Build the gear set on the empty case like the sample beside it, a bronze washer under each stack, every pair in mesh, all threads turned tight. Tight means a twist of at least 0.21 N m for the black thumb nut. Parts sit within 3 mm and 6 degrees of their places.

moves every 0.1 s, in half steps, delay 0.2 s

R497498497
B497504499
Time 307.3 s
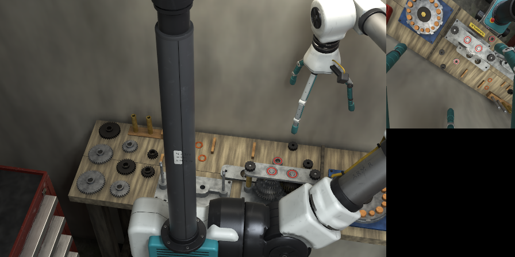C550 R565766492500600500400500509175t500404700i583548700m417548700e598686409

B491513495
R495496496 B482526491
B474538487
B468547484
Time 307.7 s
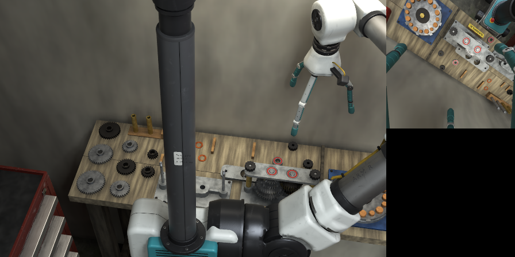C550 R564766489499600500401499510175t500404700i583548700m417548700e596686407

B465550482
B465549483
B469543485
B475534487
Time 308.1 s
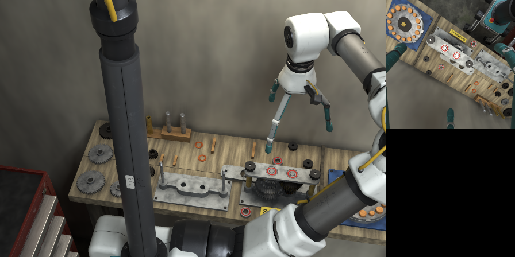C550 R546765474500600500401500515175t500404700i583548700m417548700e577685393

B484522491
B493509496
hold
hold
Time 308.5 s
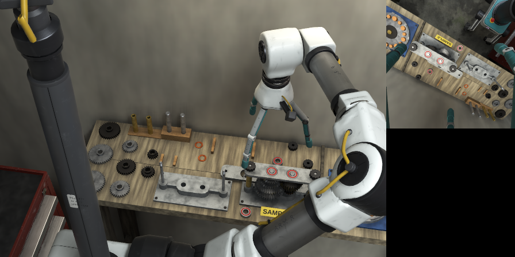C550 R535765464500600500402500518175t500404700i583548700m417548700e563686379

hold
hold
hold
hold
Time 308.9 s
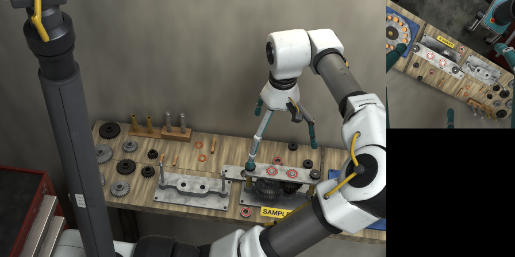C550 R538766464499600500402499518175t500404700i583548700m417548700e563687379

hold
hold
hold
hold
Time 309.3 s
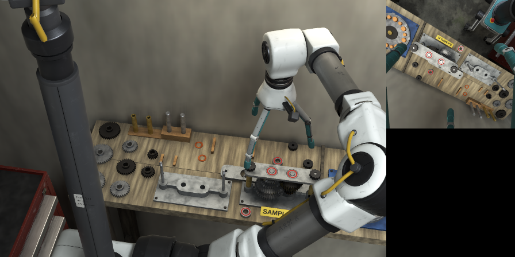C550 R536766465500600500402500518175t500404700i583548700m417548700e562686379

R496502499501502509500t500505500i495497500m505497500e528526498
R494506500503506518500t500511500i491495500m509495500
R491512503506510535500t500512500i490494500m510494500
R489518509507512550500t500511500i491495500m509495500
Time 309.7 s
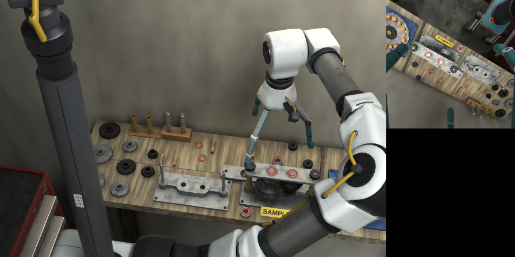C550 R536766465498600500402498518171t500408700i580546700m420546700e563686379

R480522517512516571500t500511500i490495500m510495500
R473524527516520584500t500511500i491495500m509495500e609656467
R467520538522524597500t500511500i491494500m509494500
R462512549527528603500t500511500i491494500m509494500
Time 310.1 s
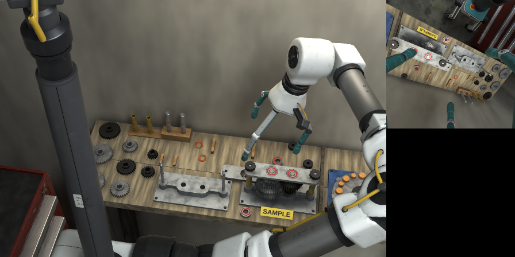C550 R532769467471596505407471524140t500424700i566538700m434538700e573697376

R462500562531534602500t500511500i490494500m509494500
R464490570532540600500t500511500i490495500m510495500
R475480580533548596500t500511500i490495500m510495500
R484476585530556591500t500511500i490494500m510495500
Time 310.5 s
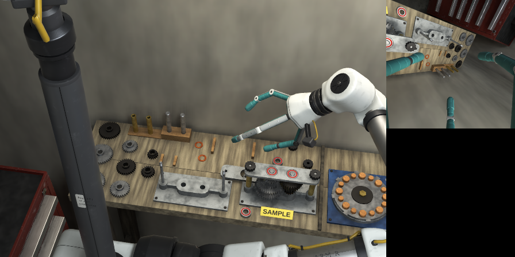C550 R524769476429566524440425528111t500439700i554531700m446531700e588725371

R499478585522564584500t500512500i490494500m510494500
R508486582512568577500t500512500i490494500m510494500
R510506574497568570500t500512500i490494500m510494500
R507528565483566570500t500511500i489494500m510494500
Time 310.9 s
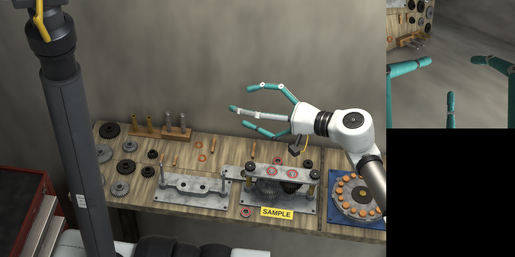C550 R522762493420518558497403525077t500457700i540523700m460523700e593757362

R486554552464556570500t500505500i495497500m505497500
R464574541448542574500t500503500i495497500m505497500
R437580533441524574500t500504499i496497499m504497499
R419578531441512570500t500501500i498499500m502499500
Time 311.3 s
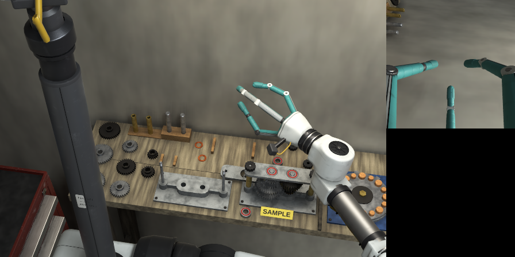C550 R523767504439501579541415533057t500466700i530518700m469518700e592771360

R405564529444502564500m501499500
R398552531447496557500t500499500
R393538534449492549500
R388528538450492539500
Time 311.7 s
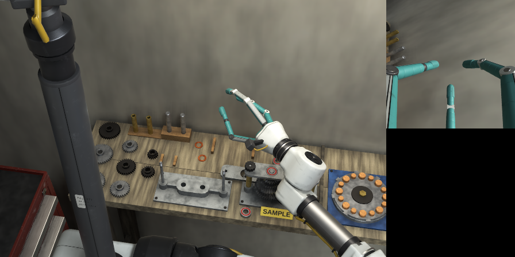C550 R512777508442503581567444549053t500467700i528516700m471516700e590781365

R384518544452492527500
R382508543456490514500
R379502538459488498500
R375500531460486479500
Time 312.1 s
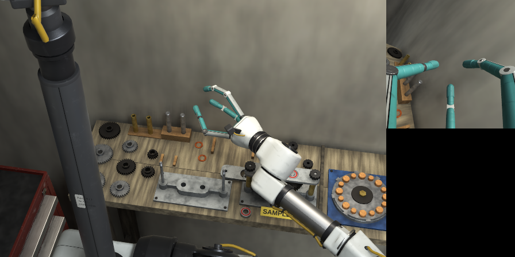C550 R495782514437510577573475563052t500468699i528516700m472516700e589786380

R373502517462482461500
R376506501463474445500
R386512483462468432500
R404516466462464421500
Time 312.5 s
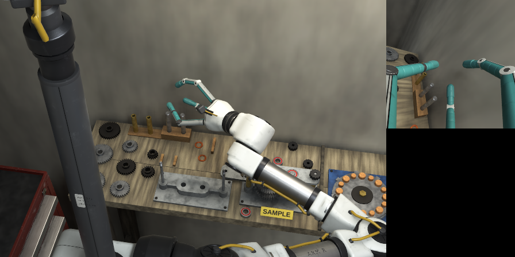C550 R476785519434532568566482573052t500468699i528516700m472516700e585782402

R426520454457462416500
R449518449454460412500
R470510447450464411500
R488500452449470415500
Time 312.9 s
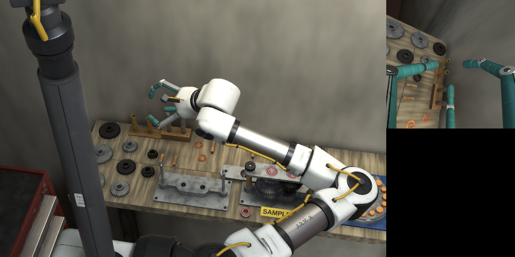C550 R462791513447573543540477589052t500468699i528516700m472516700e572763432

R500488458450478419500
R509482469452488431500
R511478478461496444500e396414558
R510480488471502458500e421438538
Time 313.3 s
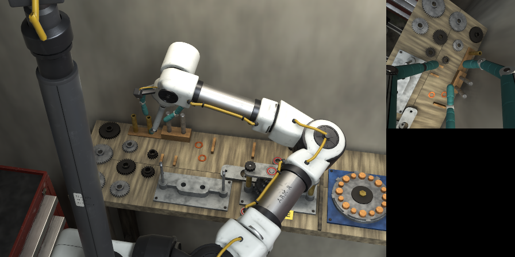C550 R463793505476595517520488597052t500468699i528516700m472516700e558748445

R506482494482502471500e444458525
R503488497488502484500
hold
hold
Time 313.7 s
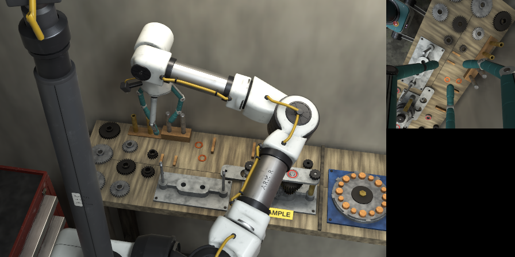C550 R466791502498600501518499598052t500468699i528516700m472516700e544737453

R499498497
hold
hold
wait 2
R495496496
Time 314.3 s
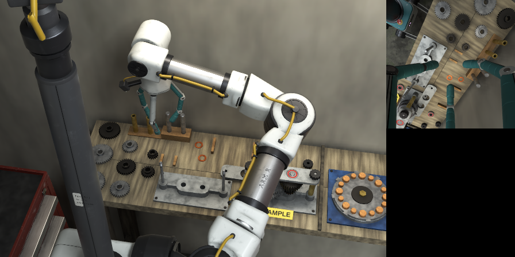C550 R466791502500600499519501598052t500468699i528516700m472516700e542736454

hold
hold
R494496498
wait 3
R493506508503500499500
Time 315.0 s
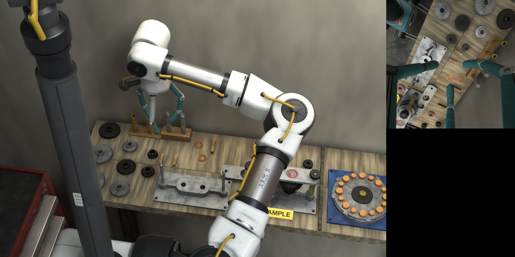C550 R466790502500600499519501598052t500468699i528516700m472516700e542736454

R489516522504500499500
R481536542507500498500
R472552563509500499500
R468566578511500497500
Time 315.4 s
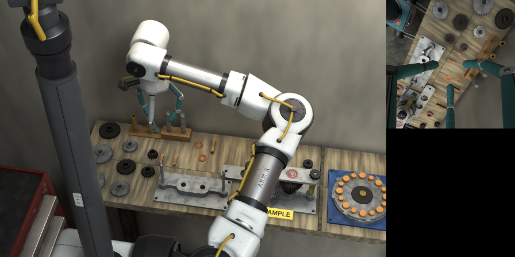C550 R465791504500600501519499598052t500468699i528516700m472516700e541736455

R464572589511500497500
R463576593513500498500
R460580594513500498500
R463578591513500498500
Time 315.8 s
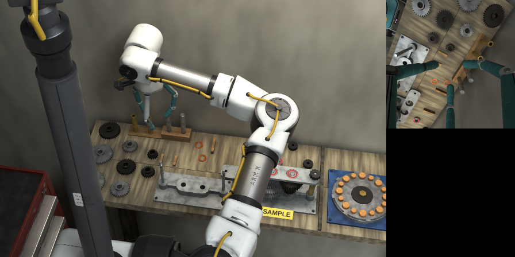C550 R460802516501600505519495598052t500468699i528516700m472516700e535741459

R466574584513498498500e443538522
R474562565511500497500
R479546546509500499500
R488528524
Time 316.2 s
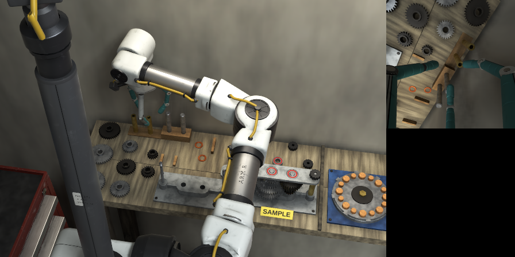C550 R455814531502599511518489598052t500468699i528516700m472516700e525748463

R493514510
R497504503
hold
hold
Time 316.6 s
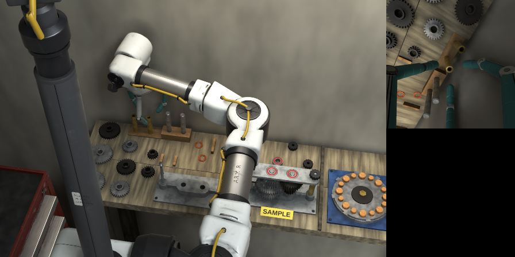C550 R453819536503599514518486597052t500468699i528516700m472516700e521751465

hold
R501504498t500505500i495497500m505498500
R501512498
R501526498t500505500i495497500m505498500
R501536498t500505500i495497500m504497500
R499544497i495497500m504497500
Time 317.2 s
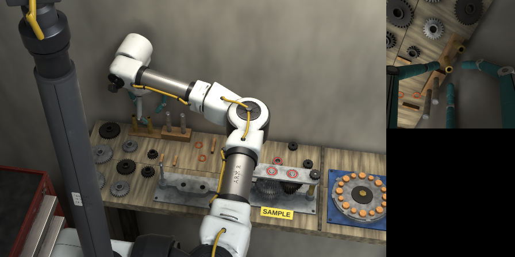C550 R454819536503599514518486597044t500472699i525514700m476514700e521751465

R499544497t500505500i495497500m504497500
R499536497t500504500i495497500m504498500
R498526499t500504500i495497500m504498500
R497516497t500504500i495497500m504498500
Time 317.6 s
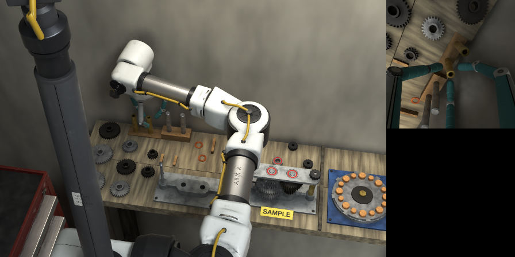C550 R454826536503599514518486597032t500477699i519511700m481511700e521755465

Rt500504500i495497500m504498500
Rt500504500i495497500m504498500
Rt500504500i495497500m504498500
R498498499t500504500i495497500m504497500
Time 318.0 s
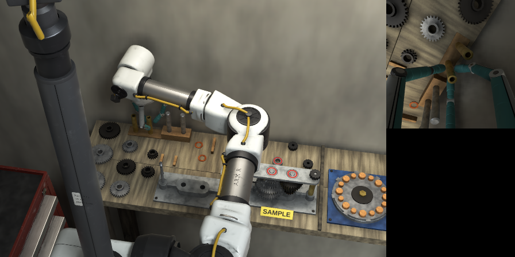C550 R454830536503599514518486597019t500483699i512507700m485508699e521757465

Rt500505500i499500499m504497500
Rt500502499i494497497m504498498
Rt500506497i489493495m509495496
R499494497
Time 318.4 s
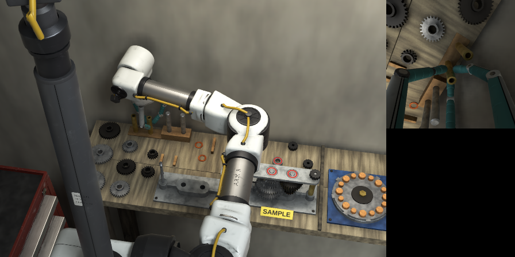C550 R454830536503599514518486597013t500486700i510506701m488507700e521757465

R499480497i490494497
R499462497e497478501
R501440496500498500500i491495497e500466500
R505424489498496499500e508458496
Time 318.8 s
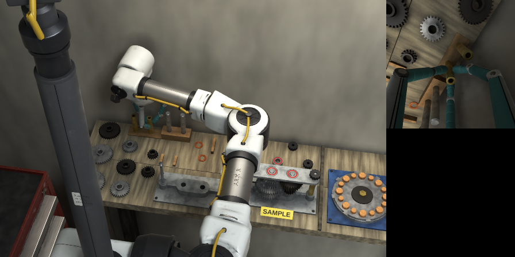C550 R454829536503599514518486597012t500487699i509505700m489506699e521757465

R522416471498490499500t500507498i489494496m509495496e533458487
R543414448498482499500t500508498i488494495m511494496e561458479
R565420426498474499500t500509497i487493494m512493495e595462463
R581428408496466499500
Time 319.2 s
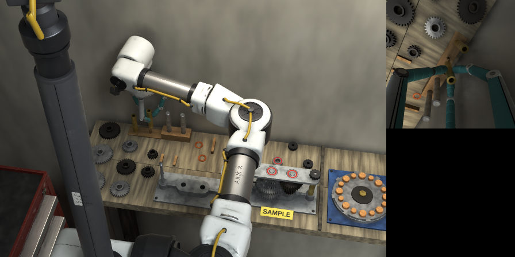C550 R455819535502599514517486598011t500487699i509505700m489506699e523751464

R590438398496462499500
R596448392496460499500i488493495
R597456390496460499500
R599462388496460499500
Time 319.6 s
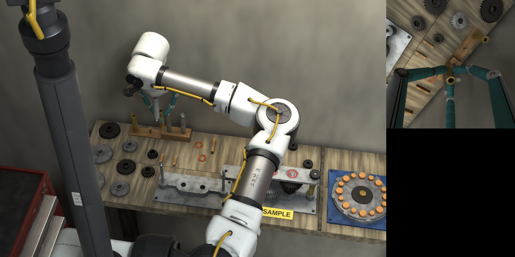C550 R466808523501599513501487599011t500487699i509505699m489506699e539745458

R598466388496458499500
R598468388496458499500e609498404
R600472387496458499500e606496395
R600474387498458499500
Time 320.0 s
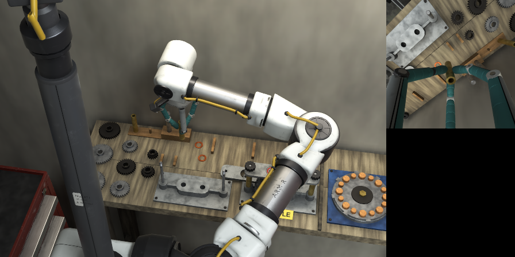C550 R482802506498599512479488597011t500487699i509505699m489506699e558744446

R598478388498460499500
R591482394498460499500
R576486410498468499500
R557492432498476499500
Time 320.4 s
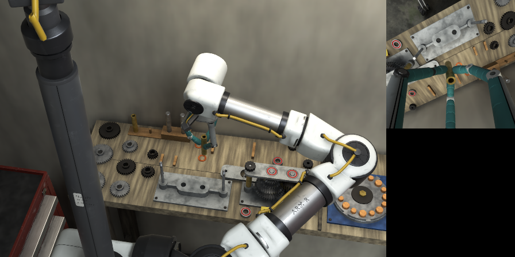C550 R497798488495599511458488590011t500487699i509505699m489506699e574744429

R534496458498486499500
R515496479498492499500
hold
hold
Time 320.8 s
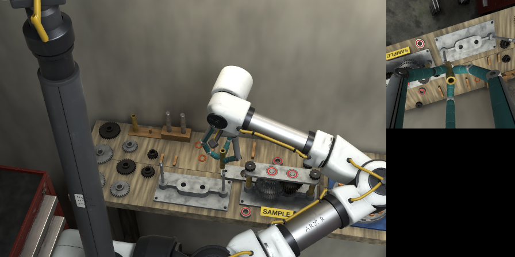C550 R508797476494599510445488582011t500487699i509505699m489506699e583746414

hold
R496504501503500499500
R496510501504500499500
R496514501506500500500
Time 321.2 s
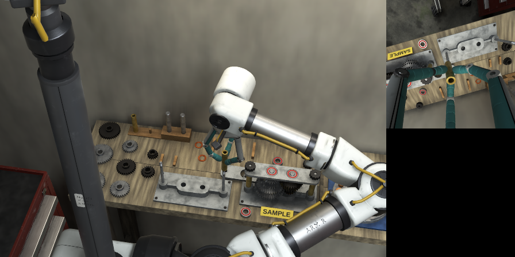C550 R509797475494599509444489582011t500487699i509505699m489506699e583746414

R496514499
R496514499
R496514499
hold
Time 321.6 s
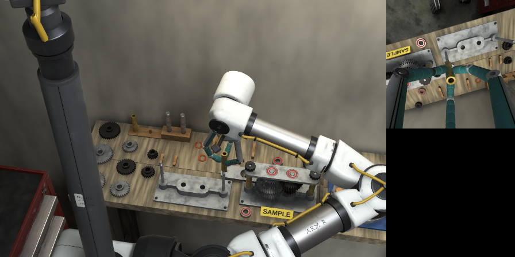C550 R508799476494599512444487582011t500487699i509505699m489506699e584747413

hold
hold
hold
R498512499
R498526499
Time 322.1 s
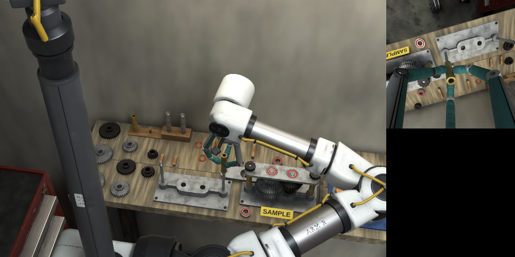C550 R508801476494599512444487582011t500487699i509505699m489506699e584748413

R497544497
R497556497
R497564497e509526486
R499568497
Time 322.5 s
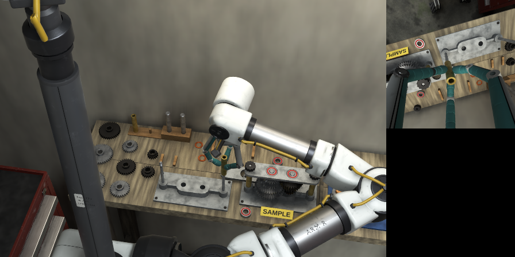C550 R508805476494599512444487582011t500487699i509505699m489506699e584751413

R496570499
R496568499t500506498i492495497m509495496
R496558499
R499544497
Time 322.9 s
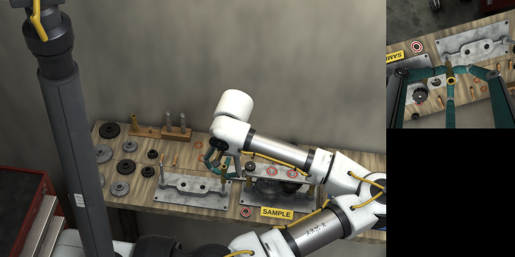C550 R508815476494599512444487582011t500487699i509505699m489506699e585754412

R499526497m508496497
hold
hold
hold
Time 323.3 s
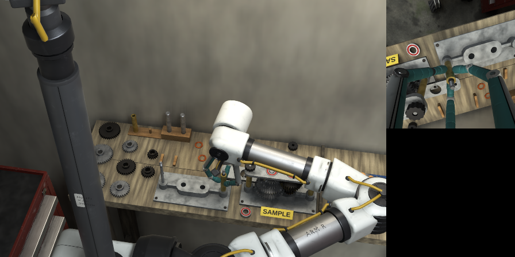C550 R508823476494599512444487582011t500486699i509505700m489506699e585758412

R496500499t500504499i494496498m507496498
Rt500501499i498499499m502499499
Rt500499500i501500500m499500500
Rt500499500i501501500m499501500
Rt500498500i502501500m499501500
Rt500498500i502501500m498501500
Rt500494500i506503500m495503500
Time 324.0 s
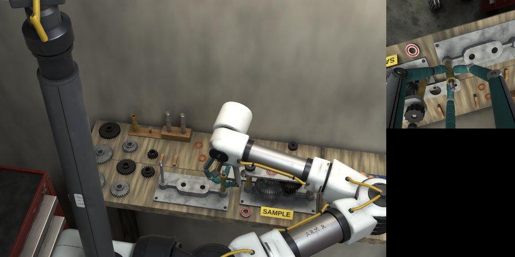C550 R508824476494599512444487582015t500485699i510506700m488507699e585758412

Rt500489501i512507500m490505500
Rt500484501i515509500m487508500
Rt500490500m490506500
hold
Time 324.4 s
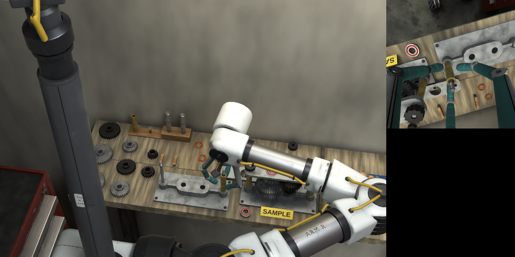C550 R508824476494599512444487582034t500475699i520511700m480511699e585758412

hold
R499494497
R499480497
R499462497
R498440499
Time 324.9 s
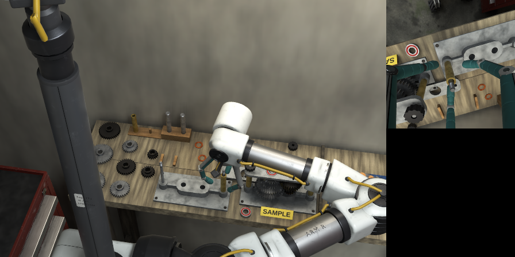C550 R508823476494599512444487582052t500468699i528516700m472516699e585758412

R496424499
R496418499
R493420502e497460503
R481434513498506499500
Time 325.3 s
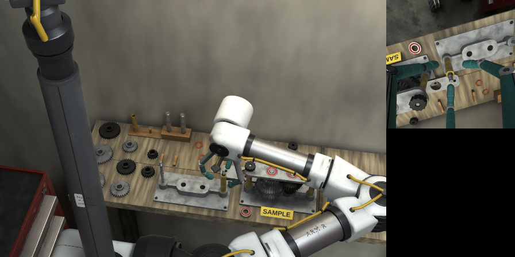C550 R508817476494599512444486582052t500468699i528516700m472516699e585755412

R464450529498512499500
R437470554498520499500
R414484576500528500500
R396498591500534500500
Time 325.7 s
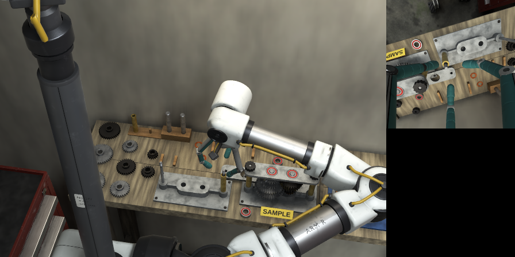C550 R506805479494599512447487583052t500468699i528516700m472516699e581749418

R388506599500536500500
R383514600500538500500
R383518602502538501500e394500605
R383522600502538501500e391500596
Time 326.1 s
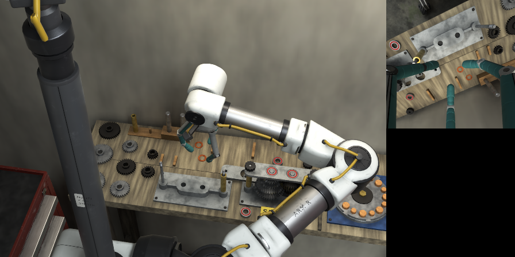C550 R493805490496599512459488591052t500468699i528516700m472516699e571748433

R385524601504536501500e387502587
R385526601504536501500
R385528601504538501500
R385530601504538501500
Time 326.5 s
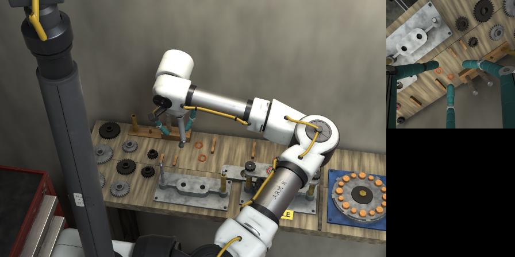C550 R473808509498599512481488597052t500468699i528516700m472516699e549747452

R385532601504538501500
R388532597504536501500
R394532593504534501500e359514542
R412528575504528499500
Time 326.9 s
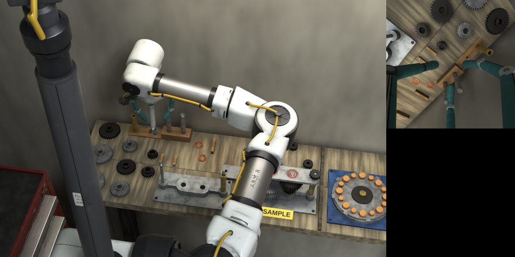C550 R458813523500599513499487599052t500468699i528516700m472516699e533749461

R434522557504522499500
R460512534
hold
hold
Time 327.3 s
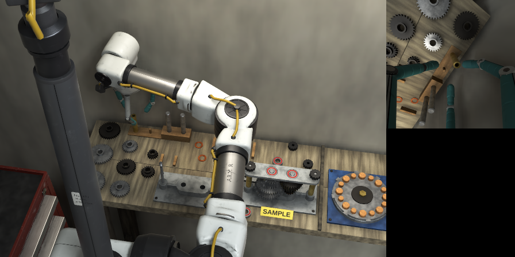C550 R443818537503599513516486598052t500468699i528516700m472516699e510751467

hold
hold
R499504497t500502500i497498499m502499500
R501512498497500501500t500504500i495497499m504498500
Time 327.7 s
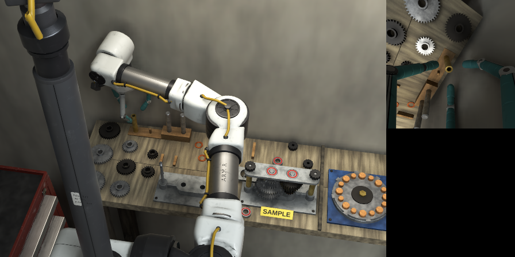C550 R442819538503599514518485597052t500468699i528516700m472516699e509751467

R501526498m504498500
R501538498t500504500i496498500m504498500
R499544497500500500500t500504500i497498500m504498500
R499544497i497498500m504498500
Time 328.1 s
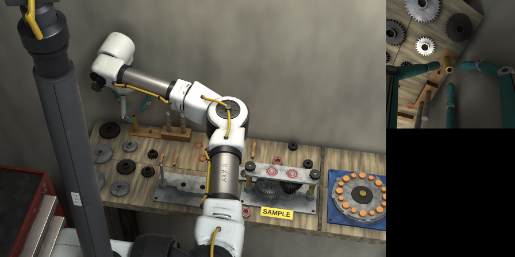C550 R442821538502599513518487598043t500472699i523513699m476514699e509753467

R499536497t500504500i497498500m504497500
R499528497i497498500m504497500
Rt500504500i497498500m504498500
Rt500503500i497498500m504498500
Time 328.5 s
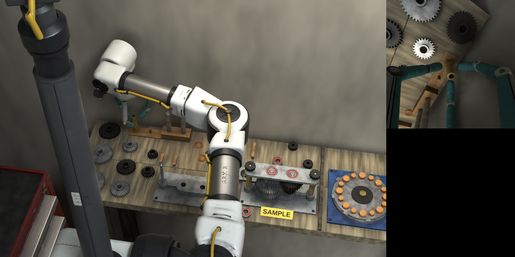C550 R442827538502599513518486598034t500476699i520511699m480512699e509757467

Rt500503500i497499500m504498500
Rt500503501i497499501m503498501
Rt500503501i497498501m503498501
Rt500504500i496498500m504497500
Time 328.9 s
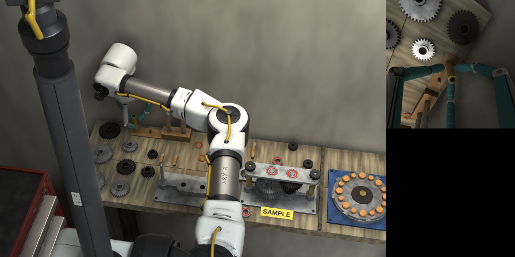C550 R442829538502599513518486597024t500481699i516509699m486509699e510758467

Rt500506500i495497500m505497500
Rt500506500i495497500m505497500
Rt500501500i499499500m502499500
Rt500504498i494496497m507496496
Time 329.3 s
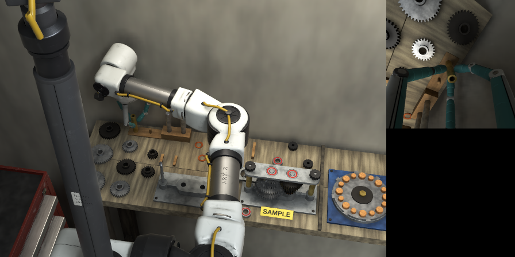C550 R442829538502599513518486597014t500486700i512507700m489506700e510758467

R496496499t500508497i488493495m513493494
R496482499t500510496i487493494m513492494
R497462497m512493495e496476501
R500442494t500509497
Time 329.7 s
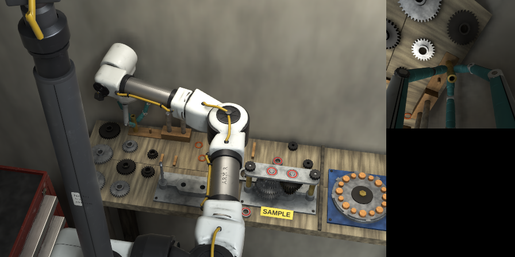C550 R442829538502599513518486597012t500487699i511506700m491505699e510758467

R505430485
R514422460t500508497i488492495
R527420433
R540420404498500499500
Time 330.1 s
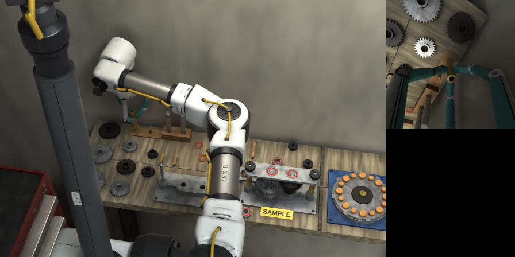C550 R442821537502599514518486597011t500487699i511507699m491505699e511752467

R549424383e599462472
R552430372e600460466
R555438364496500499500
R555444362496500501500
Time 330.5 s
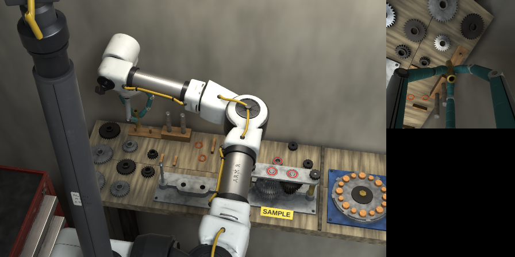C550 R447811526502599514518486597011t500487699i511506699m491505699e522748464

R558448361
R557454363496500501500
R553460368
R543472388
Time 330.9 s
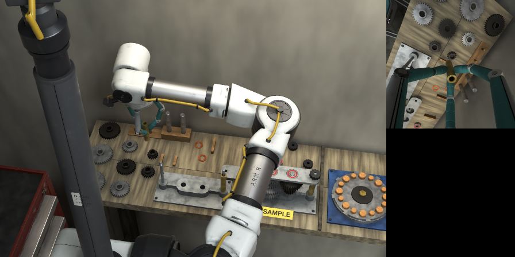C550 R457801502502599513518487598011t500487699i511506699m491505699e541742456

R532482416496500499500
R518490449
hold
hold
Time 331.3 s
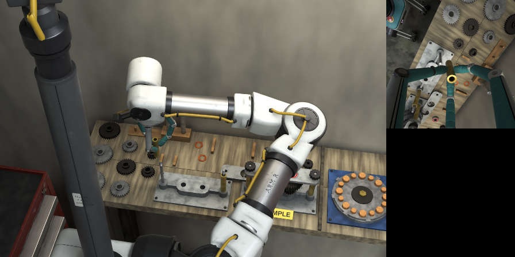C550 R465797486501599512518488598011t500487699i511506699m491505699e550740450

hold
R497498497498500499500
hold
hold
R500506500
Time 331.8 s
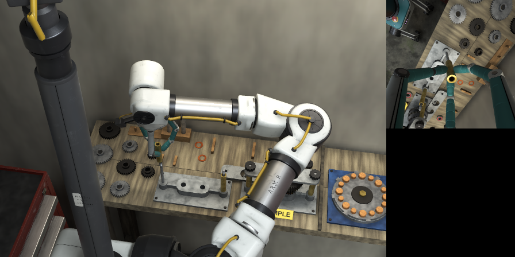C550 R465797484502599511518489598011t500487699i511506699m491505699e550740450

R503514503499500502500
R505520504
R504520501m513494495
R501526498
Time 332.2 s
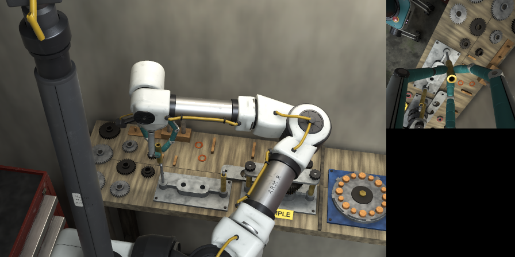C550 R466798484501599510518490598011t500487699i511506699m491505699e550741450

R497534497e507516498
R497548497
R496558499
R499568497
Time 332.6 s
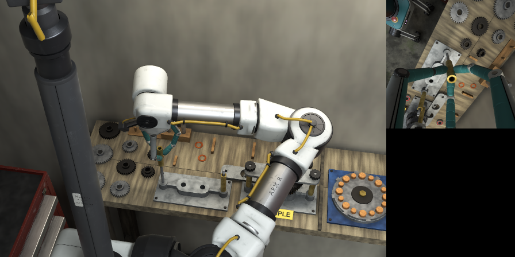C550 R466803484501599510518490598011t500487699i511506699m491505699e552743450

R498572499
R499574497
R499570497
R499560497
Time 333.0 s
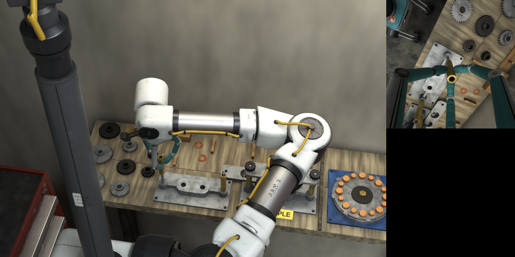C550 R466813484501599510518490598011t500487699i511506699m491505699e552748450

R499546497
R498528499
hold
Rt500505499i491495497m508496497
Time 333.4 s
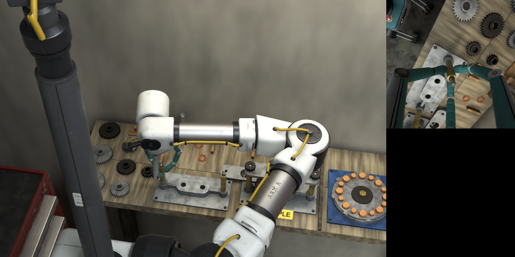C550 R466823484501599510518490598011t500487699i511506699m492505699e553755450

Rt500506498i490494496m509495496
Rt500507498i489494496m510494496
Rt500509497i488493495m512494495
Rt500507498i491495497m509495497
Rt500502499i497498499m503498499
Rt500499500i501500500m499500500
Rt500498500i501501500m499501500
Rt500498500i501501500m498501500
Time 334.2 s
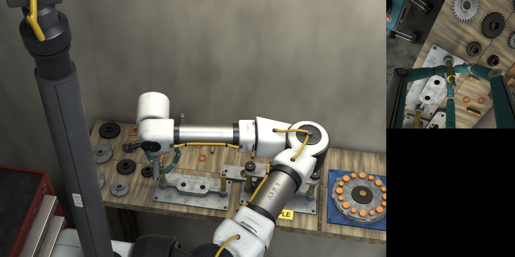C550 R466823484501599510518490598012t500486699i512506699m491505699e553756450

Rt500498500i502501500m498501500
Rt500495500i505503500m494504500
Rt500489500i509506500m488507500
Rt500484501i513508500m485509500
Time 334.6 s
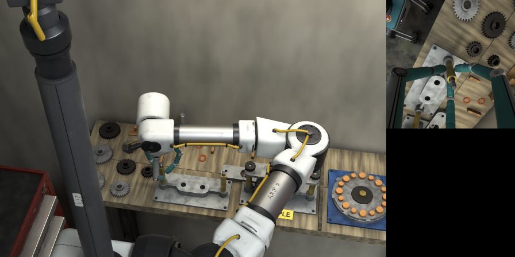C550 R466824484501599510518490598020t500482699i515508699m487507699e553756450

Rt500489501
Rm494503500
hold
R497496497
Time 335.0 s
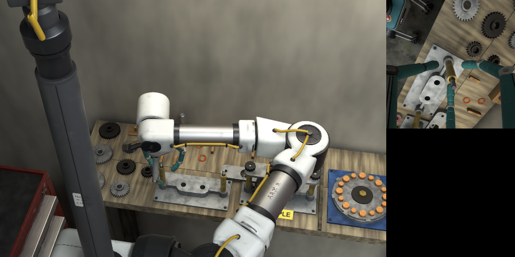C550 R466824484501599510518490598050t500468700i527516699m473516699e553756450

R497482497
R497466497
R498444499
R498430499
R498420499e501452496
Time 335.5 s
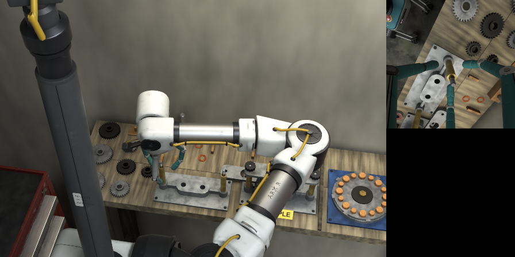C550 R466821484501599510518490598052t500468700i528516699m472516699e553755450

R498418499e499450496
R500428508
R506440523
R515460553503500499500
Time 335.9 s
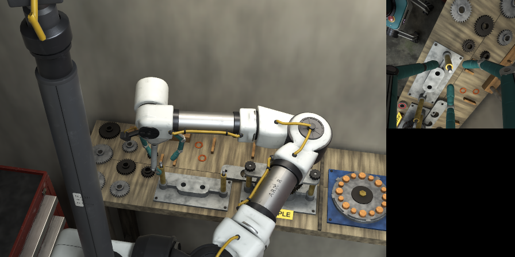C550 R466808484501599510518490598052t500468700i528516699m472516699e552746450

R525476583
R531492610
R537506624503500499500
R539516631e481516515
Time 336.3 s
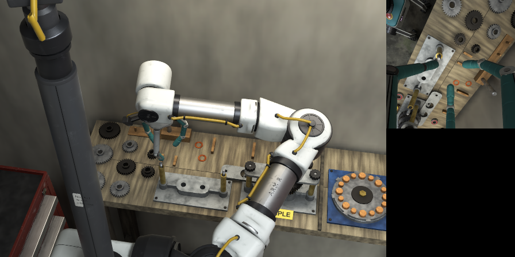C550 R469803495501599511518489598052t500468700i528516699m472516699e551745450

R540524634505500497500e478516516
R539528629e473516519
R536530622
R529524601
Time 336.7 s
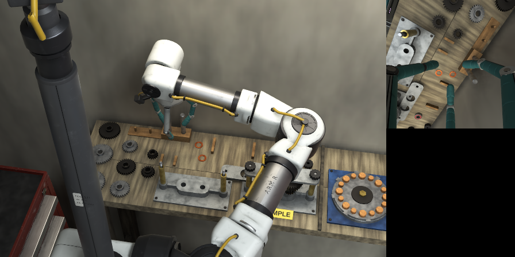C550 R476807516502599512517488598052t500468700i528516699m472516699e547747453

R523518574
R514510544504500499500
hold
hold
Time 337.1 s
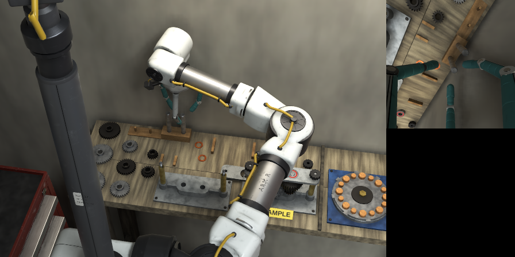C550 R480810529502599512517488598052t500468700i528516699m472516699e544749456

hold
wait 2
R496506499t500506500i496498500m504498500
R494514498
R494530498t500506500i496498500m504498500
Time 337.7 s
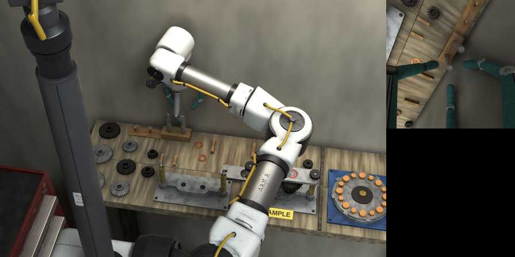C550 R480811531502599514517486598052t500468700i528516699m472516699e543750456

R496540499t500506500i496498500m504498500
R496548499t500506500i496498500m504498500
R498548499t500506500i496498500m504498500
R498542499t500506500i496498500m504498500
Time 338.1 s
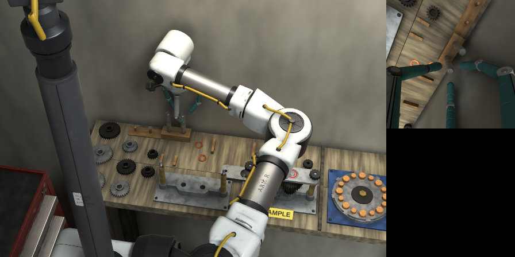C550 R480814531502599514517486598039t500476700i523513699m477513699e543752456

R499530497t500506500i496498500m504498500
Rt500506500i496497500m504498500
Rt500506500i496497500m504498500
R496500499t500506500i496498500m504498500
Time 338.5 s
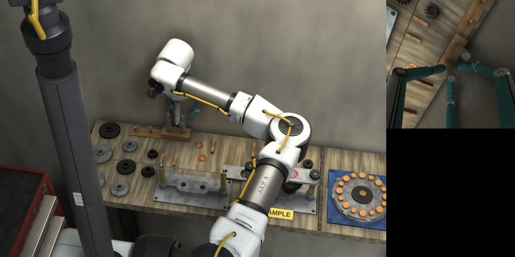C550 R480821531502599514517486598026t500484700i518511699m482511699e543755456

Rt500506500i496498500m504498500
Rt500506499i496498500m503497500
R498498499t500500499i496497500m503497500
Rt500503499i499499500m501499500
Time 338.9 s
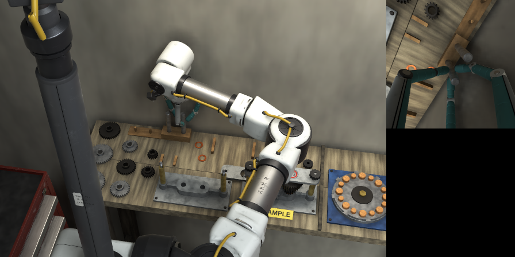C550 R480822531502599514517486598014t500491700i513508699m487508699e543756456

Rt500508497i494496497m507497497
R499496497t500512496i489494495m511495495
R498484499t500513495i486492494m513493494e497488501
R498468499m513493495e501478498
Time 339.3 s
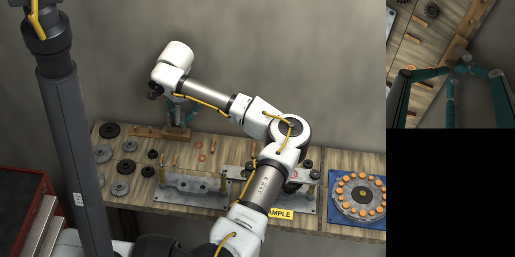C550 R480822531502599514517486598011t500491700i512507700m488506699e543756456

R499450497
R499440491
R504442472
R512446449
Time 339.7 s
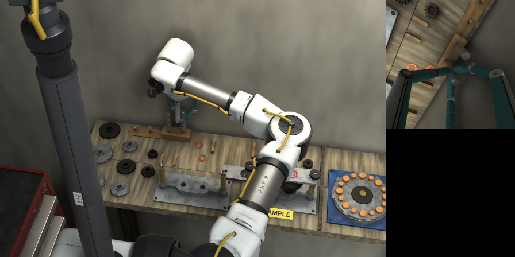C550 R480819531502599514517486597009t500493699i511507699m489506699e543754456

R522458417498500499500
R529468392
R533480374
R534488368e583496436
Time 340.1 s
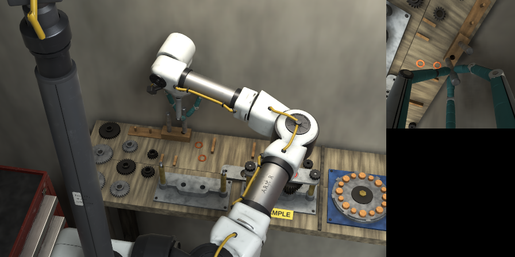C550 R482811525502599514517486597009t500493699i511507699m489507699e548750453

R536496364496502499500e582498431
R535500366e576498431
R534504370e572504430
R532506378496500501500e565508432
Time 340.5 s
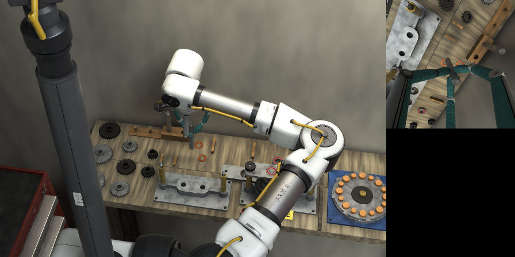C550 R488809503502599514518486597009t500493699i511507699m489507699e563749441

R525506399e554504439
R517506424
R510502455t500510497i486491494m513494495
R503500478
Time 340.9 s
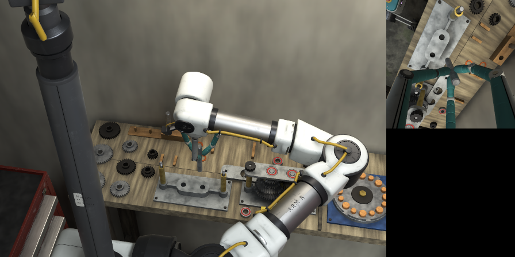C550 R493810487502599513518487598009t500493699i511507699m489507699e571750434

hold
hold
hold
R498502487502500501500
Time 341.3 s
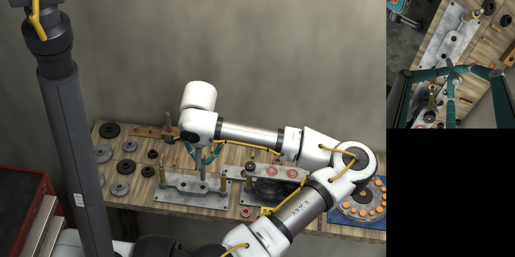C550 R494811481502599512518488598009t500493699i512507699m489507699e573750431

R497506476506500500500
R496516472508500500500
R496522474
R495526484504500501500
R496524492
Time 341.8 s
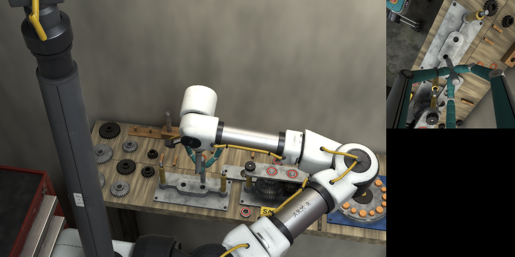C550 R494812479502599514518486597009t500493699i512507699m489507699e574750429

R497524495
R497526497
R497530497
R496532499
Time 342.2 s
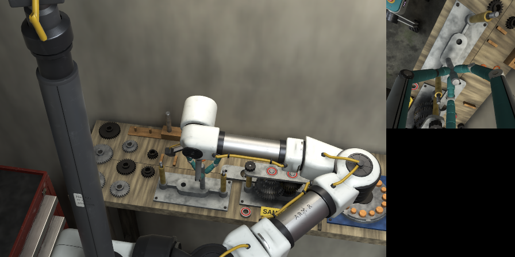C550 R494816477501599515518485597009t500493699i512507699m489507699e575753428

R497524497
hold
hold
hold
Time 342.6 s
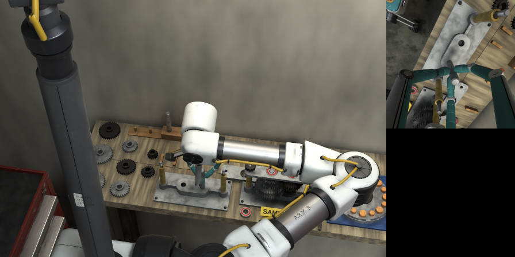C550 R494821477501599515518485597009t500493699i512507699m489507699e575756428

R498500499
Ri485492494
Rt500507498i489494496m510495497
Rt500502499i496498499m503498499
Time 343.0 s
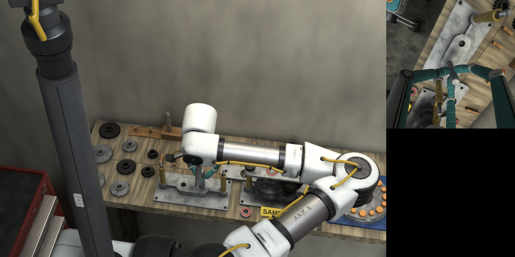C550 R494822477501599515518485597009t500493699i512507699m489507699e576756428

Rt500499500i501500500m499500500
Rt500499500i501500500m499501500
Rt500498500i501501500m499501500
Rt500497500i502501500m498501500
Rt500493500i505503500m495503500
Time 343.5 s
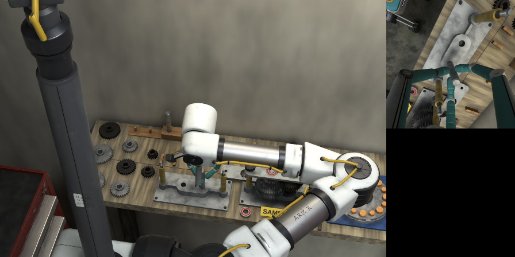C550 R494822477501599515518485597013t500492699i514508700m488508699e576756428

Rt500486500i509505500m490505500
Rt500483500i513507500m486507500
Rt500484500i512507500m487507500
Rt500491500i506504500m493504500
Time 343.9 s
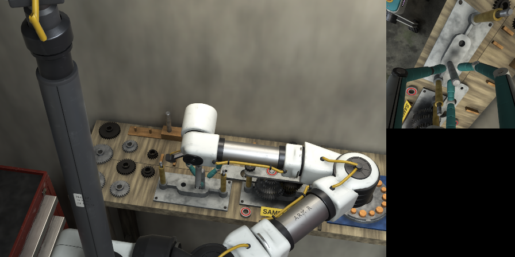C550 R494822477501599515518485597032t500480699i521512700m480512699e576757428

Ri501500500m499500500
R498496499
R498482499i499499500
R498464499
R497444497
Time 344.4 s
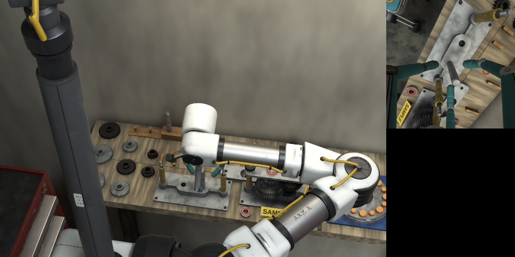C550 R494822477501599515518485597053t500468699i529516700m471516699e576756428

R496430499
R494430506
R487436521
R474450551e470472535
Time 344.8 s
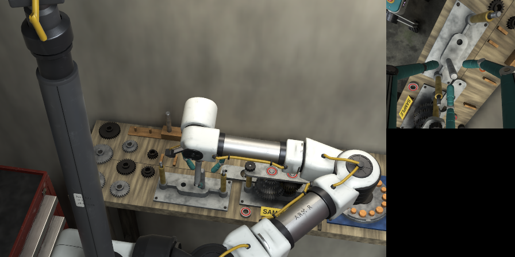C550 R494816477501599515518485597052t500468699i528516700m471516699e575753428

R461462580e454474553
R449476605
R441488622499500497500
R439498630
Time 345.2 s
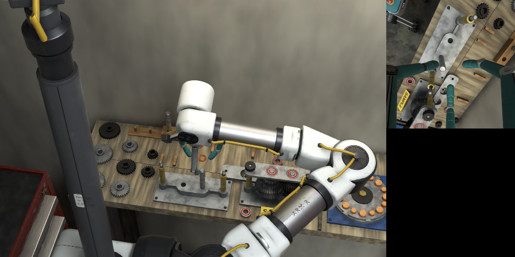C550 R491807483501599515518485597052t500468699i528516700m471516699e571748433

R438506632
R438512632
R439514630
R440516626500500500500
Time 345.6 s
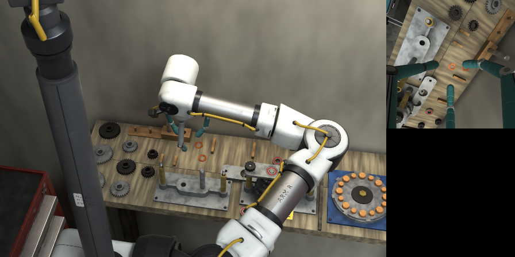C550 R483806503502599514518486597052t500468699i528516700m471516699e558747445

R442516620e401506557
R453516598e415504545
R465512573503500499500
R478506543
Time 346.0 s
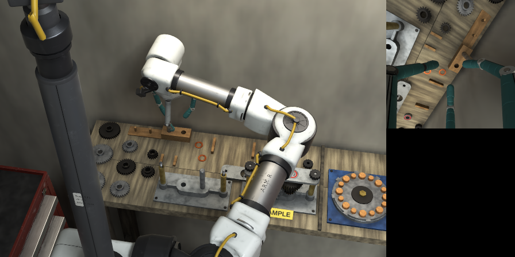C550 R474809523502599513518487598052t500468699i528516700m471516699e543749456

hold
hold
hold
hold
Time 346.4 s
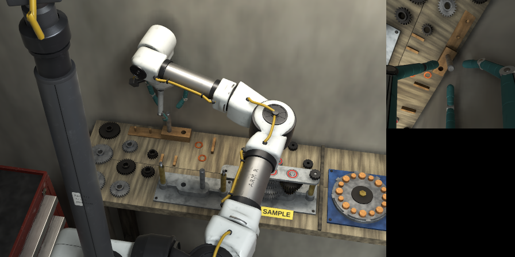C550 R469811533503599513518487597052t500468699i528516700m471516699e534749460

R498506499t500503500i497499500m502499500
R498514499t500505500i495498500m504498500
R496528499t500505500i495498500m504498500
R496540499t500505500i495497500m504498500
R496548499t500505500i496497500m504498500
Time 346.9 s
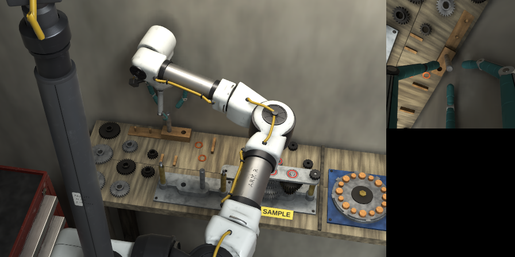C550 R469811533503599514518486597047t500471699i526515700m473515699e534749460

R499548497t500505500i496497500m504498500
R499540497t500505500i495497500m504498500
R499528497t500505500i495497500m504498500
R496516499t500505500i495497500m504498500
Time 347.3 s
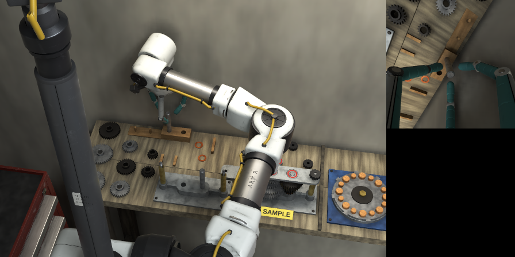C550 R469818533503599513518486597034t500477699i520511700m479512699e534753460

Rt500505500i495497500m504498500
Rt500505500i495497500m503498500
Rt500505500i495497500m503498500
R499498497t500505500i495497500m503498500
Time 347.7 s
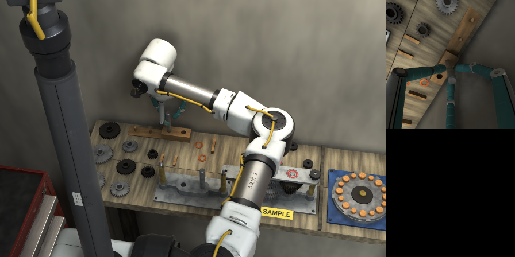C550 R469822533502599514518486597020t500485699i513507700m484509699e534755460

Rt500501500i499500500m503498501
Rt500499500m504498501
Rt500503499i495497498m502499499
Rt500509497i489493496m506496496
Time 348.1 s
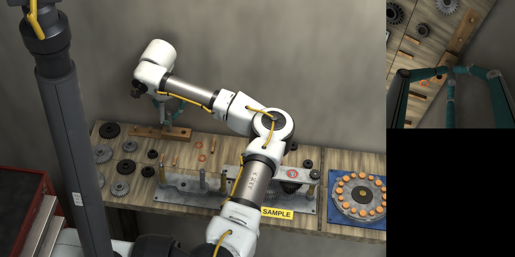C550 R469822533502599514518486597013t500488700i510506700m486508700e534755460

Rt500510497i488493496m508495496
R499488497i490493496
R499470497m509495497
R499452496
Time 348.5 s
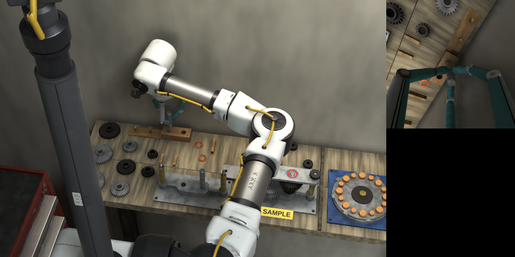C550 R469822533502599514518486597010t500490699i508505700m487507699e534755460

R499438491e503464497
R503436470
R511442438t500509497i489492495m511494496
R519456403498500499500t500510497i488491495m512493496
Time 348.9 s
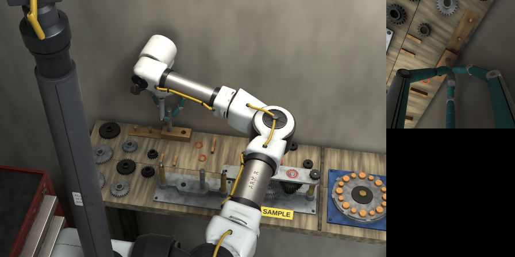C550 R469817533502599514518486597010t500490699i508505700m487507699e535753460

R528468377t500511496i487490494m513492495
R531482359
R533492351497500501500m513493495e589500444
R533500347496500501500e585500441
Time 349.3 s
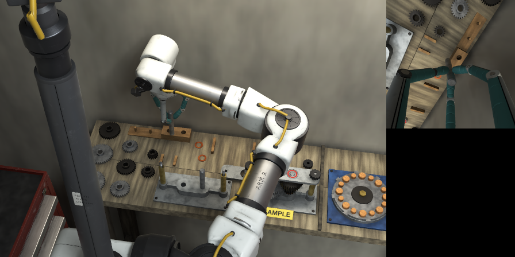C550 R472810521503599514518486597010t500490699i508505700m488507699e543749456

R532504349e579502441
R529506367e567502445
R523506392496500499500
R514504427
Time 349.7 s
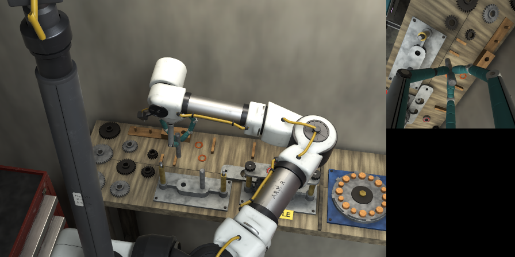C550 R477809498502599513518487598010t500490699i508505700m488507699e557748447

hold
R500500481
hold
hold
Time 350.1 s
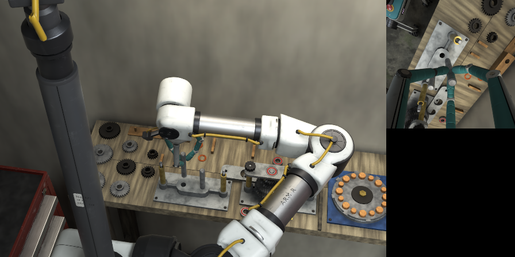C550 R481811484502599512518488598010t500490699i508505700m488507699e563749441

hold
Ri486492494m513492494
R495500494
R492506485
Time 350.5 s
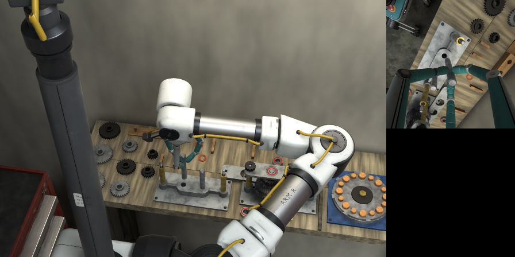C550 R481811484502599511518488598010t500490699i508505700m488507699e563749441

R491514481502500501500
R491522482
R493524487
R494524492
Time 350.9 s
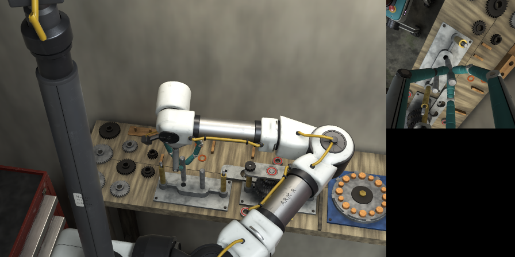C550 R480812482502599512518488598010t500490699i508505700m488507699e563749441

R497522497
R497524497
R499528497
R497532497
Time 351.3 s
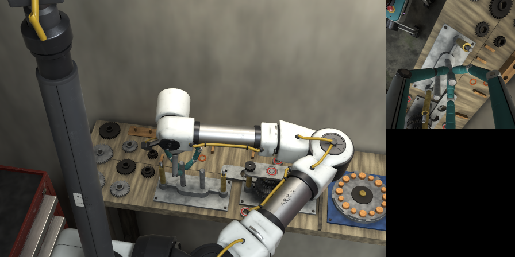C550 R479816481502599512518488598010t500490699i508505700m488507699e563752441

R496528499
hold
hold
R499500497
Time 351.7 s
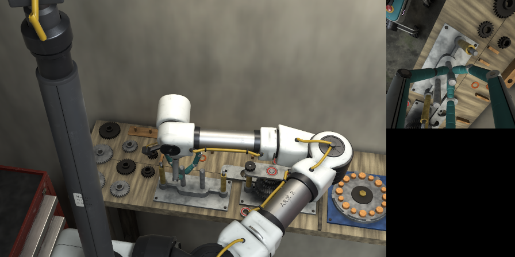C550 R479822481502599512518488598010t500490699i508505700m488507699e564755441

R499500497501500498500
hold
hold
Rt500505499i493495498m507496498
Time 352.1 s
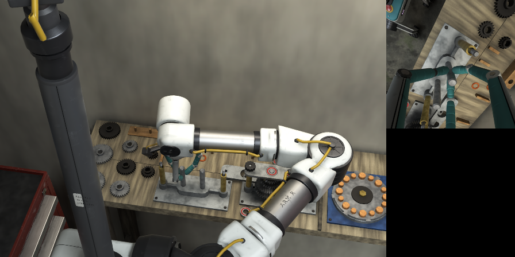C550 R479822481502599512518488598010t500490699i508505699m488507699e564755441

Rt500499500i500500501m501500500
Ri501500500m499500500
Rt500499500i501501500m499501500
Rt500498500i501501499m498501500
Rt500497500i502501500m498501500
Rt500490500i509505500m493504500
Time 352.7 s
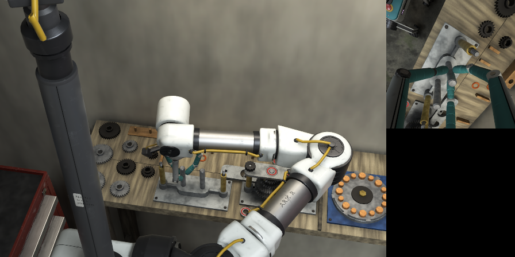C550 R479822481503599512518487598013t500489699i510506700m486508699e563755442

Rt500486500i514507500m488507500
Rt500484500i515508499m486508500
Rm491505500
Ri505503500m497501500
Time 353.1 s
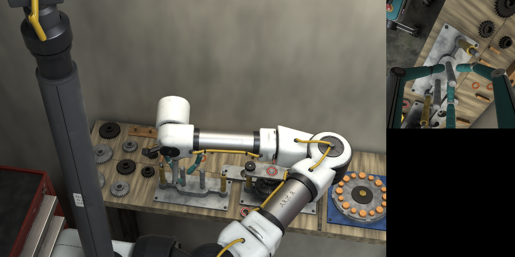C550 R479822481503599512518487598033t500478699i518511700m479513699e563755442

Rm501499500
R498490499
R498474499
R498454499
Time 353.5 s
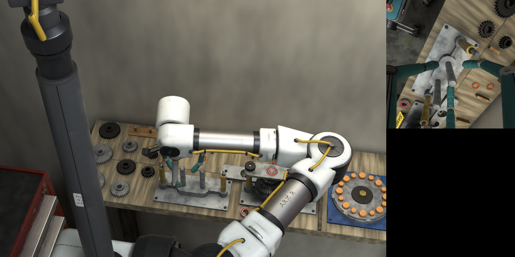C550 R479822481503599512518487598053t500468699i528516699m471517699e563755442

R497434497
R497426501
R502428507500502500500e502458494
R509442524497506501500e502466494
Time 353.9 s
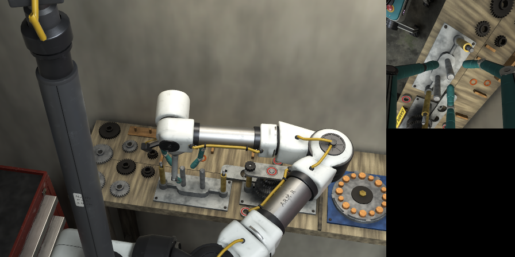C550 R479814481503599513518487598052t500468699i528516700m471516699e563751442

R523462547493510502500
R536486574491514503500
R547516598488520505500
R552544608486522504500
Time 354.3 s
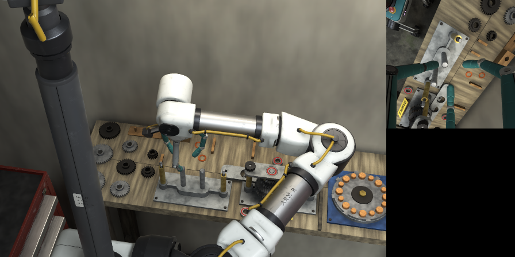C550 R482807487502599510522490597052t500468699i528516700m471516699e563747441

R554568609487522502500
R548588596489520501500
R539604577493516502500e488550513
R527602554496512501500
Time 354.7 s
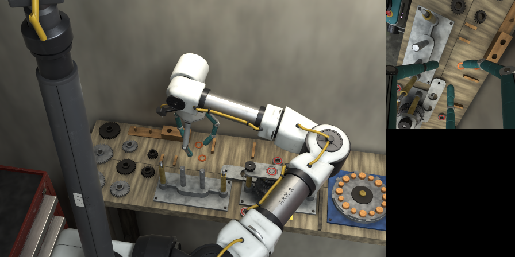C550 R491815503501600502533498594052t500468699i528516700m471516699e561752444

R518588531
R506562514
hold
hold
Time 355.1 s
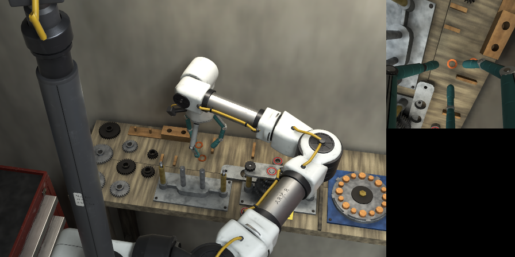C550 R494829510500600499538501593052t500468699i528516700m471516699e559758445

hold
hold
R499498497
hold
R499502497t500504500i496498500m504498500
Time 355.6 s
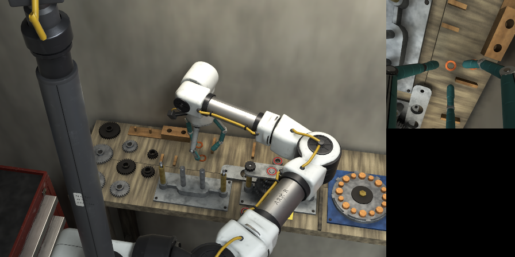C550 R494832510500600500538500592052t500468699i528516700m471516699e559760445

R499506497
R499516497t500504500i496498500m504498500
R499526497t500504500i496497500m504498500
R498532499t500504500i496497500m504498500
R498534499t500504500i496498500m504498500
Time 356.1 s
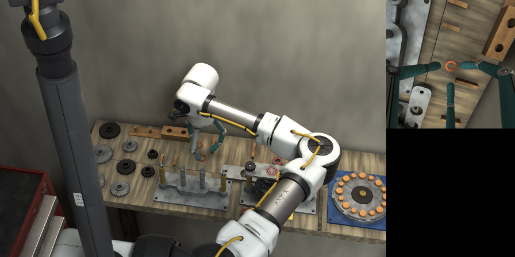C550 R494834510500600500538500592043t500473699i524514699m476514699e559761445

R498530499t500504500i496498500m504498500
R496524499t500504500i496498500m503498500
R498516499t500504500i496498500m503498500
Rt500504500i496498500m503498500
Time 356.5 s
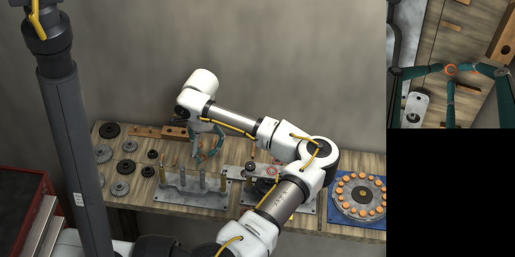C550 R494840510500600499538500592030t500479699i518510699m481511699e559764445

Rt500504500i496498500m503498500
R499500497t500504500i496498500m503498500
Rt500504500i496498500m503498500
Rt500504500i496498500m503498500
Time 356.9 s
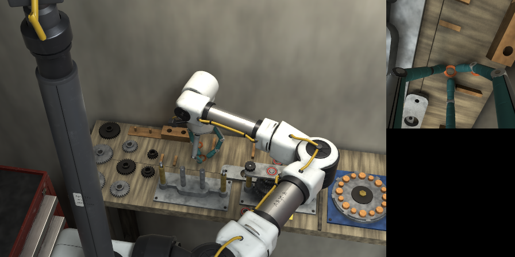C550 R494840510500600500538500592021t500484699i514508699m484509699e559764445

Rt500504500i496498500m503498500
Rt500504500i496497500m503498500
Rt500499500i496497500m503498500
R499494497i495497500m499500500
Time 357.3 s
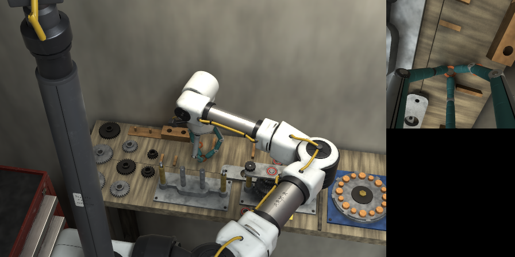C550 R494840510500600500538500592013t500488700i511506700m488507699e559764445

R499480497t500503499i496498499m503498499
R499456491500498500500t500508498i492496496m509496497
R498424480500496500500i492496496
R497402463500494500500e519452485
R495392442500490500500e525446479
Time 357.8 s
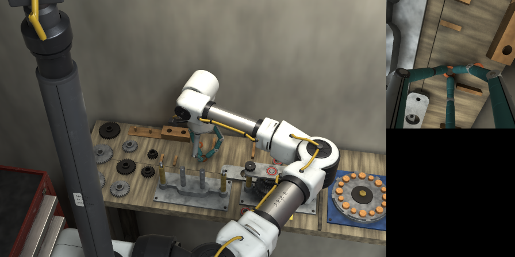C550 R495838510500600500538500593013t500488699i509506700m487508700e559764445

R496392425500486500500e532444470
R496398413500484500500
R497406403498482499500
R497416396498480499500
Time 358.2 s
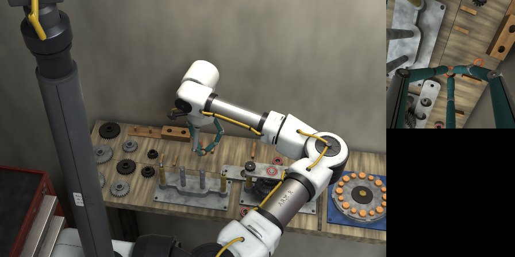C550 R494823503500600500534500594013t500488699i509506699m487508700e563756442

R496434398498480499500
R497458409498482499500
R497484430
R496506453498492499500
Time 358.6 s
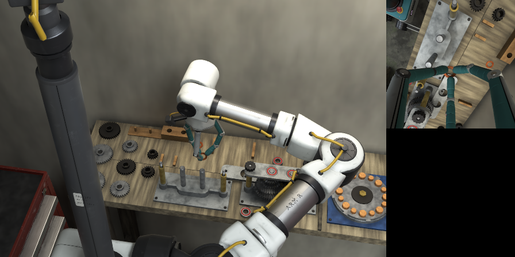C550 R494809486500600501523499597013t500488699i509506699m487508700e570749435

R496514472
hold
hold
hold
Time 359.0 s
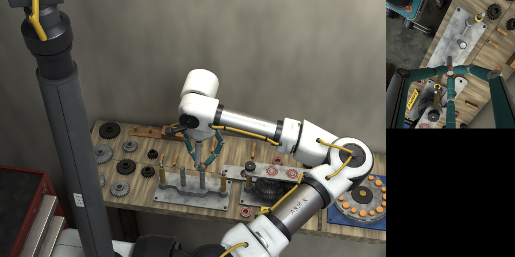C550 R494809479500600500518500598013t500488699i509506699m487508700e571749433

hold
R496506501
R495512503
R495518503
R496520501
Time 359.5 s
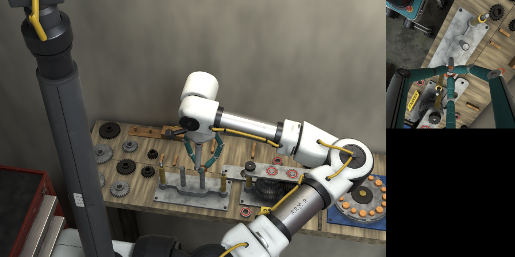C550 R494810478500600500518500598013t500488699i509506699m487508700e571750432

R498532499
R499546497
R499560497e506528494
R498570499
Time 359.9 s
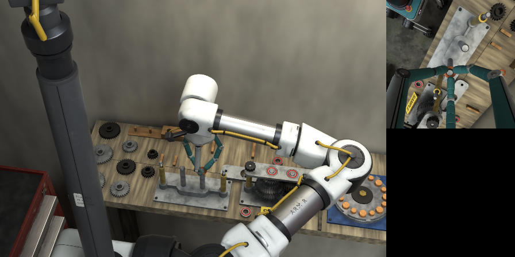C550 R493814479500600500518500598013t500488699i509506699m487508700e571753433

R496574499
R496574499
R497564497
R499550497
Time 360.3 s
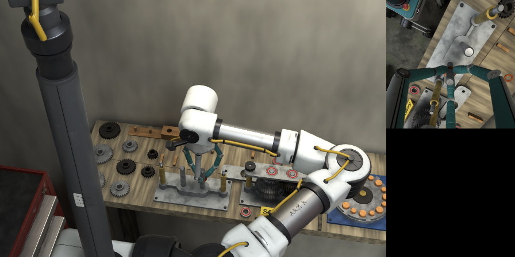C550 R493823479500600499518500598013t500488699i509506699m487508700e572756433

R499530497
hold
hold
hold
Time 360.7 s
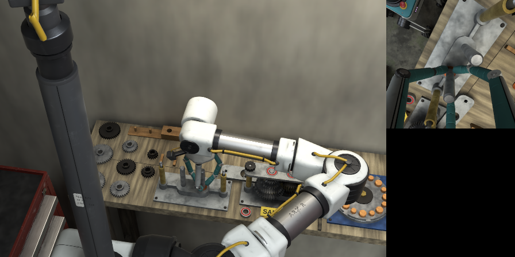C550 R493832479500600499518500598013t500488699i509506699m487508700e572761432

hold
Rt500504499i496497498m506496498
Rt500498499i502500499m501499499
Rt500494500i506503500m497501500
Rt500493500i507504500m496502500
Rt500494501i505503501
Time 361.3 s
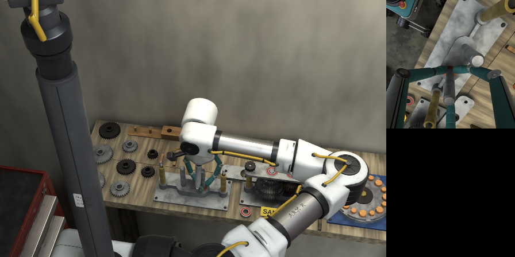C550 R493833479500600500518500598013t500488699i510506699m487508699e572761432

R498496499t500498501m496502501
R498482499i502501501
R498464499
R496442499m501500500
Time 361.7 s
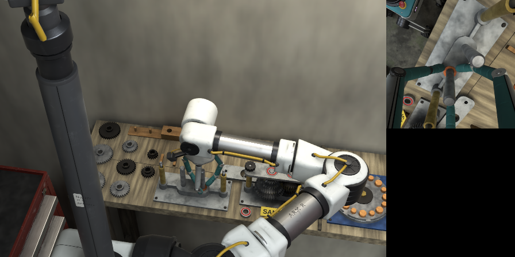C550 R493833479500600500518500598025t500481700i516509699m483510699e572761432

R496426499
R496418499
R498414499i499500500e501454498
R499414497e501450496
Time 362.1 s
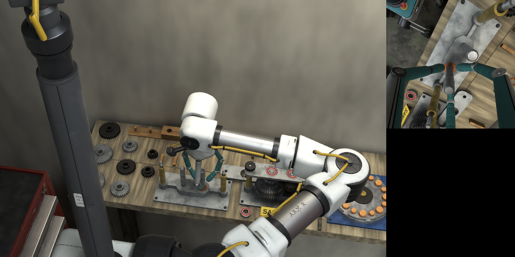C550 R493826479500600500518500598026t500480700i517510700m483510700e572758432

R498416499e501454496
R497432510500504500500
R496454526500508500500
R495484555503518499500
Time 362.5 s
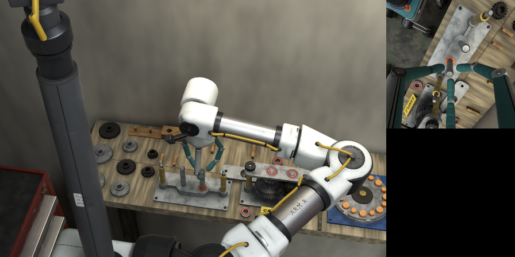C550 R494812479500600500518500598026t500480700i516510700m483510700e571749433

R495512582504526499500
R495538605504534499500
R495556618506538500500
R496570622506540500500
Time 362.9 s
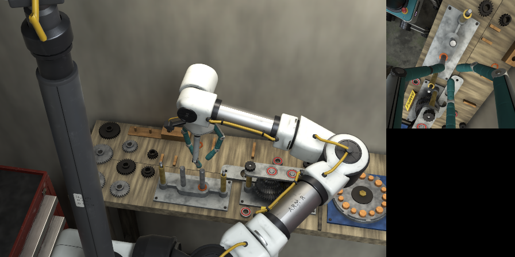C550 R493810488500600501527499596026t500480700i516510700m483510700e567750437

R496576622509540499500e455538545
R497578618509540499500e453538542
R497576612509536499500e449536543
R497566591506530500500e458534533
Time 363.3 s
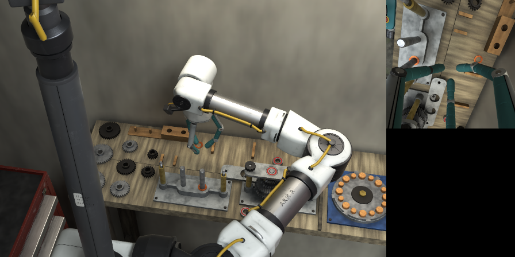C550 R493819504500600503545498589026t500480700i516510700m484510700e562754443

R496552566506522500500
R497532537
hold
R498502506
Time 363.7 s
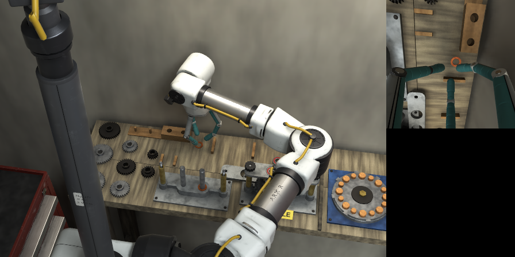C550 R493830520501600505560495580026t500480700i516510700m484510700e554759449

R498498499502502501500
hold
hold
hold
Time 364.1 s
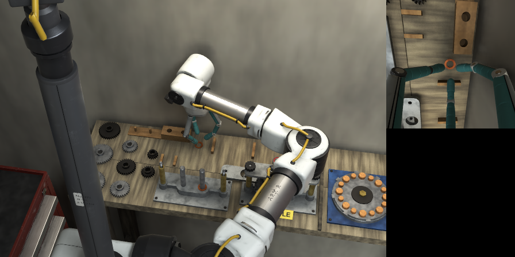C550 R493832523501600507562494578026t500480700i516510700m484510700e554760450

R494506498500504500500
R494516500502508501500
R492532500502510501500
R492542500504510501500
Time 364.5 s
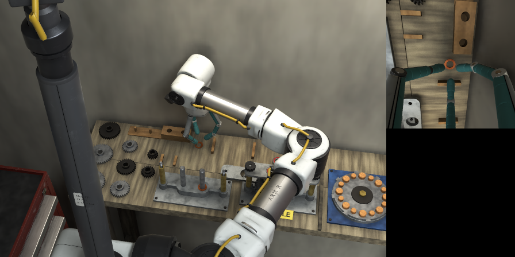C550 R492832523501600507563494578026t500480700i516510700m484510700e554760450

R494540498503508499500
R496532499
hold
R497510497
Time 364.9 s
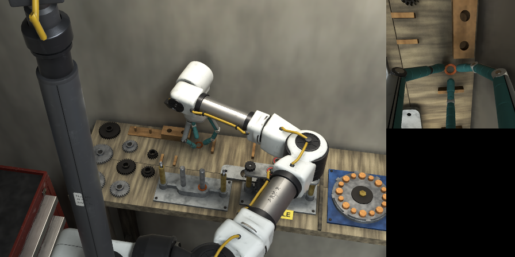C550 R492839523502600508567493574026t500480700i516510700m484510700e553764450

hold
hold
R498500499
Rt500500499
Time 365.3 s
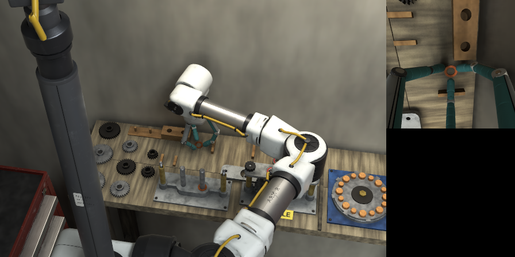C550 R492840523502600508567493574025t500481699i516510700m484510700e553765450

Rt500503500i497498500m502498500
Rt500505500i495497500m504497500
Rm504497500
Rt500505500i495497500m505497500
Rt500505500i495497500m505497500
Rt500505500i499499500m501500500
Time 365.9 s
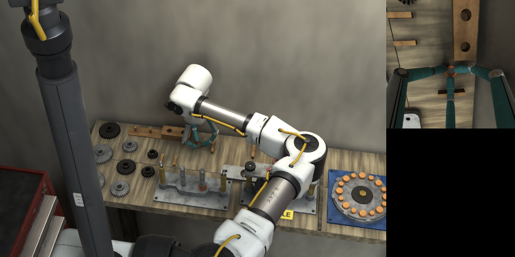C550 R491840523502600508567493574015t500486699i511507700m487507700e553765450

Rt500501500i497498499m502499499
Rt500504498i492495496m508496497
R499498497t500507497i488493495m511494496
R499484496
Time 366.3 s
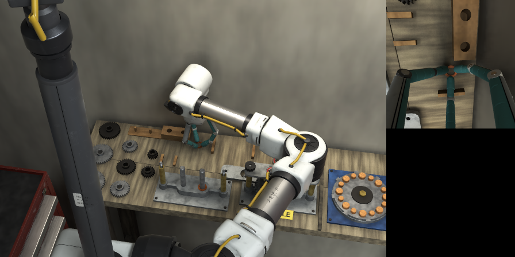C550 R492840523502600508567493574013t500489700i511507701m488507700e553765450

R497464491500498500500
R491434474500490500500e513466491
R484412451498482499500e521454486
R476398428496472499500
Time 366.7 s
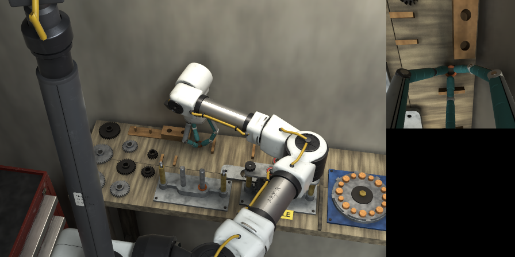C550 R492838522502600508567493574013t500489699i511507700m488507700e553764450

R471396410494466498500
R469402396492460498500
R468408387492458500500
R466418381490454499500
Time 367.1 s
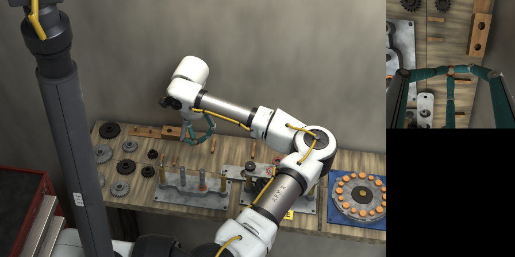C550 R488823512501600507556494583013t500489699i511507700m488507700e557757447

R466428379490454499500e521462479
R467446385490456499500e518470483
R471466399492460500500e515476484
R477490424494470500500e512496489
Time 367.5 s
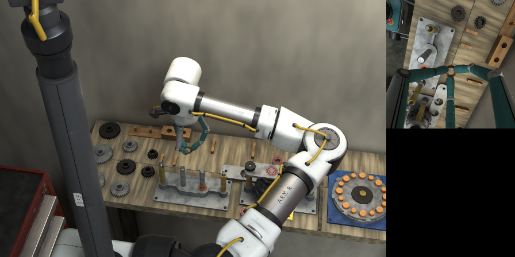C550 R483810492500600503531497595013t500489699i511507700m488507700e561749444

R484508449496482501500e509506492
hold
R495510488497496501500
hold
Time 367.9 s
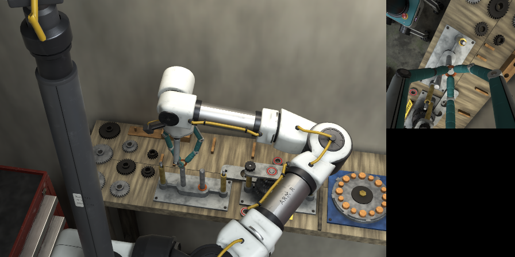C550 R480809482500600501519499598013t500489699i511507700m488507700e562748442

hold
hold
hold
R499500496506500502500
R500502494513500504500
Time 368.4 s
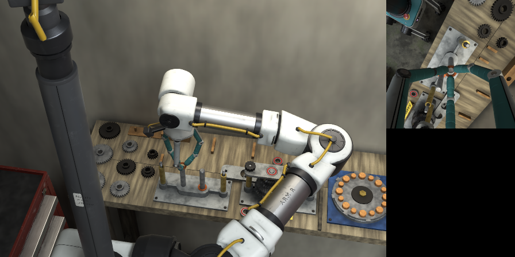C550 R480810481500600500518500598013t500489699i511507700m488507700e562749442

R500506494515500505500
R498510493513500504500
R497516495
R497520497
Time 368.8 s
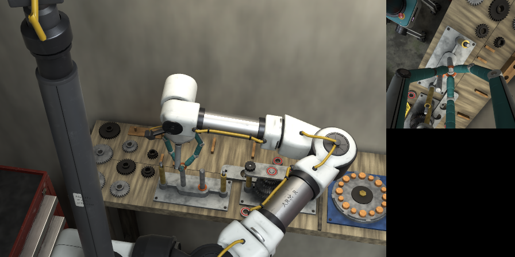C550 R480811481497600506518494598013t500489699i511507700m488507700e565750440

R497534497502500501500
R496548499
R498562499
R498570499
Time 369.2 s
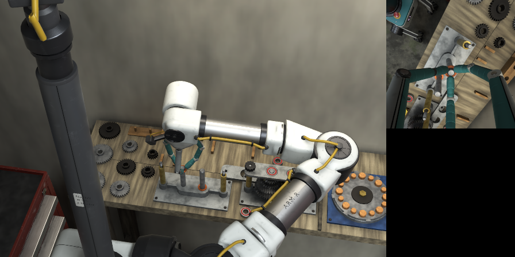C550 R480814481497600508518493598013t500489699i511507700m488507700e566752439

R499572497
R499570497
R499562497
R498548499
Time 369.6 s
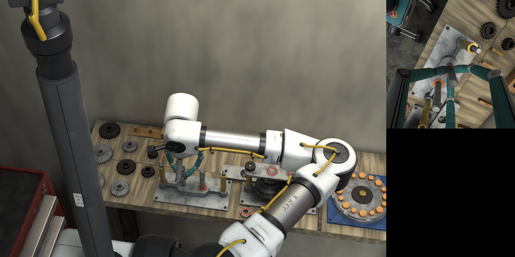C550 R480825481497600508518493598013t500489699i511507700m488507700e566758439

R498530499
hold
hold
hold
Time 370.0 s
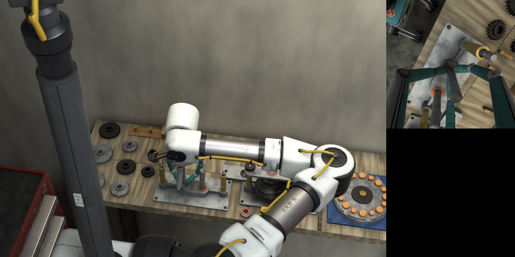C550 R480833481497600508518493598013t500489699i511507700m488507700e566763439

Rt500507498i489493496
Rt500503499i493496497m507496498
Rt500497500i500500499m500500499
Rt500492500i505503499m496503499
Rt500492501i506504500m495504500
Rt500491501i505503500m495503501
Rt500493501
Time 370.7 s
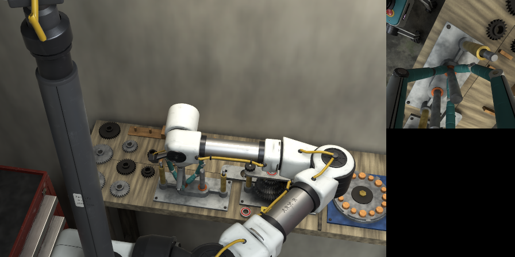C550 R480833481497600508518493598019t500485699i514508699m486508699e566763439

Rt500493501m499500500
R497496497
R497482497t500495502e503486499
R497464497t500501500i496497499m504497499e505476497
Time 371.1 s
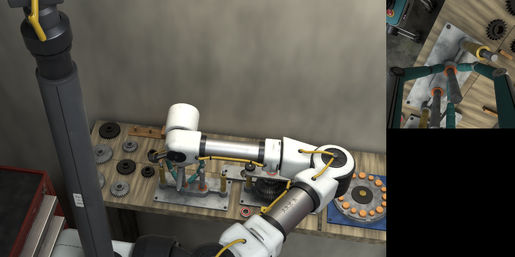C550 R480833481497600508518493598027t500480699i517510699m483510699e566763439

R498442499t500510497i489494496m511494496e505464497
R499426497t500516495i483490494m517490494
R498416499t500498501i504503501m495503501
R497414497i508505503m492505503
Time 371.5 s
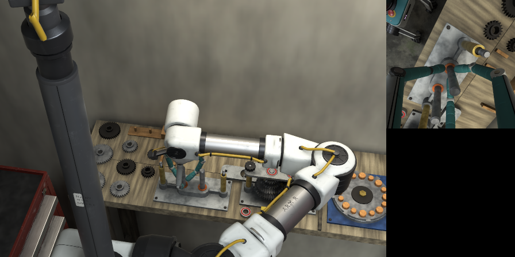C550 R480828481497600508518493598014t500485698i511506697m489506697e566761439

R496418499t500493503i509506503m491506503
R497432497t500498501i503502501m497502501
R498454499
Rt500501499i499499499m501499499
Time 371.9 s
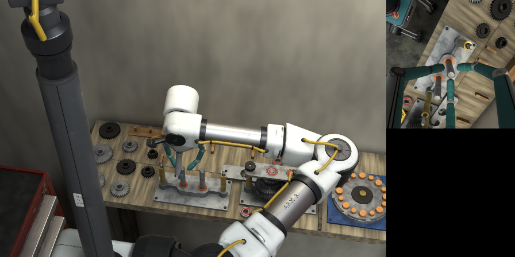C550 R480815481497600508518493598029t500479700i518511700m482510700e566754439

hold
hold
R497498497
hold
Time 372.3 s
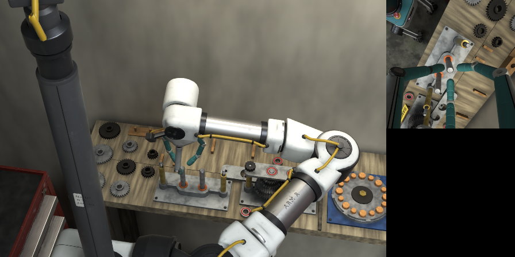C550 R480811481497600508518493598027t500480699i517510699m483510699e566751439

hold
hold
hold
hold
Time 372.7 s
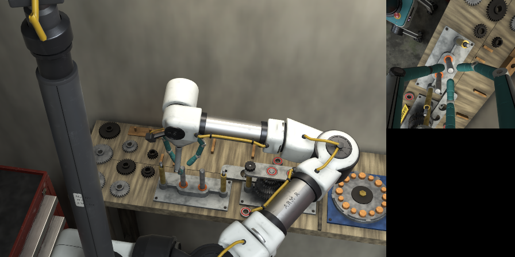C550 R480811481497600508518493598027t500480699i517510699m483510699e566751439

Rt500498501i502501501m499501501
Rt500483505i515508505m485509505
Rt500460506i538522506m462522506
Rt500439501i554531501m446531501
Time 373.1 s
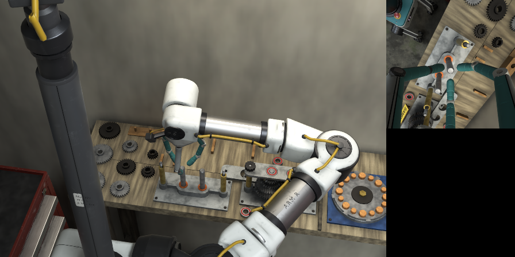C550 R480811481497600508518493598038t500474701i522513701m478512701e566751439

Rt500451496i547528495m453527495
Rt500468494i528516494m472516494
hold
hold
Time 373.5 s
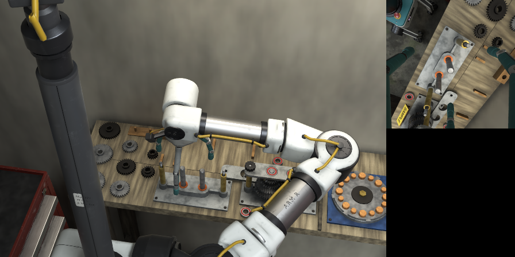C550 R480811481497600508518493598164t500413702i577545702m423544702e566751439

hold
R496496501t500504500i496498500m504498500
R492494504t500510500i491495500m508495500
R488494511t500511500i491495500m509495500
R484496518498502499500t500511499i492495499m509495499
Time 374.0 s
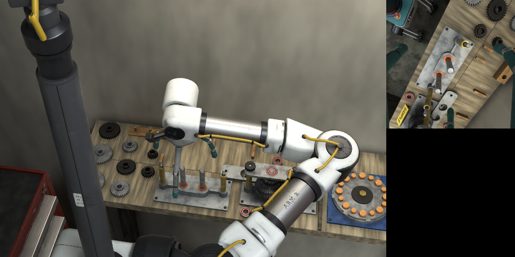C550 R480811481497600508518493598173t500407700i580546700m420546700e566751439

R477500526t500511499i492495499m509495499
R473502533t500512500i491495500m509495500
R466506542498502499500t500513500i490495500m510494500
R462508547496504499500t500513500i490494500m511494500
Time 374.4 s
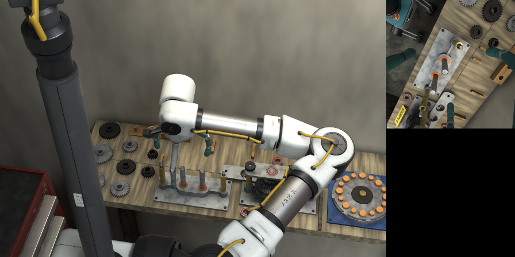C550 R477811485497600507519494598139t500426699i566538700m434538699e562751443

R459512550t500513500i490494500m510494500
R459516552497504497500t500513500i490494500m510494500
R459518550t500513500i490494500m511494500
R459520550499504497500t500512500i490494500m510494500e452504533
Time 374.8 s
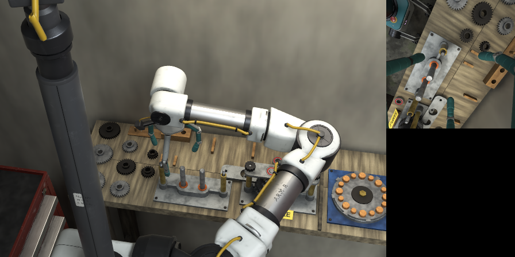C550 R472813492498600505520496598106t500444699i553531700m447530700e555751449

R459522550496502499500t500512493i490494500m510494500
R456524553498504499500t500501500i490494499m510494495
R448532561499506502500t500503502i489494489m511494486
R439536563502510501500t500506504i490494479m510494476
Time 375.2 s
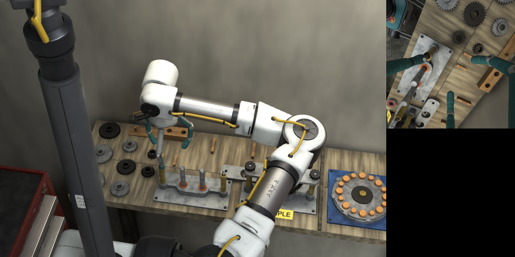C550 R469816498500600501519499598090t500437696i540523699m461522698e548752454

R453548557t500504502i490495471m508496474
R466540544501506498500t500507500i494497496m506497496
R472540535t500503500i501501498m499500497
R478544531500504500500t500508500i500500493m500500495
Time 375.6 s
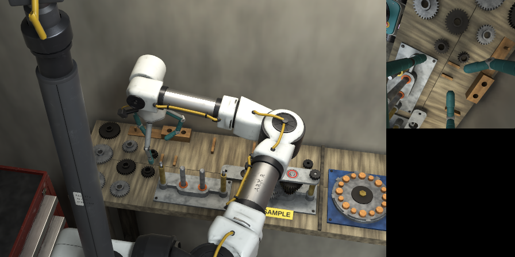C550 R460822508500600501523499597065t500443700i526515674m474515672e538755459

R481546528500502500500t500509500
R483544520500502500500t500512494
R488542513t500512484
R491536508t500512472
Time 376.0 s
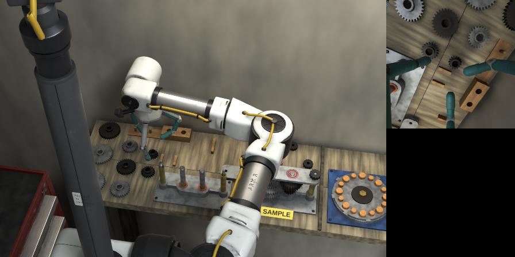C550 R457829512500600500524500597056t500457698i526515668m474515668e533759461

R492528504t500510488i495497498m505497498
R496520501t500510504i488493495m512493495
R496512499t500501494i501500501m499501501
Rt500502492i500499500m500500501
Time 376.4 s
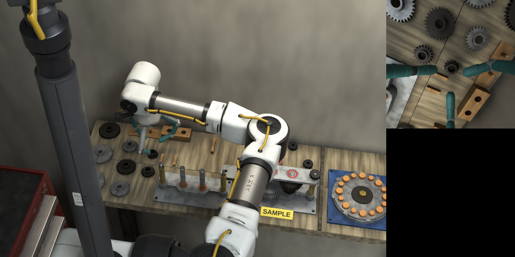C550 R456834514500600500525500597038t500471680i520512665m480512665e532762461

Rt500497488i507504503m493504503
Rm496502501
hold
hold
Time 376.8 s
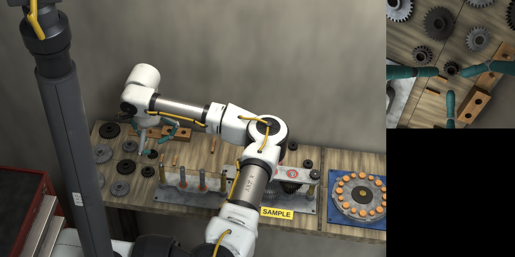C550 R456835514500600500525500597043t500471669i524513667m477514667e532762461

R498512499t500502500i498499500m503499500
R497530501t500502499i498499499m502499499e498514499
R497552501t500505498i494497498m506497498e496524501
R497566501t500502499i498499499m501499499e496530499
R498564499t500505498i495497498m505497498
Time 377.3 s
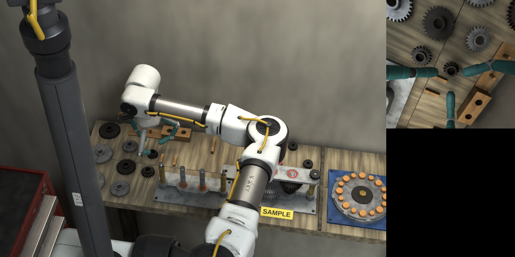C550 R456837514500600500525500597043t500472668i524514667m476514667e532763461

R498552499t500499501i502501501m498501501
R499532497
hold
hold
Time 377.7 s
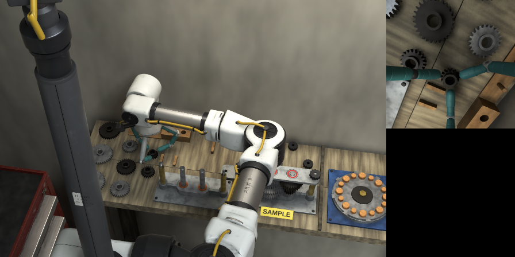C550 R456847514500600500525500597034t500476666i520512666m480512666e531767461

hold
Rt500502501i498499501m502499501
Rt500504501i496498501m504498501
Rm504497500
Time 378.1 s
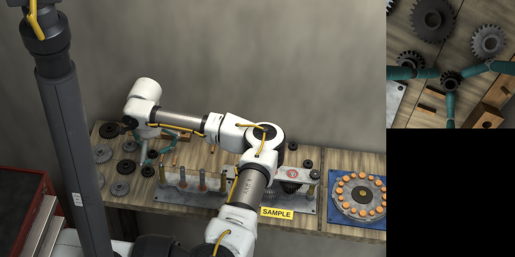C550 R456849514500600500525500597040t500474667i523513667m477513667e531769461

Rt500504501i496497500m504497500
Rt500501500i498499499m502499499
Rt500504498i494497497m506497497
Rt500508495i490494494m510494494
Rt500509495i489494494m511494494
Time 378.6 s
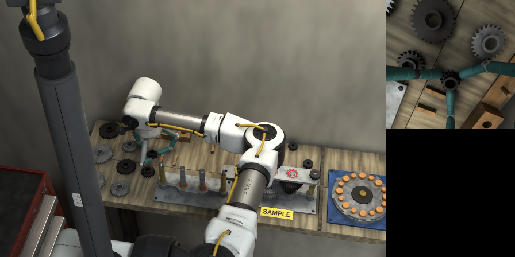C550 R456848514500600500525500597031t500478667i519511668m481511668e531769461

R498496499t500508496
R499482497
R501464498
R504432493
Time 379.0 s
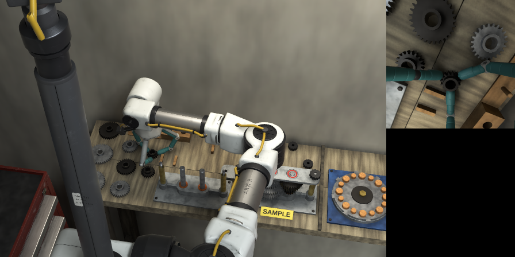C550 R456849514500600500525500597028t500480665i518510666m482510666e531769461

R511404485
R525386472500498500500
R540380458e552438481
R558392441498496499500e571442467
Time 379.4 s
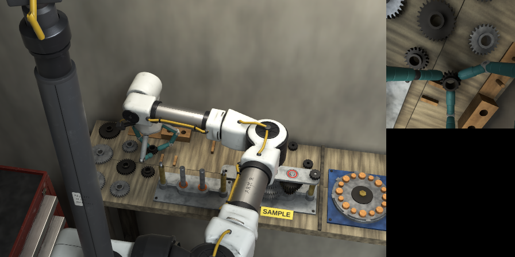C550 R457841513500600500525500597028t500480665i518510666m482510666e533765461

R572404428
R582422417498496499500
R590438411498496499500
R596456406498494499500
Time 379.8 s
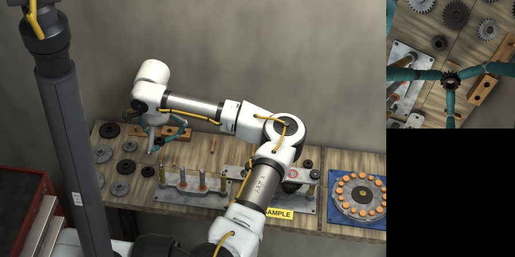C550 R466823505499600500523500597028t500480665i518510666m482510666e546755454

R597470404
R596486406499494497500
R589498410e592498411
R571510428499496497500
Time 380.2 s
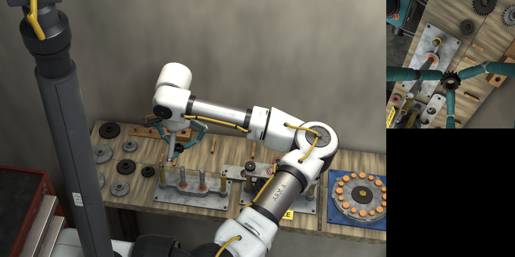C550 R480816492499600500521500598028t500480665i518510666m482510666e559753446

R549514448
R526512470498498499500
R511508485
hold
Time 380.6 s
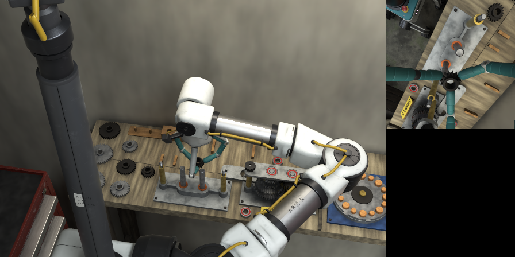C550 R492817480500600500519500598028t500480665i518510666m482510666e571753434

hold
hold
hold
R497504501
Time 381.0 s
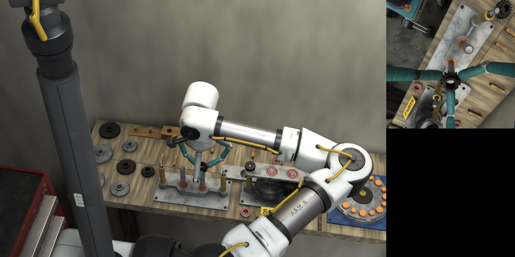C550 R494818478500600500518500598028t500480665i518510666m482510666e572753432

R496512501
R496518501
R496522499
R498530499
R499542497
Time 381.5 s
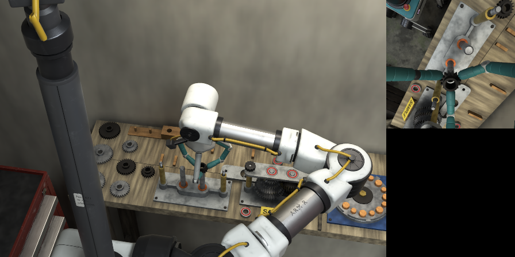C550 R494821479500600499518501598028t500480665i518510666m482510666e572755432

R498550499
R499554497
R499554497
R499554497
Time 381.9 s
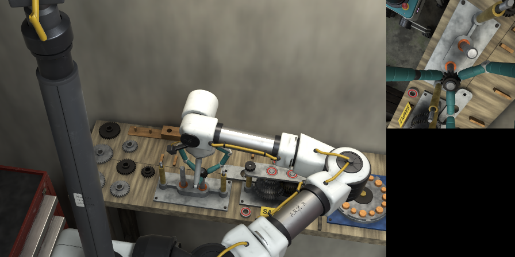C550 R494827479500600499518501598028t500480665i518510666m482510666e572758432

R499554497
R498550499
R498544499
R498534499
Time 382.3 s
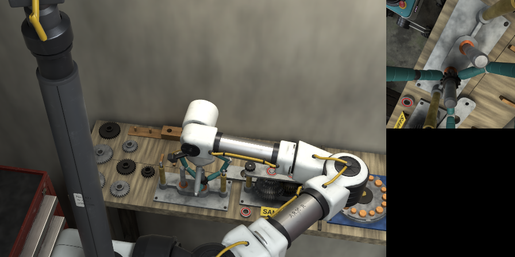C550 R494837479500600499518501598028t500480665i518510666m482510666e572764432

hold
hold
hold
hold
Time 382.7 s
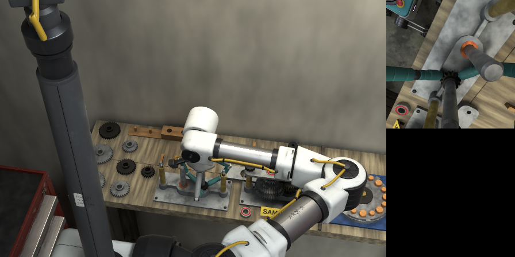C550 R494841479500600499518501598028t500480665i517510666m482510666e572766432

Rt500503499i495497498m505496498
Rt500499500i499500500m501500500
Ri501500500m499501500
Rt500499500i501501500m499501500
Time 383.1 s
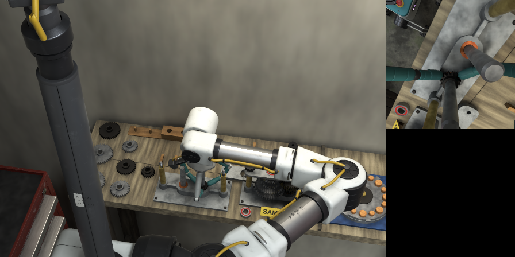C550 R494841479500600500518500598030t500478666i518511667m481511667e572766432

Rt500498500i502501500m498501500
Rt500497500i502501500m498501500
Rt500497500i503502500m497502500
Ri503502500m497502500
Rt500498501
hold
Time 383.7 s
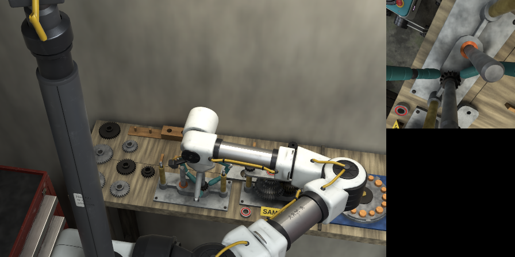C550 R494841479500600500518500598038t500474666i522513667m478513667e572766432

R496490499t500499501
R497472497i501500501m500500501
R498450499e505470497
R498430499
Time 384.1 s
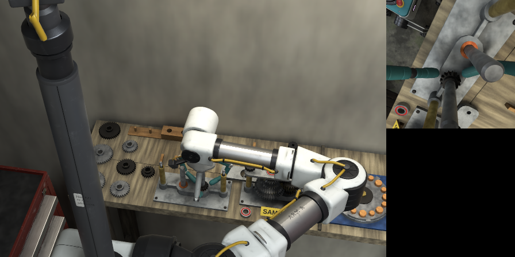C550 R494841479500600499518501598041t500473667i523514667m477514667e572766432

R498418499
R499412497
R496410499
R494410498
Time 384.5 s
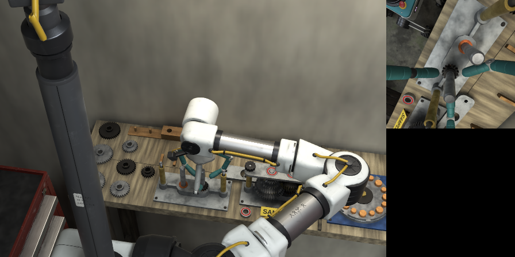C550 R494831479500600500518500598042t500473667i524514668m476514668e572761432

R479414500
R458424502
R427438507
R393456513e430468570
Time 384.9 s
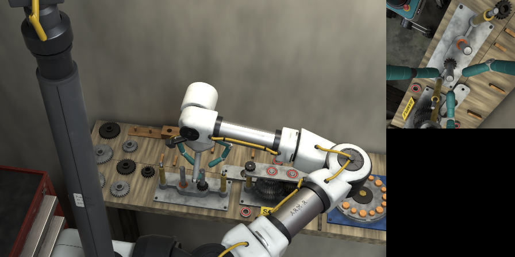C550 R493817479500600500518500598042t500473667i524514668m476514668e572755433

R367476516e409472583
R352494517e395486589
R347506515e388496585
R347518515e383506579
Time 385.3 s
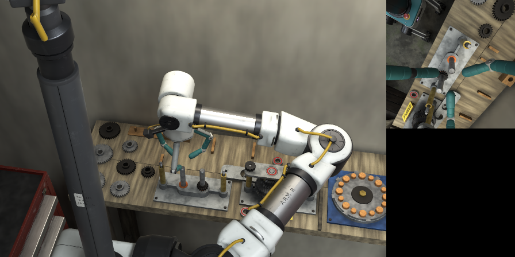C550 R477811481500600499518501598042t500473667i524514668m476514668e562749442

R349526516
R349534514
R351540515
R353546515
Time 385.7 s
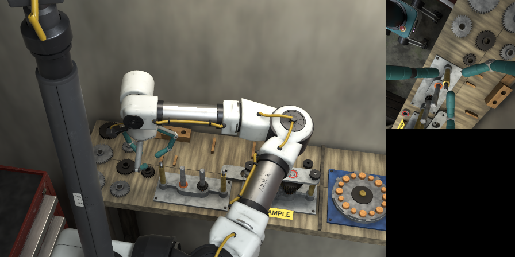C550 R451815484501600499518501598042t500473667i524514668m476514668e538749459

R355554514
R357560514
R366568513e375534524
R377576512
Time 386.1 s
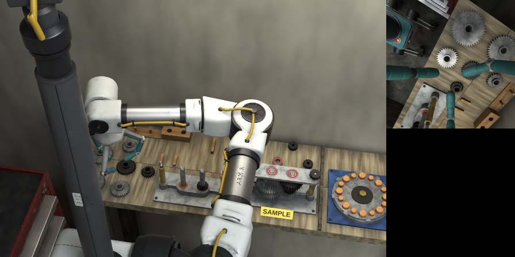C550 R431821486500600499518501598042t500473667i524514668m476514668e522752464

R401576509
R434570505
R463552503
hold
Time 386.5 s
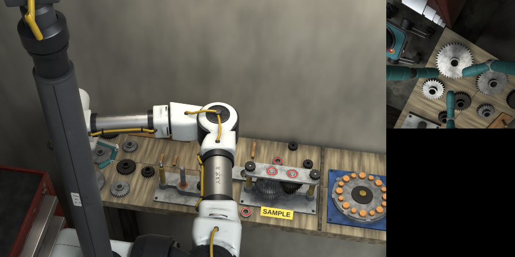C550 R412834489501600499518501598042t500473667i524514668m477514668e501759468

R494512498
hold
hold
hold
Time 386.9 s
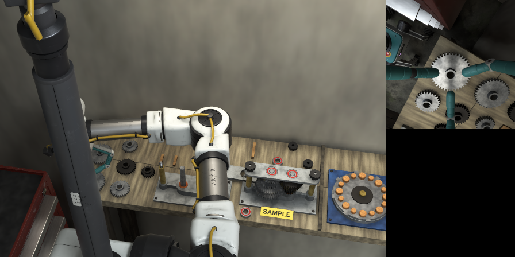C550 R410838489500600499518501598042t500473667i524514668m476514668e500762468

R503508499500494500500t500502501i497499500m503498500
R504518499500490500500t500505501i495497500m505497500
R506534502500488500500t500505500
R506542502500488500500t500503499i497498499m503498499
R504542501t500507496i493496496m508496496
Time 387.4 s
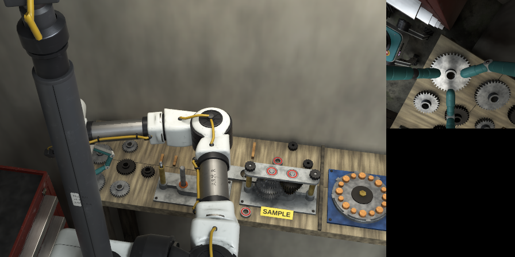C550 R411840489500600499515501599034t500476668i520512668m480512668e500762468

R503534499t500501500i499500500m500500499
Rm498501501
R499508497t500497502i503502502
hold
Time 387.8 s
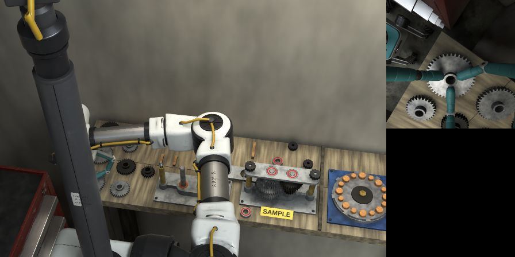C550 R412846489500600499511501599025t500481666i516509666m484509666e501766467

Rt500498501
R498502499
Ri501500500
Rt500501501i498499500m502499500
Rt500504501i496498500m504498500
hold
Rt500504501i497498500m504498500
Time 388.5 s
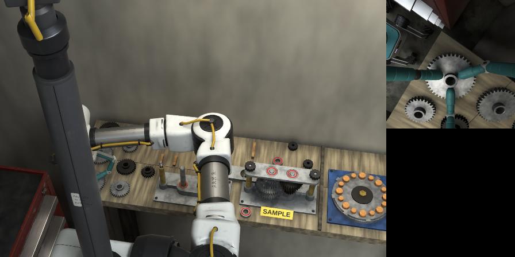C550 R412846489500600499511501599025t500481667i516510667m484509667e501766467

Rt500503499i495497498m505497498
Rt500507496i490494494m510494494
R498500499t500511493i486492491m514492491
R499486497t500510494m513492492
R501466498
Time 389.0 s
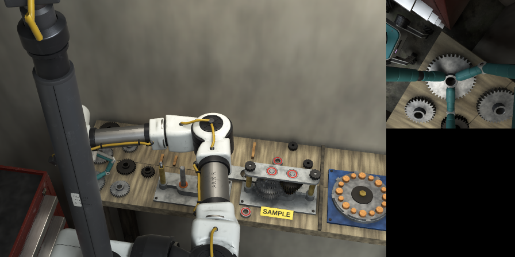C550 R412847489500600499511501599018t500485666i514508666m487508666e501767467

R513434498e518460502
R529406494
R553390491502502501500
R575388488
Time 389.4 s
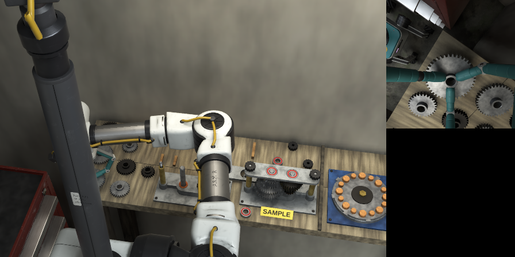C550 R412842489500600499511501599018t500485665i513508666m486508666e501765467

R594396487500504500500
R607406485
R614416483499504497500
R620426483499504497500e611460467
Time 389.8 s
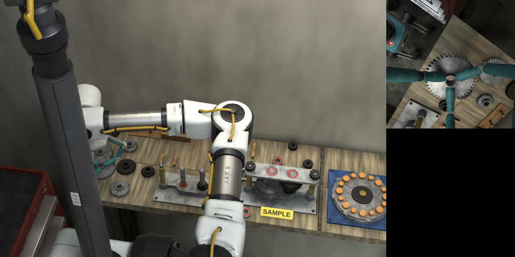C550 R424825488499600500512500599018t500485665i513508666m486508666e512756467

R623434482e613462460
R627442483498504499500
R629450481498504499500
R631460482
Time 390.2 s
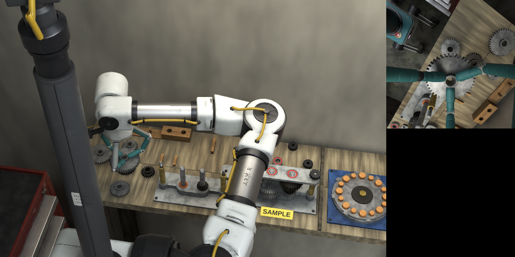C550 R443815486500600500514500599018t500485665i513508666m486507666e529749462

R634472481501504498500t500509496m514493492
R631486482501504498500
R616504484501504498500
R595522485
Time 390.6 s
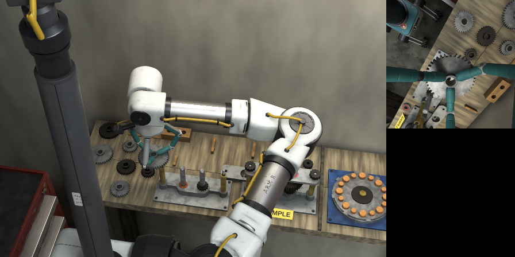C550 R464809483499600500516500599018t500485665i513508666m486508666e547747453

R564534490
R536538492
R516528496
hold
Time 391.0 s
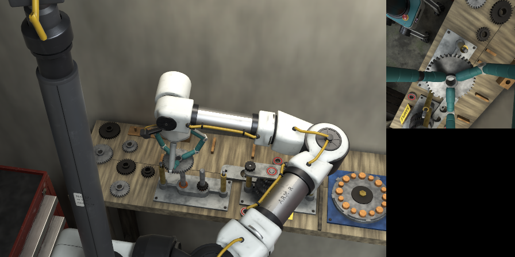C550 R479813481500600500517500598018t500486665i513508666m486508666e561750444

hold
Rt500508496m514494491
hold
hold
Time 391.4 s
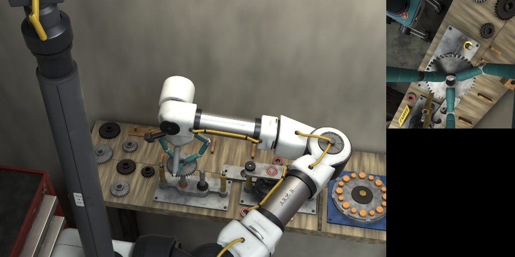C550 R480816481500600500517500598018t500486665i513508666m486508666e562752442

R497502497504496499500
R497506497507492498500
R497512497
R499514497
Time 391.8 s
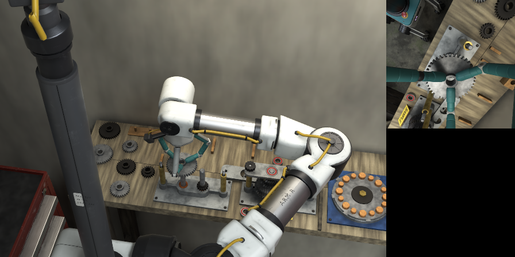C550 R480816481500600501517499599018t500485665i513508666m487508666e562752442

R498520499
R498524499502498501500
R497534497e506516495
R497542497
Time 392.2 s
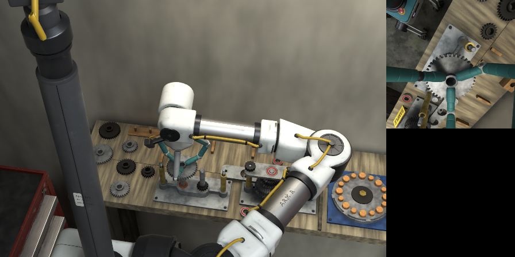C550 R480819481501600503514497599018t500485665i513508666m487508666e563754442

R497546497
R498548499
R498550499
R498550499
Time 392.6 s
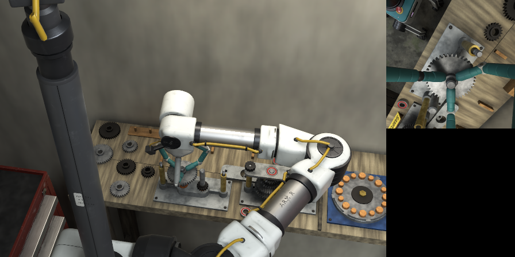C550 R480826481500600503513497599018t500485665i513508666m487508666e563757442

R499548497
R499544497
R499536497
R497528497
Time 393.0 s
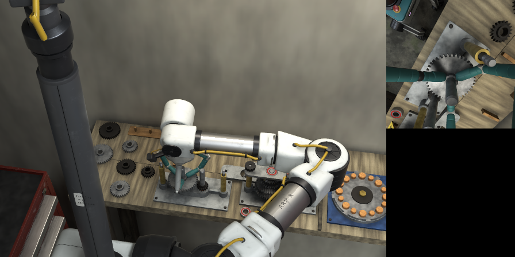C550 R480835481500600503513497599018t500485665i513508666m487508666e563763441

hold
hold
hold
hold
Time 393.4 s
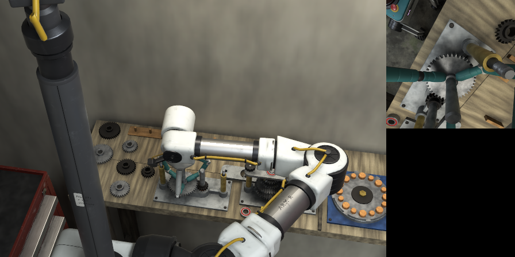C550 R480839481500600503513497599018t500486665i513508666m487508666e563765441

R498504499t500504498i493496496m507496496
Rt500500501i499500500m501500500
Rt500499500i501500500m499500500
Rt500498500i501501500m499501500
Rt500497500i502501500m498501500
Rt500497501i503501501
Rt500493502i506503501m494503501
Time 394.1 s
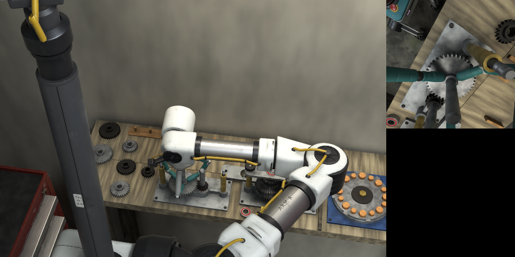C550 R480839481500600504513496599021t500484664i514509666m485509666e563765441

Rt500491504i507504502m493504502
Rt500490504i507504502m493504502
Rt500491505i505503502m495503502
R497496495t500492505
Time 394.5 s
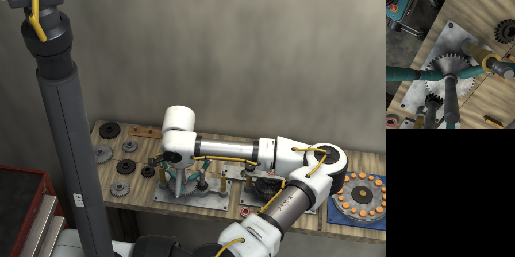C550 R480839482500600504513496599034t500479665i521512667m479512667e563765441

R497482495t500497502i499500500m500499500
R497462495t500503499i493496497m506496497
R497440497t500510495i488493494m512493494
R499422497t500513493i487492493m514492493e503454499
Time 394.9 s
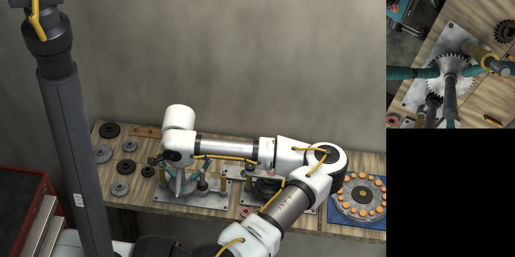C550 R480838481500600503513497599039t500474668i522513667m477513667e563765441

R499416497t500496502i505502503m496503503e503450499
R498416499t500491505i509505506e501450498
R494420500i510506505m490506505
R481426509498502499500i503502501m497502501
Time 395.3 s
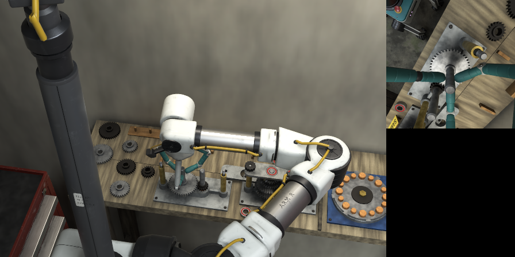C550 R480825481500600504513496599030t500478666i518510666m482511666e563757442

R460434521
R432448538498504499500
R406466555496504499500
R393490563496506501500
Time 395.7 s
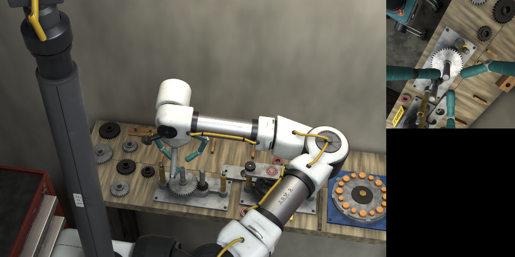C550 R476815484500600503514497599036t500476667i521512668m479512667e559751445

R390516564
R403542556497504501500m500499500e413520552
R424564543e434532538
R447586528499502502500e455544524
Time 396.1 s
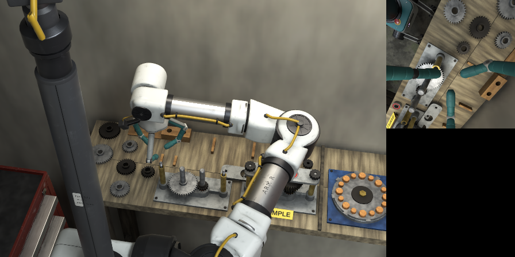C550 R462814493500600500517500599036t500476667i521512668m479512667e546750454

R470604516
R486604506
R494590500
R499562497
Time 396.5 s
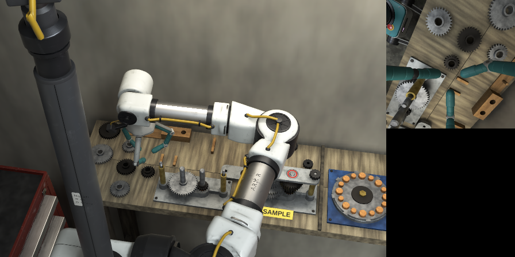C550 R453828497500600499518501598036t500476667i521512668m479512667e537756459

R497534497
R499514497
hold
hold
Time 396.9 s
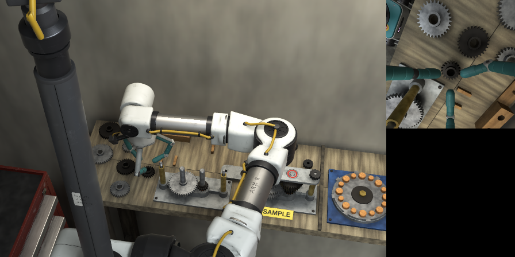C550 R453838497500600500518500598036t500476667i521512668m479512667e537763459

hold
R498506499t500503500i498499500m502499500
R498516499t500502499i498499499m502499499
R498532499t500505497i493496497m507497497
R498542499t500501500i499500500m501500500
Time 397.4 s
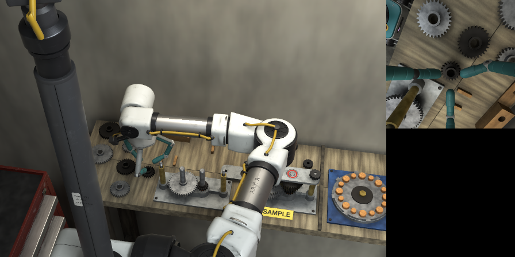C550 R453838498500600500518500598033t500478667i520512667m480511667e537763459

R498542499t500504499i496498499m504498499
R499534497t500499502i501501502m499501502
R499520497
hold
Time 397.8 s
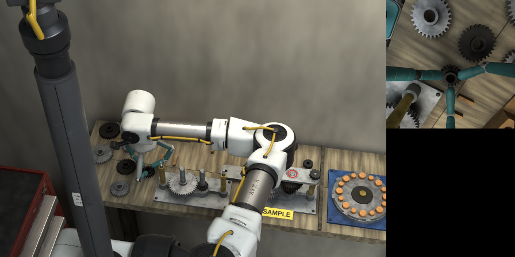C550 R453845498500600500518500598024t500481666i516509666m484509666e537767459

hold
R498500499
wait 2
Rt500504501i496497500m504497500
hold
Rt500504501
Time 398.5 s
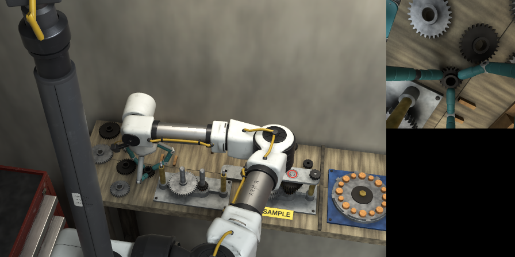C550 R453846498499600500518500598027t500480667i517510668m483510667e537768459

Rt500501499i498499498m502499498
Rt500505496i493496495m507496495
Rt500509494i488493492m512493492
R498490499t500505497i492496496m508495496
R499472497
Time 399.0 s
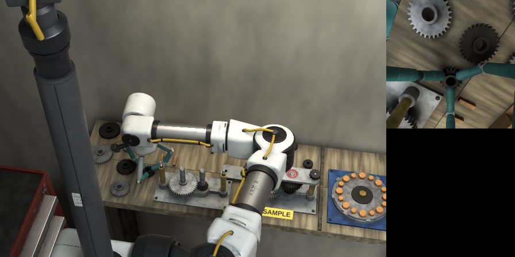C550 R453847498499600500518500598020t500484666i514508667m486508667e537768459

R498444499e503466503
R499410497m508496496e505448504
R504384495t500505498i492496496m509496496e508434500
R514366490t500506497i490495495m510495495e516428495
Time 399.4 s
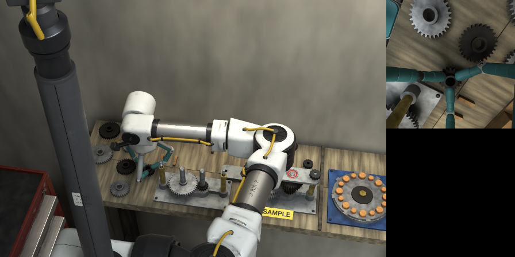C550 R453844498499600500518500598018t500485665i513507666m486508666e537767459

R531364482t500507496i489495494m511494494e529428486
R548372473i488494494m512494493
R570392463
R591416455t500507497
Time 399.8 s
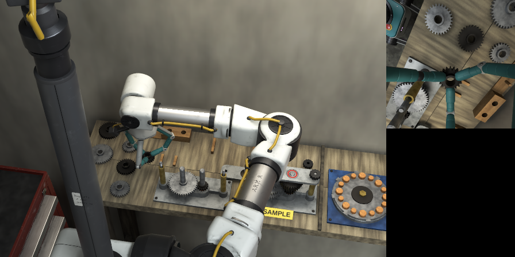C550 R456823496499600500518500598018t500485665i513507666m486508666e541753457

R609444446
R619472441
R624498438
R621518439
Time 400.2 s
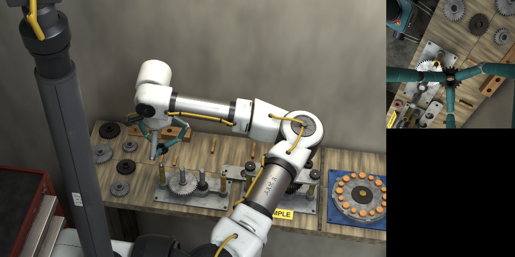C550 R470810490499600500518500598018t500485665i513507666m486508666e555749448

R604530447e587518414
R579532460
R550526474499500497500
R524516484
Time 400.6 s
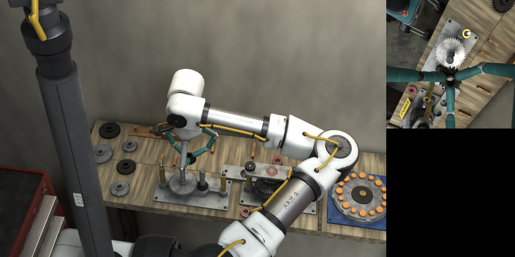C550 R489813481499600500518500598018t500485665i513507666m486508666e570751435

hold
hold
hold
Rt500506498i488495493
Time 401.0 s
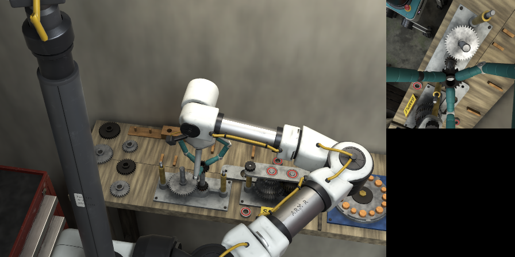C550 R494816479500600500518500598018t500485665i513507666m486508666e572752432

hold
R498502499
R497508501
R497514501
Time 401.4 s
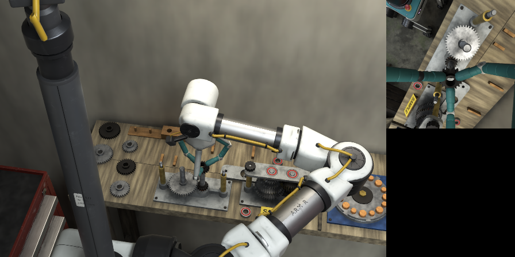C550 R494816478500600500518500598018t500485665i513507666m486508666e572752432

R497518501
R498518499
R498518499
R499514497
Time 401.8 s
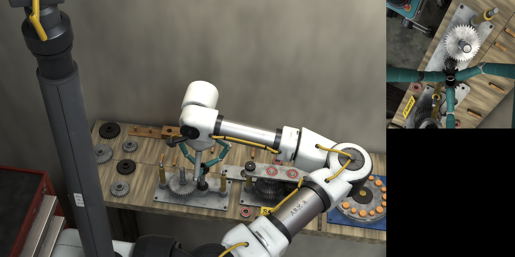C550 R494818479500600500518500598018t500485665i513507666m486508666e572754432

hold
hold
R498500499
hold
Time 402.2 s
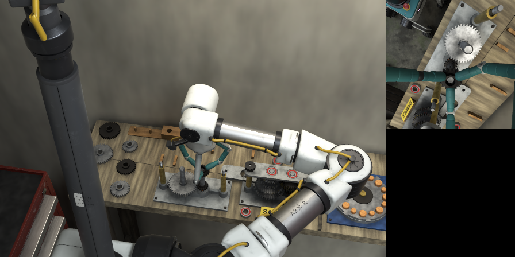C550 R494821479500600500518500598018t500485665i513507666m486508666e572755432

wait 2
R496510499
R496524499
R497542497
R499552497
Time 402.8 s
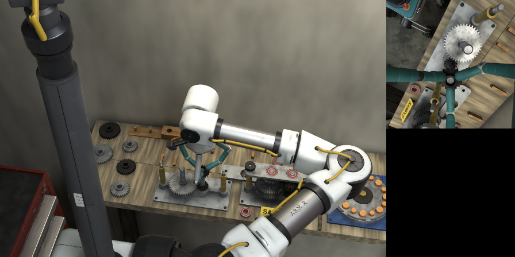C550 R494822479500600500518500598018t500485665i513507666m486508666e572756432

R499556497
R499550497
R499540497
R496530499
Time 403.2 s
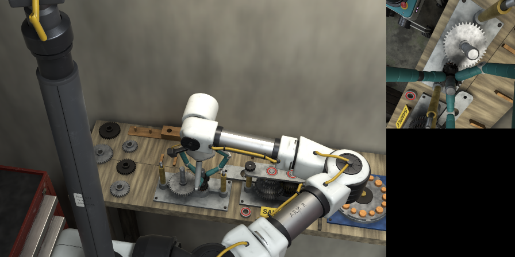C550 R494831479500600499518500598018t500485665i513507666m486508666e572761432

R496518499
Ri487496493
hold
hold
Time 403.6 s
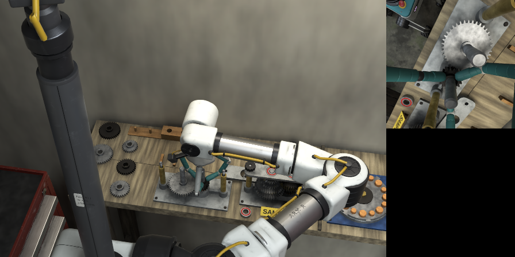C550 R494834479500600500518500598018t500485665i513507666m486508666e572763432

Rt500505498i491496495m510495495
Rt500502500i497498499m504498499
Rt500499500i501500500m500500501
Rt500498500m499501500
Rt500498500i501501500m498501500
Rt500497500i502502500m498501500
Rt500494501i506504501m495503501
Rt500491502i508505501m493504501
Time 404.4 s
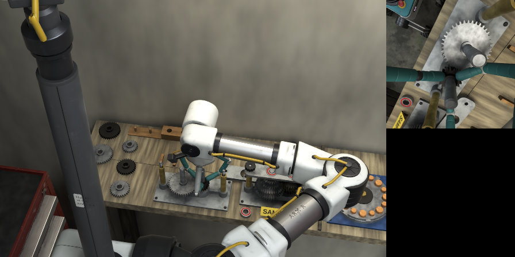C550 R494835479500600500518500598021t500483665i514508666m485508666e572763432

Rt500491503i508505502m493505502
Rt500492503i506504502m494504502
R499496497t500499501i502501501m495503503
R499482497t500502500i499499500m496503503
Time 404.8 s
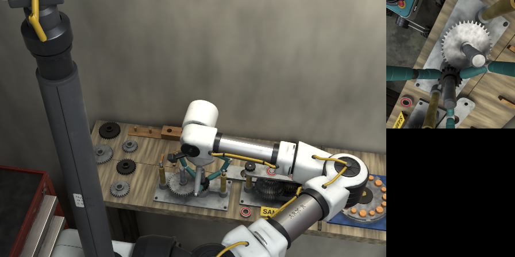C550 R494835479500600500518500598039t500473667i523513667m479512666e572763432

R499464497t500503500i498498500m498501502
R499438497m502499500
R496422499m503498499e503456499
R496412499
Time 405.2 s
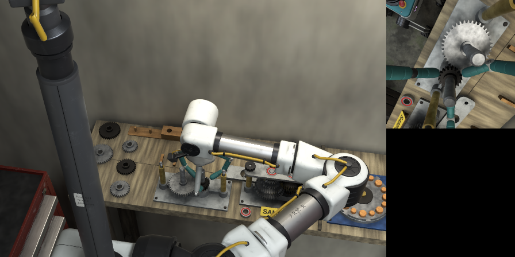C550 R494832479500600500518500598041t500474668i522513668m475514668e572761432

R491410501
R477414507
R457426516
R425444531
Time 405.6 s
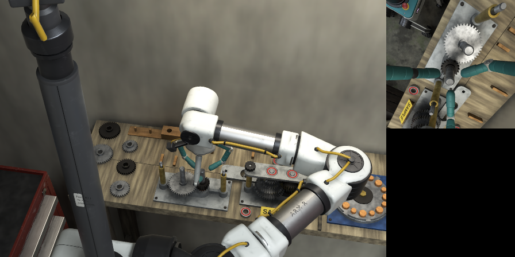C550 R494821479500600500518500598038t500475668i522512668m478513668e572755432

R396464545
R376486556
R364504560e389492589
R362520562
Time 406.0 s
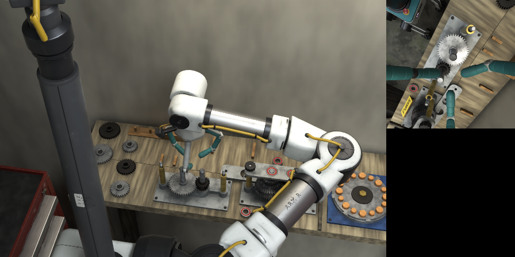C550 R485811483500600500518500598038t500475668i522512668m478513668e565750440

R360530561
R362540562
R364546560
R366550561
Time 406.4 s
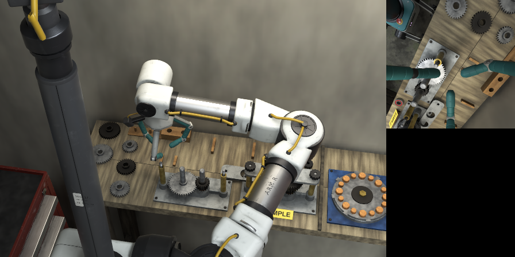C550 R464813493500600499518501598038t500475668i522512668m478513668e546749454

R367554557
R369558558e371528538
R370562556
R374566555
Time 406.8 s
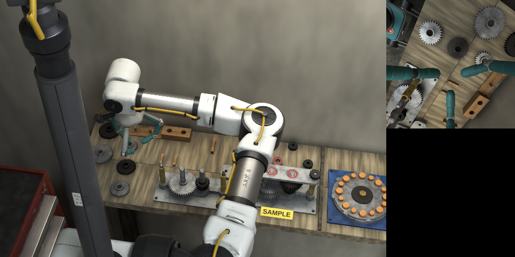C550 R444821503500600499518501598038t500475668i522512668m478513668e526754463

R383568552
R408562541
R435554528
R464534516
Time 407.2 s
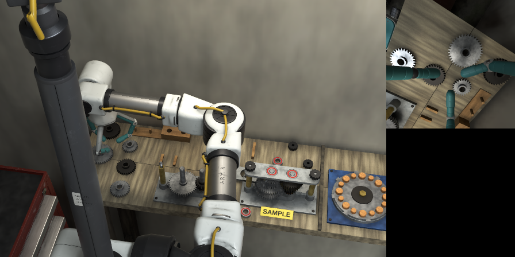C550 R422832512500600499518501598038t500475668i522512668m478513668e500760468

hold
hold
hold
R497498497
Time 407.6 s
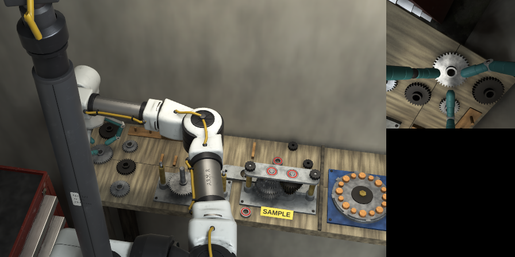C550 R416838515500600499518501598038t500475668i522512668m478513668e495763468

hold
R499500497t500503500i497499500m503499500
R499506497t500502499i498499499m502499499
R501516498500498500500t500506497i493496497m507496497
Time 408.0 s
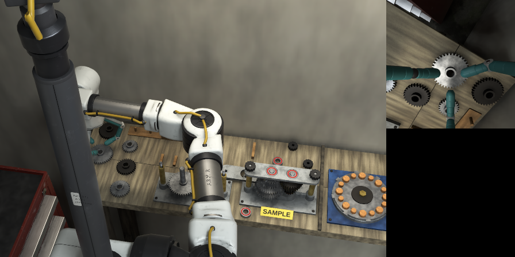C550 R416838515500600500518500598037t500476668i521512668m478513668e495763468

R501532498t500501500i499499500m501499500
R501542498500496500500t500505498i495497498m505497498
R499542497t500499502i502501502m498501502e494518498
R499534497
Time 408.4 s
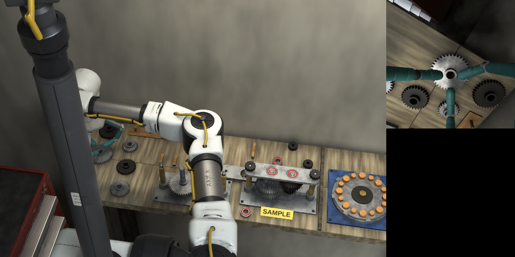C550 R416841515500600500517500599028t500479666i517510666m483510666e495764468

Rm498501502
Rt500499500
hold
hold
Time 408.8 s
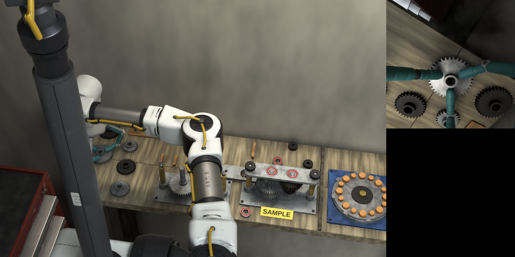C550 R416846515500600500516500599030t500479667i519510668m482511668e494766467

Rt500499501
hold
Rt500502501i497499500m502499500
Rt500504501i495498500m504498500
Rm504498500
Rt500501501i500499500m501500500
Rt500503498i495497497m505497497
Rt500508495i490494493m511494493
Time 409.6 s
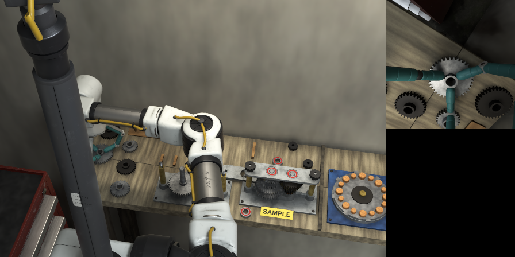C550 R416846515500600500516500599022t500483667i515509668m484509668e494766467

Rt500511493i486492491m515491491
R499484497
R501464496t500509495i487493493m513492493
R511432493
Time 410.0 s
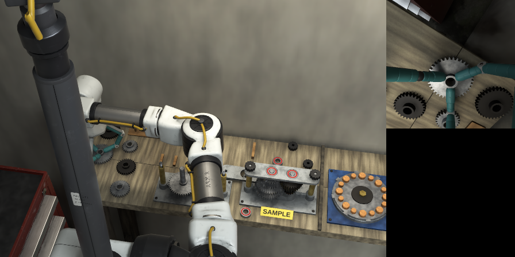C550 R416847515500600500516500599018t500485665i513507666m486508666e494767467

R524404484
R546388474m514492492
R566386462e580442498
R584394453500502500500e601446491
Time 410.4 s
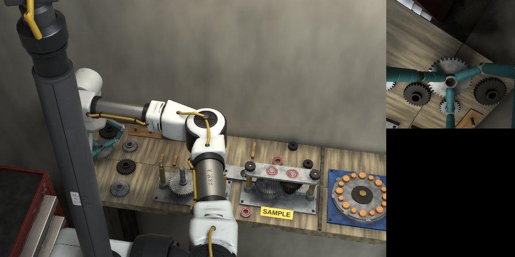C550 R418837514500600500516500599018t500485664i513507666m486508667e497763468

R594406445e609450486
R604420440e618462478
R611430438e618468472
R616440435e620474464
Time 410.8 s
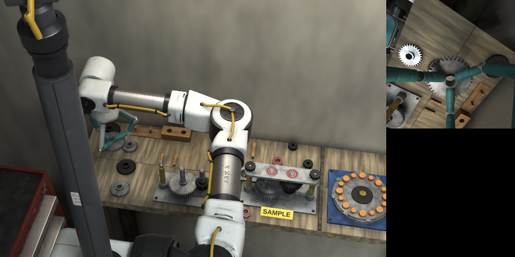C550 R431822508500600500516500599018t500485664i513507666m486508667e511755467

R617450434e618476457
R619460432
R619466432499502497500
R622476431t500508497i487494492m514492491
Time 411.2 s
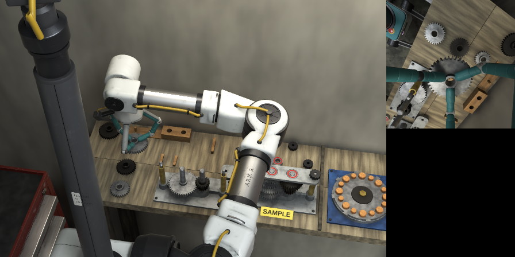C550 R451812497499600501517500599018t500485664i513507666m486508667e535749460

R619488432
R612504436
R597518442
R572528457
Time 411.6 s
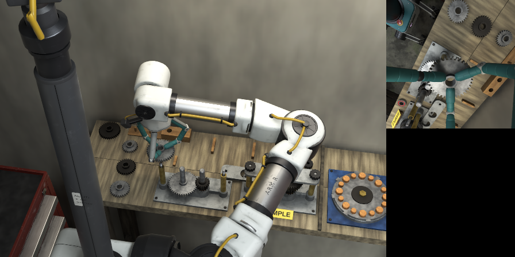C550 R468810488500600501517499598018t500485665i513507666m486508667e549748452

R544532472498500499500
R521524486
hold
R499502497
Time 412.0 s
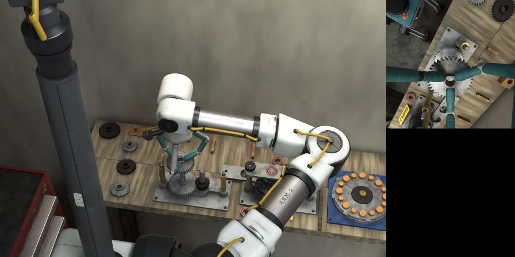C550 R480814481500600500518500598018t500485665i513507666m486508667e561752443

hold
hold
R496504499500504500500
R495512496500506500500
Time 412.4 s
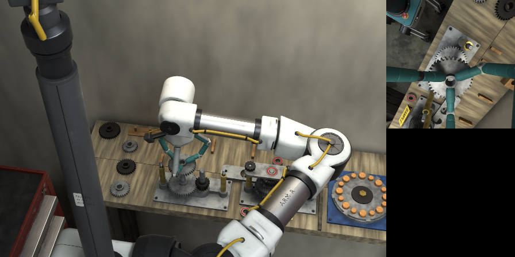C550 R480816481500600500518500598018t500485665i513507666m486508667e562753442

R495518496
R497522497
R496530499
R498540499
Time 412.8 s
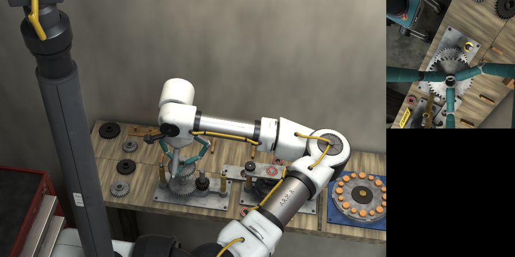C550 R480818481500600500520500598018t500485665i513507666m486508667e562754442

R498548499
R498554499e506526495
R498554499
R498552499
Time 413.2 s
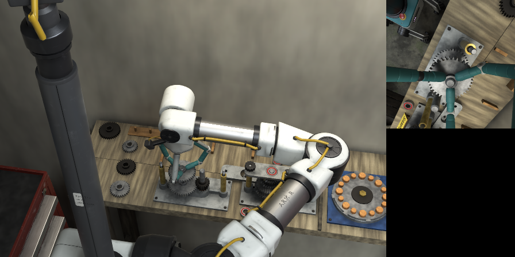C550 R480826481500600499520501598018t500485665i513507666m486508666e562758442

R500544500
R498534499
R498520499
hold
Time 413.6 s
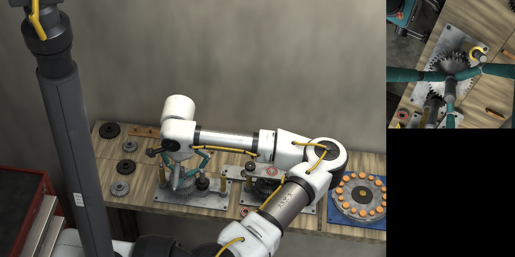C550 R480834481500600499520501598018t500485665i513507666m486508667e563762442

Rt500508496m515493491
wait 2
Rt500504498i493497496m508496496
Rt500500501i499500500m501500500
Rt500499500i501500500m499500500
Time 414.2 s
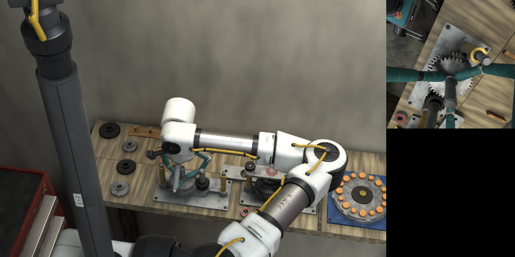C550 R480834481500600500520500598020t500484666i514508666m485508666e563763442

Rt500498500i502501500m499501500
Rt500498500i502501500m498501500
Rt500497500i502502500
Rt500492502i507505501m494504501
Rt500490502i508505501m493505501
Rt500491503i508505502m493505502
Rt500493503i505503502m495503502
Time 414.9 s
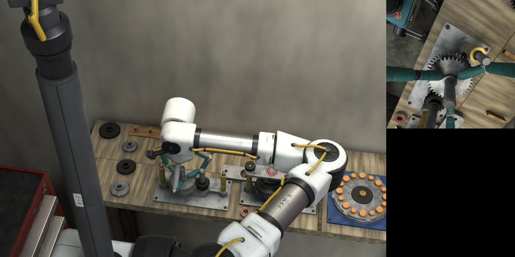C550 R480834482500600500520500598030t500479665i519511666m481510666e563763442

R499494497t500497503i502501502m498501502
R499480496t500502500i495497499m504497499
R499462497t500509496i489493495m511493495
R497438497t500515492i483490491m517490491
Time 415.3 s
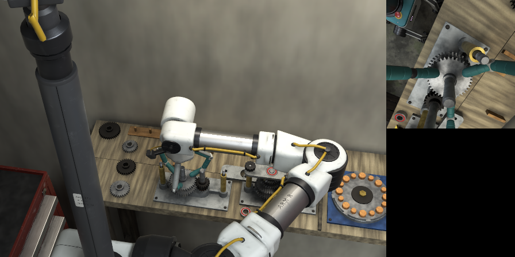C550 R480834482500600500520500598041t500473667i524514668m476514668e563763442

R497424497t500498502i504502502m497502502
R496416499
R491420501t500491505m489507506
R479426508m496502501
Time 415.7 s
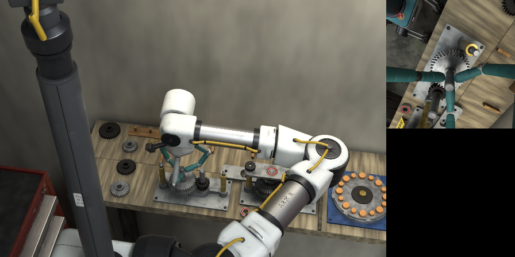C550 R480826481500600500520500598024t500480665i516509665m485509665e563759442

R457440518m499501500
R427456532e439472548
R403476543500498500500e418480561
R385496552e400488567
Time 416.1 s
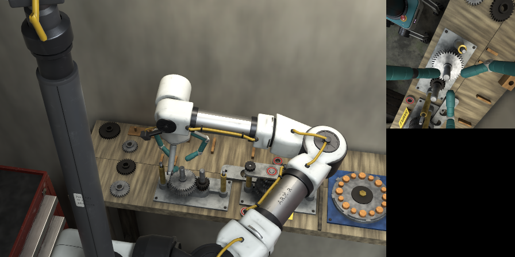C550 R477815483500600500520500598038t500475668i522512667m478513667e560753444

R378518556
R375536558
R378554554502498501500
R385568552
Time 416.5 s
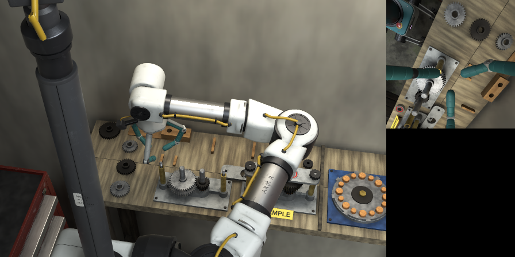C550 R458815492500600499519501598038t500475668i522512667m478513667e541751457

R398580546
R415592539502498501500
R437592527
R462580515
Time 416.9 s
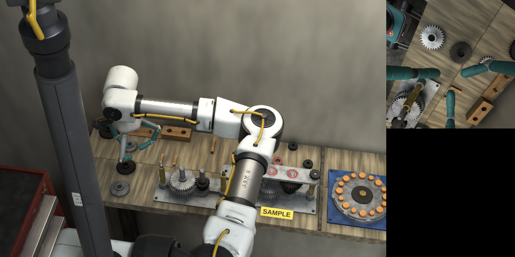C550 R443825500500600499518501598038t500475668i522512667m478513667e528755463

R481556507
R491532501
hold
hold
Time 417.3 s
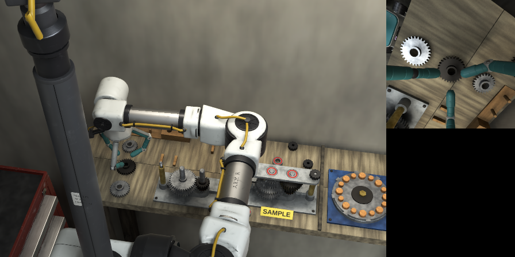C550 R436838503500600499518501598038t500475668i522512667m478513667e520764465

hold
hold
R501506498t500503500i498499500m502498500
R501518498t500502499i498499499m502498499e502504501
R501532498t500507497i493496497m507496497
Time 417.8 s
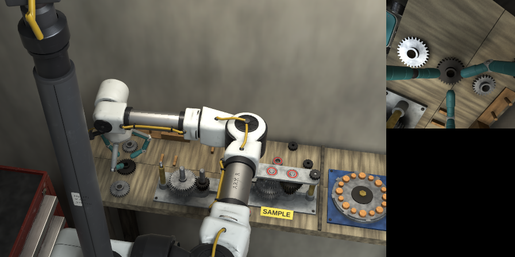C550 R436838503500600500518500598038t500475668i522512667m478513667e520764465

R500542500t500501500i499500500m501500500
R498540499t500505498i495497498m505497498
R499534497t500498502i501501502m499501502
hold
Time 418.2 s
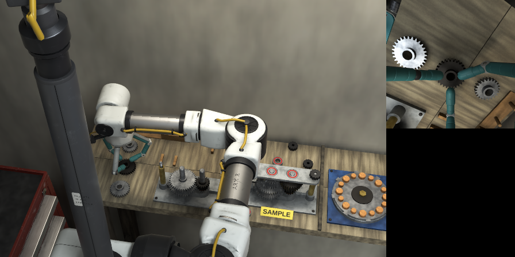C550 R437843503500600500518500598028t500480666i518510666m482510666e520765465

hold
R498502499
Ri501500500
hold
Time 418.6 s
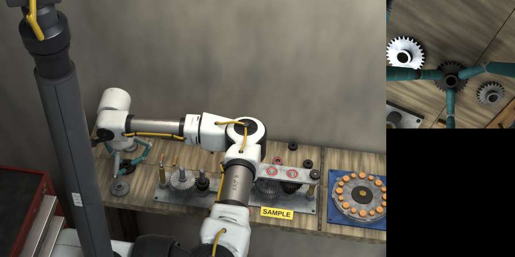C550 R437846503500600500518500598029t500479667i518511668m482511668e520768465

hold
Rt500504501i496498500m504497500
hold
Rt500504501i496498500m504497500
Rt500502499i497498498m503499498
Rt500506496i492495495m508496495
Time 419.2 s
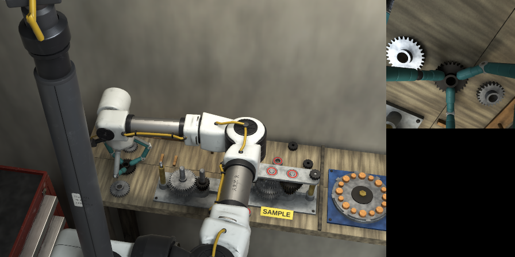C550 R437846503500600500518500598021t500483667i515509668m485508668e520768465

Rt500510494i487493492m514492492
R499492497t500511494i486492492m514492492
R499474497t500510495
R501444498
R505410497
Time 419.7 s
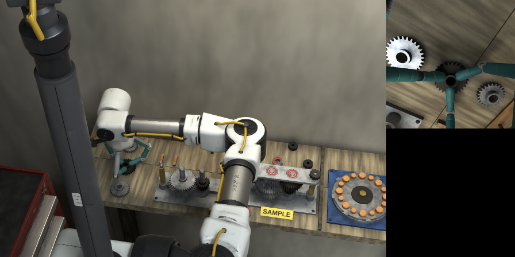C550 R437847503500600500518500598018t500485665i514508666m487507666e520768465

R518382491
R533370483e536430492
R554372473e555428484
R576382465
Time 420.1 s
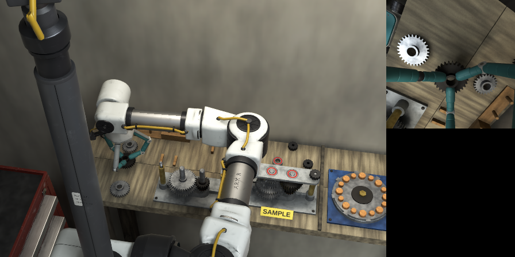C550 R438836503499600500518500598018t500486665i514508666m487507666e522763465

R593400456
R610418450
R619438447
R627458443
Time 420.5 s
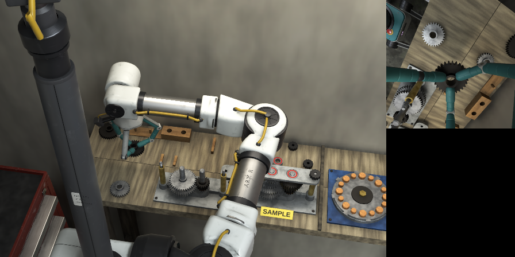C550 R448818498499600500518500598018t500486665i514508666m487507666e532752461

R631474442
R632488440e616500417
R631502442e612504409
R625516442
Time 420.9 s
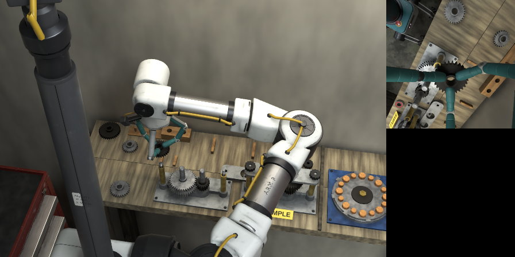C550 R470810489499600500518500598018t500486665i514508666m487507666e555750448

R608526450t500508496i486493492m514493492
R579532462
R549528476
R523518488
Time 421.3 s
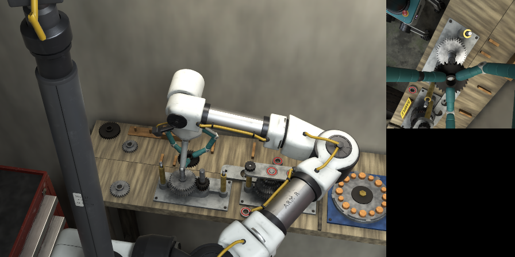C550 R487812481499600500518500598018t500486665i514508666m487507666e567751437

hold
hold
hold
hold
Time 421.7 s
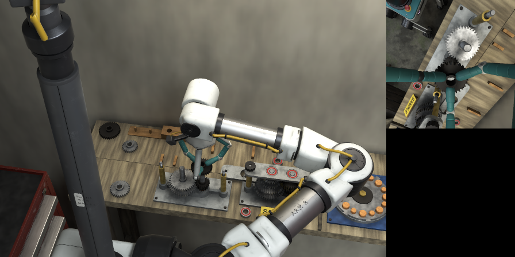C550 R494816479499600500518500598018t500486665i514508666m487507666e572753432

R499506497
R499514497
R499520497
R499524497
R496532499
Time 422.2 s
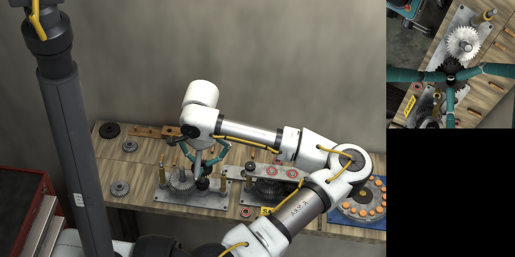C550 R494817478500600500518500598018t500486665i514508666m487507666e572754432

R496542499
R498550499
R498550499
R498544499i485493491
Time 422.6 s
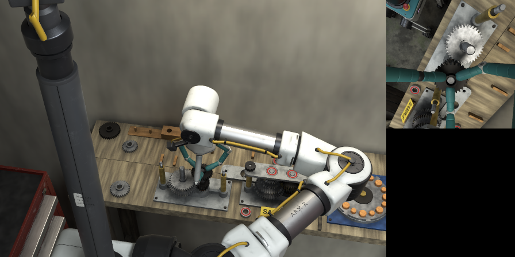C550 R494824479500600500518500598018t500486665i514508666m487507666e572758432

R498534499
R498520499
hold
hold
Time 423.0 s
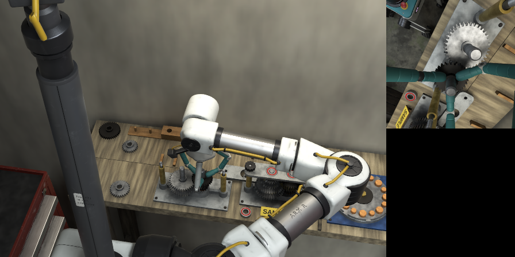C550 R494830479500600500518500598018t500485665i514508666m486507666e572761432

hold
R499502497t500504498i492496496m508497496
Rt500501500i499500500m501500500
Rt500499500i501500500m499500500
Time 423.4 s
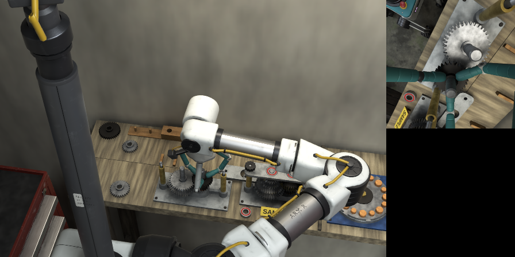C550 R494830479500600500518500598018t500485665i514508666m486507666e572761432

Rt500498500i501501500m499501500
Rt500497500i502501500m498501500
Rt500497500i502501500m498501500
Rt500492501i507504501m493504501
R496500499t500490503i508504502m492505502
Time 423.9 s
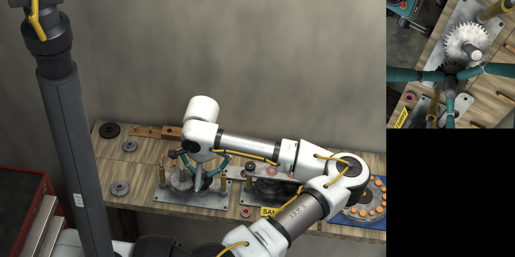C550 R494830479500600500518500598022t500483665i515509666m485508666e572762431

Rt500490503i507504502m492505502
Rt500493503i505503502m494504502
R499494497t500497503i502501502m498502502
R499480497t500503500i496498499m505498499
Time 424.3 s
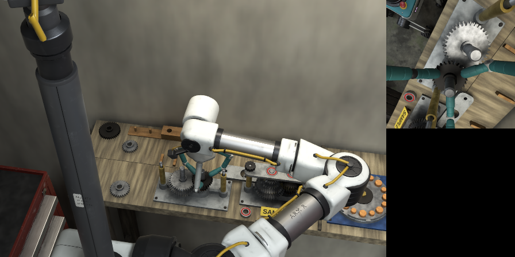C550 R494830479500600500518500598039t500474666i522513667m477513666e572761432

R499460497t500510496i488493495m512493495
R499438497t500515491i482490490m518489490
R492426498t500497502i503502502m496502502e499458502
R485422500m490506506
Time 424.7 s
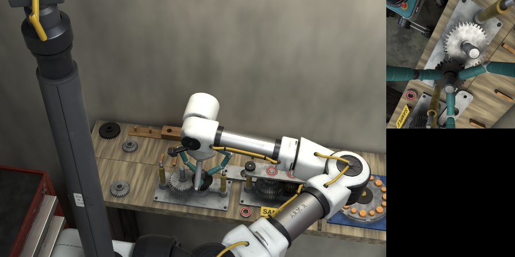C550 R494827479500600500518500598023t500481664i515509664m485509664e572761432

R465428499i512507506m489507506
R436436503i504502502m497502502
R405450504
R381466507
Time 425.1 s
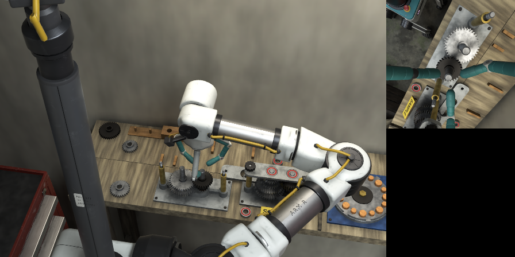C550 R490815479500600500518500598038t500475668i522513668m478513668e570753435

R366484507
R358498506
R355510508e395496576
R356520506
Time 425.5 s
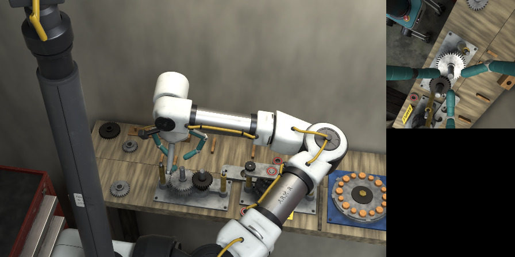C550 R474811480500600500518500598038t500475668i522513668m478513668e560750444

R360532507
R364544506
R374558507
R388572505
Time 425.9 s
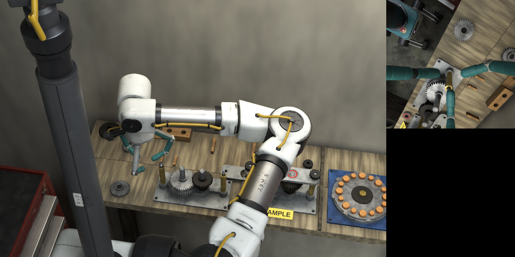C550 R452814482500600499518501598038t500475668i522513668m478513668e542750456

R413582502
R441590501
R469588499
R485576500
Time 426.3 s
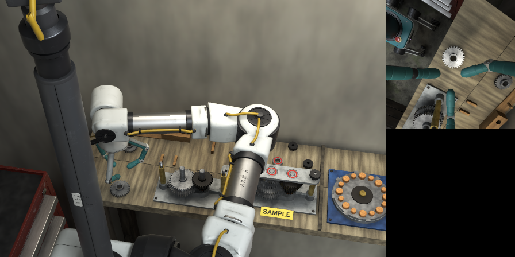C550 R436826483500600499518501598038t500475668i522513668m478513668e526755463

R494556498
Re501512498
hold
hold
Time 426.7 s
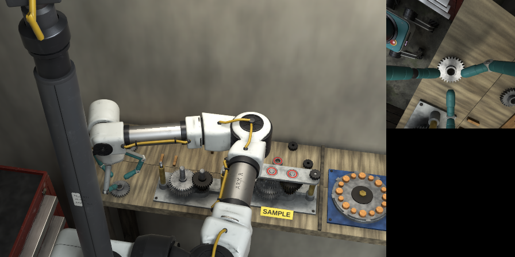C550 R433838483500600499518501598038t500475668i522513668m478513668e523764464

hold
hold
R500508500500496500500t500503500i497498500m503498500
R500518500500490500500t500502499i497498498m503498498
R500534500500488500500t500507497i492496496m508495496
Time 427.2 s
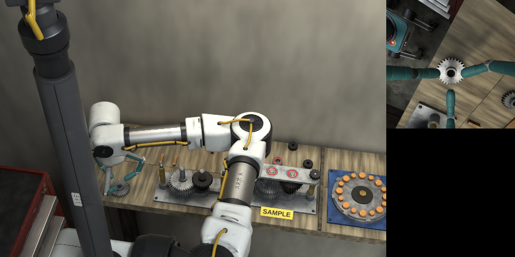C550 R433838483500600500518500598037t500475668i522513668m479513668e523763464

R500542500500490500500t500501499i498499499m502499499
R498542499t500505498i495497498m505497498
R498534499501496498500t500498502i503501502m497502502
R498520499m497502502
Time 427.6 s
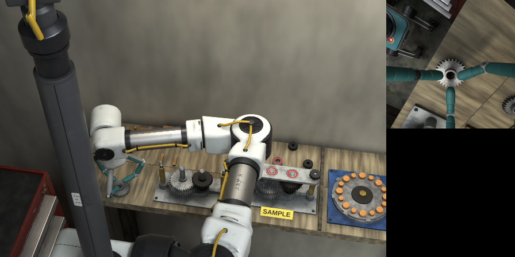C550 R434843483500600499513501599025t500480666i516509665m484509666e523766464

hold
Ri501501501
hold
hold
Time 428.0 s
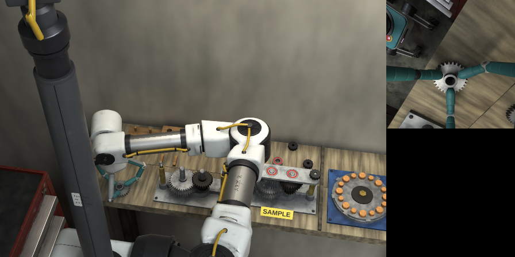C550 R434846483500600500511500599029t500479667i518510667m482511667e523767464

Rt500504501i496498500m504498500
hold
Rt500504501i496498500m504497500
Rt500501500i498499499m502499499
Rt500505497i493496496m507496496
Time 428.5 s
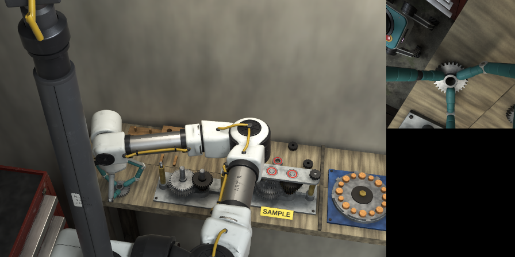C550 R434846483500600500511500599021t500483667i515509667m485509667e523767464

Rt500510494i488493492m512493492
R498492499t500511494i487492492m513492492
R498476499t500510495
R501448498
R505414497
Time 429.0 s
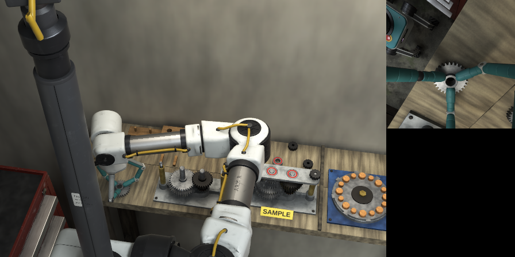C550 R434847483500600500511500599018t500485665i513508666m487508666e523768464

R516386496
R528370496500502500500
R547370496e548426486
R569378494500504500500
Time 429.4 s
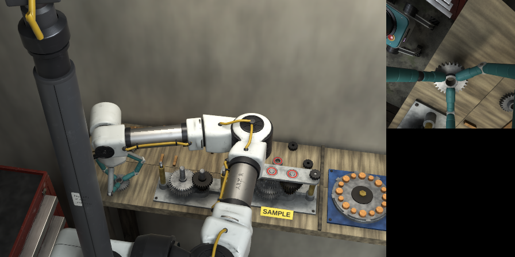C550 R434837483500600500511500599018t500485665i513508666m487508666e524762464

R590396494
R609414494500504500500
R624438492498506499500
R632460493
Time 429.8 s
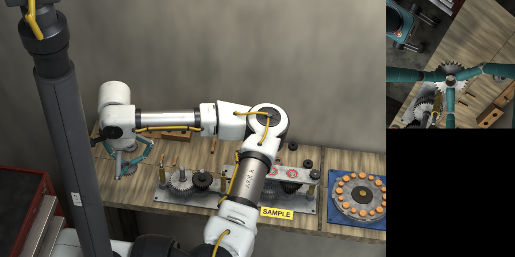C550 R446816483500600500513500599018t500485665i513508666m487508666e537750459

R635484491498506499500
R630506492
R611522493501506498500
R581532494e564518449
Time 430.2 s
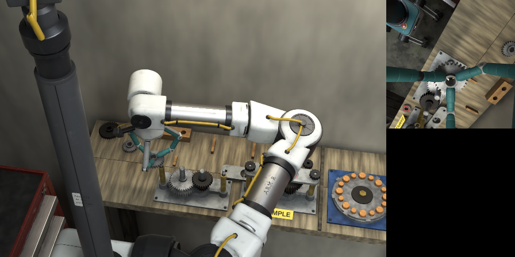C550 R466810482499600500516500599018t500485665i513508666m487508666e554750449

R547528496
R522518496
hold
hold
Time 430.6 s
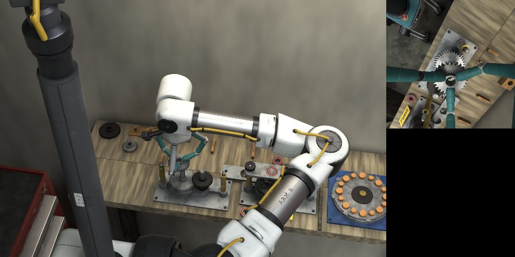C550 R479815481500600500518500598018t500485665i513508666m487508666e562752443

hold
hold
R496506499500502500500
R496514501
R496518501
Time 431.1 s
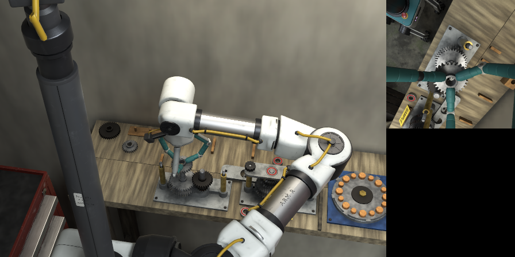C550 R480816481500600500518500598018t500485665i513508666m487508666e562752442

R496518499500502500500
R496520499
R499526497
R499536497
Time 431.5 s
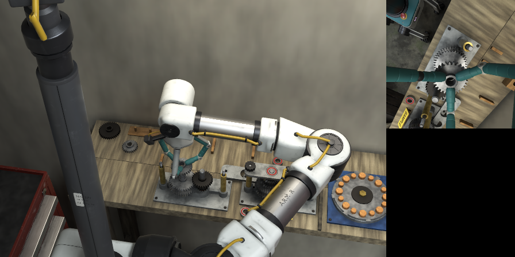C550 R480819481500600500519500598018t500485665i513508666m487508666e562754442

R500542500
R498544499t500509496m513493493
R498540499
R499534497
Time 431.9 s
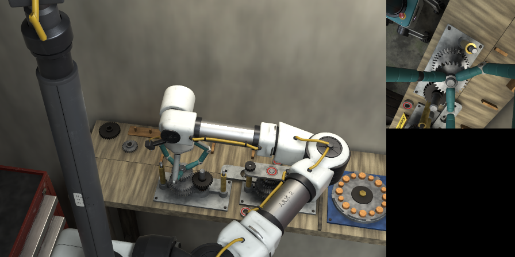C550 R480825481500600500519500598018t500485665i513508666m487508666e563757442

R499526497
R499516497
hold
hold
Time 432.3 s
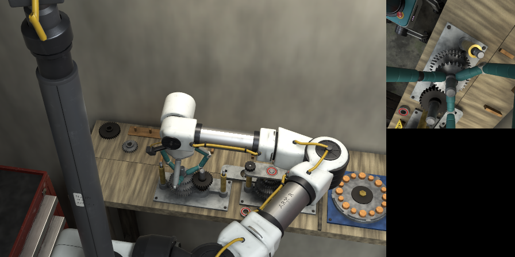C550 R480830481500600500519500598018t500485665i514508666m487508666e563761442

hold
Rt500504498i493496497m507497497
Rt500500501i499500500m501500500
Rt500499500i501500500m499500500
Rt500498500i501501500m499501500
Rt500497500i502501500m498501500
Rt500497500i502501500m497501500
Rt500490502i509505501m491505501
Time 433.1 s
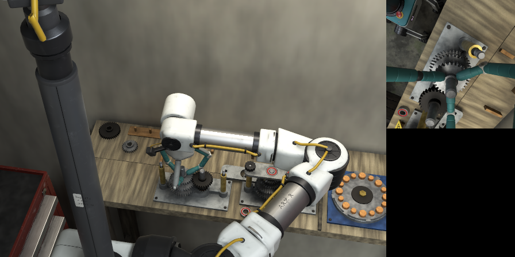C550 R480830481500600500519500598021t500483665i515509666m485509666e563761442

Rt500488503i510506502m489506502
Rt500488504i510506503m490506503
Rt500491503i507504502m493504502
R499494497t500496503i503501502m498501502
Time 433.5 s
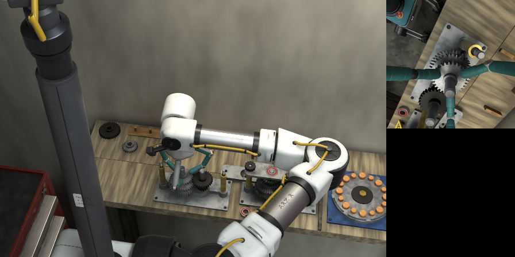C550 R480830481500600500519500598039t500475665i523513666m477513666e563761442

R497478497t500502500i496497499m504498499
R497456497t500510496i488493495m512493495
R497432497t500516492i482490491m518490491
R493420502t500498502i503502502m497502502
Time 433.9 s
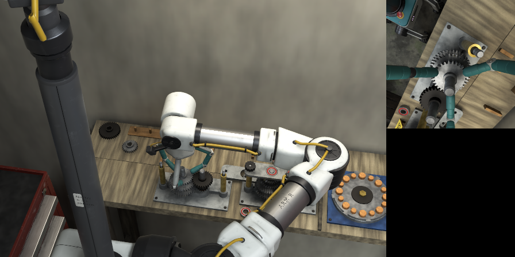C550 R480829481500600500520500598041t500473667i523513666m477513666e563760442

R486418510m491505506e489454509
R469430526501500498500t500491505e470456524
R445446548503500499500
R422470570504500499500
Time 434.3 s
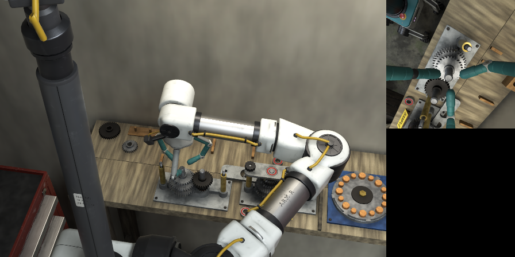C550 R479816483500600500520500598039t500474667i523513667m478513667e561753444

R403492589504500499500
R394512599507498498500
R391524602507498498500
R389534602509498499500
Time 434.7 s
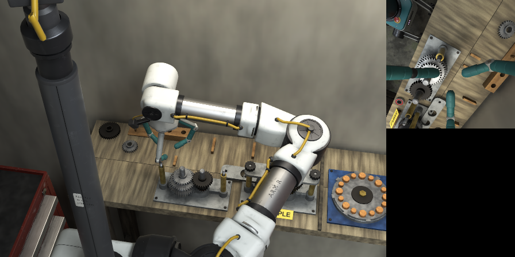C550 R468813493500600502519498598040t500473668i523513667m477513668e552750451

R391542600509500499500e383518552
R391548600509500499500e379520544
R394552599509500499500e375522539
R394554599508500500500e373526532
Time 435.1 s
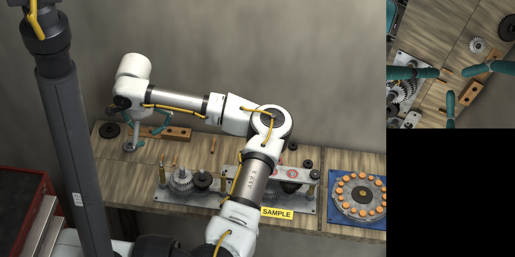C550 R452819509501600504519495598040t500473668i523513667m477513668e533753461

R396558598508498500500
R399562596508498500500
R403564591509498499500
R413560580509500499500
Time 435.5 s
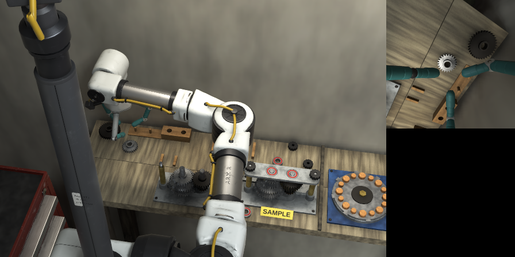C550 R436827525502600507518493598040t500473668i523513667m477513668e512756467

R433554561
R456540541506500500500
hold
hold
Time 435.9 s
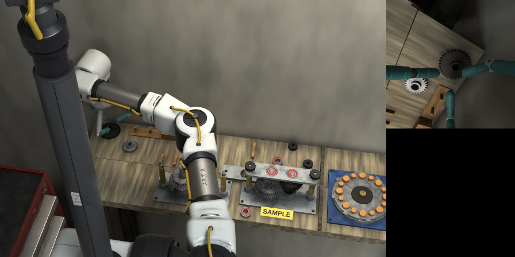C550 R422838538503599510518490598040t500473668i523513667m477513668e487762467

hold
hold
hold
R499508497t500501500m501500500
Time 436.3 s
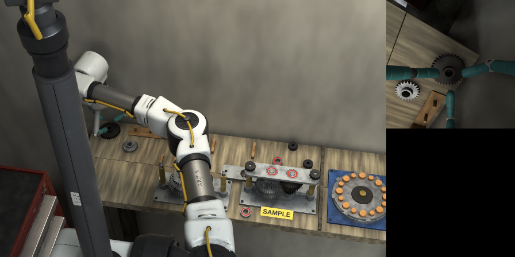C550 R421839540502599511518488598040t500473668i523513667m477513668e486763467

R499518497t500504498i496498499m505497498
R499534497t500502500i498499501m502499500
R499542497498500499500t500503499i497498499m503498499
R501542498t500507497i492495496m508495496
R501532498t500500501i499500501m499500501e489514495
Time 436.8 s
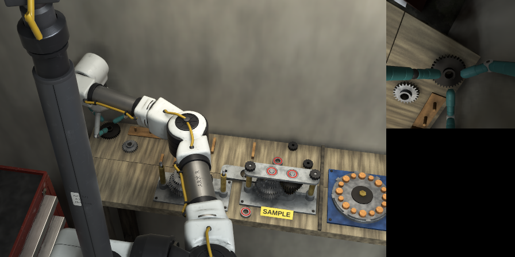C550 R421842540502599512518488598035t500476667i521512667m480512667e485766467

R501518498i502501502m497502502
Rm495503503
Rt500495503
Rt500494504
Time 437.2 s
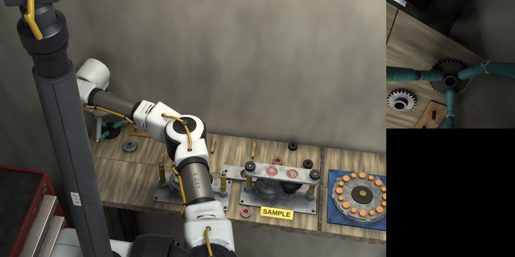C550 R421846540502599511518489598030t500481665i519511667m481511667e484767466

R499508497t500493505
Rt500492505
Rt500497504i498499500m503499500
Rt500501503i496498500m505497500
Rt500502503i496498500
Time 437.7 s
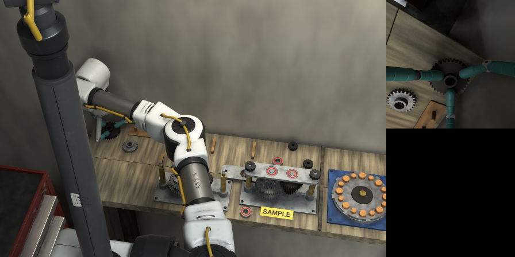C550 R421846540502599511518489598030t500481665i520511667m480511668e484767466

R499508497502500501500t500502502i496498500m504497500
R500508500t500499502i499500500m501500499
Rt500501500i495497497m506497496
Rt500506497i490494494m512493493
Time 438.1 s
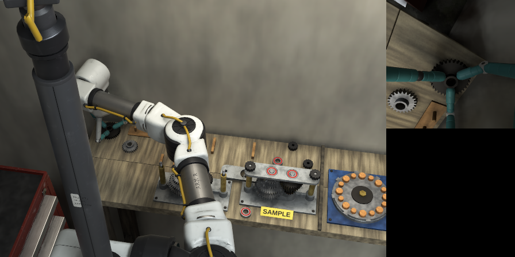C550 R421846539502599511518489598021t500485665i515509667m484509668e484767466

Rt500509495i487492492m515491491
Rm514492492
R501492498t500508497i488494494m514493493
R504476493
R520456481
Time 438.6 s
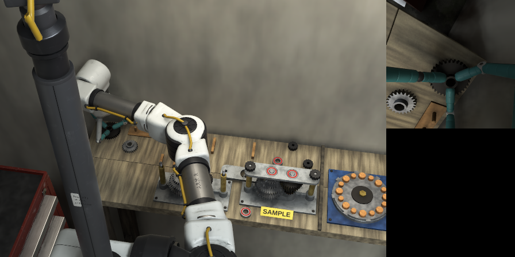C550 R421847540502599511518489598018t500486663i513507665m486508666e485767467

R540436464
R566424443e615462506
R585420428e636460500
R597424417e645460491
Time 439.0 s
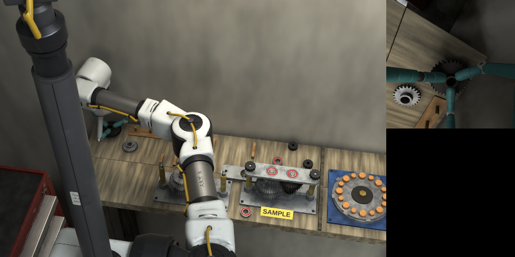C550 R423843538502599511518489598017t500486664i514507666m486508667e490765467

R603428410e644464482
R606434407e640468474
R606438407i487494492m513491492e634472466
R607444405e630474459
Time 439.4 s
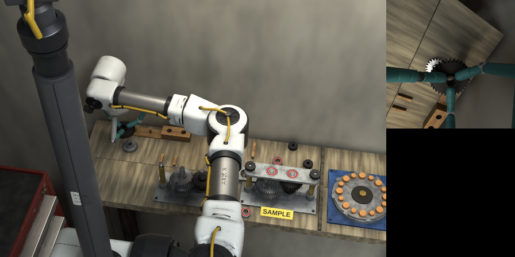C550 R439830525502599512518488598017t500486664i514507666m486508667e518757466

R607446405
R609448406
R609450406
R611454407
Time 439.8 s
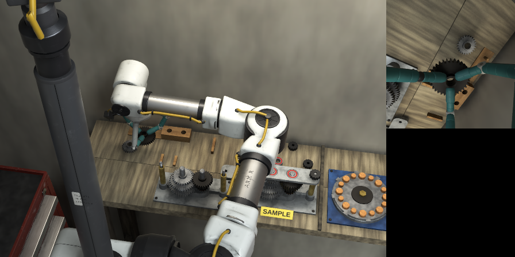C550 R454823513502599512518488598017t500486664i513507666m486508667e534754461

R609456406
R610464402e613482413
R609470404
R604482409
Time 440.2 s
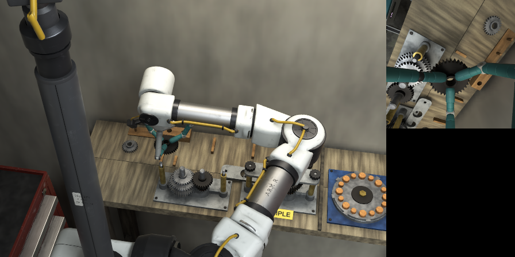C550 R473815497502599512518488598017t500486664i513507666m486508667e557751447

R592494418
R570510438
R544520459
R522518477
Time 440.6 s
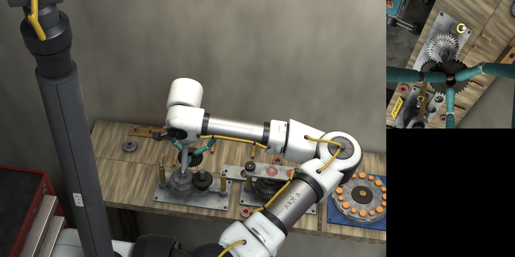C550 R490813483501599512518488598017t500486664i513507666m486508667e571751433

hold
hold
R499498497498500499500
hold
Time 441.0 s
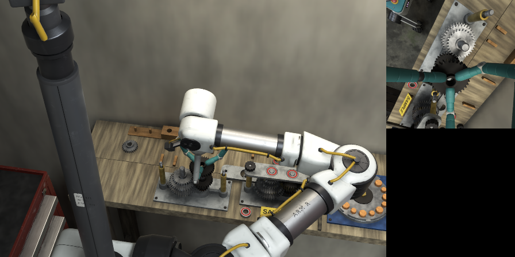C550 R494815479502599511518488598017t500486664i513507666m486508667e574752430

hold
R496504499
R494512498
R494516498
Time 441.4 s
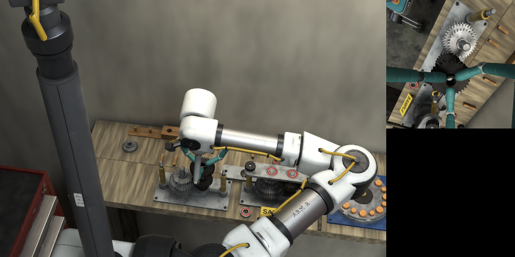C550 R494816479502599511518489598017t500486664i513507666m486508667e574752430

R494516498
R496520499i487495492m513493493
R498526499
R498532499
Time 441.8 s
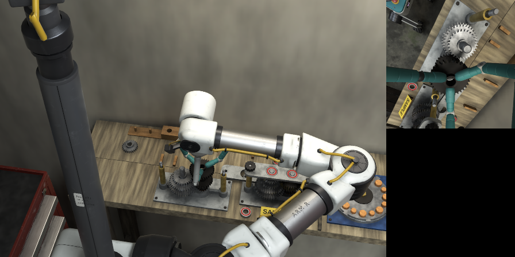C550 R494818479502599510518489598017t500486664i513507666m486508667e573754430

R500534500
R500528500
R498524499
R498514499
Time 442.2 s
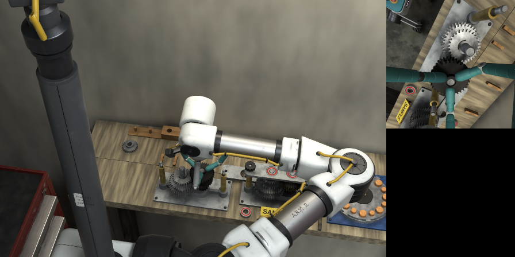C550 R494823479502599511518489598017t500486664i513508666m485508667e573757430

hold
hold
hold
R499502497t500504498i493497496m507496496
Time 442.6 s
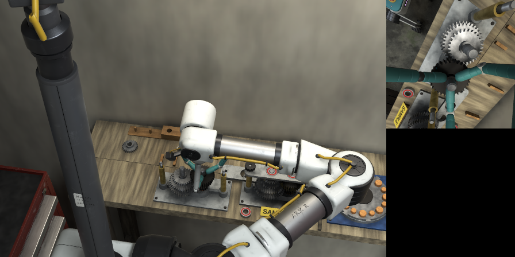C550 R494826480502599511518489598018t500486664i513508666m485508667e574758430

Rt500500501i499500500m501500500
Rt500499500i501500500m499500500
Rt500498500i501501500m499500500
Rt500497500i501501500m498501500
Rt500497501i502501500m498501501
Rt500491502i507503500m494504501
Rt500489504i506503501m493504501
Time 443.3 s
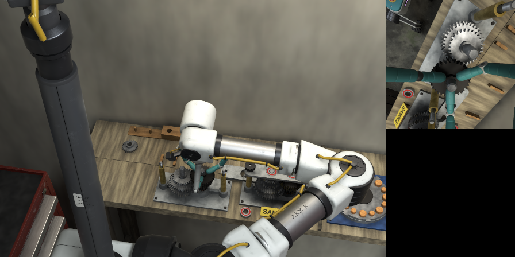C550 R494826479502599511518489598022t500484663i515509666m484509666e574758430

Rt500488505m493505501
Rt500489505
R497494497t500490505m498502501
R497480497t500494504m501499500
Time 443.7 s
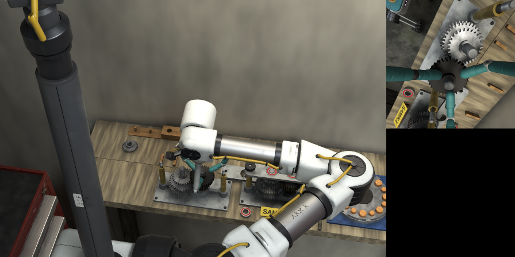C550 R494826480502599511518489598038t500476665i521512667m476514667e574758430

R497464497t500500501i497499499m503498499e503478497
R494450500t500509497i492495497m509495496e500470500
R482444509t500514493i487492493m513492493e490464512
R461448526500500500500t500499501i504502501m499501501e470472535
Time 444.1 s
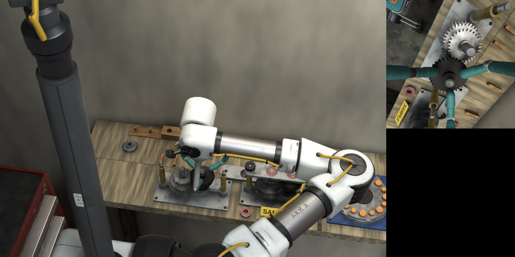C550 R494822480502599510518489598033t500476666i518510666m480512666e574756430

R435462547497500501500i509505504e446476559
R410476566496500501500e423486581
R394490578494500500500
R386502584494500500500m499500501
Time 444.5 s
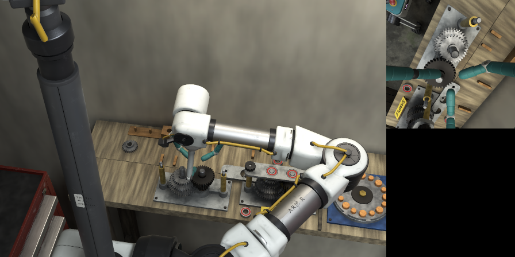C550 R488816484502599510518490598035t500475667i520511667m480512666e570752435

R383512587494500500500
R383520587495500503500
R385528586495500503500
R386534584495500503500
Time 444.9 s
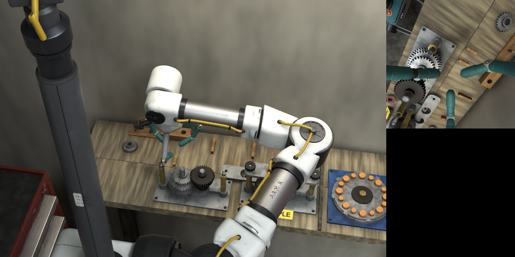C550 R471816497502600506518494598037t500475667i522512667m478513668e553751450

R388542585496500501500e376520556
R389550583496500501500e374522549
R397562577
R408574568497500501500
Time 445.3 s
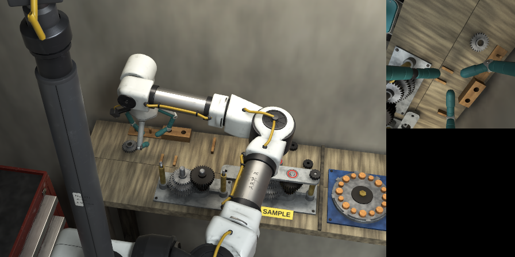C550 R452823512501600501518499598037t500475667i522512667m478512668e529755462

R429576553
R452568533
R474552517
hold
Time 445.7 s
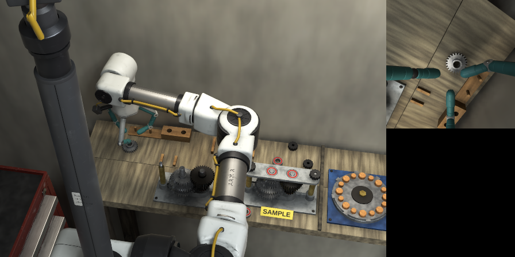C550 R439834521500600499518501598037t500475667i522512667m478512668e513761467

hold
hold
R499500497500500500500
hold
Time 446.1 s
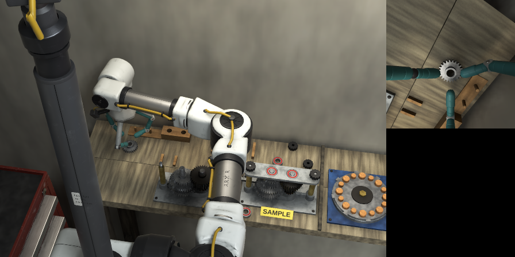C550 R438838522500600500518500598037t500475667i522512667m478512668e512763467

hold
R498506499500506500500i499500500m501500500
R498516499500512500500t500504498i495498498m505497498
R500532500500516500500t500502500i498499500m502499500
R501542498500516500500t500502499i497498499m503498499
R499542497500512500500t500507497i492495496m508495496
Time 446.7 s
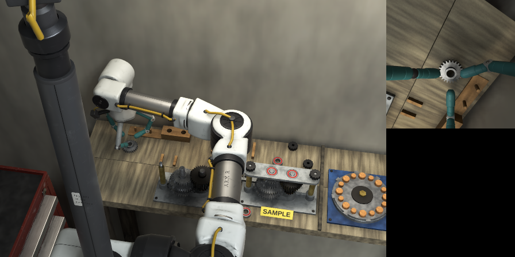C550 R438839522500600500520500598035t500476667i520512667m480512667e512764467

R499534497t500501500i499499500m501499500
R498520499t500504499i496498499m504498499
Rt500497503i505503504m495503503
Ri505503503
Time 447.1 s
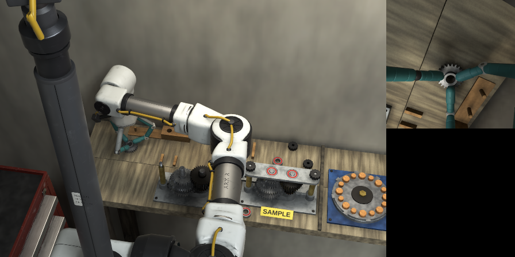C550 R438846522500600500527500596023t500480665i514508664m485508665e511768466

hold
Rt500497502
Rt500497502
Rt500501502i499499501m502499501
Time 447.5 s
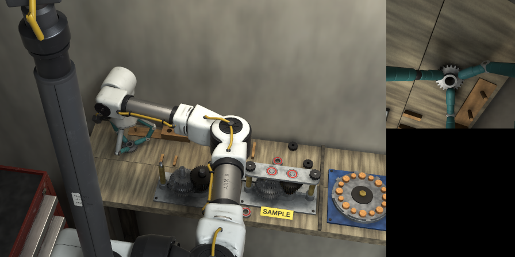C550 R438846523500600500527500596029t500481666i519511667m482510667e511768466

Rt500503501i496498500m504498500
Rt500504501
Rt500503501i496497500m504498500
Rt500503498i496497497m504497497
Rt500507496i491495494m510494494
R499500497t500511493i487493491m514492491
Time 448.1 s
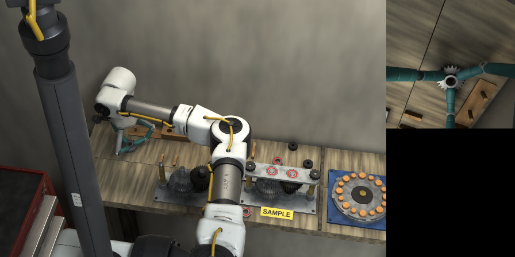C550 R438846522500600500527500596021t500484667i515508668m485509668e511768466

R499484497e499486502
R499466496t500509495i487494493
R507434490
R519410479500498500500t500508496
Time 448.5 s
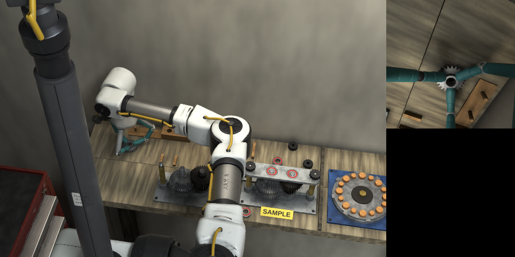C550 R438846522500600500527500596018t500486664i514508666m486508666e511767466

R537392463
R550390446500496500500
R565396432500496500500e589446477
R572406422500494500500
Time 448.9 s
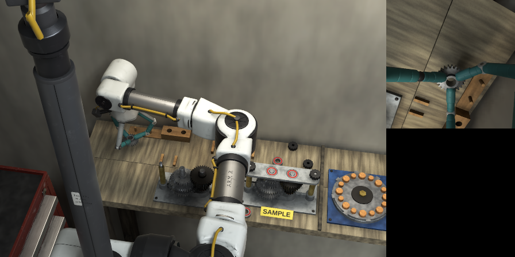C550 R441836520500600500527500596018t500486664i514508666m486508666e516762466

R580418416
R584428411498494499500
R589440408498494499500
R590448406499494497500
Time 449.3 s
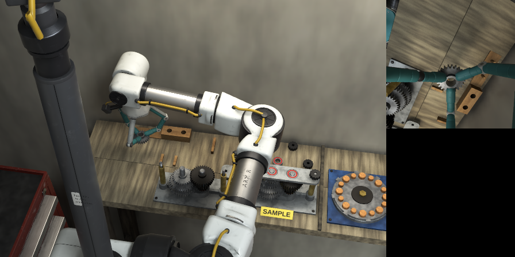C550 R451820509499600501524499597018t500486664i514508666m486508666e531754462

R593460403499494497500
R592474405499494497500e602490433
R584492411498494499500e594498433
R571508426498494499500e580506439
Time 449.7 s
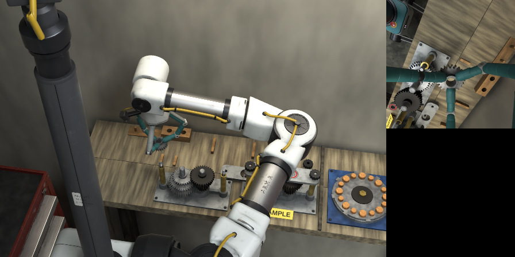C550 R466812495500600501521499598018t500486664i514508666m486508666e547751454

R550522446e556514455
R529530467
R514524483
R502514492
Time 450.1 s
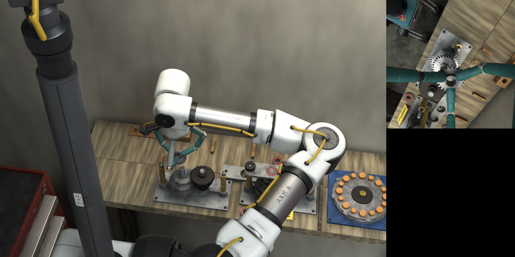C550 R478812483499600501518499598018t500486664i514508666m486508666e560751444

R499504496498500499500
hold
Rt500507497i486495493m514491492
hold
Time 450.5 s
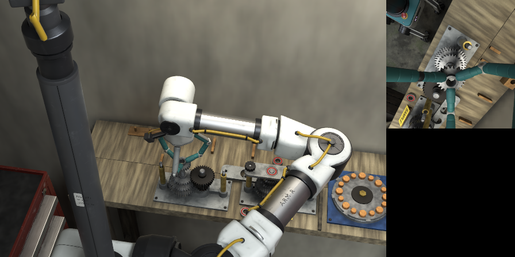C550 R480816481500600500518500598018t500486664i514508666m486508666e562752442

hold
R497500497500508500500
R497504497500514500500
R495510496500518500500
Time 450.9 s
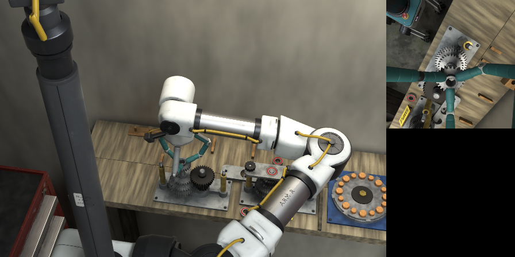C550 R480816481500600499518501598018t500486665i513508666m485508666e562752442

R497516497500514500500i488494493m515492491
R497520497
R499524497
R498532499
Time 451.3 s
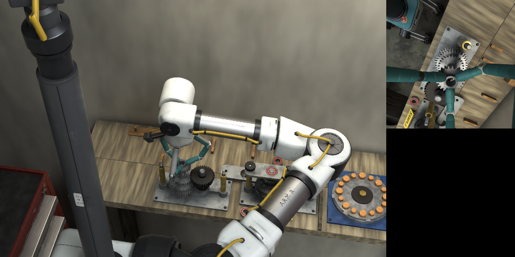C550 R480817481500600499525501597018t500486665i513508666m485508666e562753442

R498538499
R498538499
R498532499
hold
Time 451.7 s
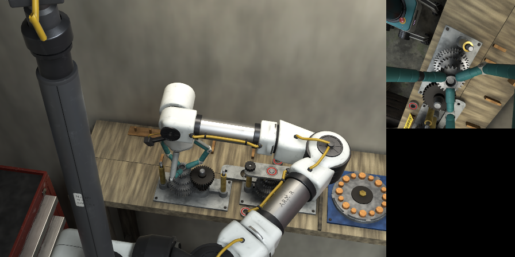C550 R480822481500600499527501596018t500486665i513508666m486508666e563756442

Rm516493490
hold
hold
R498502499t500504498i493497497m508496496
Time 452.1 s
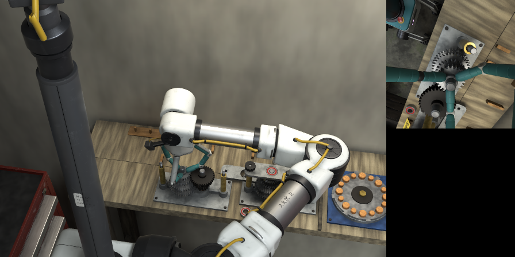C550 R480826481500600500527501596018t500486665i513508666m486508666e563758442

Rt500500501i499500500m500500501
Rt500499500i501500500m499500500
Rt500498500i501501500m499501500
Rt500497500i502501500m498501500
Rt500497500i502502500
Rt500492502i507504501m494504501
Rt500491503i508504502m493505502
Rt500491504i508504503m493505503
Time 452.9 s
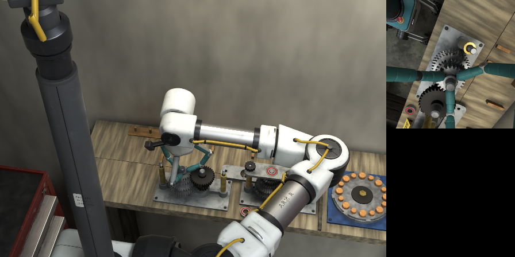C550 R480826481500600500527501596023t500483664i515509665m484509665e563759442

Rt500492504i506503503m495503503
R497496497m496502503
R497484497t500499501i500500501m500500501
R497464497t500506498i493496497m506497498
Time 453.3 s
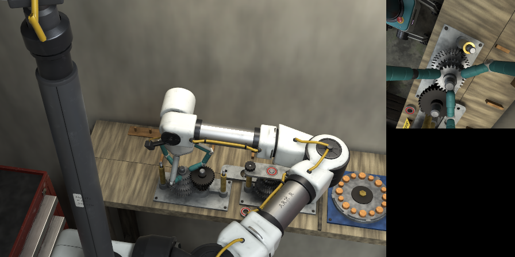C550 R480826481499600500527500596039t500475667i523513667m478513667e563758442

R497442497t500509496i490494496m508495497
R497432497t500507497i492495497m508495497
R499434497t500496502i504502502m496502502
R498450499501502498500
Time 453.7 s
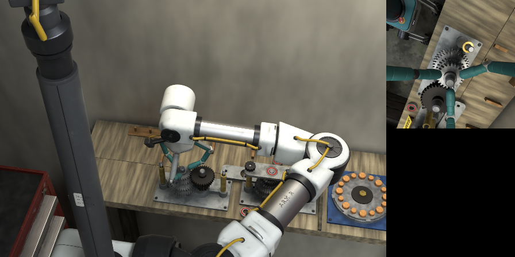C550 R480821481500600499527501596026t500480665i516509665m484509665e562755442

R498468499
hold
R498494499500500500500
hold
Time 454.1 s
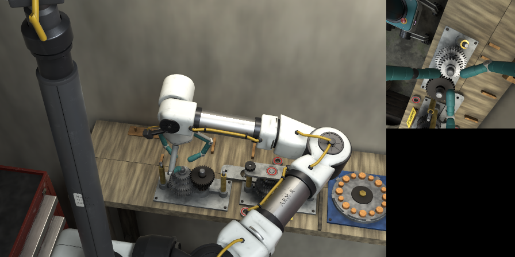C550 R480813481500600500527500596036t500475667i521512667m479512667e562752443

hold
hold
Rt500497504i502501504m498501504
Rt500482518i515509518m485509518
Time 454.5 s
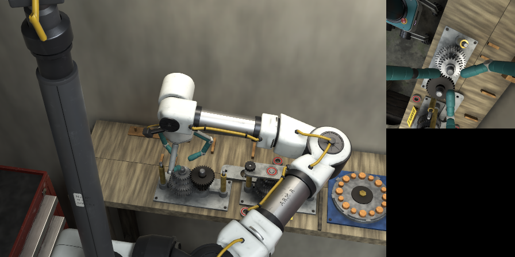C550 R480813481500600500527500596037t500475667i521512667m479512667e562752443

Rt500456530i537521530m463521530
Rt500443525i545526526m455526526
Rt500455511i537521512m463521512
hold
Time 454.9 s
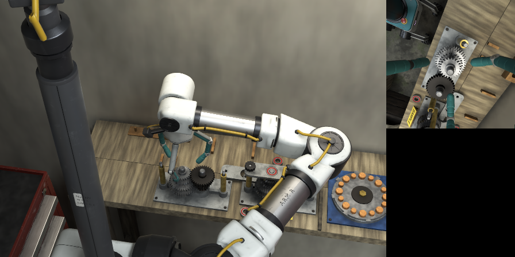C550 R480813481500600500527500596127t500428699i560534698m441534698e562752443

Rt500491499i512507499m488507499
hold
hold
R502482494t500506500i493497500m506497500e507484492
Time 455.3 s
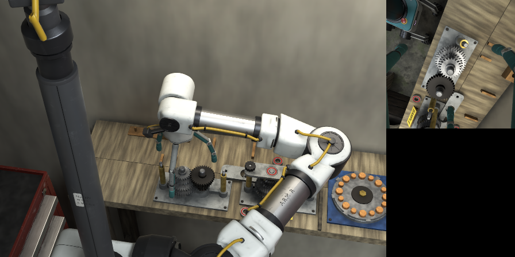C550 R480813481500600500527500596175t500404700i582547700m418547700e562752443

R511466491t500512500i489494500m510494500e513478485
R534450479501498498500t500512500i490495500m509495500
R560444468501496498500t500511500i491495500m509495500
R589454454501494496500t500512500i491494500m509495500
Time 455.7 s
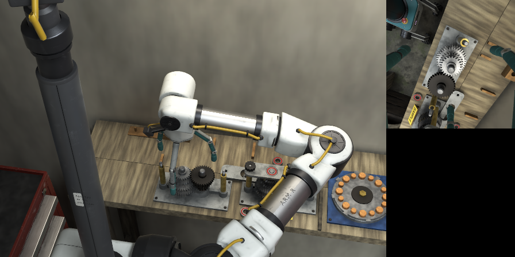C550 R482810480500600500527500596157t500415700i573542700m426542700e563749441

R611466444501492496500t500511500i491494500m509495500
R625488436499492496500t500511500i491494500m509495500
R630504433499492496500t500512500i490495500m509495500
R627528435499492496500t500511500i490495500m509495500
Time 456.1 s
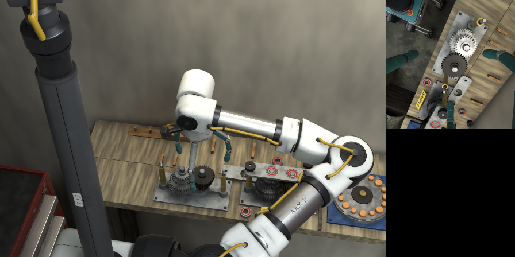C550 R497804473501600501524499597129t500430700i561535700m438536700e575747428

R620546437500492494500t500511500i490495500m509495500
R600564447t500512500i490494500m509495500
R578580459499494496500t500512500i490494500m509494500e541536402
R548596473t500512500i490494500m510494500e526538430
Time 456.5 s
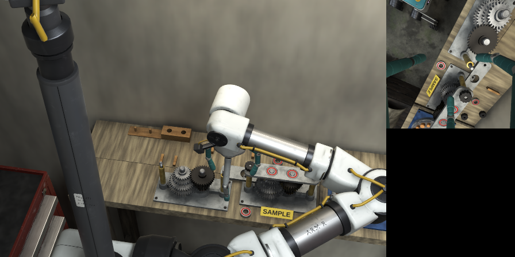C550 R517810463503600501519498598100t500446700i548528700m450529700e586752408

R524604484501498498500t500511500i490494500m510494500e517538453
R509596492t500505500i496497500m510494500
R499578496t500503500i496497500m504498500
R497548497i499499500
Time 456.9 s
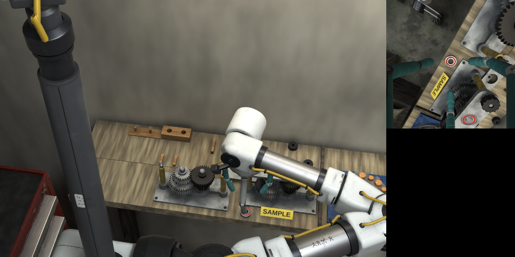C550 R523823460504600501518499598073t500459700i537522700m461523700e589756401

Rt500507499i491495499m507496499
Rt500501500i498499500m503499500
R498500499
hold
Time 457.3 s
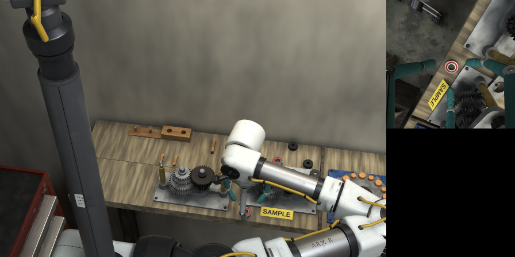C550 R523831460504600501518498598061t500464699i532518699m467519699e589760400

Ri501501500m499500500
Rt500503500i497499500m503498500
R498502499t500505500i495497500m505497500
R498508499t500505500
R497520501t500505500i495497500m505497500
R497530501t500506500i495497500m505497500
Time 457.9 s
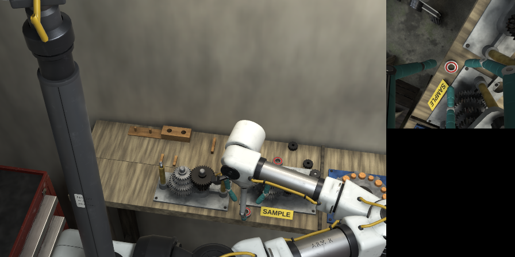C550 R524832460504600501518498598059t500464700i531518700m469518700e589761400

R498536499t500506500i495497500m505497500
R498534499t500506500i495497500m505497500
R498528499t500506500i495497500m505497500
R496520499t500506500i495497500m505497500
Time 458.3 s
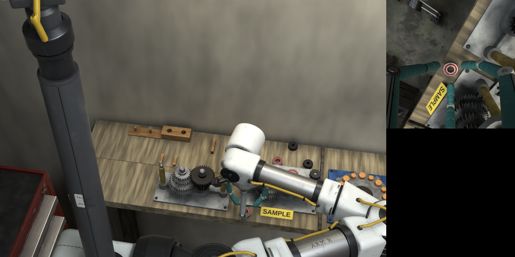C550 R524836461504600501518498598044t500472700i525514700m475514700e589762400

Rt500506500i495497500m505497500
Rt500506500i495497500m505497500
Rt500501500i495497500m501499500
Rt500505498i493496498m507495497
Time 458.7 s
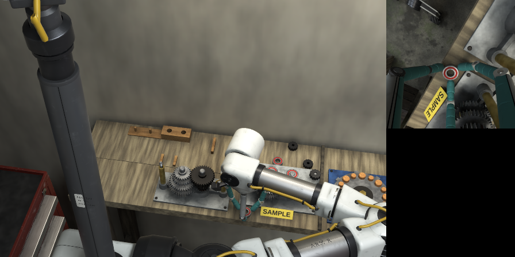C550 R524840461504600501518498598030t500479700i519511700m481511700e589764400

Rt500511496i487493495m514492494
R499500497t500513496i485491494m517490494
Rt500510497i488493495m514492495
hold
hold
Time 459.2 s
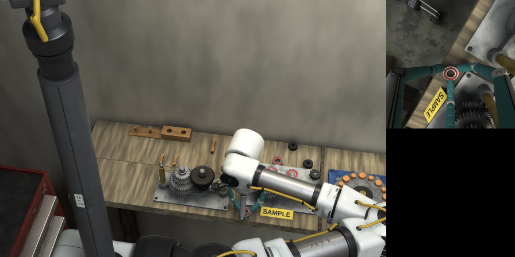C550 R524840461504600501518498598027t500481699i517510700m482510699e589764400

hold
R498488499
R498470499
R496440501
R491404503
R481376509
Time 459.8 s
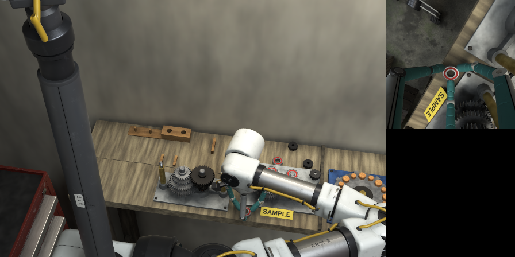C550 R524838461504600501518498598027t500481699i517510699m482511699e589763400

R467362517e488442538
R447362528497500501500
R429372539497500503500
R411394550t500511497i486491495m515491495
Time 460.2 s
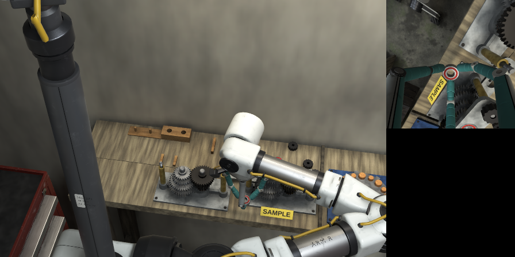C550 R522823462504600502518498598027t500481699i517510699m482511699e588758403

R396422560499500504500t500512496i484490494m517490494
R391458562499500504500t500511497i486492495m515491495
R394492559498500506500t500509498i488493496m513492496
R412520546e451506571
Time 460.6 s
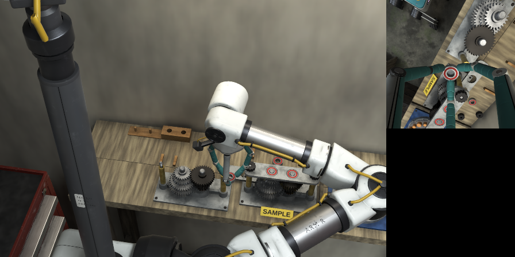C550 R508805470503600500518499598027t500481699i517510699m482511699e579749422

R440536532t500510497e470514543
R465536518501500503500
R483524507
hold
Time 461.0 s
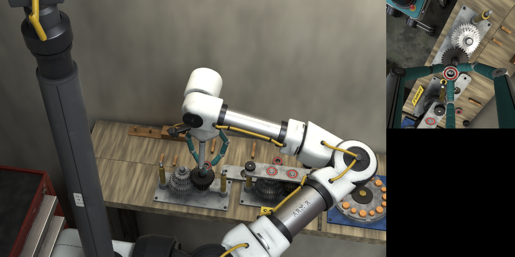C550 R496807477501600499518501598027t500481699i517510699m482511699e572749431

hold
hold
hold
R497500497502500494500
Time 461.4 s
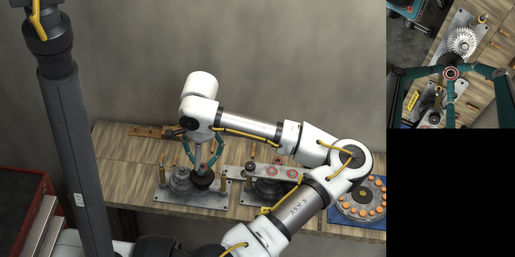C550 R494810478500600500518500598027t500481699i517510699m482511700e571750433

R495502496504500489500
R495508496504500487500
R494512498
R496516499502500494500
R497518497
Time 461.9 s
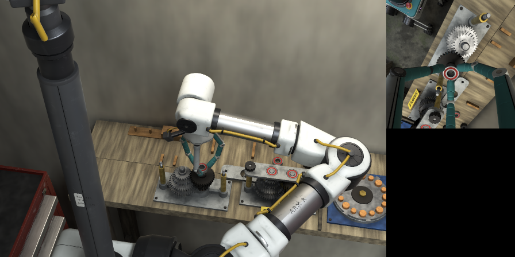C550 R494810478504600501518499598027t500481699i517510699m482511700e570750434

R498518499
R498520499
hold
R498508499
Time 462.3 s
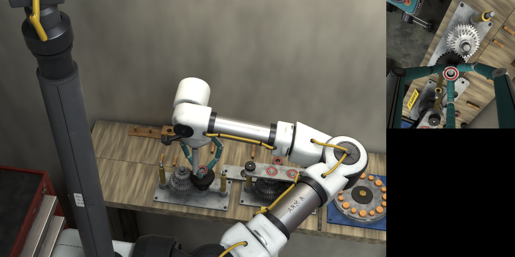C550 R494814478506600501518497598027t500481699i517510699m482511700e569752435

hold
Ri487492495m515492495
Rt500511496i485491494m516491494
Rt500513496i483490493m518489493
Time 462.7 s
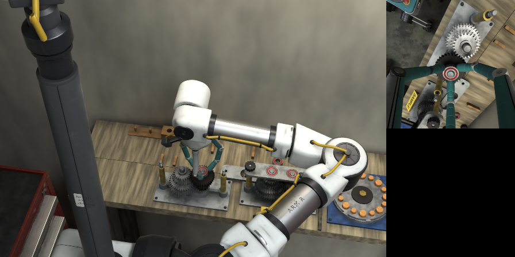C550 R494815478506600502518497598027t500481699i517510699m482511700e570752435

Rt500510497i487492495m514491495
Rt500503500i496497499m505497499
Rt500499500i501500500m500501500
Rt500499500i501501500m499501500
Rt500498500i501501500m498501500
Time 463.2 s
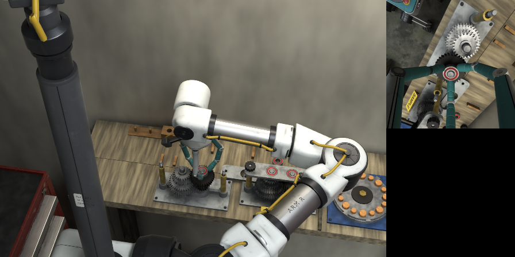C550 R494815479506600502518497598027t500481699i517510699m482511699e570752435

Rt500498500i502501500m498501500
Rt500494500i505503500m495502500
Rt500489500i509505500m491505500
Rt500485500i513507500m488507500
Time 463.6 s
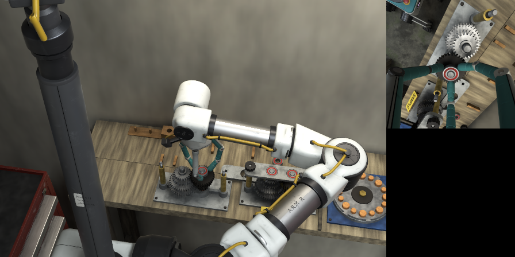C550 R494816479506600501518497598032t500478699i519511699m480512700e570752435

Rm491505500
Rt500494500
hold
R498494499
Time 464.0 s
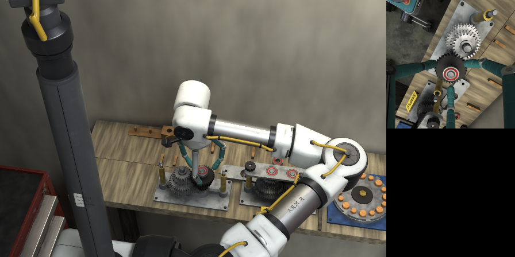C550 R494816478506600501518497598061t500463699i532518699m468519700e570752435

R498482499
R498464499
R506442502500498500500
R519426508500494500500
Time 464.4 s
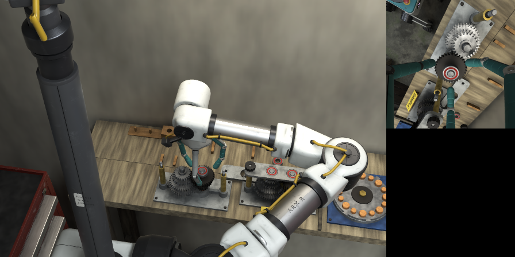C550 R494814479506600501518497598065t500461699i533519699m467520700e569751435

R542424519500490500500
R566434529497484501500
R592452541497478501500
R610474549497472503500
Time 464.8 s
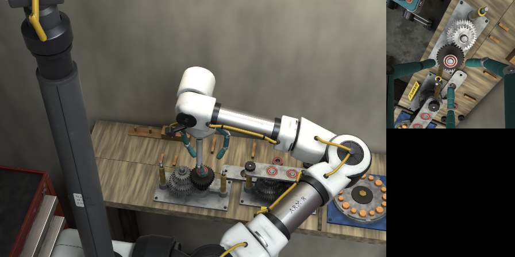C550 R497804480506600502515497599065t500461699i533519699m467520700e570748434

R622494552497470503500e542514444
R628514554499468504500
R628528554499468504500
R626540554499470502500
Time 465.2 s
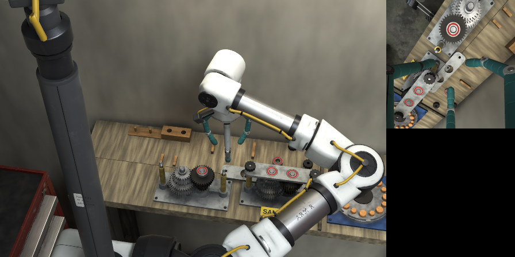C550 R517801489503600500498500600065t500461699i533519699m467520700e577748425

R621552554499470502500
R616562553499472502500
R607576548499472502500
R596586542499476502500e509534484
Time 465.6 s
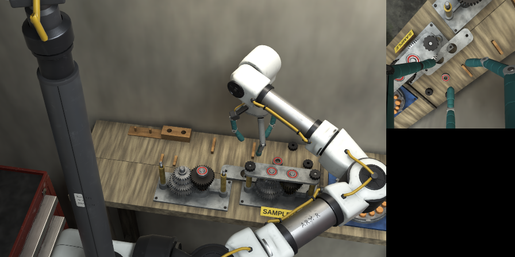C550 R536808498501600500482500598065t500461699i533519699m467520700e580753420

R576594532502480501500e509534486
R554594521e505532491
R528584511503492499500
R511566504
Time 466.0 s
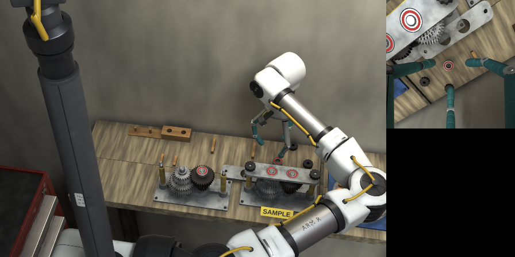C550 R548821503500600499472501596065t500461699i533519699m467520700e581757419

R502542501
hold
hold
hold
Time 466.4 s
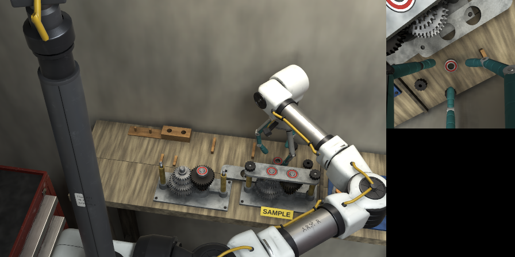C550 R551831504500600500470500595065t500461699i533519699m467520700e582762418

hold
R496504499t500502500i498499500m503498500
R496510499t500505500i496498500m505497500
R494520498i496498500
R494528498t500505500i496498500m505497499
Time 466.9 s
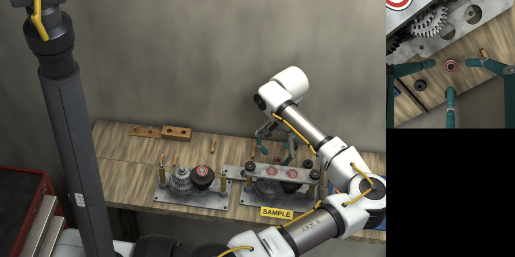C550 R551832505500600500470500595062t500462699i533519699m468519700e582762417

R496534499t500504500i496498500m505497499
R496534499t500504500i496498500m504497500
R498528499t500504500i496498500m503498500
R499520497t500504500i496498500m503498500
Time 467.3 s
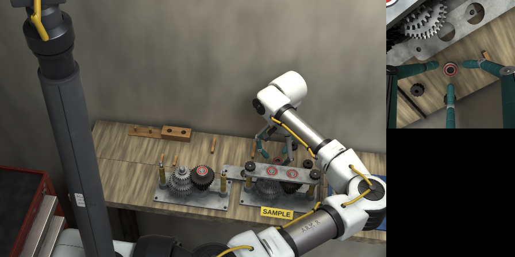C550 R551837505500600500470500595048t500469699i527516699m475514699e582764418

Rt500504500i496498500m504498500
Rt500504500i496498500m504498500
Rt500504500i496498500m504498500
R496498499t500504500i496498500m504498500
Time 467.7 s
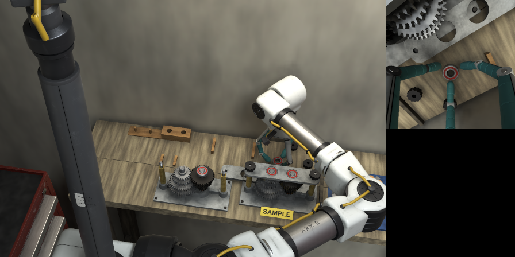C550 R551840505500600500470500595037t500475699i522513699m479512699e582765417

Rt500504500i496498500m504498500
Rt500504500i496497500m504498500
Rt500501500i499499500m501499500
Rt500505498i492495497m508495497
R499494497t500511497i486492495m514492495
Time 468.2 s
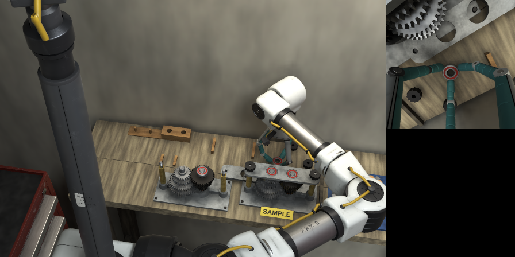C550 R551840505500600500470500595030t500479700i519511700m482510700e582765417

R499478497t500514495i483490493m517490493
R495456496t500513496
R485420495500502500500i484490494
R469392491500506500500e498462508
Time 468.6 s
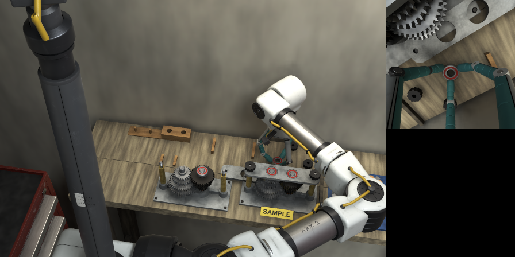C550 R551838504500600500470500595027t500480698i517511699m483510699e582765417

R445378481500510500500m517491494e497454510
R420376473500516500500e493452515
R398392464498520499500e490458520
R381410459498524499500
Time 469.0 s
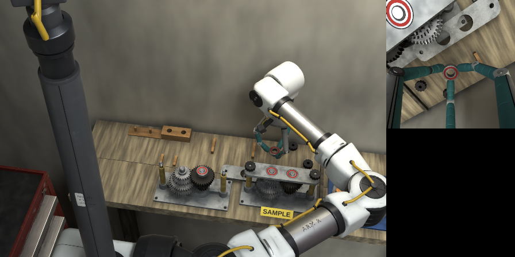C550 R544822502500600500474500596027t500480699i517510699m483510699e581758418

R367432455498526499500
R358448452500528500500
R354464451500528500500
R350476449499528502500
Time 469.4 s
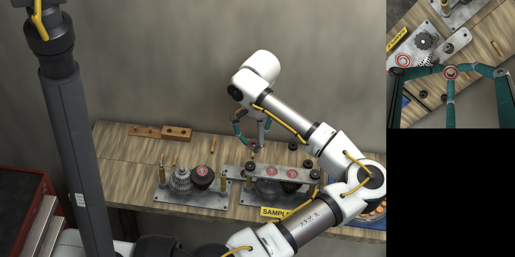C550 R526810496501600500487500599027t500481698i517510699m483510699e578753423

R350488449499530502500e458484554
R350496449497530501500e453486559
R352504450498530499500e450488560
R360510451500528500500e446496561
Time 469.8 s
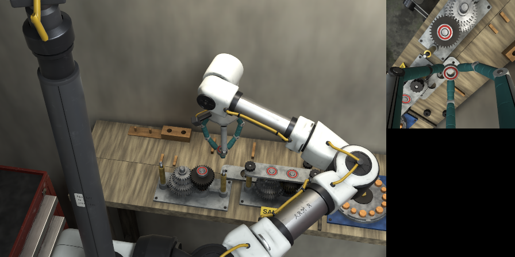C550 R506807490500600500500500600027t500481698i517510699m483510699e574752430

R383514460500524500500e453498550
R411514468499518502500
R445508481
Rt500511497i483491494m517490494
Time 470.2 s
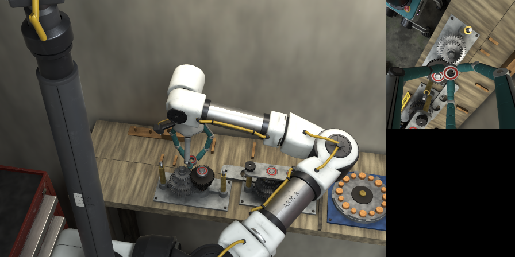C550 R485809483501600500515500599027t500481698i517510699m483510699e565750440

hold
hold
R497498497
hold
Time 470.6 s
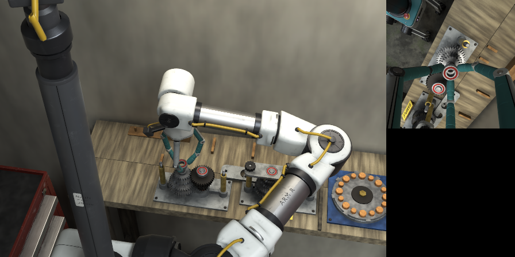C550 R480810481500600499518501598027t500480699i517511699m483510699e562750443

hold
R499504497
R499512497
R499518497
R498518499
R498520499
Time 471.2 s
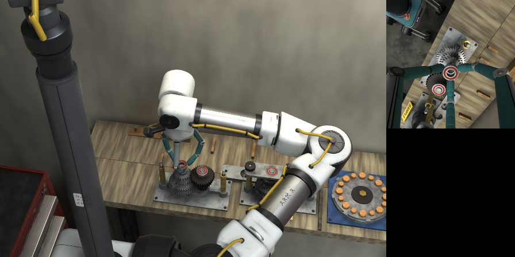C550 R480811481500600499518501598027t500480699i517511699m483510699e562750443

R498522499
R498518499
hold
hold
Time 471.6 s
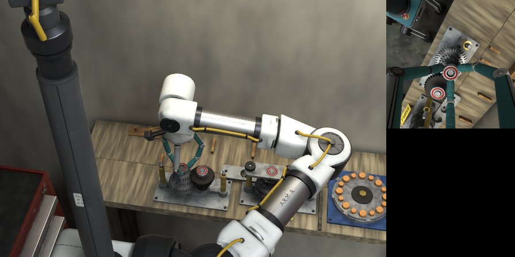C550 R480815481500600499518501598027t500480699i517511699m483510699e562753442

hold
Rt500509498i488493496m513493496
Rt500503499i496497499m505498499
Rt500499500i501500500m499500500
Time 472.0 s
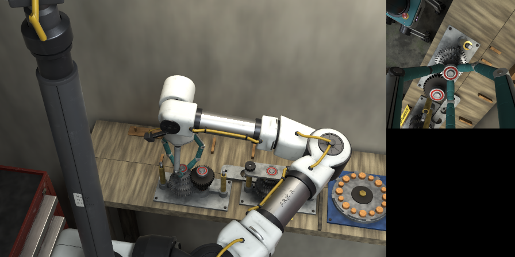C550 R480815481500600499518501598027t500480699i517511699m483510699e562753442

Rt500499500i501501500m499501500
Rt500499500i501501500m498501500
Rt500498500i502501500m498501500
Rt500494500i505503500m495503500
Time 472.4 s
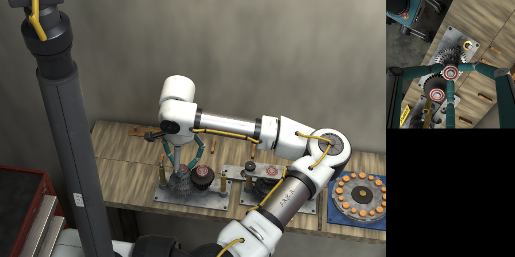C550 R480815481500600499518501598031t500478699i519512699m481511699e562753442

Rt500488500i510505500m490506500
Rt500484500i513507500m486508500
Rt500483500i515508500m485509500
Rt500483500i515509500m485509500
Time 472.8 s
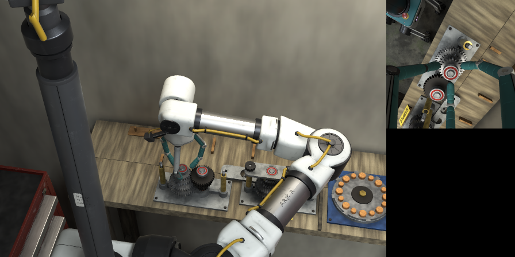C550 R480816481500600499518501598055t500465699i529517699m471517699e562753442

Ri512506500m489506500
Rt500494500
hold
R498496499i501501500m499501500
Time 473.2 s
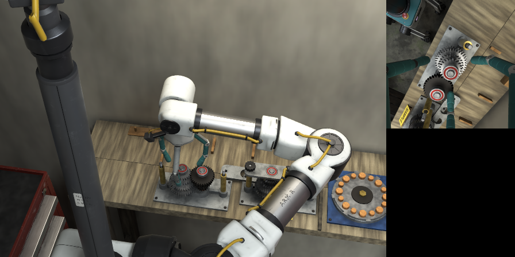C550 R480816481500600499518501598089t500449699i544525699m456525699e562753442

R499482497
R499464497
R506444502
R515430505
R538428512
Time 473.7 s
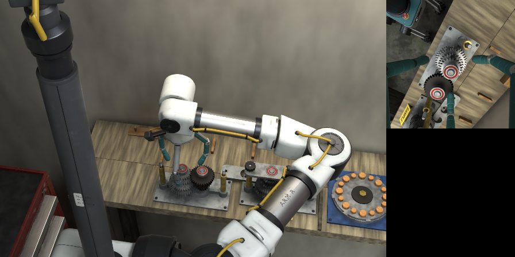C550 R480814481500600499518501598092t500448699i545526699m455526699e562752442

R565434520
R592454528500502500500
R615474535
R626500539e552510441
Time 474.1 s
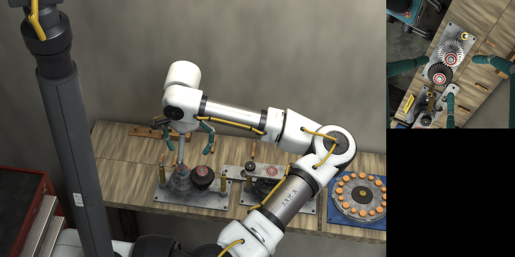C550 R485804483500600500518500598092t500448699i545526699m455526699e564748440

R627520542501502498500
R624542538501502498500
R615560535
R594578529501502498500
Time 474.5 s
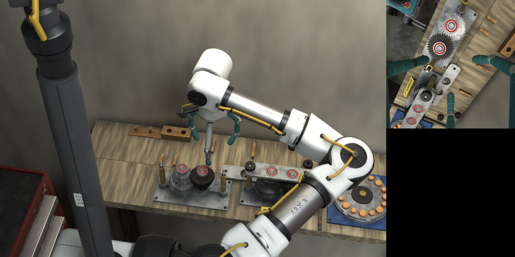C550 R506802490499600499519501598092t500448699i545526699m455526699e574749429

R571590522
R542600513
R521604507
R508592502e509536486
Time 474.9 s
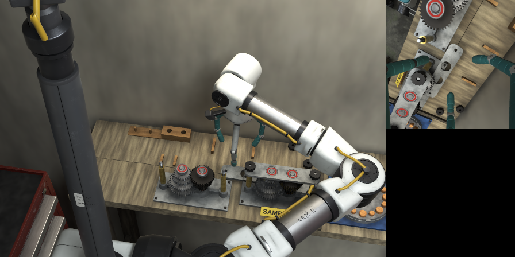C550 R520813494499600499520501598092t500448699i545526699m455526699e578754425

R501574498
R499544497
R497522497
hold
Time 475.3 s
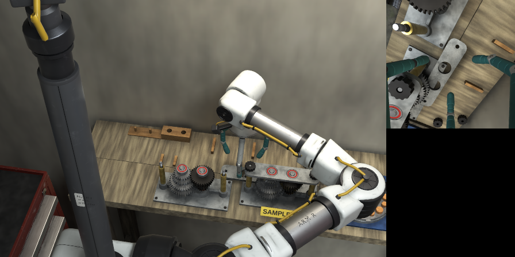C550 R523828495500600499520501598092t500448699i545526699m455526699e579761423

hold
hold
hold
R497516501t500505500i496498500m504498500
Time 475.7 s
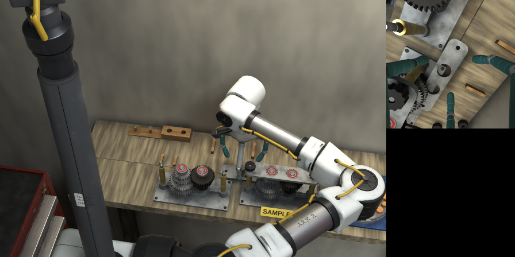C550 R523831495500600500520500598092t500448699i545526699m455526699e579762423

R497532503t500507500i492495500m508495500
R497546503t500502500i498499500m501499500
R497546503t500504500i495497500m505497500
R498534499t500499500i501501500m499501500
hold
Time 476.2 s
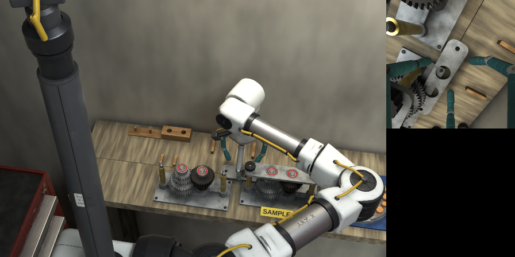C550 R523835496500600499520500598080t500453699i540523699m460523699e578763423

hold
hold
hold
Rt500503500i498498500m502498500
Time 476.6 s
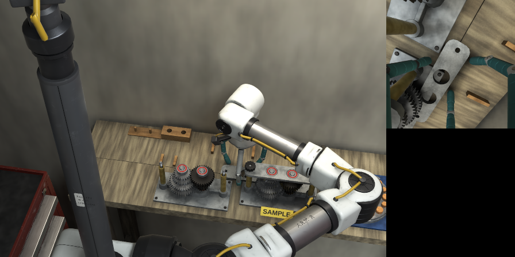C550 R523839496500600500520500598081t500453699i540524699m460524699e578765423

Rt500508500i493496500m507496500
Rt500512500i490494500m510494500
Rt500512500i490494500m510494500
Rt500500501i496497500m504498500
Rt500507499i491494498m509495498
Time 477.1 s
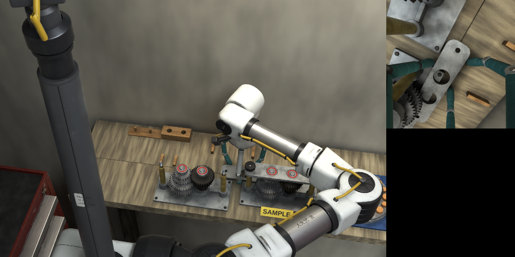C550 R523839496500600500520500598066t500461699i534520699m466520700e578766423

Rt500517495i481488494m519488494
Rt500525493i474484491m525484491
Ri481484493m518484493
R497490501t500529493i486481495m515480495
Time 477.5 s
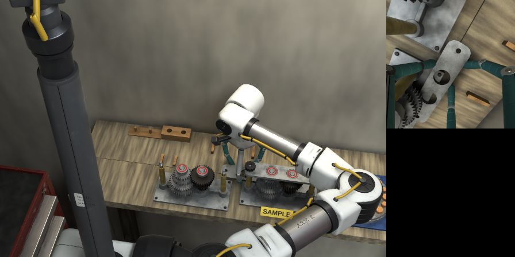C550 R523839496500600500520500598053t500463699i525518698m475517698e578766423

R499482504t500527494i490480496m510480496
R499478510i491479496m509478496
R501480517i491478495m508478495
R503484524i493478495m508478494
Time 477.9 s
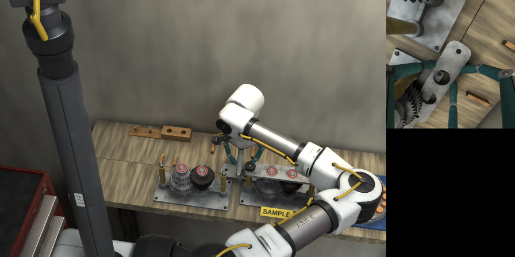C550 R523839496500600500520500598043t500464699i518517697m483517697e578765423

R504486526
R504484526i495478496m507478494
R501476523
R500460519t500529493i496478496m505478495
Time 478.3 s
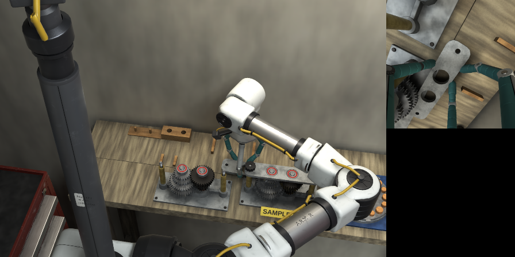C550 R524836500500600499520501598043t500462699i518515697m482514698e577764426

R500440515
R496416507i498478496m504478495e495462511
R485396500e495454509
R466384489e492448512
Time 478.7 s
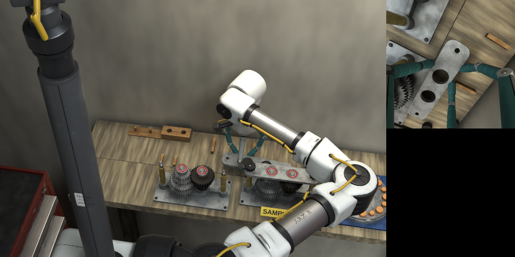C550 R524832503500600500520500598044t500461699i518514697m482513698e576763427

R446382479500498500500e486452519
R422390469e480454525
R403406462e474456530
R386426454
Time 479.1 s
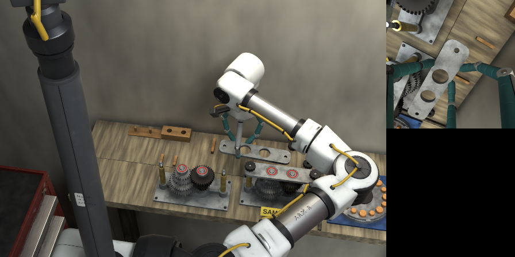C550 R521816502500600500520500598044t500461699i519513697m482513698e575755429

R375444451499498497500
R370464447
R368480447
R372496448
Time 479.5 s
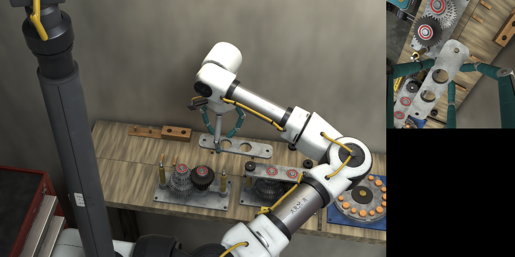C550 R505803496500600500519500598044t500461699i519513697m482513698e570749434

R379510452
R405520462
R433526473
R463520484
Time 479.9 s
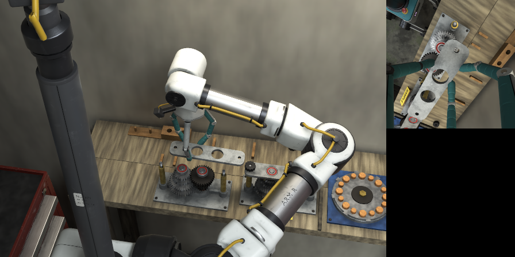C550 R483802488501600500518500598044t500461699i519513697m482513698e559747444

hold
hold
hold
hold
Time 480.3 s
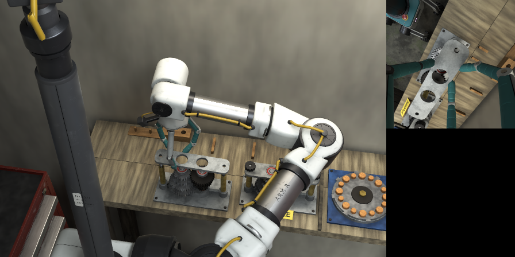C550 R477805485501600500518500598044t500461699i519513697m482513698e558748446

R499506497497498497500t500531492i497480496m503479495
R498516499494496494500
R498524499494496492500e491502508
R498528499
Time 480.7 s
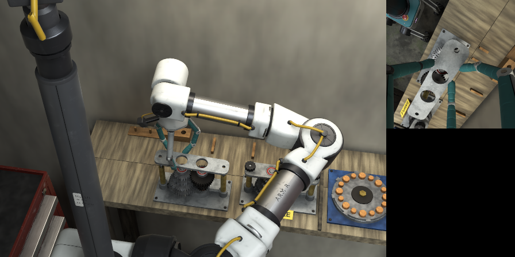C550 R477806485501600499518501598044t500460699i519513697m481513698e558748446

R496528499
R497528497
R496532499
R498534499
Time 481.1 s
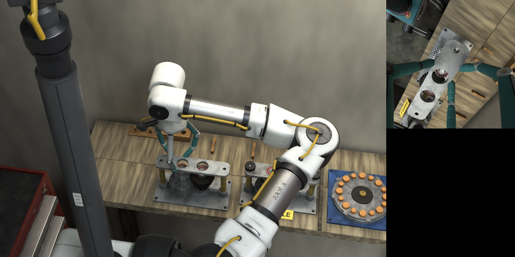C550 R477811485504600497517502599044t500460699i519513697m482513697e556750448

R499526497
R499514497
hold
hold
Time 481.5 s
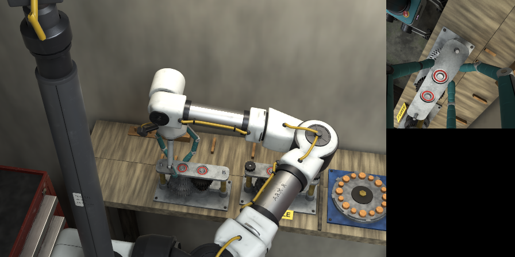C550 R477816485504600497517502599044t500460699i519513697m482513697e556752448

R499502497t500524495i495491498m506491498
Rt500508499i500495500m501495500
Rt500499500i501500500m499500500
Rt500498500i502499500m498499500
Rt500498500i502500500m498500500
Rt500499500i502500500m497500500
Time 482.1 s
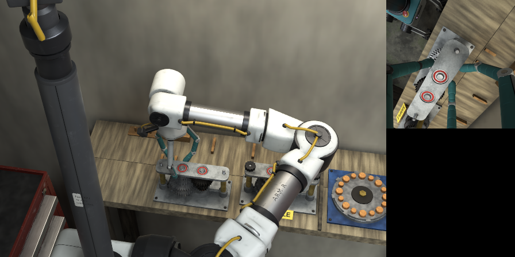C550 R477816485504600497517502599047t500458699i519515697m481514698e556752448

R497494497i502500500
R497480497
R498462499500498500500
R508442500500492500500i501499500
R522430503499482502500t500502500
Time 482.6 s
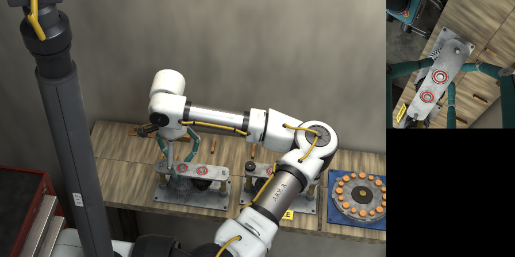C550 R477816485504600497517503599051t500457699i521515697m479515698e556752448

R550430507499460502500t500503500i507503501m494503501e533450466
R580438512499438502500t500504500i509504501m491504501e551452449
R608454517499414504500t500504500i508503501m491504501
R626470518497400503500i504501501m495502501
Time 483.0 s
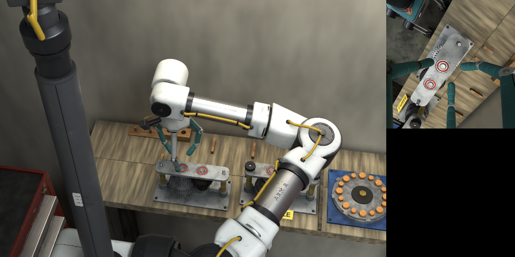C550 R480807486503600497509503600052t500459699i524515698m477515698e558748446

R638488520497390503500
R642500521497388503500
R644510522499386504500
R642516521499386502500e559530426
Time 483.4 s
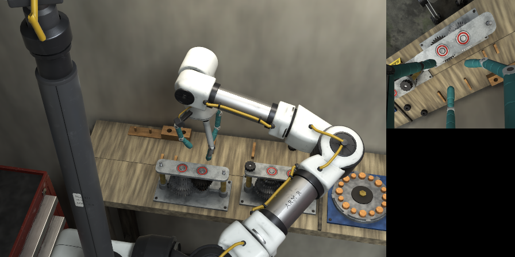C550 R498801489503600498461503592061t500462699i532518699m468519699e568745436

R642524521499386502500
R640530520499386502500
R638536520499388502500
R638540520501388503500
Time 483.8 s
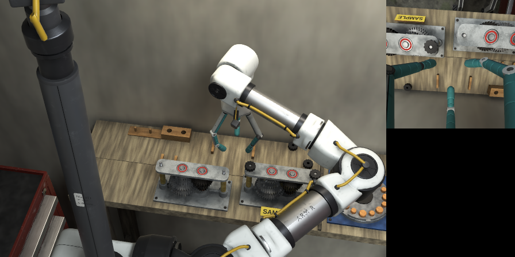C550 R521803493501600498416502554062t500462699i532518699m468519699e577750425

R636546519502390501500
R635550519502392501500
R630558519502394501500e520522462
R626564518502398501500e516518467
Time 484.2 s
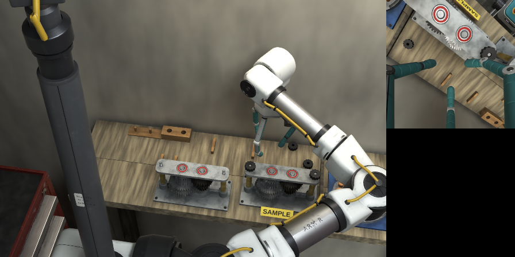C550 R542810496500600499400500497062t500462699i532518699m468519699e582755416

R618574518502406501500
R604578515502416501500
R577576509503438499500
R547564504503460499500
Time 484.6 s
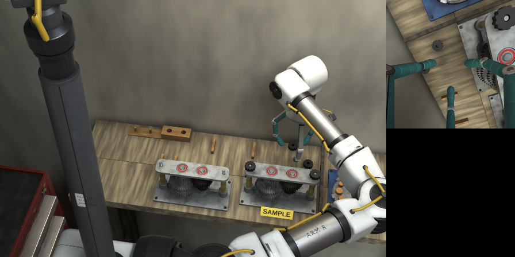C550 R562820499500600499416499446062t500462699i532518699m468519699e585758411

R521540500
hold
hold
R498500499
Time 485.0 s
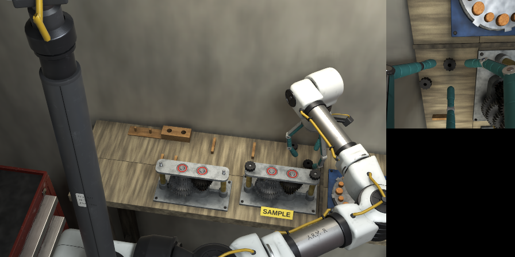C550 R573831501500600500434499425062t500462699i532518699m468519699e586762409

hold
hold
R496502499t500502500i498499500m502498500
R496508499t500504500i496498500m504497500
R498520499500498500500t500504500
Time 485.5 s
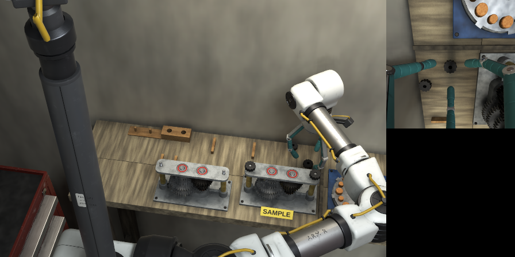C550 R573832501500600500435500424062t500462699i532518699m468519699e586762409

R498528499t500504500i496498500m504498500
R498534499t500504500i496498500m504498500
R498532499t500504500i496498500m504498500
R497528497t500504500i496498500m504498500
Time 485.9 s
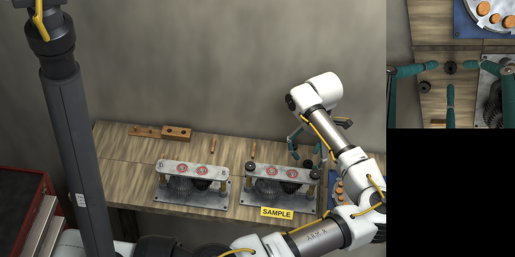C550 R573834501500600500435500424052t500467699i528516699m472516699e586763409

R499520497t500504500i497498500m504498500
Rt500504500i497498500m504498500
Rt500504500i497498500m504498500
Rt500504500i497498500m504498500
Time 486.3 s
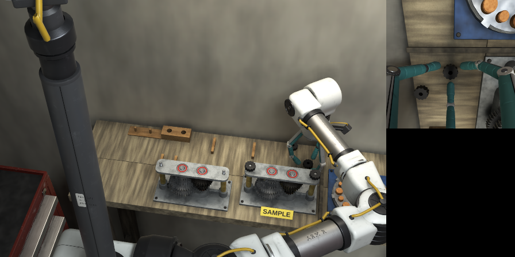C550 R573840501500600500435500424040t500473699i523513699m478513699e586765409

Rt500504500i497498500m504498500
Rt500504500i497498500m504497500
Rt500504500i497498500m504497500
Rt500504500i497498500m504497500
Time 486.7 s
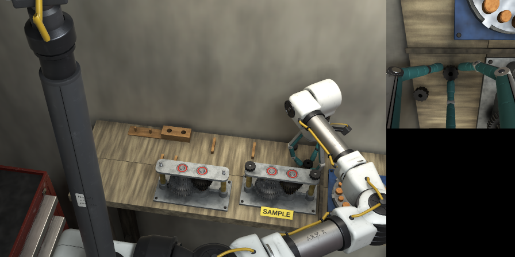C550 R573840501500600500435500424031t500478699i519511699m482511699e586765409

Rt500502499i497498499m504498498
R496494499t500508497i489494496m511493495
R494480498t500514495i481490493m518489492
R489460496500498500500t500516495i479489492m520488492
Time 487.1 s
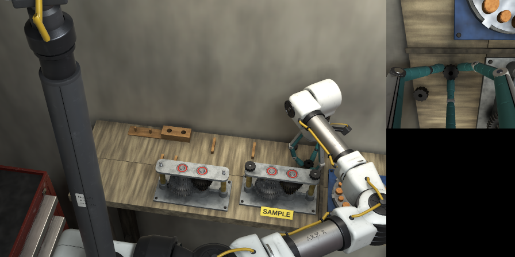C550 R573840501500600500435500424025t500481699i517510699m485509699e586765409

R468432494500490500500
R444414491500480500500
R412406485500468500500e497468510
R387412480500460500500e493468517
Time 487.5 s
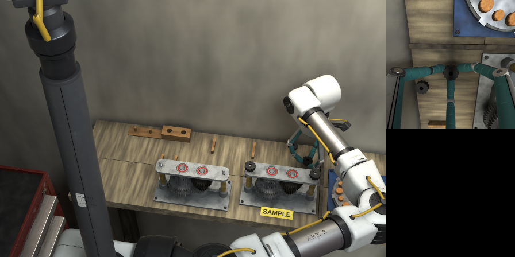C550 R571834501500600500437500422024t500482698i517510699m485509699e586764409

R370420479500454500500
R363432476500450500500
R359442475500448500500
R357448475500446500500
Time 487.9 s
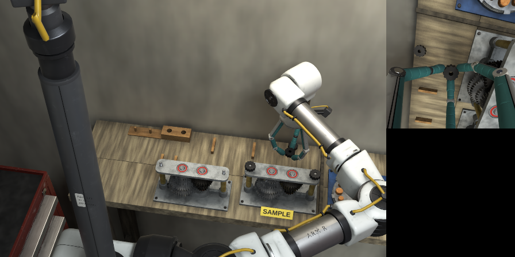C550 R552820498500600500458501409024t500482698i517510699m485509699e584758412

R357454475500446500500e474484549
R357458475497446501500e471482552
R357464475497448501500e465480558
R357466475497448501500
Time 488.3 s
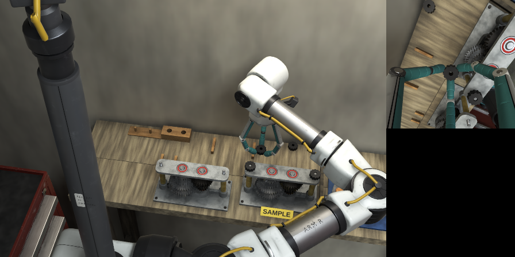C550 R533813495500600501482501402023t500482698i517510699m485509699e582757417

R357470475500448500500
R357472477500448500500
R357476477500448500500t500514496m520490492
R357478477499448502500
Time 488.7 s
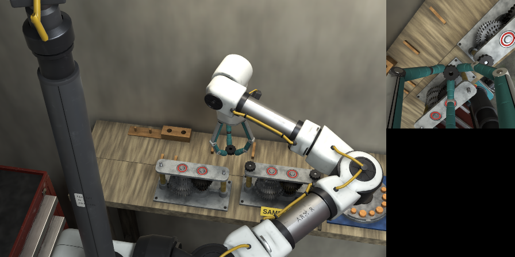C550 R508808491500600500513500401023t500482698i517510699m485509699e574753430

R357480475499448502500e432490571
R357484475499448502500e428490570
R359490475500448500500e422486568
R365498477500450500500
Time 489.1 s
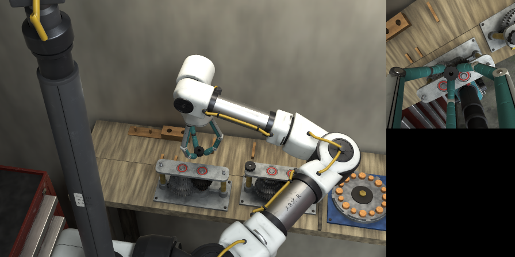C550 R489805488500600500537500407023t500482698i517510699m486509699e566752439

R389506480500458500500
R417512485499470502500
R453510490
hold
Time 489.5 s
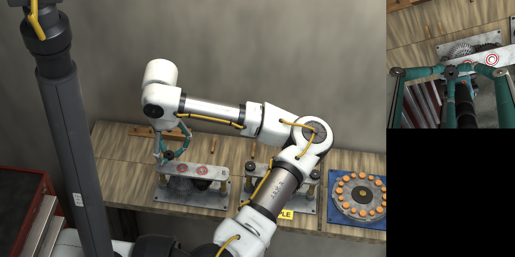C550 R469805485501600500560500420023t500482698i517510699m486509699e553750450

hold
hold
R496498499
hold
R496500499
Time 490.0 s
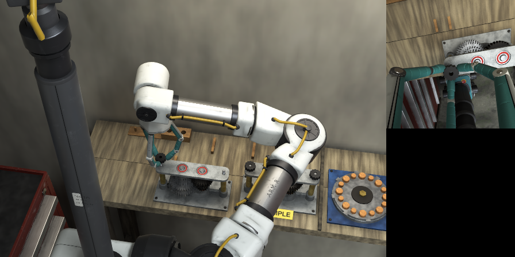C550 R465807484500600500563500423023t500482698i517510699m486509699e550751452

R497504497
R497510497
R497514497
R496516499
R498518499
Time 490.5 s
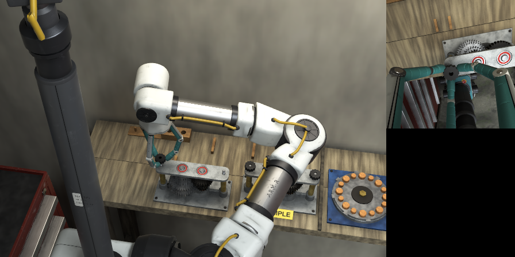C550 R465808484500600500563500423023t500482698i517510699m486509699e550752452

R498518499
R499514497t500513496i479489492m520489493
hold
hold
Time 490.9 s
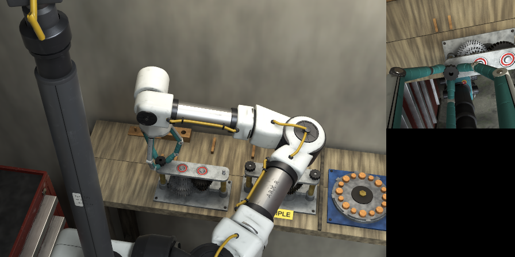C550 R465811484500600500563500423023t500482698i517510699m486509699e550754452

hold
R496496472t500507498i489494496m510494496
R501494450t500501500i500500501m500500501
R515494452t500500499i500501500m499501500
R533496466500498500500t500503499i500503500m496503501
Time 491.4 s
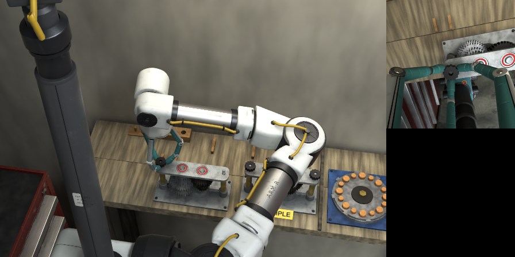C550 R465811484500600500563500423024t500481699i517510699m486508699e550754452

R554498494t500506498i502502500m496503500
R569500507t500510498i503502500m496502500
R572500497t500509497i508504500m490505500
R562500475t500509497i512507500m487507500
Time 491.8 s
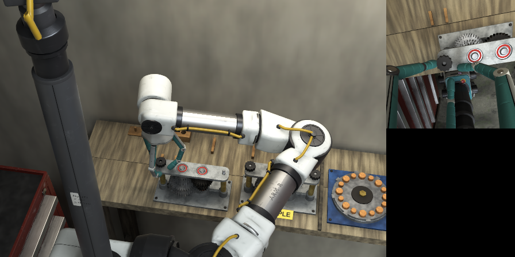C550 R467811479499600500564501423038t500463701i518511699m484510699e554754449

R527498448t500502497i515508500m484509500
R492496443t500493499e509492492
R459498450t500493500
R440500465t500496501
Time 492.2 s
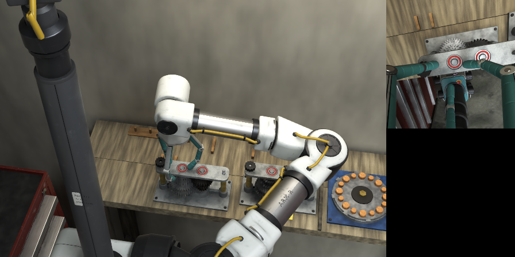C550 R478811475499600501564501423062t500464698i533519699m468519699e562755443

R436498489
R447498515
R476498538
R507498552
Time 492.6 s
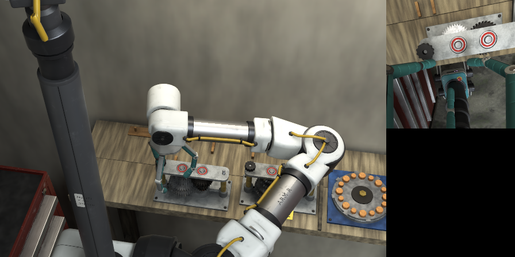C550 R470811471500600500564501423070t500459699i536521699m464521699e556754448

R536498547
R556498536
R564500511
R553500483t500508500
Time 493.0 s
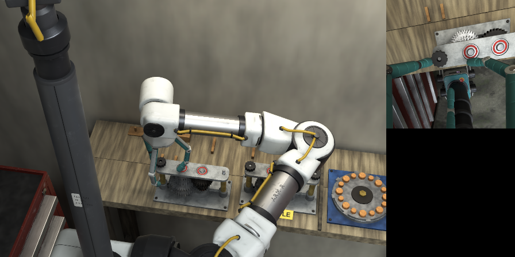C550 R468811477499600500564500423073t500454700i536521699m464521699e555754449

R524498455t500509500
R492498443t500507499
R460498448e486488510
R439498460t500499500e466492527
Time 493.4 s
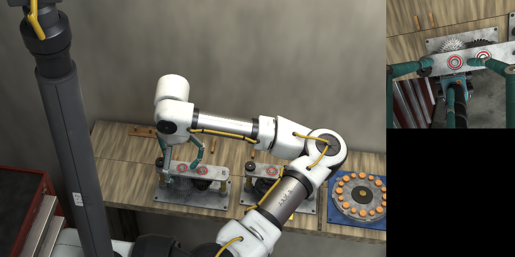C550 R477811477499600500564501423070t500459700i536521699m464521699e561755443

R435498486t500497501e458488533
R448498513t500495501e461500530
R477500539e481502515
R507500550
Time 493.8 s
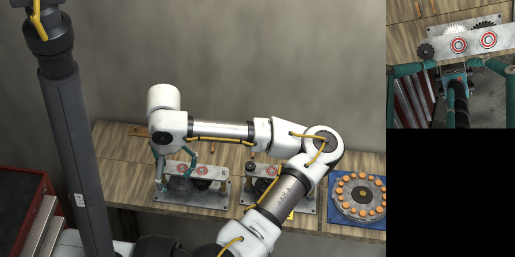C550 R471811470500600500564501423068t500461699i536521699m464521699e558754447

R536498547
R556498536
R563498513t500505499
R553500483t500508499
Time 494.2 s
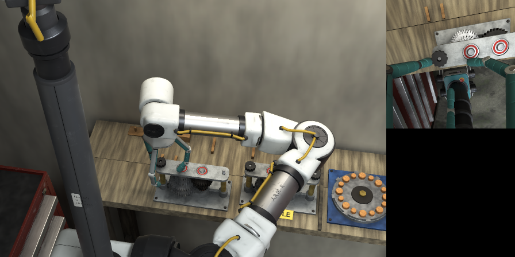C550 R469811478499600500564500423074t500453700i536521699m464521699e556754448

R524498455t500509499
R492498443t500507499
R462498448t500501500
R439498460t500498500
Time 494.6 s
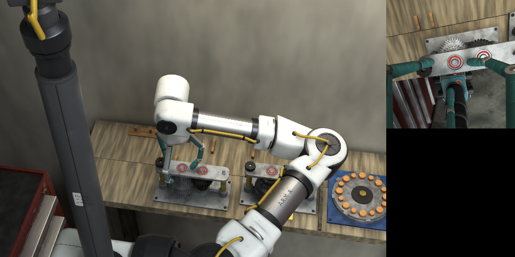C550 R477811477499600500564501423069t500459699i536521699m464521699e561755443

R437498487t500496501
R447498515t500495501
R477498539
R507498552
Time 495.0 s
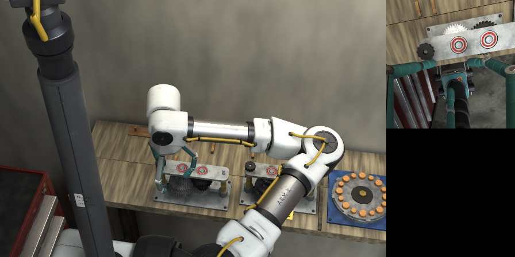C550 R470811471500600500564501423069t500459699i536521699m464521699e556754448

R538498547
R556498536
R562500511t500505499e547502462
R553500483t500509499e545500462
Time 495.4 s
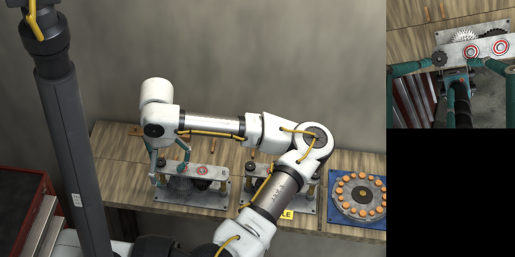C550 R469811477499600500564500423073t500454700i536521699m464521699e555755449

R524498457t500509499e529492473
R492498443t500508499e512494489
R462498446t500503500
R440498458t500499500
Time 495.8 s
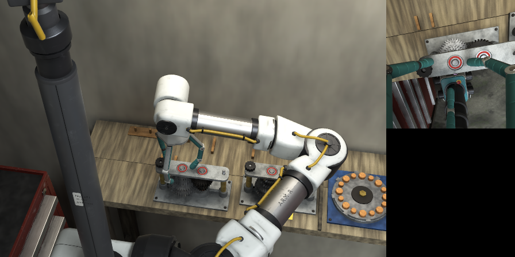C550 R477811477499600500564501423069t500459699i536521699m464521699e561755443

R437498487t500497501
R448498513t500496501
R477500539
R507498550t500499500
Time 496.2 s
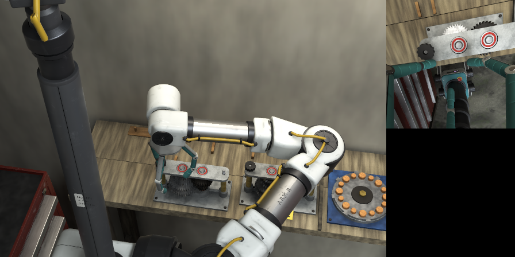C550 R470811471500600500564501423069t500460699i536521699m464521699e556754448

R536498547t500499500
R556498536
R563500513
R553500483t500508499
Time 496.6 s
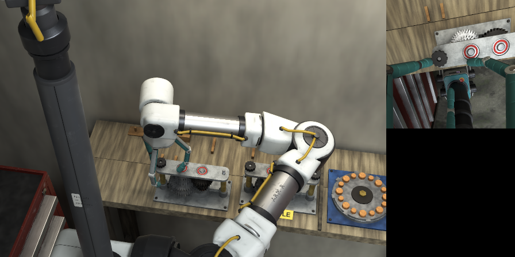C550 R468811477499600500564500424073t500455700i536521699m464521699e555754449

R524498457t500509499
R492498443t500508499
R462498448
R438498458t500501500
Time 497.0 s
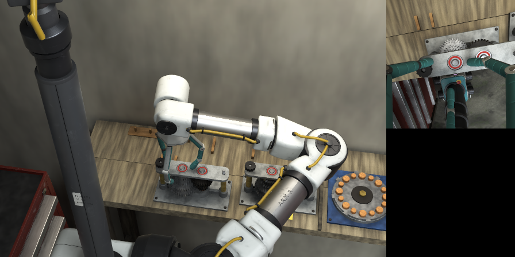C550 R478811476499600500563501423069t500459699i536521699m464521699e562755443

R437496487t500498500
R450498514t500496500e462490528
R479498540t500497500e479494514
R507498550
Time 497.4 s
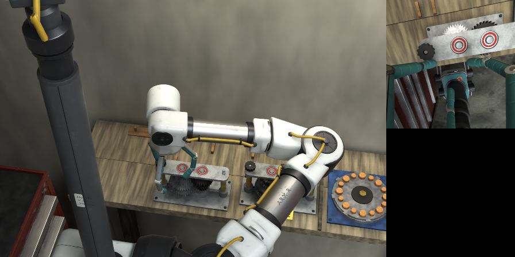C550 R471811471500600500564501423068t500462699i536521699m464521699e557755447

R536498547
R556498536t500499501
R563500513
R553500483t500508500
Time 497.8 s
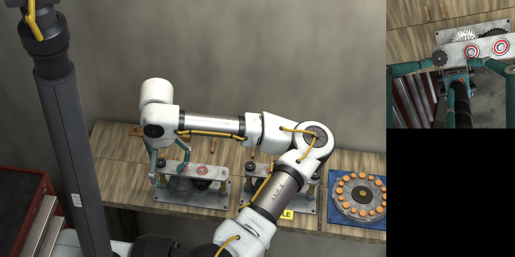C550 R468811477499600500564500424072t500455699i536521699m464521699e555754449

R524498455t500509499
R492498443t500507499
R462498448t500502500
R439498460t500499500
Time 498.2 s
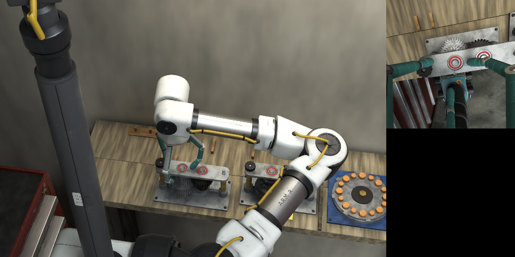C550 R477812477499600500564501423070t500459700i536521699m464521699e561755443

R435498486t500497500
R446498513t500496500
R477498539t500497500
R505498552
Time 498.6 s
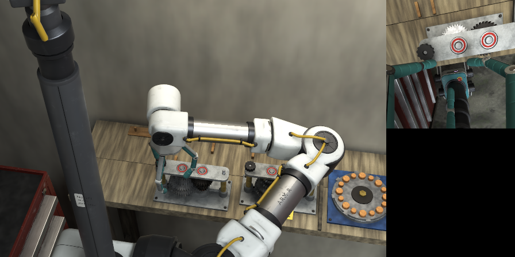C550 R470811471500600500564501423069t500460699i536521699m464521699e556754448

R527498554
R530498553
R503500545t500504500e492498506
R467502532
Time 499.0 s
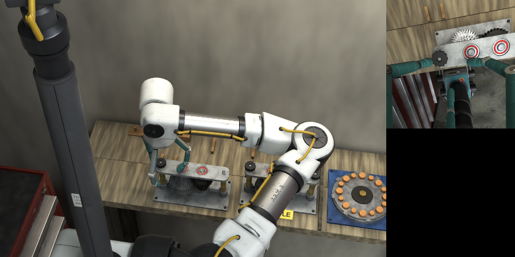C550 R468811477499600500564500423072t500455699i536521699m464521699e555755449

R452500519
hold
hold
hold
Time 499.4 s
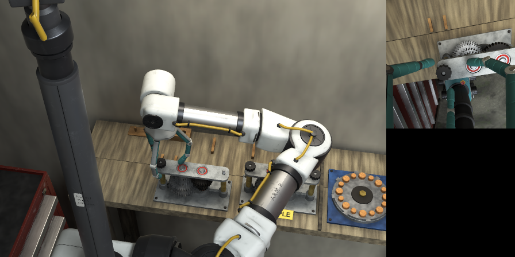C550 R466812483500600500564500423070t500459699i536521699m464521699e550754452

hold
R498498472
R501496450
R515494452
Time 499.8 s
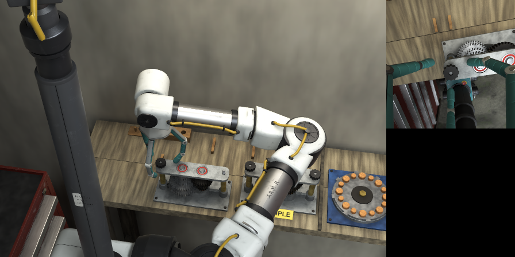C550 R465812484500600500564500423070t500459699i536521699m464521699e550754452

R532494477
R541498509
R535500528
R500502534t500502500
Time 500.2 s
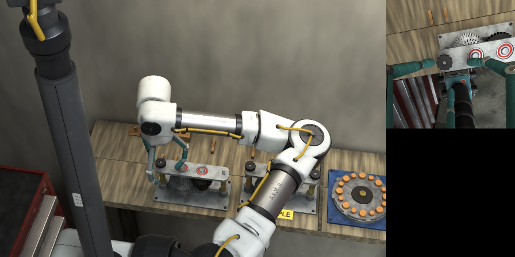C550 R467811478499600501564501423070t500459699i536521699m464521699e553754450

R464502529t500503500
R452502519
R462500509
R482498503
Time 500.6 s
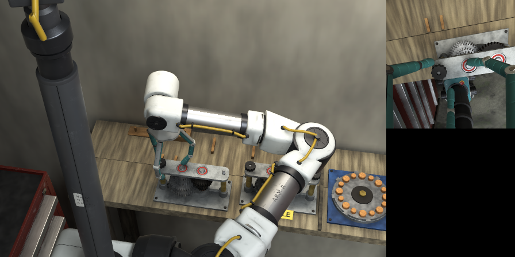C550 R470812482499600500564501423070t500459700i536521699m464521699e554755449

hold
hold
Rt500503500i498499500m502499500
Rt500508500i493496500m507496500
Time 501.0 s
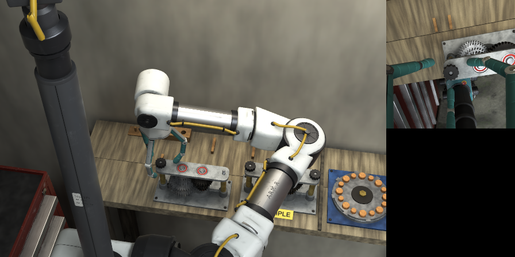C550 R465812484500600500564500423070t500459700i536521699m464521699e550755452

Rt500512500i490494500m510494500
Rt500512500i490494500m510494500
Rt500512500i490494500m510494500
Rt500512500i490494500m510494500
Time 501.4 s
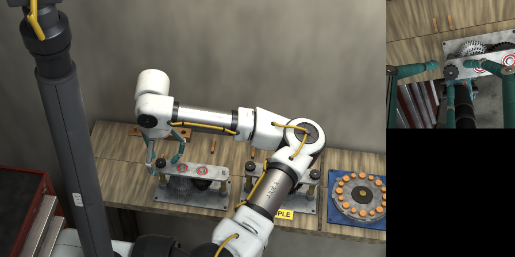C550 R465812484499600500564500423050t500469700i528516699m472516699e550755452

Rt500505500i491495500m508495500
Rt500504500i496498500m504498500
Rt500505499i496498499m504498499
Rt500514495i485492494m514492494
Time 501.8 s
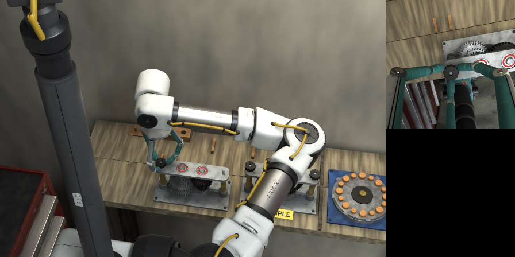C550 R465812484499600500564500423026t500481700i518510700m483510699e550755452

R499498497500508500500t500521492i476486490m523486490
R499498497500542500500t500516494i481489492m518490493e503490497
R499498497500584500500t500517494i479488491m520489492
R499496497501618498500t500520493i475486490m523486490
R499498497500636500500t500524491i471484487m527483487
R499496497498642499500t500525490i469483485m529482486
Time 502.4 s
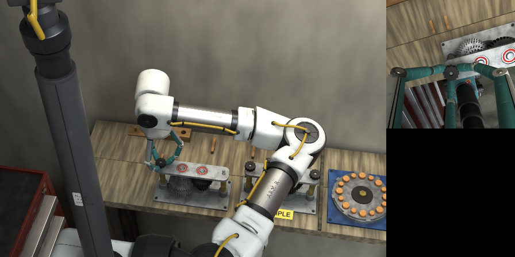C550 R465812484499600500551500414023t500483699i517509699m485509699e550754452

R499496497500644500500i469483486e503484497
R497496495500644500500
R497496495501644498500t500526490i468482485m531482485
R497496495500644500500
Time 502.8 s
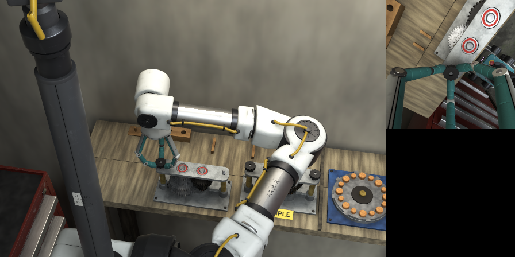C550 R465812484500600500480500402023t500483698i516509699m485509698e550753452

R497496495498646499500e503484497
R497496495500646500500
R495496496500646500500
R495496496500644500500
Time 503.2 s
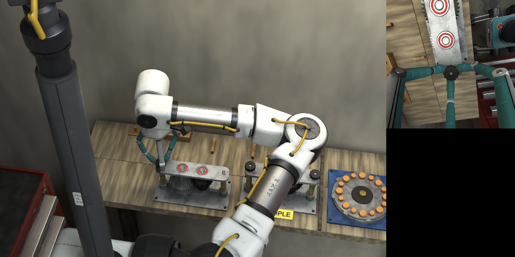C550 R466812484500600500412500452022t500483698i516509699m485509698e551749451

R495496496500644500500e503484497
R495496496500644500500
R495496496500638500500
R495496496500602500500
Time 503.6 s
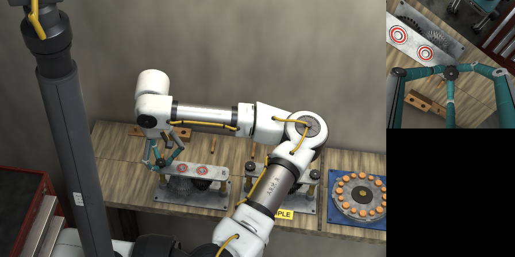C550 R466812484500600500401500517022t500483698i516509699m485509698e551748451

hold
hold
R494496498500508500500
hold
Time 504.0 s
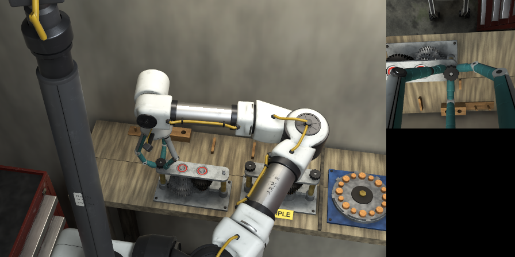C550 R466812484500600500429500570022t500484698i516509699m485509698e550746451

hold
R494496498500544500500e503492497
R494496498500590500500
R494496498500630500500
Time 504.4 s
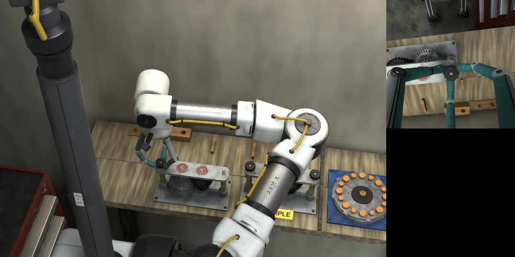C550 R466812484500600500432500573022t500484698i516509699m485509698e550745451

R494496498500638500500e506482494
R494496498500606500500
R496496499500564500500
hold
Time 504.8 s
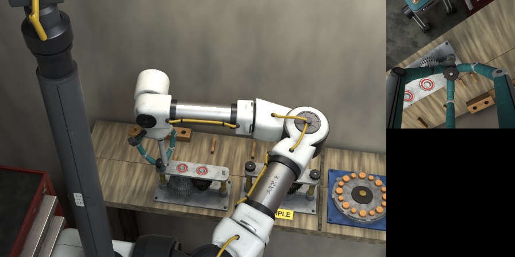C550 R466812484500600500479500598022t500484698i516509699m485509698e550743451

hold
hold
hold
R496496499500544500500
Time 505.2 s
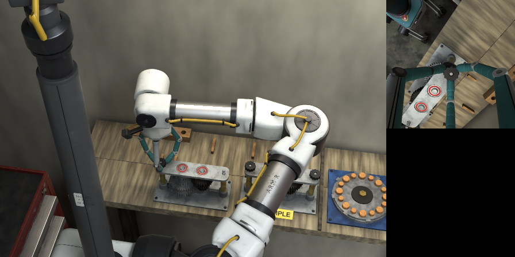C550 R466812484500600499507501600022t500484698i516509699m485509698e550742451

R496496499500590500500
R496496499500630500500e504480493
R496496499500640500500
R496494499500606500500t500521493i471483487m528485488
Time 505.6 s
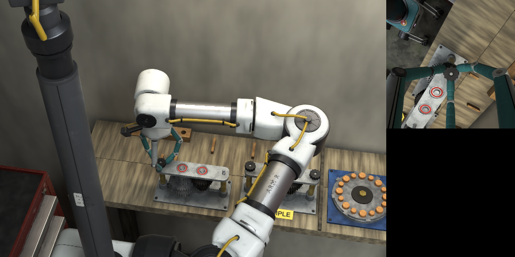C550 R466812484500600499531501595022t500484698i516509699m485509698e550741450

R496494499501564498500t500516495i477487490m522488491
Rt500518494i475487489m523486490
Rt500521493i470486488m525483489
Rt500523491i467485485m528481486
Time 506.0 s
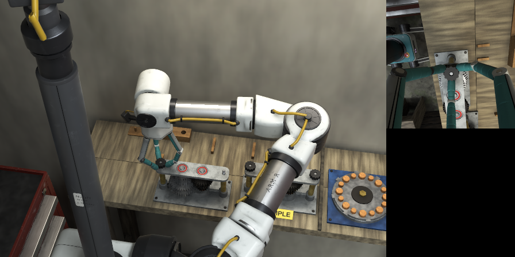C550 R466812484500600499575501566023t500483699i517508699m486510698e550739450

Rt500524491i465484484m529480485
R498496499502504501500i466484484m528480486
R498496499502526501500i465484484m529480485
R498496499502552501500
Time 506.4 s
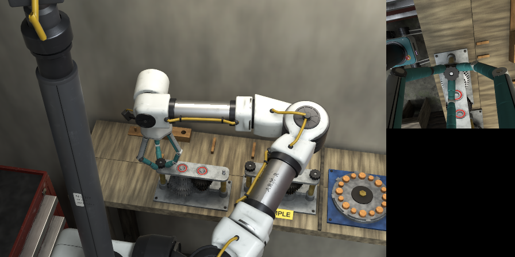C550 R465812484500600499577500563023t500484698i517508699m486510698e550738450

R498496499500574500500
R497496501500580500500
R497494501500562500500i464486484m528478486
hold
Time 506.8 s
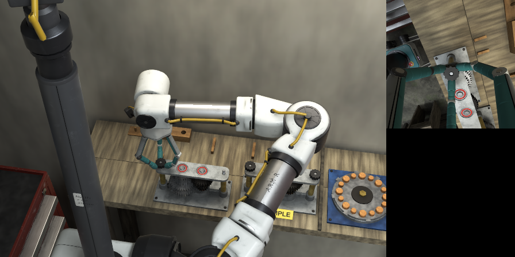C550 R465812484500600500591500542023t500484698i518508699m487511698e550737450

hold
hold
hold
R499496497i468484485m531482485
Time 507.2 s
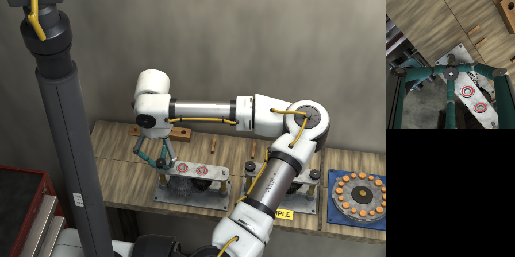C550 R465812484500600500598500522023t500483699i515510699m484508699e550737450

Rt500518494i476487490m523486490
Rt500506498i491496497m508495497
R499496497500498500500t500499500i500501500m499500500
R499496497500484500500t500499500i501501500m499500500
R499496497500464500500t500499500i501501500m499501500
R497496497500426500500t500499500i501501500m499501500e504508499
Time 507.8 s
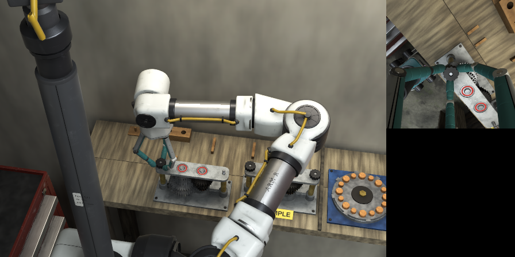C550 R465812484500600500598500522025t500482699i516511699m483509699e550737449

R497498497500392500500t500497500i503501500m497502500
R496498499500366500500i502501500m498501500
R496500499500352500500t500497500m498501500
R498500499500348500500t500498500i501500500m499501500e503524503
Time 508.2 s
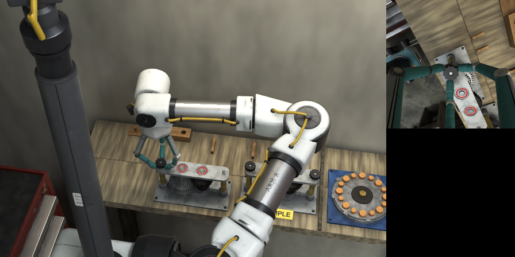C550 R465812484500600500582500557032t500479699i519512699m480510699e550739450

R499498497500346500500t500498500i502500500m499502500
R499498497500346500500
R497498497500346500500e504520501
R498498499500346500500
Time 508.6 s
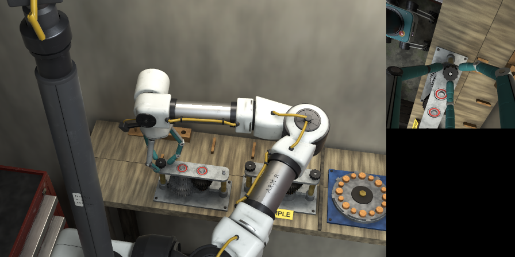C550 R465812484500600500516500599036t500476699i521513699m478512699e551742450

R496498499500346500500
R497498497500346500500
R498498499500346500500e504520501
R498498499500346500500
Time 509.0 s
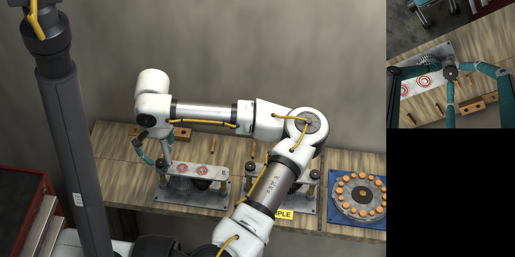C550 R465812484500600500447500585037t500475699i521513699m478512699e551744451

R499498497500344500500
R497498497500344500500e502516501
R497496497502344501500
R497498497502346501500
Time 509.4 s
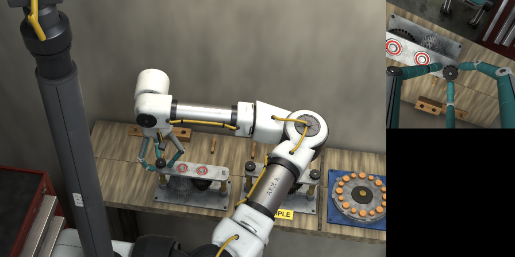C550 R465812484500600500400500508037t500475699i521513699m478512699e550748451

R496498499500354500500
R498498499500392500500
R498498499500436500500
hold
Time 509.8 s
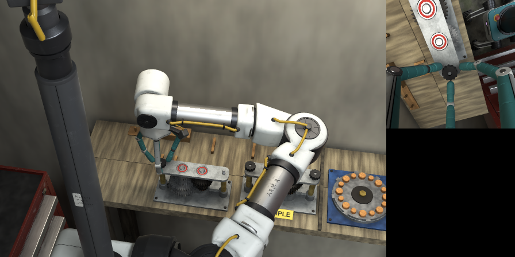C550 R465812484500600500419500441037t500475699i521513699m478512699e550750452

hold
hold
hold
Rt500502500i499499500m502499500
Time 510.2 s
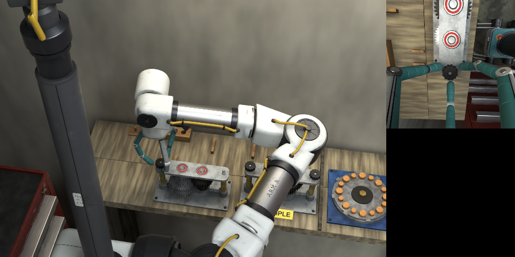C550 R465812484500600500439500421037t500475699i521513699m478512699e550751452

Rt500504500i497498500m504498500
hold
Rt500504500i497498500m504498500
Rt500504500i497498500m503498500
Rt500499500i497498500m503498500
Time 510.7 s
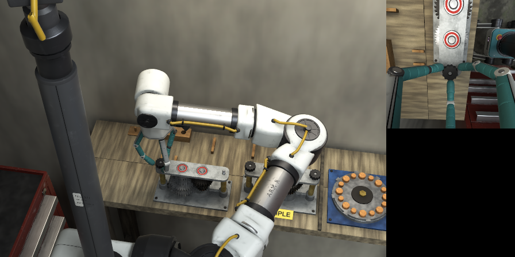C550 R465812484500600500439500421030t500479699i519511699m482511699e550751452

Rt500506498i492495497m508495497
Rt500514495i484490493m517490493
R498498499501508498500t500521493i477487490m524486490
R498496499501546498500e505492497
R496496499501590498500i478486491m524486490
R497496497500626500500i477486490
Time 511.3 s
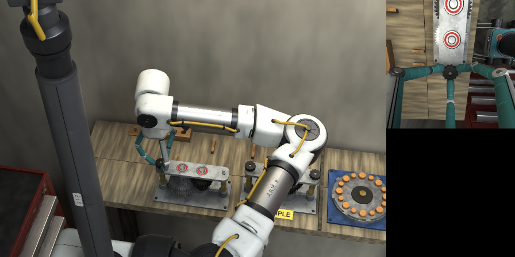C550 R465812484500600500437500422023t500482698i515509698m485509699e550751452

R499496497500636500500t500521493i474486489m524483489e504482495
R499496496500606500500t500524491i470485487m525481487
Rt500526490i467485485m527478485
Ri466486485m526476485
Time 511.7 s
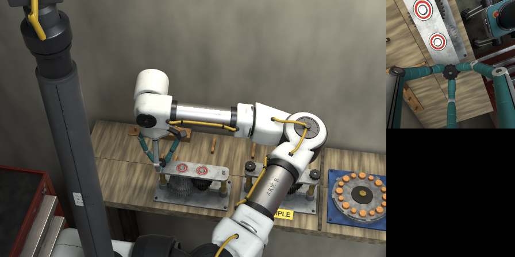C550 R465812484500600500404500472023t500482698i517507698m487511698e550748451

Rt500525491i465488485m525474485
hold
hold
R497496497500510500500i465489485m524473485
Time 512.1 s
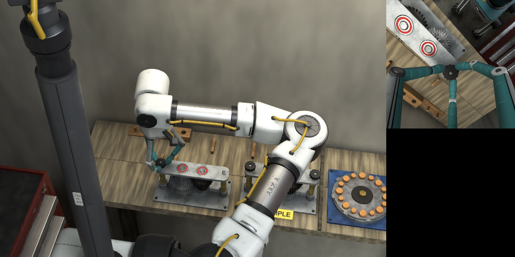C550 R465812484500600500400500490023t500482698i517506698m488512698e550748451

R497496497500520500500
R497496497500530500500i464490485m524472485
R497496497500534500500
R497496497500534500500i464491485m523471485
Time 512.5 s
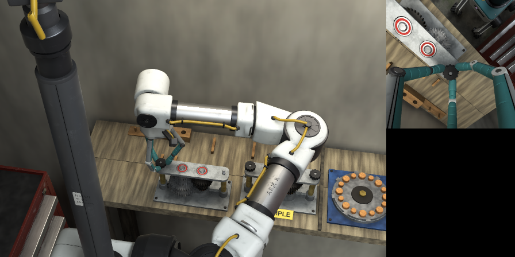C550 R465812484500600500400500494023t500482698i517506698m488512698e550748451

R497496497500534500500
R497496497501534498500i463491485m523470485
R497496497501536498500
R497496497500536500500i463492485m522469485
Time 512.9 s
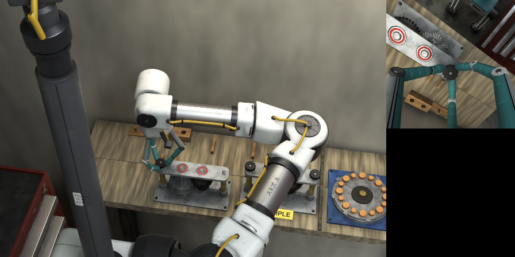C550 R465812484500600500401500511022t500482698i517507698m487511698e551748451

R497496497500536500500
R497496497500536500500t501525491i463493485m522468485
R497496497500534500500
R497496497500526500500t501525491i463494485m522466484
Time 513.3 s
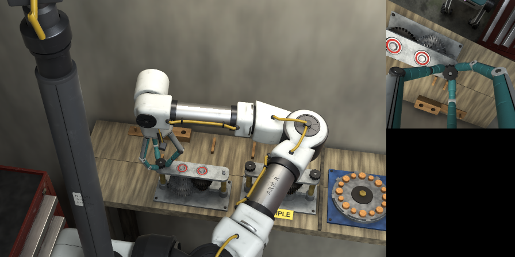C550 R465812484500600500405500531022t500482698i516506698m487511698e550747451

hold
Rt501525491i462496485m521465484
hold
hold
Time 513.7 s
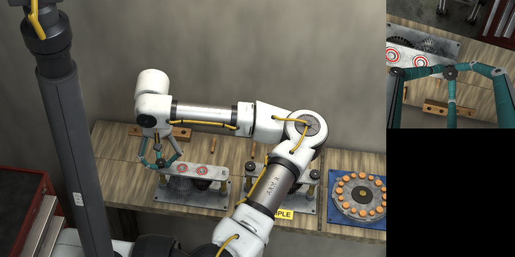C550 R465812484500600500410500543022t500482698i516506698m487511698e550747451

Rt501519493i475491490m521477488
Rt500506498i490499497m506491497
Rt500499500i500501500m499500500
Rt500499500i500502500m498500500
Rt500499500i501502500m498500500
Rt500498500i501502500m498500500
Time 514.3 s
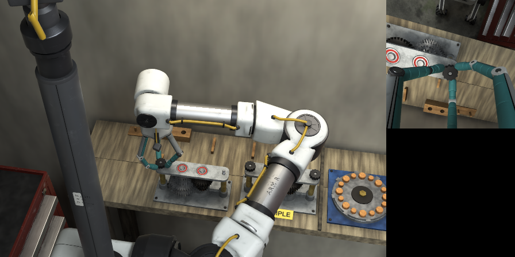C550 R465812484500600500410500543025t500480698i517506698m487513699e550747451

Rt500495500i505504500m494502500
Rt500494500i505505500m493501500
Rt500496501i504504501
Rm497499501
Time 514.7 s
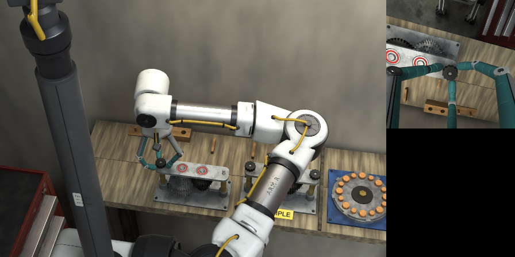C550 R465812484500600500410500544035t500476698i521510699m481514699e550747451

R499494497i501501501
R499480497i500501500
R501464498
R506456502501498498500
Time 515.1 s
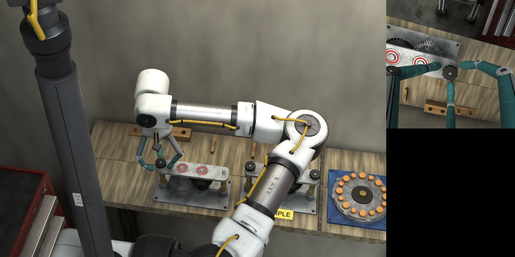C550 R465811484500600500410500544041t500473699i524513700m477514700e550746451

R518458503501496498500
R546470512503488499500e535488473
R580482520504482499500e557500457
R610498530504476499500e577514442
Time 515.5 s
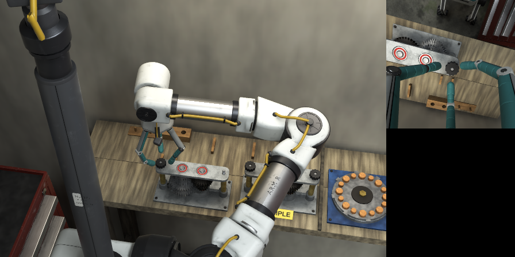C550 R467806484500600500410500543041t500473699i524513699m477514700e551744451

R630510534505472497500e581524435
R639522537505468497500e583530427
R641528537507468498500
R641530537508468496500
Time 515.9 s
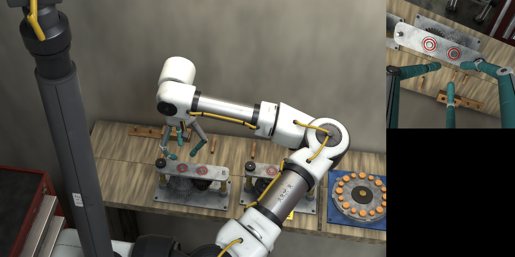C550 R484806489500600502405500531041t500473699i524513699m477514700e560745443

R641534537508468496500
R641536537506468495500
R641538537506468495500
R641538537506468495500e545524434
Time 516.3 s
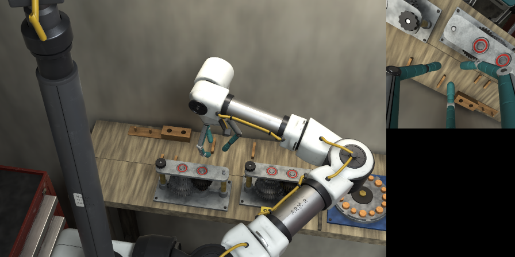C550 R509812496501600506401500512041t500473699i524513699m477514700e574751429

R641538537506468494500e540520439
R641540537508468494500e534518444
R639540537508468494500
R639542537508468494500
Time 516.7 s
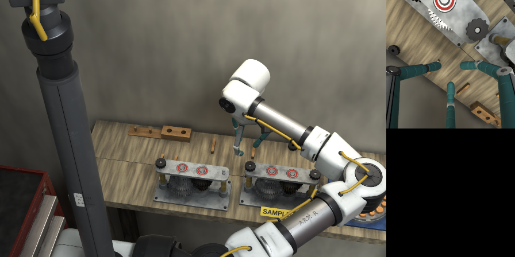C550 R528817502501600509400501497041t500473699i524513699m477514700e579754422

R640542535506470494500
R637542536506470494500
R630542534506472494500
R609536527506476494500
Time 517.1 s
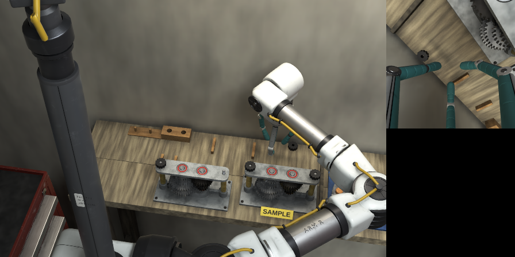C550 R550824508502599512402504481041t500473699i524513699m477514700e583757415

R581528521506482495500
R549516511503488497500
hold
hold
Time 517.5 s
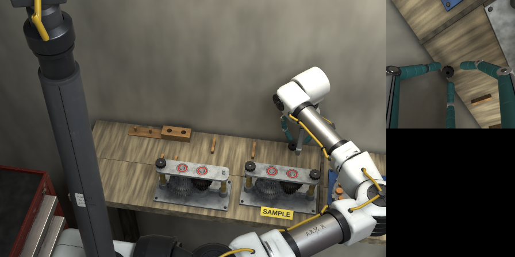C550 R567830513502599515405507469041t500473699i524513699m477514700e585760412

R498498499501500498500
Re499494502
hold
hold
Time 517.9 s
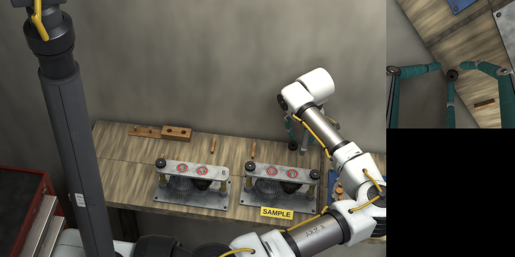C550 R569831513503599515406508467041t500473699i524513699m477514700e585760412

hold
hold
R498510499
R500524500
R500534500
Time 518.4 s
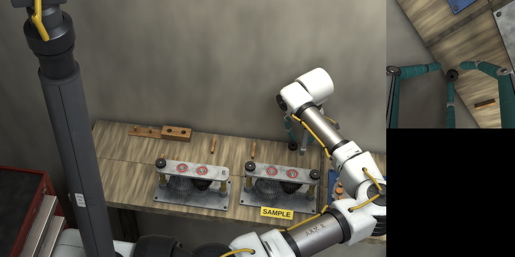C550 R569831514503599515406508467041t500473699i524513699m477514700e585759412

R500534500
R499524497
R497516497
R497508495
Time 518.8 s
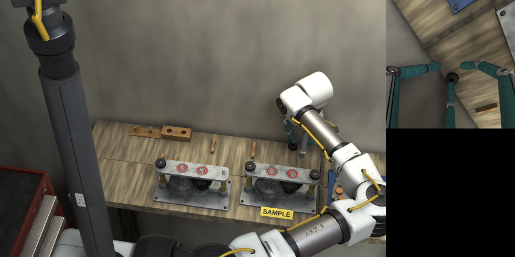C550 R569835514503599515406508467041t500473699i524513699m477514700e585761412

R496502492
R496500486
R494498479
R492498470
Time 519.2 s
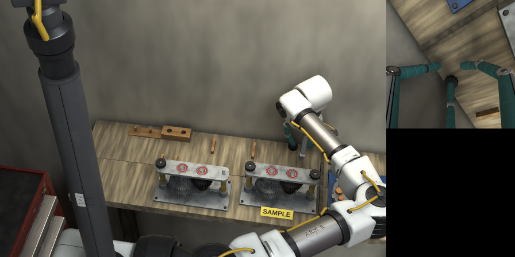C550 R569838514503599515406508467041t500473699i524513699m477514700e585762412

R492496464
R491496462
R491496462
R492498464
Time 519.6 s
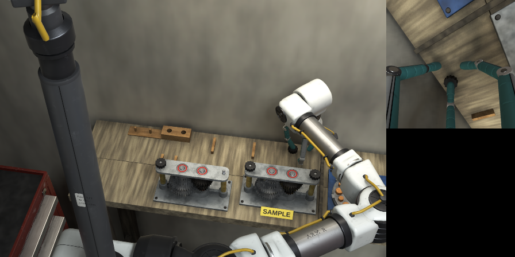C550 R568838509503599516406508467041t500473699i524513699m477514700e587762407

R491498468
R494496477
R495492484
R497482491
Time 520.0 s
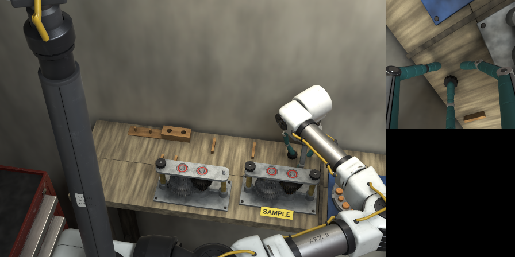C550 R568838505503599516406508467041t500473699i524513699m477514700e588762404

R495474496
R489464507493502502500
R480464519484504504500
R470470530475506505500
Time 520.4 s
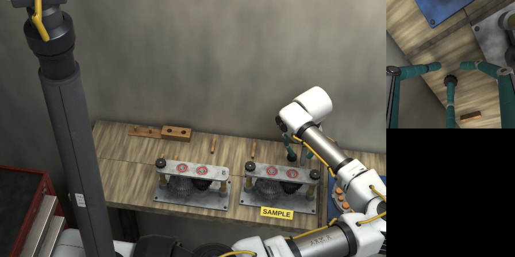C550 R567836503503599515406508467041t500473699i524513699m477514700e589762402

R464482535474506504500e458486594
R471490527478506504500
hold
hold
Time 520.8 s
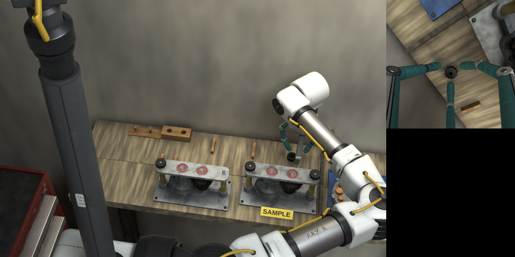C550 R564832506501600506405503469041t500473699i524513699m477514700e585760412

hold
hold
hold
R497506501t500502500i497499500m503498499
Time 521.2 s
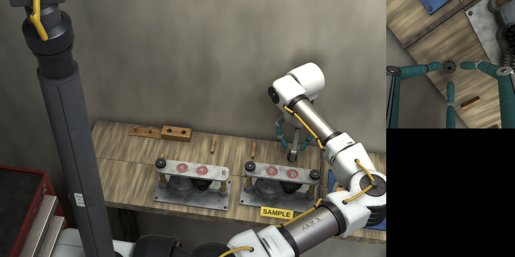C550 R562832507500600500404500471041t500473699i524513699m477514700e582759417

R497516501t500507498i491495497m510494497
R497532501t500502499i497498499m503498499
R497540501t500499501i502501501m497501501
R498540499m495503502
R498532499
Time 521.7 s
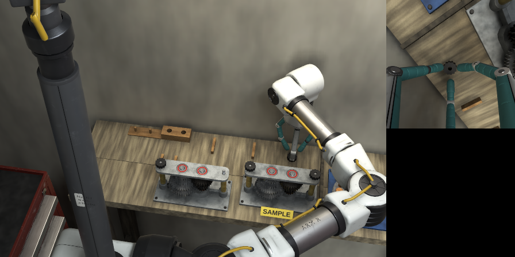C550 R562834508500600500404500471028t500478698i517510698m483510698e582760418

hold
hold
hold
hold
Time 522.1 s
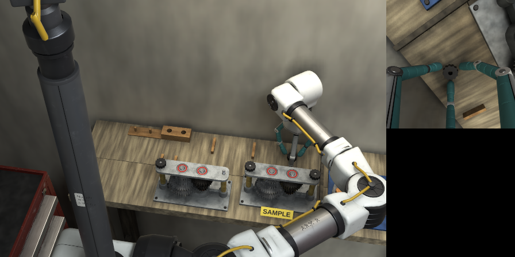C550 R562840508500600500404500471037t500475700i522512700m478512700e581762418

Rt500503500i497498500m503498500
R499498497t500506500i495497500m505497500
Rm505497500
Rt500506500i495497500m505497500
Rt500501500i499500500m501500500
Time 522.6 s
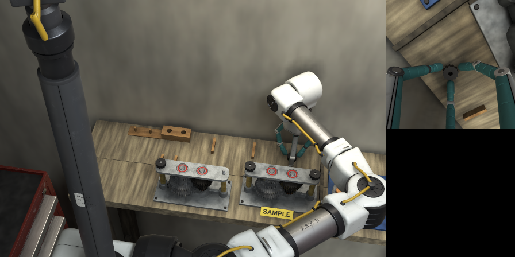C550 R562840508500600500404500471031t500478700i519511700m481511700e581762418

Rt500506498i492495497m508495497
Rt500512495i484491493m516490493
Rt500517494i479487491m522487491
R496494499
R496480499
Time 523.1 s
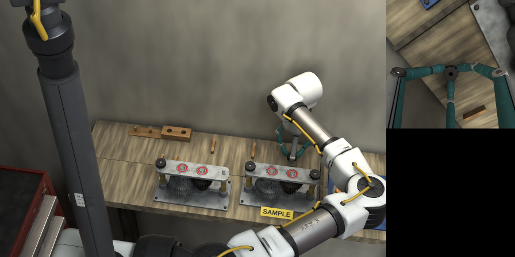C550 R562840508500600500404500471024t500482699i516509699m484509699e582762418

R495462496500498500500
R491430495500494500500
R483404488500486500500
R468384482500472500500e504458493
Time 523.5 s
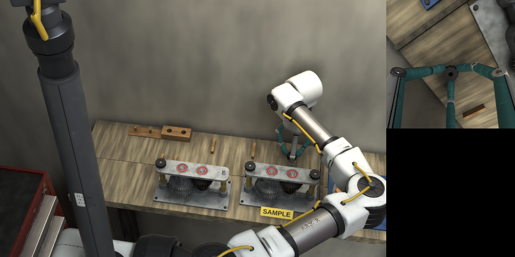C550 R562838508500600500404500470023t500482699i516509699m484509699e582762418

R451378470500458500500e504454493
R433384460500442500500e505456489
R415398449500428500500
R401416440500414500500
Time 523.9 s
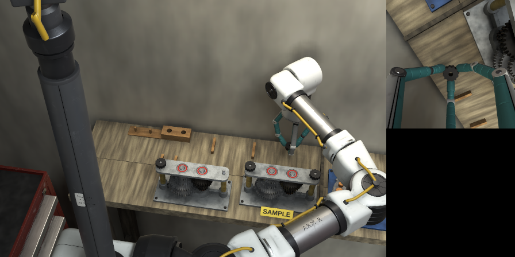C550 R558823506500600500409500459023t500482699i516509699m484509699e582756417

R393432433500406500500
R386448429500398500500
R380462427498394499500e497484503
R378476427498392499500
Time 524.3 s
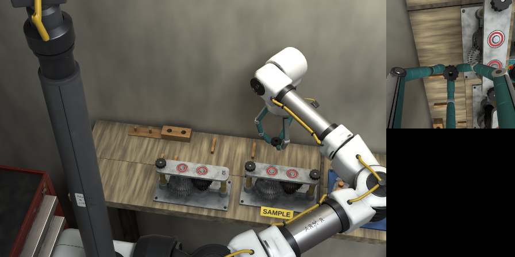C550 R542808496500600501438501421023t500482699i516509699m484510699e583750415

R376486426498392499500
R380498427497394501500
R388506430497400501500i480489492m520486491
R407510442499418502500
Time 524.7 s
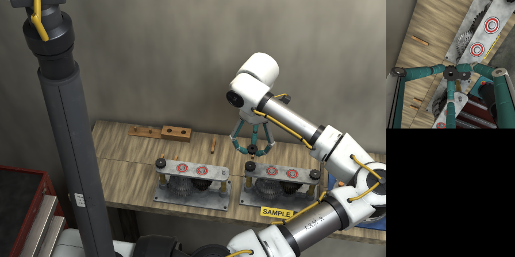C550 R524804485501600501491501400023t500482699i516509699m484509699e582749417

R431512458499440502500
R458508474499466502500
hold
hold
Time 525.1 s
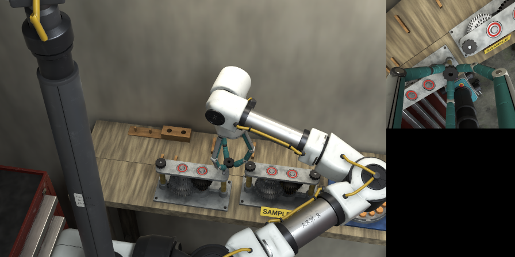C550 R511806477500600500531500405023t500482699i515509699m484509699e580750420

R497500497
hold
R499498497500500500500
R498498499m521488491
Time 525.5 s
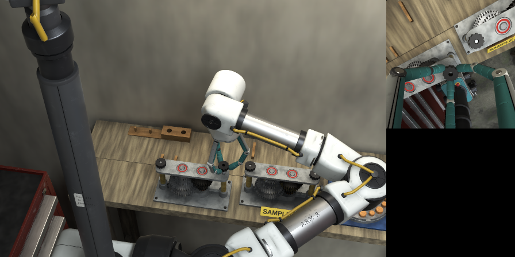C550 R509807476500600500538500407023t500482699i515509699m484509699e580750421

R498504499
R498510499e504500493
R498516499
R498516499
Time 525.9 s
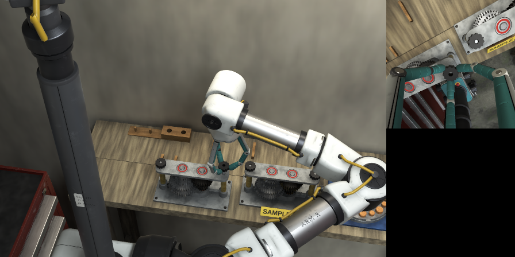C550 R509807476500600500538500407023t500482699i515509699m484509699e580750421

R496516499
R496516499
R496512499
hold
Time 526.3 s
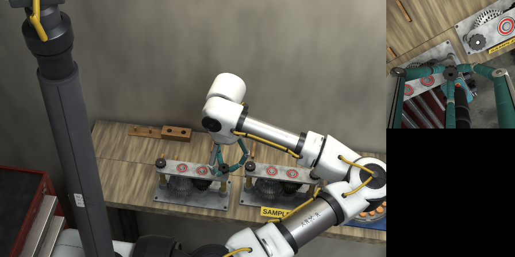C550 R509810476500600500538500407023t500482699i515509699m484509699e580751420

hold
hold
R489496474t500508498i490494497m510493497
R484494451t500499500i499500500m500500501
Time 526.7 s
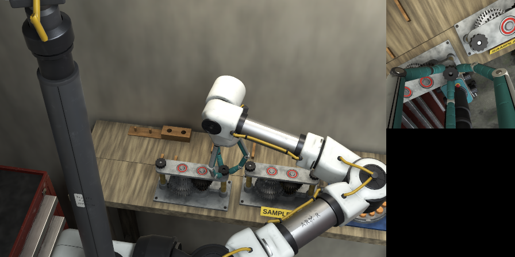C550 R509811476500600500538500407023t500482699i516510699m484509699e580751420

R500494448i500501500m499501500
R520496456t500502499i499504499m496503500
R550496474t500506498i502502500m496503500
R566500483i503502500m497502500
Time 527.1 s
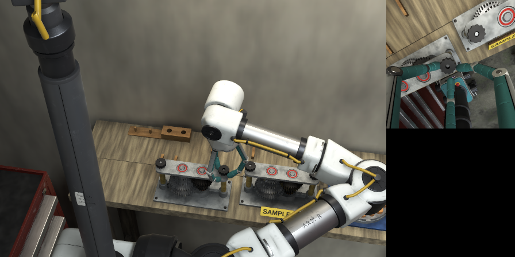C550 R508811472500600501538501407031t500471701i516510699m485509699e581751419

R567500475t500510497i507504500m492504500
R551500457t500510496i512506500m488506500
R511500443t500504496i515508500m485508500
R477496447t500493499i511506501m489506500
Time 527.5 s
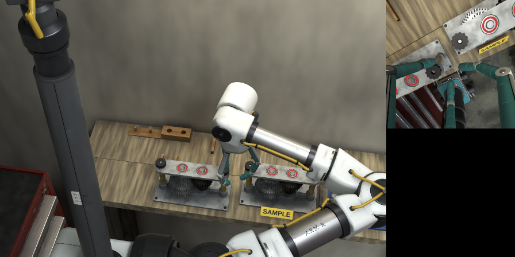C550 R517811468499600500538500407046t500468699i524515699m475514699e586753408

R446498464t500491501m494504500e493488515
R431498481e484490537
R436498505
R454498528t500494501
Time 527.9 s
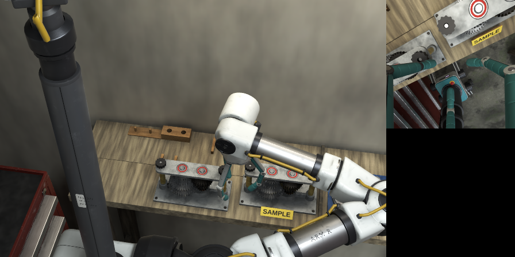C550 R513811461500600500538500407066t500463698i535520700m465521699e586751409

R491498543t500498501i501500500
R523498547
R550498534
R564498518
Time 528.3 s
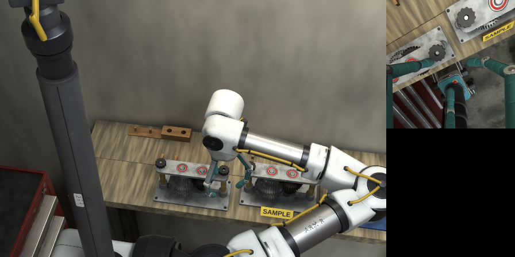C550 R508811466500600500538500407070t500458700i535520700m465521699e583751415

R563500492t500505499
R546498466t500508499
R509498450t500509499
R477498447t500507499
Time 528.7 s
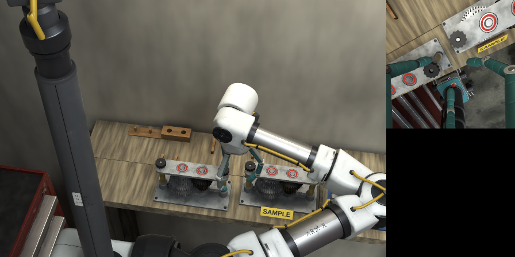C550 R517811468499600500538500407072t500455700i536520700m465521699e586753409

R447498461t500502500e494494513
R431498479t500498500e485490535
R436498505
R454496528t500495501
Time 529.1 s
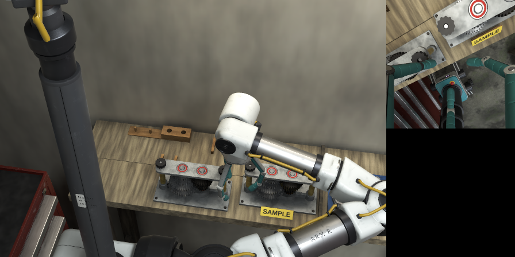C550 R514811462500600500537500407067t500463699i536520700m465521699e587752407

R489498543
R521498546t500499500
R548498534
R565498520
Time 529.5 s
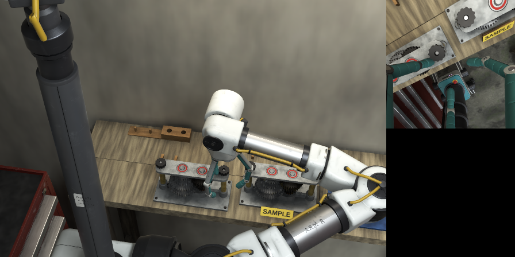C550 R508811466500600500538500407070t500458700i536520700m465521699e583751415

R565498493t500505500
R548498467t500508500
R512498449t500509500
R477498447t500507499
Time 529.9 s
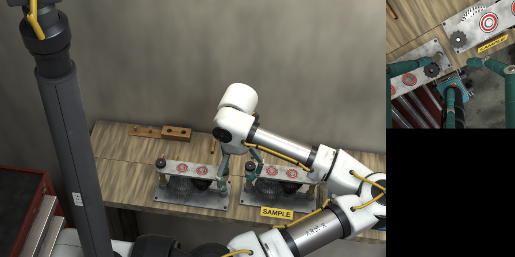C550 R516811469499600500538500408073t500454700i536520700m465521699e585752411

R447498463t500501500
R431498481t500497500e484490537
R437498506
R456498528t500494500
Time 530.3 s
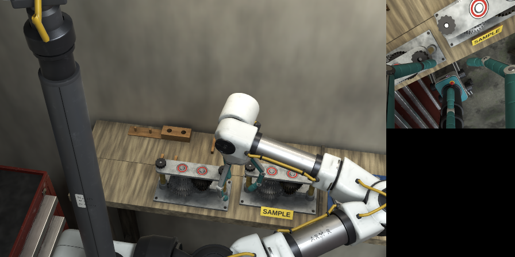C550 R514811462500600500538500407067t500463699i536520700m465521699e587752407

R491498543t500497500
R521498546t500499500
R548498534t500501500
R564498518
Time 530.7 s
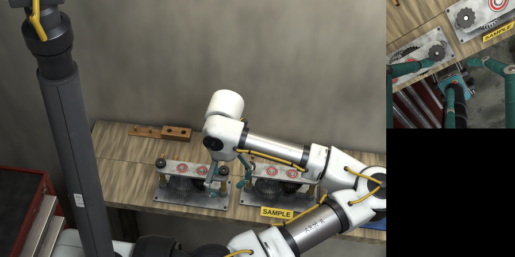C550 R508811466500600500538500407070t500458699i536520700m465521699e583751415

R563500492
R546498466t500508500
R511498451t500509500
R477498447t500508500
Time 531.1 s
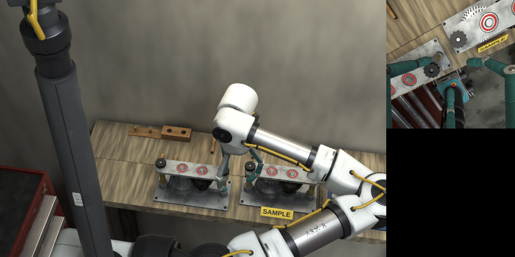C550 R516811469499600500538500408073t500453700i536520700m465521699e585752411

R447498461t500500499
R431498479t500497500e485490535
R437498506t500495500
R456498528
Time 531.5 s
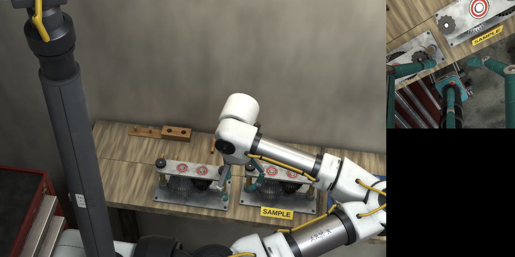C550 R513811461500600500538500407067t500463699i536520700m465521699e586752409

R491498543
R521498546
R548498534
R565498520
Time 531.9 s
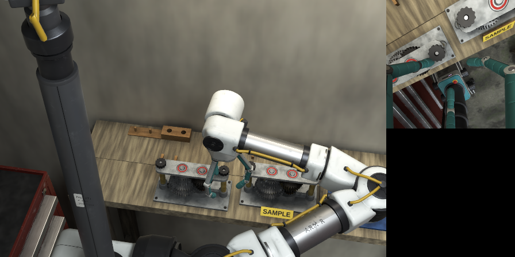C550 R508811466500600500538500407070t500458699i536520700m465521699e583751415

R563498492t500505500
R545498468t500509500
R509498450t500509500
R477498447t500507499
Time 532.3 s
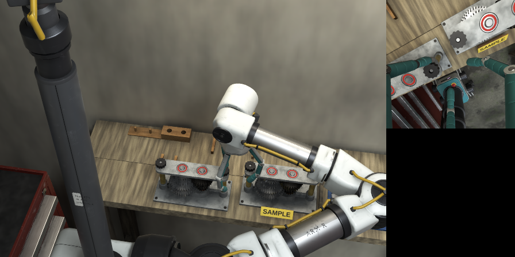C550 R516811469499600500538500407073t500454700i536520700m465521699e585752411

R447498461t500501500
R431498479t500498500
R436498505t500496500e479494548
R454498528t500495500e478494545
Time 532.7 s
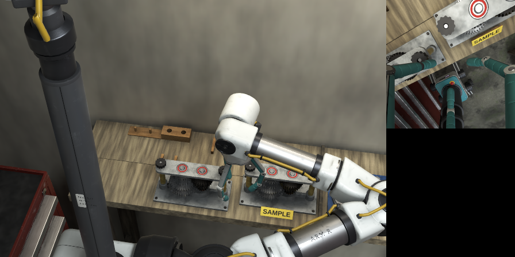C550 R514812462500600500537500407067t500463699i536520700m465521699e587752407

R489498543e488500524
R521496546e500502500
R548498534
R566498518
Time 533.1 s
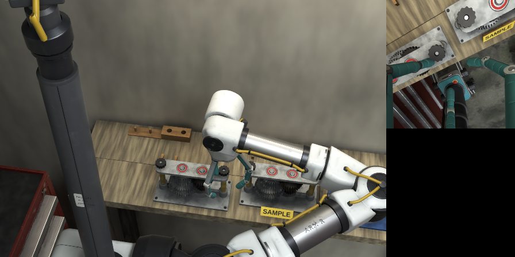C550 R508812466500600500538500407070t500459699i536520700m465521699e583751415

R565498493t500505500
R545498468t500508500
R509498450t500509500
R476498449t500506499
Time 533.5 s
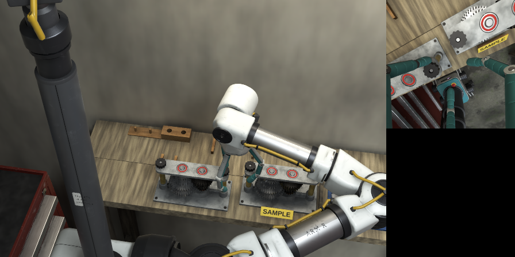C550 R517812468499600500538500407071t500456700i536520700m465521699e586752408

R447498461t500501500
R429496478t500498500
R436496505
R456496528t500495500
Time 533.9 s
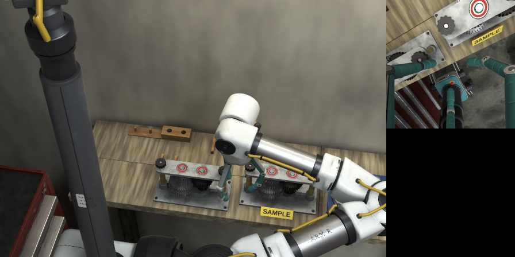C550 R513812461500600500538500407067t500463699i536520700m465521699e586752409

R491498543t500498500e489498522
R521498546
R541498544
R544498541
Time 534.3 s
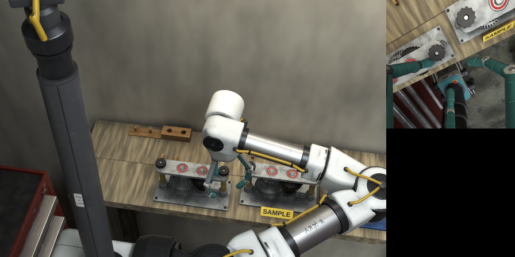C550 R508812466500600500538500407070t500458699i536520700m465521699e583752415

R516500543t500504500
R479502540t500505500
R461502532t500502500
Rt500500499
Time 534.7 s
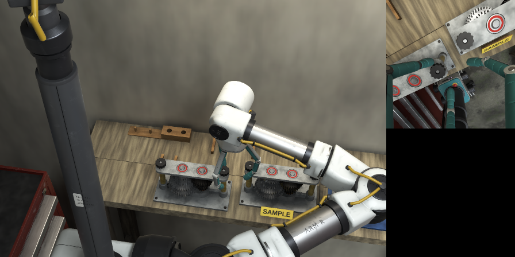C550 R513812472499600500538500408070t500458700i536520700m465521699e583752414

R483498507t500499500
hold
hold
hold
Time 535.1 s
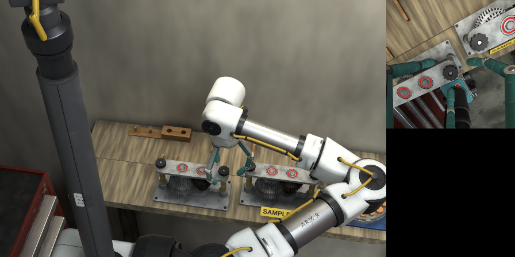C550 R509812476500600500538500407070t500459699i536520700m465521699e580752420

R489496474
R486494452
R501494450
R525494466
R551498484
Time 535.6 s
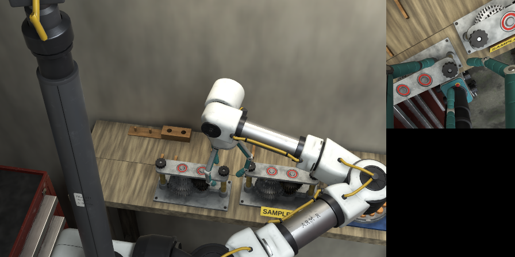C550 R508812473500600500538500407070t500458700i536520700m465521699e581752420

R561498492e528502442
R558498482e527498439
R540498464t500507499
R509498450t500508499
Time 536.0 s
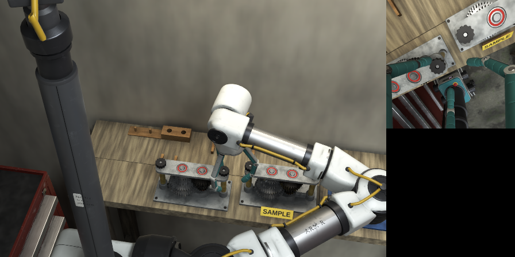C550 R513811470499600500538501408074t500453700i536520700m465521699e584753413

R476498449t500506499
R447498463t500502500
R429498480
R436496505t500498501
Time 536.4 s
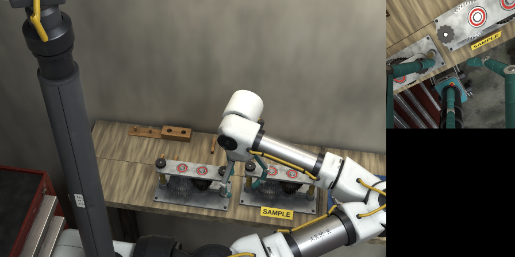C550 R517812463499600500537500407068t500462699i536520700m465521699e587752407

R456496528t500496501
R491498543t500497500
R521498548
R541498544
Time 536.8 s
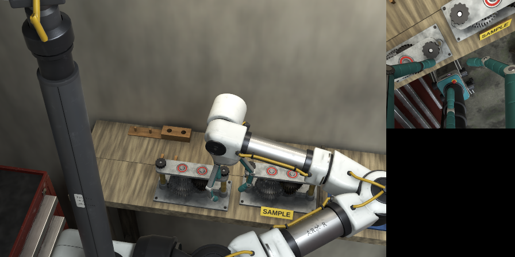C550 R508811463500600500538500407069t500460700i536520700m465521699e584751413

R546498541
R517500541t500504500
R479502540t500505500e481496536
R461502532t500501500
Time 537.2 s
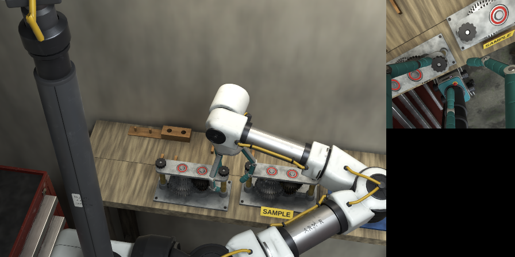C550 R513811471499600500538500408071t500457700i536520700m465521699e583753414

hold
R483498507
hold
hold
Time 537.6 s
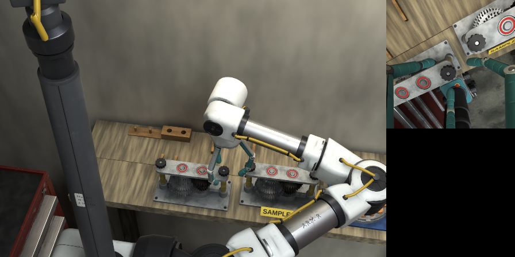C550 R509812476500600499538500407069t500459700i536520700m465521699e580752420

hold
Rt500506500i495497500m504497500
Rt500511500i490495500m509494500
Rt500512500i489494500m510494500
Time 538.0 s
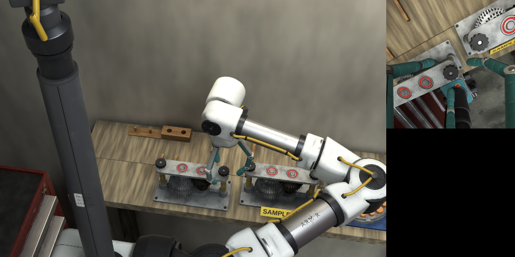C550 R509812476500600500538500407069t500459700i536520700m465521699e580752420

Rt500512500i489494500m510494500
Rt500512500i489494500m510494500
Rt500506500i495497500m510494500
Rt500505500i495497500m504498500
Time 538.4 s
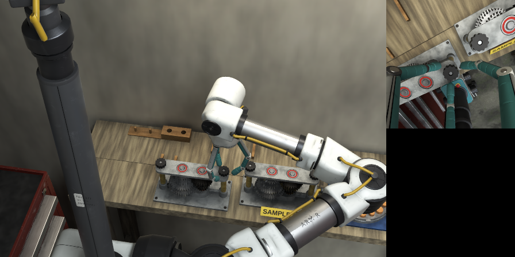C550 R509812476500600500538500407035t500477700i520512700m478512699e580752420

Rt500501500i499499500
Rt500510497i487492495m511494496
Rt500516494i480488492m518490493
R496498499500522500500t500513496i483490494m514492495
R496496499500564500500t500514495i481489492m517491493
R499496497500604500500t500517494i477486490m520488492
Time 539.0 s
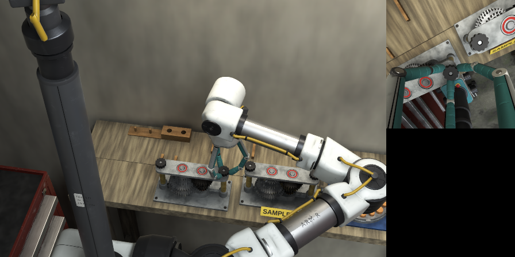C550 R509812476500600500538500407024t500482699i516510699m484509699e580752420

R499496497501630498500
R499496497501640498500t500518494i476486490m520487492e504492493
R497496497501644498500m521487491
R497496497500644500500t500519493i475485489m523486490
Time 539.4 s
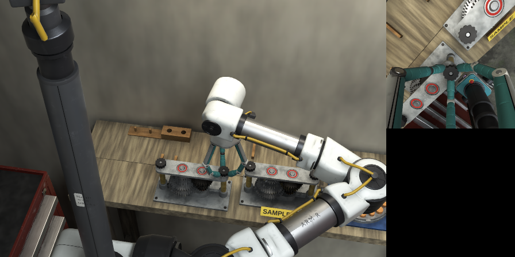C550 R509812476500600500487500401023t500482699i516509699m485509698e580751420

R497496497500646500500t500518494i476485490m521487491e502488494
R497496497500646500500t500519493i475485489m522487490
R497496497500646500500t500522492i471483487m526485489
R497496497500644500500t500525490i469481485m529483486
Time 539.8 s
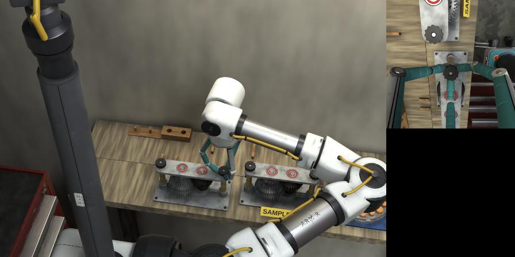C550 R509812476500600500422500438023t500482699i516509699m485509698e580749420

R497496497500644500500t500526490i467480484m531482485e501494496
R497496497500646500500
R497496497500646500500
R497494497500646500500e502490494
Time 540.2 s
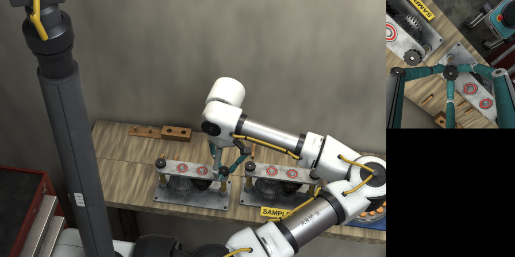C550 R509812476500600500400500510023t500483698i515510699m485508698e580748420

R497494497500646500500
R496494499500622500500
R494496498500582500500t500522492i472481487m527484488
Rt500519493i476483489m523487490
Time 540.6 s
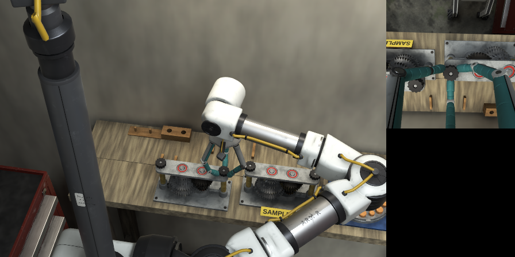C550 R509812476500600500429500570023t500483698i515510699m485509698e580747420

Rt500517494i478484490m521488491
Rt500520493i474483488m525486489
Rt500523491i471481486m528484487
Rt500526490i468479484m531482485
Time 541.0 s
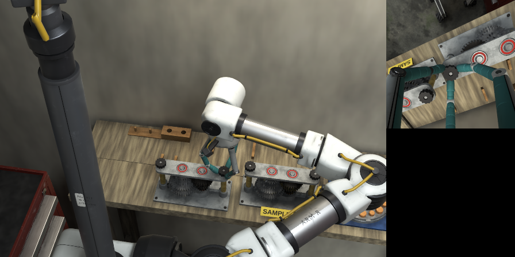C550 R509812476500600500458500591023t500482698i516509699m485509698e580747420

R496494499500522500500
R496494499500566500500e502492494
R496494499500610500500
R494494498500638500500
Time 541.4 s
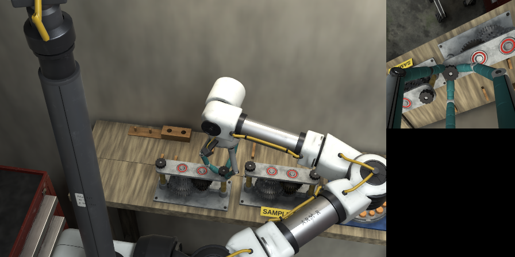C550 R509812476500600500463500593023t500483698i516509699m485509698e580747420

R494494498500624500500t500518494i476484489m522487491
R494494498500584500500t500520493i474483488m524486489e502490494
Rt500523492i471481486m528484487
Rt500526490i468479484m531482485
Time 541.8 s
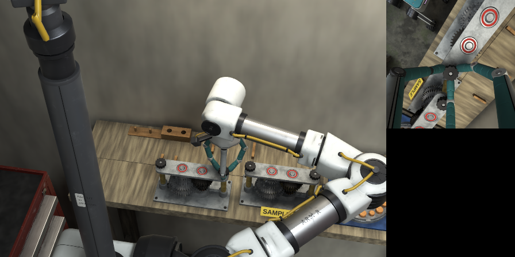C550 R509812476500600500526500597023t500482698i516509699m485509698e580745419

R496494499
hold
hold
hold
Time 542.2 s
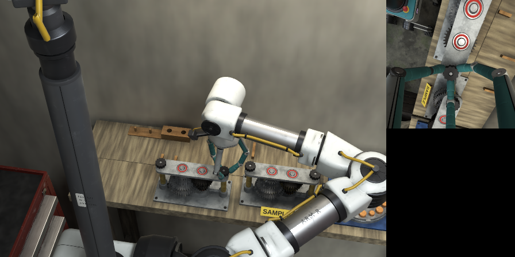C550 R509812476500600500537500593023t500483698i516509699m485509698e580744419

hold
R496494499500546500500
R496494499500590500500
R496494499500630500500
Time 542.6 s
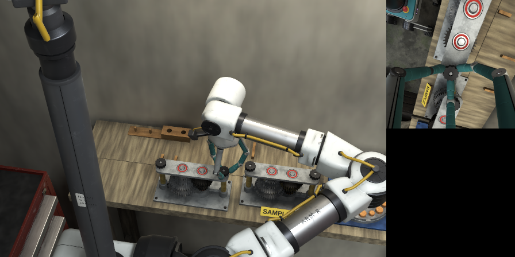C550 R509812476500600500538500593023t500483698i516509699m485509698e580744419

R496494499500638500500
R496494499500606500500e502490492
R496494499500564500500
Rt500518494i476484489m521486491
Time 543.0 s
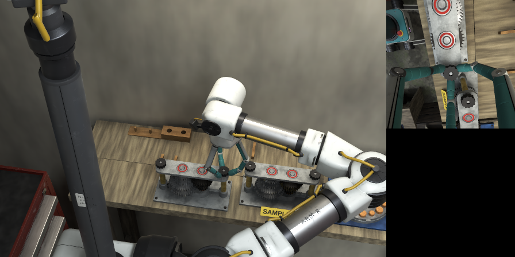C550 R509812476500600500580500560023t500483698i516509699m485509698e580744419

Ri475483489m522485490
Rt500521492i472482486m525483488
Rt500524491i468480484m529481486
R496494499501504498500t500525490i467479483m530480485
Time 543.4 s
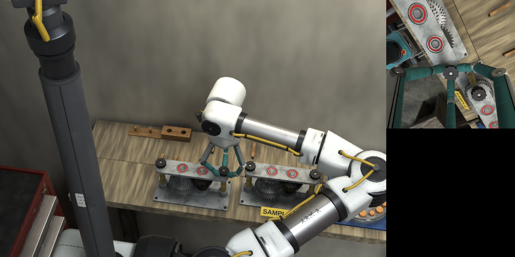C550 R509812476499600500593501536023t500482698i516509699m485509698e580742419

R496494499501524498500
R496494499500548500500
R496494499500568500500
R496494499500574500500
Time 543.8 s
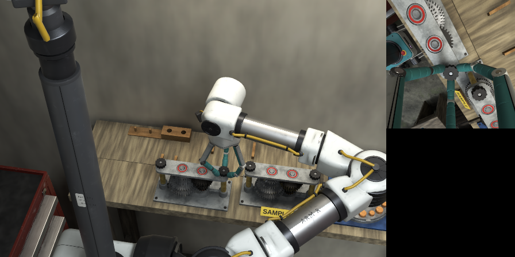C550 R509812476500600500594500533023t500483698i516509699m486509698e580742419

R496494499500558500500
Rt500525491i466481483m529479485
hold
hold
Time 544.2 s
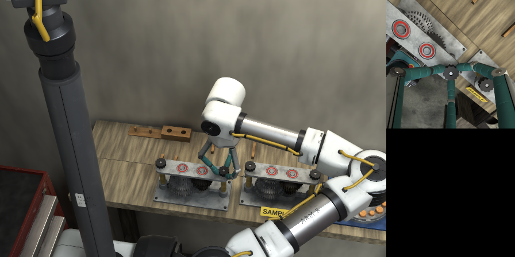C550 R509812476500600500600500499023t500483698i517508699m486510698e580742419

hold
Ri465482483m527478485
Rt500519494i473486489m521483490
Rt500506498i491495497m507494497
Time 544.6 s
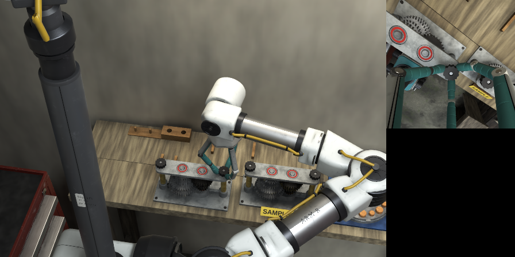C550 R509812476500600500600500492023t500483698i517508699m486510698e580742419

R498494499500496500500t500499500i501500500m500501500
R497494501500484500500t500499500i501500500m499501500
R497496501500466500500t500498500i501500500m499500500
R496498499500434500500t500498500i502501500m499500500
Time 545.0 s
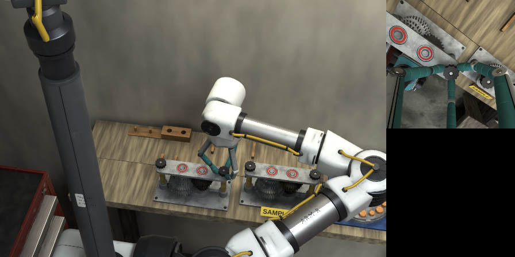C550 R509812476500600500600500493026t500481699i518509700m485511699e580742419

R497498497500404500500t500497500i503501500m499501500e506506494
R499498497500380500500t500499500m499501499
R499498497500370500500m500501499
R499498497500368500500t500499500i500501500m499501500
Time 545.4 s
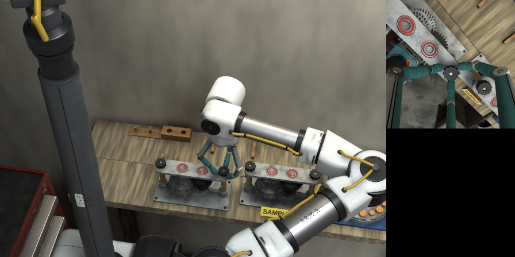C550 R509812476500600500596500528032t500478699i521510700m482512699e580743419

R498498499500366500500m498500501e506510495
R496498499500366500500t500498501i500502500m497500501
R497498497500372500500
R497498497500406500500
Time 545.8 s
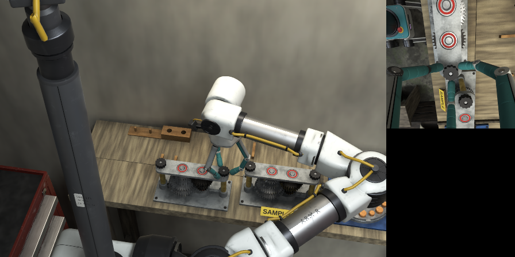C550 R509812476500600500555500583034t500477699i521511700m481512699e580744419

R499498497500444500500t500499500
hold
hold
hold
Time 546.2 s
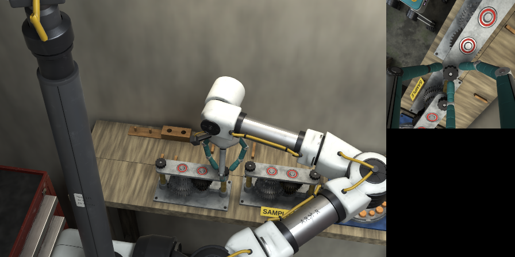C550 R509812476500600500511500599036t500476700i521512700m479512699e580745419

Rm499500500
Rt500503500i497498500m502499500
Rt500505500i495497500m504498500
Rt500505500
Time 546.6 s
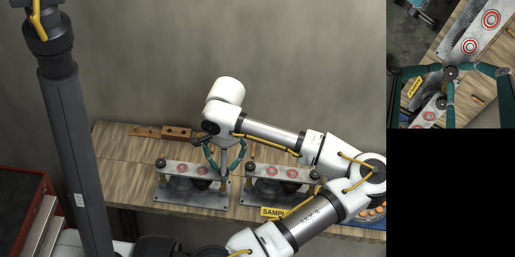C550 R509812476500600499508501600037t500475700i521512700m479512699e580745419

Rt500505500i496498500m503498500
Rt500502500i497498499
Rt500509497i487492495m512493496
Rt500516494i478487491m521488492
Rt500517494i477487491m522487491
R496496499500502500500t500516494
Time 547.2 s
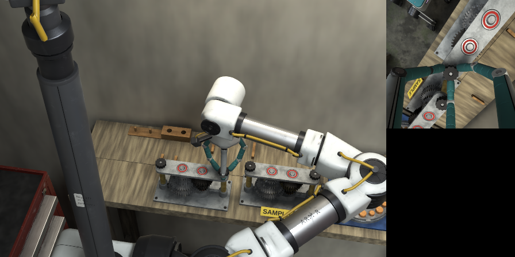C550 R509812476500600499508501600024t500482699i516509699m484510699e580745419

R498496499500510500500
R498496499500520500500
R498496499500526500500t500516494i478487490
R496496499500530500500t500517494i476487490m523486490
R496496499500532500500t500519493i473487488m524484489
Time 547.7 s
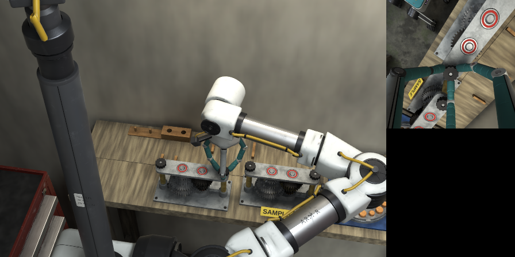C550 R509812476500600499512501599023t500483698i516508699m484510699e580745419

R496496499501534498500t500522492i469486486m527481487
R496496499501534498500t500525491i465485484m529478485
R496496499501532498500i464486484m528477485
R496496499500532500500m527476485e502492494
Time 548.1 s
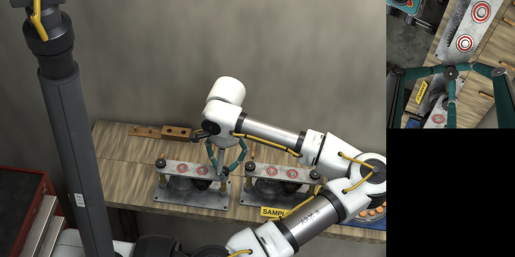C550 R509812476500600499528501596023t500483698i517507699m486512698e580745419

R496496499500532500500i463487484
R496496499500534500500
R496496499500534500500
R496496499500534500500i463488484m526475485
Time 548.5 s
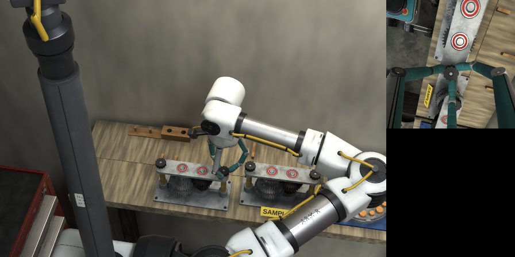C550 R509812476500600499543501590023t500483698i517506699m486512698e580744419

R496496499500534500500
R496496499502534501500t500524491i462490484m526474485
R496496499502534501500
R496496499500534500500
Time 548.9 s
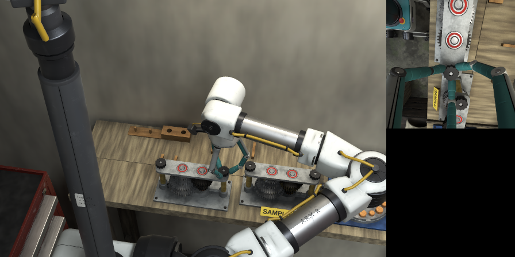C550 R509812476500600499560501580023t500483698i517506699m486511698e580744419

R496496499500532500500
R496496501500524500500i461492484m525473485
hold
hold
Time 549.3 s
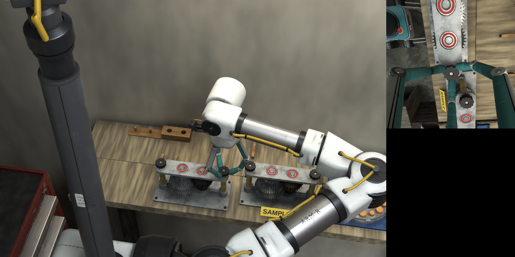C550 R509812476500600500573501569022t500483698i517506699m486511698e580744419

Ri460493483m525472484
hold
hold
R498496499500508500500i460494483m525471484
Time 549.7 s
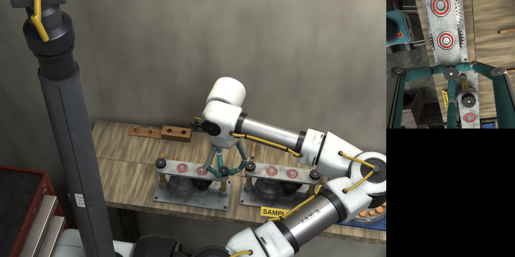C550 R509812476500600500575500566022t500483698i517507699m486511698e580744419

R498496499500512500500
R498496499500518500500
R496496499501518498500t501523491i459495483m525470484
R496496499501520498500
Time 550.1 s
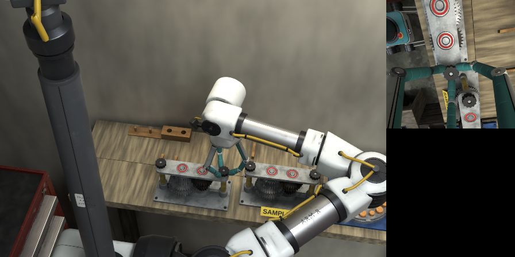C550 R509812476499600500577501564022t500483698i517507699m486511698e580744419

R496496499501520498500
R498496499500520500500
R498496499500520500500
R498496499500520500500t501523491i458496483m525470484
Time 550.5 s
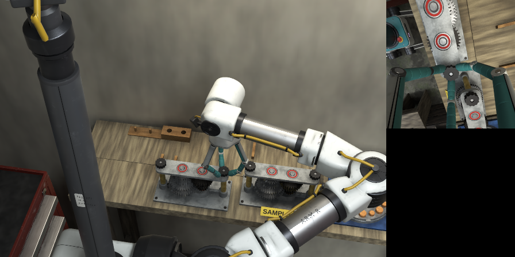C550 R509812476500600500582500557022t500483698i516507699m485510698e580744419

R498496499500518500500
R498496499500514500500
hold
hold
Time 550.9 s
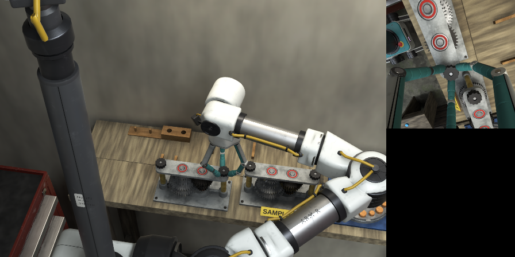C550 R509812476500600500587500549022t500483698i516507699m485510698e580744419

Rt501523491i457497482m525469483
hold
hold
Rt501512496i480494493m514486493
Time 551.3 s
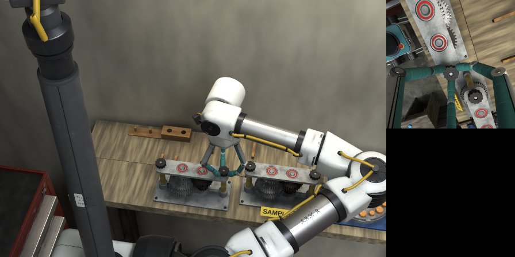C550 R509812476500600500588500547022t500483698i516507699m485510698e580744419

Rt500501500i500500501m501500500
Rt500499500i500501500m499500500
Rt500499500i500502500m498500500
Rt500499500i500503500m498500500
Rt500498500i501502500m498500500
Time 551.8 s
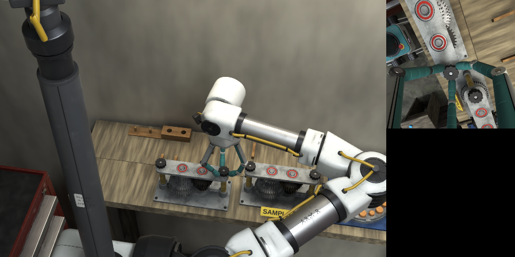C550 R509812476500600500589500546028t500480699i519507700m483512699e580744419

Rt500491500i508506500m492503500
Rt500484500i512509499m487506500
Rt500482501i515510500m484508501
Ri510507500
Rm494503500
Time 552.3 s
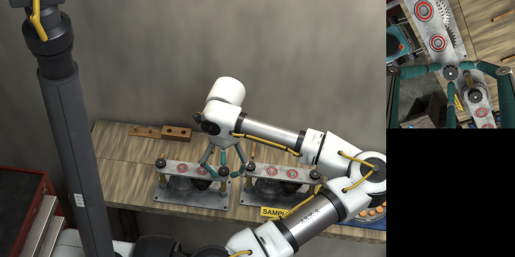C550 R509812476500600500589500546052t500467699i528515699m473517699e580744419

hold
R497496497
hold
R496486499
R498472499
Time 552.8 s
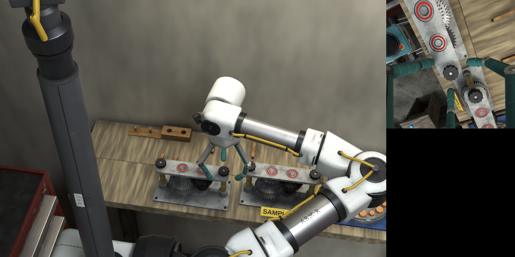C550 R509812476500600500589500546070t500459700i536520699m464521699e580744419

R496458499e499480496
R497448495e500476494
R497434491e499468489
R495416488
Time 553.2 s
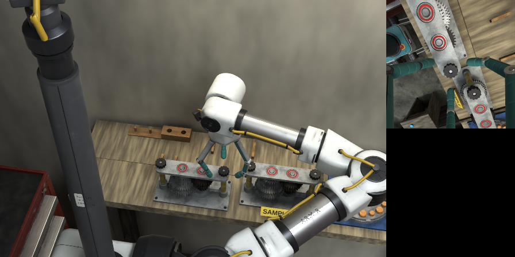C550 R509808476500600500589500546070t500459700i536520699m464521699e580742419

R496410486
R496418486
R495440488
R496464492
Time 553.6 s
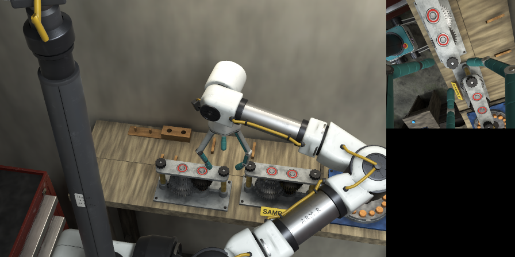C550 R508796475500600500589500546070t500459700i536520699m464521699e579737418

hold
hold
hold
hold
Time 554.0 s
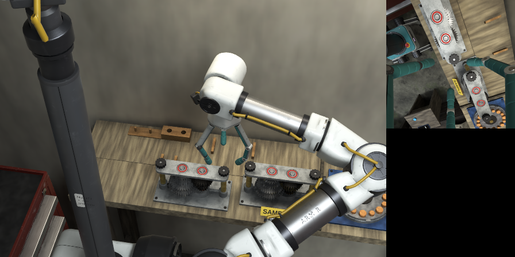C550 R508791474500600500589500546070t500459700i536520699m464521699e579733418

hold
hold
hold
hold
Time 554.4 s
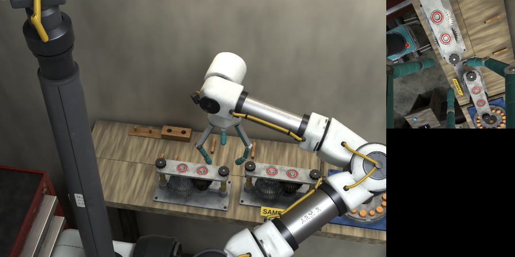C550 R508791474500600500589500546070t500459700i536520699m464521699e579733418

hold
hold
hold
hold
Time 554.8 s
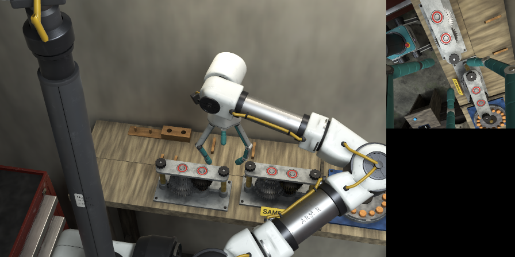C550 R508791474500600500589500546070t500459700i536520699m464521699e579733418

done
